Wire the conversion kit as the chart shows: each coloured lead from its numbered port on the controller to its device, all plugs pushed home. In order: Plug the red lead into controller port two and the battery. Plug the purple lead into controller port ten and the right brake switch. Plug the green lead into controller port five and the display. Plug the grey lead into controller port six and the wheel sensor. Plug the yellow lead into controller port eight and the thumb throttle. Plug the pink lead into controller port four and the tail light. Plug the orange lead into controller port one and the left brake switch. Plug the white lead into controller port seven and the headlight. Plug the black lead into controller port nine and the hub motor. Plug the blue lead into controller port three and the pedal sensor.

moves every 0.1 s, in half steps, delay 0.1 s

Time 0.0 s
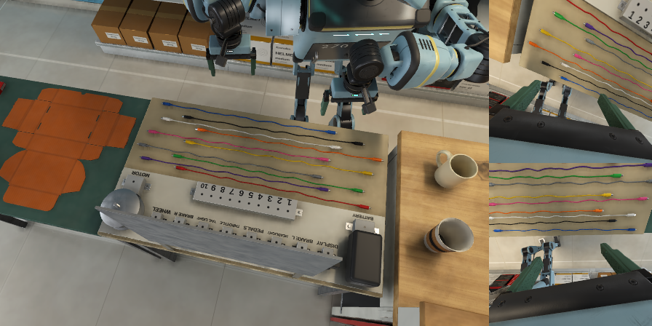C565 R483692414500600500400500500110e445650480 L564701382500600500400500501110e639658392

hold
R500494500 L500492500e497506497
R501478502e498484501 L500478500e495512494
R501466502e498472501 L500466500e492508496
R500468500500500500500e498466501 L500466500e492502496
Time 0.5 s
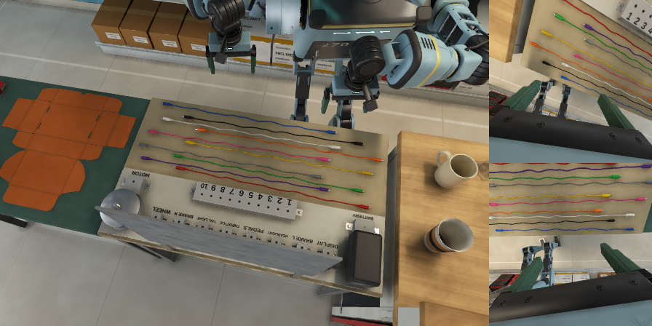C565 R483688415500600500400500500110e445646480 L564696382500600500400500501110e638659391

R499478498e497474500 L500480500e493504498
R499494498 L500498500e495510497
Le496514498
hold
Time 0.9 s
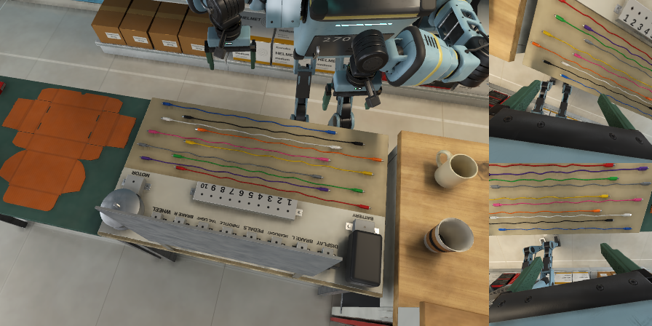C565 R483685414500600500400500500110e445643480 L564694382500600500400500501110e637661390

hold
hold
R500500500
B501496498
B501491496
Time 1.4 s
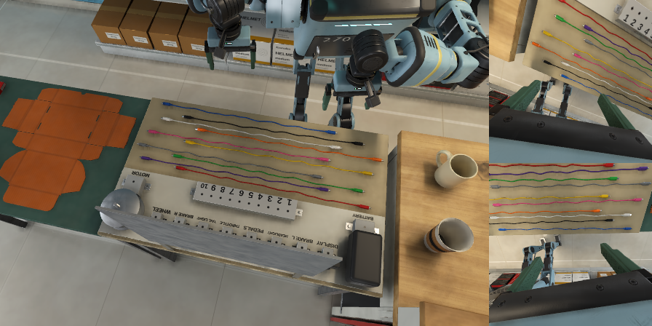C565 R483685414500600500400500500110e444643480 L564694382500600500400500501110e636661390

B502486494
B503482491
B503478489
B504474487
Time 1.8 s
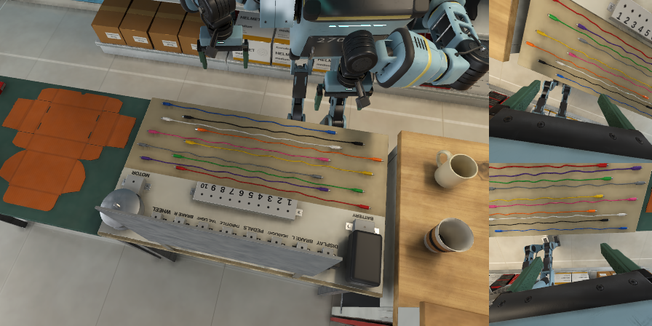C565 R475685416500600500400500502110e436643483 L555694382500600500400500503110e626661388

B504470486
B505467485
B505465484
B505464483
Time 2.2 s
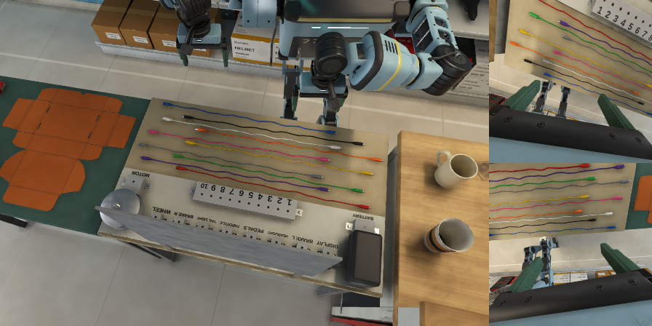C565 R458685419500600500400500507110e422643488 L536694381500600500400500507110e608661384

B505463482
B505463482
B505464483
B505465483
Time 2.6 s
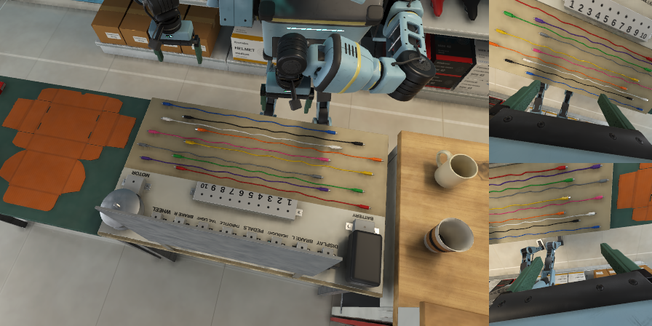C565 R438685424500600500401500512110e406643495 L515694382500600500401500513110e586661381

B505467484
B504469485
B504472487
B503476489
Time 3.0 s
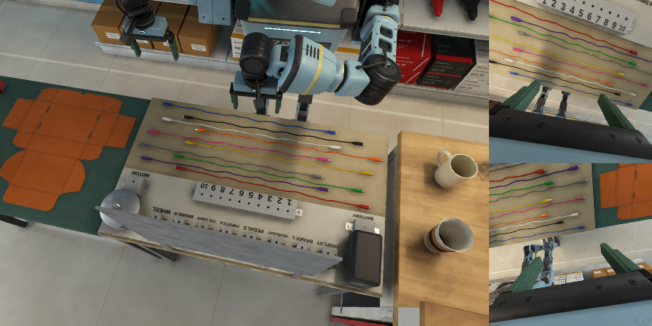C565 R421685429500600500401500517110e393643501 L495694383500600500402500518110e567661379

B503481491
B502485492
B502489495
B501494497
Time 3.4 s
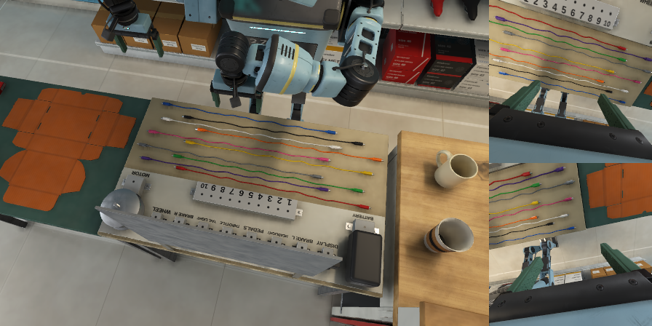C565 R412685432500600500402500519110e386643504 L485694385500600500402500520110e558661379

hold
hold
hold
hold
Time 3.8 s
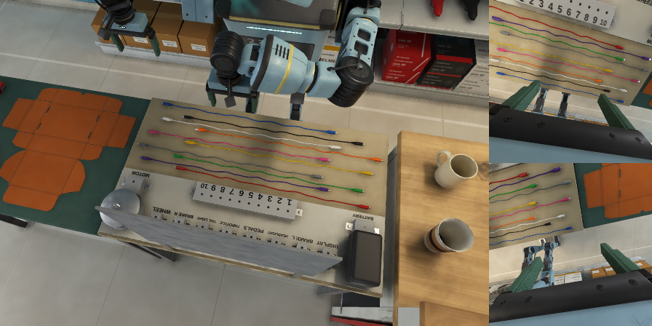C565 R411685433500600500402500520110e386643505 L484694385500600500402500520110e557661379

hold
hold
hold
E502500
E519496
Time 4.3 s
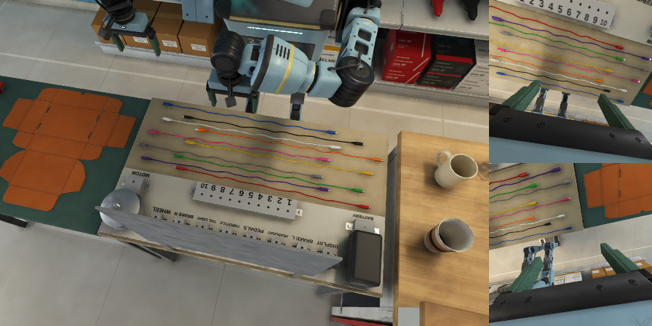C565 R411685433500600500402500520110e386643505 L484694385500600500402500520110e557661379

E548489
E582481
E608475
E616473
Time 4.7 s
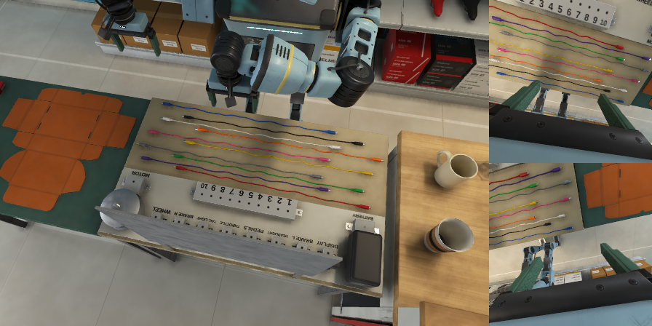C565 R411685433500600500402500520110e386643505 L483694385500600500402500520110e557661379

E605476
E575483
hold
hold
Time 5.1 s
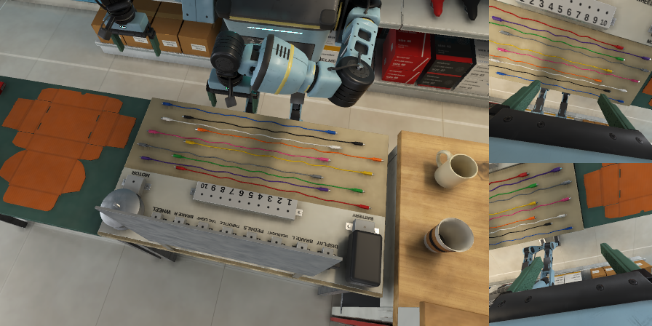C565 R411685433500600500402500520110e386643505 L483694385500600500402500520110e557661379

hold
hold
hold
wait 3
L498500502502500502500
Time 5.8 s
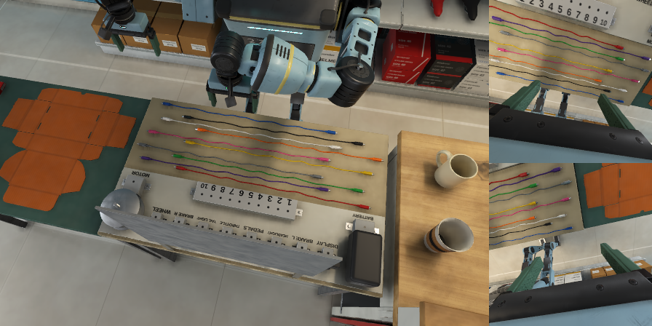C565 R411685433500600500402500520110e386643505 L483694385500600500402500520110e557661379

L495502505505500503500
L493504508505498505500e506498499
L490504512508496507500e506496499
L487504517512496508500e508498498
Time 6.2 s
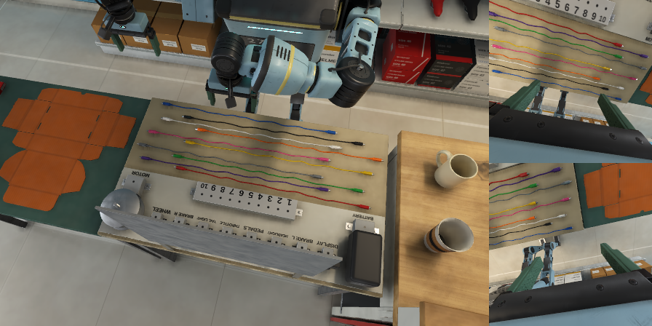C565 R411685433500600500402500520110e386643505 L482694387496600504402496519110e558661379

L484506522517496511500e504504497
L481502526519494512500e505504497
L477502529521492514500e505504497
L476500532524490515500e509504496
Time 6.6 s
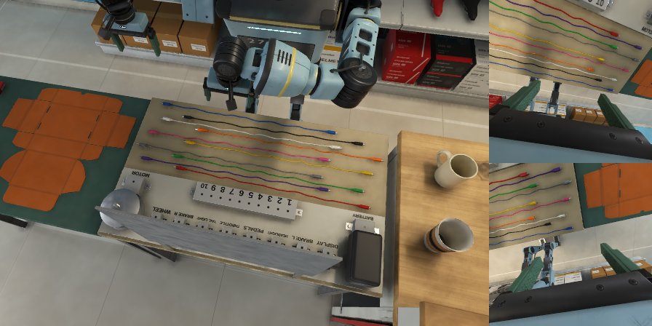C565 R411685433500600500402500520110e386643505 L478695392487598518402485513110e559662378

L472496534526488517500e516498497
L470494535530486518500e511504496
L469488535534484517500e511506496
L469486535537482519500e517506494
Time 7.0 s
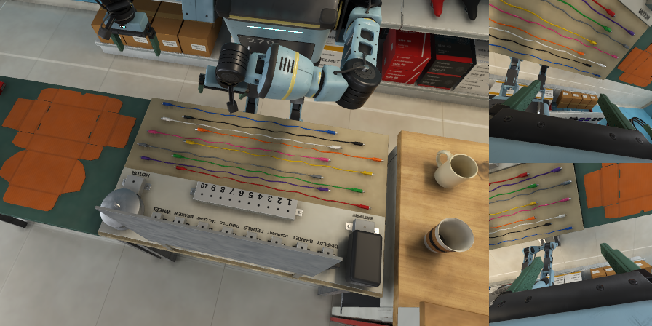C565 R411685433500600500402500520110e386643505 L471693401470587539405470495110e562662377

L464474534539478520500e522498496
L463468530543474518500e515506495
L462464524546472517500e515508495
L460458514549468518500e523504495
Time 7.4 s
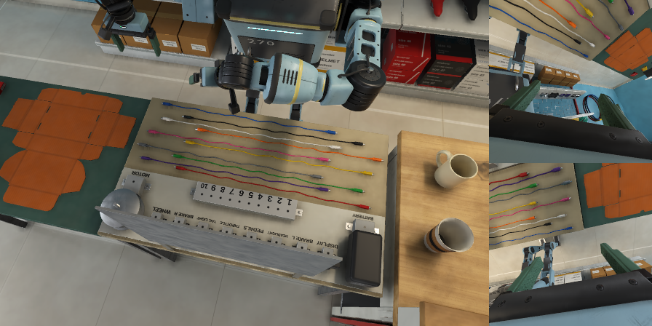C565 R411685433500600500402500520110e386644505 L464687406453569555412464470110e565663376

L458450505551464518500e522502496
L460450492554462515500e523506495
L460450476556458513500e523508495
L461446461556456513500e522508496
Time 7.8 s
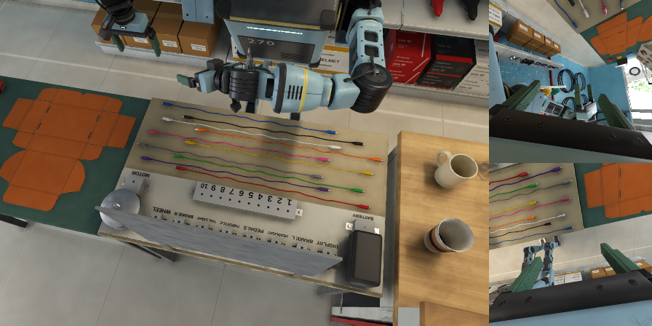C565 R411685433500600500402500520110e386643505 L453675404427536558433477429110e570663375

L466452446559452510500e523510495
L471460428561450508500e523512495
L475466411560446506500e526506497
L483480397562444503500e524506497
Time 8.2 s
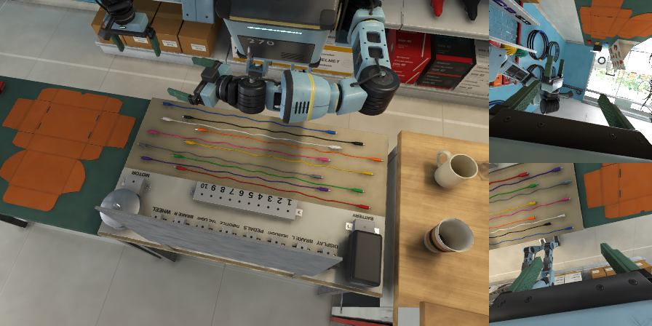C565 R411685433500600500402500520110e386643505 L448667390409512539462508408110e575665375

L494496385564442503500e526510497
L506510374564440501500e524508497
L518528370563438497500
L532544371560438494500
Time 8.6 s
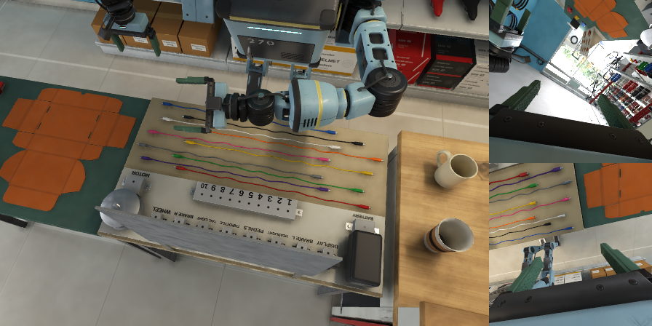C565 R411685433500600500402500520110e386643505 L449669363400503498503553415110e580666374

L547562372560436492500e524506499
L561578379560436492500e524510499
L575594390557436488500e522508499
L588594402550436484500e523498501
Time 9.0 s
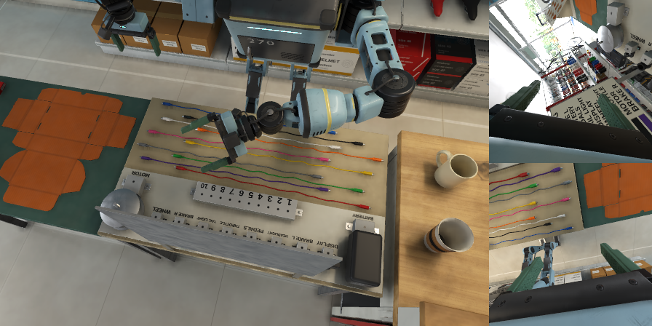C565 R411685433500600500402500520110e386643505 L462686337412520457540581457110e586668374

L601598418546436478500
L610592432540438475500
L623584442533440473500
L631576452529442472500e517482505
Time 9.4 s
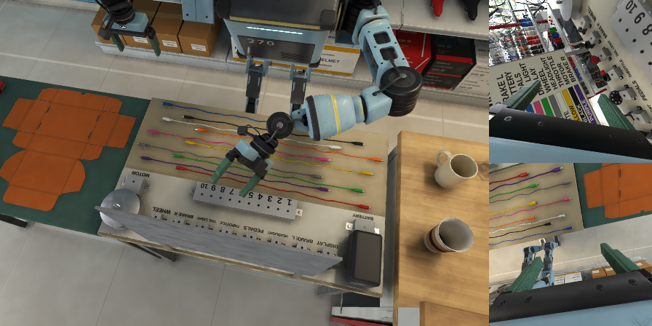C565 R411685433500600500402500520110e386643505 L486706321445550433563578507110e591666375

L634564468526442470500e513476505
L635554482526444468500e511474506
L636548496524448468500e513478505
L634538505522450469500e515482505
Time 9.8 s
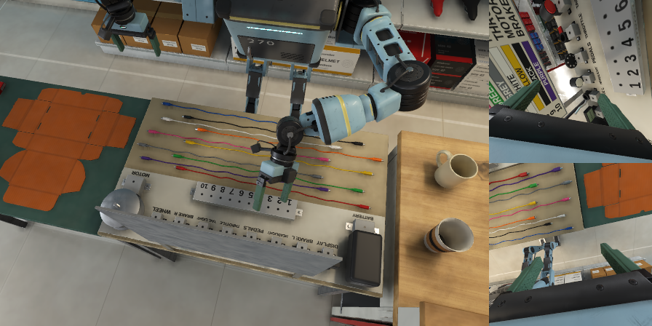C565 R411685433500600500402500520110e386643505 L516719317488571431567557548110e595661376

Re502498500 L628530516522454469500e513482505
L619522524521456471500e511484506
L611514532519460472500e509482506
L601504534517462472500
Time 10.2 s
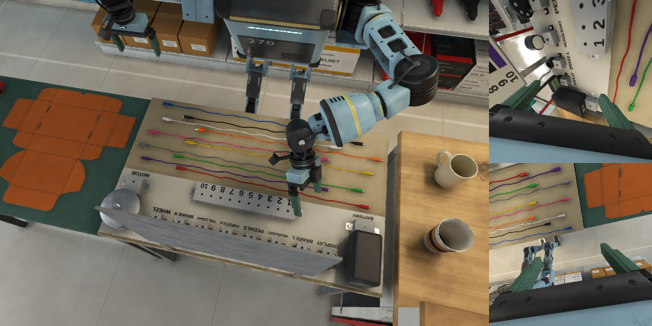C565 R411685433500600500402500520110e386643505 L545724323530580447554532578110e598658377

L593500536517466474500
L583496536515470476500
L573492536514472479500e505486505
L563490536514474479500
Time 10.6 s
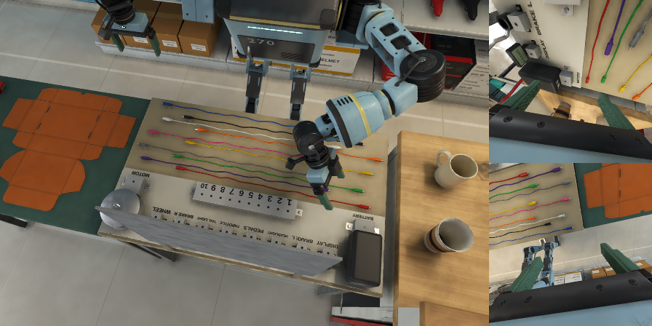C565 R411685433500600500402500520110e386643505 L563723331553577466538514591110e601656378

L552486532512478481500
L543488528511482483500
L535490523508486488500
L529490521506488491500
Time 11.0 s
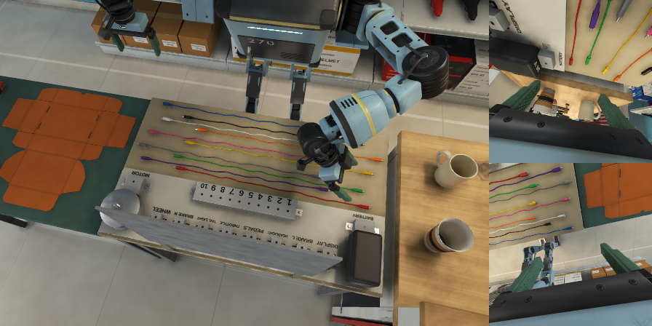C565 R411685433500600500402500520110e386643505 L571721337564573478528504596110e602655379

L522492516506490491500
L515494511505494493500
L507496505e498492502
L502498502
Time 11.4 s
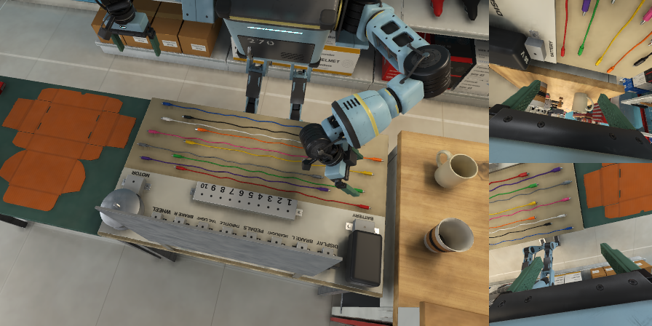C565 R411685433500600500402500520110e386643505 L575720339569571483523500597110e603654380

hold
hold
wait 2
R498502498500500498500
R496506499499500496500
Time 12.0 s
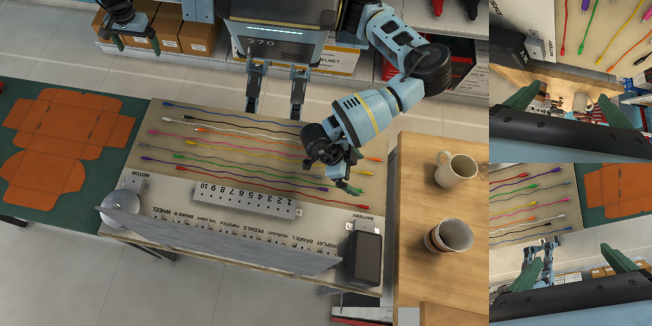C565 R411685432500600500402500520110e386643505 L575720339569571483524500597110e602653380

R493510497499498494500
R491514496498498492500
R488518492500498490500
R488524490500496488500e482540493
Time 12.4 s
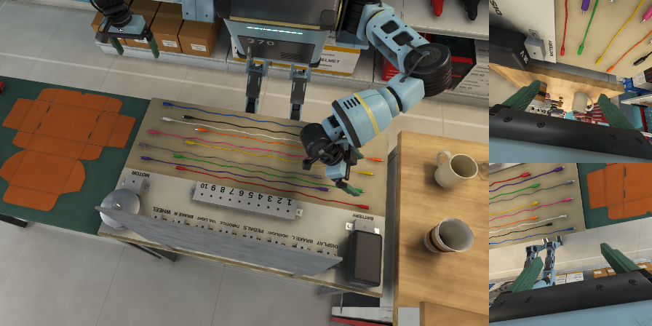C565 R409688432506600499402506519110e384648505 L575720339569571483524500597110e602653380

R487530488499494486500e480550490
R489534486499492486500e479554488
R492540483499490484500e480560482
R496544478499488484500e481564475
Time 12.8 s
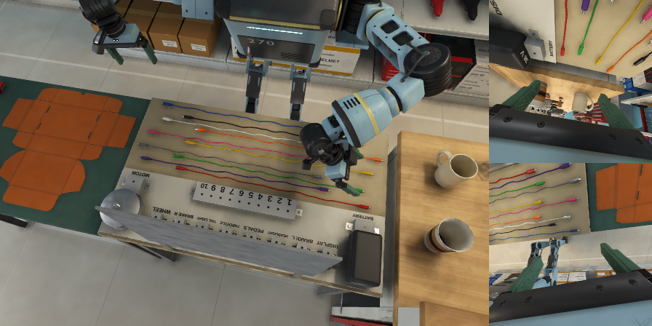C565 R406695429518598499402518513110e379660502 L575720339569571483524500597110e602653380

R501550473501486484500e481566469
R508554468501484484500e483566459
R515556462501480484500
R522558459503476483500e487566439
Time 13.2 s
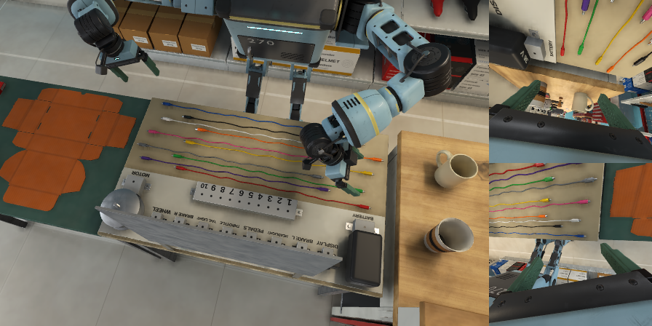C565 R408707422530595502405530501110e376675493 L575720339569571483524500597110e602653380

R531558455503472485500e494564434
R540554449501470487500e500556422
R548554445502466489500e506550413
R556548443501462494500e513544405
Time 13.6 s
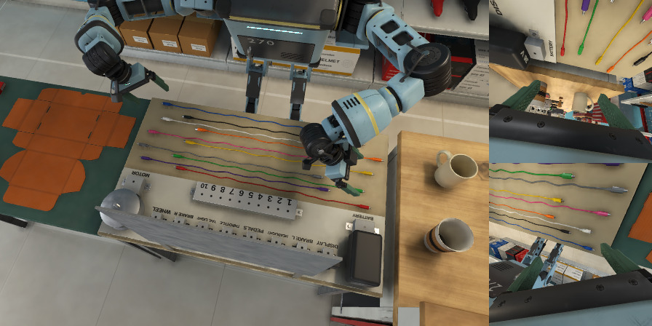C565 R416719411539591513411541480110e376687476 L575720339569571483524500597110e602653380

R562542444502460498500e518530402
R566538445502460502500e525514397
R566532445501458506500e532506397
R563528448500456508500e538496398
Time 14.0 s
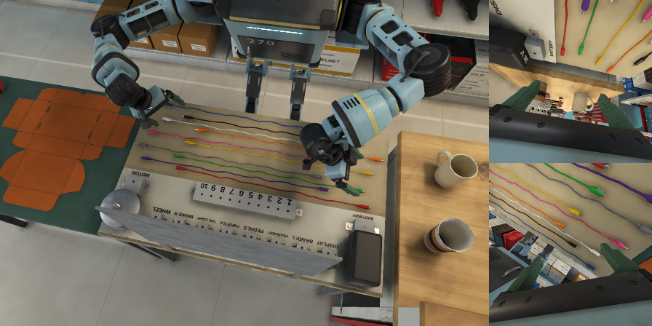C565 R430728399532591525421541454110e381692454 L575720339569571483524500597110e602653380

R560524453500456512500e543484401
R556516456500456518500e549474404
R550512457501456522500e555466409
R543508460501458524500e558460416
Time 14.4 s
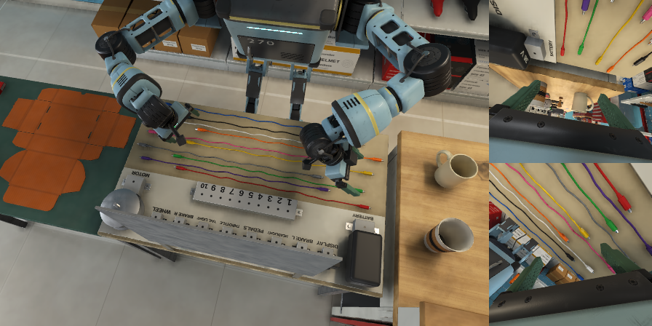C565 R442732389511593534437533430110e392687433 L575720339569571483524500597110e602653380

R533502462499462527500e558454427
R523496463498464529500e558448437
R517492464496466531500e560446445
R511486465497470533500e560448453
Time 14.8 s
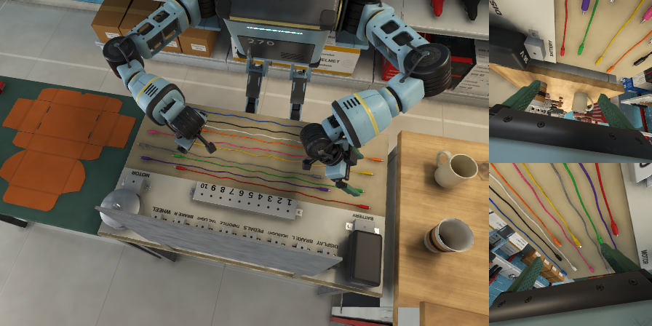C565 R448732381481593532453520414110e405676418 L575720339569571483524500597110e602653380

R505482466497474533500e561446459
R501478467498476531500e557448468
R497476468498480529500e552454475
R494474473496482527500e547460480
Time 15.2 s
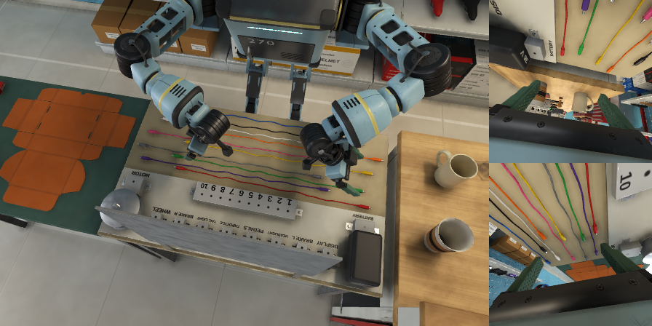C565 R448727374454585525466509406110e418665411 L575720339569571483524500597110e602653380

R493474475497486525500e540462486
R494474479496488521500e535466491
R496480482497490517500e531474492
R497480486497492515500e523480495
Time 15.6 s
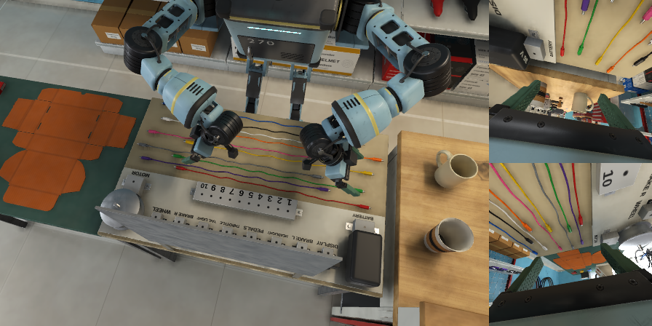C565 R447722369439577518474502403110e425658408 L575720339569571483524500597110e602653380

R496486491498496511500e516488497
R497494495499498506500e510494498
hold
hold
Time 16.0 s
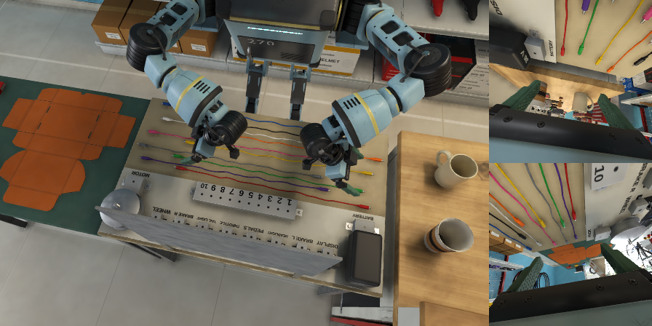C565 R447720367434574516477500403110e428656408 L575720339569571483524500597110e602653380

hold
R498510498500500500460 L501508496500500500460
R497520496500500500460e507500496 L502520491500500500460
R492534491500500500460e511500496 L503536487500500500460
R489546488500500500460e509510494 L504548481500500500460
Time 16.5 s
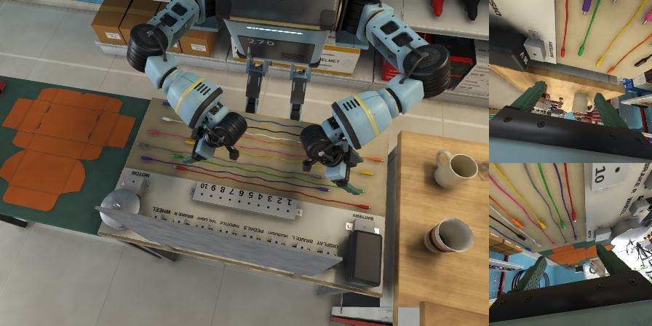C565 R446724366434574516476499403073e429656407 L575724338569571483523500597073e602655379

R485562487502500500460e504532489 L505562476500500500460
R484566483500500500463e504538489 L506564470500500500463e494518493
R485568487e504540491 L507568474e483544487
R487554488 L503554477e485544489
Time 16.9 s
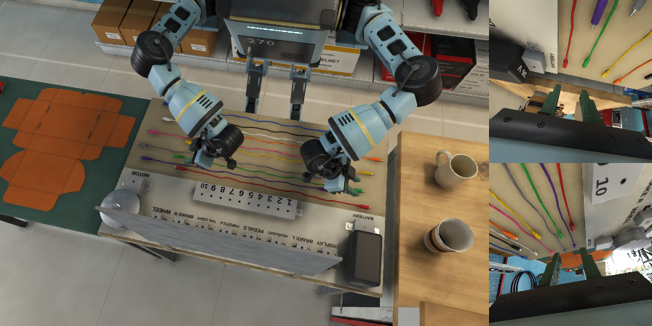C565 R443736364434573517476501403023e430664405 L577736333569571484523500597023e598663376

R492538491 L503538485e489524494
R495520495 L502520491498500500500e493510497
R498510498 L502510498
R498506500 L500506500
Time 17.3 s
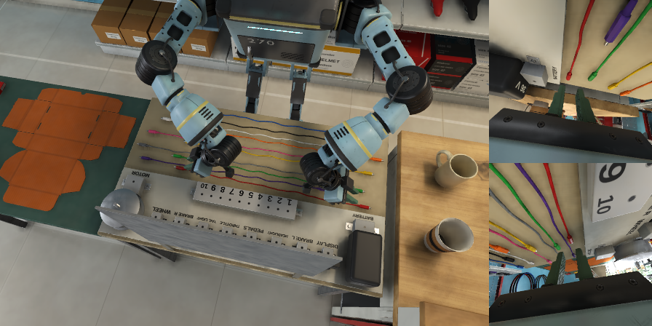C565 R441743362434573516476500403021e431668404 L577743330569571484523500597021e597667375

hold
hold
hold
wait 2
R490510500500498500496 L509508496500500500496
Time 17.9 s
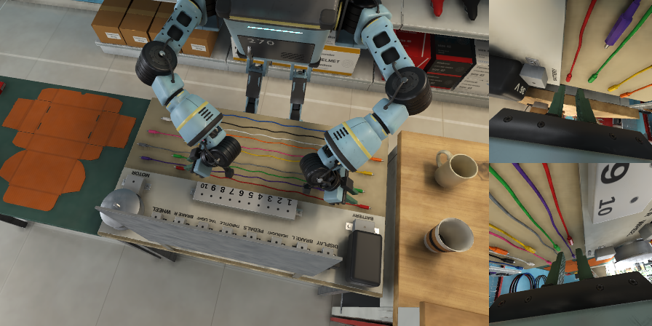C565 R441744362434574516476500403021e431668404 L577744330569571484523500597021e597668375

R476522503 L517516492
R464536505500498498500 L524526489500498500500
R460542506500496498500 L526528488
R468538505 L527532490
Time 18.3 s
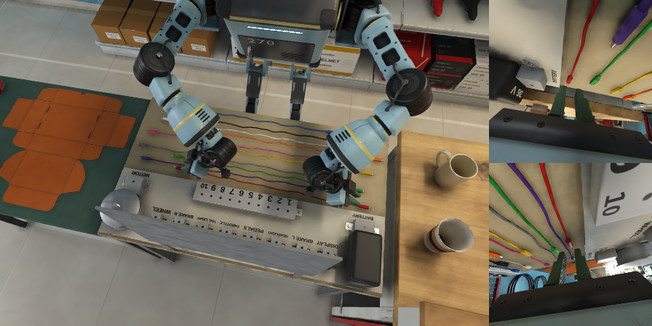C565 R435750363434574515478500402017e426671406 L581748328569571484522500598017e598671375

R480528500 L525530491
R488520492 L521528492e515530501
R494514489 L517524494500498500500e513530501
R498512492 L512518498
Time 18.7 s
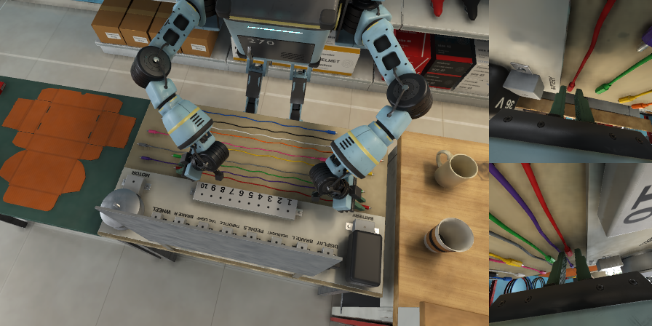C565 R431755362434574514479500402017e426674406 L586754326569571485522500598017e601676375

R499512496 L506512499
R500510500 L502508500
L502508500
hold
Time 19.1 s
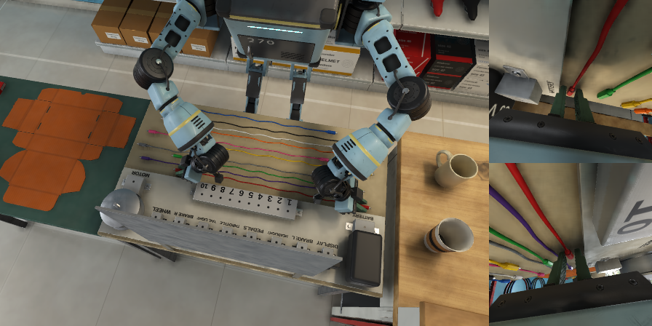C565 R431756362434574514479500402017e427675405 L587755326569571485521500598017e601677375

R500510500500500500483 L502508500502500500483
hold
hold
hold
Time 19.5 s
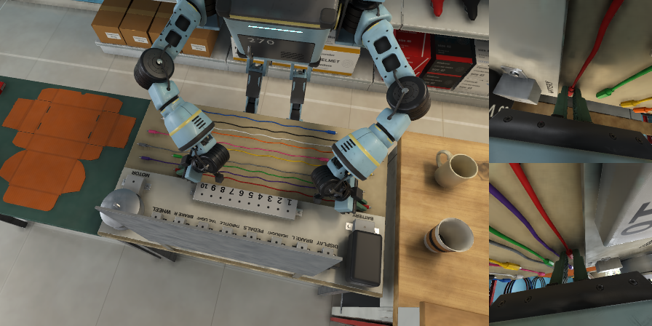C565 R431756362434573515479500402011e427675405 L587755326570570485521499598011e601677375

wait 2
R504502497497500496500 L498500498498500502500
R507492496495502495500 L494490499497498505500
R516470497495504495500 L486472503495496507500
R522450499492506493500e496466503 L481454508496494509500
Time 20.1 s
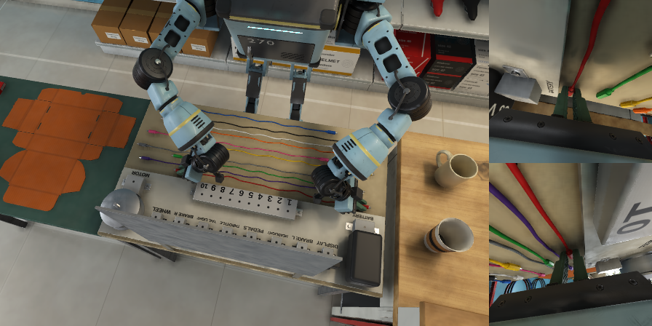C565 R433754361436575514477499403011e426673406 L586753326568572485520502598011e602675376

R533444499488510490500e493458508 L484446512493490514500
R543448499485512487500e493464508 L488450511489486517500
R550458496483514485500e499472504 L495460507488482521500
R554470493480518484500 L502470508488482523500
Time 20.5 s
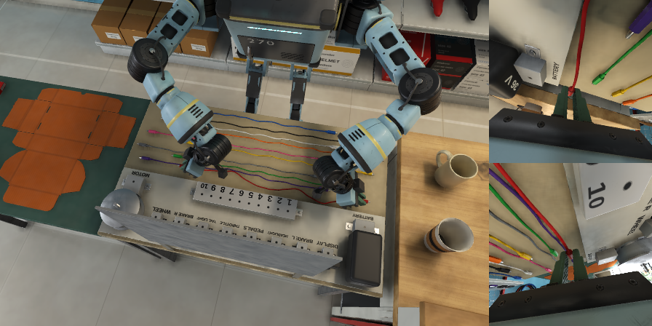C565 R440743361443581511470491405011e425665407 L583743328561578485511510599011e608669378

R558478494478518482500 L510478508487480525500
R560478492478518482500 L511478506485480526500
R560480494477518480500 L511480506485480526500
R560480492477518480500 L511480504485480526500
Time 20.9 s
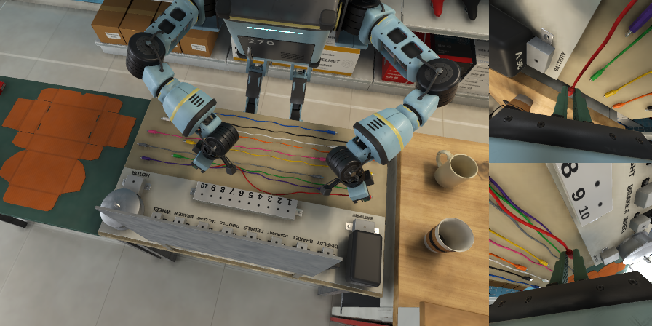C565 R455738359457590503454480414011e425663408 L585737330546587484491522597011e619667383

R560480492477518480500e504482501 L511478504485478526500
R560480492478518482500e506484501 L511480506485480526500
R560478492476518483500e504492499 L511480506485480528500
R560478492477520480500e504492501 L511478504485480528500
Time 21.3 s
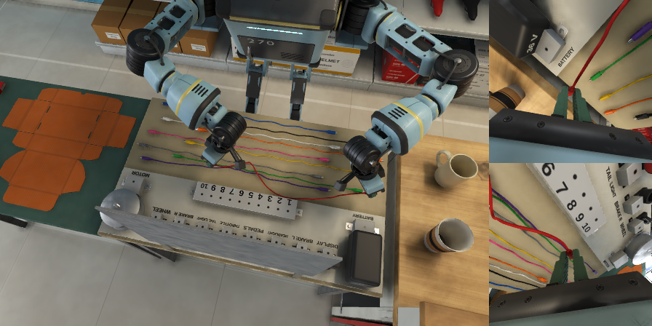C565 R466733358468594493441474424011e426660408 L587734331533592480474529592011e630667389

R559480490477518480500 L511478502485480526500
R559480488478518482500 L508480500485480526500e538500533
R559480481476518481500 L507482494485480526500e532500528
R559484478476518481500 L504484489487480525500e528504525
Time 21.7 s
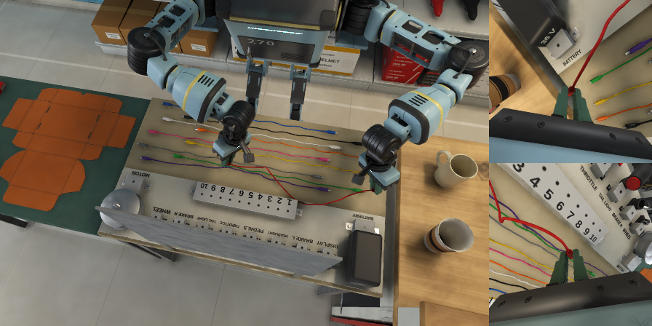C565 R479729355479596481427472438011e428658407 L589729331518595473454532583011e639667396

R556488476477518480500 L501488485485480526500e525508521
R555488472478518482500 L498486482485480526500
R555488470476518483500 L500488482485480526500
R557488470476518481500 L500490480485480526500
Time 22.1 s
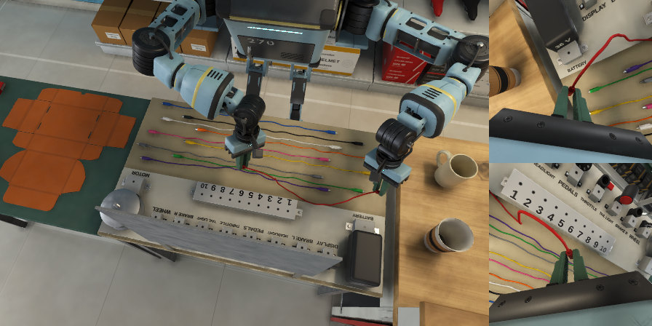C565 R491726350489594467415473454011e432659405 L589726328505593465436530571011e643669401

R557486470476518481500 L498488480485480526500
R555488470476518483500 L498488480485480526500
R555488470478518482500e533500491 L500486480483480526500
R555486470477516480500 L500488480483480526500
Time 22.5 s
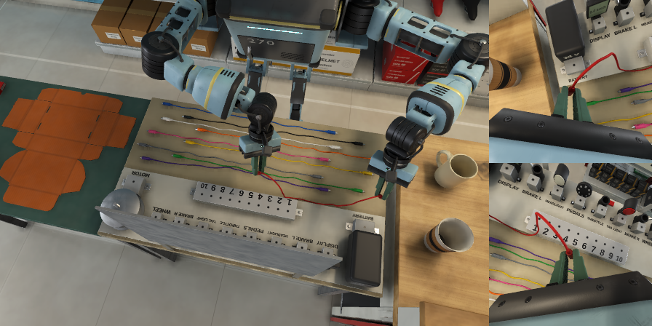C565 R504723343495587452407479471011e439660403 L589723323493589454421523557011e647671405

R550488467476516481500 L497490476485480528500
R541496463476518481500 L492496473485480528500
R530504457476518483500 L487504466485480526500
R519514453478516482500 L482514461486482523500
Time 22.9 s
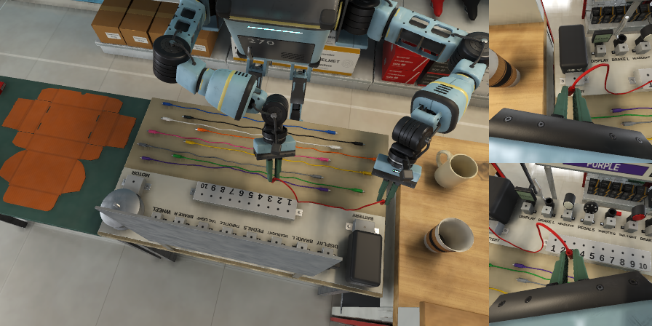C565 R514721336500578438401489487011e446663401 L588722318484580442410512541011e648673406

R511526455481514486500 L480524461488484519500
R504536460485512489500e519532494 L480532465489486517500e485510479
R502540471488508492500e515528495 L486534472492490512500
R500538480493504495500 L492532481495496507500
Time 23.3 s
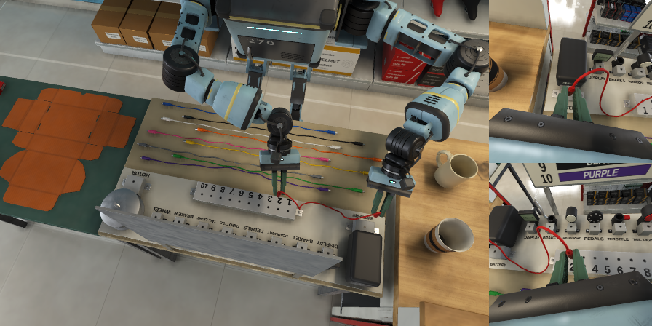C565 R516727326500569428400498498011e449670400 L584728310481573434404502530011e645676402

R500530488497502496500 L496526491496498503500
R499516494498502498500 L497514495
R500508498 L498506498
R500504498 L500504500500500502500
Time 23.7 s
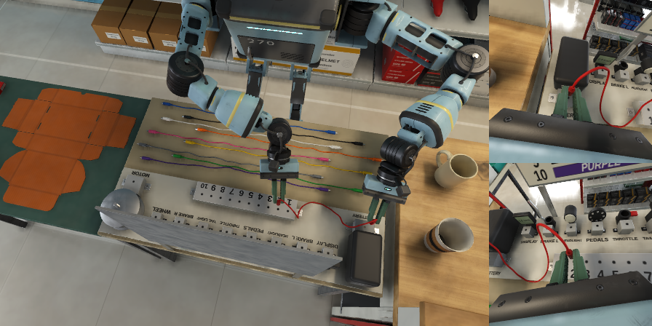C565 R516733324500567426400500500011e450674399 L583732307480571432404501528011e644678401

hold
hold
hold
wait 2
R500510500 L500508500
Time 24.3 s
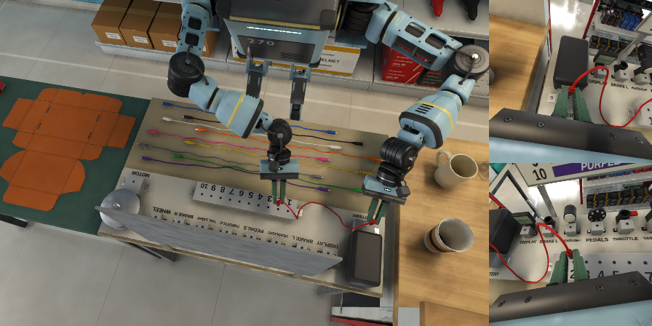C565 R516733324500568426400500500011e451674399 L583733308480571432404500528011e644678401

R500520500 L498518500
R502532500 L496530501
R504538499 L496536499
R504534499 L498534498
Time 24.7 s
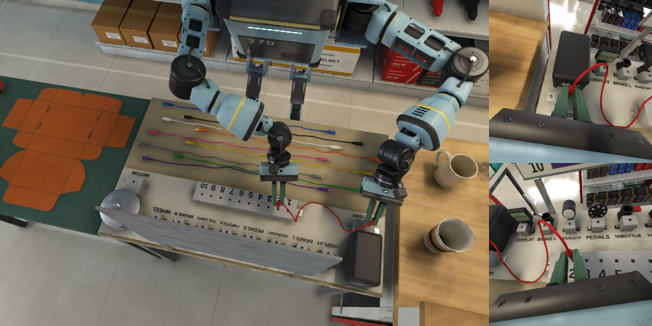C565 R516740324500568426400500500011e452678399 L582738308480571432404500528011e644680400

R502526500e504510501 L500528500
R500522500 L500522502
R500522500 L500522502
R500524500 L500524500
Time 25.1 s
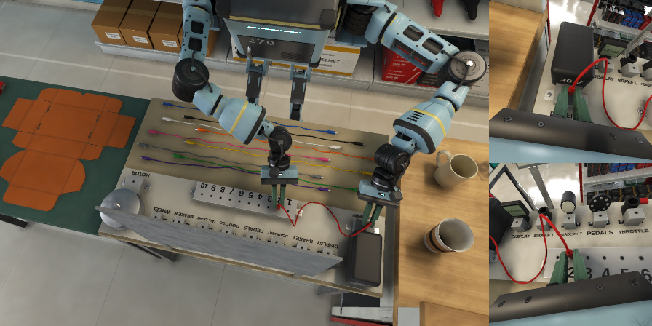C565 R516744324500567426400500500011e453680399 L582743308480570432404500528011e643682400

R500528500 L500528500
R500530500 L500530500
R500530500 L502532500
hold
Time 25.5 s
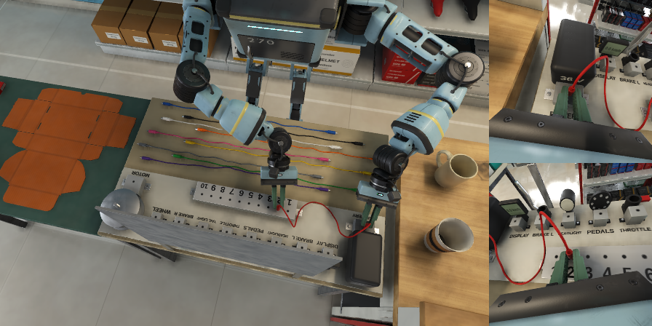C565 R516746324500566424400500500011e453682399 L582744308479569431404500528011e643683400

hold
R500518500 L502518500
R500512500 L502510500
R500504500 L500504500
R500498502 L500498500
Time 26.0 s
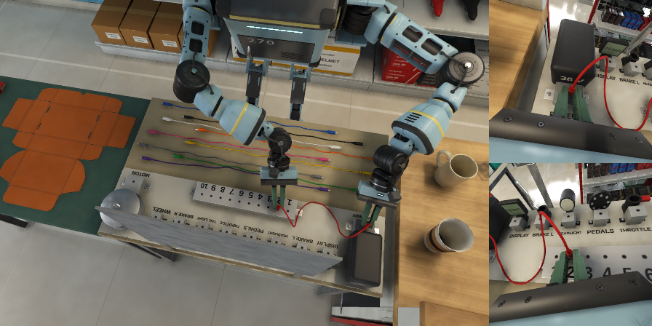C565 R516745324500566425400500500011e453682399 L582744308479570431404500528011e643683400

hold
hold
hold
hold
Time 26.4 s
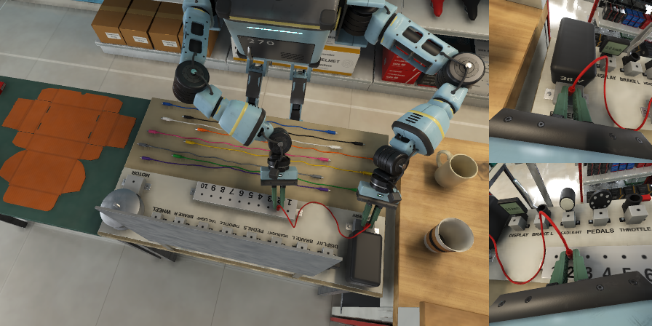C565 R516745324500567426400500500011e453682399 L582744308480571432404500528011e643683400

R500498502500500500511 L500496502500500500511
hold
hold
L502502500
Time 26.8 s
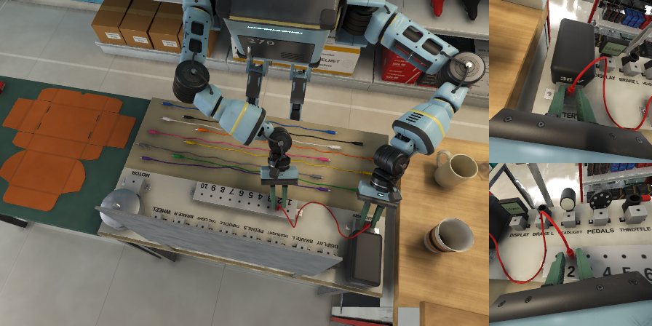C565 R517745324500567426400500500022e453682399 L582744308480571432404500528022e643682400

R498496502 L503498504
R499488513e494486499 L504490511
R497474527e486472501 L505474525500500498500e515484515
R497460544502498502500 L507460542502500498500
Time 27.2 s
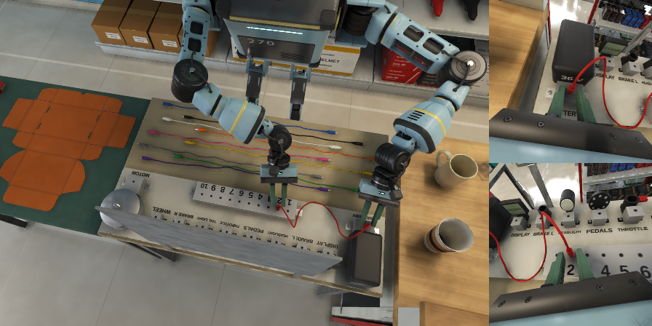C565 R516742327500567426400500500022e451679399 L583741310480571432404500528022e645681402

R495446556505496503500 L503446553503504495500
R489440566509494506500 L497442562506508491500
R481442563512492510500e464440512 L490446561507510486500
R469454558517488513500 L483458555511514483500
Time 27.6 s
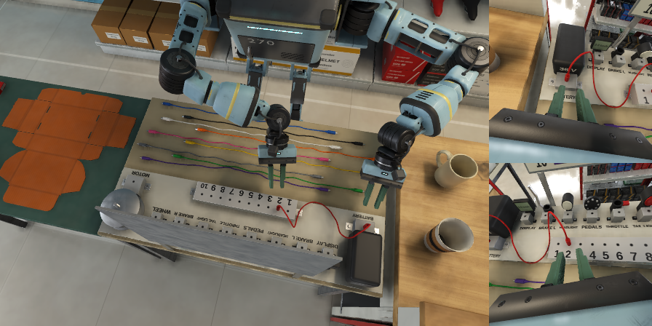C565 R514730340500571430400496495022e443668401 L583729323482574436406505533022e650677409

R457470550522484516500 L478476543514516479500
R447486540524482519500 L476490534515520476500
R440500535524482519500 L477500525517520474500
R438504533526482519500 L476502523517520472500
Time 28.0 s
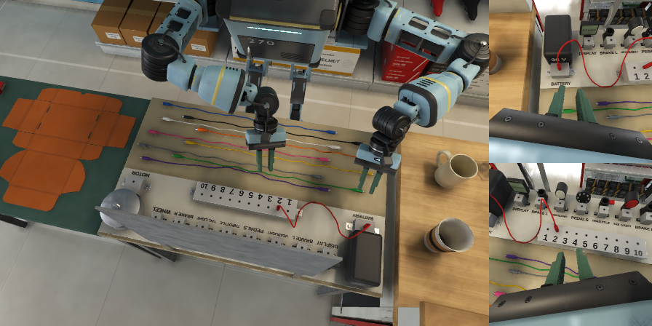C565 R501726350498583444404484479022e433660405 L578726331488584448414518548022e648673405

R436504534527482521500e461476520 L476504523517520472500e468476464
R436504534525482521500e464474522 L478502523517522474500
R436504534525482521500 L478502523517520474500
R435502532527482521500 L478504523517520472500
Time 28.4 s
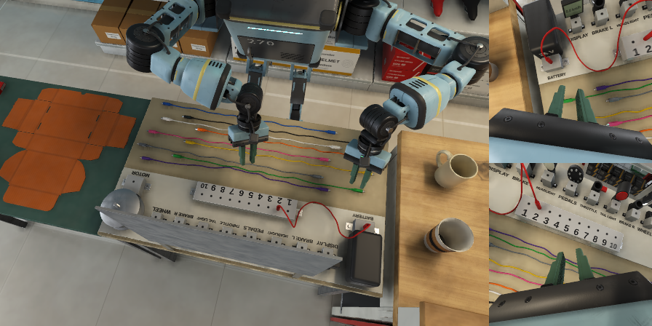C565 R489726357492590458410475464022e425656409 L573726336497591459426526562022e641669398

R434502528526482519500 L478502521517520472500
R432506524524482519500 L477506517517520474500
R431506523525480521500e475494516 L476506513515522474500
R430506519525480521500e481490514 L476506511515522474500
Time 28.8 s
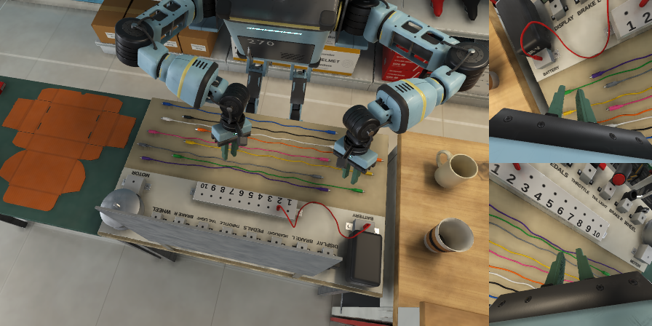C565 R474727362483595473421471446022e418655413 L568727340510595469443531576022e632665391

R430508515524482519500e484494512 L475508507517520474500
R429510513524482519500 L477510507517520472500
R429506511524482519500 L475506505515520472500
R429506513525482521500 L477508505517520474500
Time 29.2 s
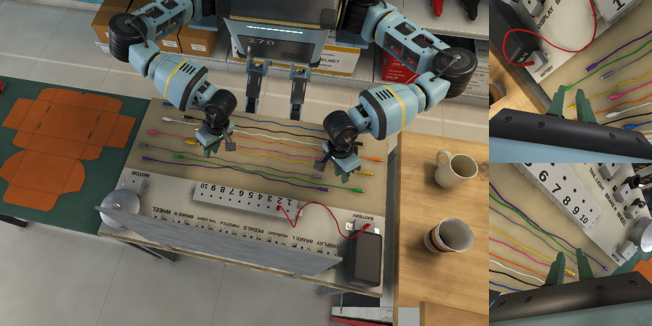C565 R459729365472595488434472430022e414655416 L563728341526594478462531587022e619663383

R429504513525482521500 L477506505517520474500
R429504513525482521500e495496505 L477506505515522474500
R429506513524482519500e495496505 L475506507515522472500
R429504513524482519500 L477506505515520472500
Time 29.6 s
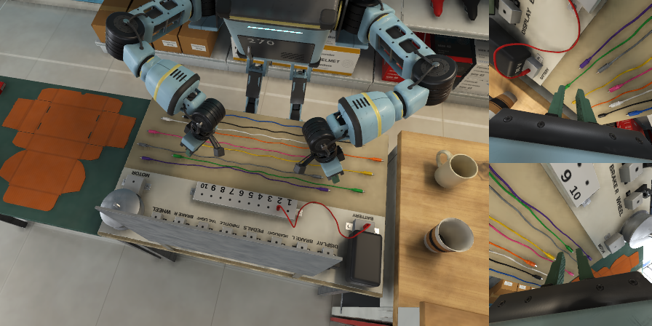C565 R443730368459591500449477417022e412654417 L558730343541590484483525595022e606662378

R429504511525482521500 L476504503515520474500
R429504511525480521500 L477504505517520474500
R431508512523482520500 L477510505515520474500
R433516512520484518500e493506504 L477516505514520477500
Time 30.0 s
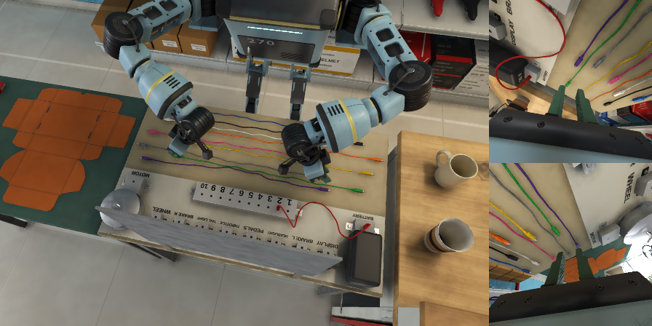C565 R427731370445583509464486408022e410656418 L553731343556582487502515599022e592663375

R437528511520484516500e496510499 L477526505514518479500e439512492
R441538510517486515500e496514499 L480536502512516479500
R447544511515488513500e497524495 L480542502509512484500
R455544509513490512500 L482544504507510486500
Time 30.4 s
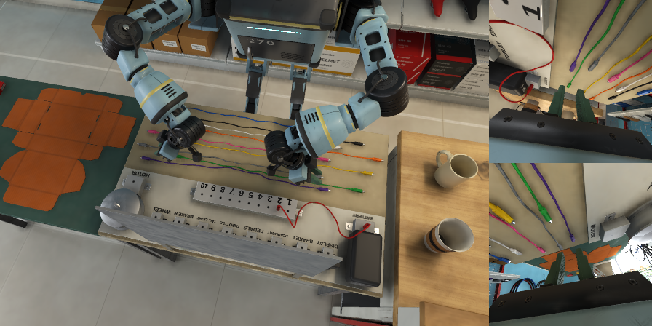C565 R415739373435575513476496403022e409659418 L548738344566574487515504599022e580668374

R465536507510492508500 L488536502506508489500
R477524505505496505500 L492524502503506493500
R488514502503498504500e494518501 L496512503502504498500
R496506501
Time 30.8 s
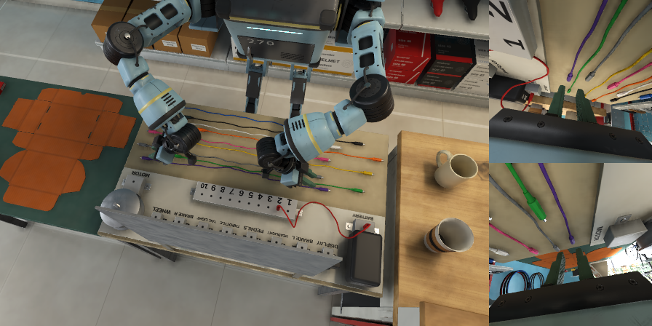C565 R409745374431571514480500402022e408664418 L546744345570570486520500598022e574672374

hold
L500502500
hold
R496502501500500500495 L505504497500500500495
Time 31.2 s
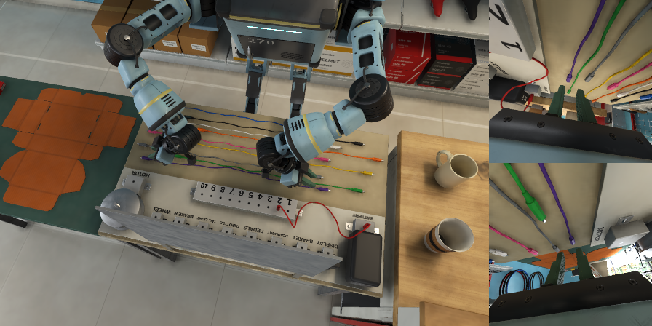C565 R409745374431571514480500402022e407664418 L546744345569571486520500598022e574672374

R490510500 L515512495
R482520500 L527522490500502500500
R476526501e482528510 L538530484
R474528501e478534513 L539532484500502500500
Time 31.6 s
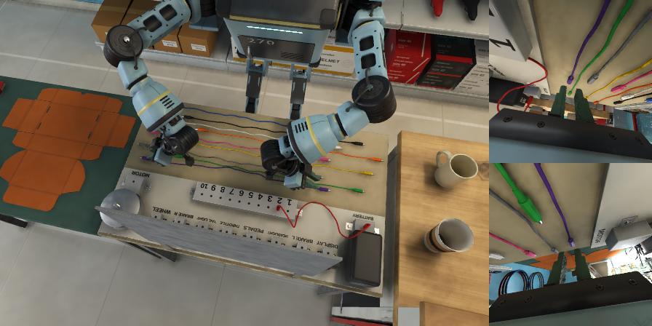C565 R404750374431571515480500402017e405667419 L553750342569570485521500598017e578674373

R474528501 L530530488
R480524500 L516522490
R484526501 L507520492
R488520500e491524506 L501516494
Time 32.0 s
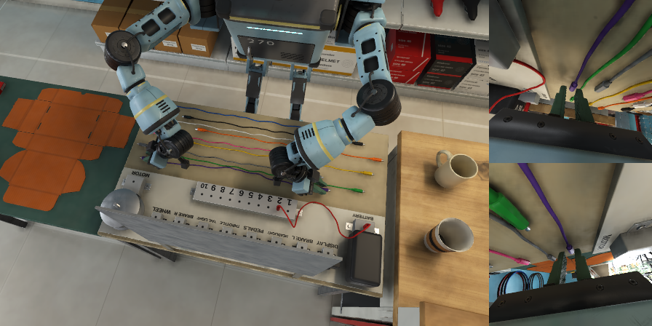C565 R400755374431571515480500402017e403672420 L556754340569570485521500598017e580677373

R492516502e489522508 L500514498
R496510501e491514508 L500508500
Re496508503 L500506500
R498506500
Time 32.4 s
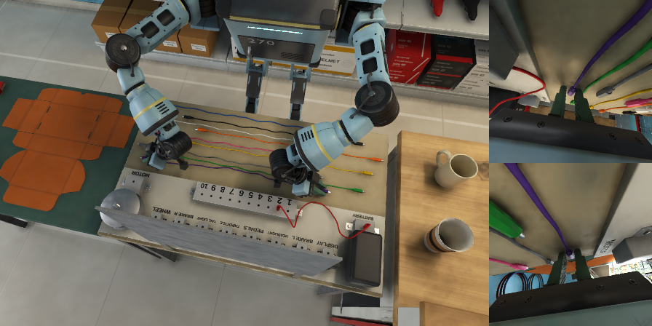C565 R400756375431571514480500402017e402675421 L556755340569570485521500598017e580678373

hold
R498506500500500500483 L500506500500500502483
hold
R498506498
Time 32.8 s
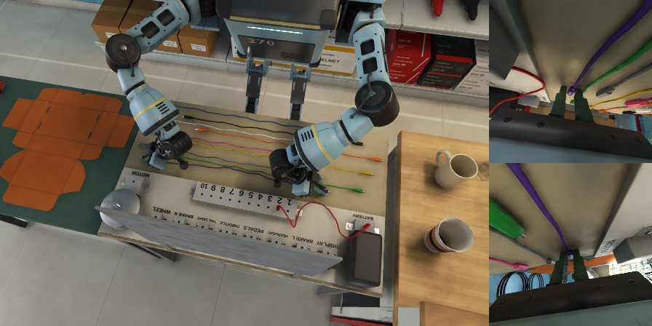C565 R400756375430570514480500402011e402676421 L556755341569571485521500598011e580678373

hold
hold
hold
R502498498500500498500 L496498499
R506486499497500496500 L492488500499498504500
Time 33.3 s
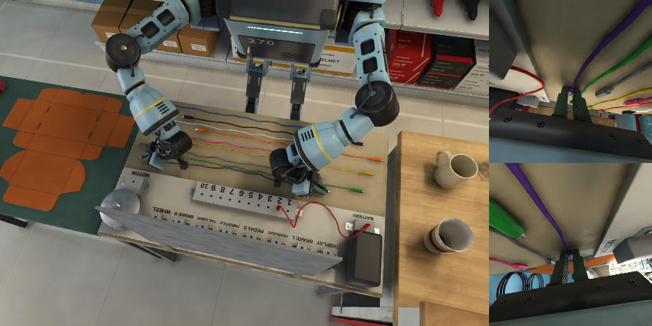C565 R400756375431571514480500402011e402675421 L556755340569571485521500598011e580678373

R516466499494502493500 L484468503495496507500
R524450499494504491500 L475452509494492511500e504466501
R527446501493506487500 L462448514493490516500
R526450499490508484500 L450450515492486518500
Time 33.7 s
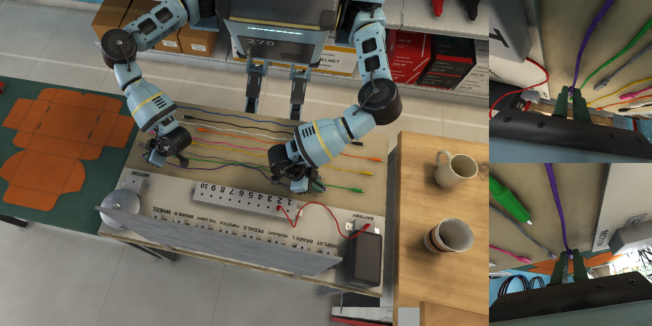C565 R404748374435575513478497403011e399670424 L551748341565575485517505598011e581672373

R524458499487510478500 L438458517490484520500
R522466497485512477500e479480527 L428466519489482525500
R520472498483512477500e477484529 L424472520487482527500
R520474498483510477500e477488529 L422474518487482527500e476486503
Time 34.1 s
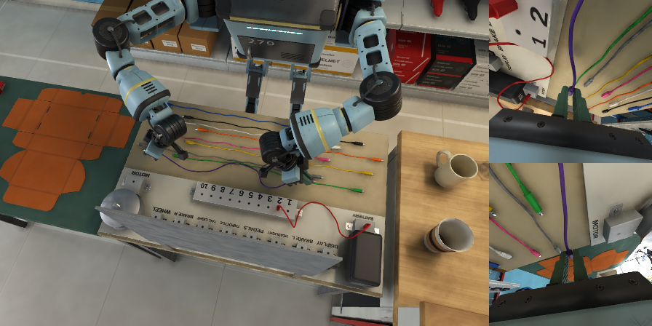C565 R409739374450586508468491406011e395666430 L535739346551585486501516599011e578669374

R518474498484510475500e478490531 L422474516487480527500e472484504
R520476496484512475500 L420474517485480528500
R520478496483512475500 L420478519487482527500
R519474494483510477500 L420474517487482527500
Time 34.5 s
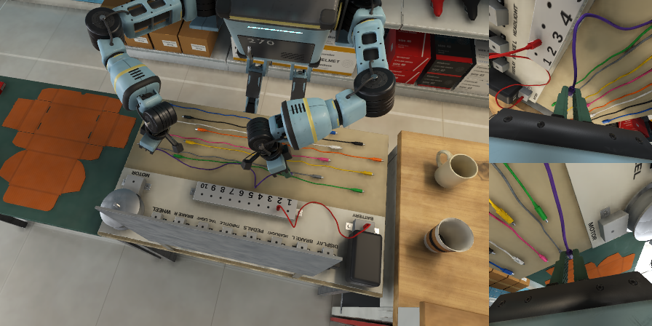C565 R413734373465594502459487410011e390665436 L520734349538591483485524596011e572666375

R521474492485510477500 L421474512485480528500
R519476484484512475500 L420478509486480530500
R519478476483512475500 L417480505488482529500e467492507
R520480467483512475500 L416484501487482527500e459494509
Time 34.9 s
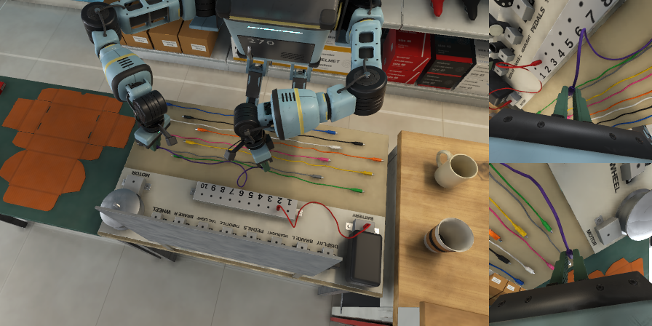C565 R418728370485598490448484416011e387665441 L500728352519596477463528589011e566665376

R519482461483512475500 L415486495485480528500e461498510
R518482457483510475500 L415486493485480528500
R517480456483510477500 L415484493485482528500
R518484457485512477500 L415488495485482528500
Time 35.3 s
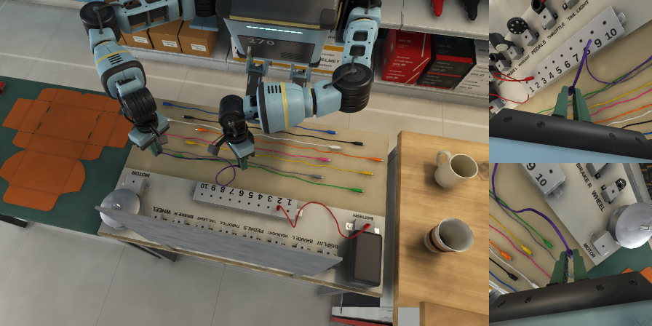C565 R422723361501598479438484423011e387666442 L482725351503595469445528579011e556666378

R519480455483512475500 L417486493486482530500
R519482453483510475500 L421486492488482529500e458504515
R518486447483510475500e504508491 L432490488487482527500e466498515
R518490439483512477500e509506484 L444494485485480528500e478504511
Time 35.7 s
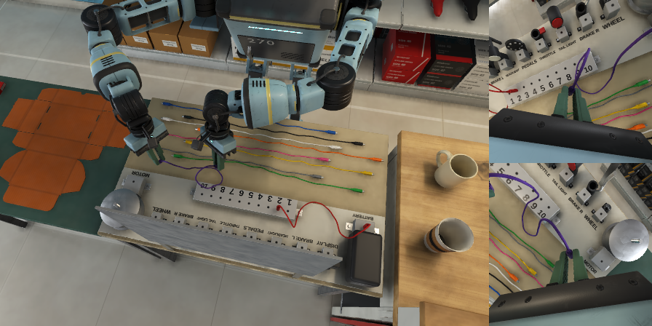C565 R426720350517593466429488431011e387668440 L465722349489591459429522567011e547667382

R520494428483512477500e514514477 L459500480485480528500
R521502422483510475500e518524468 L473508477485482528500
R520500418481510475500e521522465 L480506472485482528500
R518504419483512477500 L484510473487482527500
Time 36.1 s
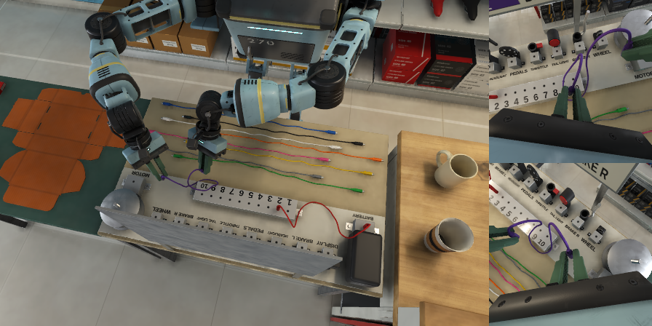C565 R430719334530583453422493438011e391672433 L457723344478582447417513554011e546669382

R517510425485510479500 L485514477489484525500
R517522435486508482500 L487520478490486520500
R516532448489508488500 L490526482491490514500
R514540458492506491500 L492532483494492509500
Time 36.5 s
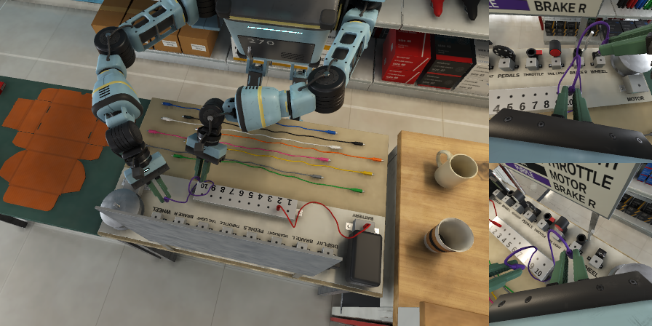C565 R433723321536575444417498444011e397679426 L455726340472574439411503545011e546674382

R514544470494502493500 L495532487495494507500
R512540479 L496530491497496505500
R507528486498502498500 L499522494498498502500
R504516491 L499512496
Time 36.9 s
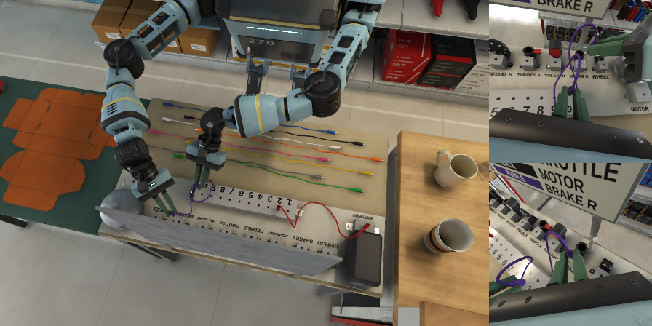C565 R436731315538571441416500445011e401685422 L454733337472571436409501541011e544678382

R502508498 L500504498500500502500
R502504500 L500502500
R500502500 L500502500
hold
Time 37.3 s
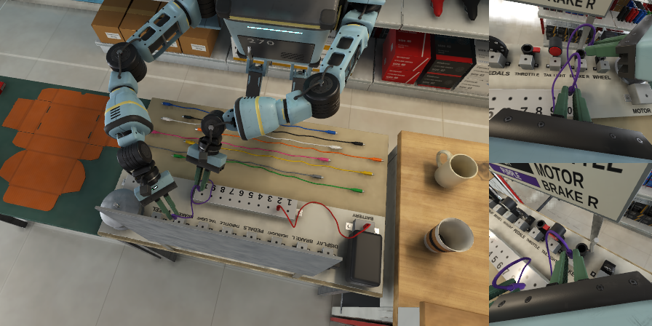C565 R436733314538571441416500446011e401686422 L454734337471571436409500541011e545679382

hold
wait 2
R500508498 L500508500
R500518498e504504497 L500518500e496504501
R502530498500500498500e504510497 L500530502e495510503
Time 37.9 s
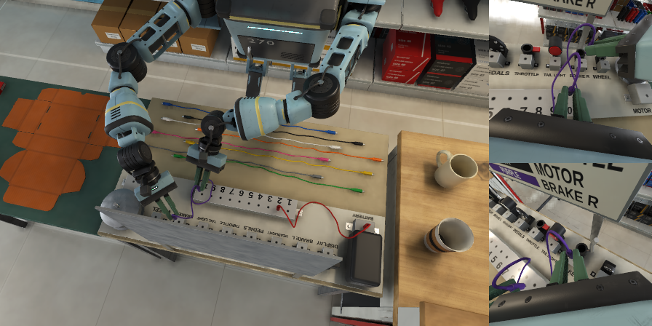C565 R436735314538571441416500446011e402686422 L454736337471571436409500541011e544680382

R502536498 L500534502
R500534500 L500532502
R500526500 L500526500
R500520500 L500522500
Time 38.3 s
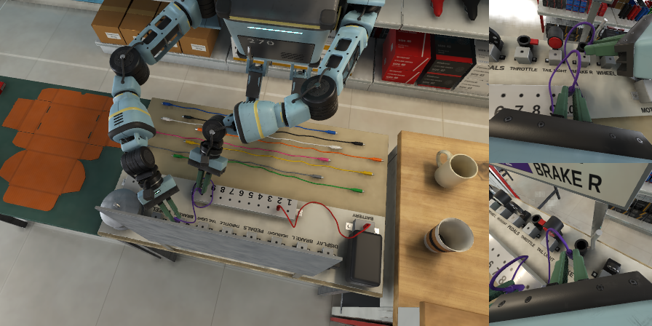C565 R436741314539571441416500446011e403690421 L454742337471571436409500541011e543684383

R502520500 L500520500
R500524500 L500524500
R500530500 L500530500
R500532500 L500530500
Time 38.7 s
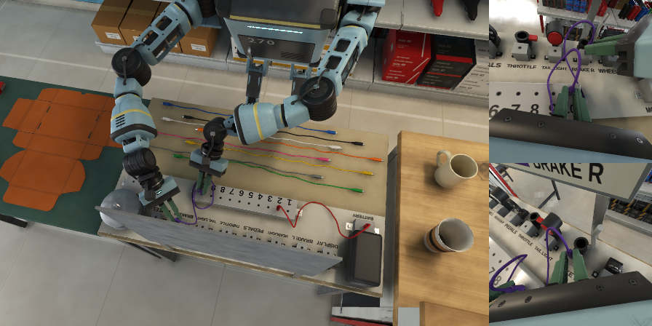C565 R436743314539570439416500446011e403691421 L454744337470570434409500541011e543686383

R500532500 L500528498
R500526500 L500526500
R500524500 L500524498
R500518500 L500520498
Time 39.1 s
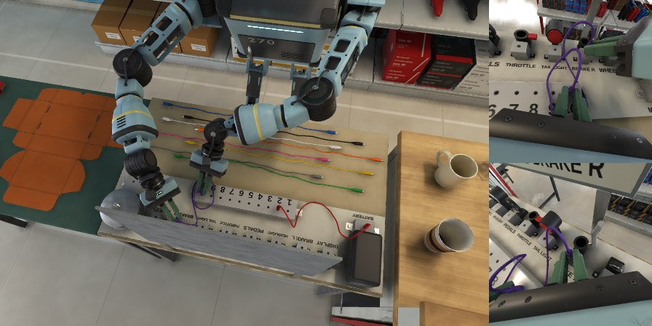C565 R436744314539569439416500446011e403692422 L454745337470569434409500541011e543686383

R500512500 L500512498
R500504500 L500506500
R500498500 L500500500
L500498500
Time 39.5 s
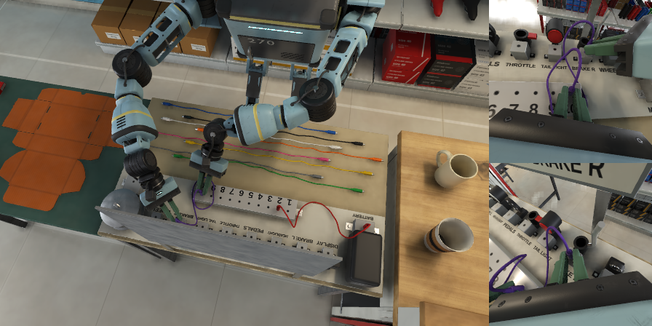C565 R436744314539570440416500446011e403692421 L453745337471570435409500541011e543686383

Le498490500
hold
hold
R500498500500500500511 L500498500500500500511
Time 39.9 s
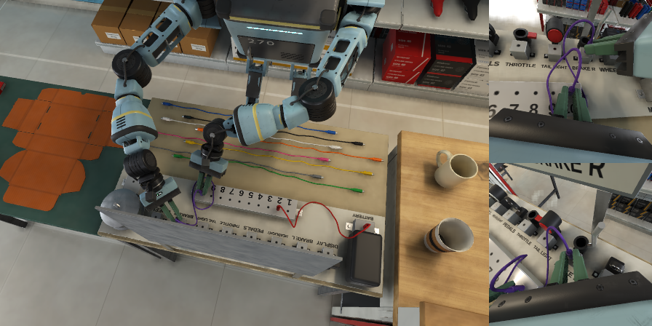C565 R436744314539571441416500446011e403691421 L453745337471571436409500541011e543685383

hold
hold
hold
R498500502 L502500500
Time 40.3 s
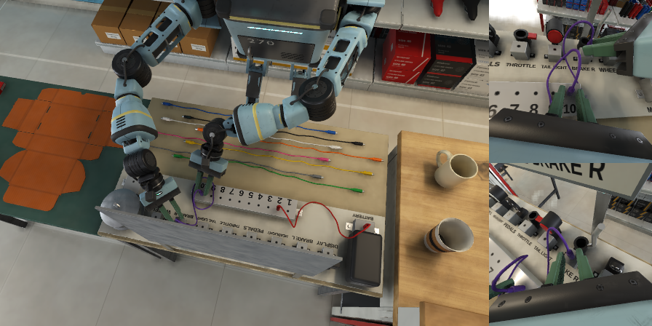C565 R437744313539570440416500446022e403691421 L453745337471571436409500541022e543685383

R495494507 L506494507
R491484514 L508484517
R487466527500498502500e472470522 L512468530500502498500
R486450540503498504500 L521454541501502496500
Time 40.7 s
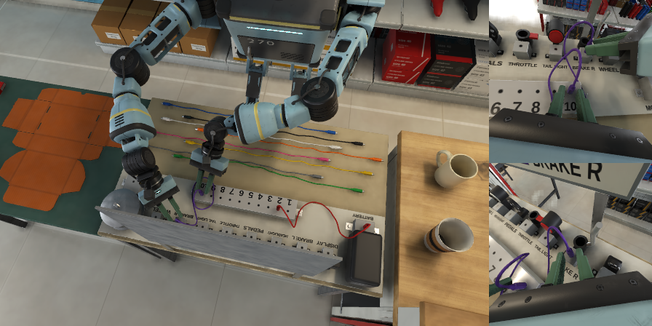C565 R435741316538571441416500446022e400688424 L455743339471571436409500541022e545682382

R494434548505498505500 L530444547503504493500
R505430552508496509500 L535442550506508491500
R513432552509494514500 L544448544509510484500e536448488
R517446554512492518500 L551460536510514480500e537452490
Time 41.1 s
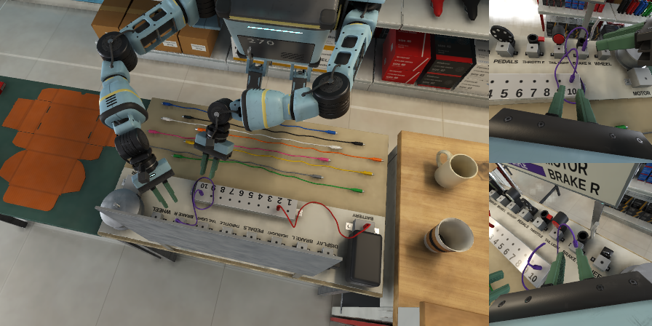C565 R434727326536575444417497444022e393678431 L461730350472574439411504545022e553671379

R518466556514490519500 L558476523512516477500e541464489
R514482558517490521500e496464511 L566490513513516475500e543472489
R510498559519488523500e498468509 L571500508515518472500
R508498558517488523500e499470506 L572500503515520472500
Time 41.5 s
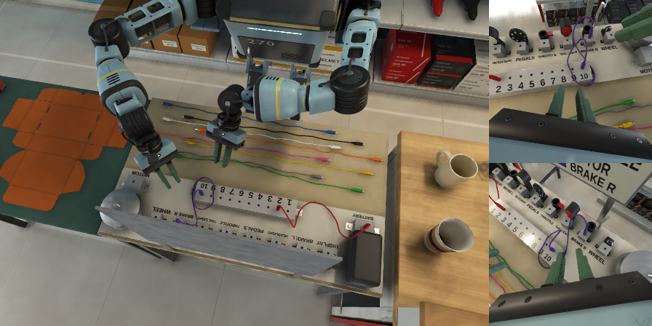C565 R438720339527585455422491438022e391670434 L475726354479583448419515556022e563665377

R508510560517488525500e501476504 L574506503514520470500
R508506560517488525500 L574502503514520470500
R508502560517490525500 L574502501515518472500
R506506558519490525500 L574506503515518472500
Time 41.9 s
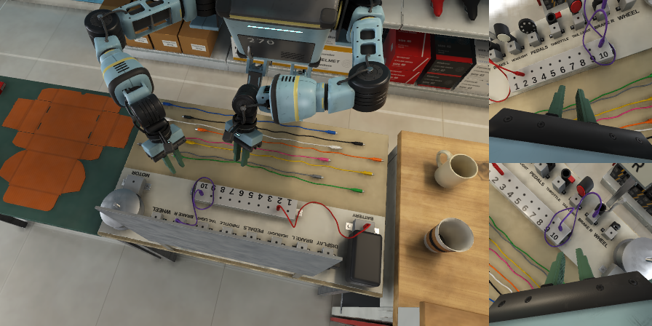C565 R439721352514594468430486429022e391665435 L491726355491591460432524570022e573662375

R504504548517488523500 L573504499512518471500
R502508540517488523500 L575504497512520471500
R500510531517490525500 L574504493515520472500
R498512521517490525500 L574506491515518472500
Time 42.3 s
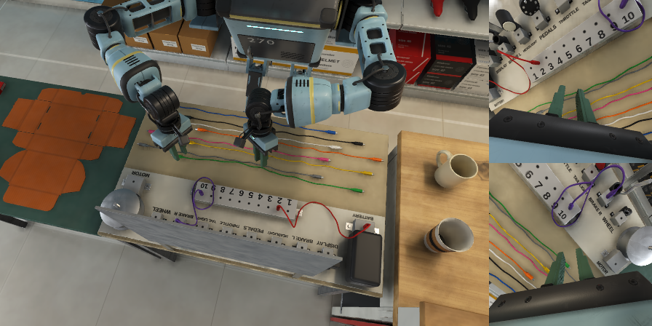C565 R440723363497598482440484421022e394662432 L509727354507595471452529583022e581661375

R499512515519488525500e530484469 L573508489514518470500e525490501
R497512513519488525500e532484469 L573508489512520471500
R495512513517490525500e531488471 L573506489513518473500
R497512513515490523500 L573506489515518472500
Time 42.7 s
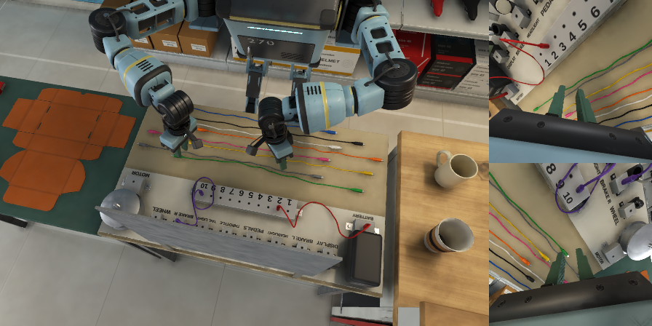C565 R439726365481598493449485415022e400659426 L523729352522595478468528590022e587660375

R497512513517488523500 L575506486514520470500
R497514513517490525500 L575508486512520471500
R497512513517490525500 L575506486512518471500e517496503
R497510513517488525500 L573504487513518473500e515494503
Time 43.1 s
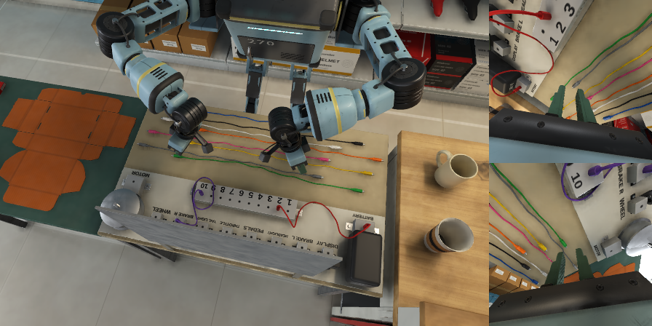C565 R439728368464593503459487410022e407658420 L539730349539591483487523596022e591660376

R496510511517488525500 L573504487513520473500e515494503
R496512511517490523500 L573506487513520473500
R498516511515490521500 L569510486513518473500
R499526513515490521500 L567520488513516475500
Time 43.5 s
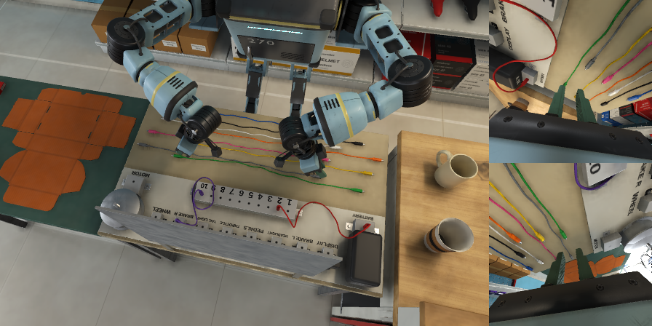C565 R438731371448585511469493405022e414659414 L555731347554583485506514599022e595660376

R499536513512492520500 L563532487510514478500
R499542513512492518500 L559540488508514480500
R499546513509494514500 L551542489507512484500
R500542508506494511500 L541540491506508489500e502514498
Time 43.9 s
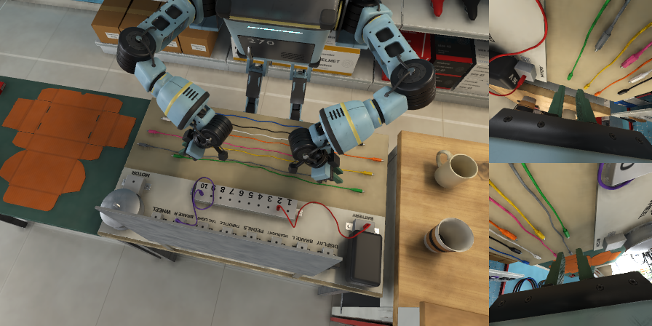C565 R437739374435575514476498403022e420664410 L569738344565574485518504598022e598664376

R499532506506496507500 L527530494504506491500e500512498
R501518504503498505500 L516516497503504493500e498506498
R501508504 L508508500e502506500
Re504494499 Le500502500
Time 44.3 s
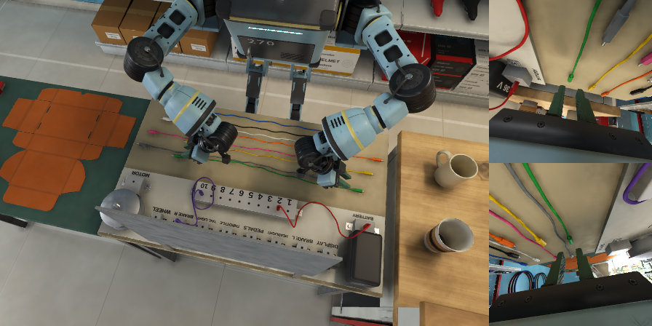C565 R438745375431571515478500402022e422668408 L574744343569571484522500598022e598666376

R500500500
hold
hold
hold
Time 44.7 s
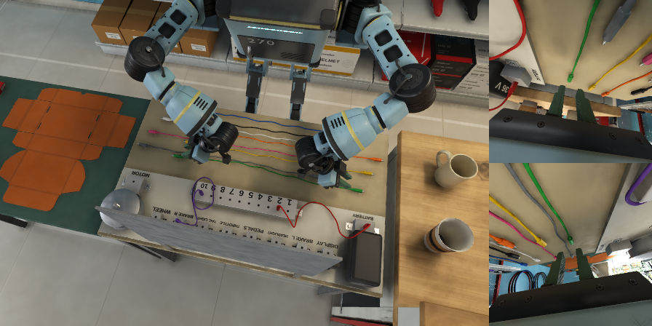C565 R438745375431571515478500402022e423667408 L574744343569571484522500598022e598666376

R490508500500498500495 L509508496500502500495
R480520502 L521518494
R470532504502496500500 L532530489500502500500
R464536503 L538536488500502500500
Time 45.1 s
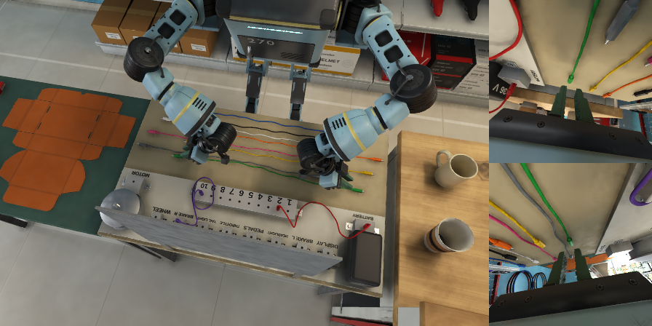C565 R434749375431571514480500402017e420669409 L578747342569571483523500597017e601668376

R470536504500496500500 L533536491500502500500
R478532503 L523532493
R486524503 L513524495
R492516502 L510518498
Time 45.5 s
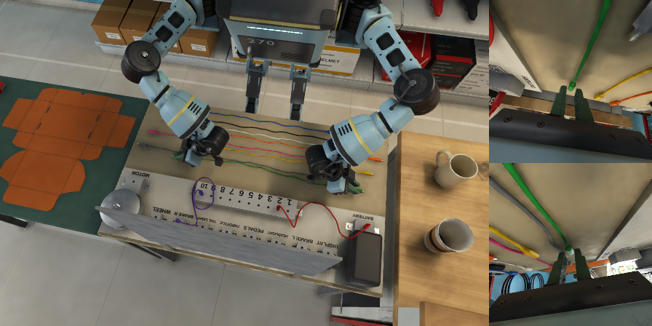C565 R429755376431571513482500402017e418673410 L584754340569571483524500597017e603672376

hold
R498504500
R498504500500500500483 L500502500500500500483
hold
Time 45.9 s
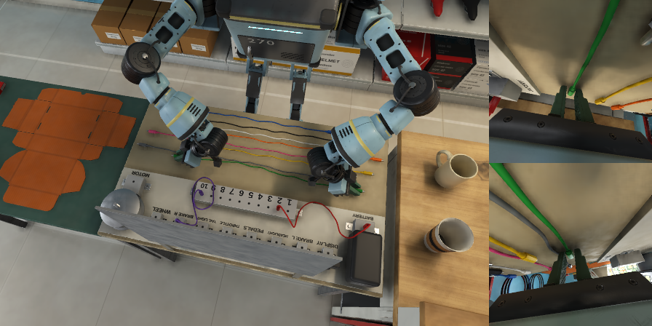C565 R428756376431571513482500402017e418673410 L584755340569571483524500597015e604672376

hold
hold
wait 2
R502496498498502498500 L496494499498500502500
R507484496497502496500 L492484502499498504500
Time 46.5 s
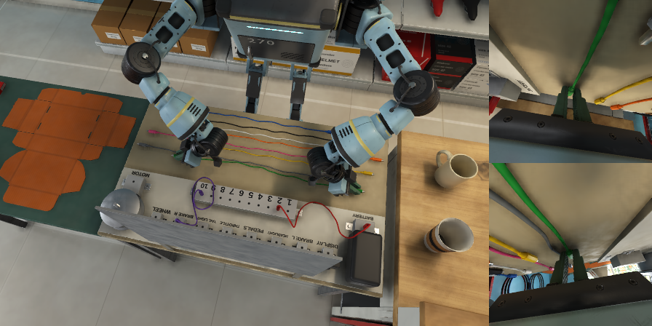C565 R428756376431571513481500402011e417673410 L584755340569571483524500597011e604672376

R518466498495504495500 L485466505497496507500
R526452499491508494500e499466504 L479454508494494509500e509468506
R534446497488512490500e499462506 L480450510493490514500e514464507
R543446493485514487500 L482450510492486518500
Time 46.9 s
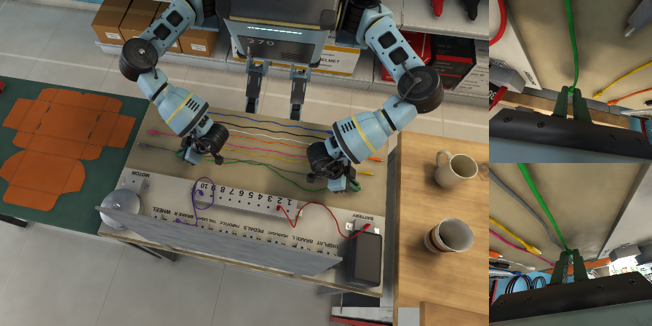C565 R434747376436575512476495403011e417667411 L580746342564575483519506598011e606666378

R550454487482516483500 L487456507490482522500
R556464484478516482500 L491464504489480525500
R558470484478518482500 L493470504487480527500
R558472484477520480500 L495470503485480528500
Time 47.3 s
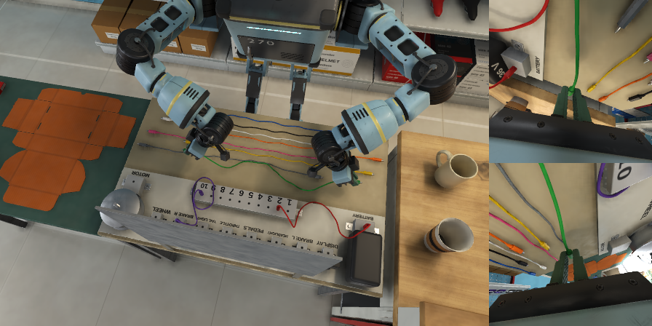C565 R444739373445583508464485408011e417663411 L578739343553583484505515599011e614662381

R558472482476520481500e506484499 L496472503485482528500
R558472482476520481500e508484498 L494470501487482527500
R559472479477518480500e508488500 L494470499487480527500
R559474478477518480500e508490498 L491474496487480527500
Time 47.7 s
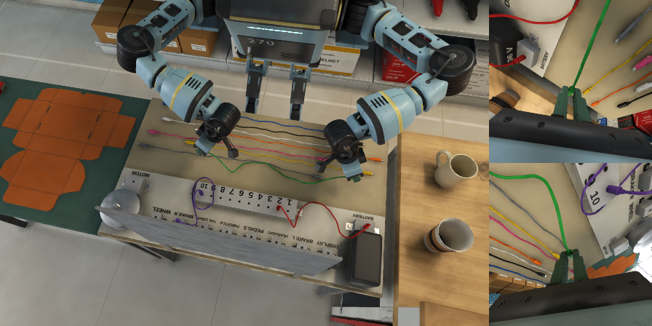C565 R457732369459591500448476418011e419660411 L577732343538591482487525596011e624660387

R558476474476520481500e511494496 L489474488487480527500
R557478468476520481500e511494496 L486476481487480527500
R553482462477518480500e513500493 L482478471485480528500
R552484456476518481500e515498493 L478478464485480528500
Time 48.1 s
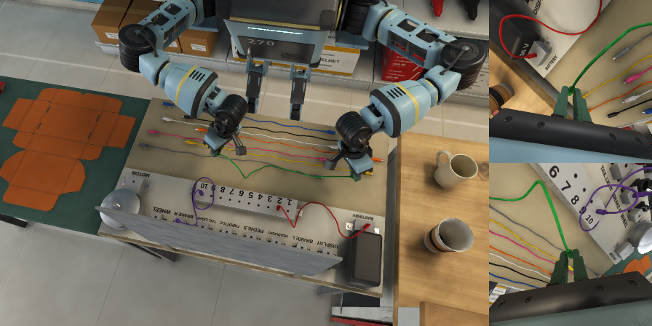C565 R469727363472595488433471432011e422659410 L574727340522595477466529589011e629660390

R552490456476518481500e520500490 L478482462487480527500
R554486454476518481500 L477480458485482528500
R554488454477520480500 L477482460485482528500
R552486454476520481500 L477480460486480530500
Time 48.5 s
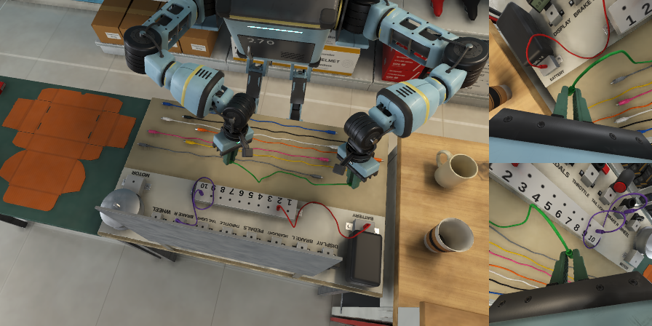C565 R482724352484595473418472450011e427659407 L568722330504595468446529579011e630661391

R546488458476518481500 L476482456485480528500
R538492459475518479500 L478486452485480528500
R529496463475518479500 L475492448485480528500
R520500467476520481500 L476496442485480528500e492508493
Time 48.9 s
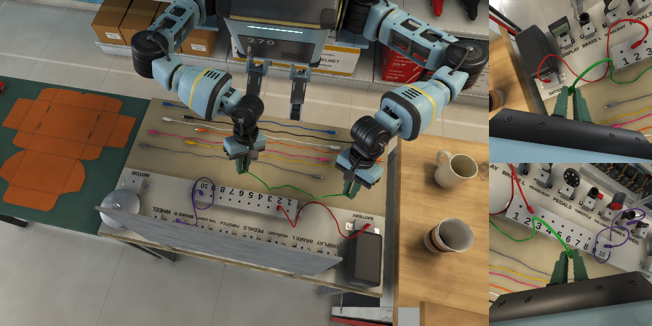C565 R490722344492591460409477465011e429662406 L564719321492591459430525568011e630664390

R510504471476520481500e492508502 L475498438485480528500
R504506473476518481500 L476500435485480528500
R503504473476518481500 L476500435485482528500
R503508473476518481500 L476504435485482528500
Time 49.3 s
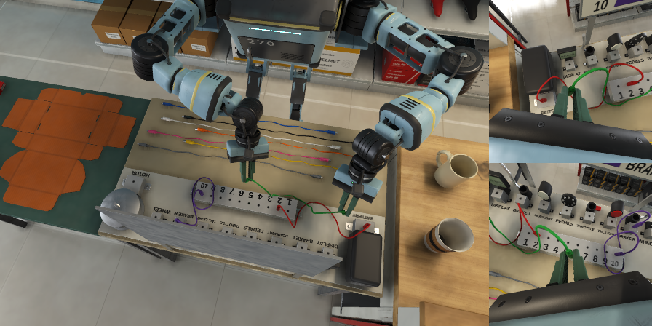C565 R492723337498583445403486482011e428664406 L559719308481583448417515554011e626667387

R503514475478518482500 L479510439487482525500
R501520477483516485500 L482520444488484521500e476518485
R502528481485510489500 L484530454491490516500
R501532484490508492500 L486542462494492511500
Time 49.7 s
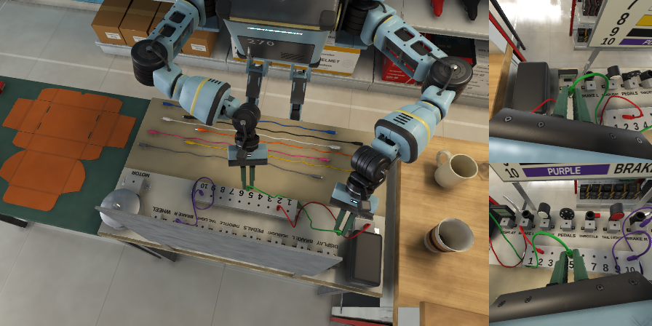C565 R493726332500574433400497496011e427670405 L554722295475574438409504542011e621672383

R499536486495506495500 L490548471495494507500
R500530488495504497500 L493540477497496505500
R499522494 L497528484
R500514498 L498516492498500502500
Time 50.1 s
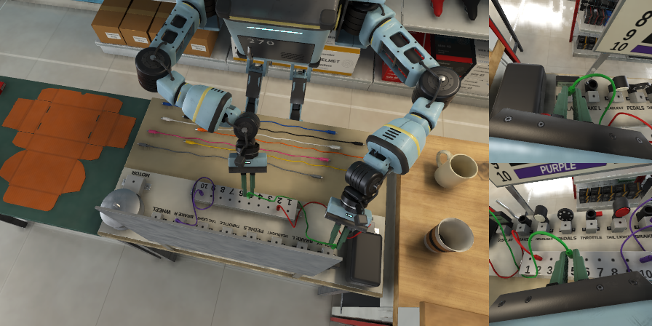C565 R493733329500571430400500500011e428676405 L552731289473571435408500538011e617677381

R500506498498500500500 L497508496
L500506498
R500502500
hold
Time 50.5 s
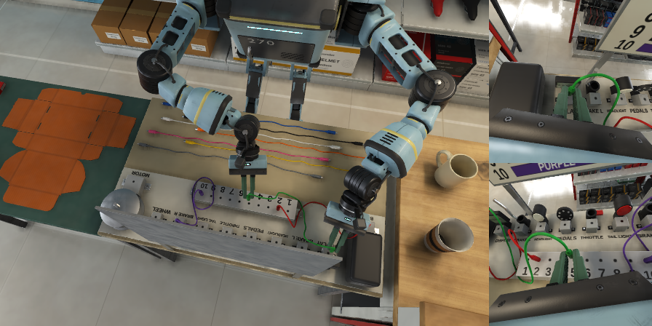C565 R493735329500571429400500500011e428676405 L552733288472571435408500539011e617678381

hold
hold
hold
hold
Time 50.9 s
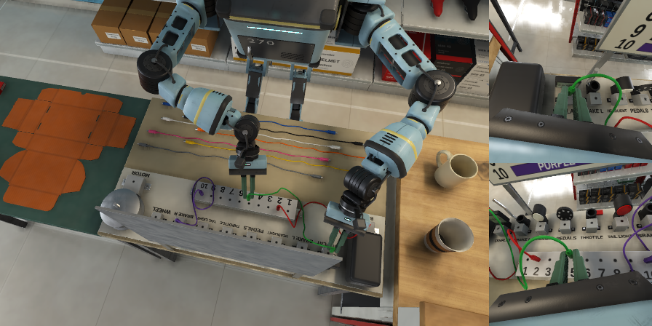C565 R493735329500571429400500500011e428676405 L552733288472571435408500539011e617678381

hold
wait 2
R500508500 L500508500
R500518500 L500518500
R500530500e502510500 L500530500
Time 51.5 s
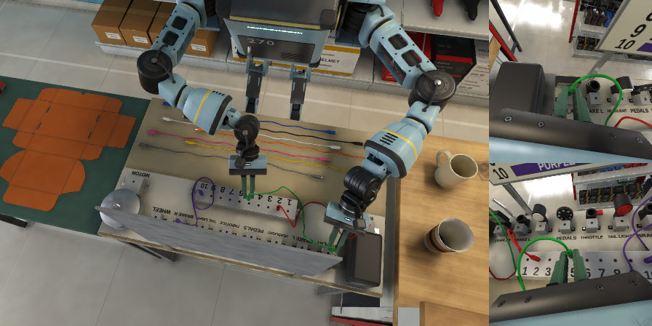C565 R493736329500571429400500500011e428678405 L552734288473571435408500539011e617679381

R502534498 L500536500
R502530500 L500534500
R500524500 L500528500
R498520500 L500522500
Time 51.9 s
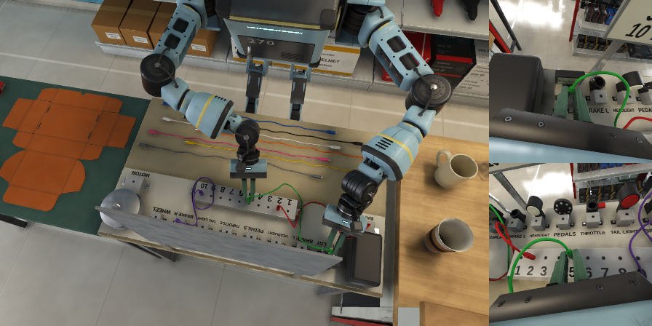C565 R493742329500571429400500500011e429681404 L552741288472571435408500539011e616683381

R500520500 L500520500
R500524500 L500524500e496504499
R500528500 L502528500
R500530500 L500530500
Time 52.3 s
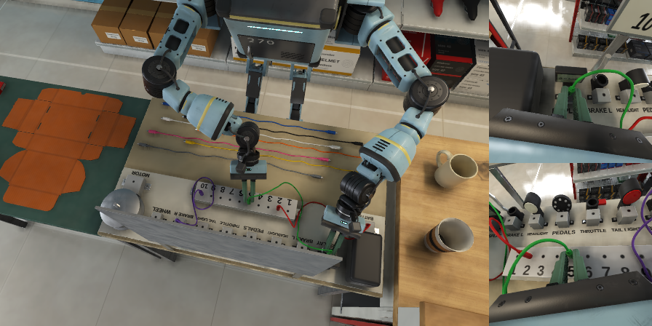C565 R493744329499569428400500501011e429683404 L552743288472569433408500539011e615684380

R500530498 L502532500
R500524500 L500528500
hold
R500518500 L500518500
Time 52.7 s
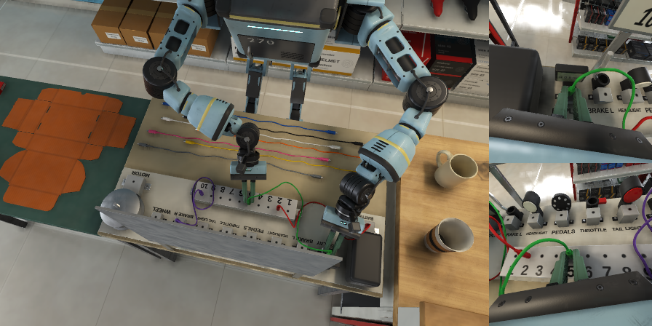C565 R493746329499569428400500501011e429684404 L552745288472569433408500539011e615684380

R500512500 L500512500
R500504500e500490500 L500504500
R500498500 L500498500
hold
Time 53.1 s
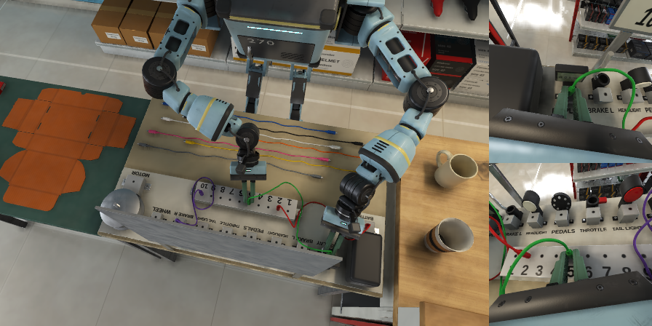C565 R493746329500571429400500500011e429682404 L552745288472570434408500539011e615684380

hold
hold
hold
R500498500500500500511 L500498502500500500511
hold
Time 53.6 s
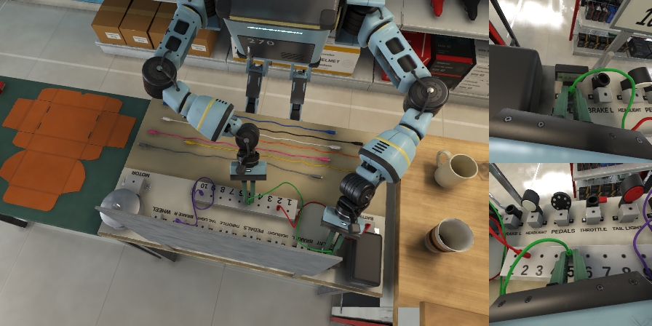C565 R493746329500571430400500500011e430682404 L552745288472571435408500539011e615683380

R500498502
L502500500
R501496504 L503496504
R500490510 L504490511
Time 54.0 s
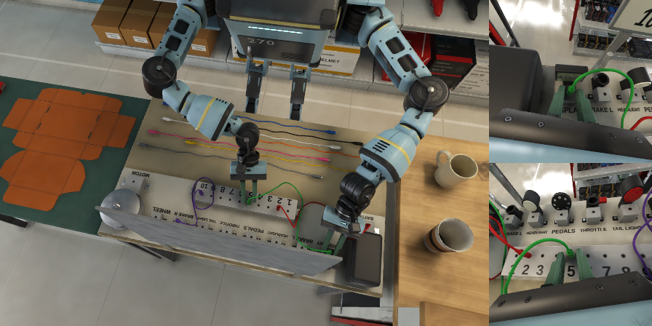C565 R493745329500571430400500500022e429682404 L552744289472571435408500539022e616683381

R499476525 L507476523
R498462539502498502500 L510458537502500498500
R496448550505496503500e472458512 L508440547503502493500
R492444559507494505500e472448514 L504430556504506491500
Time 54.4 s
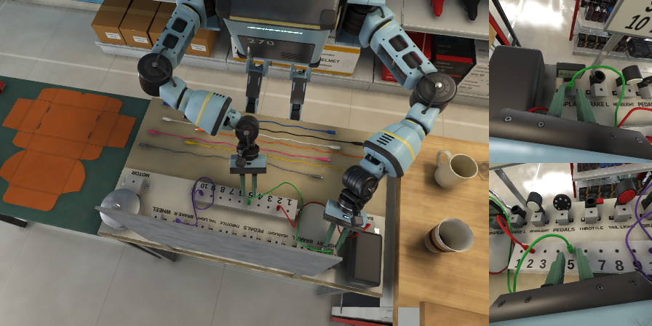C565 R493737337500572431400499499022e425676406 L554735296474572435408502539022e622678384

R486446558512492508500 L498428560506510489500
R478456554517490513500 L492436559509512484500e515454511
R471468547519486514500 L489454557512516479500e503456505
R460482541522484516500 L489474557513518475500e496462503
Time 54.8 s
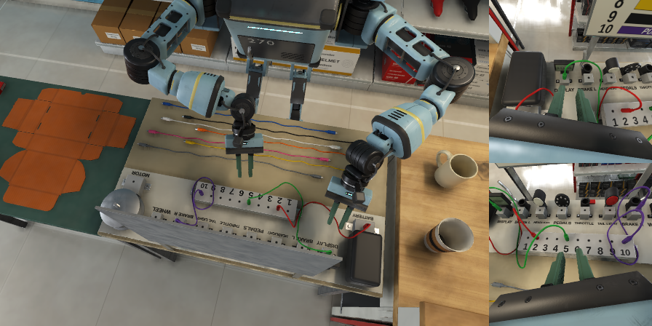C565 R489728348499578437401493492022e418667410 L553723307476577440411508546022e627669387

R452490535522482518500 L493488557515518474500
R449500531524482519500 L493500557515518472500
R447508531527482521500 L495510556517520472500
R445502530524480519500 L497504554515520472500
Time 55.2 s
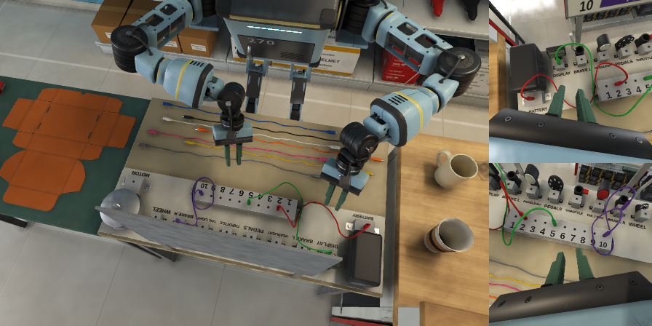C565 R479726355496587450405482476022e412661415 L552721320485586452422519559022e625664387

R445502532524480519500 L497504556515520472500
R445502532524482519500e481482518 L498504558515520472500e487492497
R445504530524482519500e485484517 L497504552515518472500e474474491
R445504528524482519500e485490515 L495508546517518472500
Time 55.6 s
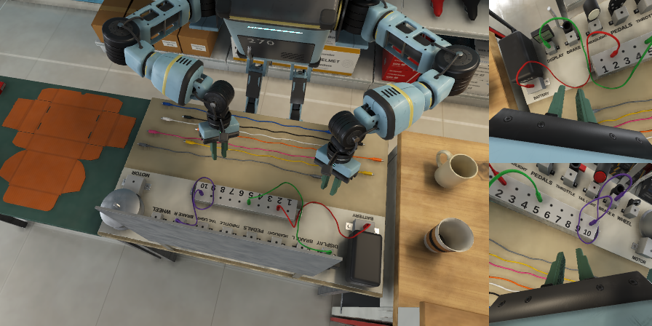C565 R467727362489593466413475459022e407658419 L551722332497593463436527572022e621660385

R444502526524482519500e488490513 L491506537515520472500
R442508526526480519500e486496513 L492516532515520472500
R442506524524480519500e490498510 L493514524515518472500
R442508524524482519500e492494510 L492512520515518472500
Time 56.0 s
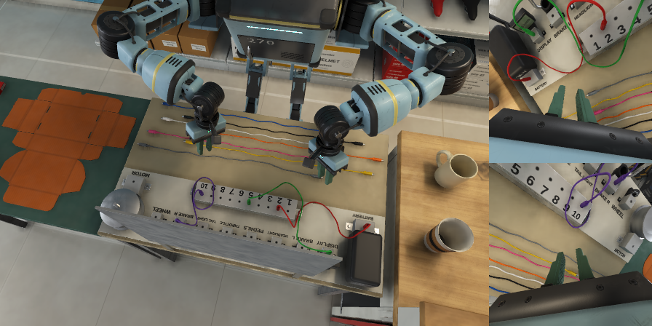C565 R453728368478596483426472439022e404657422 L550724340514596474456530585022e613657382

R442506524524482519500e493496508 L490512519515520472500
R442506524525482521500e493502506 L490514520515520472500
R441506522524480519500e491500508 L490512519515520472500
R441508522524480519500e493496508 L492514518515520472500
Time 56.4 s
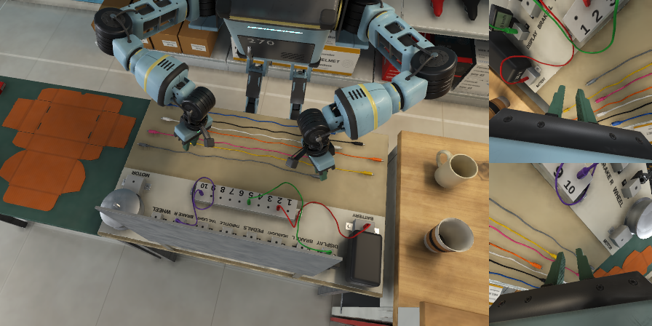C565 R442729373467594494438474426022e402657424 L548726344528594480473528592022e602656379

R441504522523482520500 L492512518514520470500
R441504522524482519500 L490512519514520470500
R439506523524482519500 L490514519515518472500
R439506523525480521500 L491512516515518472500
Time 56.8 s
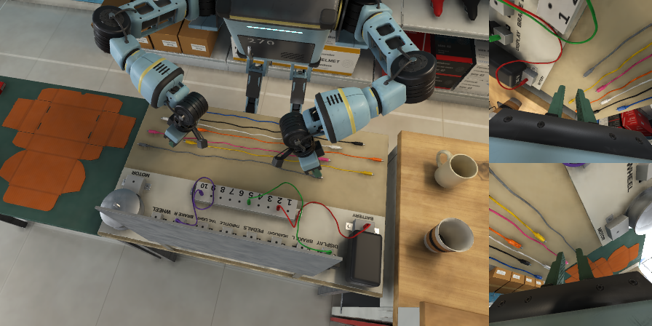C565 R429730378454589505453481414022e401657426 L546729348545588485493521598022e590657376

R443508522523480520500 L492514518513518473500
R445514520522482518500e495500505 L492520518513518475500
R447524521520484516500e498506500 L492528518512518477500
R451536520518486517500e496516499 L492538520510516480500
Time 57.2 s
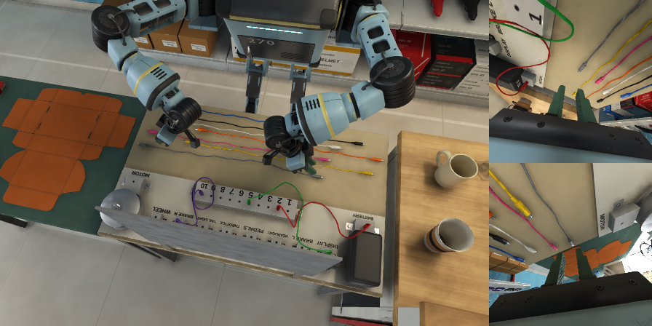C565 R416733383441580512468491406022e400658427 L544733352560579486509510599022e579660375

R457544519515488513500e495524497 L492544520509512484500
R461546516512490510500e497520496 L493546518507510486500
R470538512510492508500e496516499 L497536513506508489500
R481526508e499514496 L498524509505504493500
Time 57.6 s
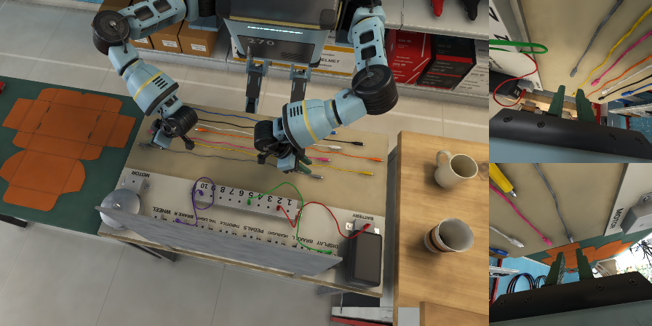C565 R407742387433572515477499403022e399662426 L542742356568572485519502598022e572666375

R491514504503498504500 L499514504502502498500
hold
L500502502
hold
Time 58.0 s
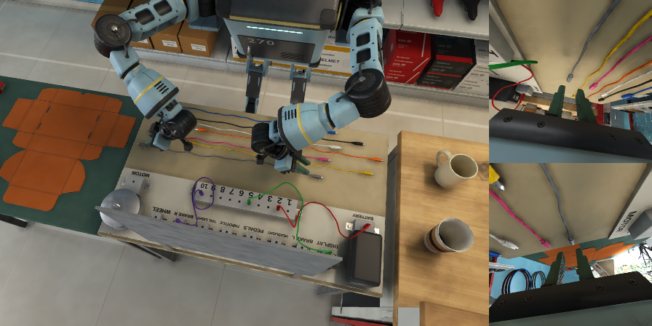C565 R405745387431571515479500402022e399663426 L542744356569571485521501598022e571668375

hold
R490508502500500500495 L509508496502500500495
R478520503 L519518494
R468530505e479530517 L529530492
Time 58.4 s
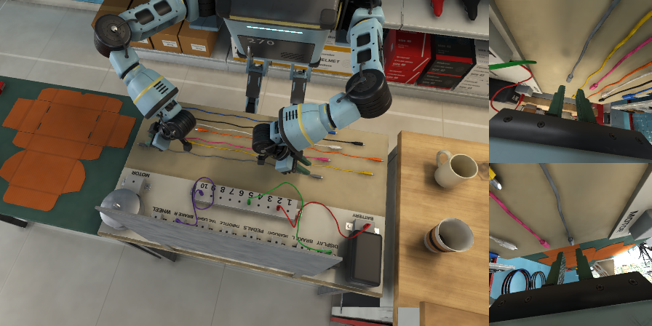C565 R403747388431571515479500402017e398664427 L544746356569571486521500598017e572669374

R462536506e474536522 L532536489
R468536505e481532516 L529536490
R478532503e488526511 L521530494
R486524501e491524508 L514524497
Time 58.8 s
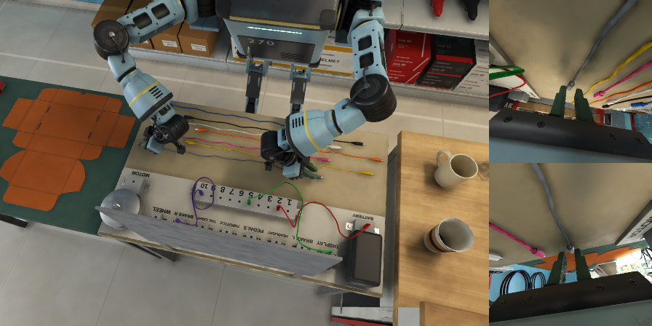C565 R396754389431571515479500402017e394671430 L550753354569571486521500598017e576672374

R492516502e490520510 L508516498
R496508503 L504508499
hold
hold
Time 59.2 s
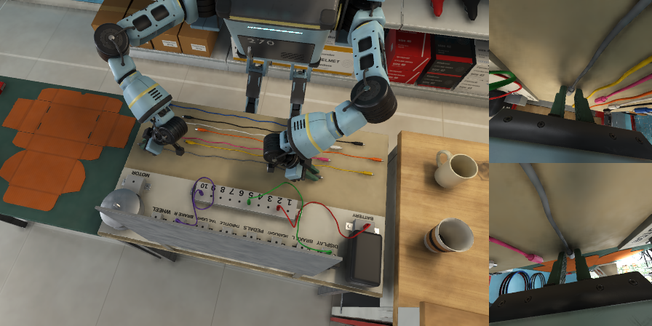C565 R395756389431571515479500402017e393674431 L551755354569571486521500598017e576674374

R498504500500500498483 L502502500500502500483
hold
hold
hold
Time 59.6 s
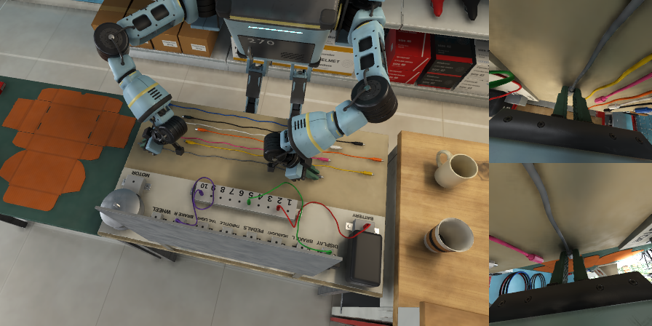C565 R395756389431571515478500402010e393674431 L551755354569571485521500598011e577674374

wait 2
R502496500 L496494501500498500500
R506486499498502498500 L490484502498496502500
R514466499493506495500 L482468504495496507500
R522452499490508492500 L477454509494494509500
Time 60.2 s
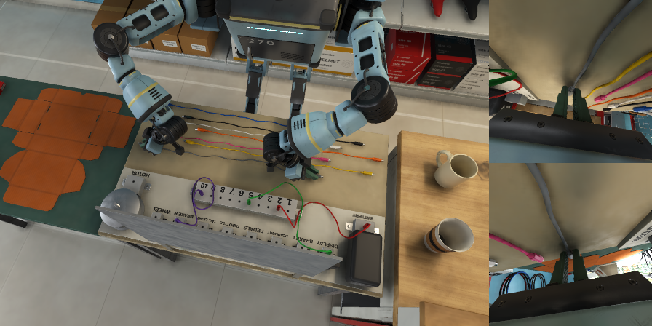C565 R396754389432572515477499403010e392672432 L550753354568572486520501598011e577671374

R528446496488510490500 L469448510493490514500e501462504
R527446494485514489500 L461448508492486518500
R527454490481516486500 L454454505490484522500
R524462487478518482500 L452462504489482525500
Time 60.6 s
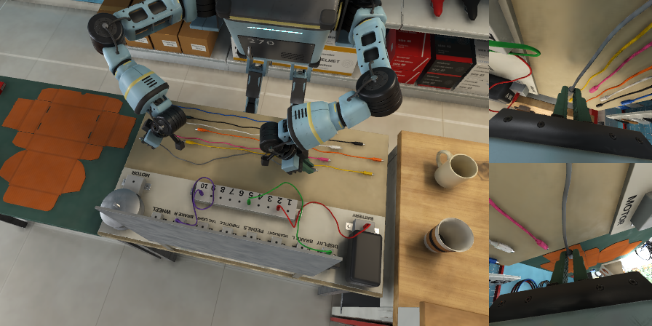C565 R402742388439579512469491406010e390668436 L543742356561578486511509599011e578664374

R521466485476518481500 L449466502487482527500
R521468483476520481500e488486521 L447468501487480527500
R521470485476520481500e492488520 L449470500487480527500
R521468483476520481500e490492520 L447470499485482528500
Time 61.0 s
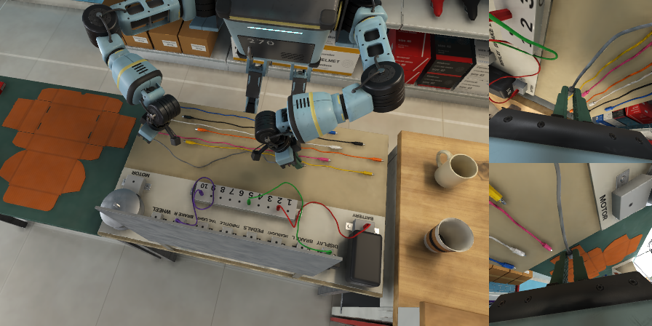C565 R407735384452588505453480414010e387665441 L531735357546588486494519598011e578661375

R522470479476518481500e492494518 L449470498485482528500
R521470473476518481500 L446472495487480527500
R520476467476520481500 L446478487487480527500
R518478459476520481500 L445482481485482528500e492494502
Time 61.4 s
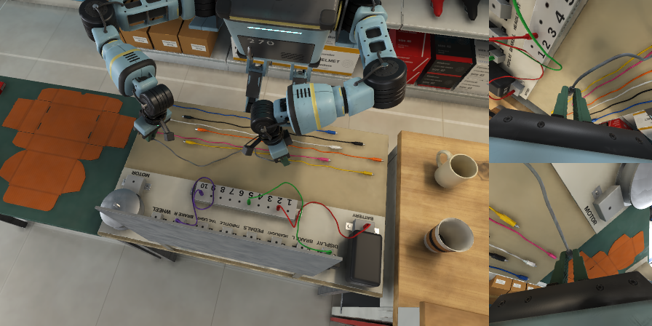C565 R412728379466594494438473426010e386664444 L520729356530594482475526593011e578659376

R519482453478520482500 L444486477485482528500e490494502
R518480449476518483500 L444486475487482527500e488500500
R518482447476518481500 L443488473487482527500e486500501
R518480447476520481500 L443486473485480528500
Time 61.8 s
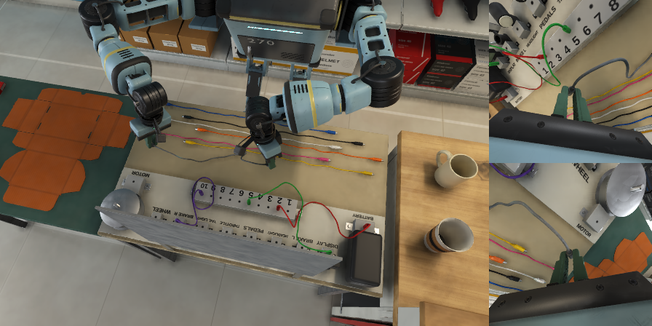C565 R415724369477596482424471442010e386664443 L508725350514596475457528586011e575658376

R518482447476520483500 L445488473485480528500
R516482448474518483500 L448486474485482528500
R511486447476518481500 L456492474485482528500
R507490443476520481500 L462494475485482528500
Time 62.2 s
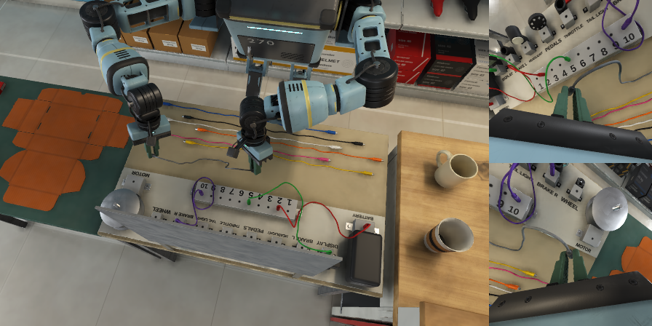C565 R419720357487594467413473459010e387665441 L496723345498594465439527575011e572659376

R502496440476520481500e504508491 L470498476488482529500
R499498437474520481500e504508491 L479502478488482529500e509508496
R499498437474518483500 L483506479485480528500
R497502437474518483500 L485506479485480528500
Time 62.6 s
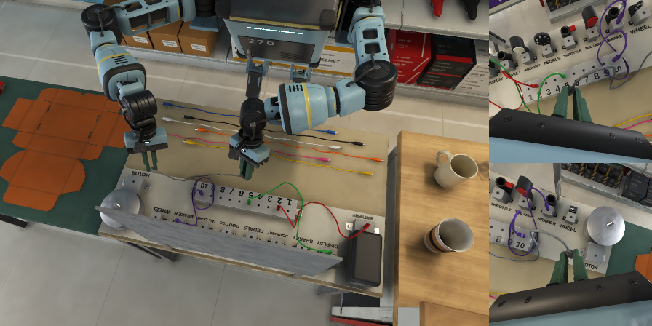C565 R420719344494588452404481478010e388668439 L490723340485588455424519563011e574661375

R495502438474520481500 L487506478485482528500
R493504438476520481500 L487508478487482527500
R494510442478518484500 L488510480488484523500
R495518448481514486500 L490516482490486520500
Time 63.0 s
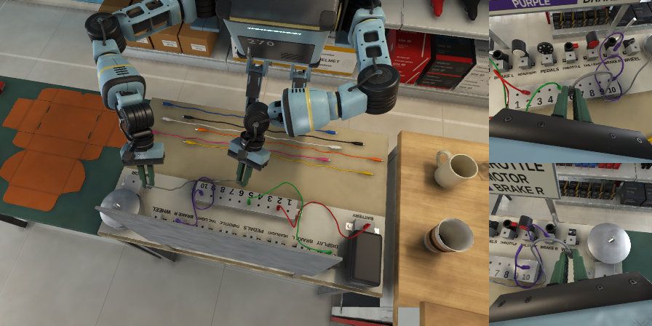C565 R418720330497578438400492494011e390672435 L487724335475579444413508549011e576666374

R495532456485510489500e512520481 L492526483491488516500
R494542462491508494500 L495530485494492511500
R496544470493506495500 L494530489495496507500
R497542478495504497500 L496532491497496505500
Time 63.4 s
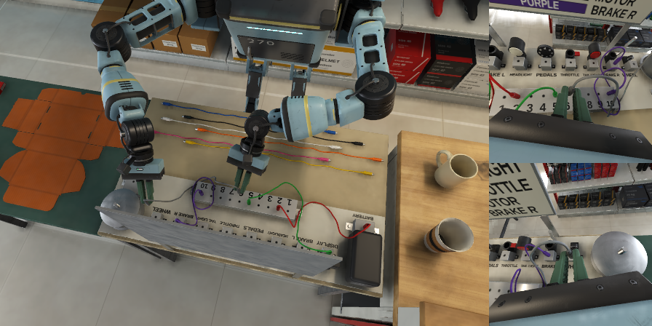C565 R418727321498572431400499502011e393678431 L485730331472573437409501542011e575671374

R497528484 L499520494
R500516492498500500500 L499512496
R499508496
R500504498 L500504500
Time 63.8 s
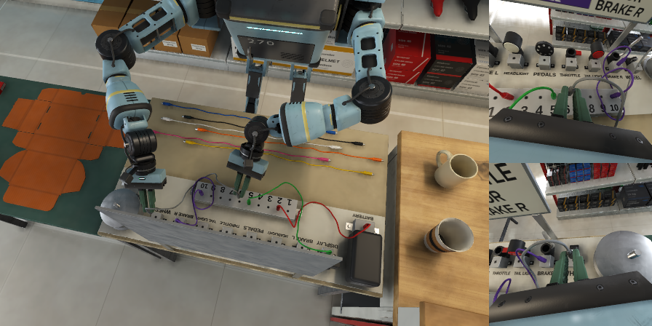C565 R417733318497571429400500504011e394680429 L485734330471571436409500541011e574674374

hold
hold
hold
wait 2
R500508500 L500508500
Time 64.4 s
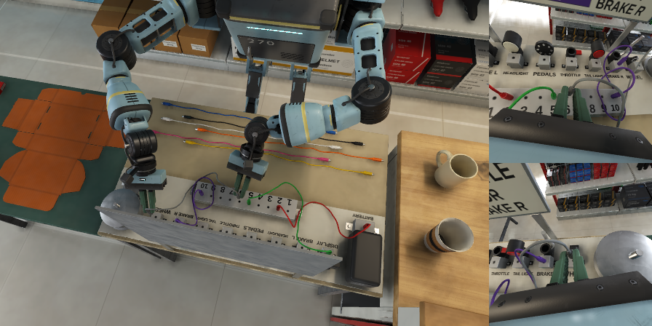C565 R417733318497571429400500504011e394680429 L485734330471571436409500541011e575674374

R502518500 L500518500
R502530500 L500528500e492512500
R502536500 L500532498e496512501
R502532500 L498530498e496516501
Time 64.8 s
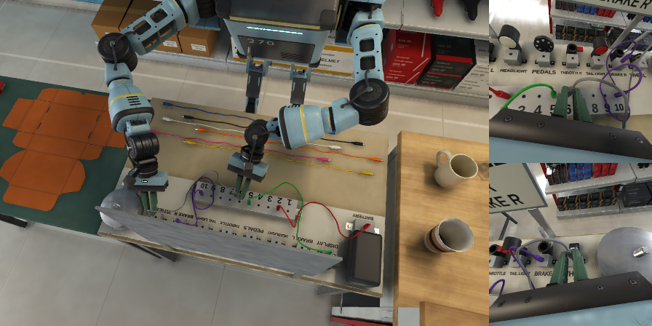C565 R417739318497571430400500504011e395683428 L485739330471571436409500541011e574677374

R502524500 L498526500e496516501
R500522500 L500524502e498514500
R500520500 L500518500e498512500
R502524500500500498500 L500524500e498514500
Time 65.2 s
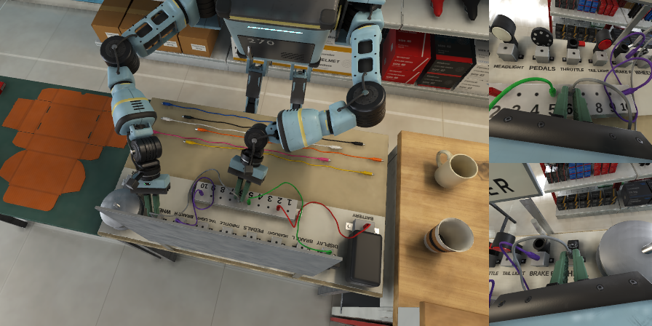C565 R417743318497570429400500504011e396685428 L485743330471571435409501541011e573679374

R500528500 L500528498e496514501
R500530500 L500530498502500500500e496514501
R502532500 L500530498
hold
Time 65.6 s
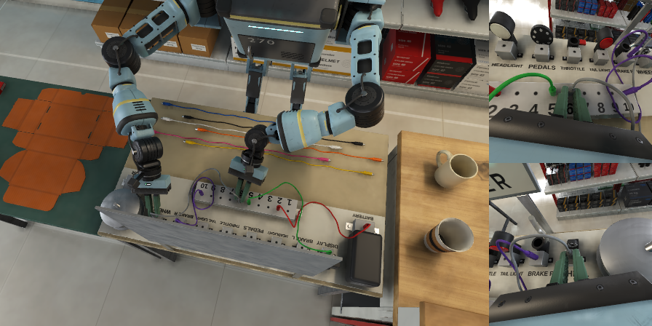C565 R417744318497569427400500504011e396686428 L485745330471569434409500541011e573681374

hold
R502518500 L500518498
R502510500 L500510498
R502504500 L500504500
R502498500 L500498500
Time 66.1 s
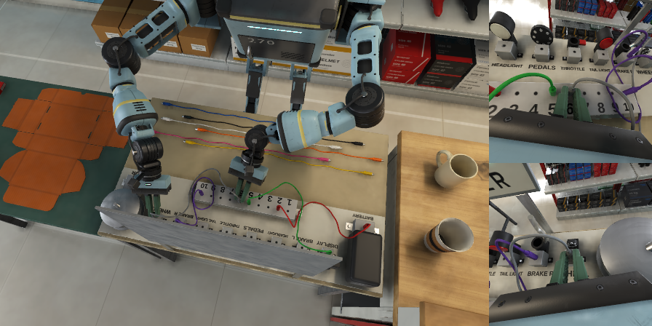C565 R417744318497570428400500504011e396686428 L485745330471570435409500541011e573681374

R502496500 L500496500
hold
R502496500500500500500
hold
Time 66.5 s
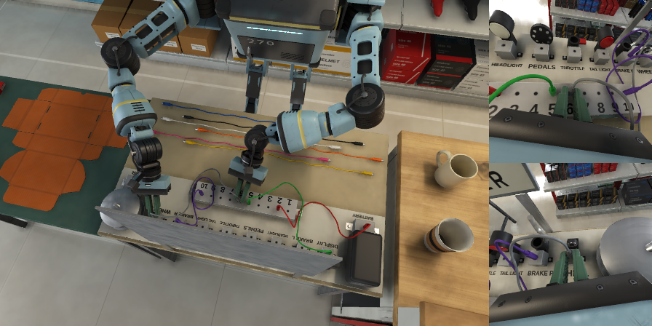C565 R417744318497571429400500504011e396686428 L485745330471571436409500541011e573680374

R502496500500500500511 L500496500500500500511
hold
hold
hold
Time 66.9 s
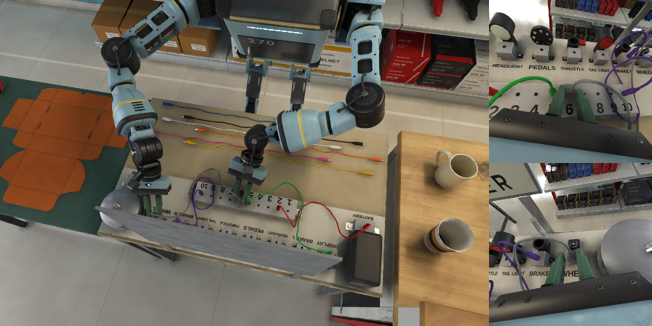C565 R418743318497571429400500504022e396685428 L485744330471571436409500541022e573680374

R498502502 L500502502
R498494509 L504494507
R500484518 L507482515
R505466532 L514468530
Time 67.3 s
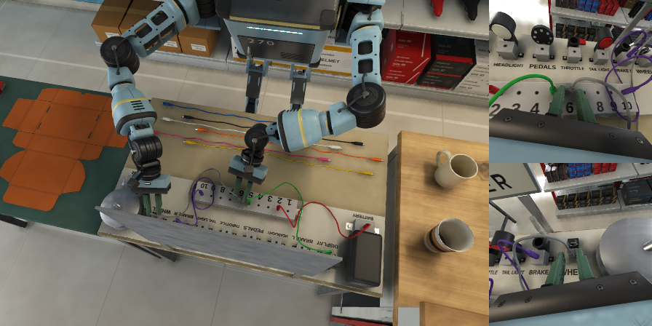C565 R418742320497571429400500504022e394685429 L485743332471571436409500541022e574679374

R509450543502498502500e474468530 L521456541502502498500e524462499
R516434550505494505500e476456532 L528446547503504493500e531450500
R524430554510492508500 L535444550506508489500e533446503
R527434552514490509500 L540452545509510484500
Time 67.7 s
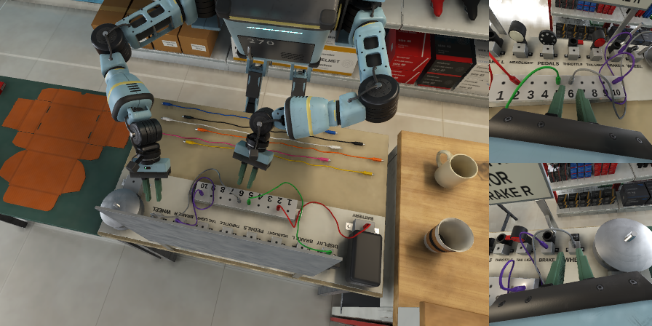C565 R421729330497573432400497501022e389677436 L491732341472574438410503544022e581669374

R531446549519486512500 L544464536510512481500
R531466549521484514500 L548478525512516479500
R527482550522482516500 L552488516513518475500
R523496550524480517500 L555498511513518473500
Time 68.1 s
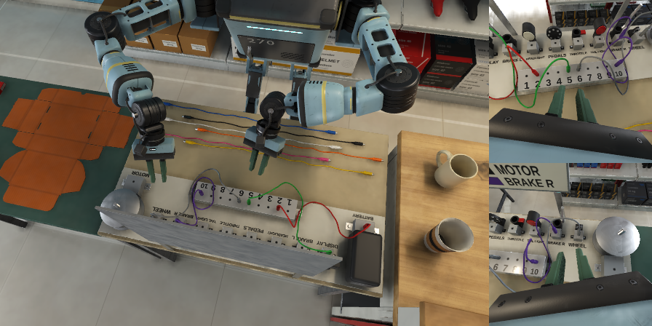C565 R427720341496582442402487488022e388670438 L502726347478582447417513555022e589662375

R521502551526480519500e502490498 L559502508515518472500e530476508
R523506550526480519500e510476490 L560504506515518472500e526480509
R523504550526480519500 L558502506515520472500e528484508
R521502551524480519500 L558502506513520473500e522486508
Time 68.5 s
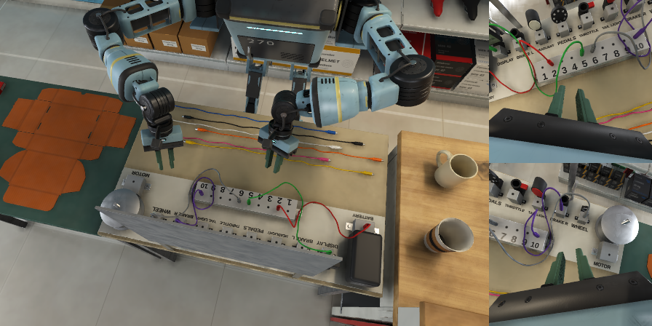C565 R432721354491591460408476467022e390665437 L516726349491591460432523569022e595657377

R519508551526482519500 L561506508515518472500e522488508
R518506545524482519500 L560502506514518470500
R518508539524480519500 L560504506512518471500
R517510533526480519500 L559508508513520473500
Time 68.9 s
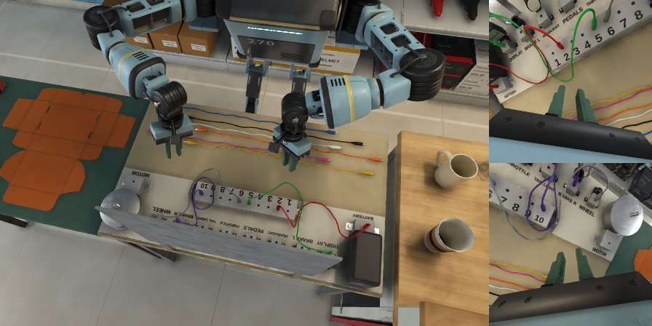C565 R435722362483595473417471452022e392663434 L528727351504595469446528579022e600655378

R516512529526480519500 L559508508515520472500
R514512528524480519500 L561508508515518472500
R512512526524480519500e529486472 L561508508515518472500e509494504
R511512524524482519500 L559508508513520473500e507490505
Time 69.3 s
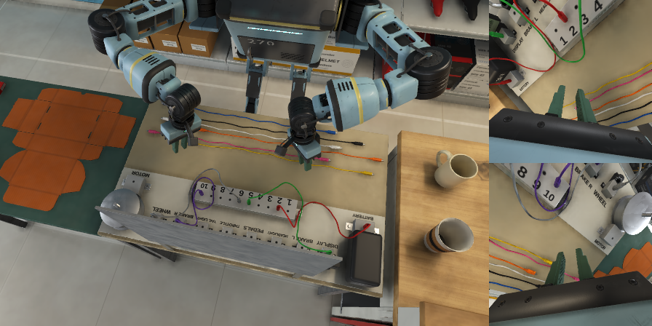C565 R439725369471595489432471433022e398660428 L542729353521595479467528590022e603655379

R513512524524482519500 L558506506513520473500
R513514524524480519500 L560506506514518470500
R514514526526480517500 L561508508514518470500
R513512524526480517500 L561506508513518473500
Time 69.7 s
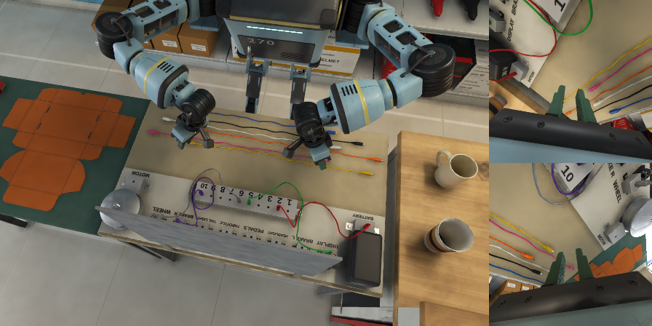C565 R441727374460592500445476420022e405659421 L554730354536592484484524596022e605654380

R513512524524480519500 L560504506513520473500
R513510524524482519500 L560504506513520473500e503494504
R513510524524482519500e543488473 L558506506513518473500
R511516524522482518500e546484474 L557512507513518473500
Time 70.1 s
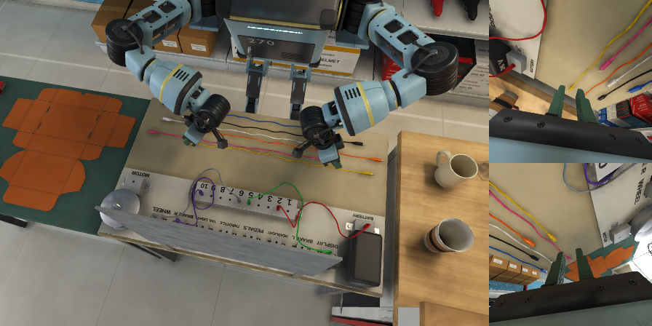C565 R444730379447584509460485409022e413659415 L567731355552584486502515599022e607653381

R514522526520482516500e544494475 L557518509513518475500
R514534528519484514500 L555530511512514477500
R514542528517486513500 L551538510508512480500
R512550528515488511500 L546546513507512484500
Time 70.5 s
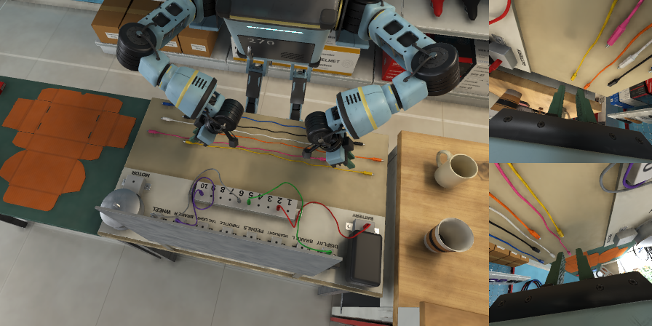C565 R447737385436576513473495404022e421661410 L579737357564575486515505599022e608656381

R511544524512490510500 L537542511506510489500
R508532519508494507500 L526532509504506491500
R504520511505498503500 L515520505503504493500
R501508506 L505508503
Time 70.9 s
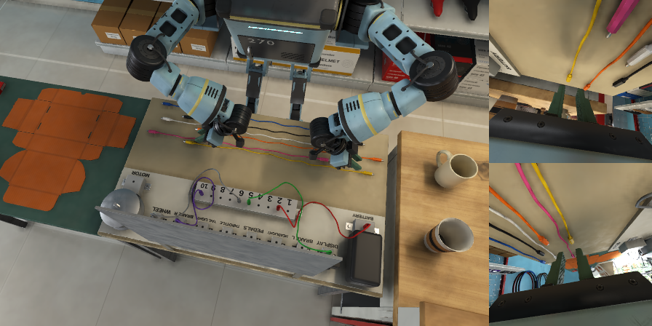C565 R449744389431571515478499402022e425666407 L585744359569571485521501598022e609660380

hold
hold
hold
R492508500500498500495 L507506496500500500495
R480516500 L517514492
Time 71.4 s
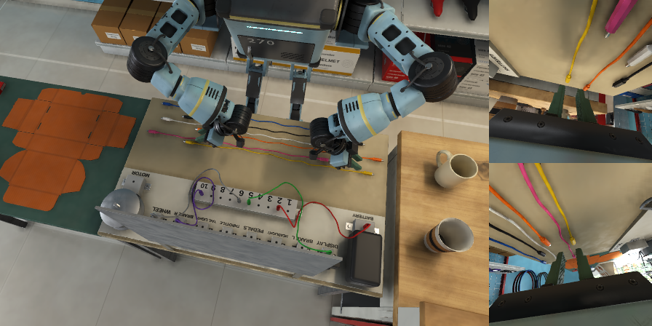C565 R449745390431571515478500402021e424666407 L585745359569571485521501598022e610661380

R464526501 L525522491e519518502
R456530503500500502500e479508508 L526524488500502500500e528532506
R464530501 L527526490
R473526499 L525526491
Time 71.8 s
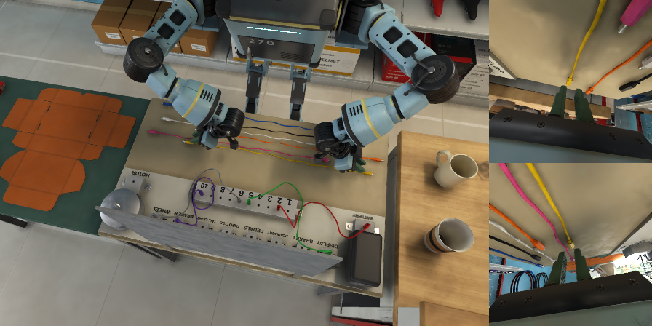C565 R441750390431571515479500402017e420668409 L591749357569571484522500598017e615666381

R484524499 L519526494
R493520497 L513522495e511524502
R497516496 L510516498e513524503
R500512498 L508512498e509520502
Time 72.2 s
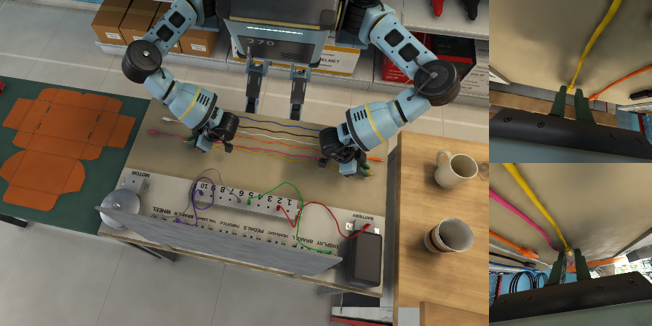C565 R438755390431571515479500402017e420671409 L594755356569571484522500598017e617670381

L502506498e504510501
L500504500
R500504502502498500484 L500504500500500500483
hold
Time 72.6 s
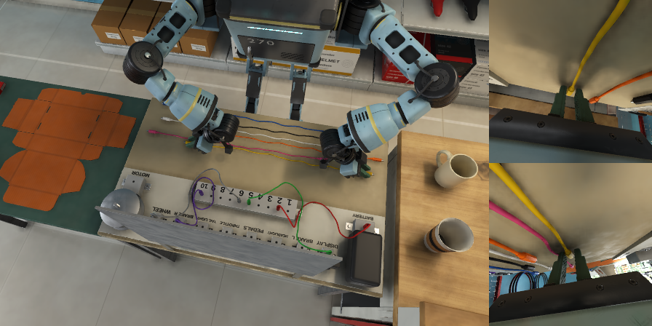C565 R438756390431570515479500402016e420672409 L595755356569571484522500598017e617671381

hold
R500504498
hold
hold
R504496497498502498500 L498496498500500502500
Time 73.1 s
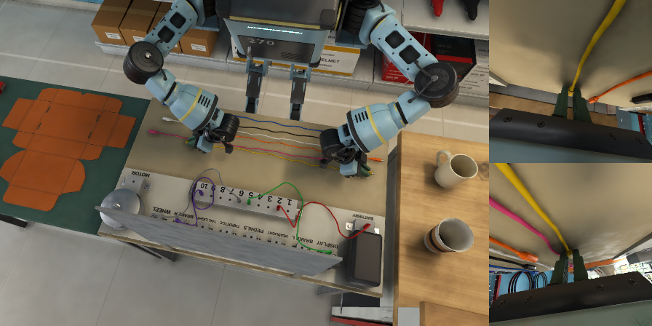C565 R438756390430570515480501402010e420672409 L595755356569570484522500598011e617671381

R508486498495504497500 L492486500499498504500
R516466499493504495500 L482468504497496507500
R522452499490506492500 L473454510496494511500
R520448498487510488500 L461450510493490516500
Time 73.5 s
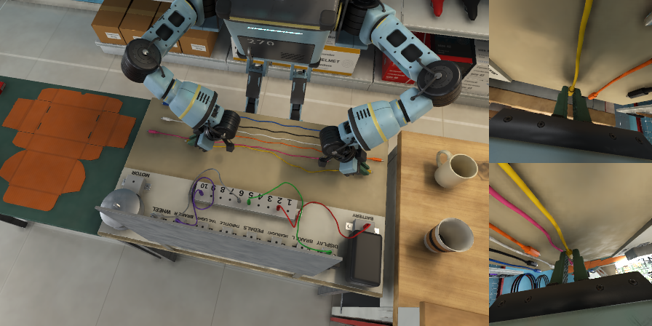C565 R441750389434574513476496403011e418668410 L592749357566574485519503598011e619668383

R515450493485514487500 L446452507492486518500
R508458488483516485500e474468522 L429458505490484520500
R501466485480518482500e470474525 L419466503489484525500
R497472484477518480500e465480530 L413472502487482527500
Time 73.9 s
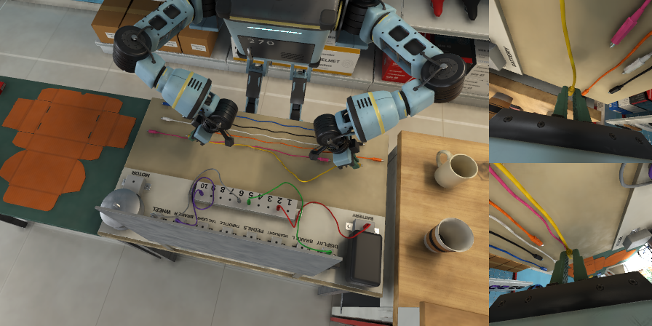C565 R443740387444582510464487407010e413661415 L577740358555582485507513599011e616664382

R494474483476518481500 L411474502488482529500
R494474483476520481500 L408474501488482529500e469490488
R494474483477520480500 L408472499487482527500e463488487
R494474481477518480500 L408472499487482527500e461490490
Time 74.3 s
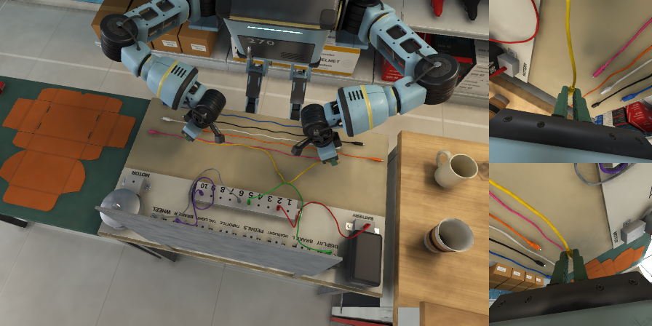C565 R442733383459591501447477419010e404658422 L555733358537591483487523596011e609662379

R494474481476518481500 L410474498488480529500e465492491
R496476478476520483500 L411474494488480529500e461490492
R497476474476520481500 L410476490488482529500
R496482472476518481500 L410478482487482527500
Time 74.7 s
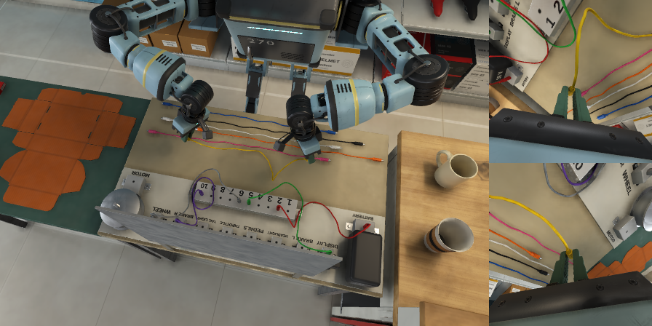C565 R441728378472595489432472432010e398658429 L535728357520596478468527591011e601660377

R497486468476518481500 L411480474487482527500
R499488465476518481500 L410482470488482529500
R500488463476520481500 L411484467488482529500
R500488463476520481500 L411482465485482528500e454498493
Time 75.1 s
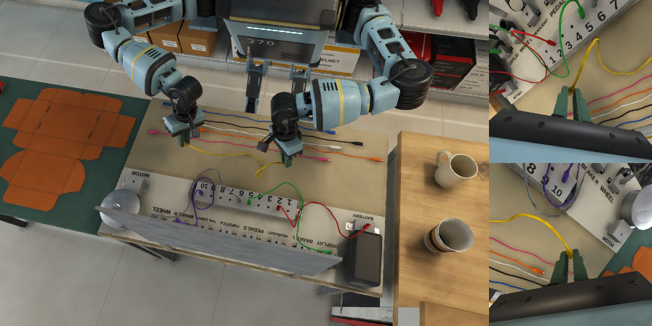C565 R441726371482595476421472446010e393660434 L518724351505596472452527583011e591662375

R499488464477518480500 L411482465485482528500
R497486464476518481500 L411482467485482528500
R499486464476518481500e487504517 L413482467488482529500
R501488465476518481500 L418484460488482529500
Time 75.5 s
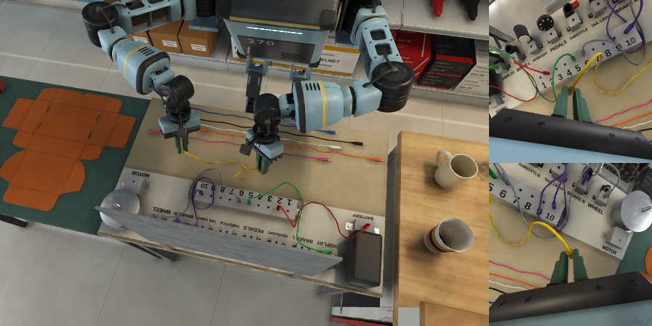C565 R441723363491592461410476463010e390662437 L498721344491592463435523573011e580662375

R501488465476520481500 L426486450485482528500
R502492469476520481500 L438494439485482528500
R503490473476518481500 L450496429486482530500e473518499
R505494476476518483500 L462500418486482530500e477524499
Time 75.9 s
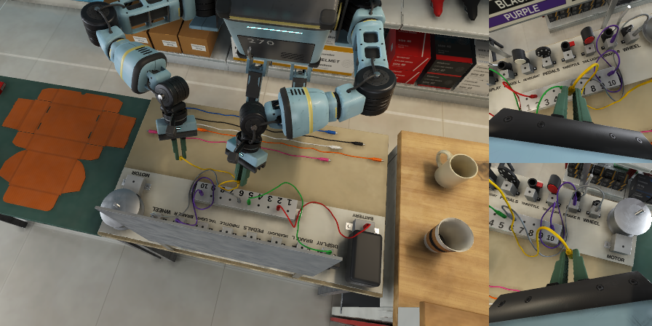C565 R441721356497584446403485481010e388665440 L484719331478585452422514561011e572666375

R506494478476518483500 L469504412485482528500e480528500
R506494478478516482500 L475512417487484525500e478530501
R504496481483514485500 L479522427488486521500
R503496485487510488500 L484534442491490516500
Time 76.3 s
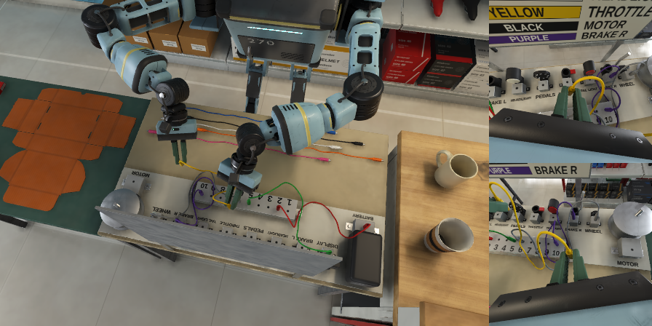C565 R442720352500575434400495495010e387668441 L478721314470575441413504550011e566673375

R503498487490508492500 L489542455494492511500
R502498489493506495500 L493546467495494507500
R503500493495504497500 L495542475
R501500496 L497530484498498502500
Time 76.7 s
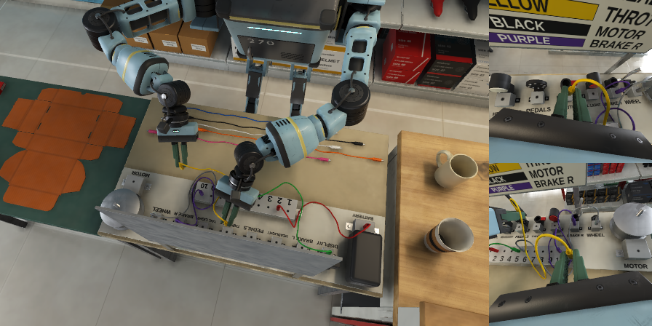C565 R443719349500571430400500500010e387670440 L476730306468571438411500546011e561681376

R502500498 L498516492
L499508496498500500500
L500504498
hold
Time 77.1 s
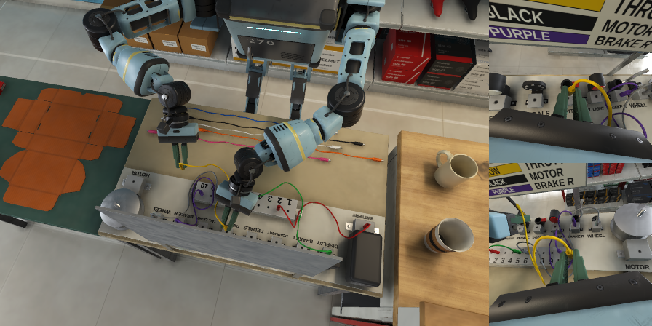C565 R443719349500571430400500500010e387670440 L475733305468571437411500545011e560682376

L500500500
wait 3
L500508500
L498520500
L496532503
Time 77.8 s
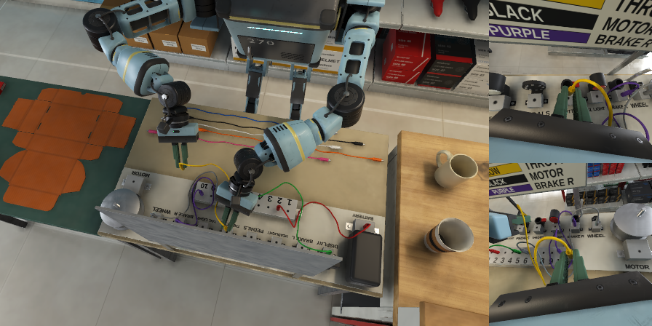C565 R443719349500571430400500500010e387670440 L475736305468571437411500545011e560684376

L496536503
L498534500e493512504
L500528500
L500522500
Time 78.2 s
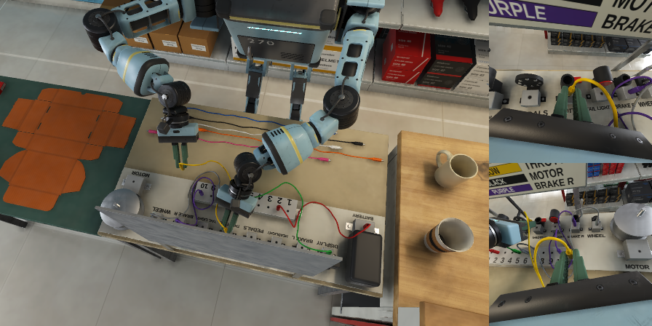C565 R443719349500571430400500500010e387670440 L475742305468570437411500545011e558687377

L500522500
R500500498 L502524500
L502528500
L502532500
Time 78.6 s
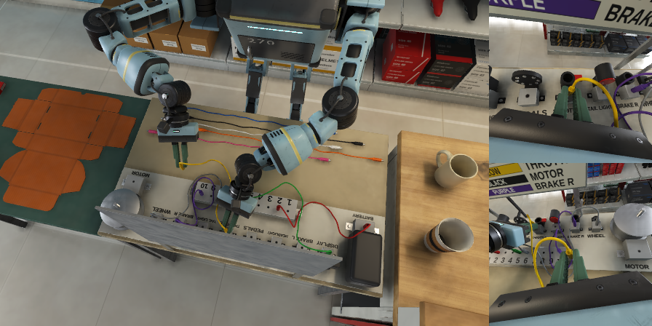C565 R443719349500571430400500500010e387670440 L475744305467569436411500546011e558689377

L502532500
L502526500
L502524500
L502520500
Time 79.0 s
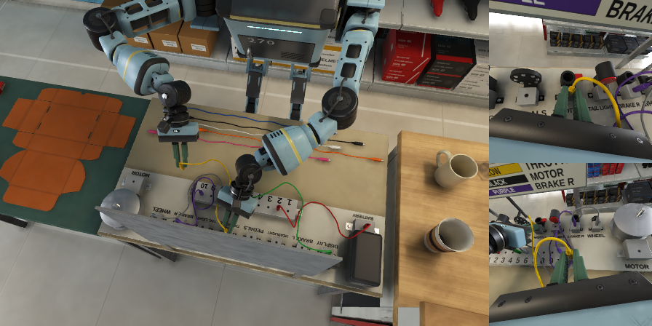C565 R443719349500571430400500500010e387670440 L475745305467569435411500546011e558689378

L502512500
L502506500
L502500500
L502498500
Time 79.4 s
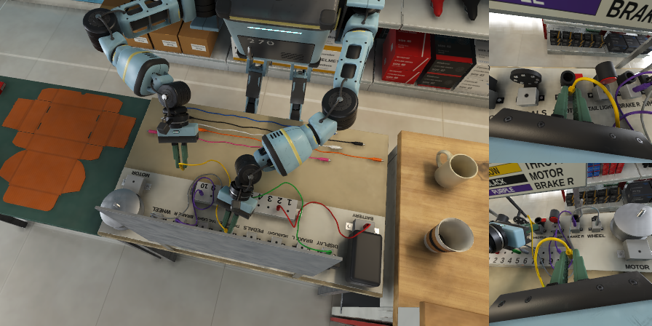C565 R443719349500571430400500500010e387670440 L475745305467570437411500546011e558689377

hold
hold
L502498500500500500511
hold
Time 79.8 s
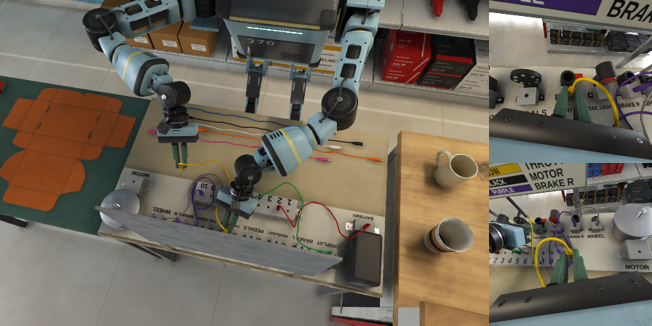C565 R443719349500571430400500500010e387670440 L475744305467570437411500546019e558689377

hold
hold
L501498504
L504492509
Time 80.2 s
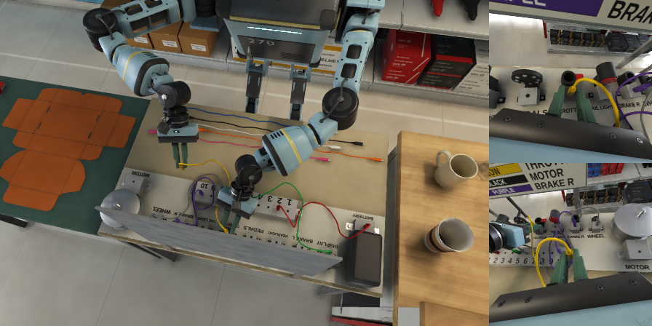C565 R443719349500571430400500500010e387670440 L475744305467570437411500546022e559689377

R502500500 L510480516
R504500499 L514468528
R506500499 L520452537e544460487
R508500498 L527440541e550452487
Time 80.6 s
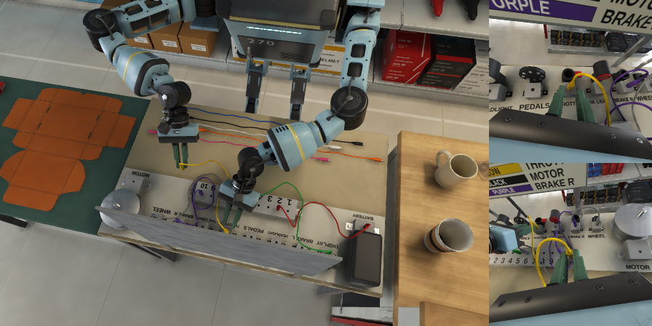C565 R443719349500571430400500500010e387670439 L478737311467570437411500546022e566683375

R511500496498500500500 L534432544e557454490
R517500494 L540432545e560454494
R527500492 L548440545e565460497
R538500488 L560454545e569466500
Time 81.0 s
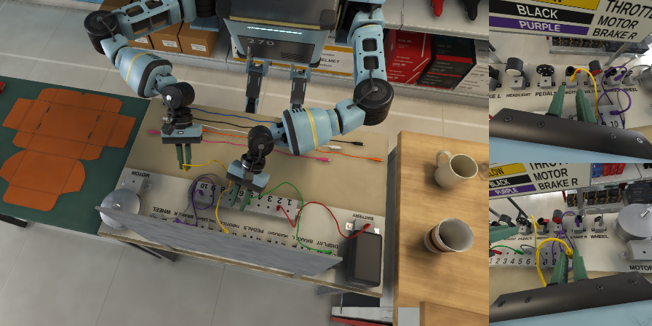C565 R447719347500571429400500500010e389670436 L487723321467570437411500546022e579674373

R549504482500502498500 L573472544e580476504
R559504478e539496451 L583486544e588484508
R564512474e546498447 L585498544e588494512
R563516468 L580500541e579496516
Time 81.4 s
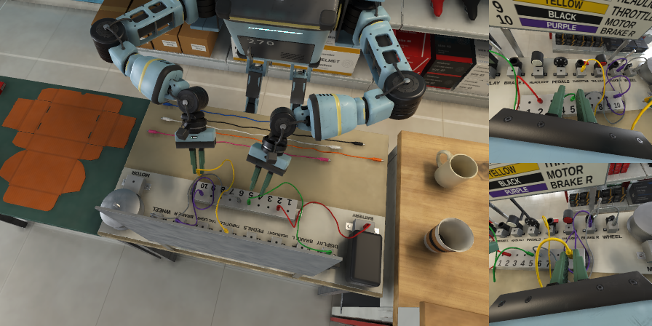C565 R459720343500571429400500501010e397669426 L504719330467570437411500546022e597670375

R556530466 L569502535e567500517
R544542466498500500500 L555502527e552500516
R527548474 L537502519e537496513
R512542481 L521500512e522500508
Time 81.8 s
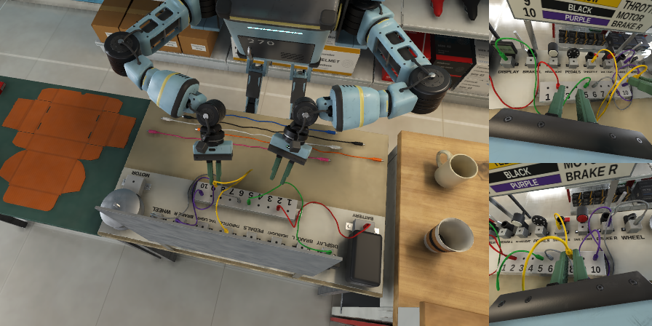C565 R469729336499570429400500501010e407674417 L516719336467570437411500546022e610669378

R503536487 L512500508e509498504
R500524492 L507502505e507500503
R499510496
R500508500
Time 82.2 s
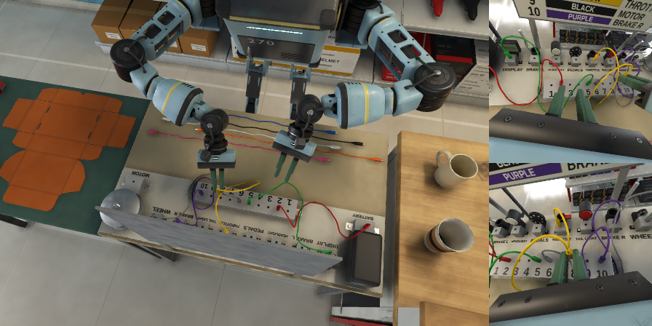C565 R470734334500570429400500501010e408677416 L517719338467570437411500546022e612670379

hold
R500502500
hold
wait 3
R496512501
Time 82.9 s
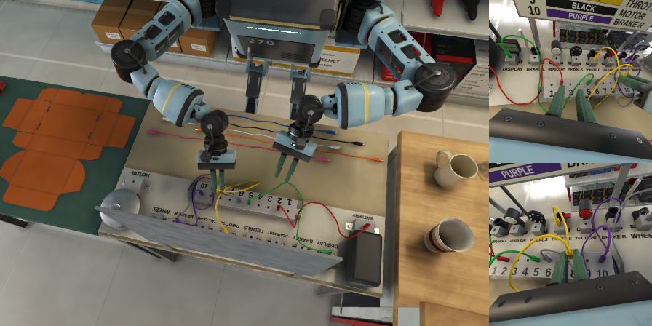C565 R469735334500570429400500501010e408677416 L517719338468570437411500545022e612669379

R492524502
R494532501
R498532500
R502528500 L502500500
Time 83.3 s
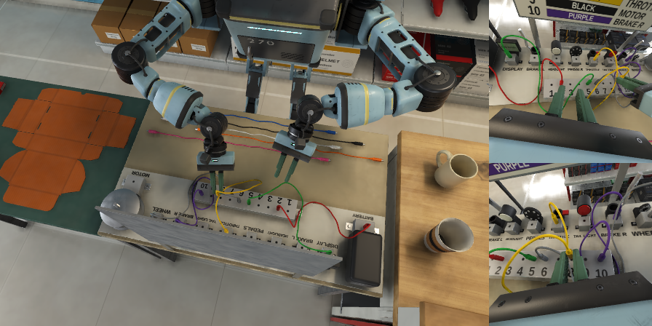C565 R468741334500570429400500501010e408681416 L517719338468570437411500546022e612669379

R504516499
R510508500
R518502498
R516500499
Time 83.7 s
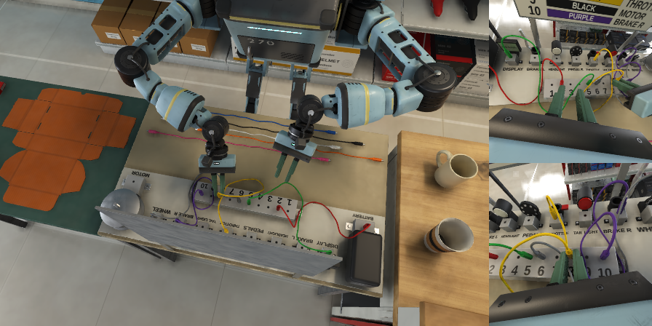C565 R470743334500570429400500501010e410683415 L518719338468570437411500545022e612669379

R508500500
R498500500
R490500500
R488506500
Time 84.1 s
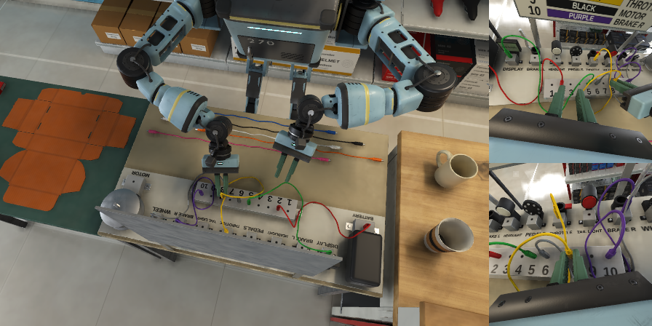C565 R471743334500570429400500501010e409683415 L518719338468570437411500545022e612669379

R492512500e500498500
R494520501
R494530501
R498536502
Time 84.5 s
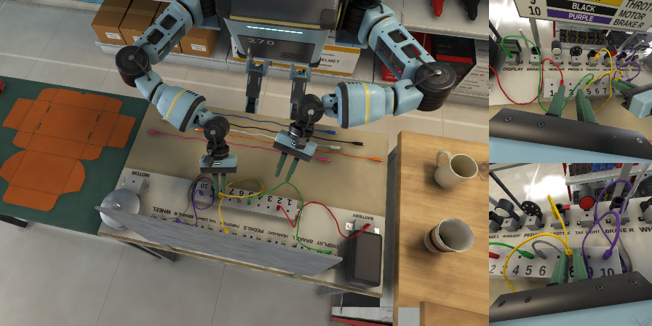C565 R470744334500569427400500501010e409684415 L518719338468570437411500545022e612669379

R500534502
hold
hold
R498520502
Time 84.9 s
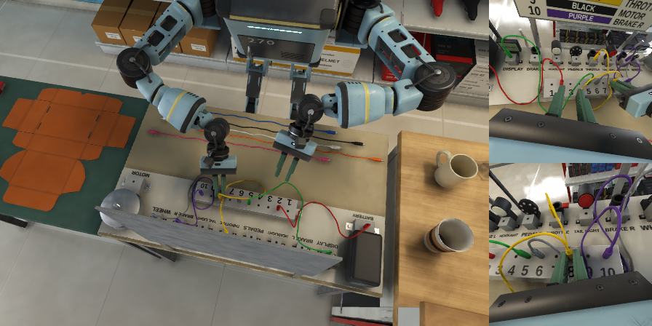C565 R470746334500568427400500501010e409685415 L518719338468570437411500546022e612669379

R498512502
R500506502
R500500502
hold
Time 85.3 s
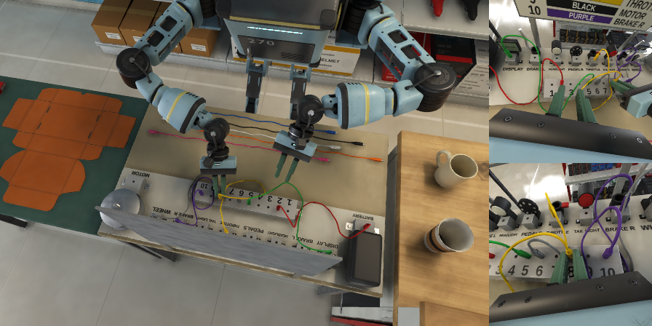C565 R470745334500569428400500501010e409684415 L518719337468570437411500545022e612670379

R500498502
hold
hold
R500498502502500500511
hold
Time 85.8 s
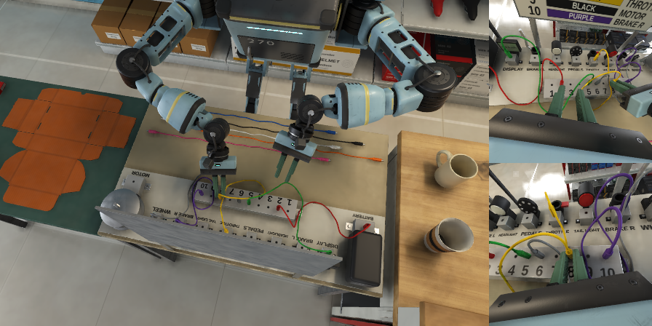C565 R470745334500570429400501501016e409684415 L518719337468570437411500546022e612669379

hold
hold
R499498504
R499490513
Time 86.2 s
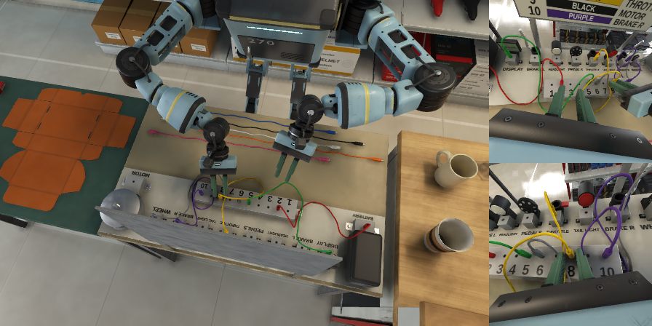C565 R470745334500570429400501501021e409684415 L518719338468570437411500545022e612669379

R499476525 L503500504
R498460539500498502500e481470514 L505500505502500498500
R495446552505496505500 L508502507503504495500
R490438561508494507500 L508502509504506491500
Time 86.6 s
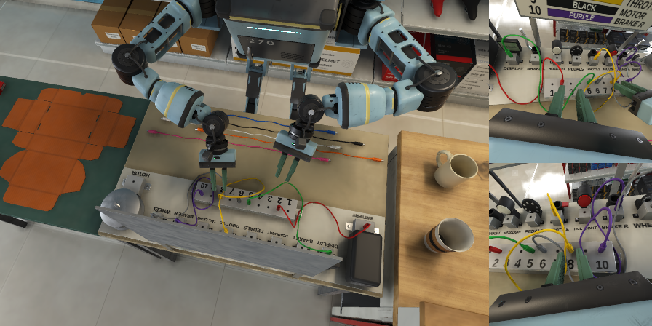C565 R469738341500571429400499500021e404678419 L518719338468571438411500546022e612669380

R484440562512492510500 L510504510505508487500
R479452557517488513500 L510504510508512482500
R473468547521484514500e481452526 L513506512512514477500
R469486537524482517500 L513506512513516475500
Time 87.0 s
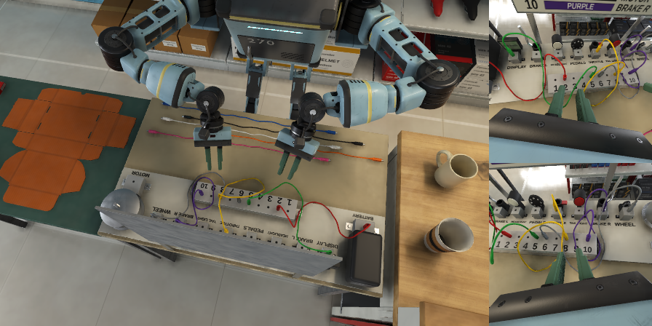C565 R466727354499577436401492491021e399668425 L521720340472578444415507553022e612666380

R464496532524482519500 L513504512513518475500
R463500530524482519500 L515504511513518473500
R463502528524480519500 L515504511513518473500
R463504526524480519500 L513504512513518473500
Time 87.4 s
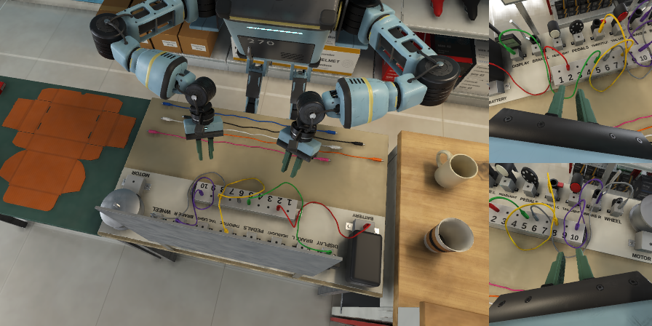C565 R458726361496587450405481475021e396663429 L524721343482587455426518565022e609662379

R463504526524482519500e497496505 L513504512513518473500e477478497
R463502528524482519500 L515506511515518472500
R463504530524482519500 L515506513515518472500
R463508530524482519500e503478505 L518512517513518473500
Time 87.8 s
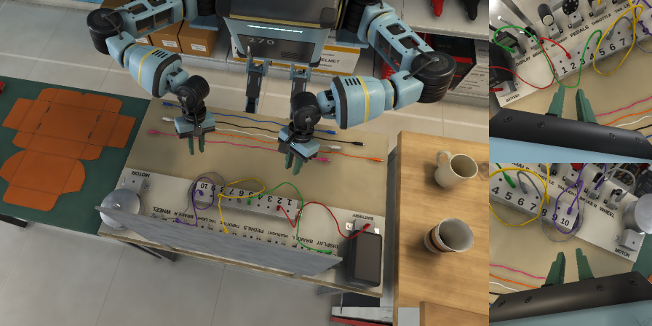C565 R450726367489593466413474458021e395662431 L527722346495594466440524576022e604658379

R463504528524480519500 L520508518513518473500
R465504530524480519500 L523510522512518471500
R466506532524482519500 L521510522513518473500
R466508532525482521500 L519514525513518473500e477494497
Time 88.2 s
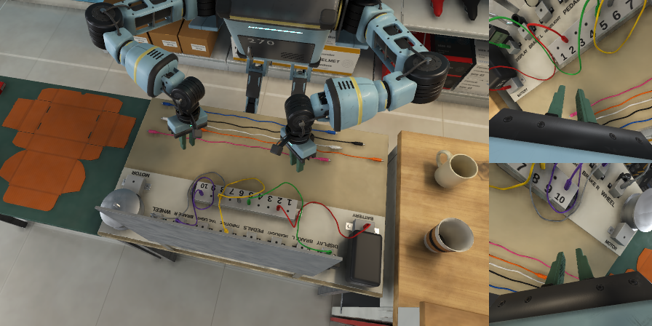C565 R442728373479596480425471440021e395658432 L531724350511596475457527586022e600658378

R465506530525482521500 L521514524513518473500e475492497
R463506530524482519500 L521514524513518473500e475494497
R463504530523480520500 L521510522513518473500
R464506532524480519500 L523512522514518470500
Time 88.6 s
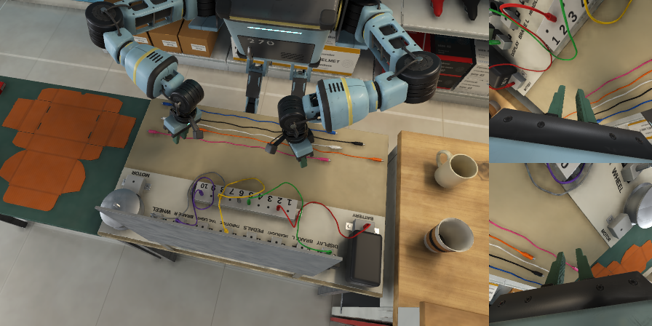C565 R434729380467594494439473425021e395658432 L536727355527595482475525593022e595656377

R465504530524482519500e505490497 L521510522514518470500
R465504528523482520500 L521512522513518473500
R465504530523480520500 L521510522513518473500
R463506530524482519500 L523512522513518473500
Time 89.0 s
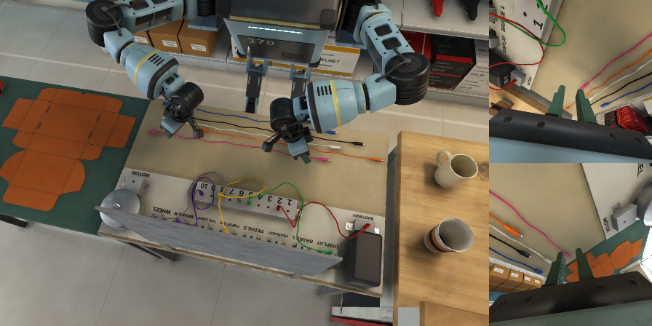C565 R425730387451587505457481412021e396656431 L541729361546588486495518598022e589657376

R465508530524482519500 L521514522513518473500
R467514529522482518500 L519518525513516475500e469502498
R468524531520484516500 L520526527512516477500e464492501
R469536535518486517500 L521536530510514478500e467496501
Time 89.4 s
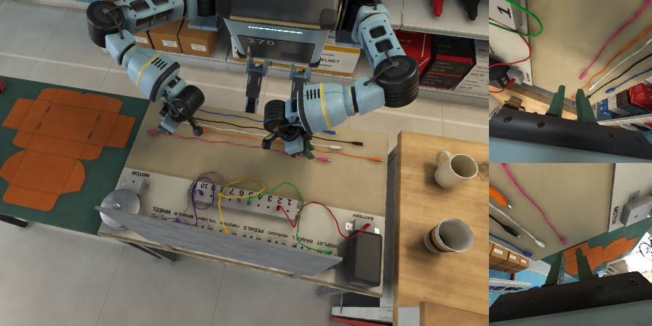C565 R419732393440580511469490405021e396658431 L545732365559580487509509599022e582657376

R472544534517488513500e502518491 L519544531508512482500
R477544529513490512500e502514491 L516544527507510486500
R485538524510492508500 L513536522504506489500
R490528519507494505500 L510528516503504493500
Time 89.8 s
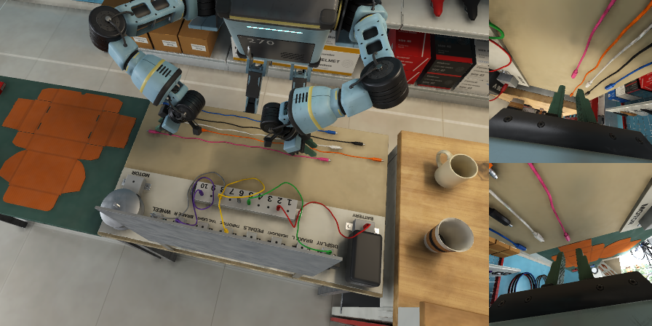C565 R413743401432572514479499402021e396662429 L549742372568572486518501598022e577661375

R494514509 L504514509502502498500
hold
hold
hold
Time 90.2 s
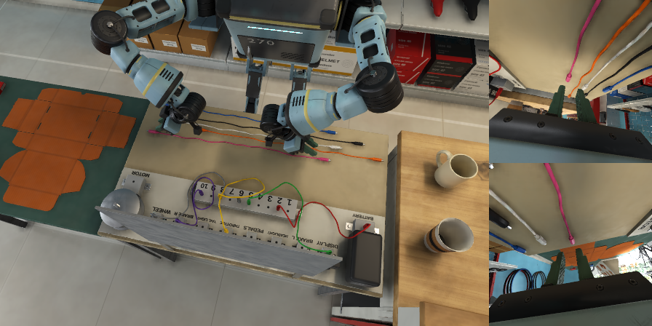C565 R412744402431571514480500402021e396663429 L550744373569571486519500598022e576662375

hold
R490508500500500500496 L509508496502500500495
R480520500 L521520492
R469532500500498502500 L532530487500498500500
R463538500 L536536486
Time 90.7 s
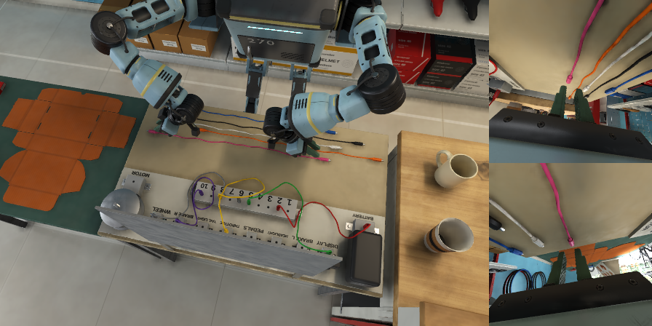C565 R408748402430571514481500402017e394665430 L554748371569571487519499598017e579665374

R469538500500498500500e484530513 L532536489500498498500
R478530503e483534516 L521532494
R484524503 L514524497500500500500
R490516502 L510516498
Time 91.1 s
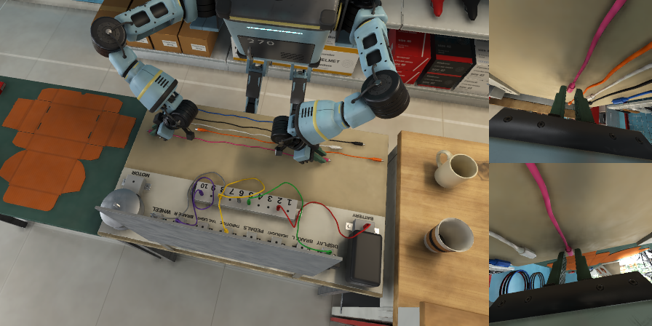C565 R403755402430571513482500402017e392671433 L559755370570570488518499598017e582669374

hold
R500504500 L500504500
hold
R500504500500500500482 L500504500500500500483
hold
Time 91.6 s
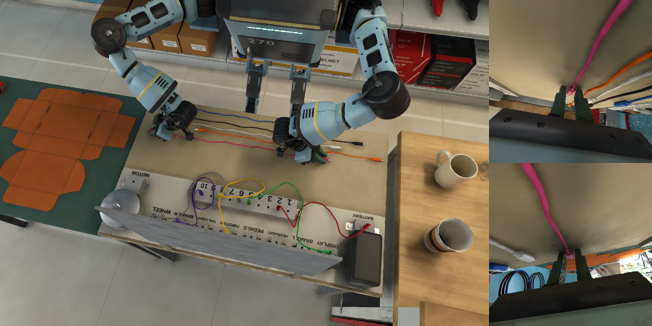C565 R402756402430570513482500402015e392671433 L560755370570570487518500598016e583669374

hold
hold
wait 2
R504496497498500498500 L498496500498500502500
R508486498497502496500 L492486502499498504500
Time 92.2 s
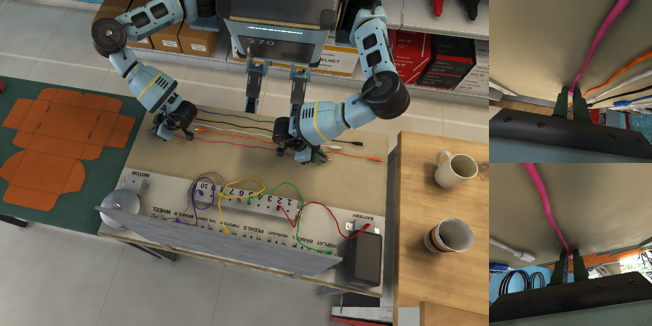C565 R403756402430570513482500402011e391671433 L560755370570571487518500598011e583669374

R516466499495504495500 L484468503497494507500
R524452497490506492500 L477454507496492509500
R535446491487510488500 L470448504493490514500e508458507
R544448485485514487500 L465450501490488519500
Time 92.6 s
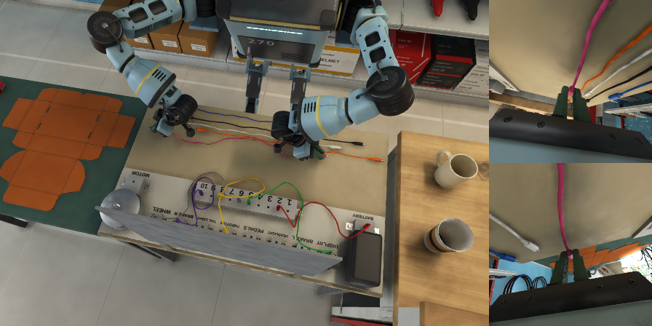C565 R408746401435575511477494403011e390667436 L555746371565575488512505599011e584663375

R550456475483516485500 L462456494488484523500
R553462469480516482500 L460462486489482525500
R556466464477518480500 L457466482487482525500
R555470462477518480500e509482492 L457470482485482526500
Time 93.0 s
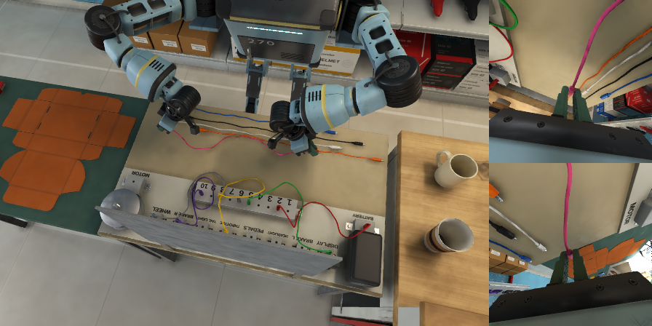C565 R419737395447584507463484408011e391663435 L546738368552585488498515599011e587657376

R557472460477518480500e510482490 L457470480485482528500
R557470460477518478500e512486489 L457468480487482527500
R555470458477518478500 L459470478487482527500
R552472454476520481500 L458474476485482528500
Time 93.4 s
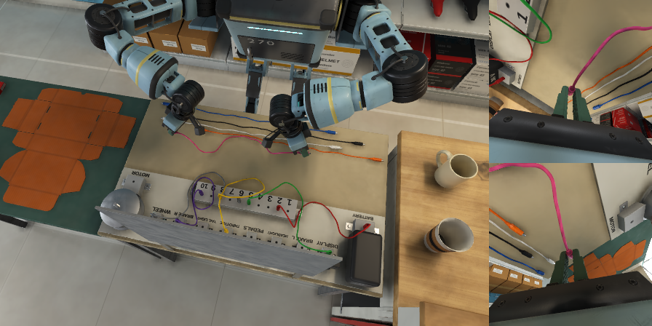C565 R431731386461592498448476418011e394660433 L537731364536592485480523595011e590654377

R551476449476520481500 L457478472485480528500
R548480445477518478500 L456482466485480528500
R543482440477518478500 L453486463485482528500
R540484437476518481500 L453488461485482528500e498498500
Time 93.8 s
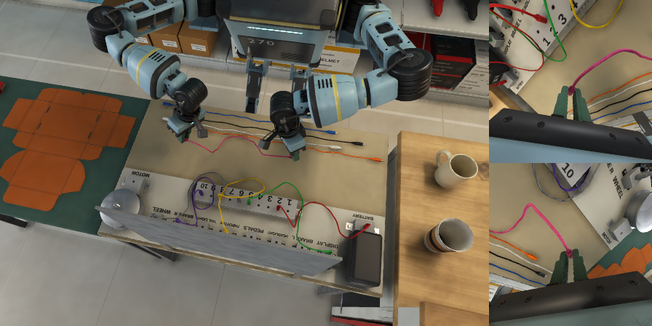C565 R442726374474596487432472432010e397660429 L527727357519596478462527588011e591654377

R541484434476518481500e517496482 L455488460485482528500
R541484434475518479500 L457488460485482528500
R539482435475518479500 L457488460485482528500
R537484435476518481500 L457488460485482528500
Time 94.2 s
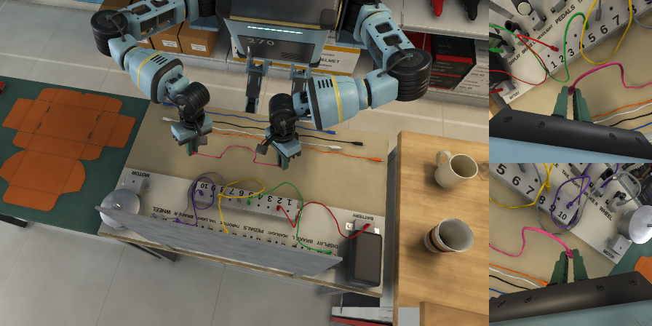C565 R451723360486595472419473447010e400660425 L518724348503595470444527578011e590655377

R537484433476518481500 L455488460485482528500
R535484433475518479500 L459490462485480528500
R525490432477518478500e515506483 L466494464485482528500
R514492430476520481500e513510485 L471498467485482528500e506508499
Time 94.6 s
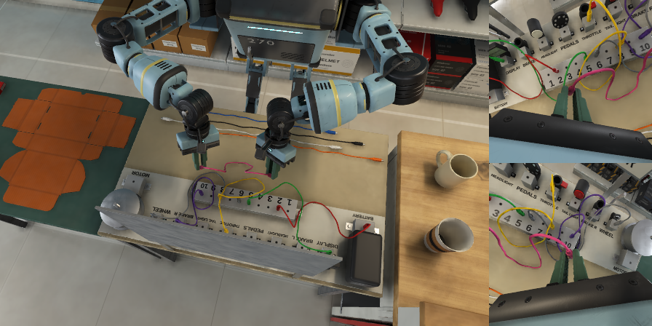C565 R458720345495590458409478464010e404662421 L509722340489590459429522567011e589657376

R505498427476520481500e510520488 L477502470485482528500e502502500
R499500425476518481500 L480504473485482528500e507516496
R494502424476518481500 L483508475485480528500
R493510426477518480500 L487514476487482527500
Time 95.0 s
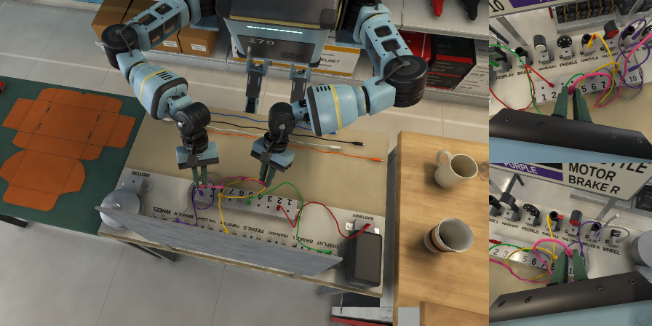C565 R458720329501582443403487481011e407668418 L504724334478582447416512553011e590661375

R494510432478516482500 L487510476486484523500
R494522440481514486500e514528487 L489520478490486519500
R494534450486510491500e514528489 L490528482493490514500
R494544462491506494500e514530489 L493532485494494511500
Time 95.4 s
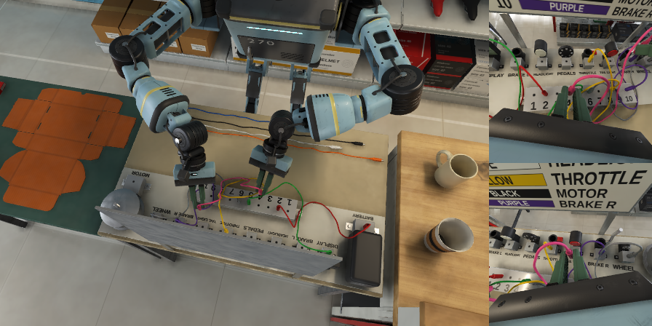C565 R457724315503574432400497492011e410674414 L502728329473574438410503544011e590667374

R496546472495504495500 L496532489495496507500
R496542478495502497500 L498532492497496505500
R495528485498502498500 L497522495
R498518492 L497512496
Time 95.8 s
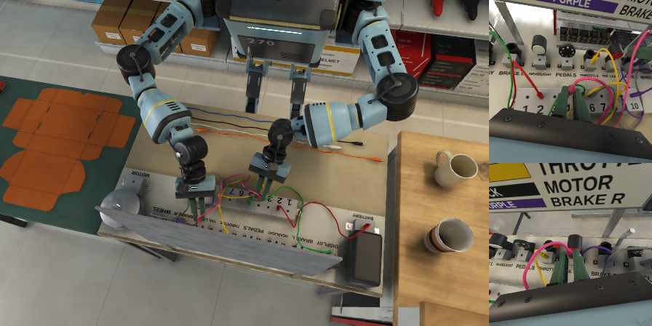C565 R456733310503571430400499495011e413680413 L501734327471571436409500541011e590672374

R501508496 L500504498
R500504498498500500500 L500502500
L500502500
hold
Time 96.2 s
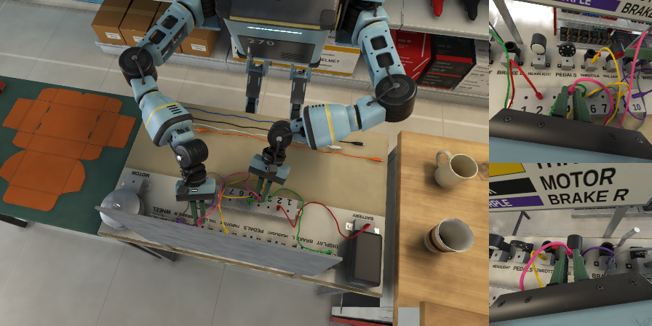C565 R456734310503571429400499495011e413681412 L501735327471571436409500541011e589673374

hold
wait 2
R500506500 L500512500
R500512500 L498524498
R500518500 L498532498e494514499
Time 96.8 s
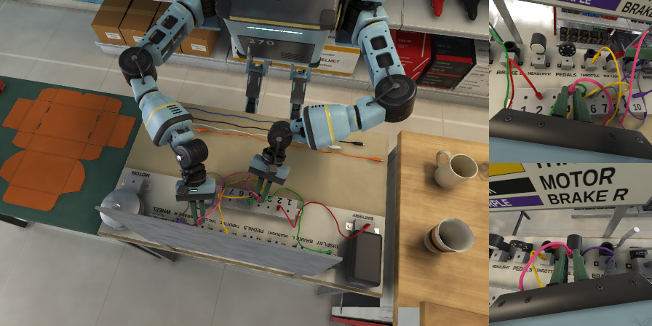C565 R456735310503571429400499495011e413681412 L501737327471571436409500541011e589675374

R500518500 L500532500e494514499
R500520500 L500526500e500514500
R500524498 L498518502e496510499
R500520498 L493508506
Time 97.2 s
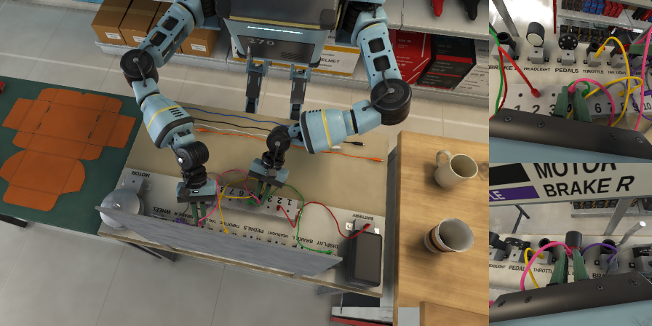C565 R456739310503571429400499495011e414684412 L500742326471571436409500541011e588677373

R500518500 L488504509
R500512500 L489498506
R500514500 L496500503
R500514500 L505500497
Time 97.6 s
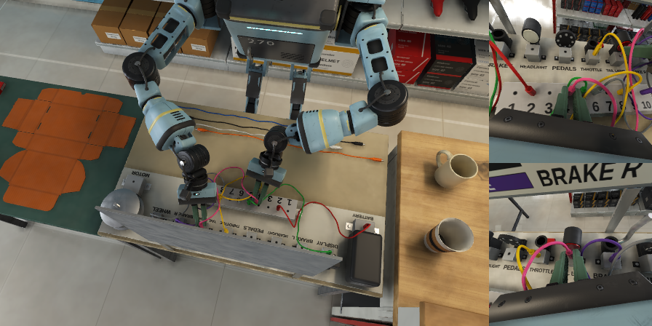C565 R456742310503571429400499495011e414686412 L498743328471571436409501541011e586677373

R500518500 L512502491
R500520500 L511508492
R500524498 L505516495
R500526498 L501522496
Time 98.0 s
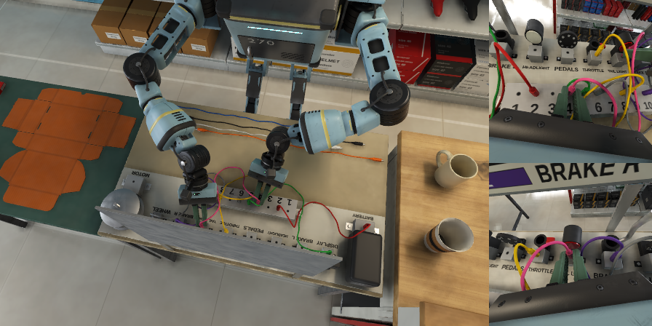C565 R456743310503570428400499495011e414687412 L500744327471571435409500541011e588678373

R500530498 L500526498
R500532498 L500530498
R500526498 L500532498
Re505502497 L500528498
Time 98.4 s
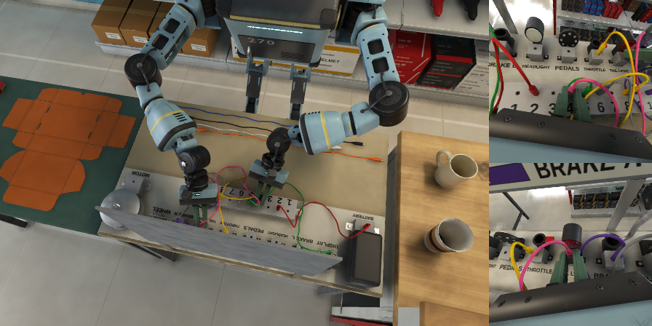C565 R456745310503569428400499495011e415688412 L500746327471569434409501541011e588681373

hold
R500520498 L500518498
R500514498 L500512498506500499500e498494500
R500506500 L500504498e498490500
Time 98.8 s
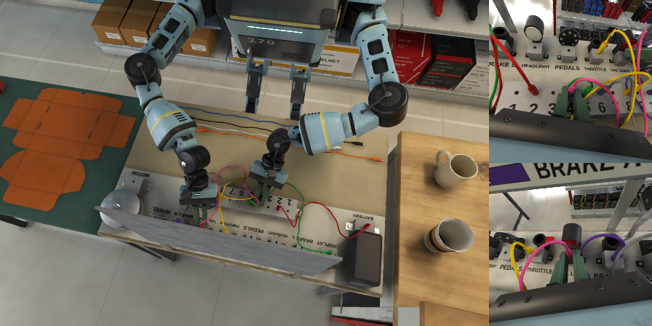C565 R456745310503569428400499495011e415687412 L500746327471570435409500541011e588680373

R500500500 L500498498e500492500
Le500494500
hold
hold
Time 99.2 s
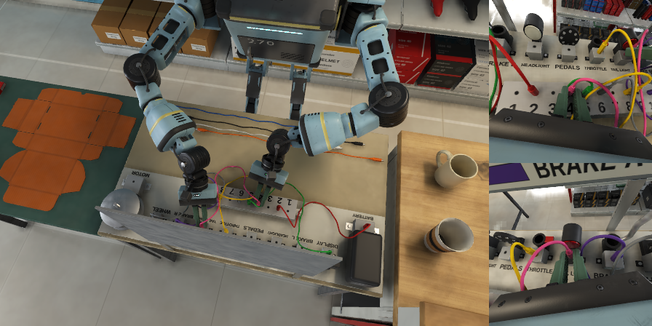C565 R456745310503571429400499495011e415686412 L500746327471571436409500541011e588679373

R500500500
R500500500500500500511 L500498500498500500511
hold
R500500500
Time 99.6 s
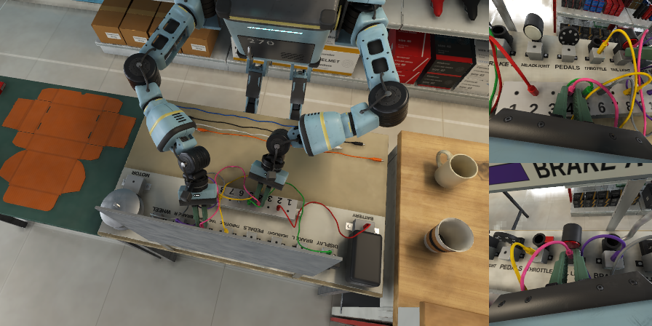C565 R456744310503571429400499495022e415686412 L500745327471571436409500541022e588679373

hold
R500500502 L502502500
R500492508 L504494507
R499482516 L508484517
R496466531502500500500 L514468528502500498500
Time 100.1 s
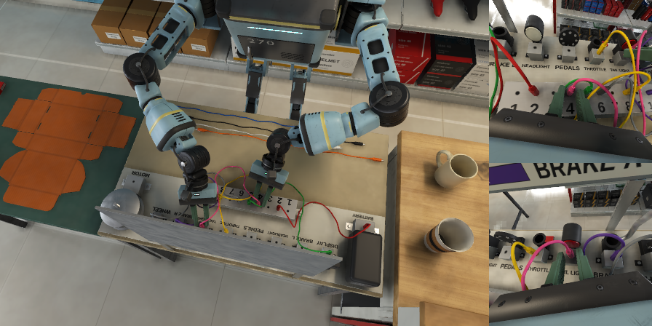C565 R456743311503571429400499495022e413685413 L501744328471571435409500541022e589678374

R495452544502498502500 L520456539503502495500
R493434555505496505500 L526444548503506493500e534450507
R490428559510494508500 L535442550506508491500
R490430559514490509500e467442529 L540448545507510486500
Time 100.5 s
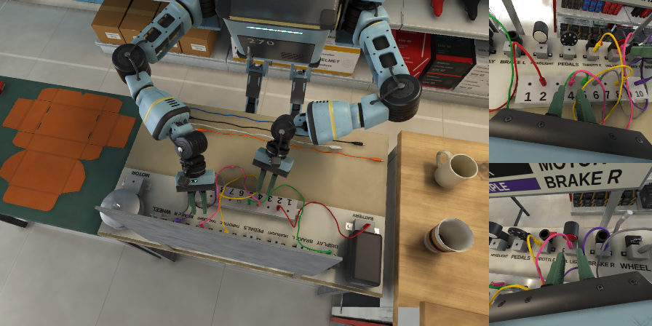C565 R455731321503573431400497493022e405677419 L506734336472573438410503544022e596668375

R492446559517488513500e478446523 L542460536510512481500
R498464558520486516500 L546474525512514477500
R502480559522482518500 L551486518513516475500
R504496558524482519500 L554500513515518472500
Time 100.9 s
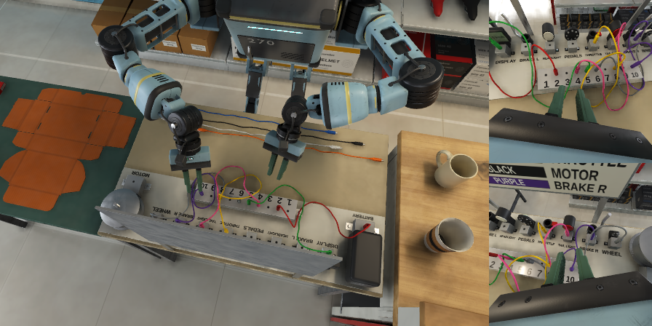C565 R454721334501581441402489482022e401668423 L516726344477581446416512553022e603660378

R506502558524482519500 L555502509515520472500
R508506560526482519500 L557502507515520472500e523478514
R508506558526482519500e508476498 L557502507513520473500e519480512
R508504558525480521500e511474496 L557504509513518473500e519486510
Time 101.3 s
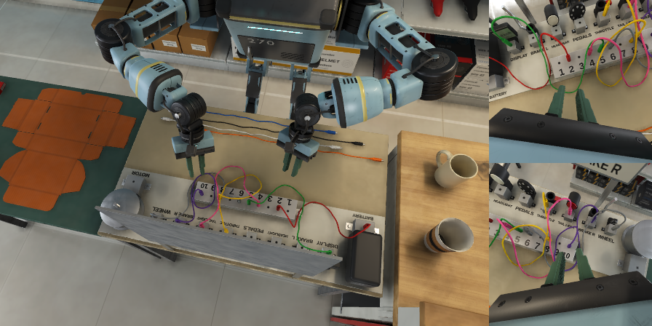C565 R455721347496590456408480466022e401663423 L528726346488590458428521566022e609656381

R508504556525480521500e511478496 L557504511515518472500e516490509
R505508554524482519500 L560506512514520470500e514488509
R504510548524482519500 L558506514514520470500
R503510544524482519500 L555504517513520473500
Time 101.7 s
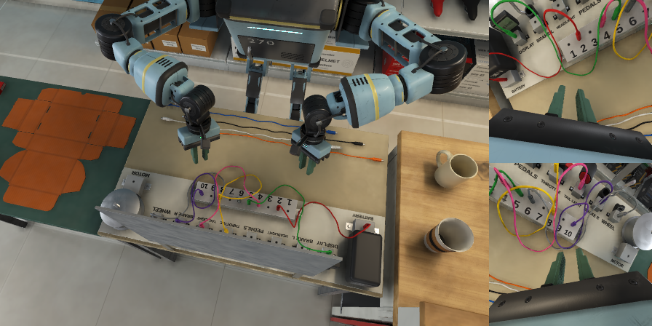C565 R456722358487595472418474449022e404659422 L540727348501595468444527579022e612653383

R503514542524482519500 L557508519513518473500
R502514540524482519500 L557508521514518470500
R502512540525482521500 L555508521514520470500
R502512540525482521500 L555508521515520472500
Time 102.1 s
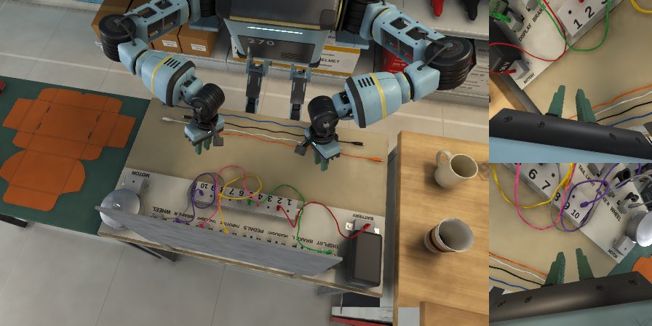C565 R457725369474596488432473432022e408658418 L554729353520595478465528589022e615653384

R502512540524482519500 L557506519515518472500e503490505
R502512540524482519500 L559506518514518470500
R500512541523482520500e527492484 L557506521512520471500
R500512539523482520500 L557506521513520473500
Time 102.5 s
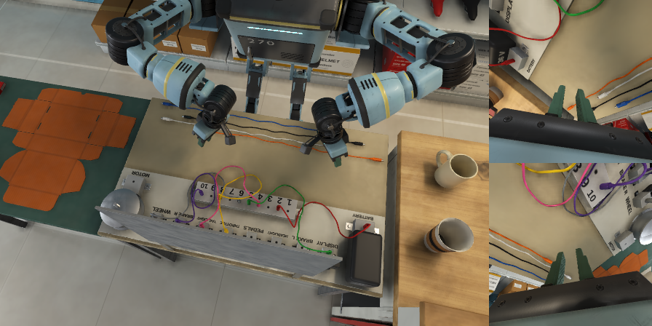C565 R457727377462593499445477420022e414657415 L565730357535592483482524595022e616651385

R502510538524482519500 L557504519515520472500
R502510538524480519500 L555504519514518470500
R502514538524482519500e537492482 L555508519513518473500e500494502
R502518540523484520500e541482483 L554514522513518475500
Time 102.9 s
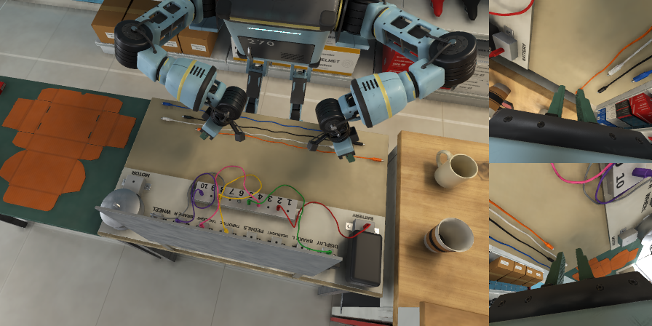C565 R457730385449585508460485409022e421657411 L578731361551585486501516599022e618651386

R505524542520484518500e541494481 L552522524511516475500
R505536546517486515500 L550534526510514478500
R505542546515488513500 L546538525508514482500
R505546544515490511500 L541544528509510484500e511536494
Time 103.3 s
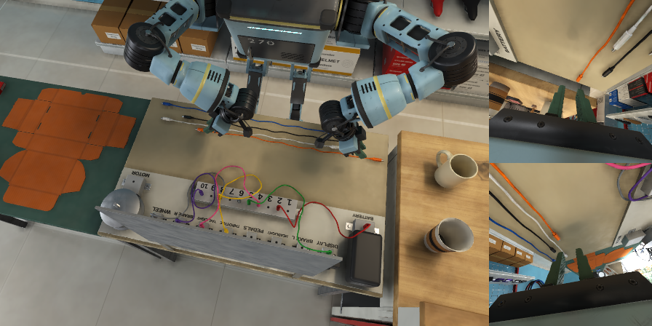C565 R458736395437576513472494404022e428659407 L589737366563576486515506599022e619654386

R506540538512492508500 L534538524507508486500e517546494
R506528527507494505500 L524528517504506491500e514534497
R503518516505496503500 L515518511501504496500e504514499
R500510508 L506508507502502498500
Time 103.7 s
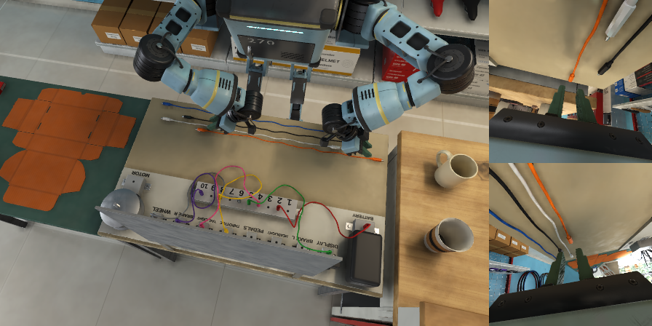C565 R459744402432572515478500402022e432664404 L596744371568571485521501598022e621660385

hold
L500498498
hold
hold
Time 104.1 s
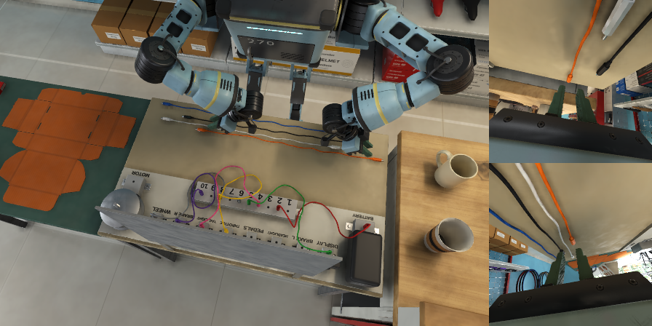C565 R459744403432571515479501402022e432664404 L596744371569571485521500598022e621661385

hold
R490510500500500502495 L509510496500500500495
R478520501 L519520494500498500500
R465530501498498502500 L529530490e528532508
R460536502e487510505 L534534487500498500500e533540511
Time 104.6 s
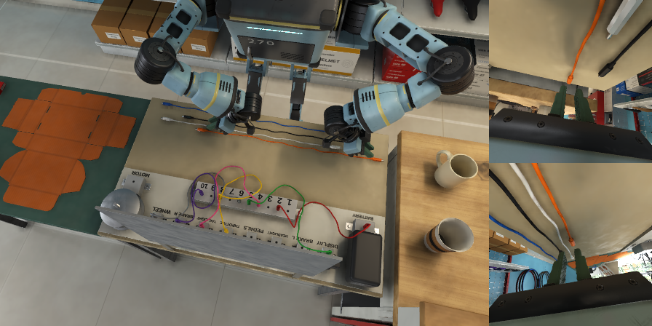C565 R456747403431571515479500402017e429666405 L599747370569571486521500598017e624664386

R466538503500498500500e483514506 L532534489e524532509
R476532501 L521530494e516528507
R484526501 L512526498e513528505
R490516500 L508516498e509520504
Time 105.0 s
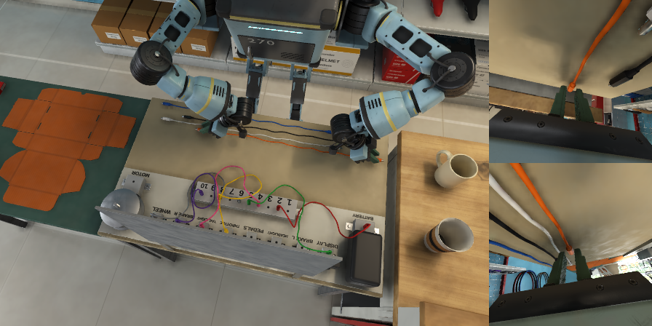C565 R449755403431570514480500402017e426670406 L605755368569571486520500598017e628671388

R496508501 L506508499e505512503
hold
R498506500500500500483 L504506499500498500483
hold
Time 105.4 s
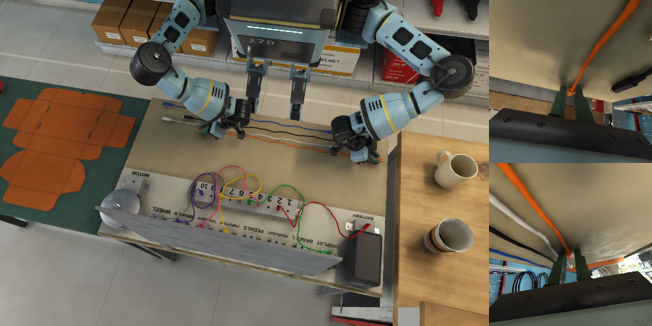C565 R449756403430570514480500402017e426670406 L605755368569571486520500598017e629672388

hold
hold
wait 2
R501498496498500498500 L498498498
R505486497495502497500 L494488501499500504500
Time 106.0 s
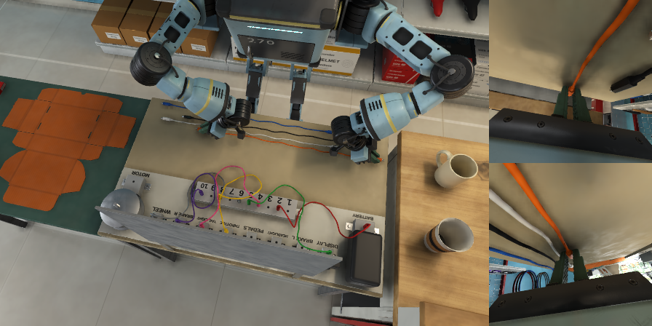C565 R449756404430570515480500402011e426670406 L605755369569571487519500598010e629672388

R516468497493504495500 L486468503497498507500
R526452497491506494500 L479454506498496511500
R539446490488510490500 L472448504497494515500
R549450480485514487500 L469450498496492519500
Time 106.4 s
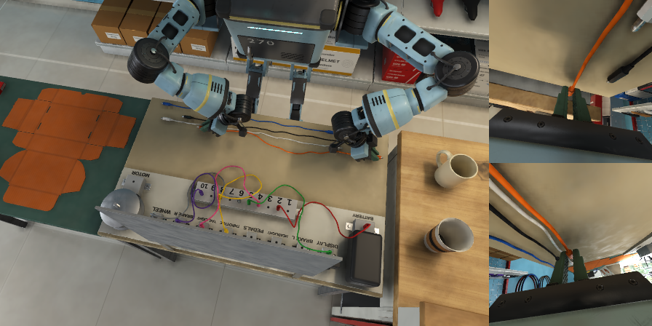C565 R453748403434574512476495403011e425664407 L602748369565575487517502598010e632668391

R557458468483516485500 L467458489495490524500
R563466460478518482500 L467466480495490526500
R568470455476518481500e522478497 L468472476496490527500
R568472453476518481500 L468472474496490529500
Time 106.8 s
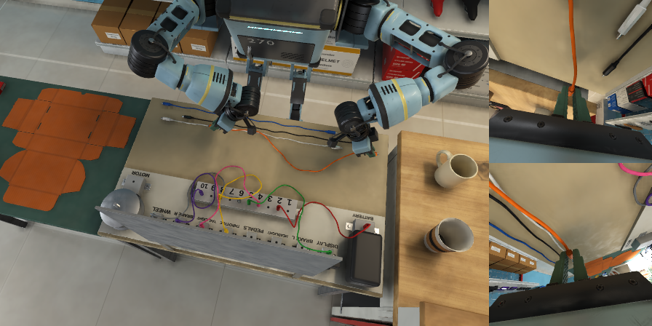C565 R467738394447584508461483409011e429659407 L594738366549586488508509599010e636665394

R569474451477518480500 L468472474494490530500
R569474449477518480500 L468474474494490528500
R569472449476518481500 L468472472494488528500
R567472449474520481500e526484497 L468472472496488529500
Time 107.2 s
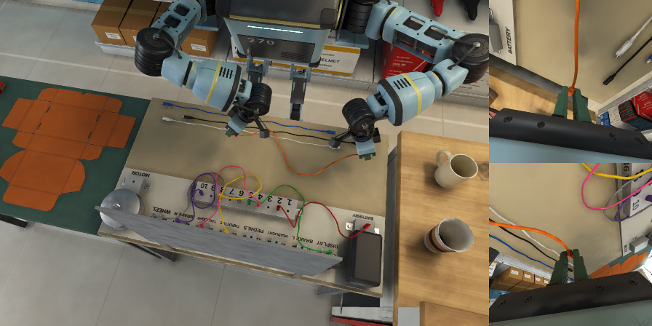C565 R481733384458591500448476418011e435657405 L587733361533594488499514599011e639663397

R564476446476520481500 L464474467496490529500e506494507
R563480442476518481500 L463476459494490530500e498488502
R560482434476518481500 L459478449492490528500
R557488433476518481500 L458484443494490528500
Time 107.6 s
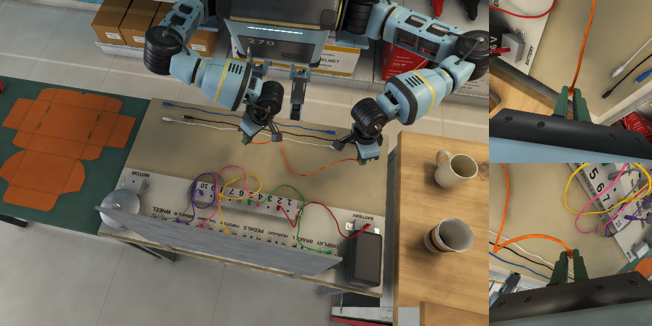C565 R495728372471595488433471432011e442656404 L579728353513598486487516598011e639662397

R557488431475518479500 L457482440494490530500
R557488431475518479500 L456482438494490530500
R555488429476518481500 L454482438494488530500
R555488429474518481500e540506494 L454482438494488530500
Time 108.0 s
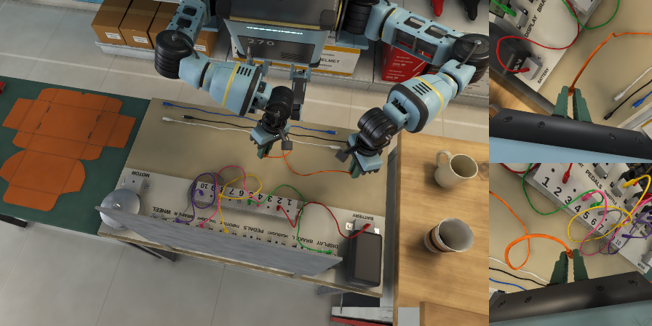C565 R507725357482595475419472448011e449658402 L570724339493598482476516596011e635664394

R555488429474518481500e542504495 L456482438494490530500
R553488432476518481500e542508495 L456482438494490528500
R546492435476520481500 L456484436494488528500
R535498444474520481500 L454490434494488530500
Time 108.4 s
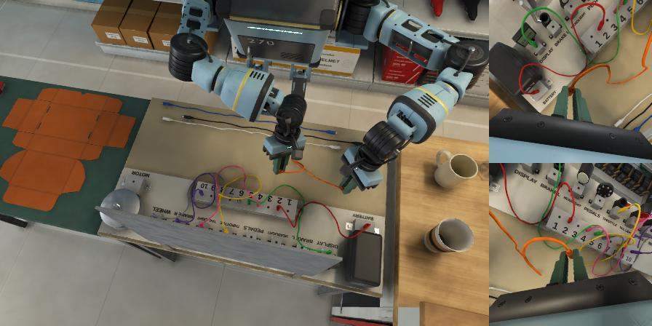C565 R519722342491591460409476466011e458660401 L560720326474594477465513593011e631665390

R523502452473518479500 L451496433494490530500e471516477
R514504458475518479500 L448498429494490528500e464520475
R507508464476518481500 L446500429494488528500e462522475
R506510468476518483500 L448506429494488528500e460530476
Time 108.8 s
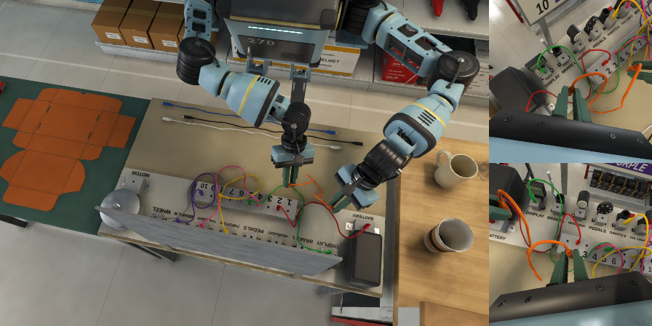C565 R524723332497583445402486484011e460663400 L549719311456585471455508589011e623670384

R504514471478516484500 L452512435493490526500e458532476
R503520473481514486500 L456520444495492524500e459536478
R499528478485510489500 L462532457495494517500e464534483
R498534482490508492500 L471542467496496511500
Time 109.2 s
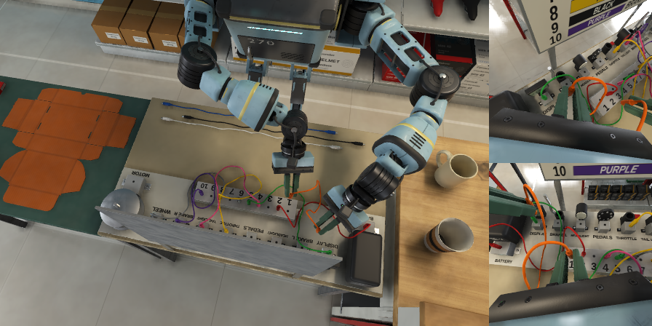C565 R525728325499573432400496497011e460667399 L538724296443574464447501585011e614677379

R499534486493506495500 L475544479497498507500
R500532490495502497500 L481540486499498504500
R499522494 L488528490499498504500
R499512496498502498500 L493516495
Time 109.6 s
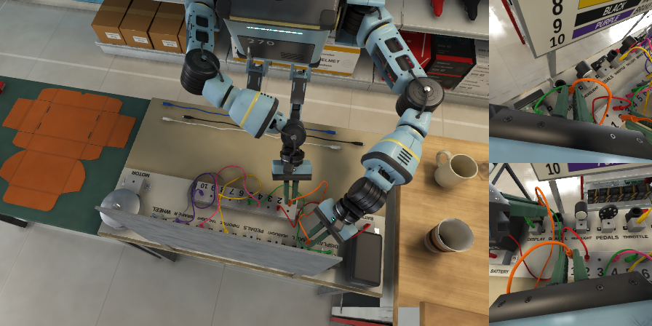C565 R524734323499571430400499500011e461672399 L534732293441571462446500584011e608683378

R500506498 L498510498
hold
R500502500
Re502492502 L500500500
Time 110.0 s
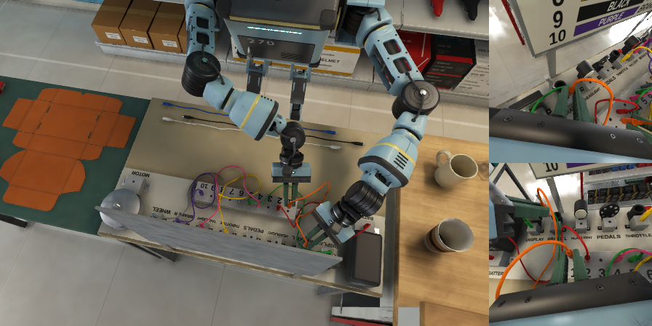C565 R524735322499570429400499501011e461673399 L533733292440570461446500584011e608684378

hold
hold
hold
hold
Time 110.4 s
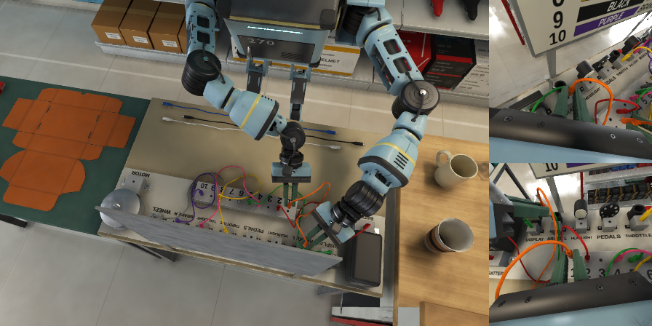C565 R524735322499570429400499501011e462672399 L533733292440571462446500584011e608684378

R500508500 L498510500
R500518500 L498520500
R502528500 L496530503
R502532498 L496534503
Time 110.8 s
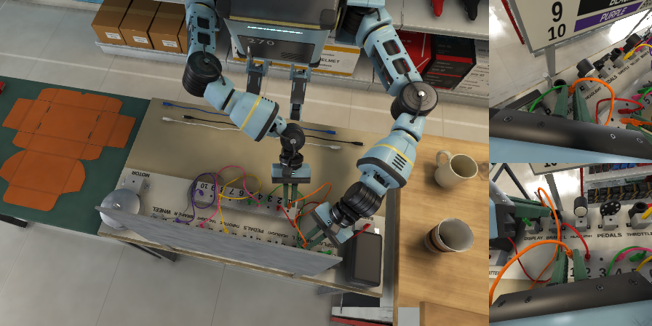C565 R525739322499571429400499501011e462675399 L533738293440571462446500584011e607686378

R500528498 L498532500
R498524500 L500526500
R500520500 L500522500
R500520500 L500520500
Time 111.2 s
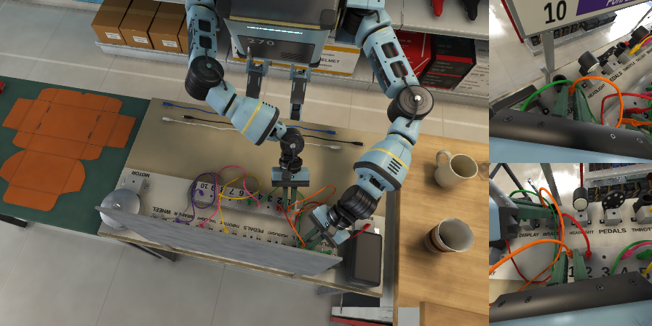C565 R524744322499570429400499501011e463678399 L532742293440570461446500584011e606689378

R502524500 L500524500
R502528500 L500530500
R502530500 L500532500
R502528500 L500534500
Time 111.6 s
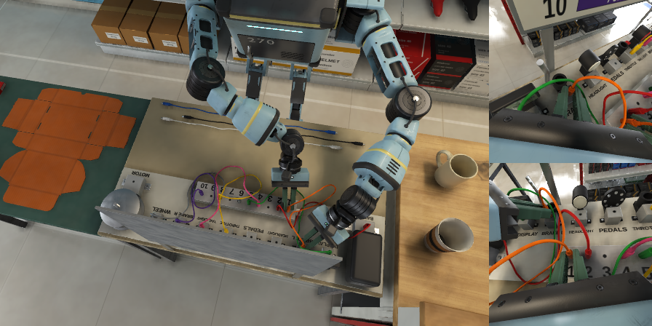C565 R524746322498569427400499501011e464680399 L532744293440569460446501584011e606691378

R502524500
hold
R502518500 L500518500e495494497
R502512500e504496499 L500512500
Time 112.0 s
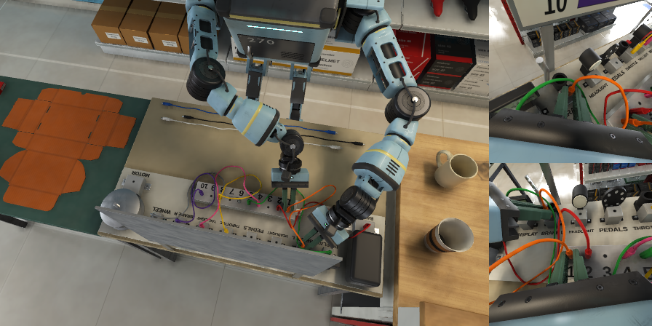C565 R524746322498569427400499501011e464680399 L532744293439569460446501584011e606691378

R502504500 L500506500
R502498502 L500500500
L500498502
hold
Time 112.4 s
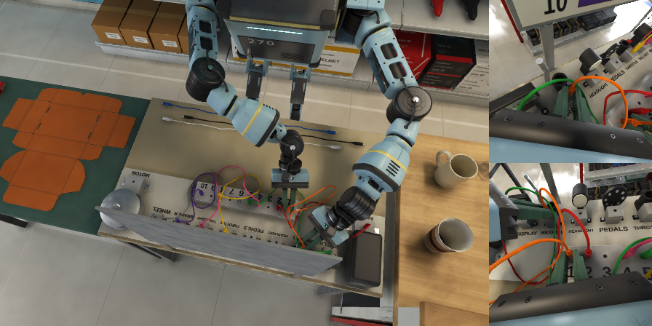C565 R524746322499570429400499501011e464679399 L532744293440570462446500584011e606690378

hold
R502496502500498500511 L500498502500500500511
hold
hold
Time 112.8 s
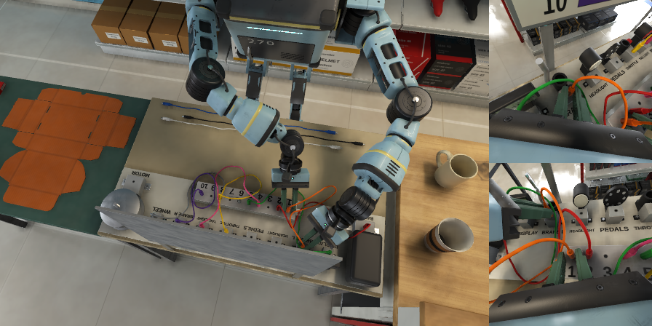C565 R525745322499570429400499500022e464679399 L532744293440570461446500584011e606690378

R498502500
hold
L502500500
R498500500 L502500500
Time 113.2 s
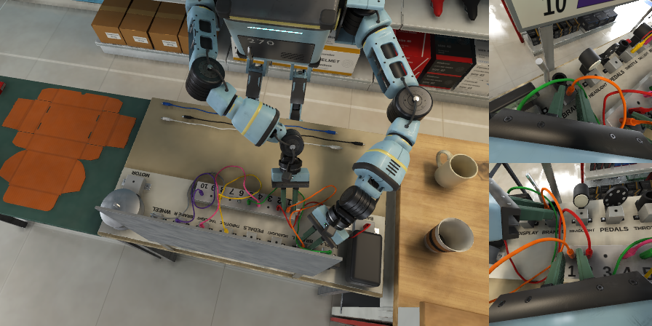C565 R525745322499570429400499500022e463679399 L533744293440570461446500584022e606689378

R500492508 L507494505
R500482518 L515482511
R499468533502500500500 L523466520502500498500
R497454546504498501500 L525450530501502496500
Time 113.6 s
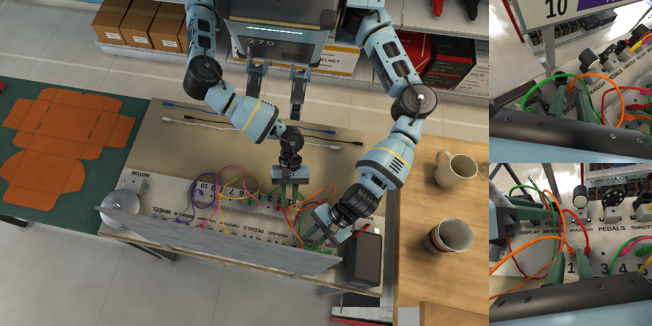C565 R524740327500571430400499500022e460675399 L536738296441571462446501584022e611687379

R495444554507496505500e472446504 L521434541501504494500
R490442559510494508500e473440508 L513428550502504489500e540442514
R479448557513490512500e465444509 L506432556505506485500e527438513
R468460554517486513500e459452511 L500446559506508480500e517444511
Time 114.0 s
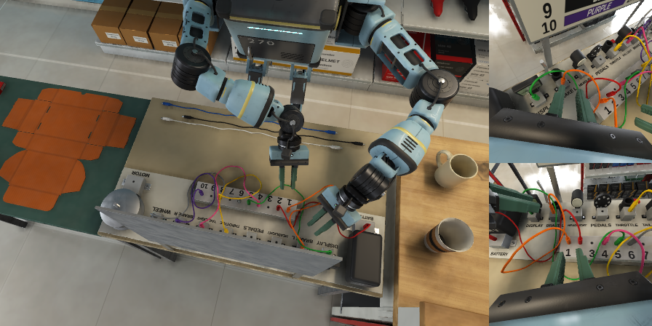C565 R522729338499575434400494495022e453664400 L539725305445576464448503586022e620675382

R453476547522484516500e453462512 L502466561505510476500e510454508
R441488541524484517500e450470515 L507484562504510473500e505474505
R432500539524482519500e448478515 L513496563506512472500e506470507
R428504537525480521500e448484515 L515504564506512472500e505466505
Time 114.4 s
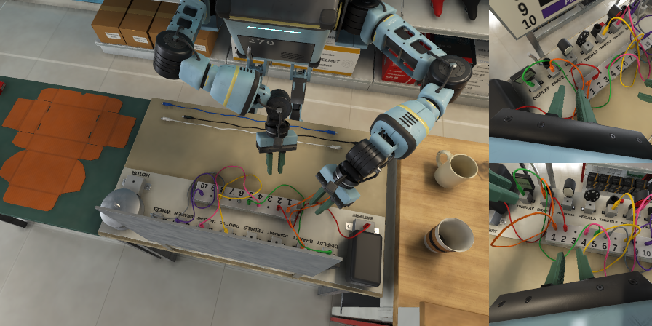C565 R510726348497584446403484480022e442656403 L540720319459586471456509589022e622667384

R426504538527480521500e448486517 L517506564506512470500e501470506
R426502536526482519500e451486518 L517506564506512470500e496474503
R426504536526482519500e457490517 L517506562508512470500
R427504540524480519500e457490519 L517506560508512470500
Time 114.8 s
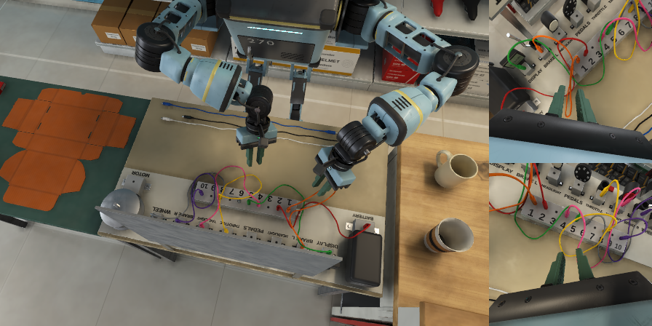C565 R494726356490592462411475462022e432654407 L544722332476595477467514593022e622661386

R429504543524480519500e461492518 L516508556506512470500
R430506545525482521500e467492517 L515510552506510470500
R433508549527482521500e469494517 L516512546506510470500
R433508553526482519500e467494519 L515514542506512470500
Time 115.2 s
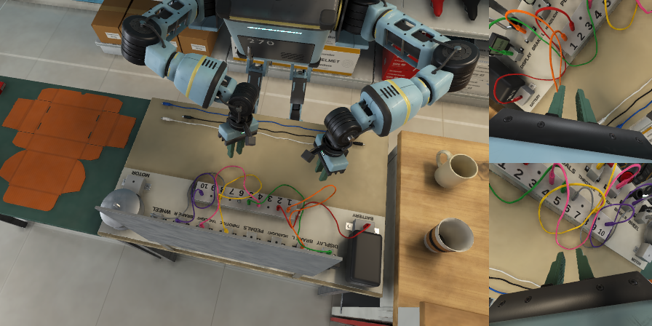C565 R477728367480596479423471442022e423652411 L548724345499599483480516597022e619657385

R435508552524482519500e471492518 L513514542506512470500
R435508552525480521500 L513514542506512470500
R435506552525480521500 L515514542506512470500
R433508553526482519500 L515514542506510470500
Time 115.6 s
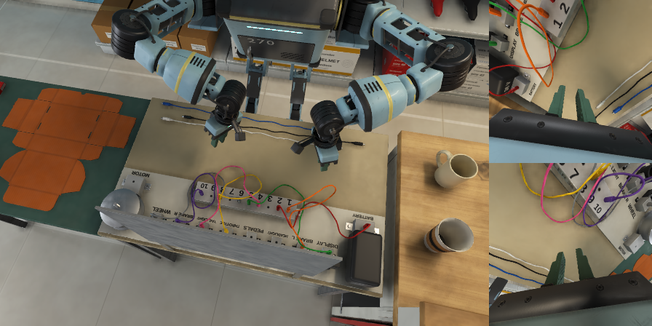C565 R464729377469595491436472429022e417651415 L551726353517598486491516598022e613654383

R433506553524482519500 L514512540506510470500
R433506553525482521500e477490519 L514512540506512470500
R435504550525480521500 L512512540506512470500
R435504550524480519500 L513512542506510470500
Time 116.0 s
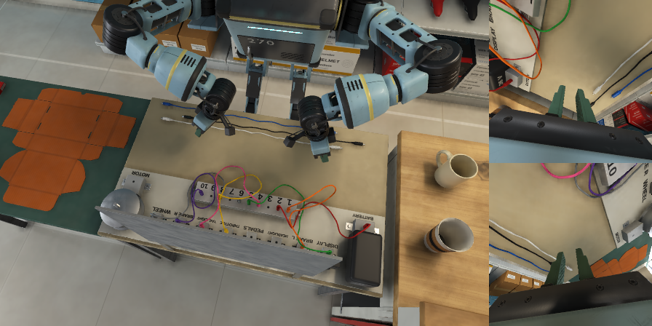C565 R450730389455590502451478415022e411650420 L554729362537592487503512599022e606652381

R435506550524482519500 L515512542506510470500
R437508550524482519500 L512514540506512470500e457494491
R443516551522484518500 L513520542505510474500
R447524550520486516500e486508509 L513526544505508476500
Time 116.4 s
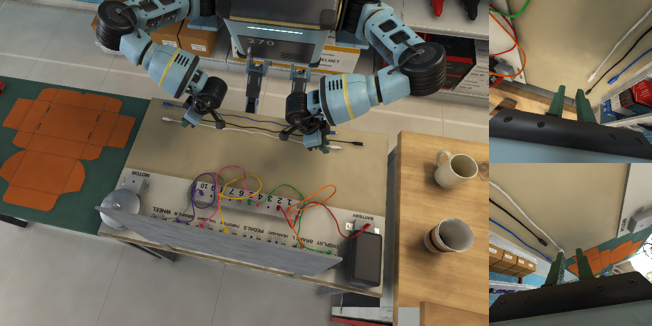C565 R435733401442580511467489406022e406651423 L558733372556581487514506599022e596652379

R453534551517486515500e491510504 L513536544506508478500
R461540549515488513500e490520500 L511540545504508481500
R466542544515490511500e493526495 L511538543503506483500
R471536537512492510500 L510534537501504487500
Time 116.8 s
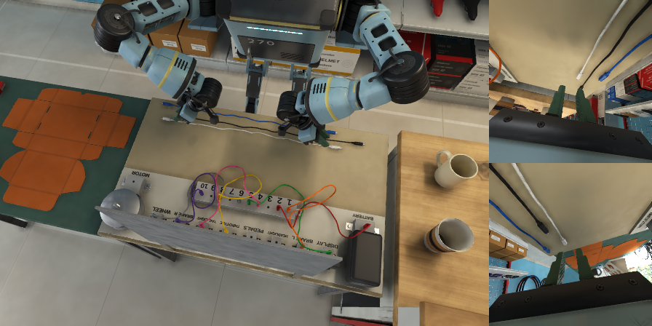C565 R427741410434574514476497403022e404655424 L560740380566574486519502598022e587657376

R479526527508494507500 L508526527502502491500
R489516517505496503500 L506516517503502493500
R495506507502498502500 L502506508
hold
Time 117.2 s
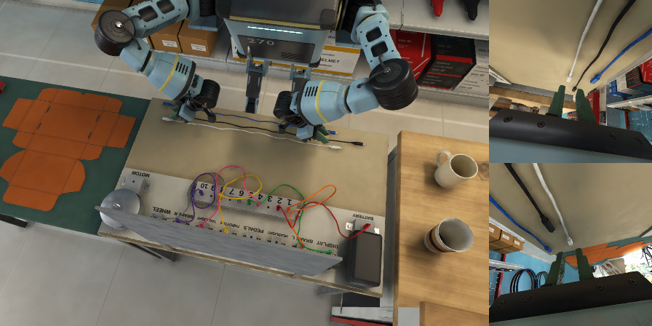C565 R424745414431571515479500402022e403658423 L561744385569571486521500598022e584660375

hold
R490508502500500500495 L509510496500500500495
R479518506500498500500 L521520494
R469530508 L531530493500500502500
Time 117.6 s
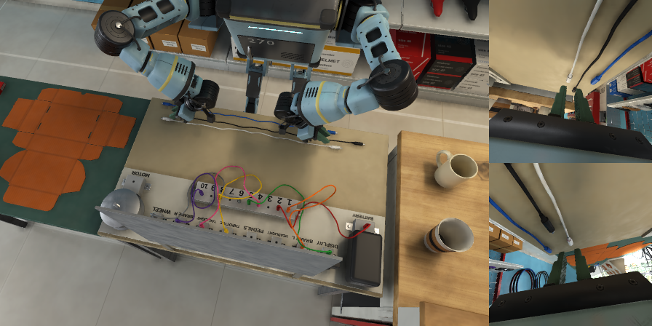C565 R422746415431571515480500402017e402659424 L563746384569570486521500598017e585662375

R465536509500498500500e468540521 L537536490
R469536508e470544521 L533538491e516512499
R477532507 L523532495e508516500
R484522503e489520508 L514522497
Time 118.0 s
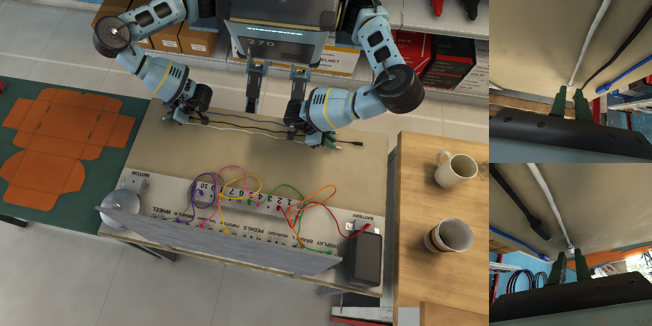C565 R415754417431571514480500402017e397665428 L570753382569571485521500598017e590665375

R492516500e489522508 L507518496
Re491520506 L504514501
R500500500 L502502498
hold
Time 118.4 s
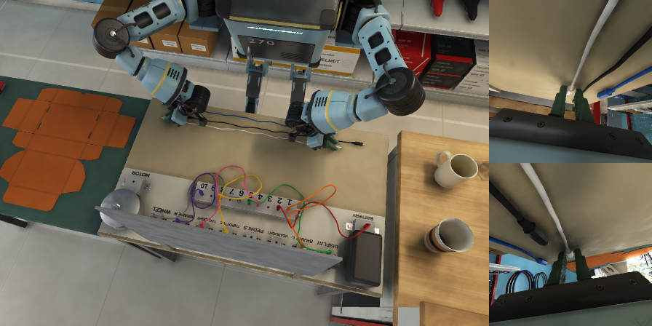C565 R414755417431571514481500402017e395668429 L571755382569571486521500598017e591667374

hold
hold
hold
R500500498500500500483 L500500500500500500483
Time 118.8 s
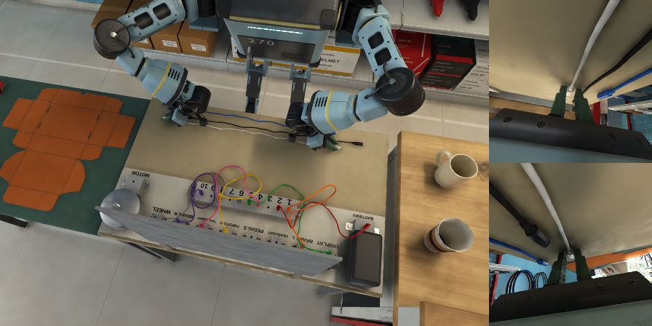C565 R414756417431571514481500402017e395668429 L571755382569571486521500598017e591667374

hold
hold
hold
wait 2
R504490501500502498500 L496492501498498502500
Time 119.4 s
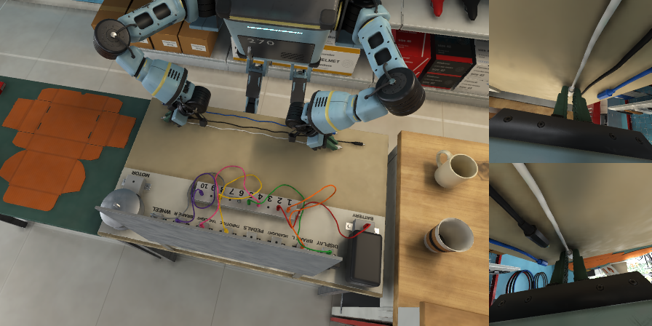C565 R414756417431571514481500402010e396668429 L571755382569571486521500598011e591667374

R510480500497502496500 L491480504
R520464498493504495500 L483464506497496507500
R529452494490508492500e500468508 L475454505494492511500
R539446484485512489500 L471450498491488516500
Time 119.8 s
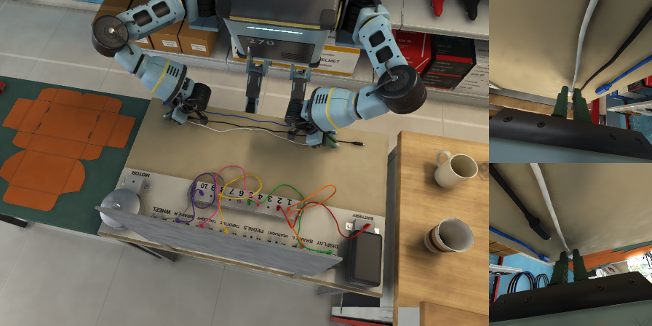C565 R417750417433573513478497402010e395663430 L568750383566574486518502598012e592662375

R547450472483516485500 L467450489490486520500
R555460460480518482500 L467460478491484524500
R559466449477520480500 L467464470487482527500
R560470445476520481500 L468468466486480530500
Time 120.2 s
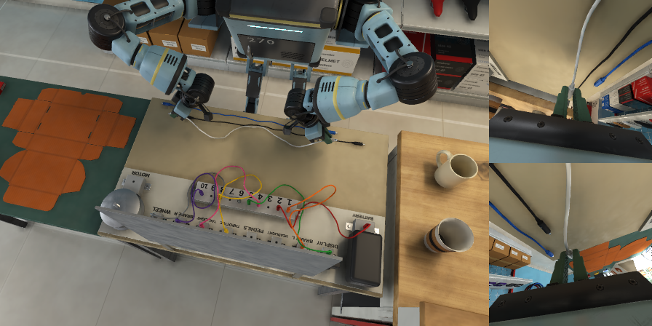C565 R428740410444582510465487407010e396658430 L561740380555583487506512599011e598655378

R560470443476520481500e516478488 L468470466486480530500
R560470443475520479500 L468470464488480529500
R560468443473520479500 L466470464488482529500e523488512
R559470441473520479500 L465470460485482528500e523482512
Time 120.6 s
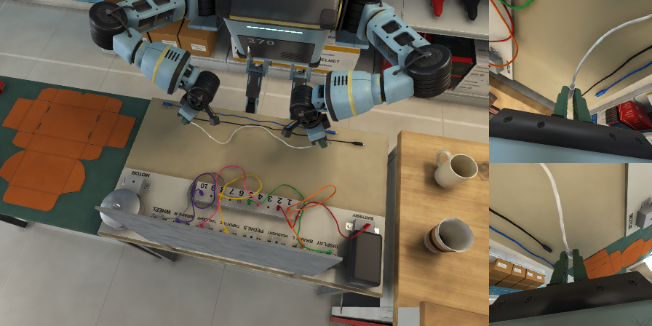C565 R443732395460591500447476419010e400654427 L553732371536592484485522596011e605653380

R557476439475520479500 L465472458485480528500
R554480434475520479500 L463476450486480530500
R551482430474520481500 L460478443486482530500
R548486427474520481500 L459482439486482530500
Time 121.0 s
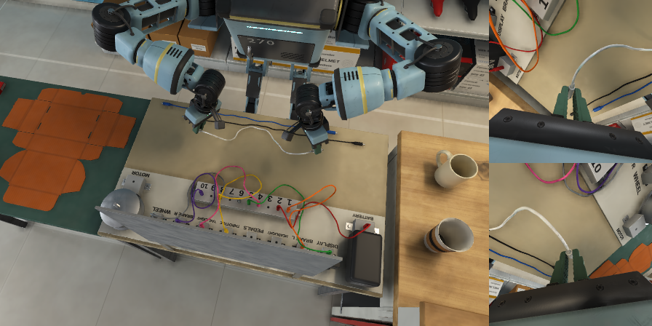C565 R453728383472595489433472432010e404654423 L546727362520596479468527591011e608652382

R548488425475520479500e521500481 L458482437486480530500
R547488423475520479500 L458482435486480530500
R547486423473520479500 L458482435486482530500e495506497
R546488425473520479500 L458482435486482530500e493502497
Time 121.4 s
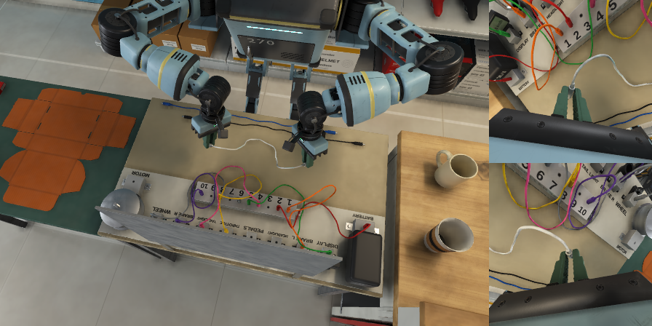C565 R464725367483595475419472449010e410655419 L537724348503596471449526582011e608654381

R544486425473518479500 L458480435486480530500
R540488428474520481500 L459482433486480530500
R535492433474520481500 L461486431486482530500
R527498443473520479500 L464492426486482530500
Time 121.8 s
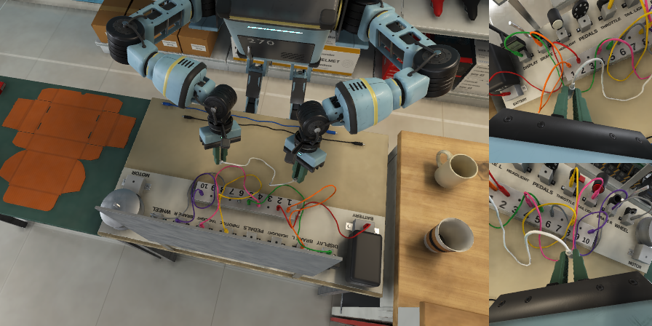C565 R474722349493590457407478469010e415658414 L526719332486590459431520569011e606657380

R517502454473520479500e501516496 L468496423485480528500e488522490
R508506461473520479500e498516498 L467500421485480528500e481520490
R505510466476518481500e496510499 L469502421485482528500e480526490
R504514471478518482500e498502500 L474512424485484528500e479534488
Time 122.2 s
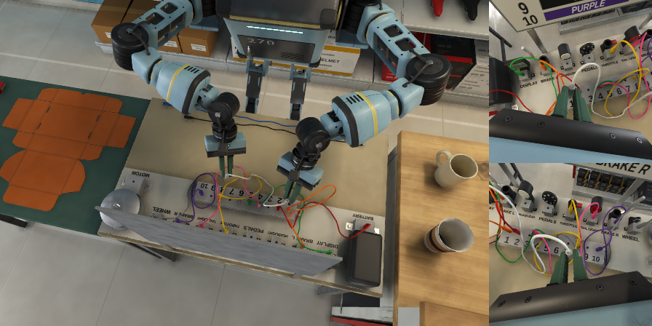C565 R477723341498582443402487485010e415661413 L520719317476583449419512558011e602662377

R504514471478516484500 L475514428487484525500
R501526475483512487500e491554496 L481530441490486519500
R500536480488510490500e491560496 L484540452493490514500
R497538484491508494500e503538493 L488546464496494509500
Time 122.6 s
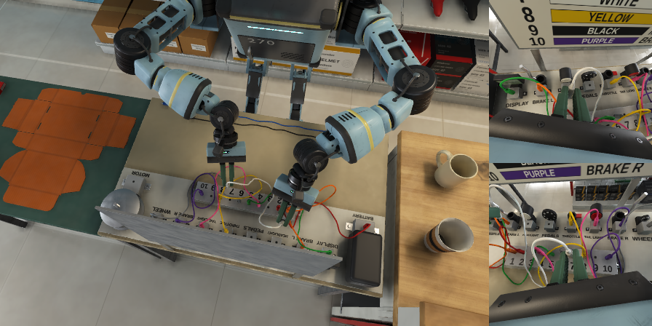C565 R477728335500574432400497497010e414669412 L516724302469573439412503548011e597670375

R500536488495504497500e503528495 L492546473497498505500
R502524491498500498500e502520498 L497532484496498503500
R501514496498500498500 L496518491
L497510496
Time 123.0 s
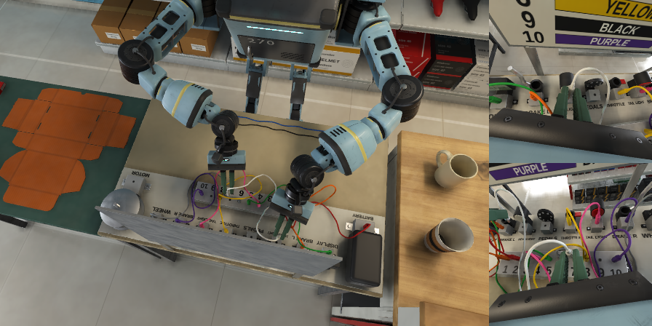C565 R478734332500571430400500500010e415674411 L514732297468571437411501546011e593675374

R498504500 L500506498
R500502498
L500500500500500502500
L500500500
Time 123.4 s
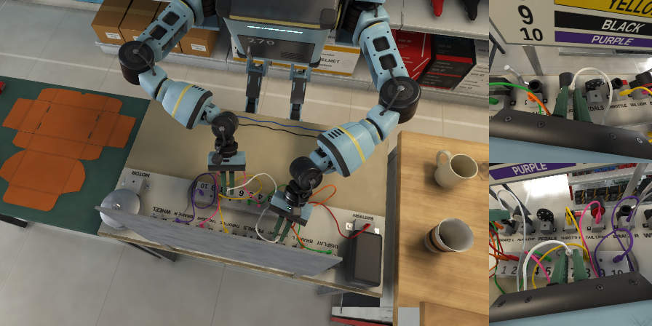C565 R477735332500571429400500500010e415674411 L514733297468571437411500546011e593676374

hold
hold
R500508500
R500518500
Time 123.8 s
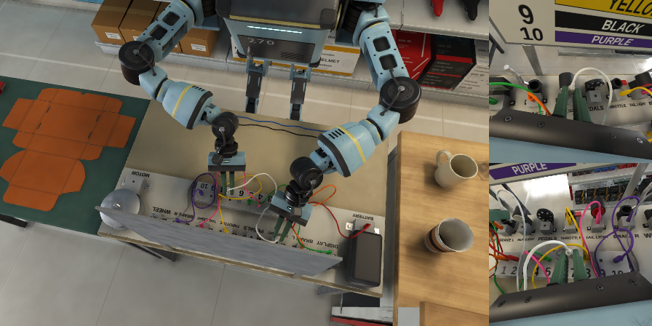C565 R477735332500571429400500500010e415675411 L514733297468571437411500546011e593676374

R500528500
R500532500
R500530500
R500526500
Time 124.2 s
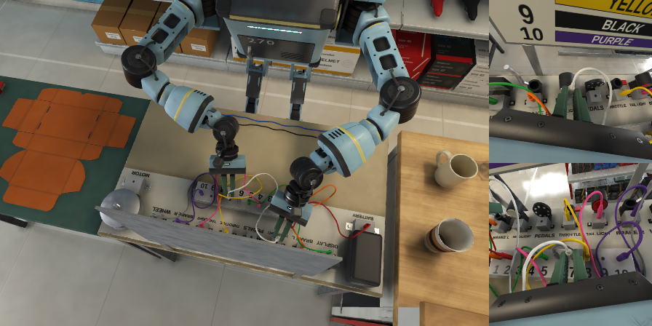C565 R477742332500571430400500500010e416679411 L514733297468571437411500546011e593676374

R500522500e505508497
R500522502
R500522500
R500528500
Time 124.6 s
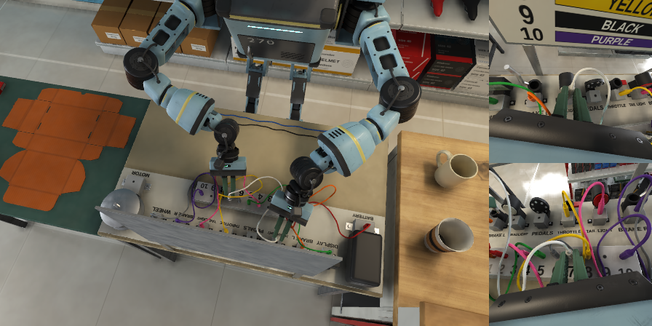C565 R478745332500570428400500500010e416680411 L514733297468571437411500546011e593676374

R500530500
R500530500
hold
R500524500
R500518500
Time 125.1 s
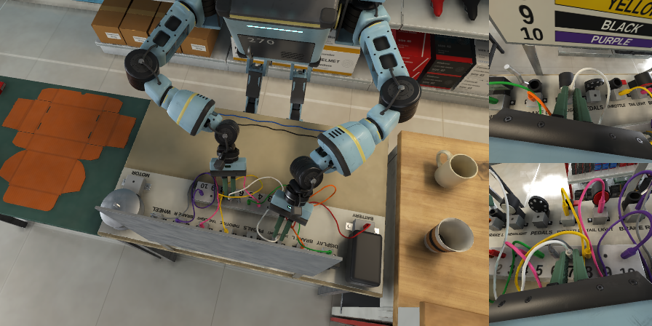C565 R477746332500569428400500500010e416682411 L514733297468571437411500546011e593676374

R500510500
R500504500
R500498500
hold
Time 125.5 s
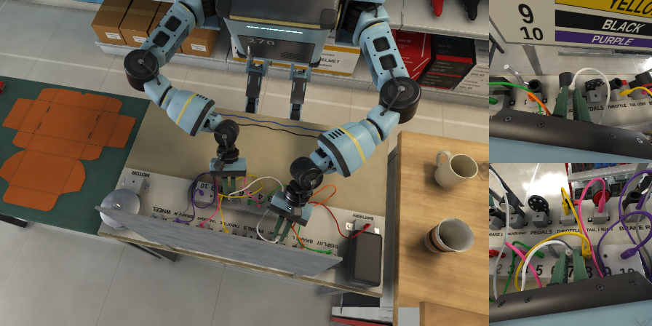C565 R477746332500571429400500500010e416681411 L514733297468571437411500546011e593676374

hold
L501490504502502498500
L502480510501502496500
L506466519503504493500
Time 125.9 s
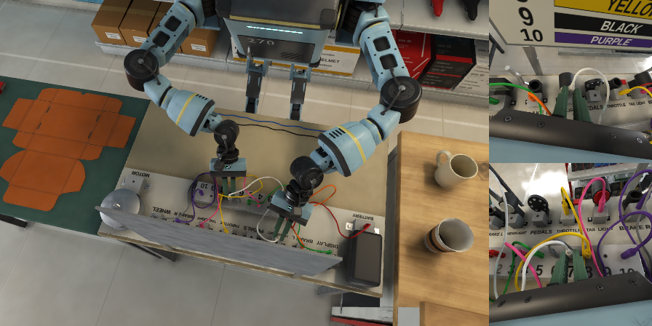C565 R477746332500571430400500500010e416681411 L514731298468571438412501547011e594674374

L508458527506506489500
L512456536509510484500
L515466542510514480500
L522480545512516477500e514466507
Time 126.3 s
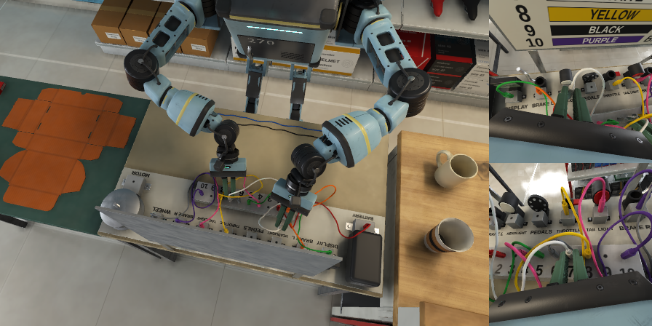C565 R477746332500571430400500500010e416681411 L516722305472578444416508553011e597667375

L526496548513518475500e512466508
L531504549514518470500e509476506
L531508549514518470500e507482505
L531508549514520470500
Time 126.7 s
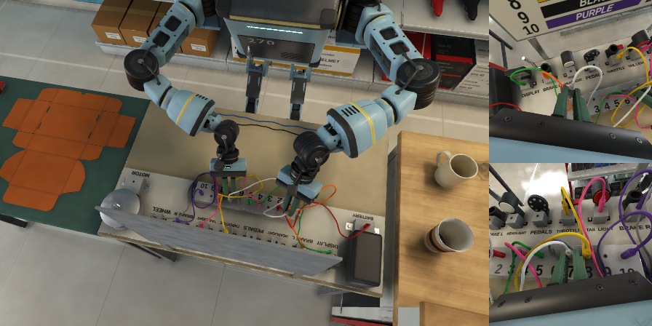C565 R477746332500571430400500500010e416681411 L523722317484589457428520567011e599661377

L531506549514520470500
L531508551514518470500
L531506549514518470500
L531506549514520470500
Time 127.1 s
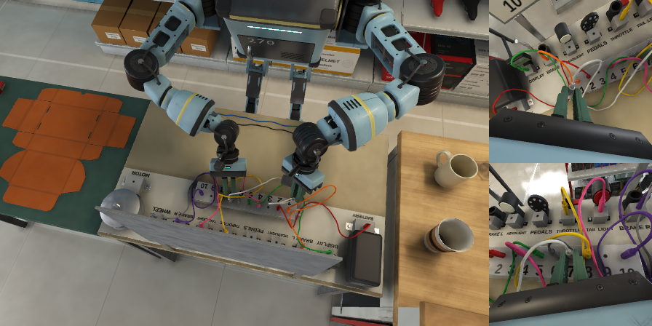C565 R477746332500571430400500500010e416681411 L530723326497594466442526577011e600658378

L531506549514520470500e493480504
L533506548514518470500
L533504548514518470500
L533504548514518470500
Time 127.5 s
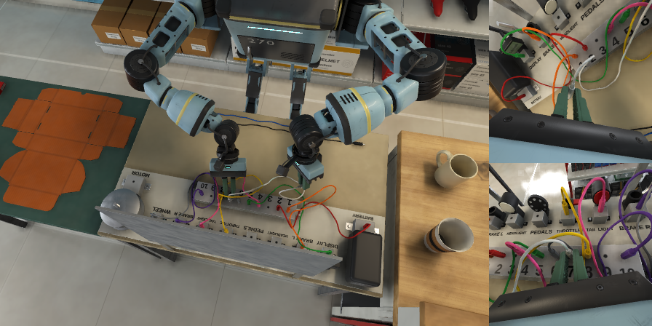C565 R477746332500571430400500500010e416681411 L537724337513596475460528588011e599655378

L530502547514518470500
L532502546514520470500
L532504546514520470500
L535508540514518470500e488490500
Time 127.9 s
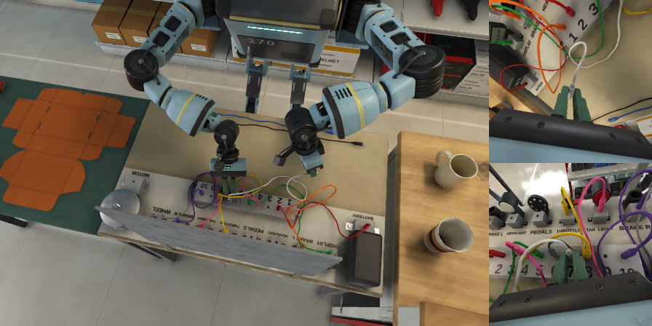C565 R477746332500571430400500500010e416681411 L544725347531593482480525595011e598653379

L535512530512518471500e484492499
L538518517513518473500e487504497
L540524506515518472500e487510495
L542528497514518470500
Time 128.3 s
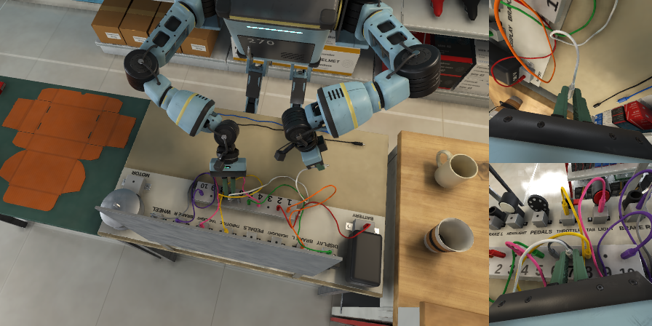C565 R477746332500571430400500500010e416681411 L552728351548587486498517599011e595653378

L542530493512520471500
L540534494513518473500
L538536494511516475500
L531542493508514480500
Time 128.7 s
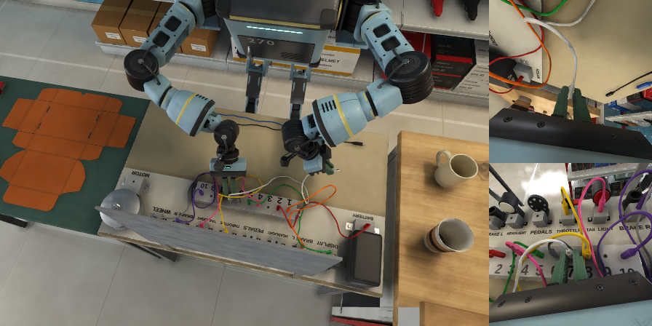C565 R477746332500571430400500500010e416681411 L561736350563576486514506599011e592657376

L525548495507512484500
L518550496506508489500
L512550498503504493500e482526493
L506546499501502496500
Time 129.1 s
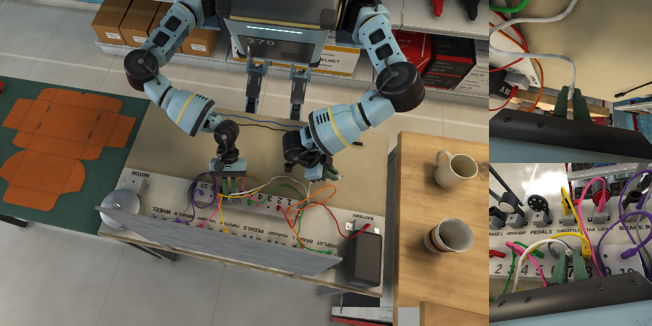C565 R477746332500571430400500500010e416681411 L565746349569571485520500598011e588664375

L502538500
L502530502
L500524500
L500516500
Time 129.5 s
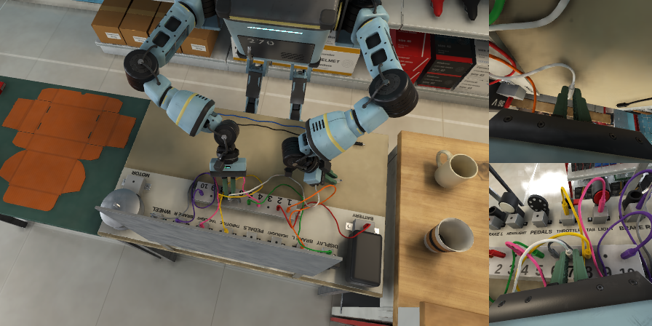C565 R477746332500571430400500500010e416681411 L565753348570570485521500598011e587668374

L500510500500502500511
hold
hold
hold
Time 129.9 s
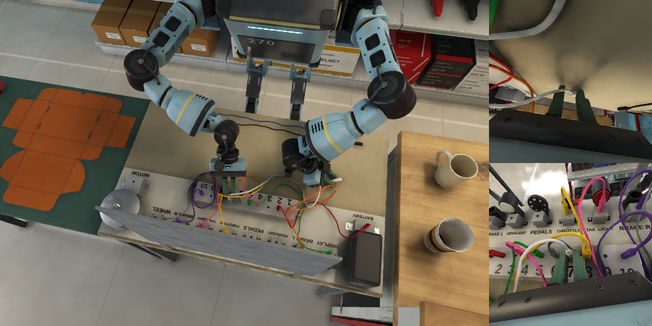C565 R477746332500571430400500500010e416681411 L565755348570570485522500598022e586669374

hold
L500492500
L498486500
L489476504
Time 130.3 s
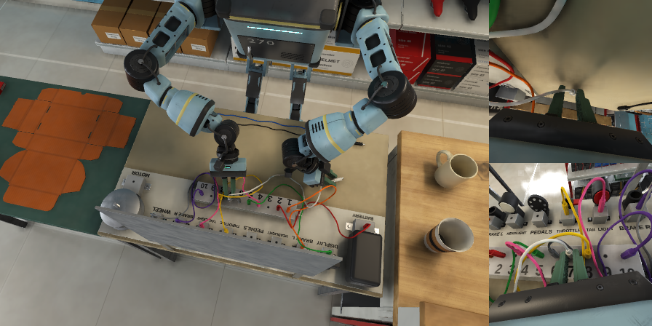C565 R477746332500571430400500500010e416681411 L565753349570570485521500598022e587668374

L479468508
L468464511
L462466512
L466474511
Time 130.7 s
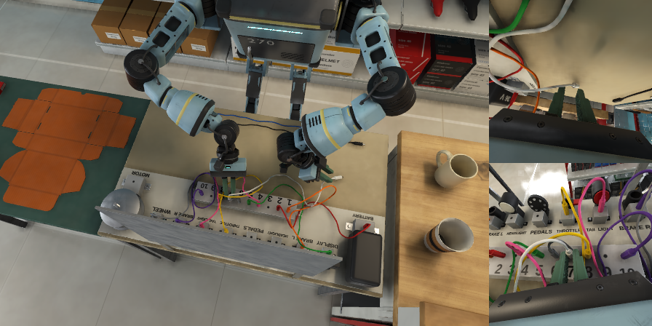C565 R477746332500571430400500500010e416681411 L559746351569570485522500598022e584665374

L477482507
L489490504
hold
hold
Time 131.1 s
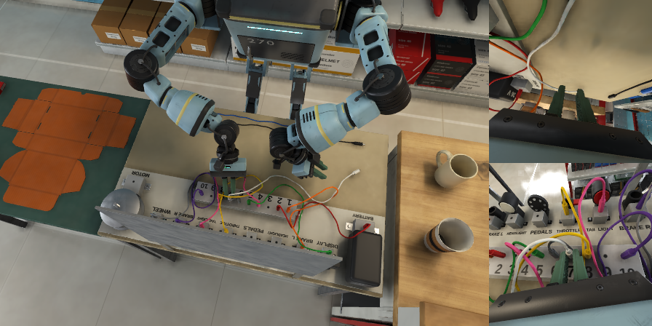C565 R477746332500571430400500500010e416681410 L556744352570570485522500598022e582664374

hold
hold
hold
L500500500
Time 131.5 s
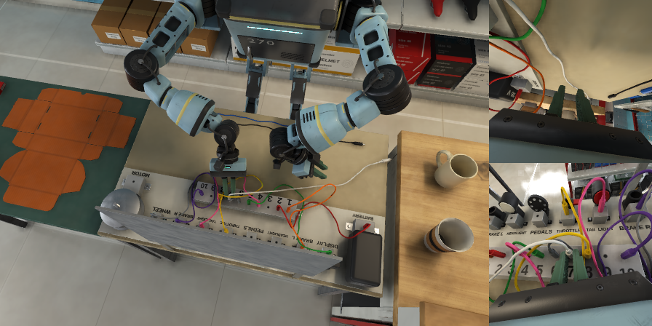C565 R477746332500571430400500500010e416681411 L556744352570570485522500598022e582664374

Le496496501
hold
hold
L507500503500498500500
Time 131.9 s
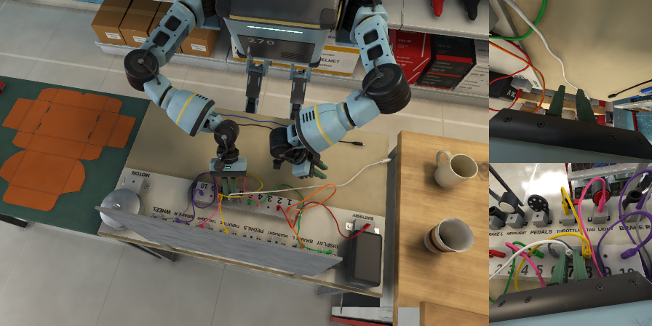C565 R477746332500571430400500500010e416681411 L556744352570570485521500598022e581664375

L517498505500496502500
L537496511500490502500
L557492519500486500500
L577492525500480500500e563484507
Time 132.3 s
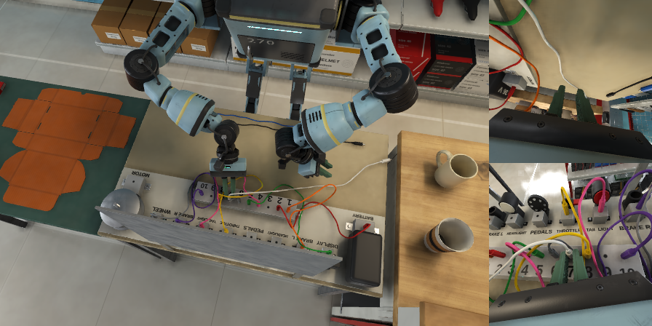C565 R477746332500571430400500500010e416681411 L563743354570571489515500599022e588662375

L589492526500476500500
L592494528500476500500
L587498527500476500500
L583504528500476500500
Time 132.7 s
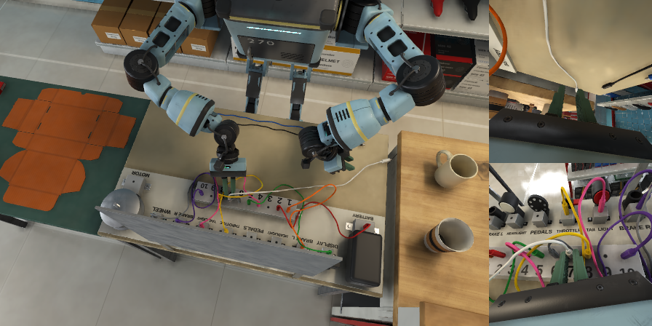C565 R477746332500571430400500500010e416681411 L583742360570571502497500600022e606660379

L579508526500476500500e564498523
L572508524502476500500
L563508519502480500500
L546508515500486500500
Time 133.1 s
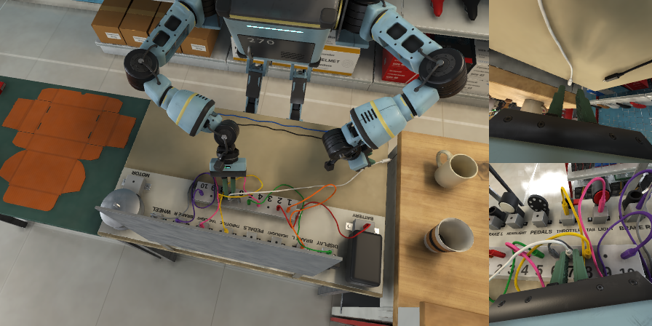C565 R477746332500571430400500500010e416681411 L599744365569571514480500598022e619661384

L528504508500490500500
L513502505
L507500503500498500500
L504500501
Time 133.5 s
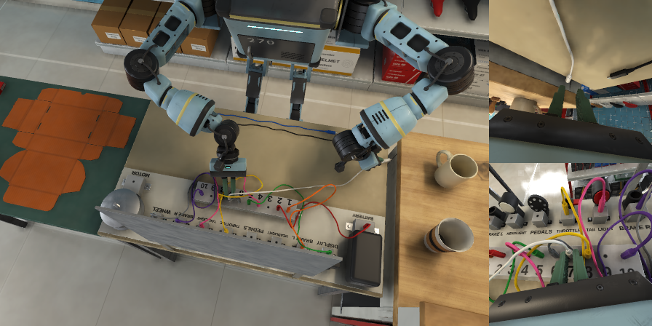C565 R477746332500571430400500500010e416681411 L603744366568571517476500597022e622662386

hold
hold
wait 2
L508508500500500498495
L521518502e515518505
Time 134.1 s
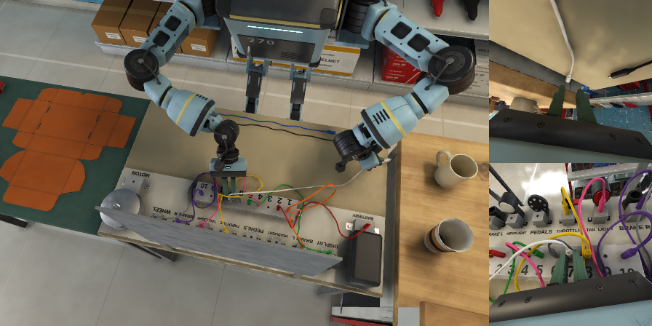C565 R477746332500571430400500500010e416681411 L603744366568571517476500597022e623662386

L533528503500502500500e529530510
Re500494500 L538534504500504500500e533532511
L533534503e527532513
L523532501e518532508
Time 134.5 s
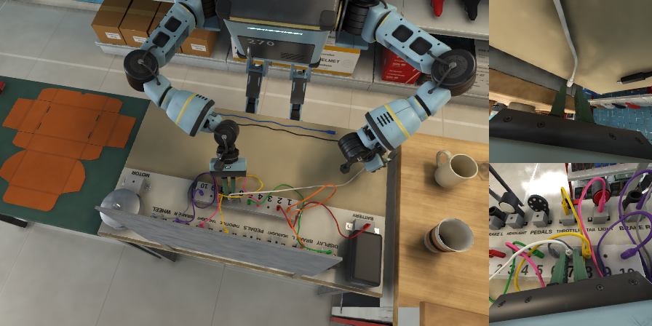C565 R477746332500571430400500500010e416680410 L610751367569571516477500597017e629668388

L513526503e509524504
L509514502e502510502
L504508501e502506502
hold
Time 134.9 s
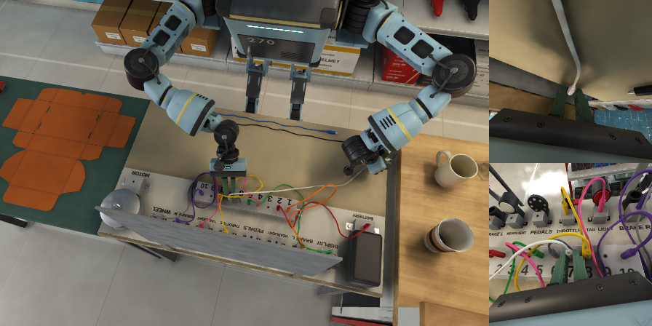C565 R477746332500571430400500500010e417680410 L613755367569570516477500597017e630672389

L500502500500500500483
hold
hold
hold
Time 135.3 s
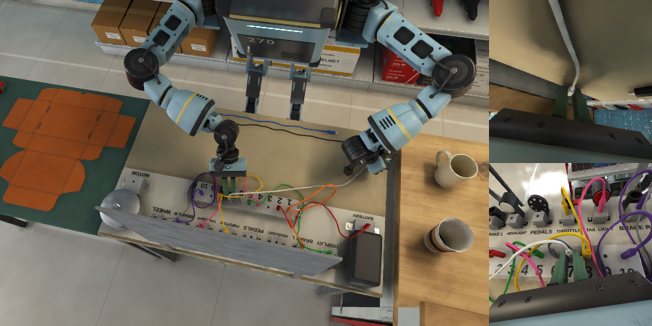C565 R477746332500571430400500500010e417680410 L613755367569570517477500597011e630672389

hold
hold
R500498500500500500511
hold
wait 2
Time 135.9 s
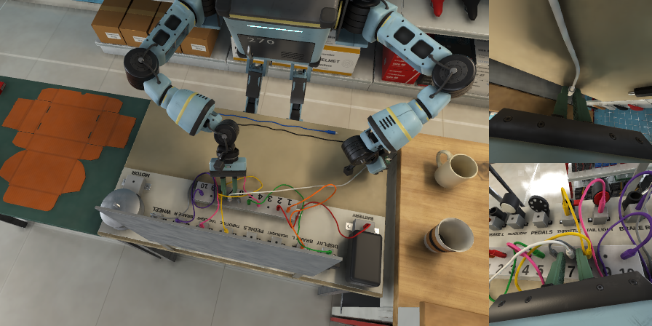C565 R478745332500571429400500500021e416680410 L613755367569570516477500597011e630672389

R499498504 L500498500
R500492510 L496490501
R500482518 L489474504498500500500
R500470529 L479458506
R499464535 L466448505497498505500
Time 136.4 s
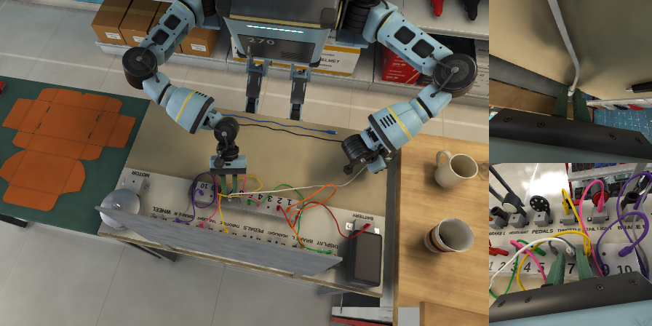C565 R477742335500571429400500500021e414678412 L611751368569571516477501597011e631670389

R498462537 L453446502494494509500
R497464535 L440450496489492515500e491472496
R496470529e488478509 L428460488486490519500e486472493
R495474524 L421466484483486524500e487478495
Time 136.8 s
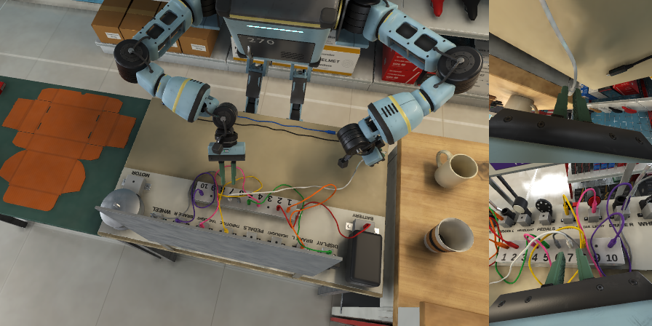C565 R477735343500571429400500500021e410673415 L600741368562577513473505596011e629664389

R494474522 L418468480481486526500e487482495
R494476522 L416470479479486527500e484484493
R494476522 L416470479479486527500e480482492
R496478519 L415468477479486527500
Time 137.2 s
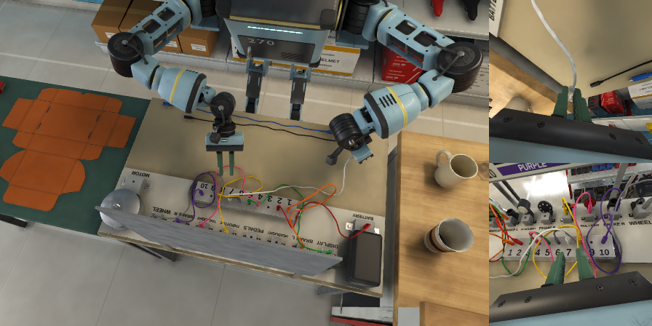C565 R476728348500571429400500500021e407669417 L580733363543590506460513591011e625660387

R493480516 L417472472479486527500
R494484509 L420476468481486526500
R495486505 L420478459481486526500
R496490501 L421480453479486527500
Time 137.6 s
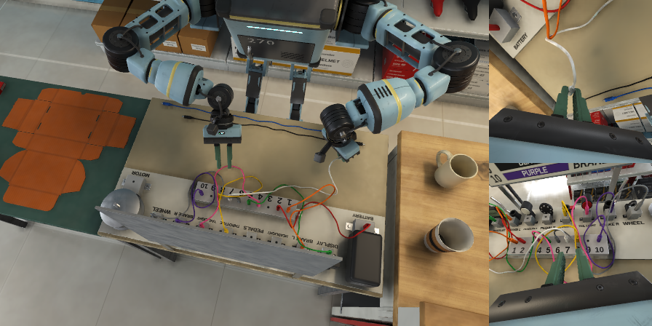C565 R474725351500571429400500500021e405667419 L564728357526596497449517584011e619659385

R495492497 L422482451477488527500
R495492495 L424484448477488527500e473494489
R495492495 L423482447479486529500
R495492497 L423480447479486529500
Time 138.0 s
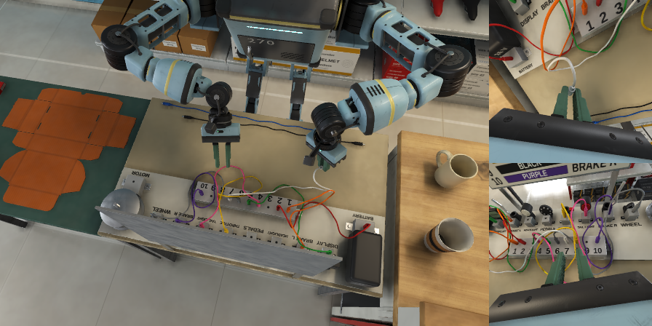C565 R473723350500571430400500500021e404667420 L547724346508598482437519575011e613658382

R495492497 L424482448479486527500
R495492495 L427484446479486527500
R495494495 L432486441479486527500e469506488
R495494497 L443490432477486527500e473508489
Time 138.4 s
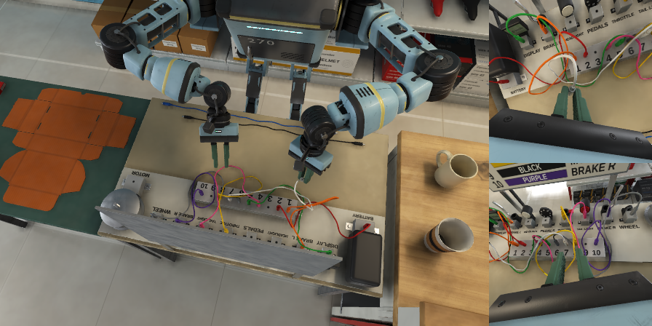C565 R472721349500571429400500500021e404666420 L529720333489593466424514564011e606659379

R497494496 L453494424477488525500
R497494496 L462498418479488527500
R497496496 L470506416479486527500
L473508418479486525500e482526492
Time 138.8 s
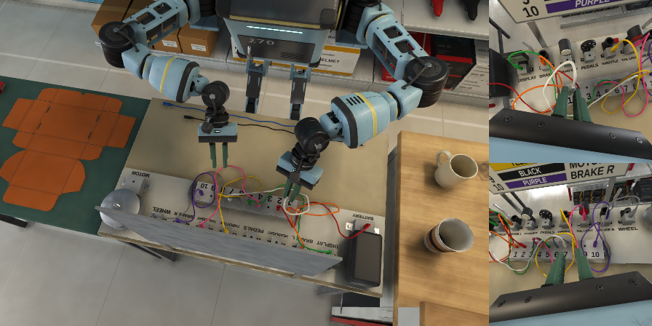C565 R472720349500571429400500500021e404665421 L520719318477585452417509555011e602665377

R498496498 L476516425482488520500
R496496499 L481526437485492517500
L485540450488494513500
R498498498 L492546461491496508500
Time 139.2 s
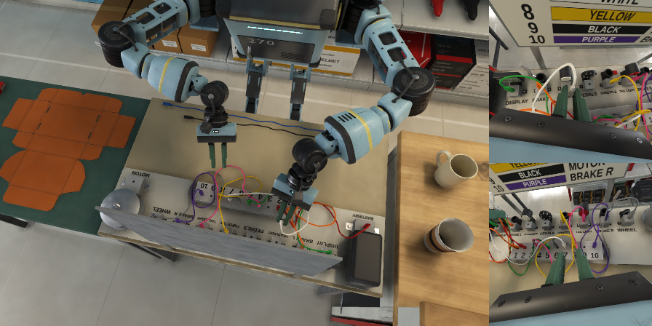C565 R471719348500571429400500500021e403665421 L515725302469574440412502547011e597672375

L494546473495496505500
R500498498 L496536480496498503500
R500498500 L498522488
L499512494498500502500
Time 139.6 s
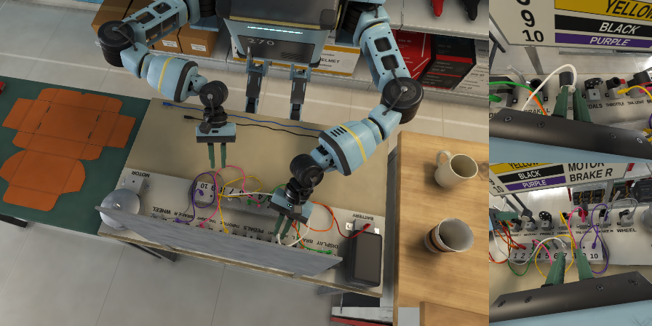C565 R471719348500571430400500500021e403665421 L514732297468571438411501546011e594677374

hold
L502504498
hold
hold
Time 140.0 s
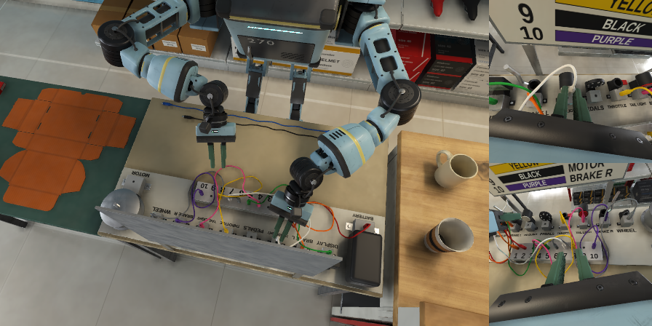C565 R471719348500571429400500500021e403665421 L514733296468571437411500546011e594678374

hold
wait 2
L498508500
L498518500e494502499
L498530500
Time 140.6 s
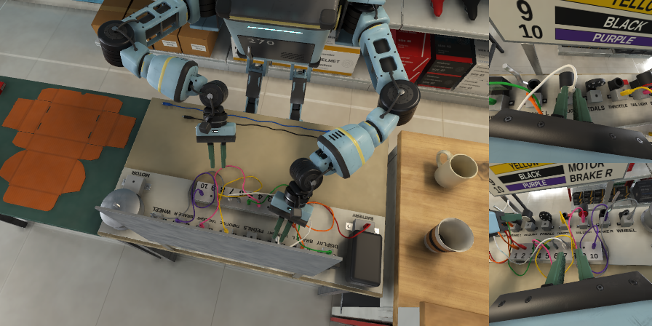C565 R471719348500571429400500500021e403665421 L513735297468571437411500546011e593679374

L498534500
L500534502
L500526500
L500522500
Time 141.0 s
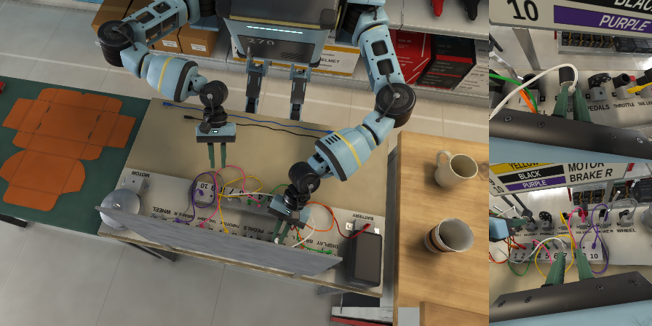C565 R471719348500571429400500500021e403665421 L513742297468571437411500546011e592682374

L498520500
L500524500
L500528500
L500530500
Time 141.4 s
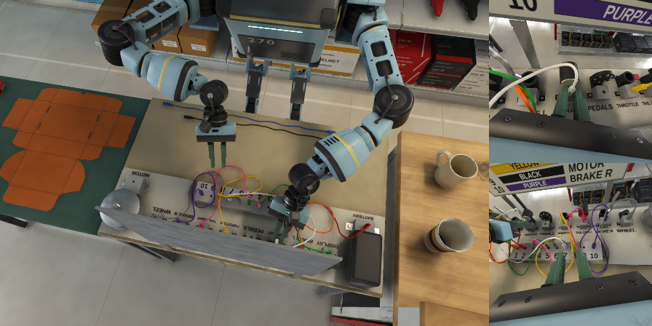C565 R471718348500571429400500500021e403665421 L513744297467570436411500546011e592684374

R499502496 L500532500
hold
hold
L500518500
L500512500
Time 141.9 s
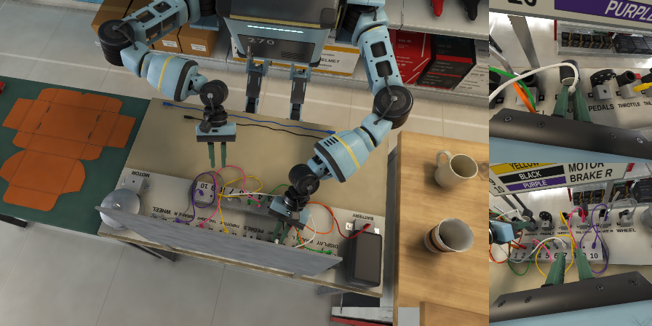C565 R471718348500571429400500500021e403665421 L513745297467569436411500546011e592685374

L498504500
L498498500
hold
hold
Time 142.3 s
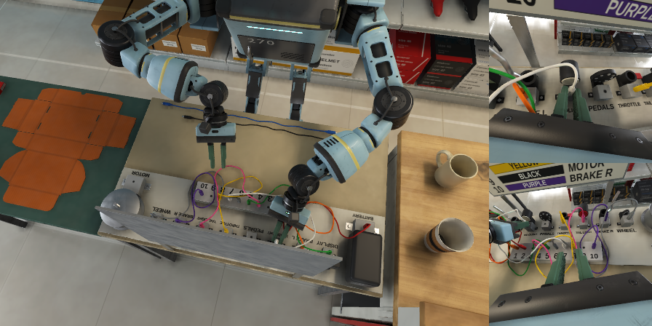C565 R471719348500571430400500500021e403665421 L513745297468571437411500546011e592684374

hold
hold
L500498500500500500511
hold
hold
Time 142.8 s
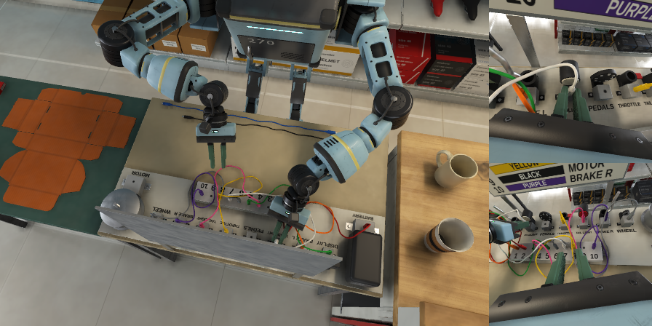C565 R471718348500571429400500500021e403665421 L513744297468571437411500546022e591684374

hold
L503496504
R498500502 L506488511e512486500
R497500505 L511474522e527476503
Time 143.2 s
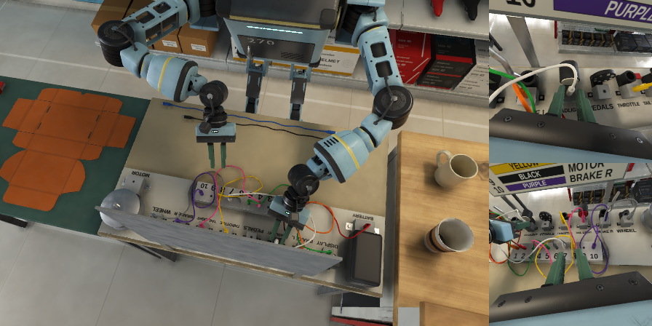C565 R471719348500571429400500500021e403665421 L513744297468571437411500546022e593683374

R495500505502500502500 L520458535502500498500e540468506
R493502508505498503500 L527440543503504495500e547454509
R490504512508494507500 L533428548504506491500
R489504515510490508500 L535430552505508487500
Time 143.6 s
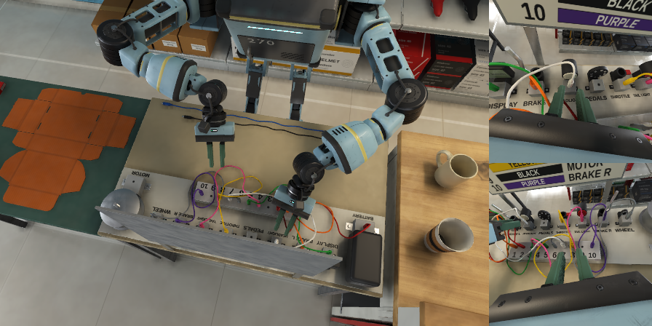C565 R469719349500573431400498499021e402664423 L518733305469572438412502547022e603674376

R487504515515488511500 L535436550508512482500
R487506517519486514500 L536452548512514479500
R487504517522484516500e505474503 L537472550514516477500e516478507
R487504517522482518500 L537492550513518473500e519468510
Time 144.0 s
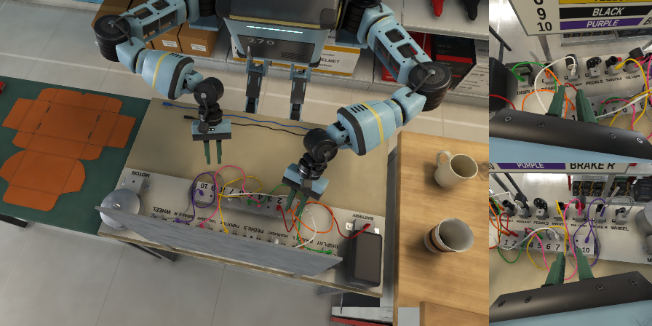C565 R467720353499580440401490488021e402660424 L526721316474580446417510555022e610666379

R485504517524482519500e504488499 L537500550513518473500e513466512
R485504517524480519500e511482496 L537502550515518472500e510474510
R485506517524480519500 L539508551516518470500e510484508
R487504517524482519500e509484496 L539506549514518470500e508484507
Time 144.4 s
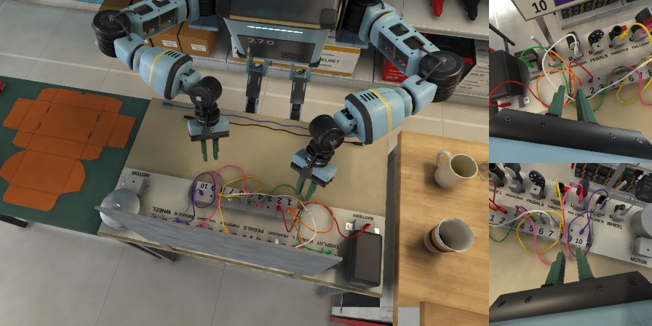C565 R463721357494590456407478469021e404656423 L535721328486590459431521569022e613660381

R486504519524482519500e514490491 L537504550513518473500e508482509
R485506524524480519500 L537508550515518472500
R483506528524480519500 L538506547514518470500
R483510536525482521500 L538510547514518470500
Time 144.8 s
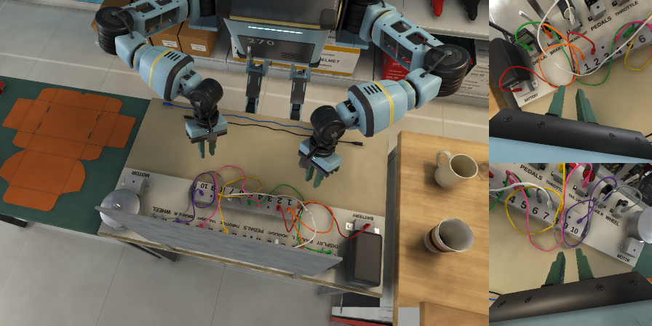C565 R460722362487594470416473453021e406654422 L542722338499595468444526579022e614657383

R483512544525482521500 L538512547515518472500
R484512550524480519500 L540514547515518472500
R482512553524480519500 L540514547514518470500e494488501
R483514555524480519500 L538514547514520470500e492484502
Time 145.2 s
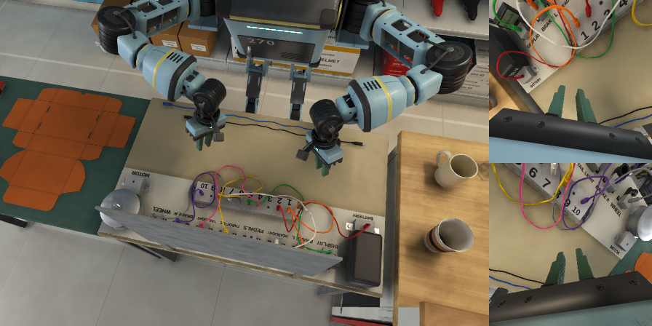C565 R456724371476596484428472436021e407653421 L551724348515596477461527588022e615655384

R483514555524482519500 L538514545513520473500
R483514555525482521500e513492493 L540514547515518472500
R482512553525480521500e511492494 L540512545514518470500
R483512555524480519500e509496494 L538514545512518471500
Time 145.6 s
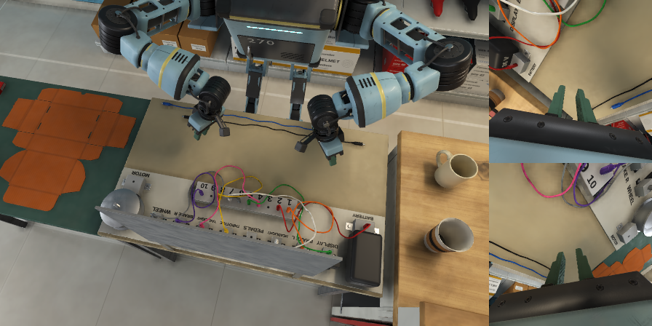C565 R453727383462593497443475422021e409652420 L560727358532593483481524595022e614653384

R480512553524482519500e512500491 L538514545512518471500
R480514553525482521500e512502489 L538514545515518472500
R482514553524482519500e514502489 L538512545515518472500
R486518552524482517500 L538516547513516473500
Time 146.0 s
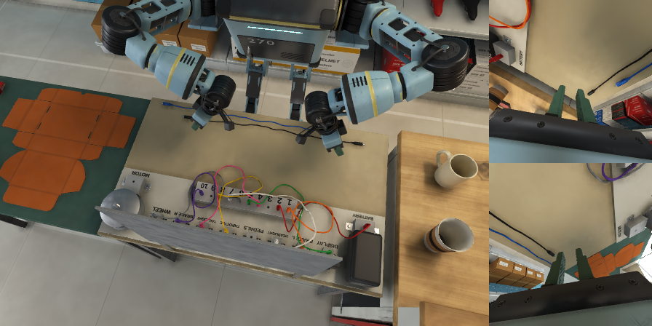C565 R448730395449586507459483411021e412652418 L568730368549586486499517599022e612653383

R487524554522482518500 L536524548511516475500
R489532555520484516500 L533532548512514477500
R491540557517488513500 L531538553510512481500
R495542552515490511500 L529540551509510484500
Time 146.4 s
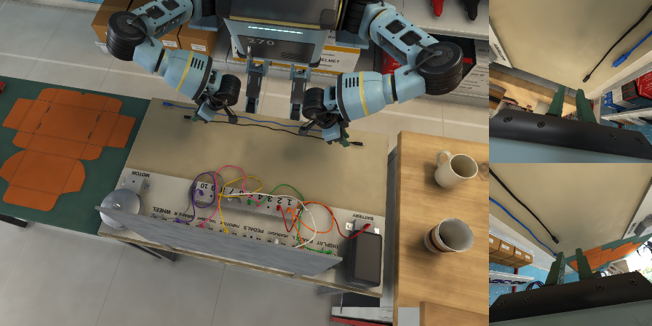C565 R446736407437577512472493404021e415656415 L576736378563577487513507599022e609657381

R496540548512490510500 L526538546507508486500
R498532537510492508500 L520532535506506489500
R499520525505496505500 L513520524503506493500
R499512513503498504500 L507510513501504496500
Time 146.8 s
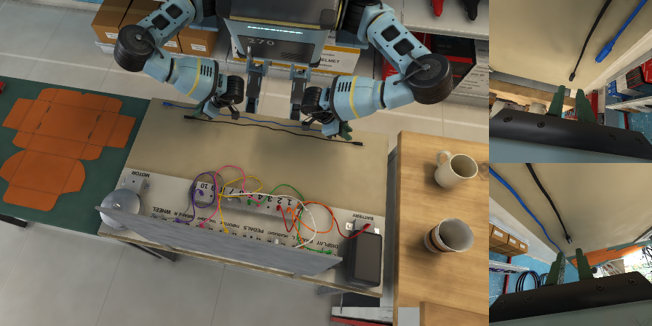C565 R445744416431571514479499402021e418662411 L581743387569571486519501598022e606662378

L501504506
hold
hold
hold
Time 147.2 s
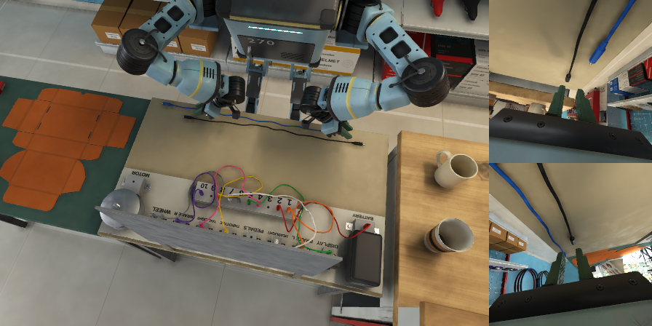C565 R445745417431571514480500402021e419663411 L582744388569570485520500598022e605663378

R490508500500500498496 L509510496500500500495e504498501
R480518500500498498500 L521520492
R467530501e484512510 L532528487
R461536500500498500500e480510510 L538536486500502502500
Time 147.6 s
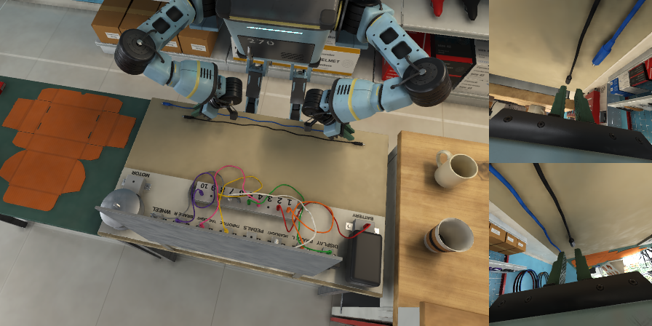C565 R441748418431571514480500402017e416664412 L586748387570570485520500598017e608664379

R467536501500498500500e483516508 L532538487
R478532503 L523534493
R486522501 L513520495
R492516502 L508516498
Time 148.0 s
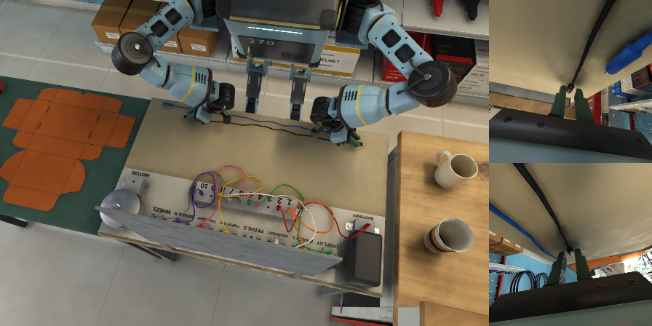C565 R435756418431571513481500402017e413668413 L591755385569571485521500598017e612668380

R496508501 L502510500
hold
hold
R498504500502500500483 L502506500502500500483
hold
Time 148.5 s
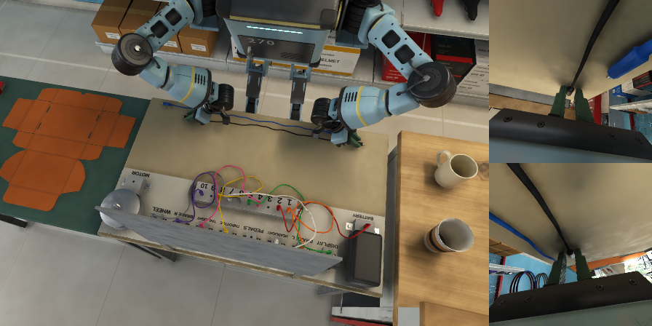C565 R435756418431571513481500402017e413668413 L591755385569571485521500598017e612668379

hold
hold
L502506500500500502500
hold
hold
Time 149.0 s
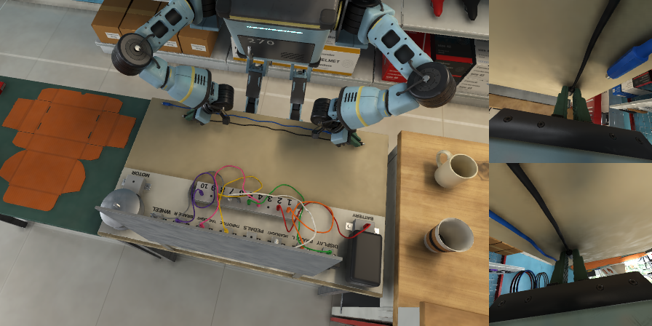C565 R435756418431571514481501402010e413668413 L591755385569571485521500598011e612668380

R502496498498500498500 L498498500498500502500
R507486496495502497500 L492488502499498504500
R514468497493504495500 L482468504497494507500
R518452498491508494500 L475454507496492509500
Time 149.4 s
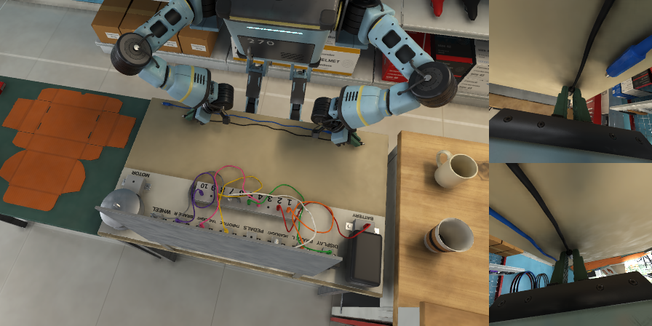C565 R436754418432572513480499402010e412666414 L590753385568572485520501598011e613666380

R513448495488512492500 L462450506493490514500
R504452489483514489500 L447454501491488516500
R488462482481516486500 L431462494490484520500e481472498
R475472479478520484500 L422470488489482525500e471480496
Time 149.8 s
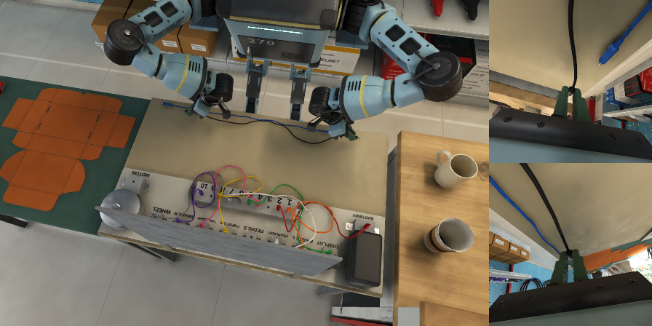C565 R438743416439578511471490405010e405658421 L581743386561578486512509599011e612660381

R466476476476520485500 L417476485487482525500e474484493
R464478473476520483500 L415480483487482527500e466490493
R462480473476520483500 L412480482487482527500e466488493
R463480471474520483500e444514575 L412478482487482527500
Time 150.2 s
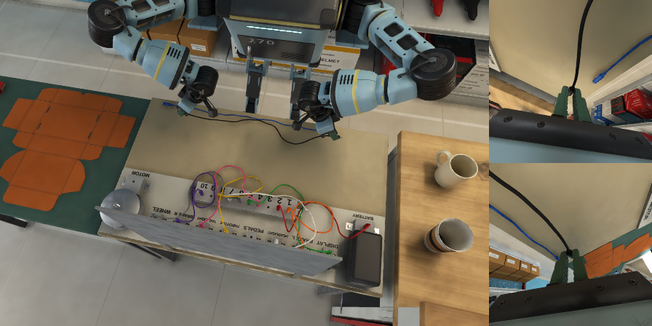C565 R430737409452588504453478415010e393655436 L560737382545588485493520598011e605657379

R464480473476520483500e447524577 L412480482487482527500
R462478473476520483500e456522575 L412478482487482527500
R462478473476520483500 L414478481487482527500
R463478471474522483500 L414476481485482528500
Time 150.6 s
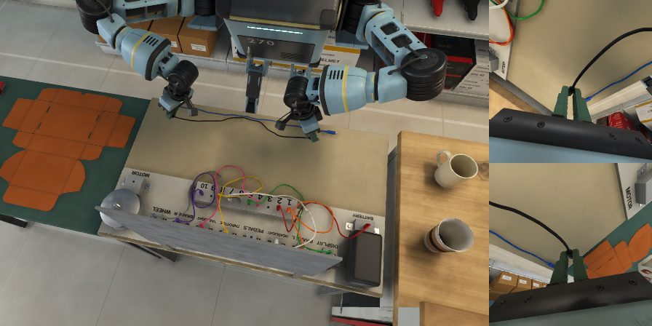C565 R421732403464593494437471428010e383660453 L541732378528594482475526593011e598655378

R465480469474522483500 L414478479485480528500
R464482467476520485500 L413482475487480525500
R467484460476520483500 L416484471487482525500
R470486455476520483500 L417486466487482527500e463498498
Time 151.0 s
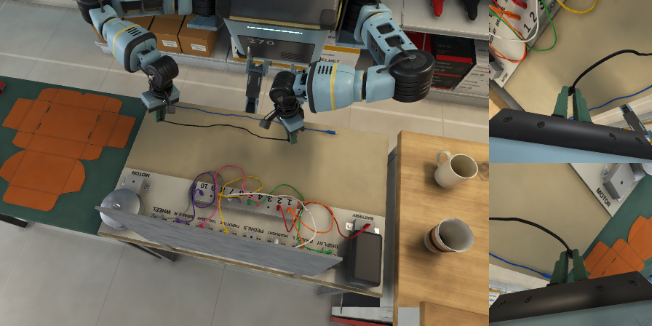C565 R414728396474595481423468445010e378664464 L522728372513596475456529585011e589655377

R470488453476520483500 L417488462485482528500
R469488449474520483500 L418488460485482528500
R469490449474520483500 L418490460487482527500
R471490451476522483500 L418488460487482527500
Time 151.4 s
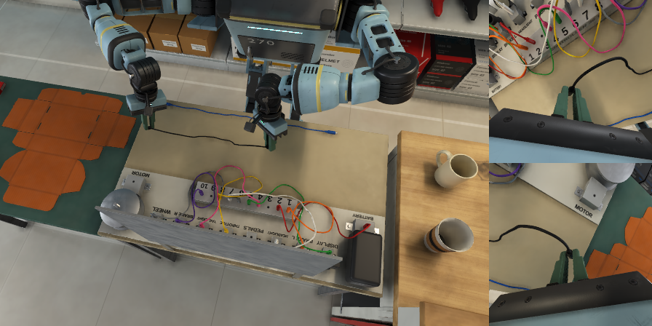C565 R407726385483593467411471464010e377667469 L504726364498594466439526575011e580657376

R471490449476522483500e498502509 L420490459485482528500e457508501
R469488449474520483500 L420488459485482528500e453508502
R469488449474520483500 L420488459485482526500e453512502
R469490451476520483500 L420490459485482526500e452514504
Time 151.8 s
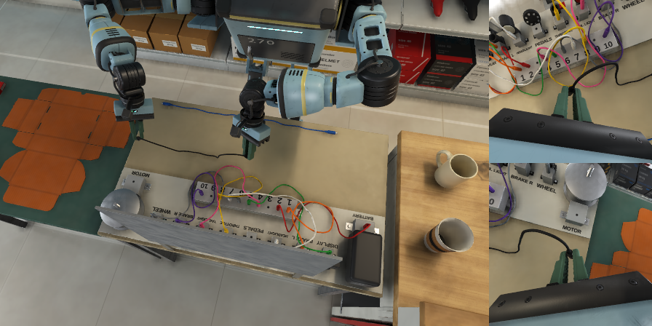C565 R401724375488588455404477481010e377668470 L488724356487589457426520564011e570659376

R471490449476520483500 L420490458485482528500e450514504
R474490446474520483500e501500494 L425490456487482527500
R481498441474520485500e502498481 L433498453487482525500
R487510439476520485500 L442510447487484525500
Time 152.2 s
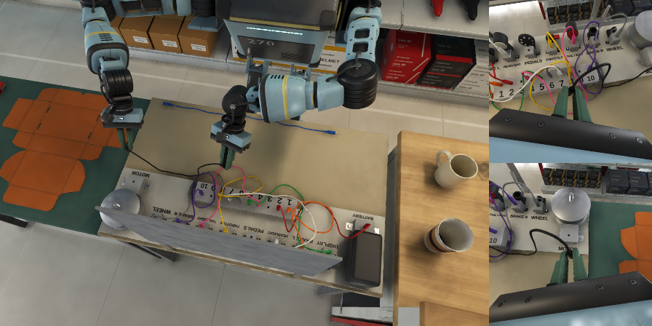C565 R395721364491580441401488500010e377669468 L472721347477581446415511552011e559662378

R494530444481516486500 L457530450488486521500
R500534449483512489500 L472538455489488517500
R502538463489508494500 L483544467492492512500
R503538477493506497500 L491542477495496507500
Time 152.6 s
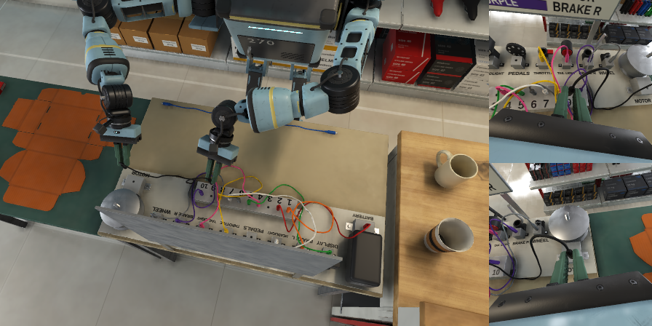C565 R394728352491572432401499512010e378671461 L463728337472573437409502542011e553671379

R501528487 L496530489
R501516496498502498500 L501518494498498502500
R500508498 L502510498
hold
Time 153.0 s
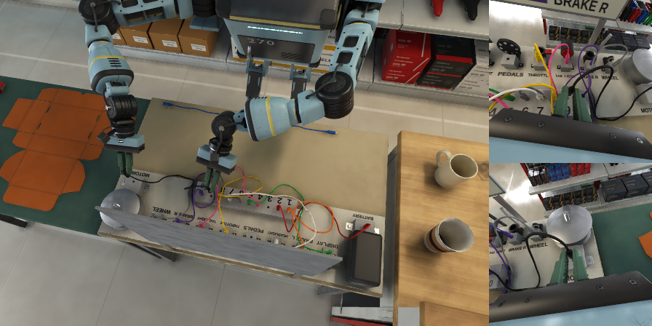C565 R395733349490571430401500514010e379673459 L462734335471571436408500540011e552675379

R500502500 L500502498
hold
hold
hold
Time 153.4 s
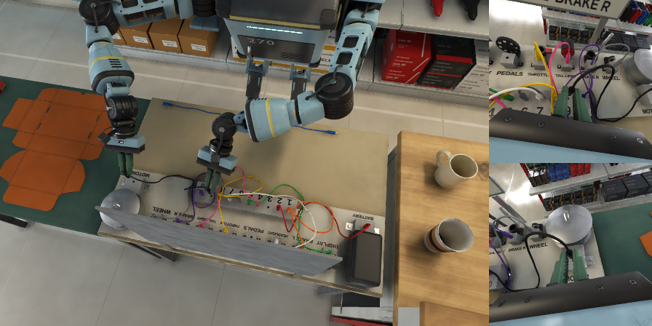C565 R395733349490571430401500515010e379673459 L462734334471571436409500540011e552675379

hold
R502508500 L500508502
R502518498 L498518502
R502528498 L496528503
R502534498e504504489 L496534503e493514504
R502532500 L498532502
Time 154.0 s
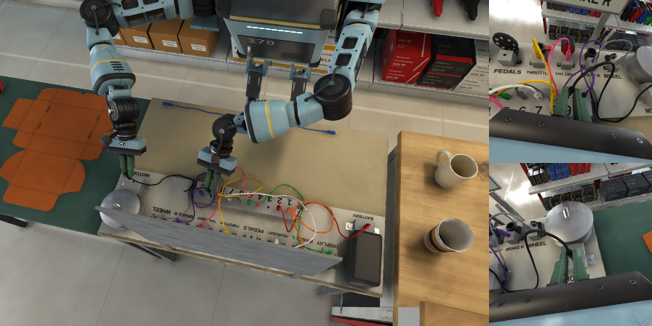C565 R395738349490571430401500515010e379675457 L461739335471571436409500540011e551678379

R500524500 L500526502
R500522500 L500524502
R500520500 L498520500
R500526500 L500524500
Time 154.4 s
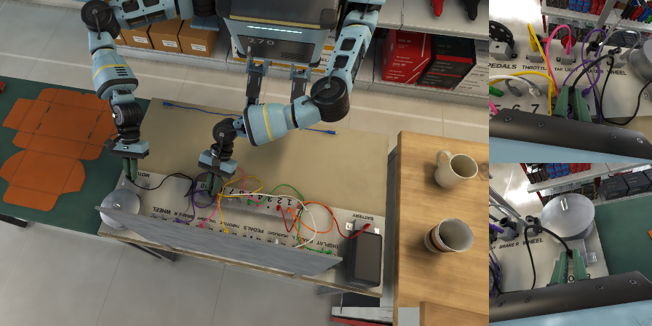C565 R395742349490570430401500515010e379676456 L461743335471570435409500540011e550681380

R500530498 L500528500
R500532498 L500530500
R500530498 L500532500
hold
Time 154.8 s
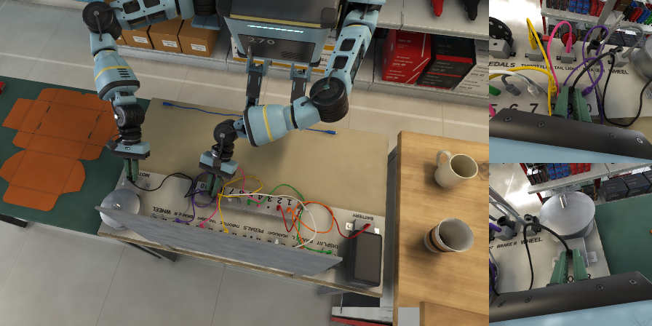C565 R395744349490569428401500515010e379677456 L461745335470569434409500540011e550683380

hold
R500520498 L500520500
R500514498 L500512500
R500508500 L500506500
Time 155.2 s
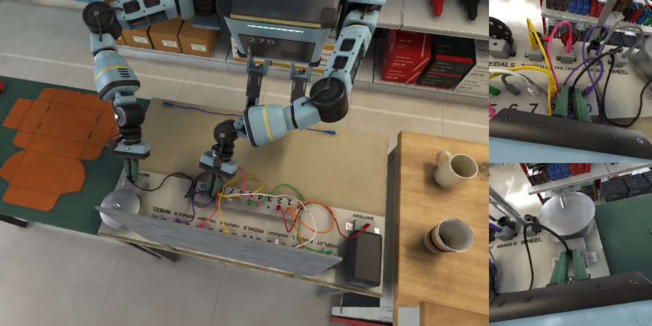C565 R395744349490569429401500515010e379677456 L461745335470569434409499540011e550682380

R500502500 L500500500
R500500500 L500498500
hold
hold
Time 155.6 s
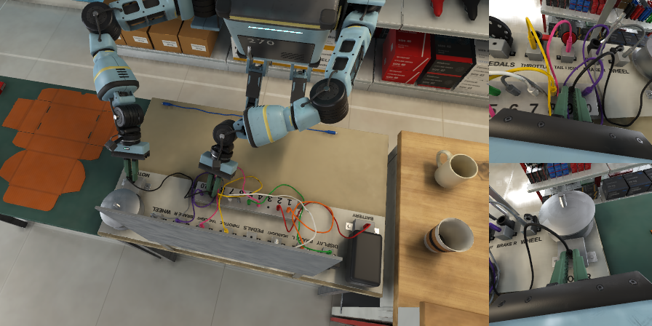C565 R395744349490571430401500514010e379677456 L461745335471571435409500540011e550682380

hold
R500500500500500500511 L502498500500500500511
hold
hold
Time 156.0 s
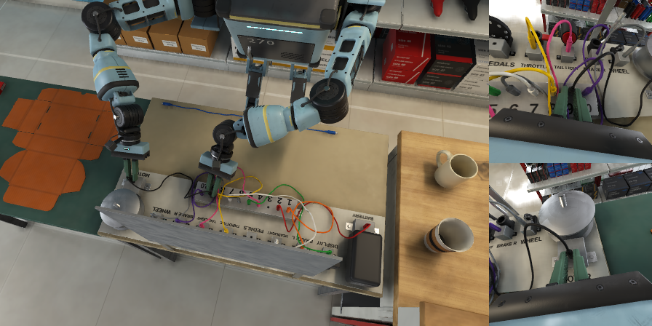C565 R395744349490571430401501514021e379677456 L461745335471571436409500541022e550682380

hold
R502500502 L500500502
R502492508 L504494507e500488498
R504482518 L508482517
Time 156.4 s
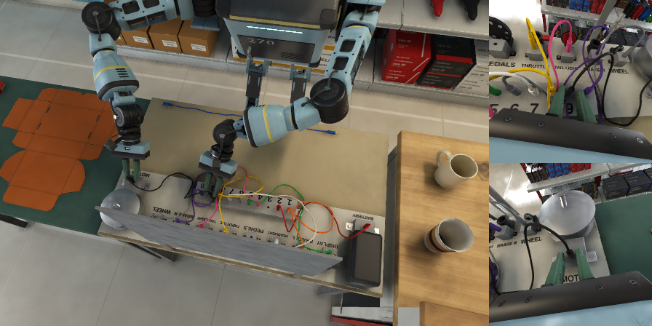C565 R395743350490571430401501514021e379677457 L462744336471571436409500540022e550681380

R507466533502500502500 L517464531500502498500
R514452546504498501500 L524450544501502496500
R524444554507494505500e489478547 L533440552505504493500e535446491
R530442557512490508500 L542440555506508489500e537442492
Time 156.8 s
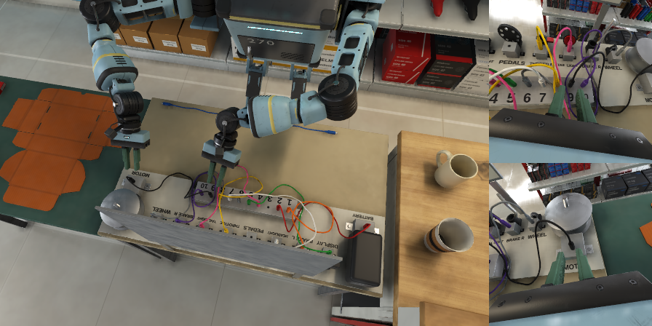C565 R398734359490572432401498512021e377674466 L467734345472572437409502542022e556672378

R531452551516488509500 L548448545509512484500e540448494
R529468541519484512500 L552464536512516479500e542456495
R523484530524480515500 L558482523513518475500e544462497
R517494523526480517500 L560494514513518473500e540472496
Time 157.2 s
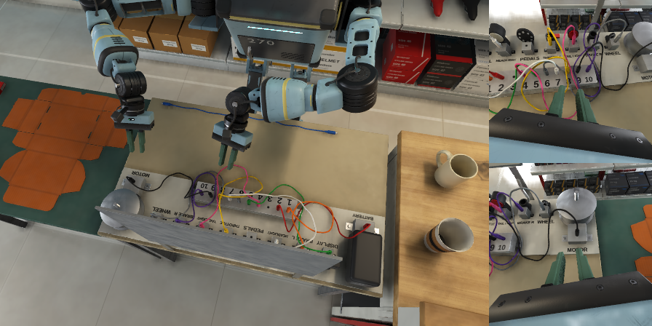C565 R404726368490580441401488500021e376669469 L478725353476580445416511552022e566662376

R514502519526480517500 L561502510514518470500
R511506522528480517500 L564506511514520470500
R510498520526478517500 L561496510515520472500
R511506524526478519500 L564506513515520472500
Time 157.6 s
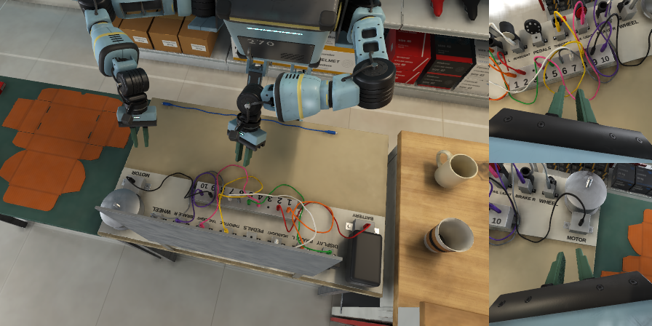C565 R407726374487590458405476478021e378667465 L493726355489590458429522567022e574659376

R512506528526480519500 L561506516515518472500
R513506534526480517500e508480480 L557506521514518470500e519484502
R512506540526480517500e507480484 L555506529514520470500e513484503
R511506545526480517500 L554506534513520473500e515486503
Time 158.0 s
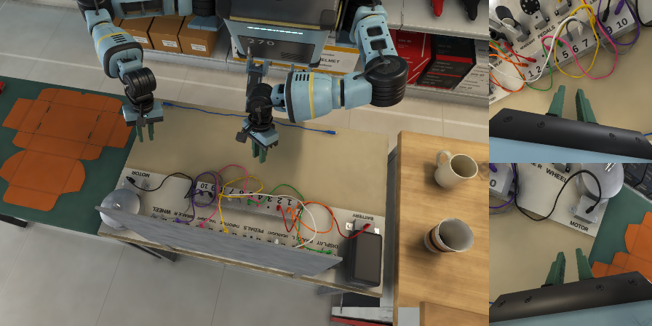C565 R410727382480594473414470459021e379663461 L506727361503595469446528579022e579656376

R512510547526480517500 L556510535515518472500
R513506544526478517500 L554506534515518472500
R512506547526478519500 L554508536515520472500
R512506547526480519500 L554506534512520471500
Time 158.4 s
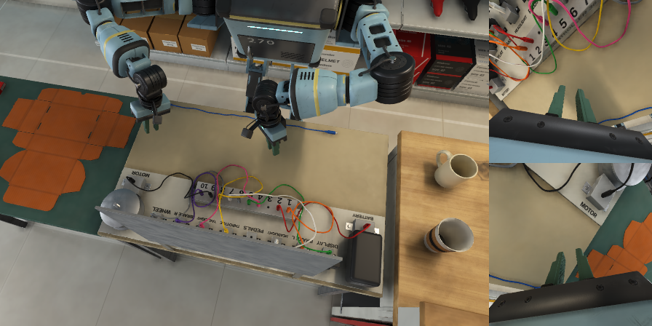C565 R412729390472595485425469441021e381661458 L516729367516596476462528588022e582655376

R512506547526480517500 L554506536512518471500
R511506545526480517500 L554506536515518472500
R511506545526480517500e512484477 L554506534515520472500
R513504544526480517500 L554506534515520472500e500494502
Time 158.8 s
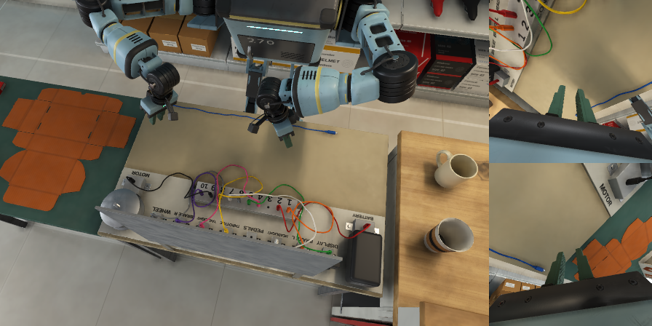C565 R415730400460592498440473425021e383659453 L528730375533593482481525595022e583655377

R511504545526480519500 L554504534513518473500e500494502
R512504547526478519500 L554504534512518471500e496498501
R511506545526478517500 L554506534514520470500e496502499
R511508545526480515500 L554508534513520473500e496498501
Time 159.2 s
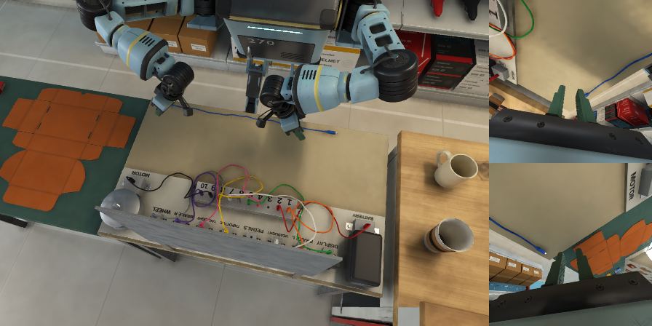C565 R417731410448585508456481412021e386656447 L540731382550585485500517599022e583654377

R512516547524482515500 L553514538513516475500e494504499
R513524552522484516500 L550524543512514477500
R513530554519486512500 L546530544510514480500
R514542556517488511500 L544540546508512482500
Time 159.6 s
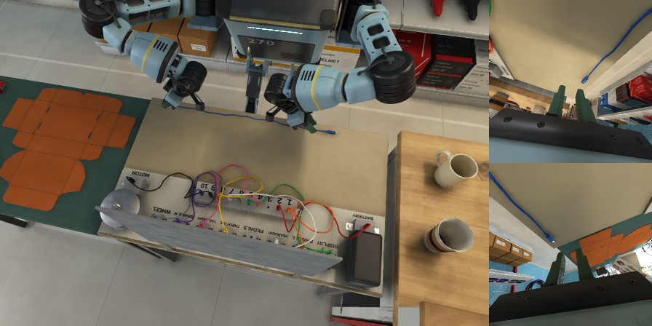C565 R420736422437577514470492405021e390658439 L551735391562577485514507599022e581657376

R513540550514488509500 L540540543507510484500
R513536544512490508500 L534536538507508486500
R509526533509494506500 L524524528506506491500
R504516520505496503500e516508480 L514514518503504495500
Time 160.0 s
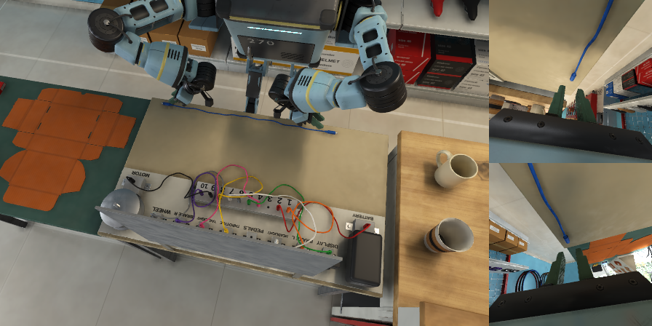C565 R422744432431571516477500403021e394665431 L559743399569571484522500598022e578663375

R502508510502498502500e506500491 L506508509
hold
hold
hold
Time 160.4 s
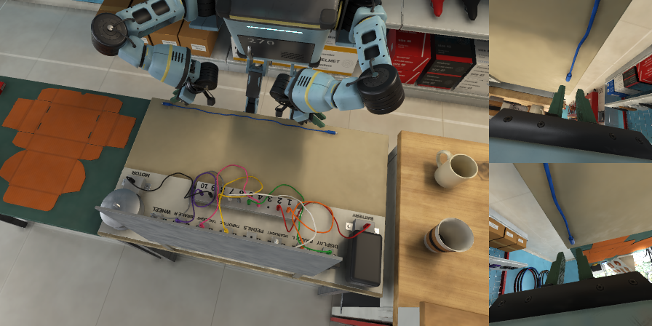C565 R423744432431571516478500402021e395665430 L560744400569571484522500598022e578664375

R490510500500500500495 L509508496500500500495
R480520502 L519520494
R468530505500498500500 L531530492
R464536505 L536536488
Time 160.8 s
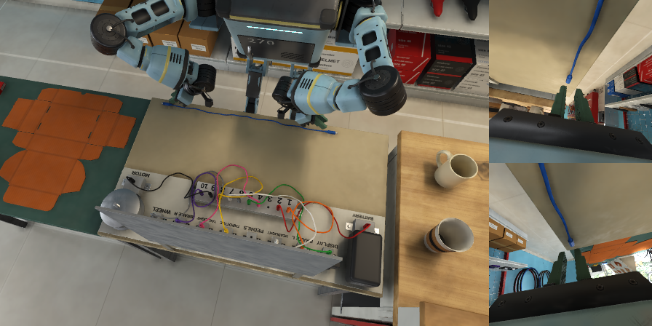C565 R418748433431571515479500402016e392667433 L564747399569571484522500598017e581666374

R469536507500498500500 L531538490502500500500
R478532504 L521532494
R486524503 L514524497
R492516502 L508516498
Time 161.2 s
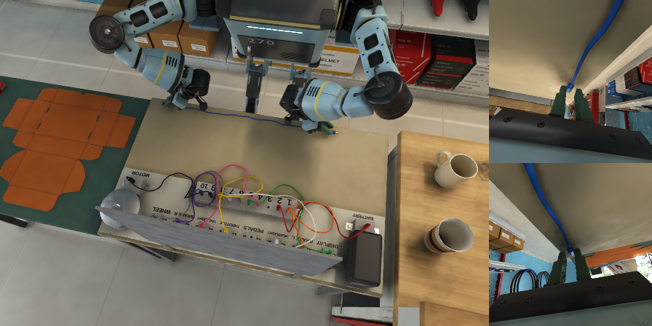C565 R413755434431571515479500402016e390671436 L569754398569571485522499598017e584670374

R496508501 L504508499
hold
hold
R498504500500500500484 L500504500500500500483
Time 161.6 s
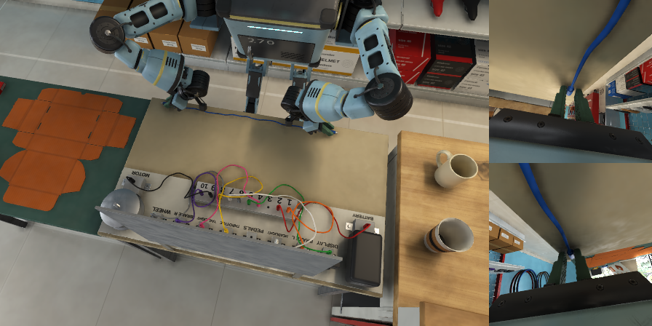C565 R413755434431570515479500402016e390671436 L569755397569571485522500598017e585671374

hold
hold
L502504498
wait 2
R502496498498500498500 L498496498
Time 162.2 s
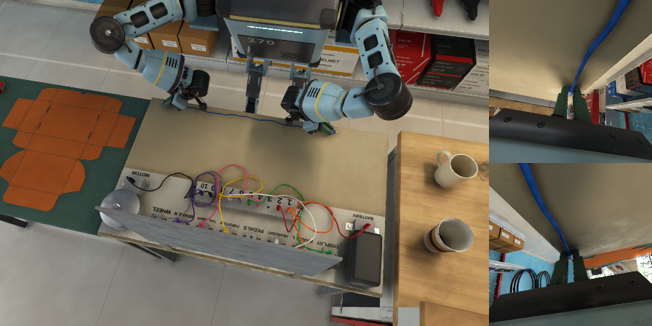C565 R413755434431570515479501402010e390671436 L569755398569570485522500598011e584671374

R507486496495502497500 L492484502499498504500
R518466496493506495500 L484466503495494507500
R529452492492508491500 L480454504494492511500
R543448479487510488500e506462499 L479450496493490516500e522450508
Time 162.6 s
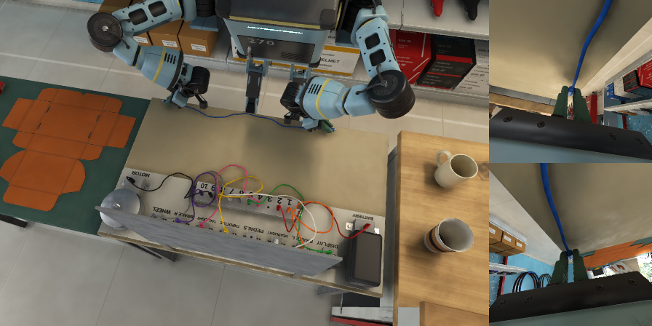C565 R417749433434574514476497403010e389667438 L566749398566574485519503598011e586666374

R554450466485512487500 L481450486492486518500
R566458454480516484500 L484458471488484523500
R572466442477518480500 L489468459487482525500
R576472433477518480500 L492472453487480527500
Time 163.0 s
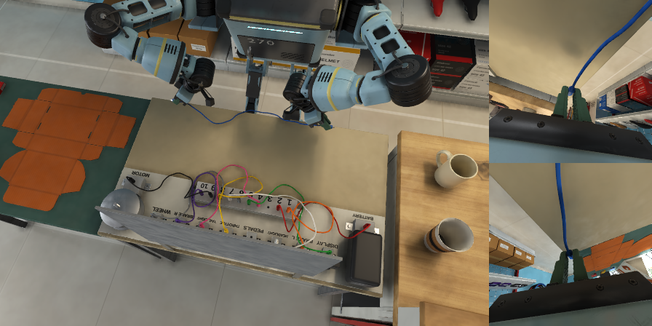C565 R430740423445583509464487408010e393661434 L563740392555583486506513599011e596657377

R577474431477518480500e535480464 L492474451485480528500
R577474429477518480500e536478466 L494474450485482528500
R577474429475518479500e535480470 L493474448485482528500
R577474429475518479500 L491474449487480527500
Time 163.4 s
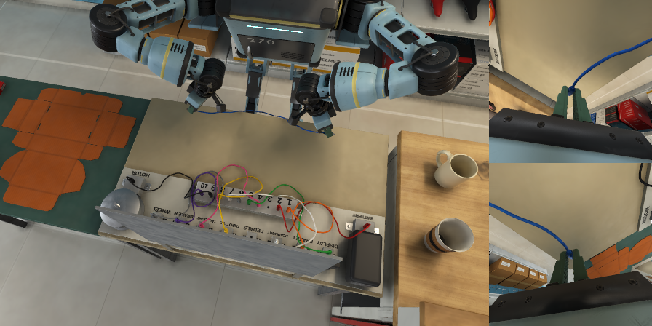C565 R449733406460592500447477418010e400656426 L561733380537592483485524596011e610654382

R577472427476518481500 L491472449485480528500
R574476423477518480500 L491476447485482528500
R569478420477518478500 L489478445485482528500
R564482415475518479500e530494477 L484482444487480527500
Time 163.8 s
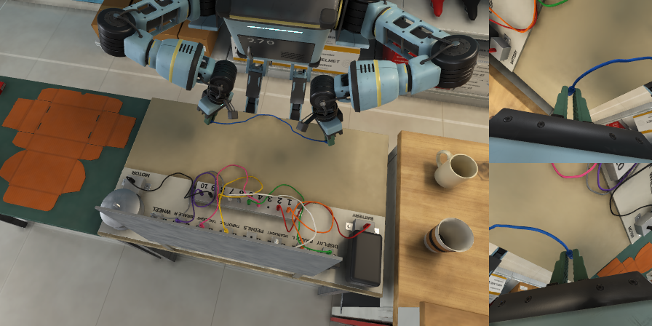C565 R463728391472595490434473430010e408655420 L559729370522595478468528591011e620654387

R561484412476518481500 L482486442487480527500
R558484408476518481500 L483490440485482528500e519508510
R556484407476518481500 L481488439485482528500
R554484407476518481500 L481486439485480528500
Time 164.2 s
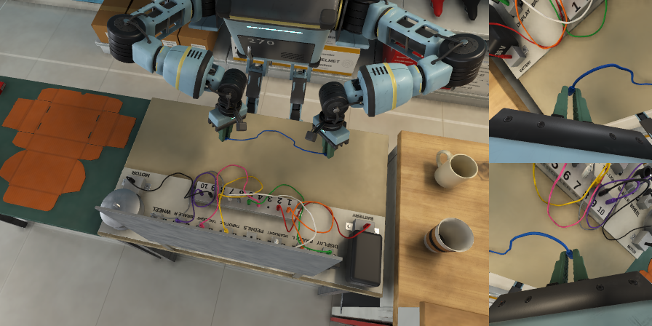C565 R478724369485596475420473447010e416656414 L554725355504595470447528580011e625656389

R556482407475518479500e540506475 L481488439485480528500
R556484407473518479500e540504477 L483488438485482528500
R556484407474518481500 L483486440485482528500
R552484405476518481500 L482488442485480528500
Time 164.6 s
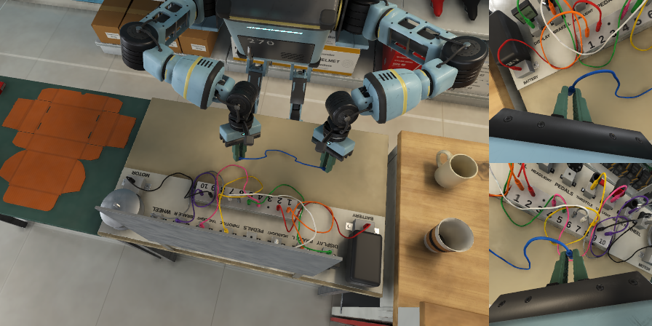C565 R489721352493592461411477461010e425657408 L551723344492592461433524570011e628659389

R545484403476518481500 L482488444485480528500e506510501
R531490402476518481500 L482490453488482529500e504508501
R520496400474516481500 L484490461487482527500
R505502397474516481500 L483492469485482528500
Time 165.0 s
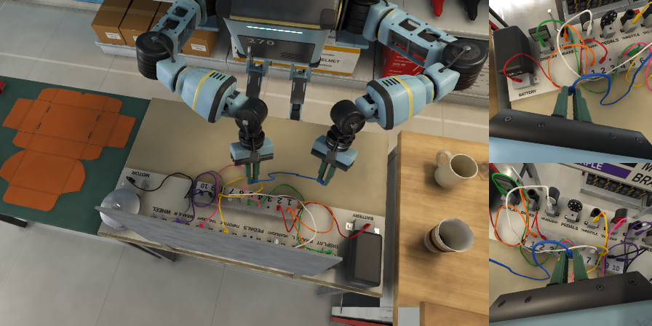C565 R497719330500584447404486477010e434662404 L547721333480584450419515557011e628662389

R495506397476518481500e528532486 L483492477485482528500
R489514408478516484500 L486494482488484523500
R490524422481512488500 L488496484490486519500
R491536438486510491500 L489496488493490514500
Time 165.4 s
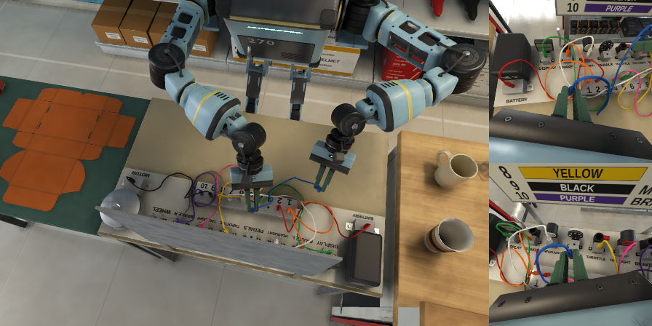C565 R496722311503575434401496491010e440670401 L544720328473575439411505545011e630666389

R490544453491508494500 L492498491496494511500
R493546467493504495500 L494498493495496507500
R493542477495502497500 L496500493497496505500
R497530484 L495500497
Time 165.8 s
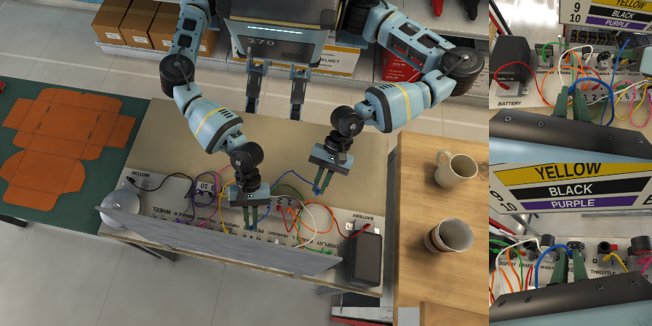C565 R495731303504572430400500495010e445678400 L543719327471571436409501542011e630667389

R498518490498502500500
L500500500498500502500
R500504500498500500500 L500500498
L500500500500500500500
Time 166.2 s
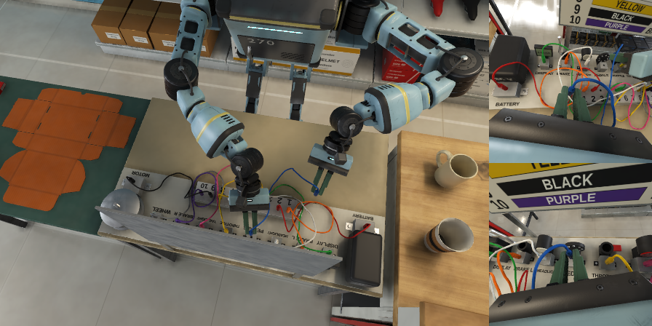C565 R495733301503571429400500496010e446680400 L542719326470571436409500541011e630668389

hold
L500500500
R500500500
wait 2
R500508500
R500518500
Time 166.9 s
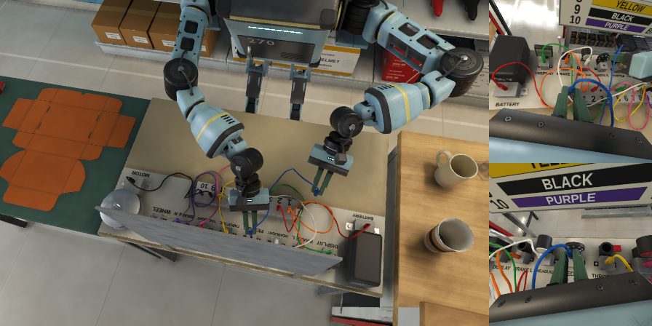C565 R494734301503571429400500495010e446680400 L542719326471571436409500541011e629668389

R500528498e508510498
R500534498e508512500
R500530500
R500526500
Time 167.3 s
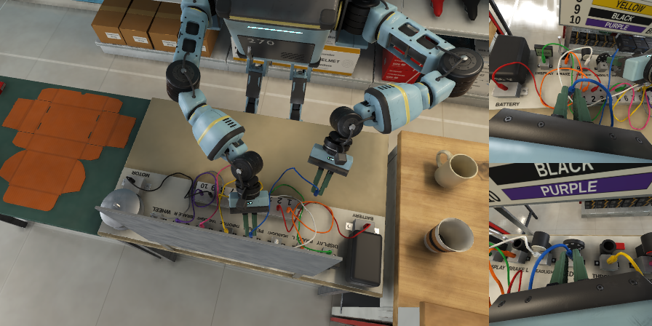C565 R495741301503571429400500495010e448683400 L542719326471571436409500541011e629667389

R500522500
R500520500
R500524500
R500528500
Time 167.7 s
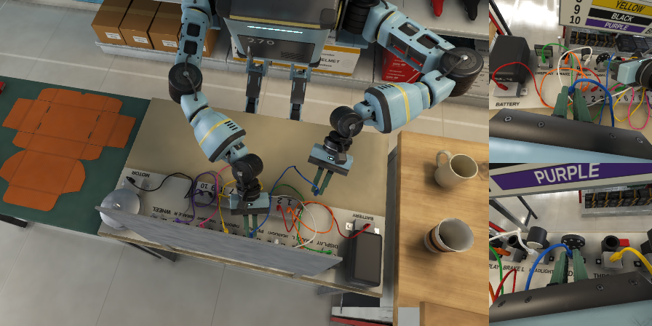C565 R495743301503570429400500496010e448685400 L542719327471571436409500541011e629667389

R500530498
R500530498
hold
R500522500
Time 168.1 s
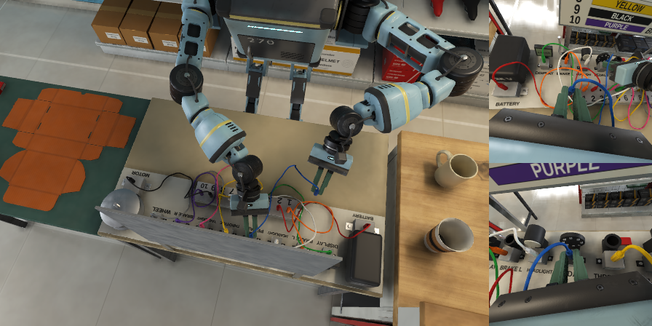C565 R495745301503569428400500496011e448687400 L542719327471571436409500541011e629668389

R500516500
R500510500
R500502500
R500498500
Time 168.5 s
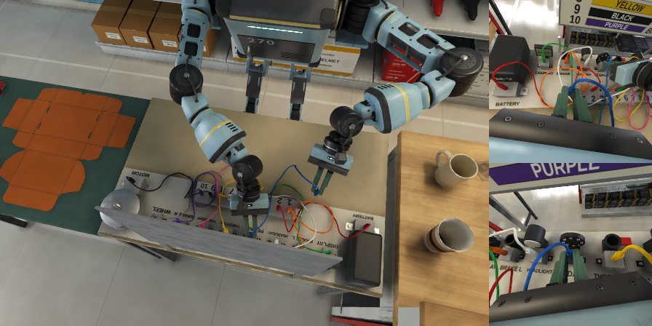C565 R495745301503570428400500495011e448686400 L542719326471571436409500541011e629668389

R500496500
hold
hold
R500496500500500500511
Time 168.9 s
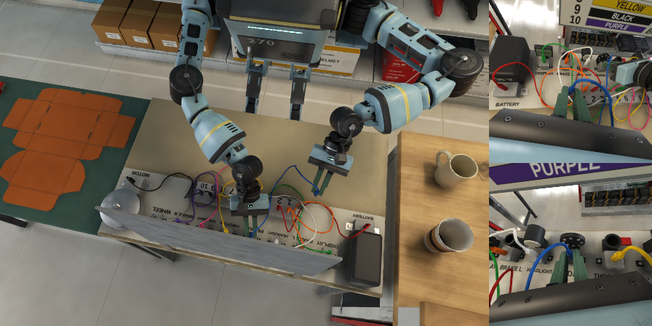C565 R495745301503571429400500495011e448686400 L542719326471571436409500541011e629668389

hold
R500498502
hold
R499498504
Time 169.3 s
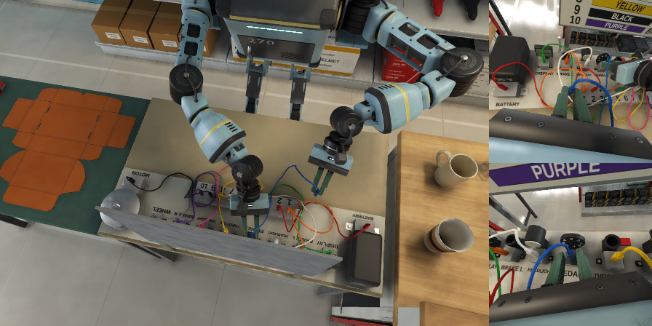C565 R495744301503571429400500495022e448686400 L542719326471571436409500541011e629667389

R498492509 L498500500
R498480519
R498466531e466468503 L496500501
R497452544e455454507 L494500501
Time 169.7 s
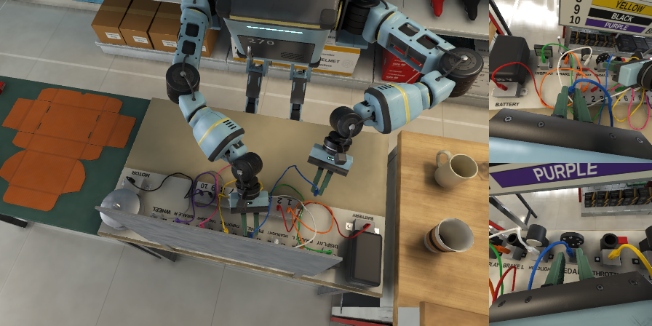C565 R494741304503571429400500495022e443682400 L542719326471571436409500541011e629667389

R492438551 L492500502
R487432556 L486500501
R481432557 L478500503
R472442561e440456525 L468500505
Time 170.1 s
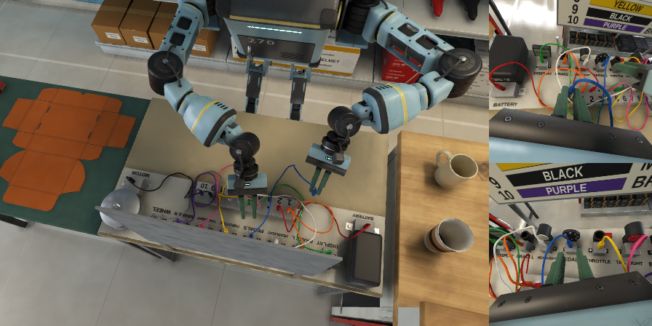C565 R492727315503570429400500495022e431672404 L539719327471571436409500542011e627667387

R459456566e431462533 L456502505
R447474570e428472537 L444502506
R439488572e422484545 L432502506e441494471
R435498573e422492549 L426508505e433496471
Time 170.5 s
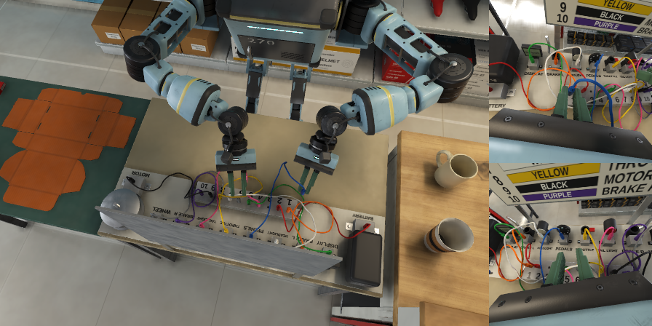C565 R483719330503570429400500495022e415666412 L529720328471571436409500541011e617667382

R439500568e429496552 L422516500e426504470
R447502560e440498547 L430528496e434516475
R457502548e453500540 L443538491e441526480
R469502535e468500531 L459544488e452524486
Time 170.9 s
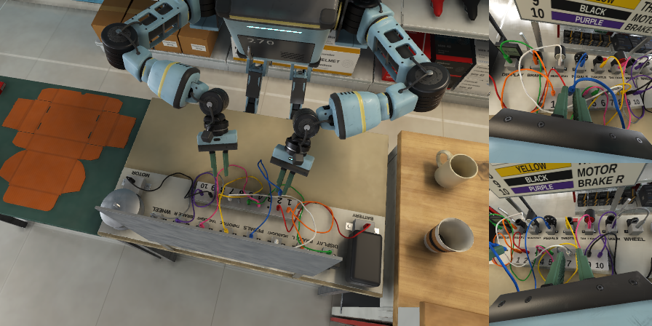C565 R470718344503570429400500495022e402665422 L513724328471571436409500541011e602670376

R480502523 L475546487
R488500513 L489536488
R495500505 L499526494
L500512498
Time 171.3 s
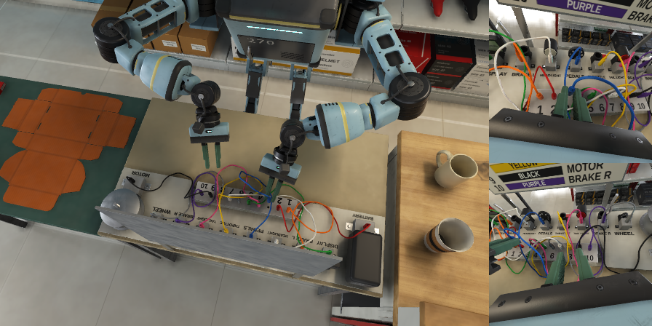C565 R466719348503571429400500495022e399665425 L508733325471571436409500541011e598674375

R498500500 L500508498500498500500
hold
L500500500500500500500
hold
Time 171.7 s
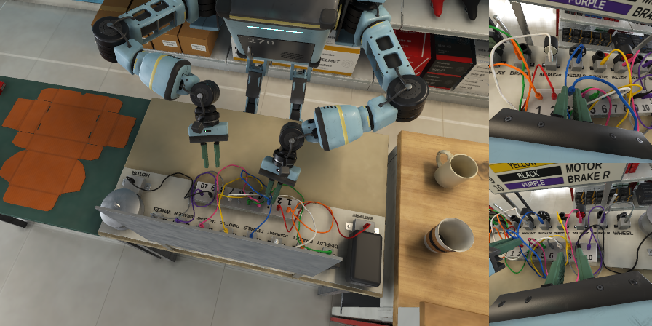C565 R466719349503571429400500495022e399665425 L508734325471571436409500541011e597675375

hold
hold
hold
L494512499
L490524500
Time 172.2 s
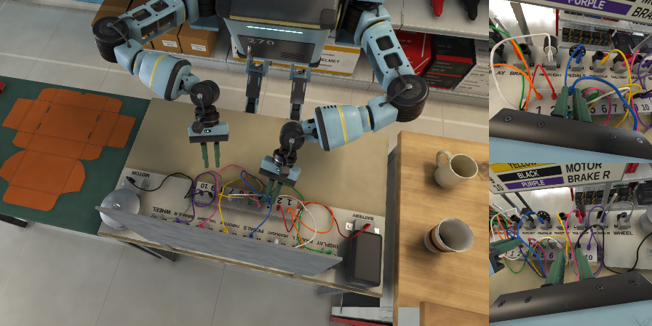C565 R466719349503571429400500495022e399665425 L508735325471571436409500541011e597675375

R500500500 L492534500
L498536500
L502530500
L504518499
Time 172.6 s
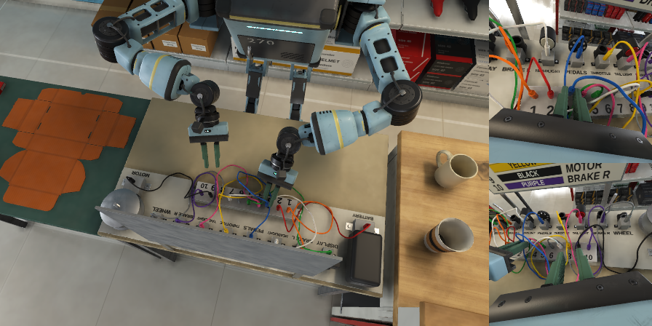C565 R466719349503571429400500495022e399665425 L507742325471571436409500541011e595680374

L510508500e506498501
L518502500
L516500499
L510500500
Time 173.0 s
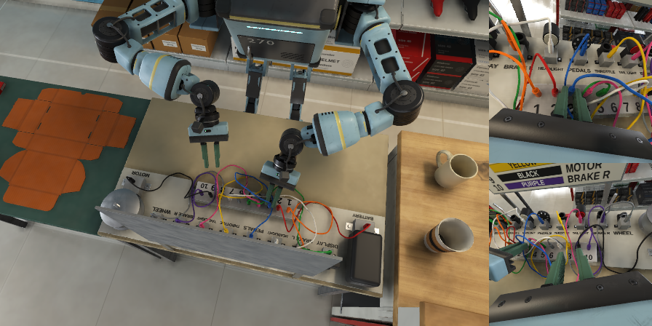C565 R466719349503571429400500495022e399665425 L510743325471571435409500541011e598680375

L496500501
L488500500
L488506500
L492512502
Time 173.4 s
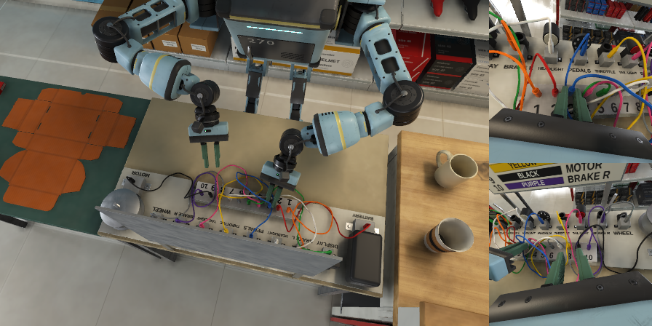C565 R466719349503571429400500495022e399665425 L508743325471571435409500541011e596680375

L498520500
L500526500
L500530500
L500534498
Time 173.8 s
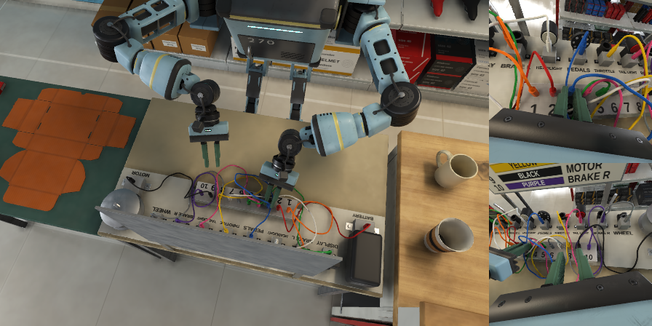C565 R466718349503571429400500495022e399665425 L508745325471569434409500541011e596682375

L500528498
L500526500
L500520500
L500514500e496494499
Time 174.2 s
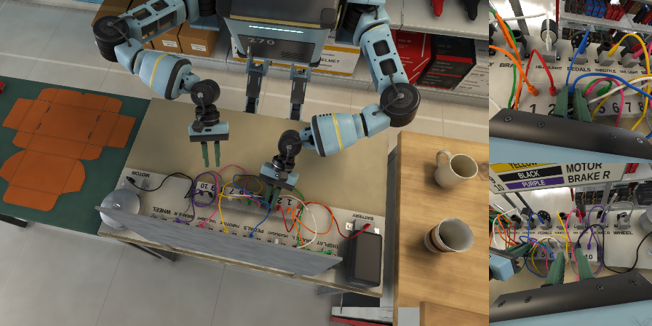C565 R466719349503571429400500495022e399665425 L508745325471569434409500541011e596683375

R500500498 L500506500
L500500500
hold
hold
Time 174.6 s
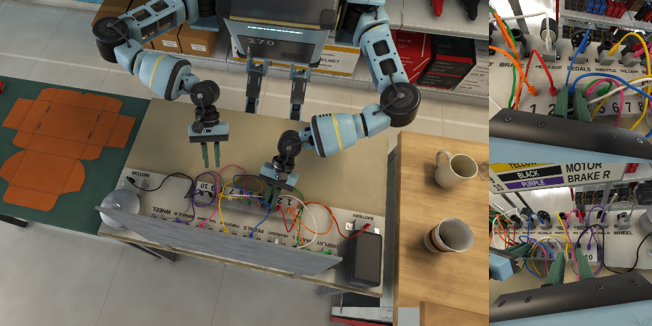C565 R466719349503571429400500495022e399665425 L508745325471571435409500541011e596681374

L500500500500500500511
hold
hold
hold
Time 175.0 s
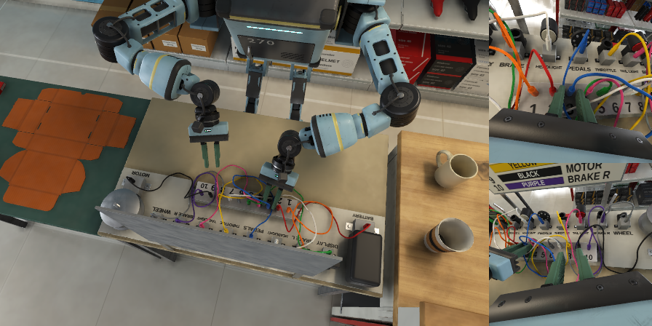C565 R466718349503571429400500495022e399665425 L508745325471571435409500541022e596681375

L500498500
L503494505
R498500502 L507486513
R497498507 L513472524
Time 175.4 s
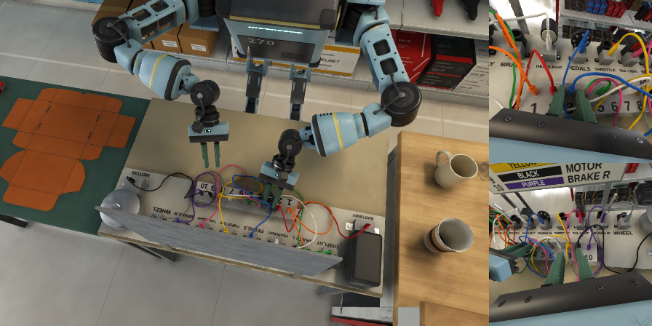C565 R466719349503571429400500495022e399665426 L509744326471571435409500541022e597681375

R496494511 L518460535
R495492515 L525446544e532464508
R494492520 L533438548e541454512
R491490524 L539434549
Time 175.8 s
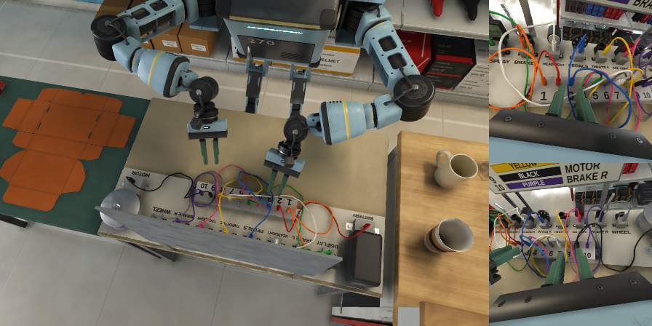C565 R465717353503571429400500495022e397664428 L515731336471570435409500541022e604673376

R488488531500500500540 L543434548502500500540
R485486538500500500540 L546438546502500500540
R484482542500500500540 L550438543500500500540
R486482540502500500534 L547446537500500500537e548468527
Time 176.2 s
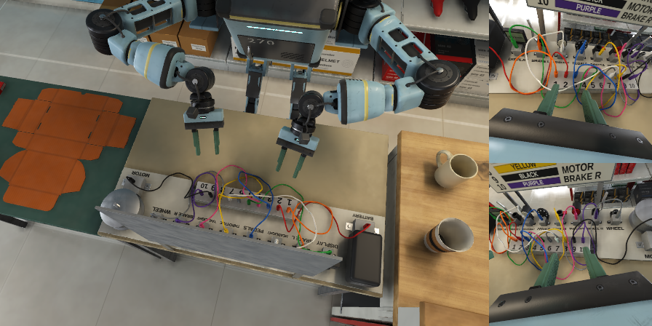C565 R462714360503570429400500495061e392663434 L524719345471571435409500541058e616666382

R489486533e485490526 L539456529e540474524
R490490522e492486518 L526470519e524482519
R495494513e494492511 L515482511
R497498507500500500500 L507494505
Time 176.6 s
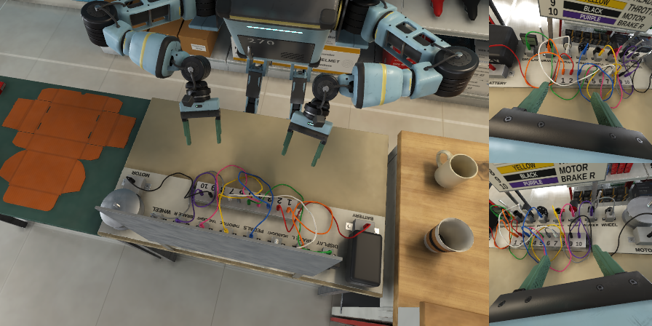C565 R460711365503571430400500495080e390662438 L530712350471571436409500541080e623662386

L502496500
hold
hold
hold
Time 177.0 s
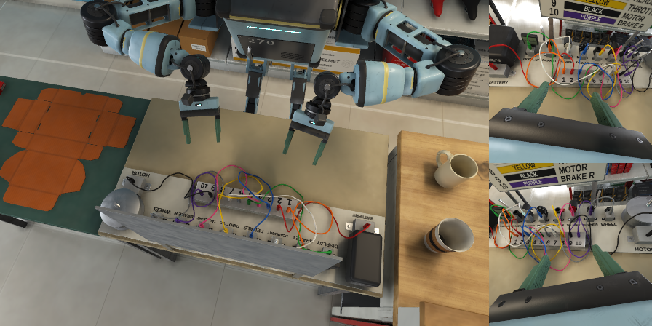C565 R460711366503571429400500495080e389662438 L531711350471571436409500541080e623662386

hold
hold
hold
hold
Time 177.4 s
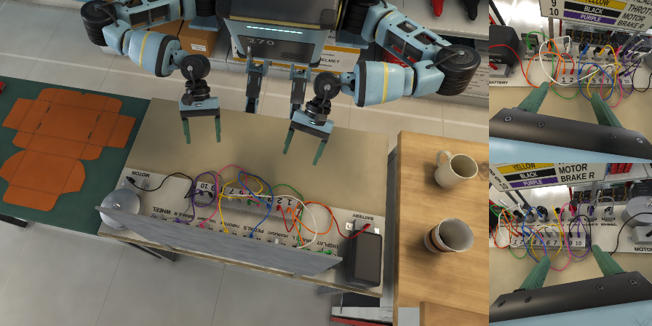C565 R460711366503571429400500495080e389662438 L531711350471571436409500541080e623662386

done
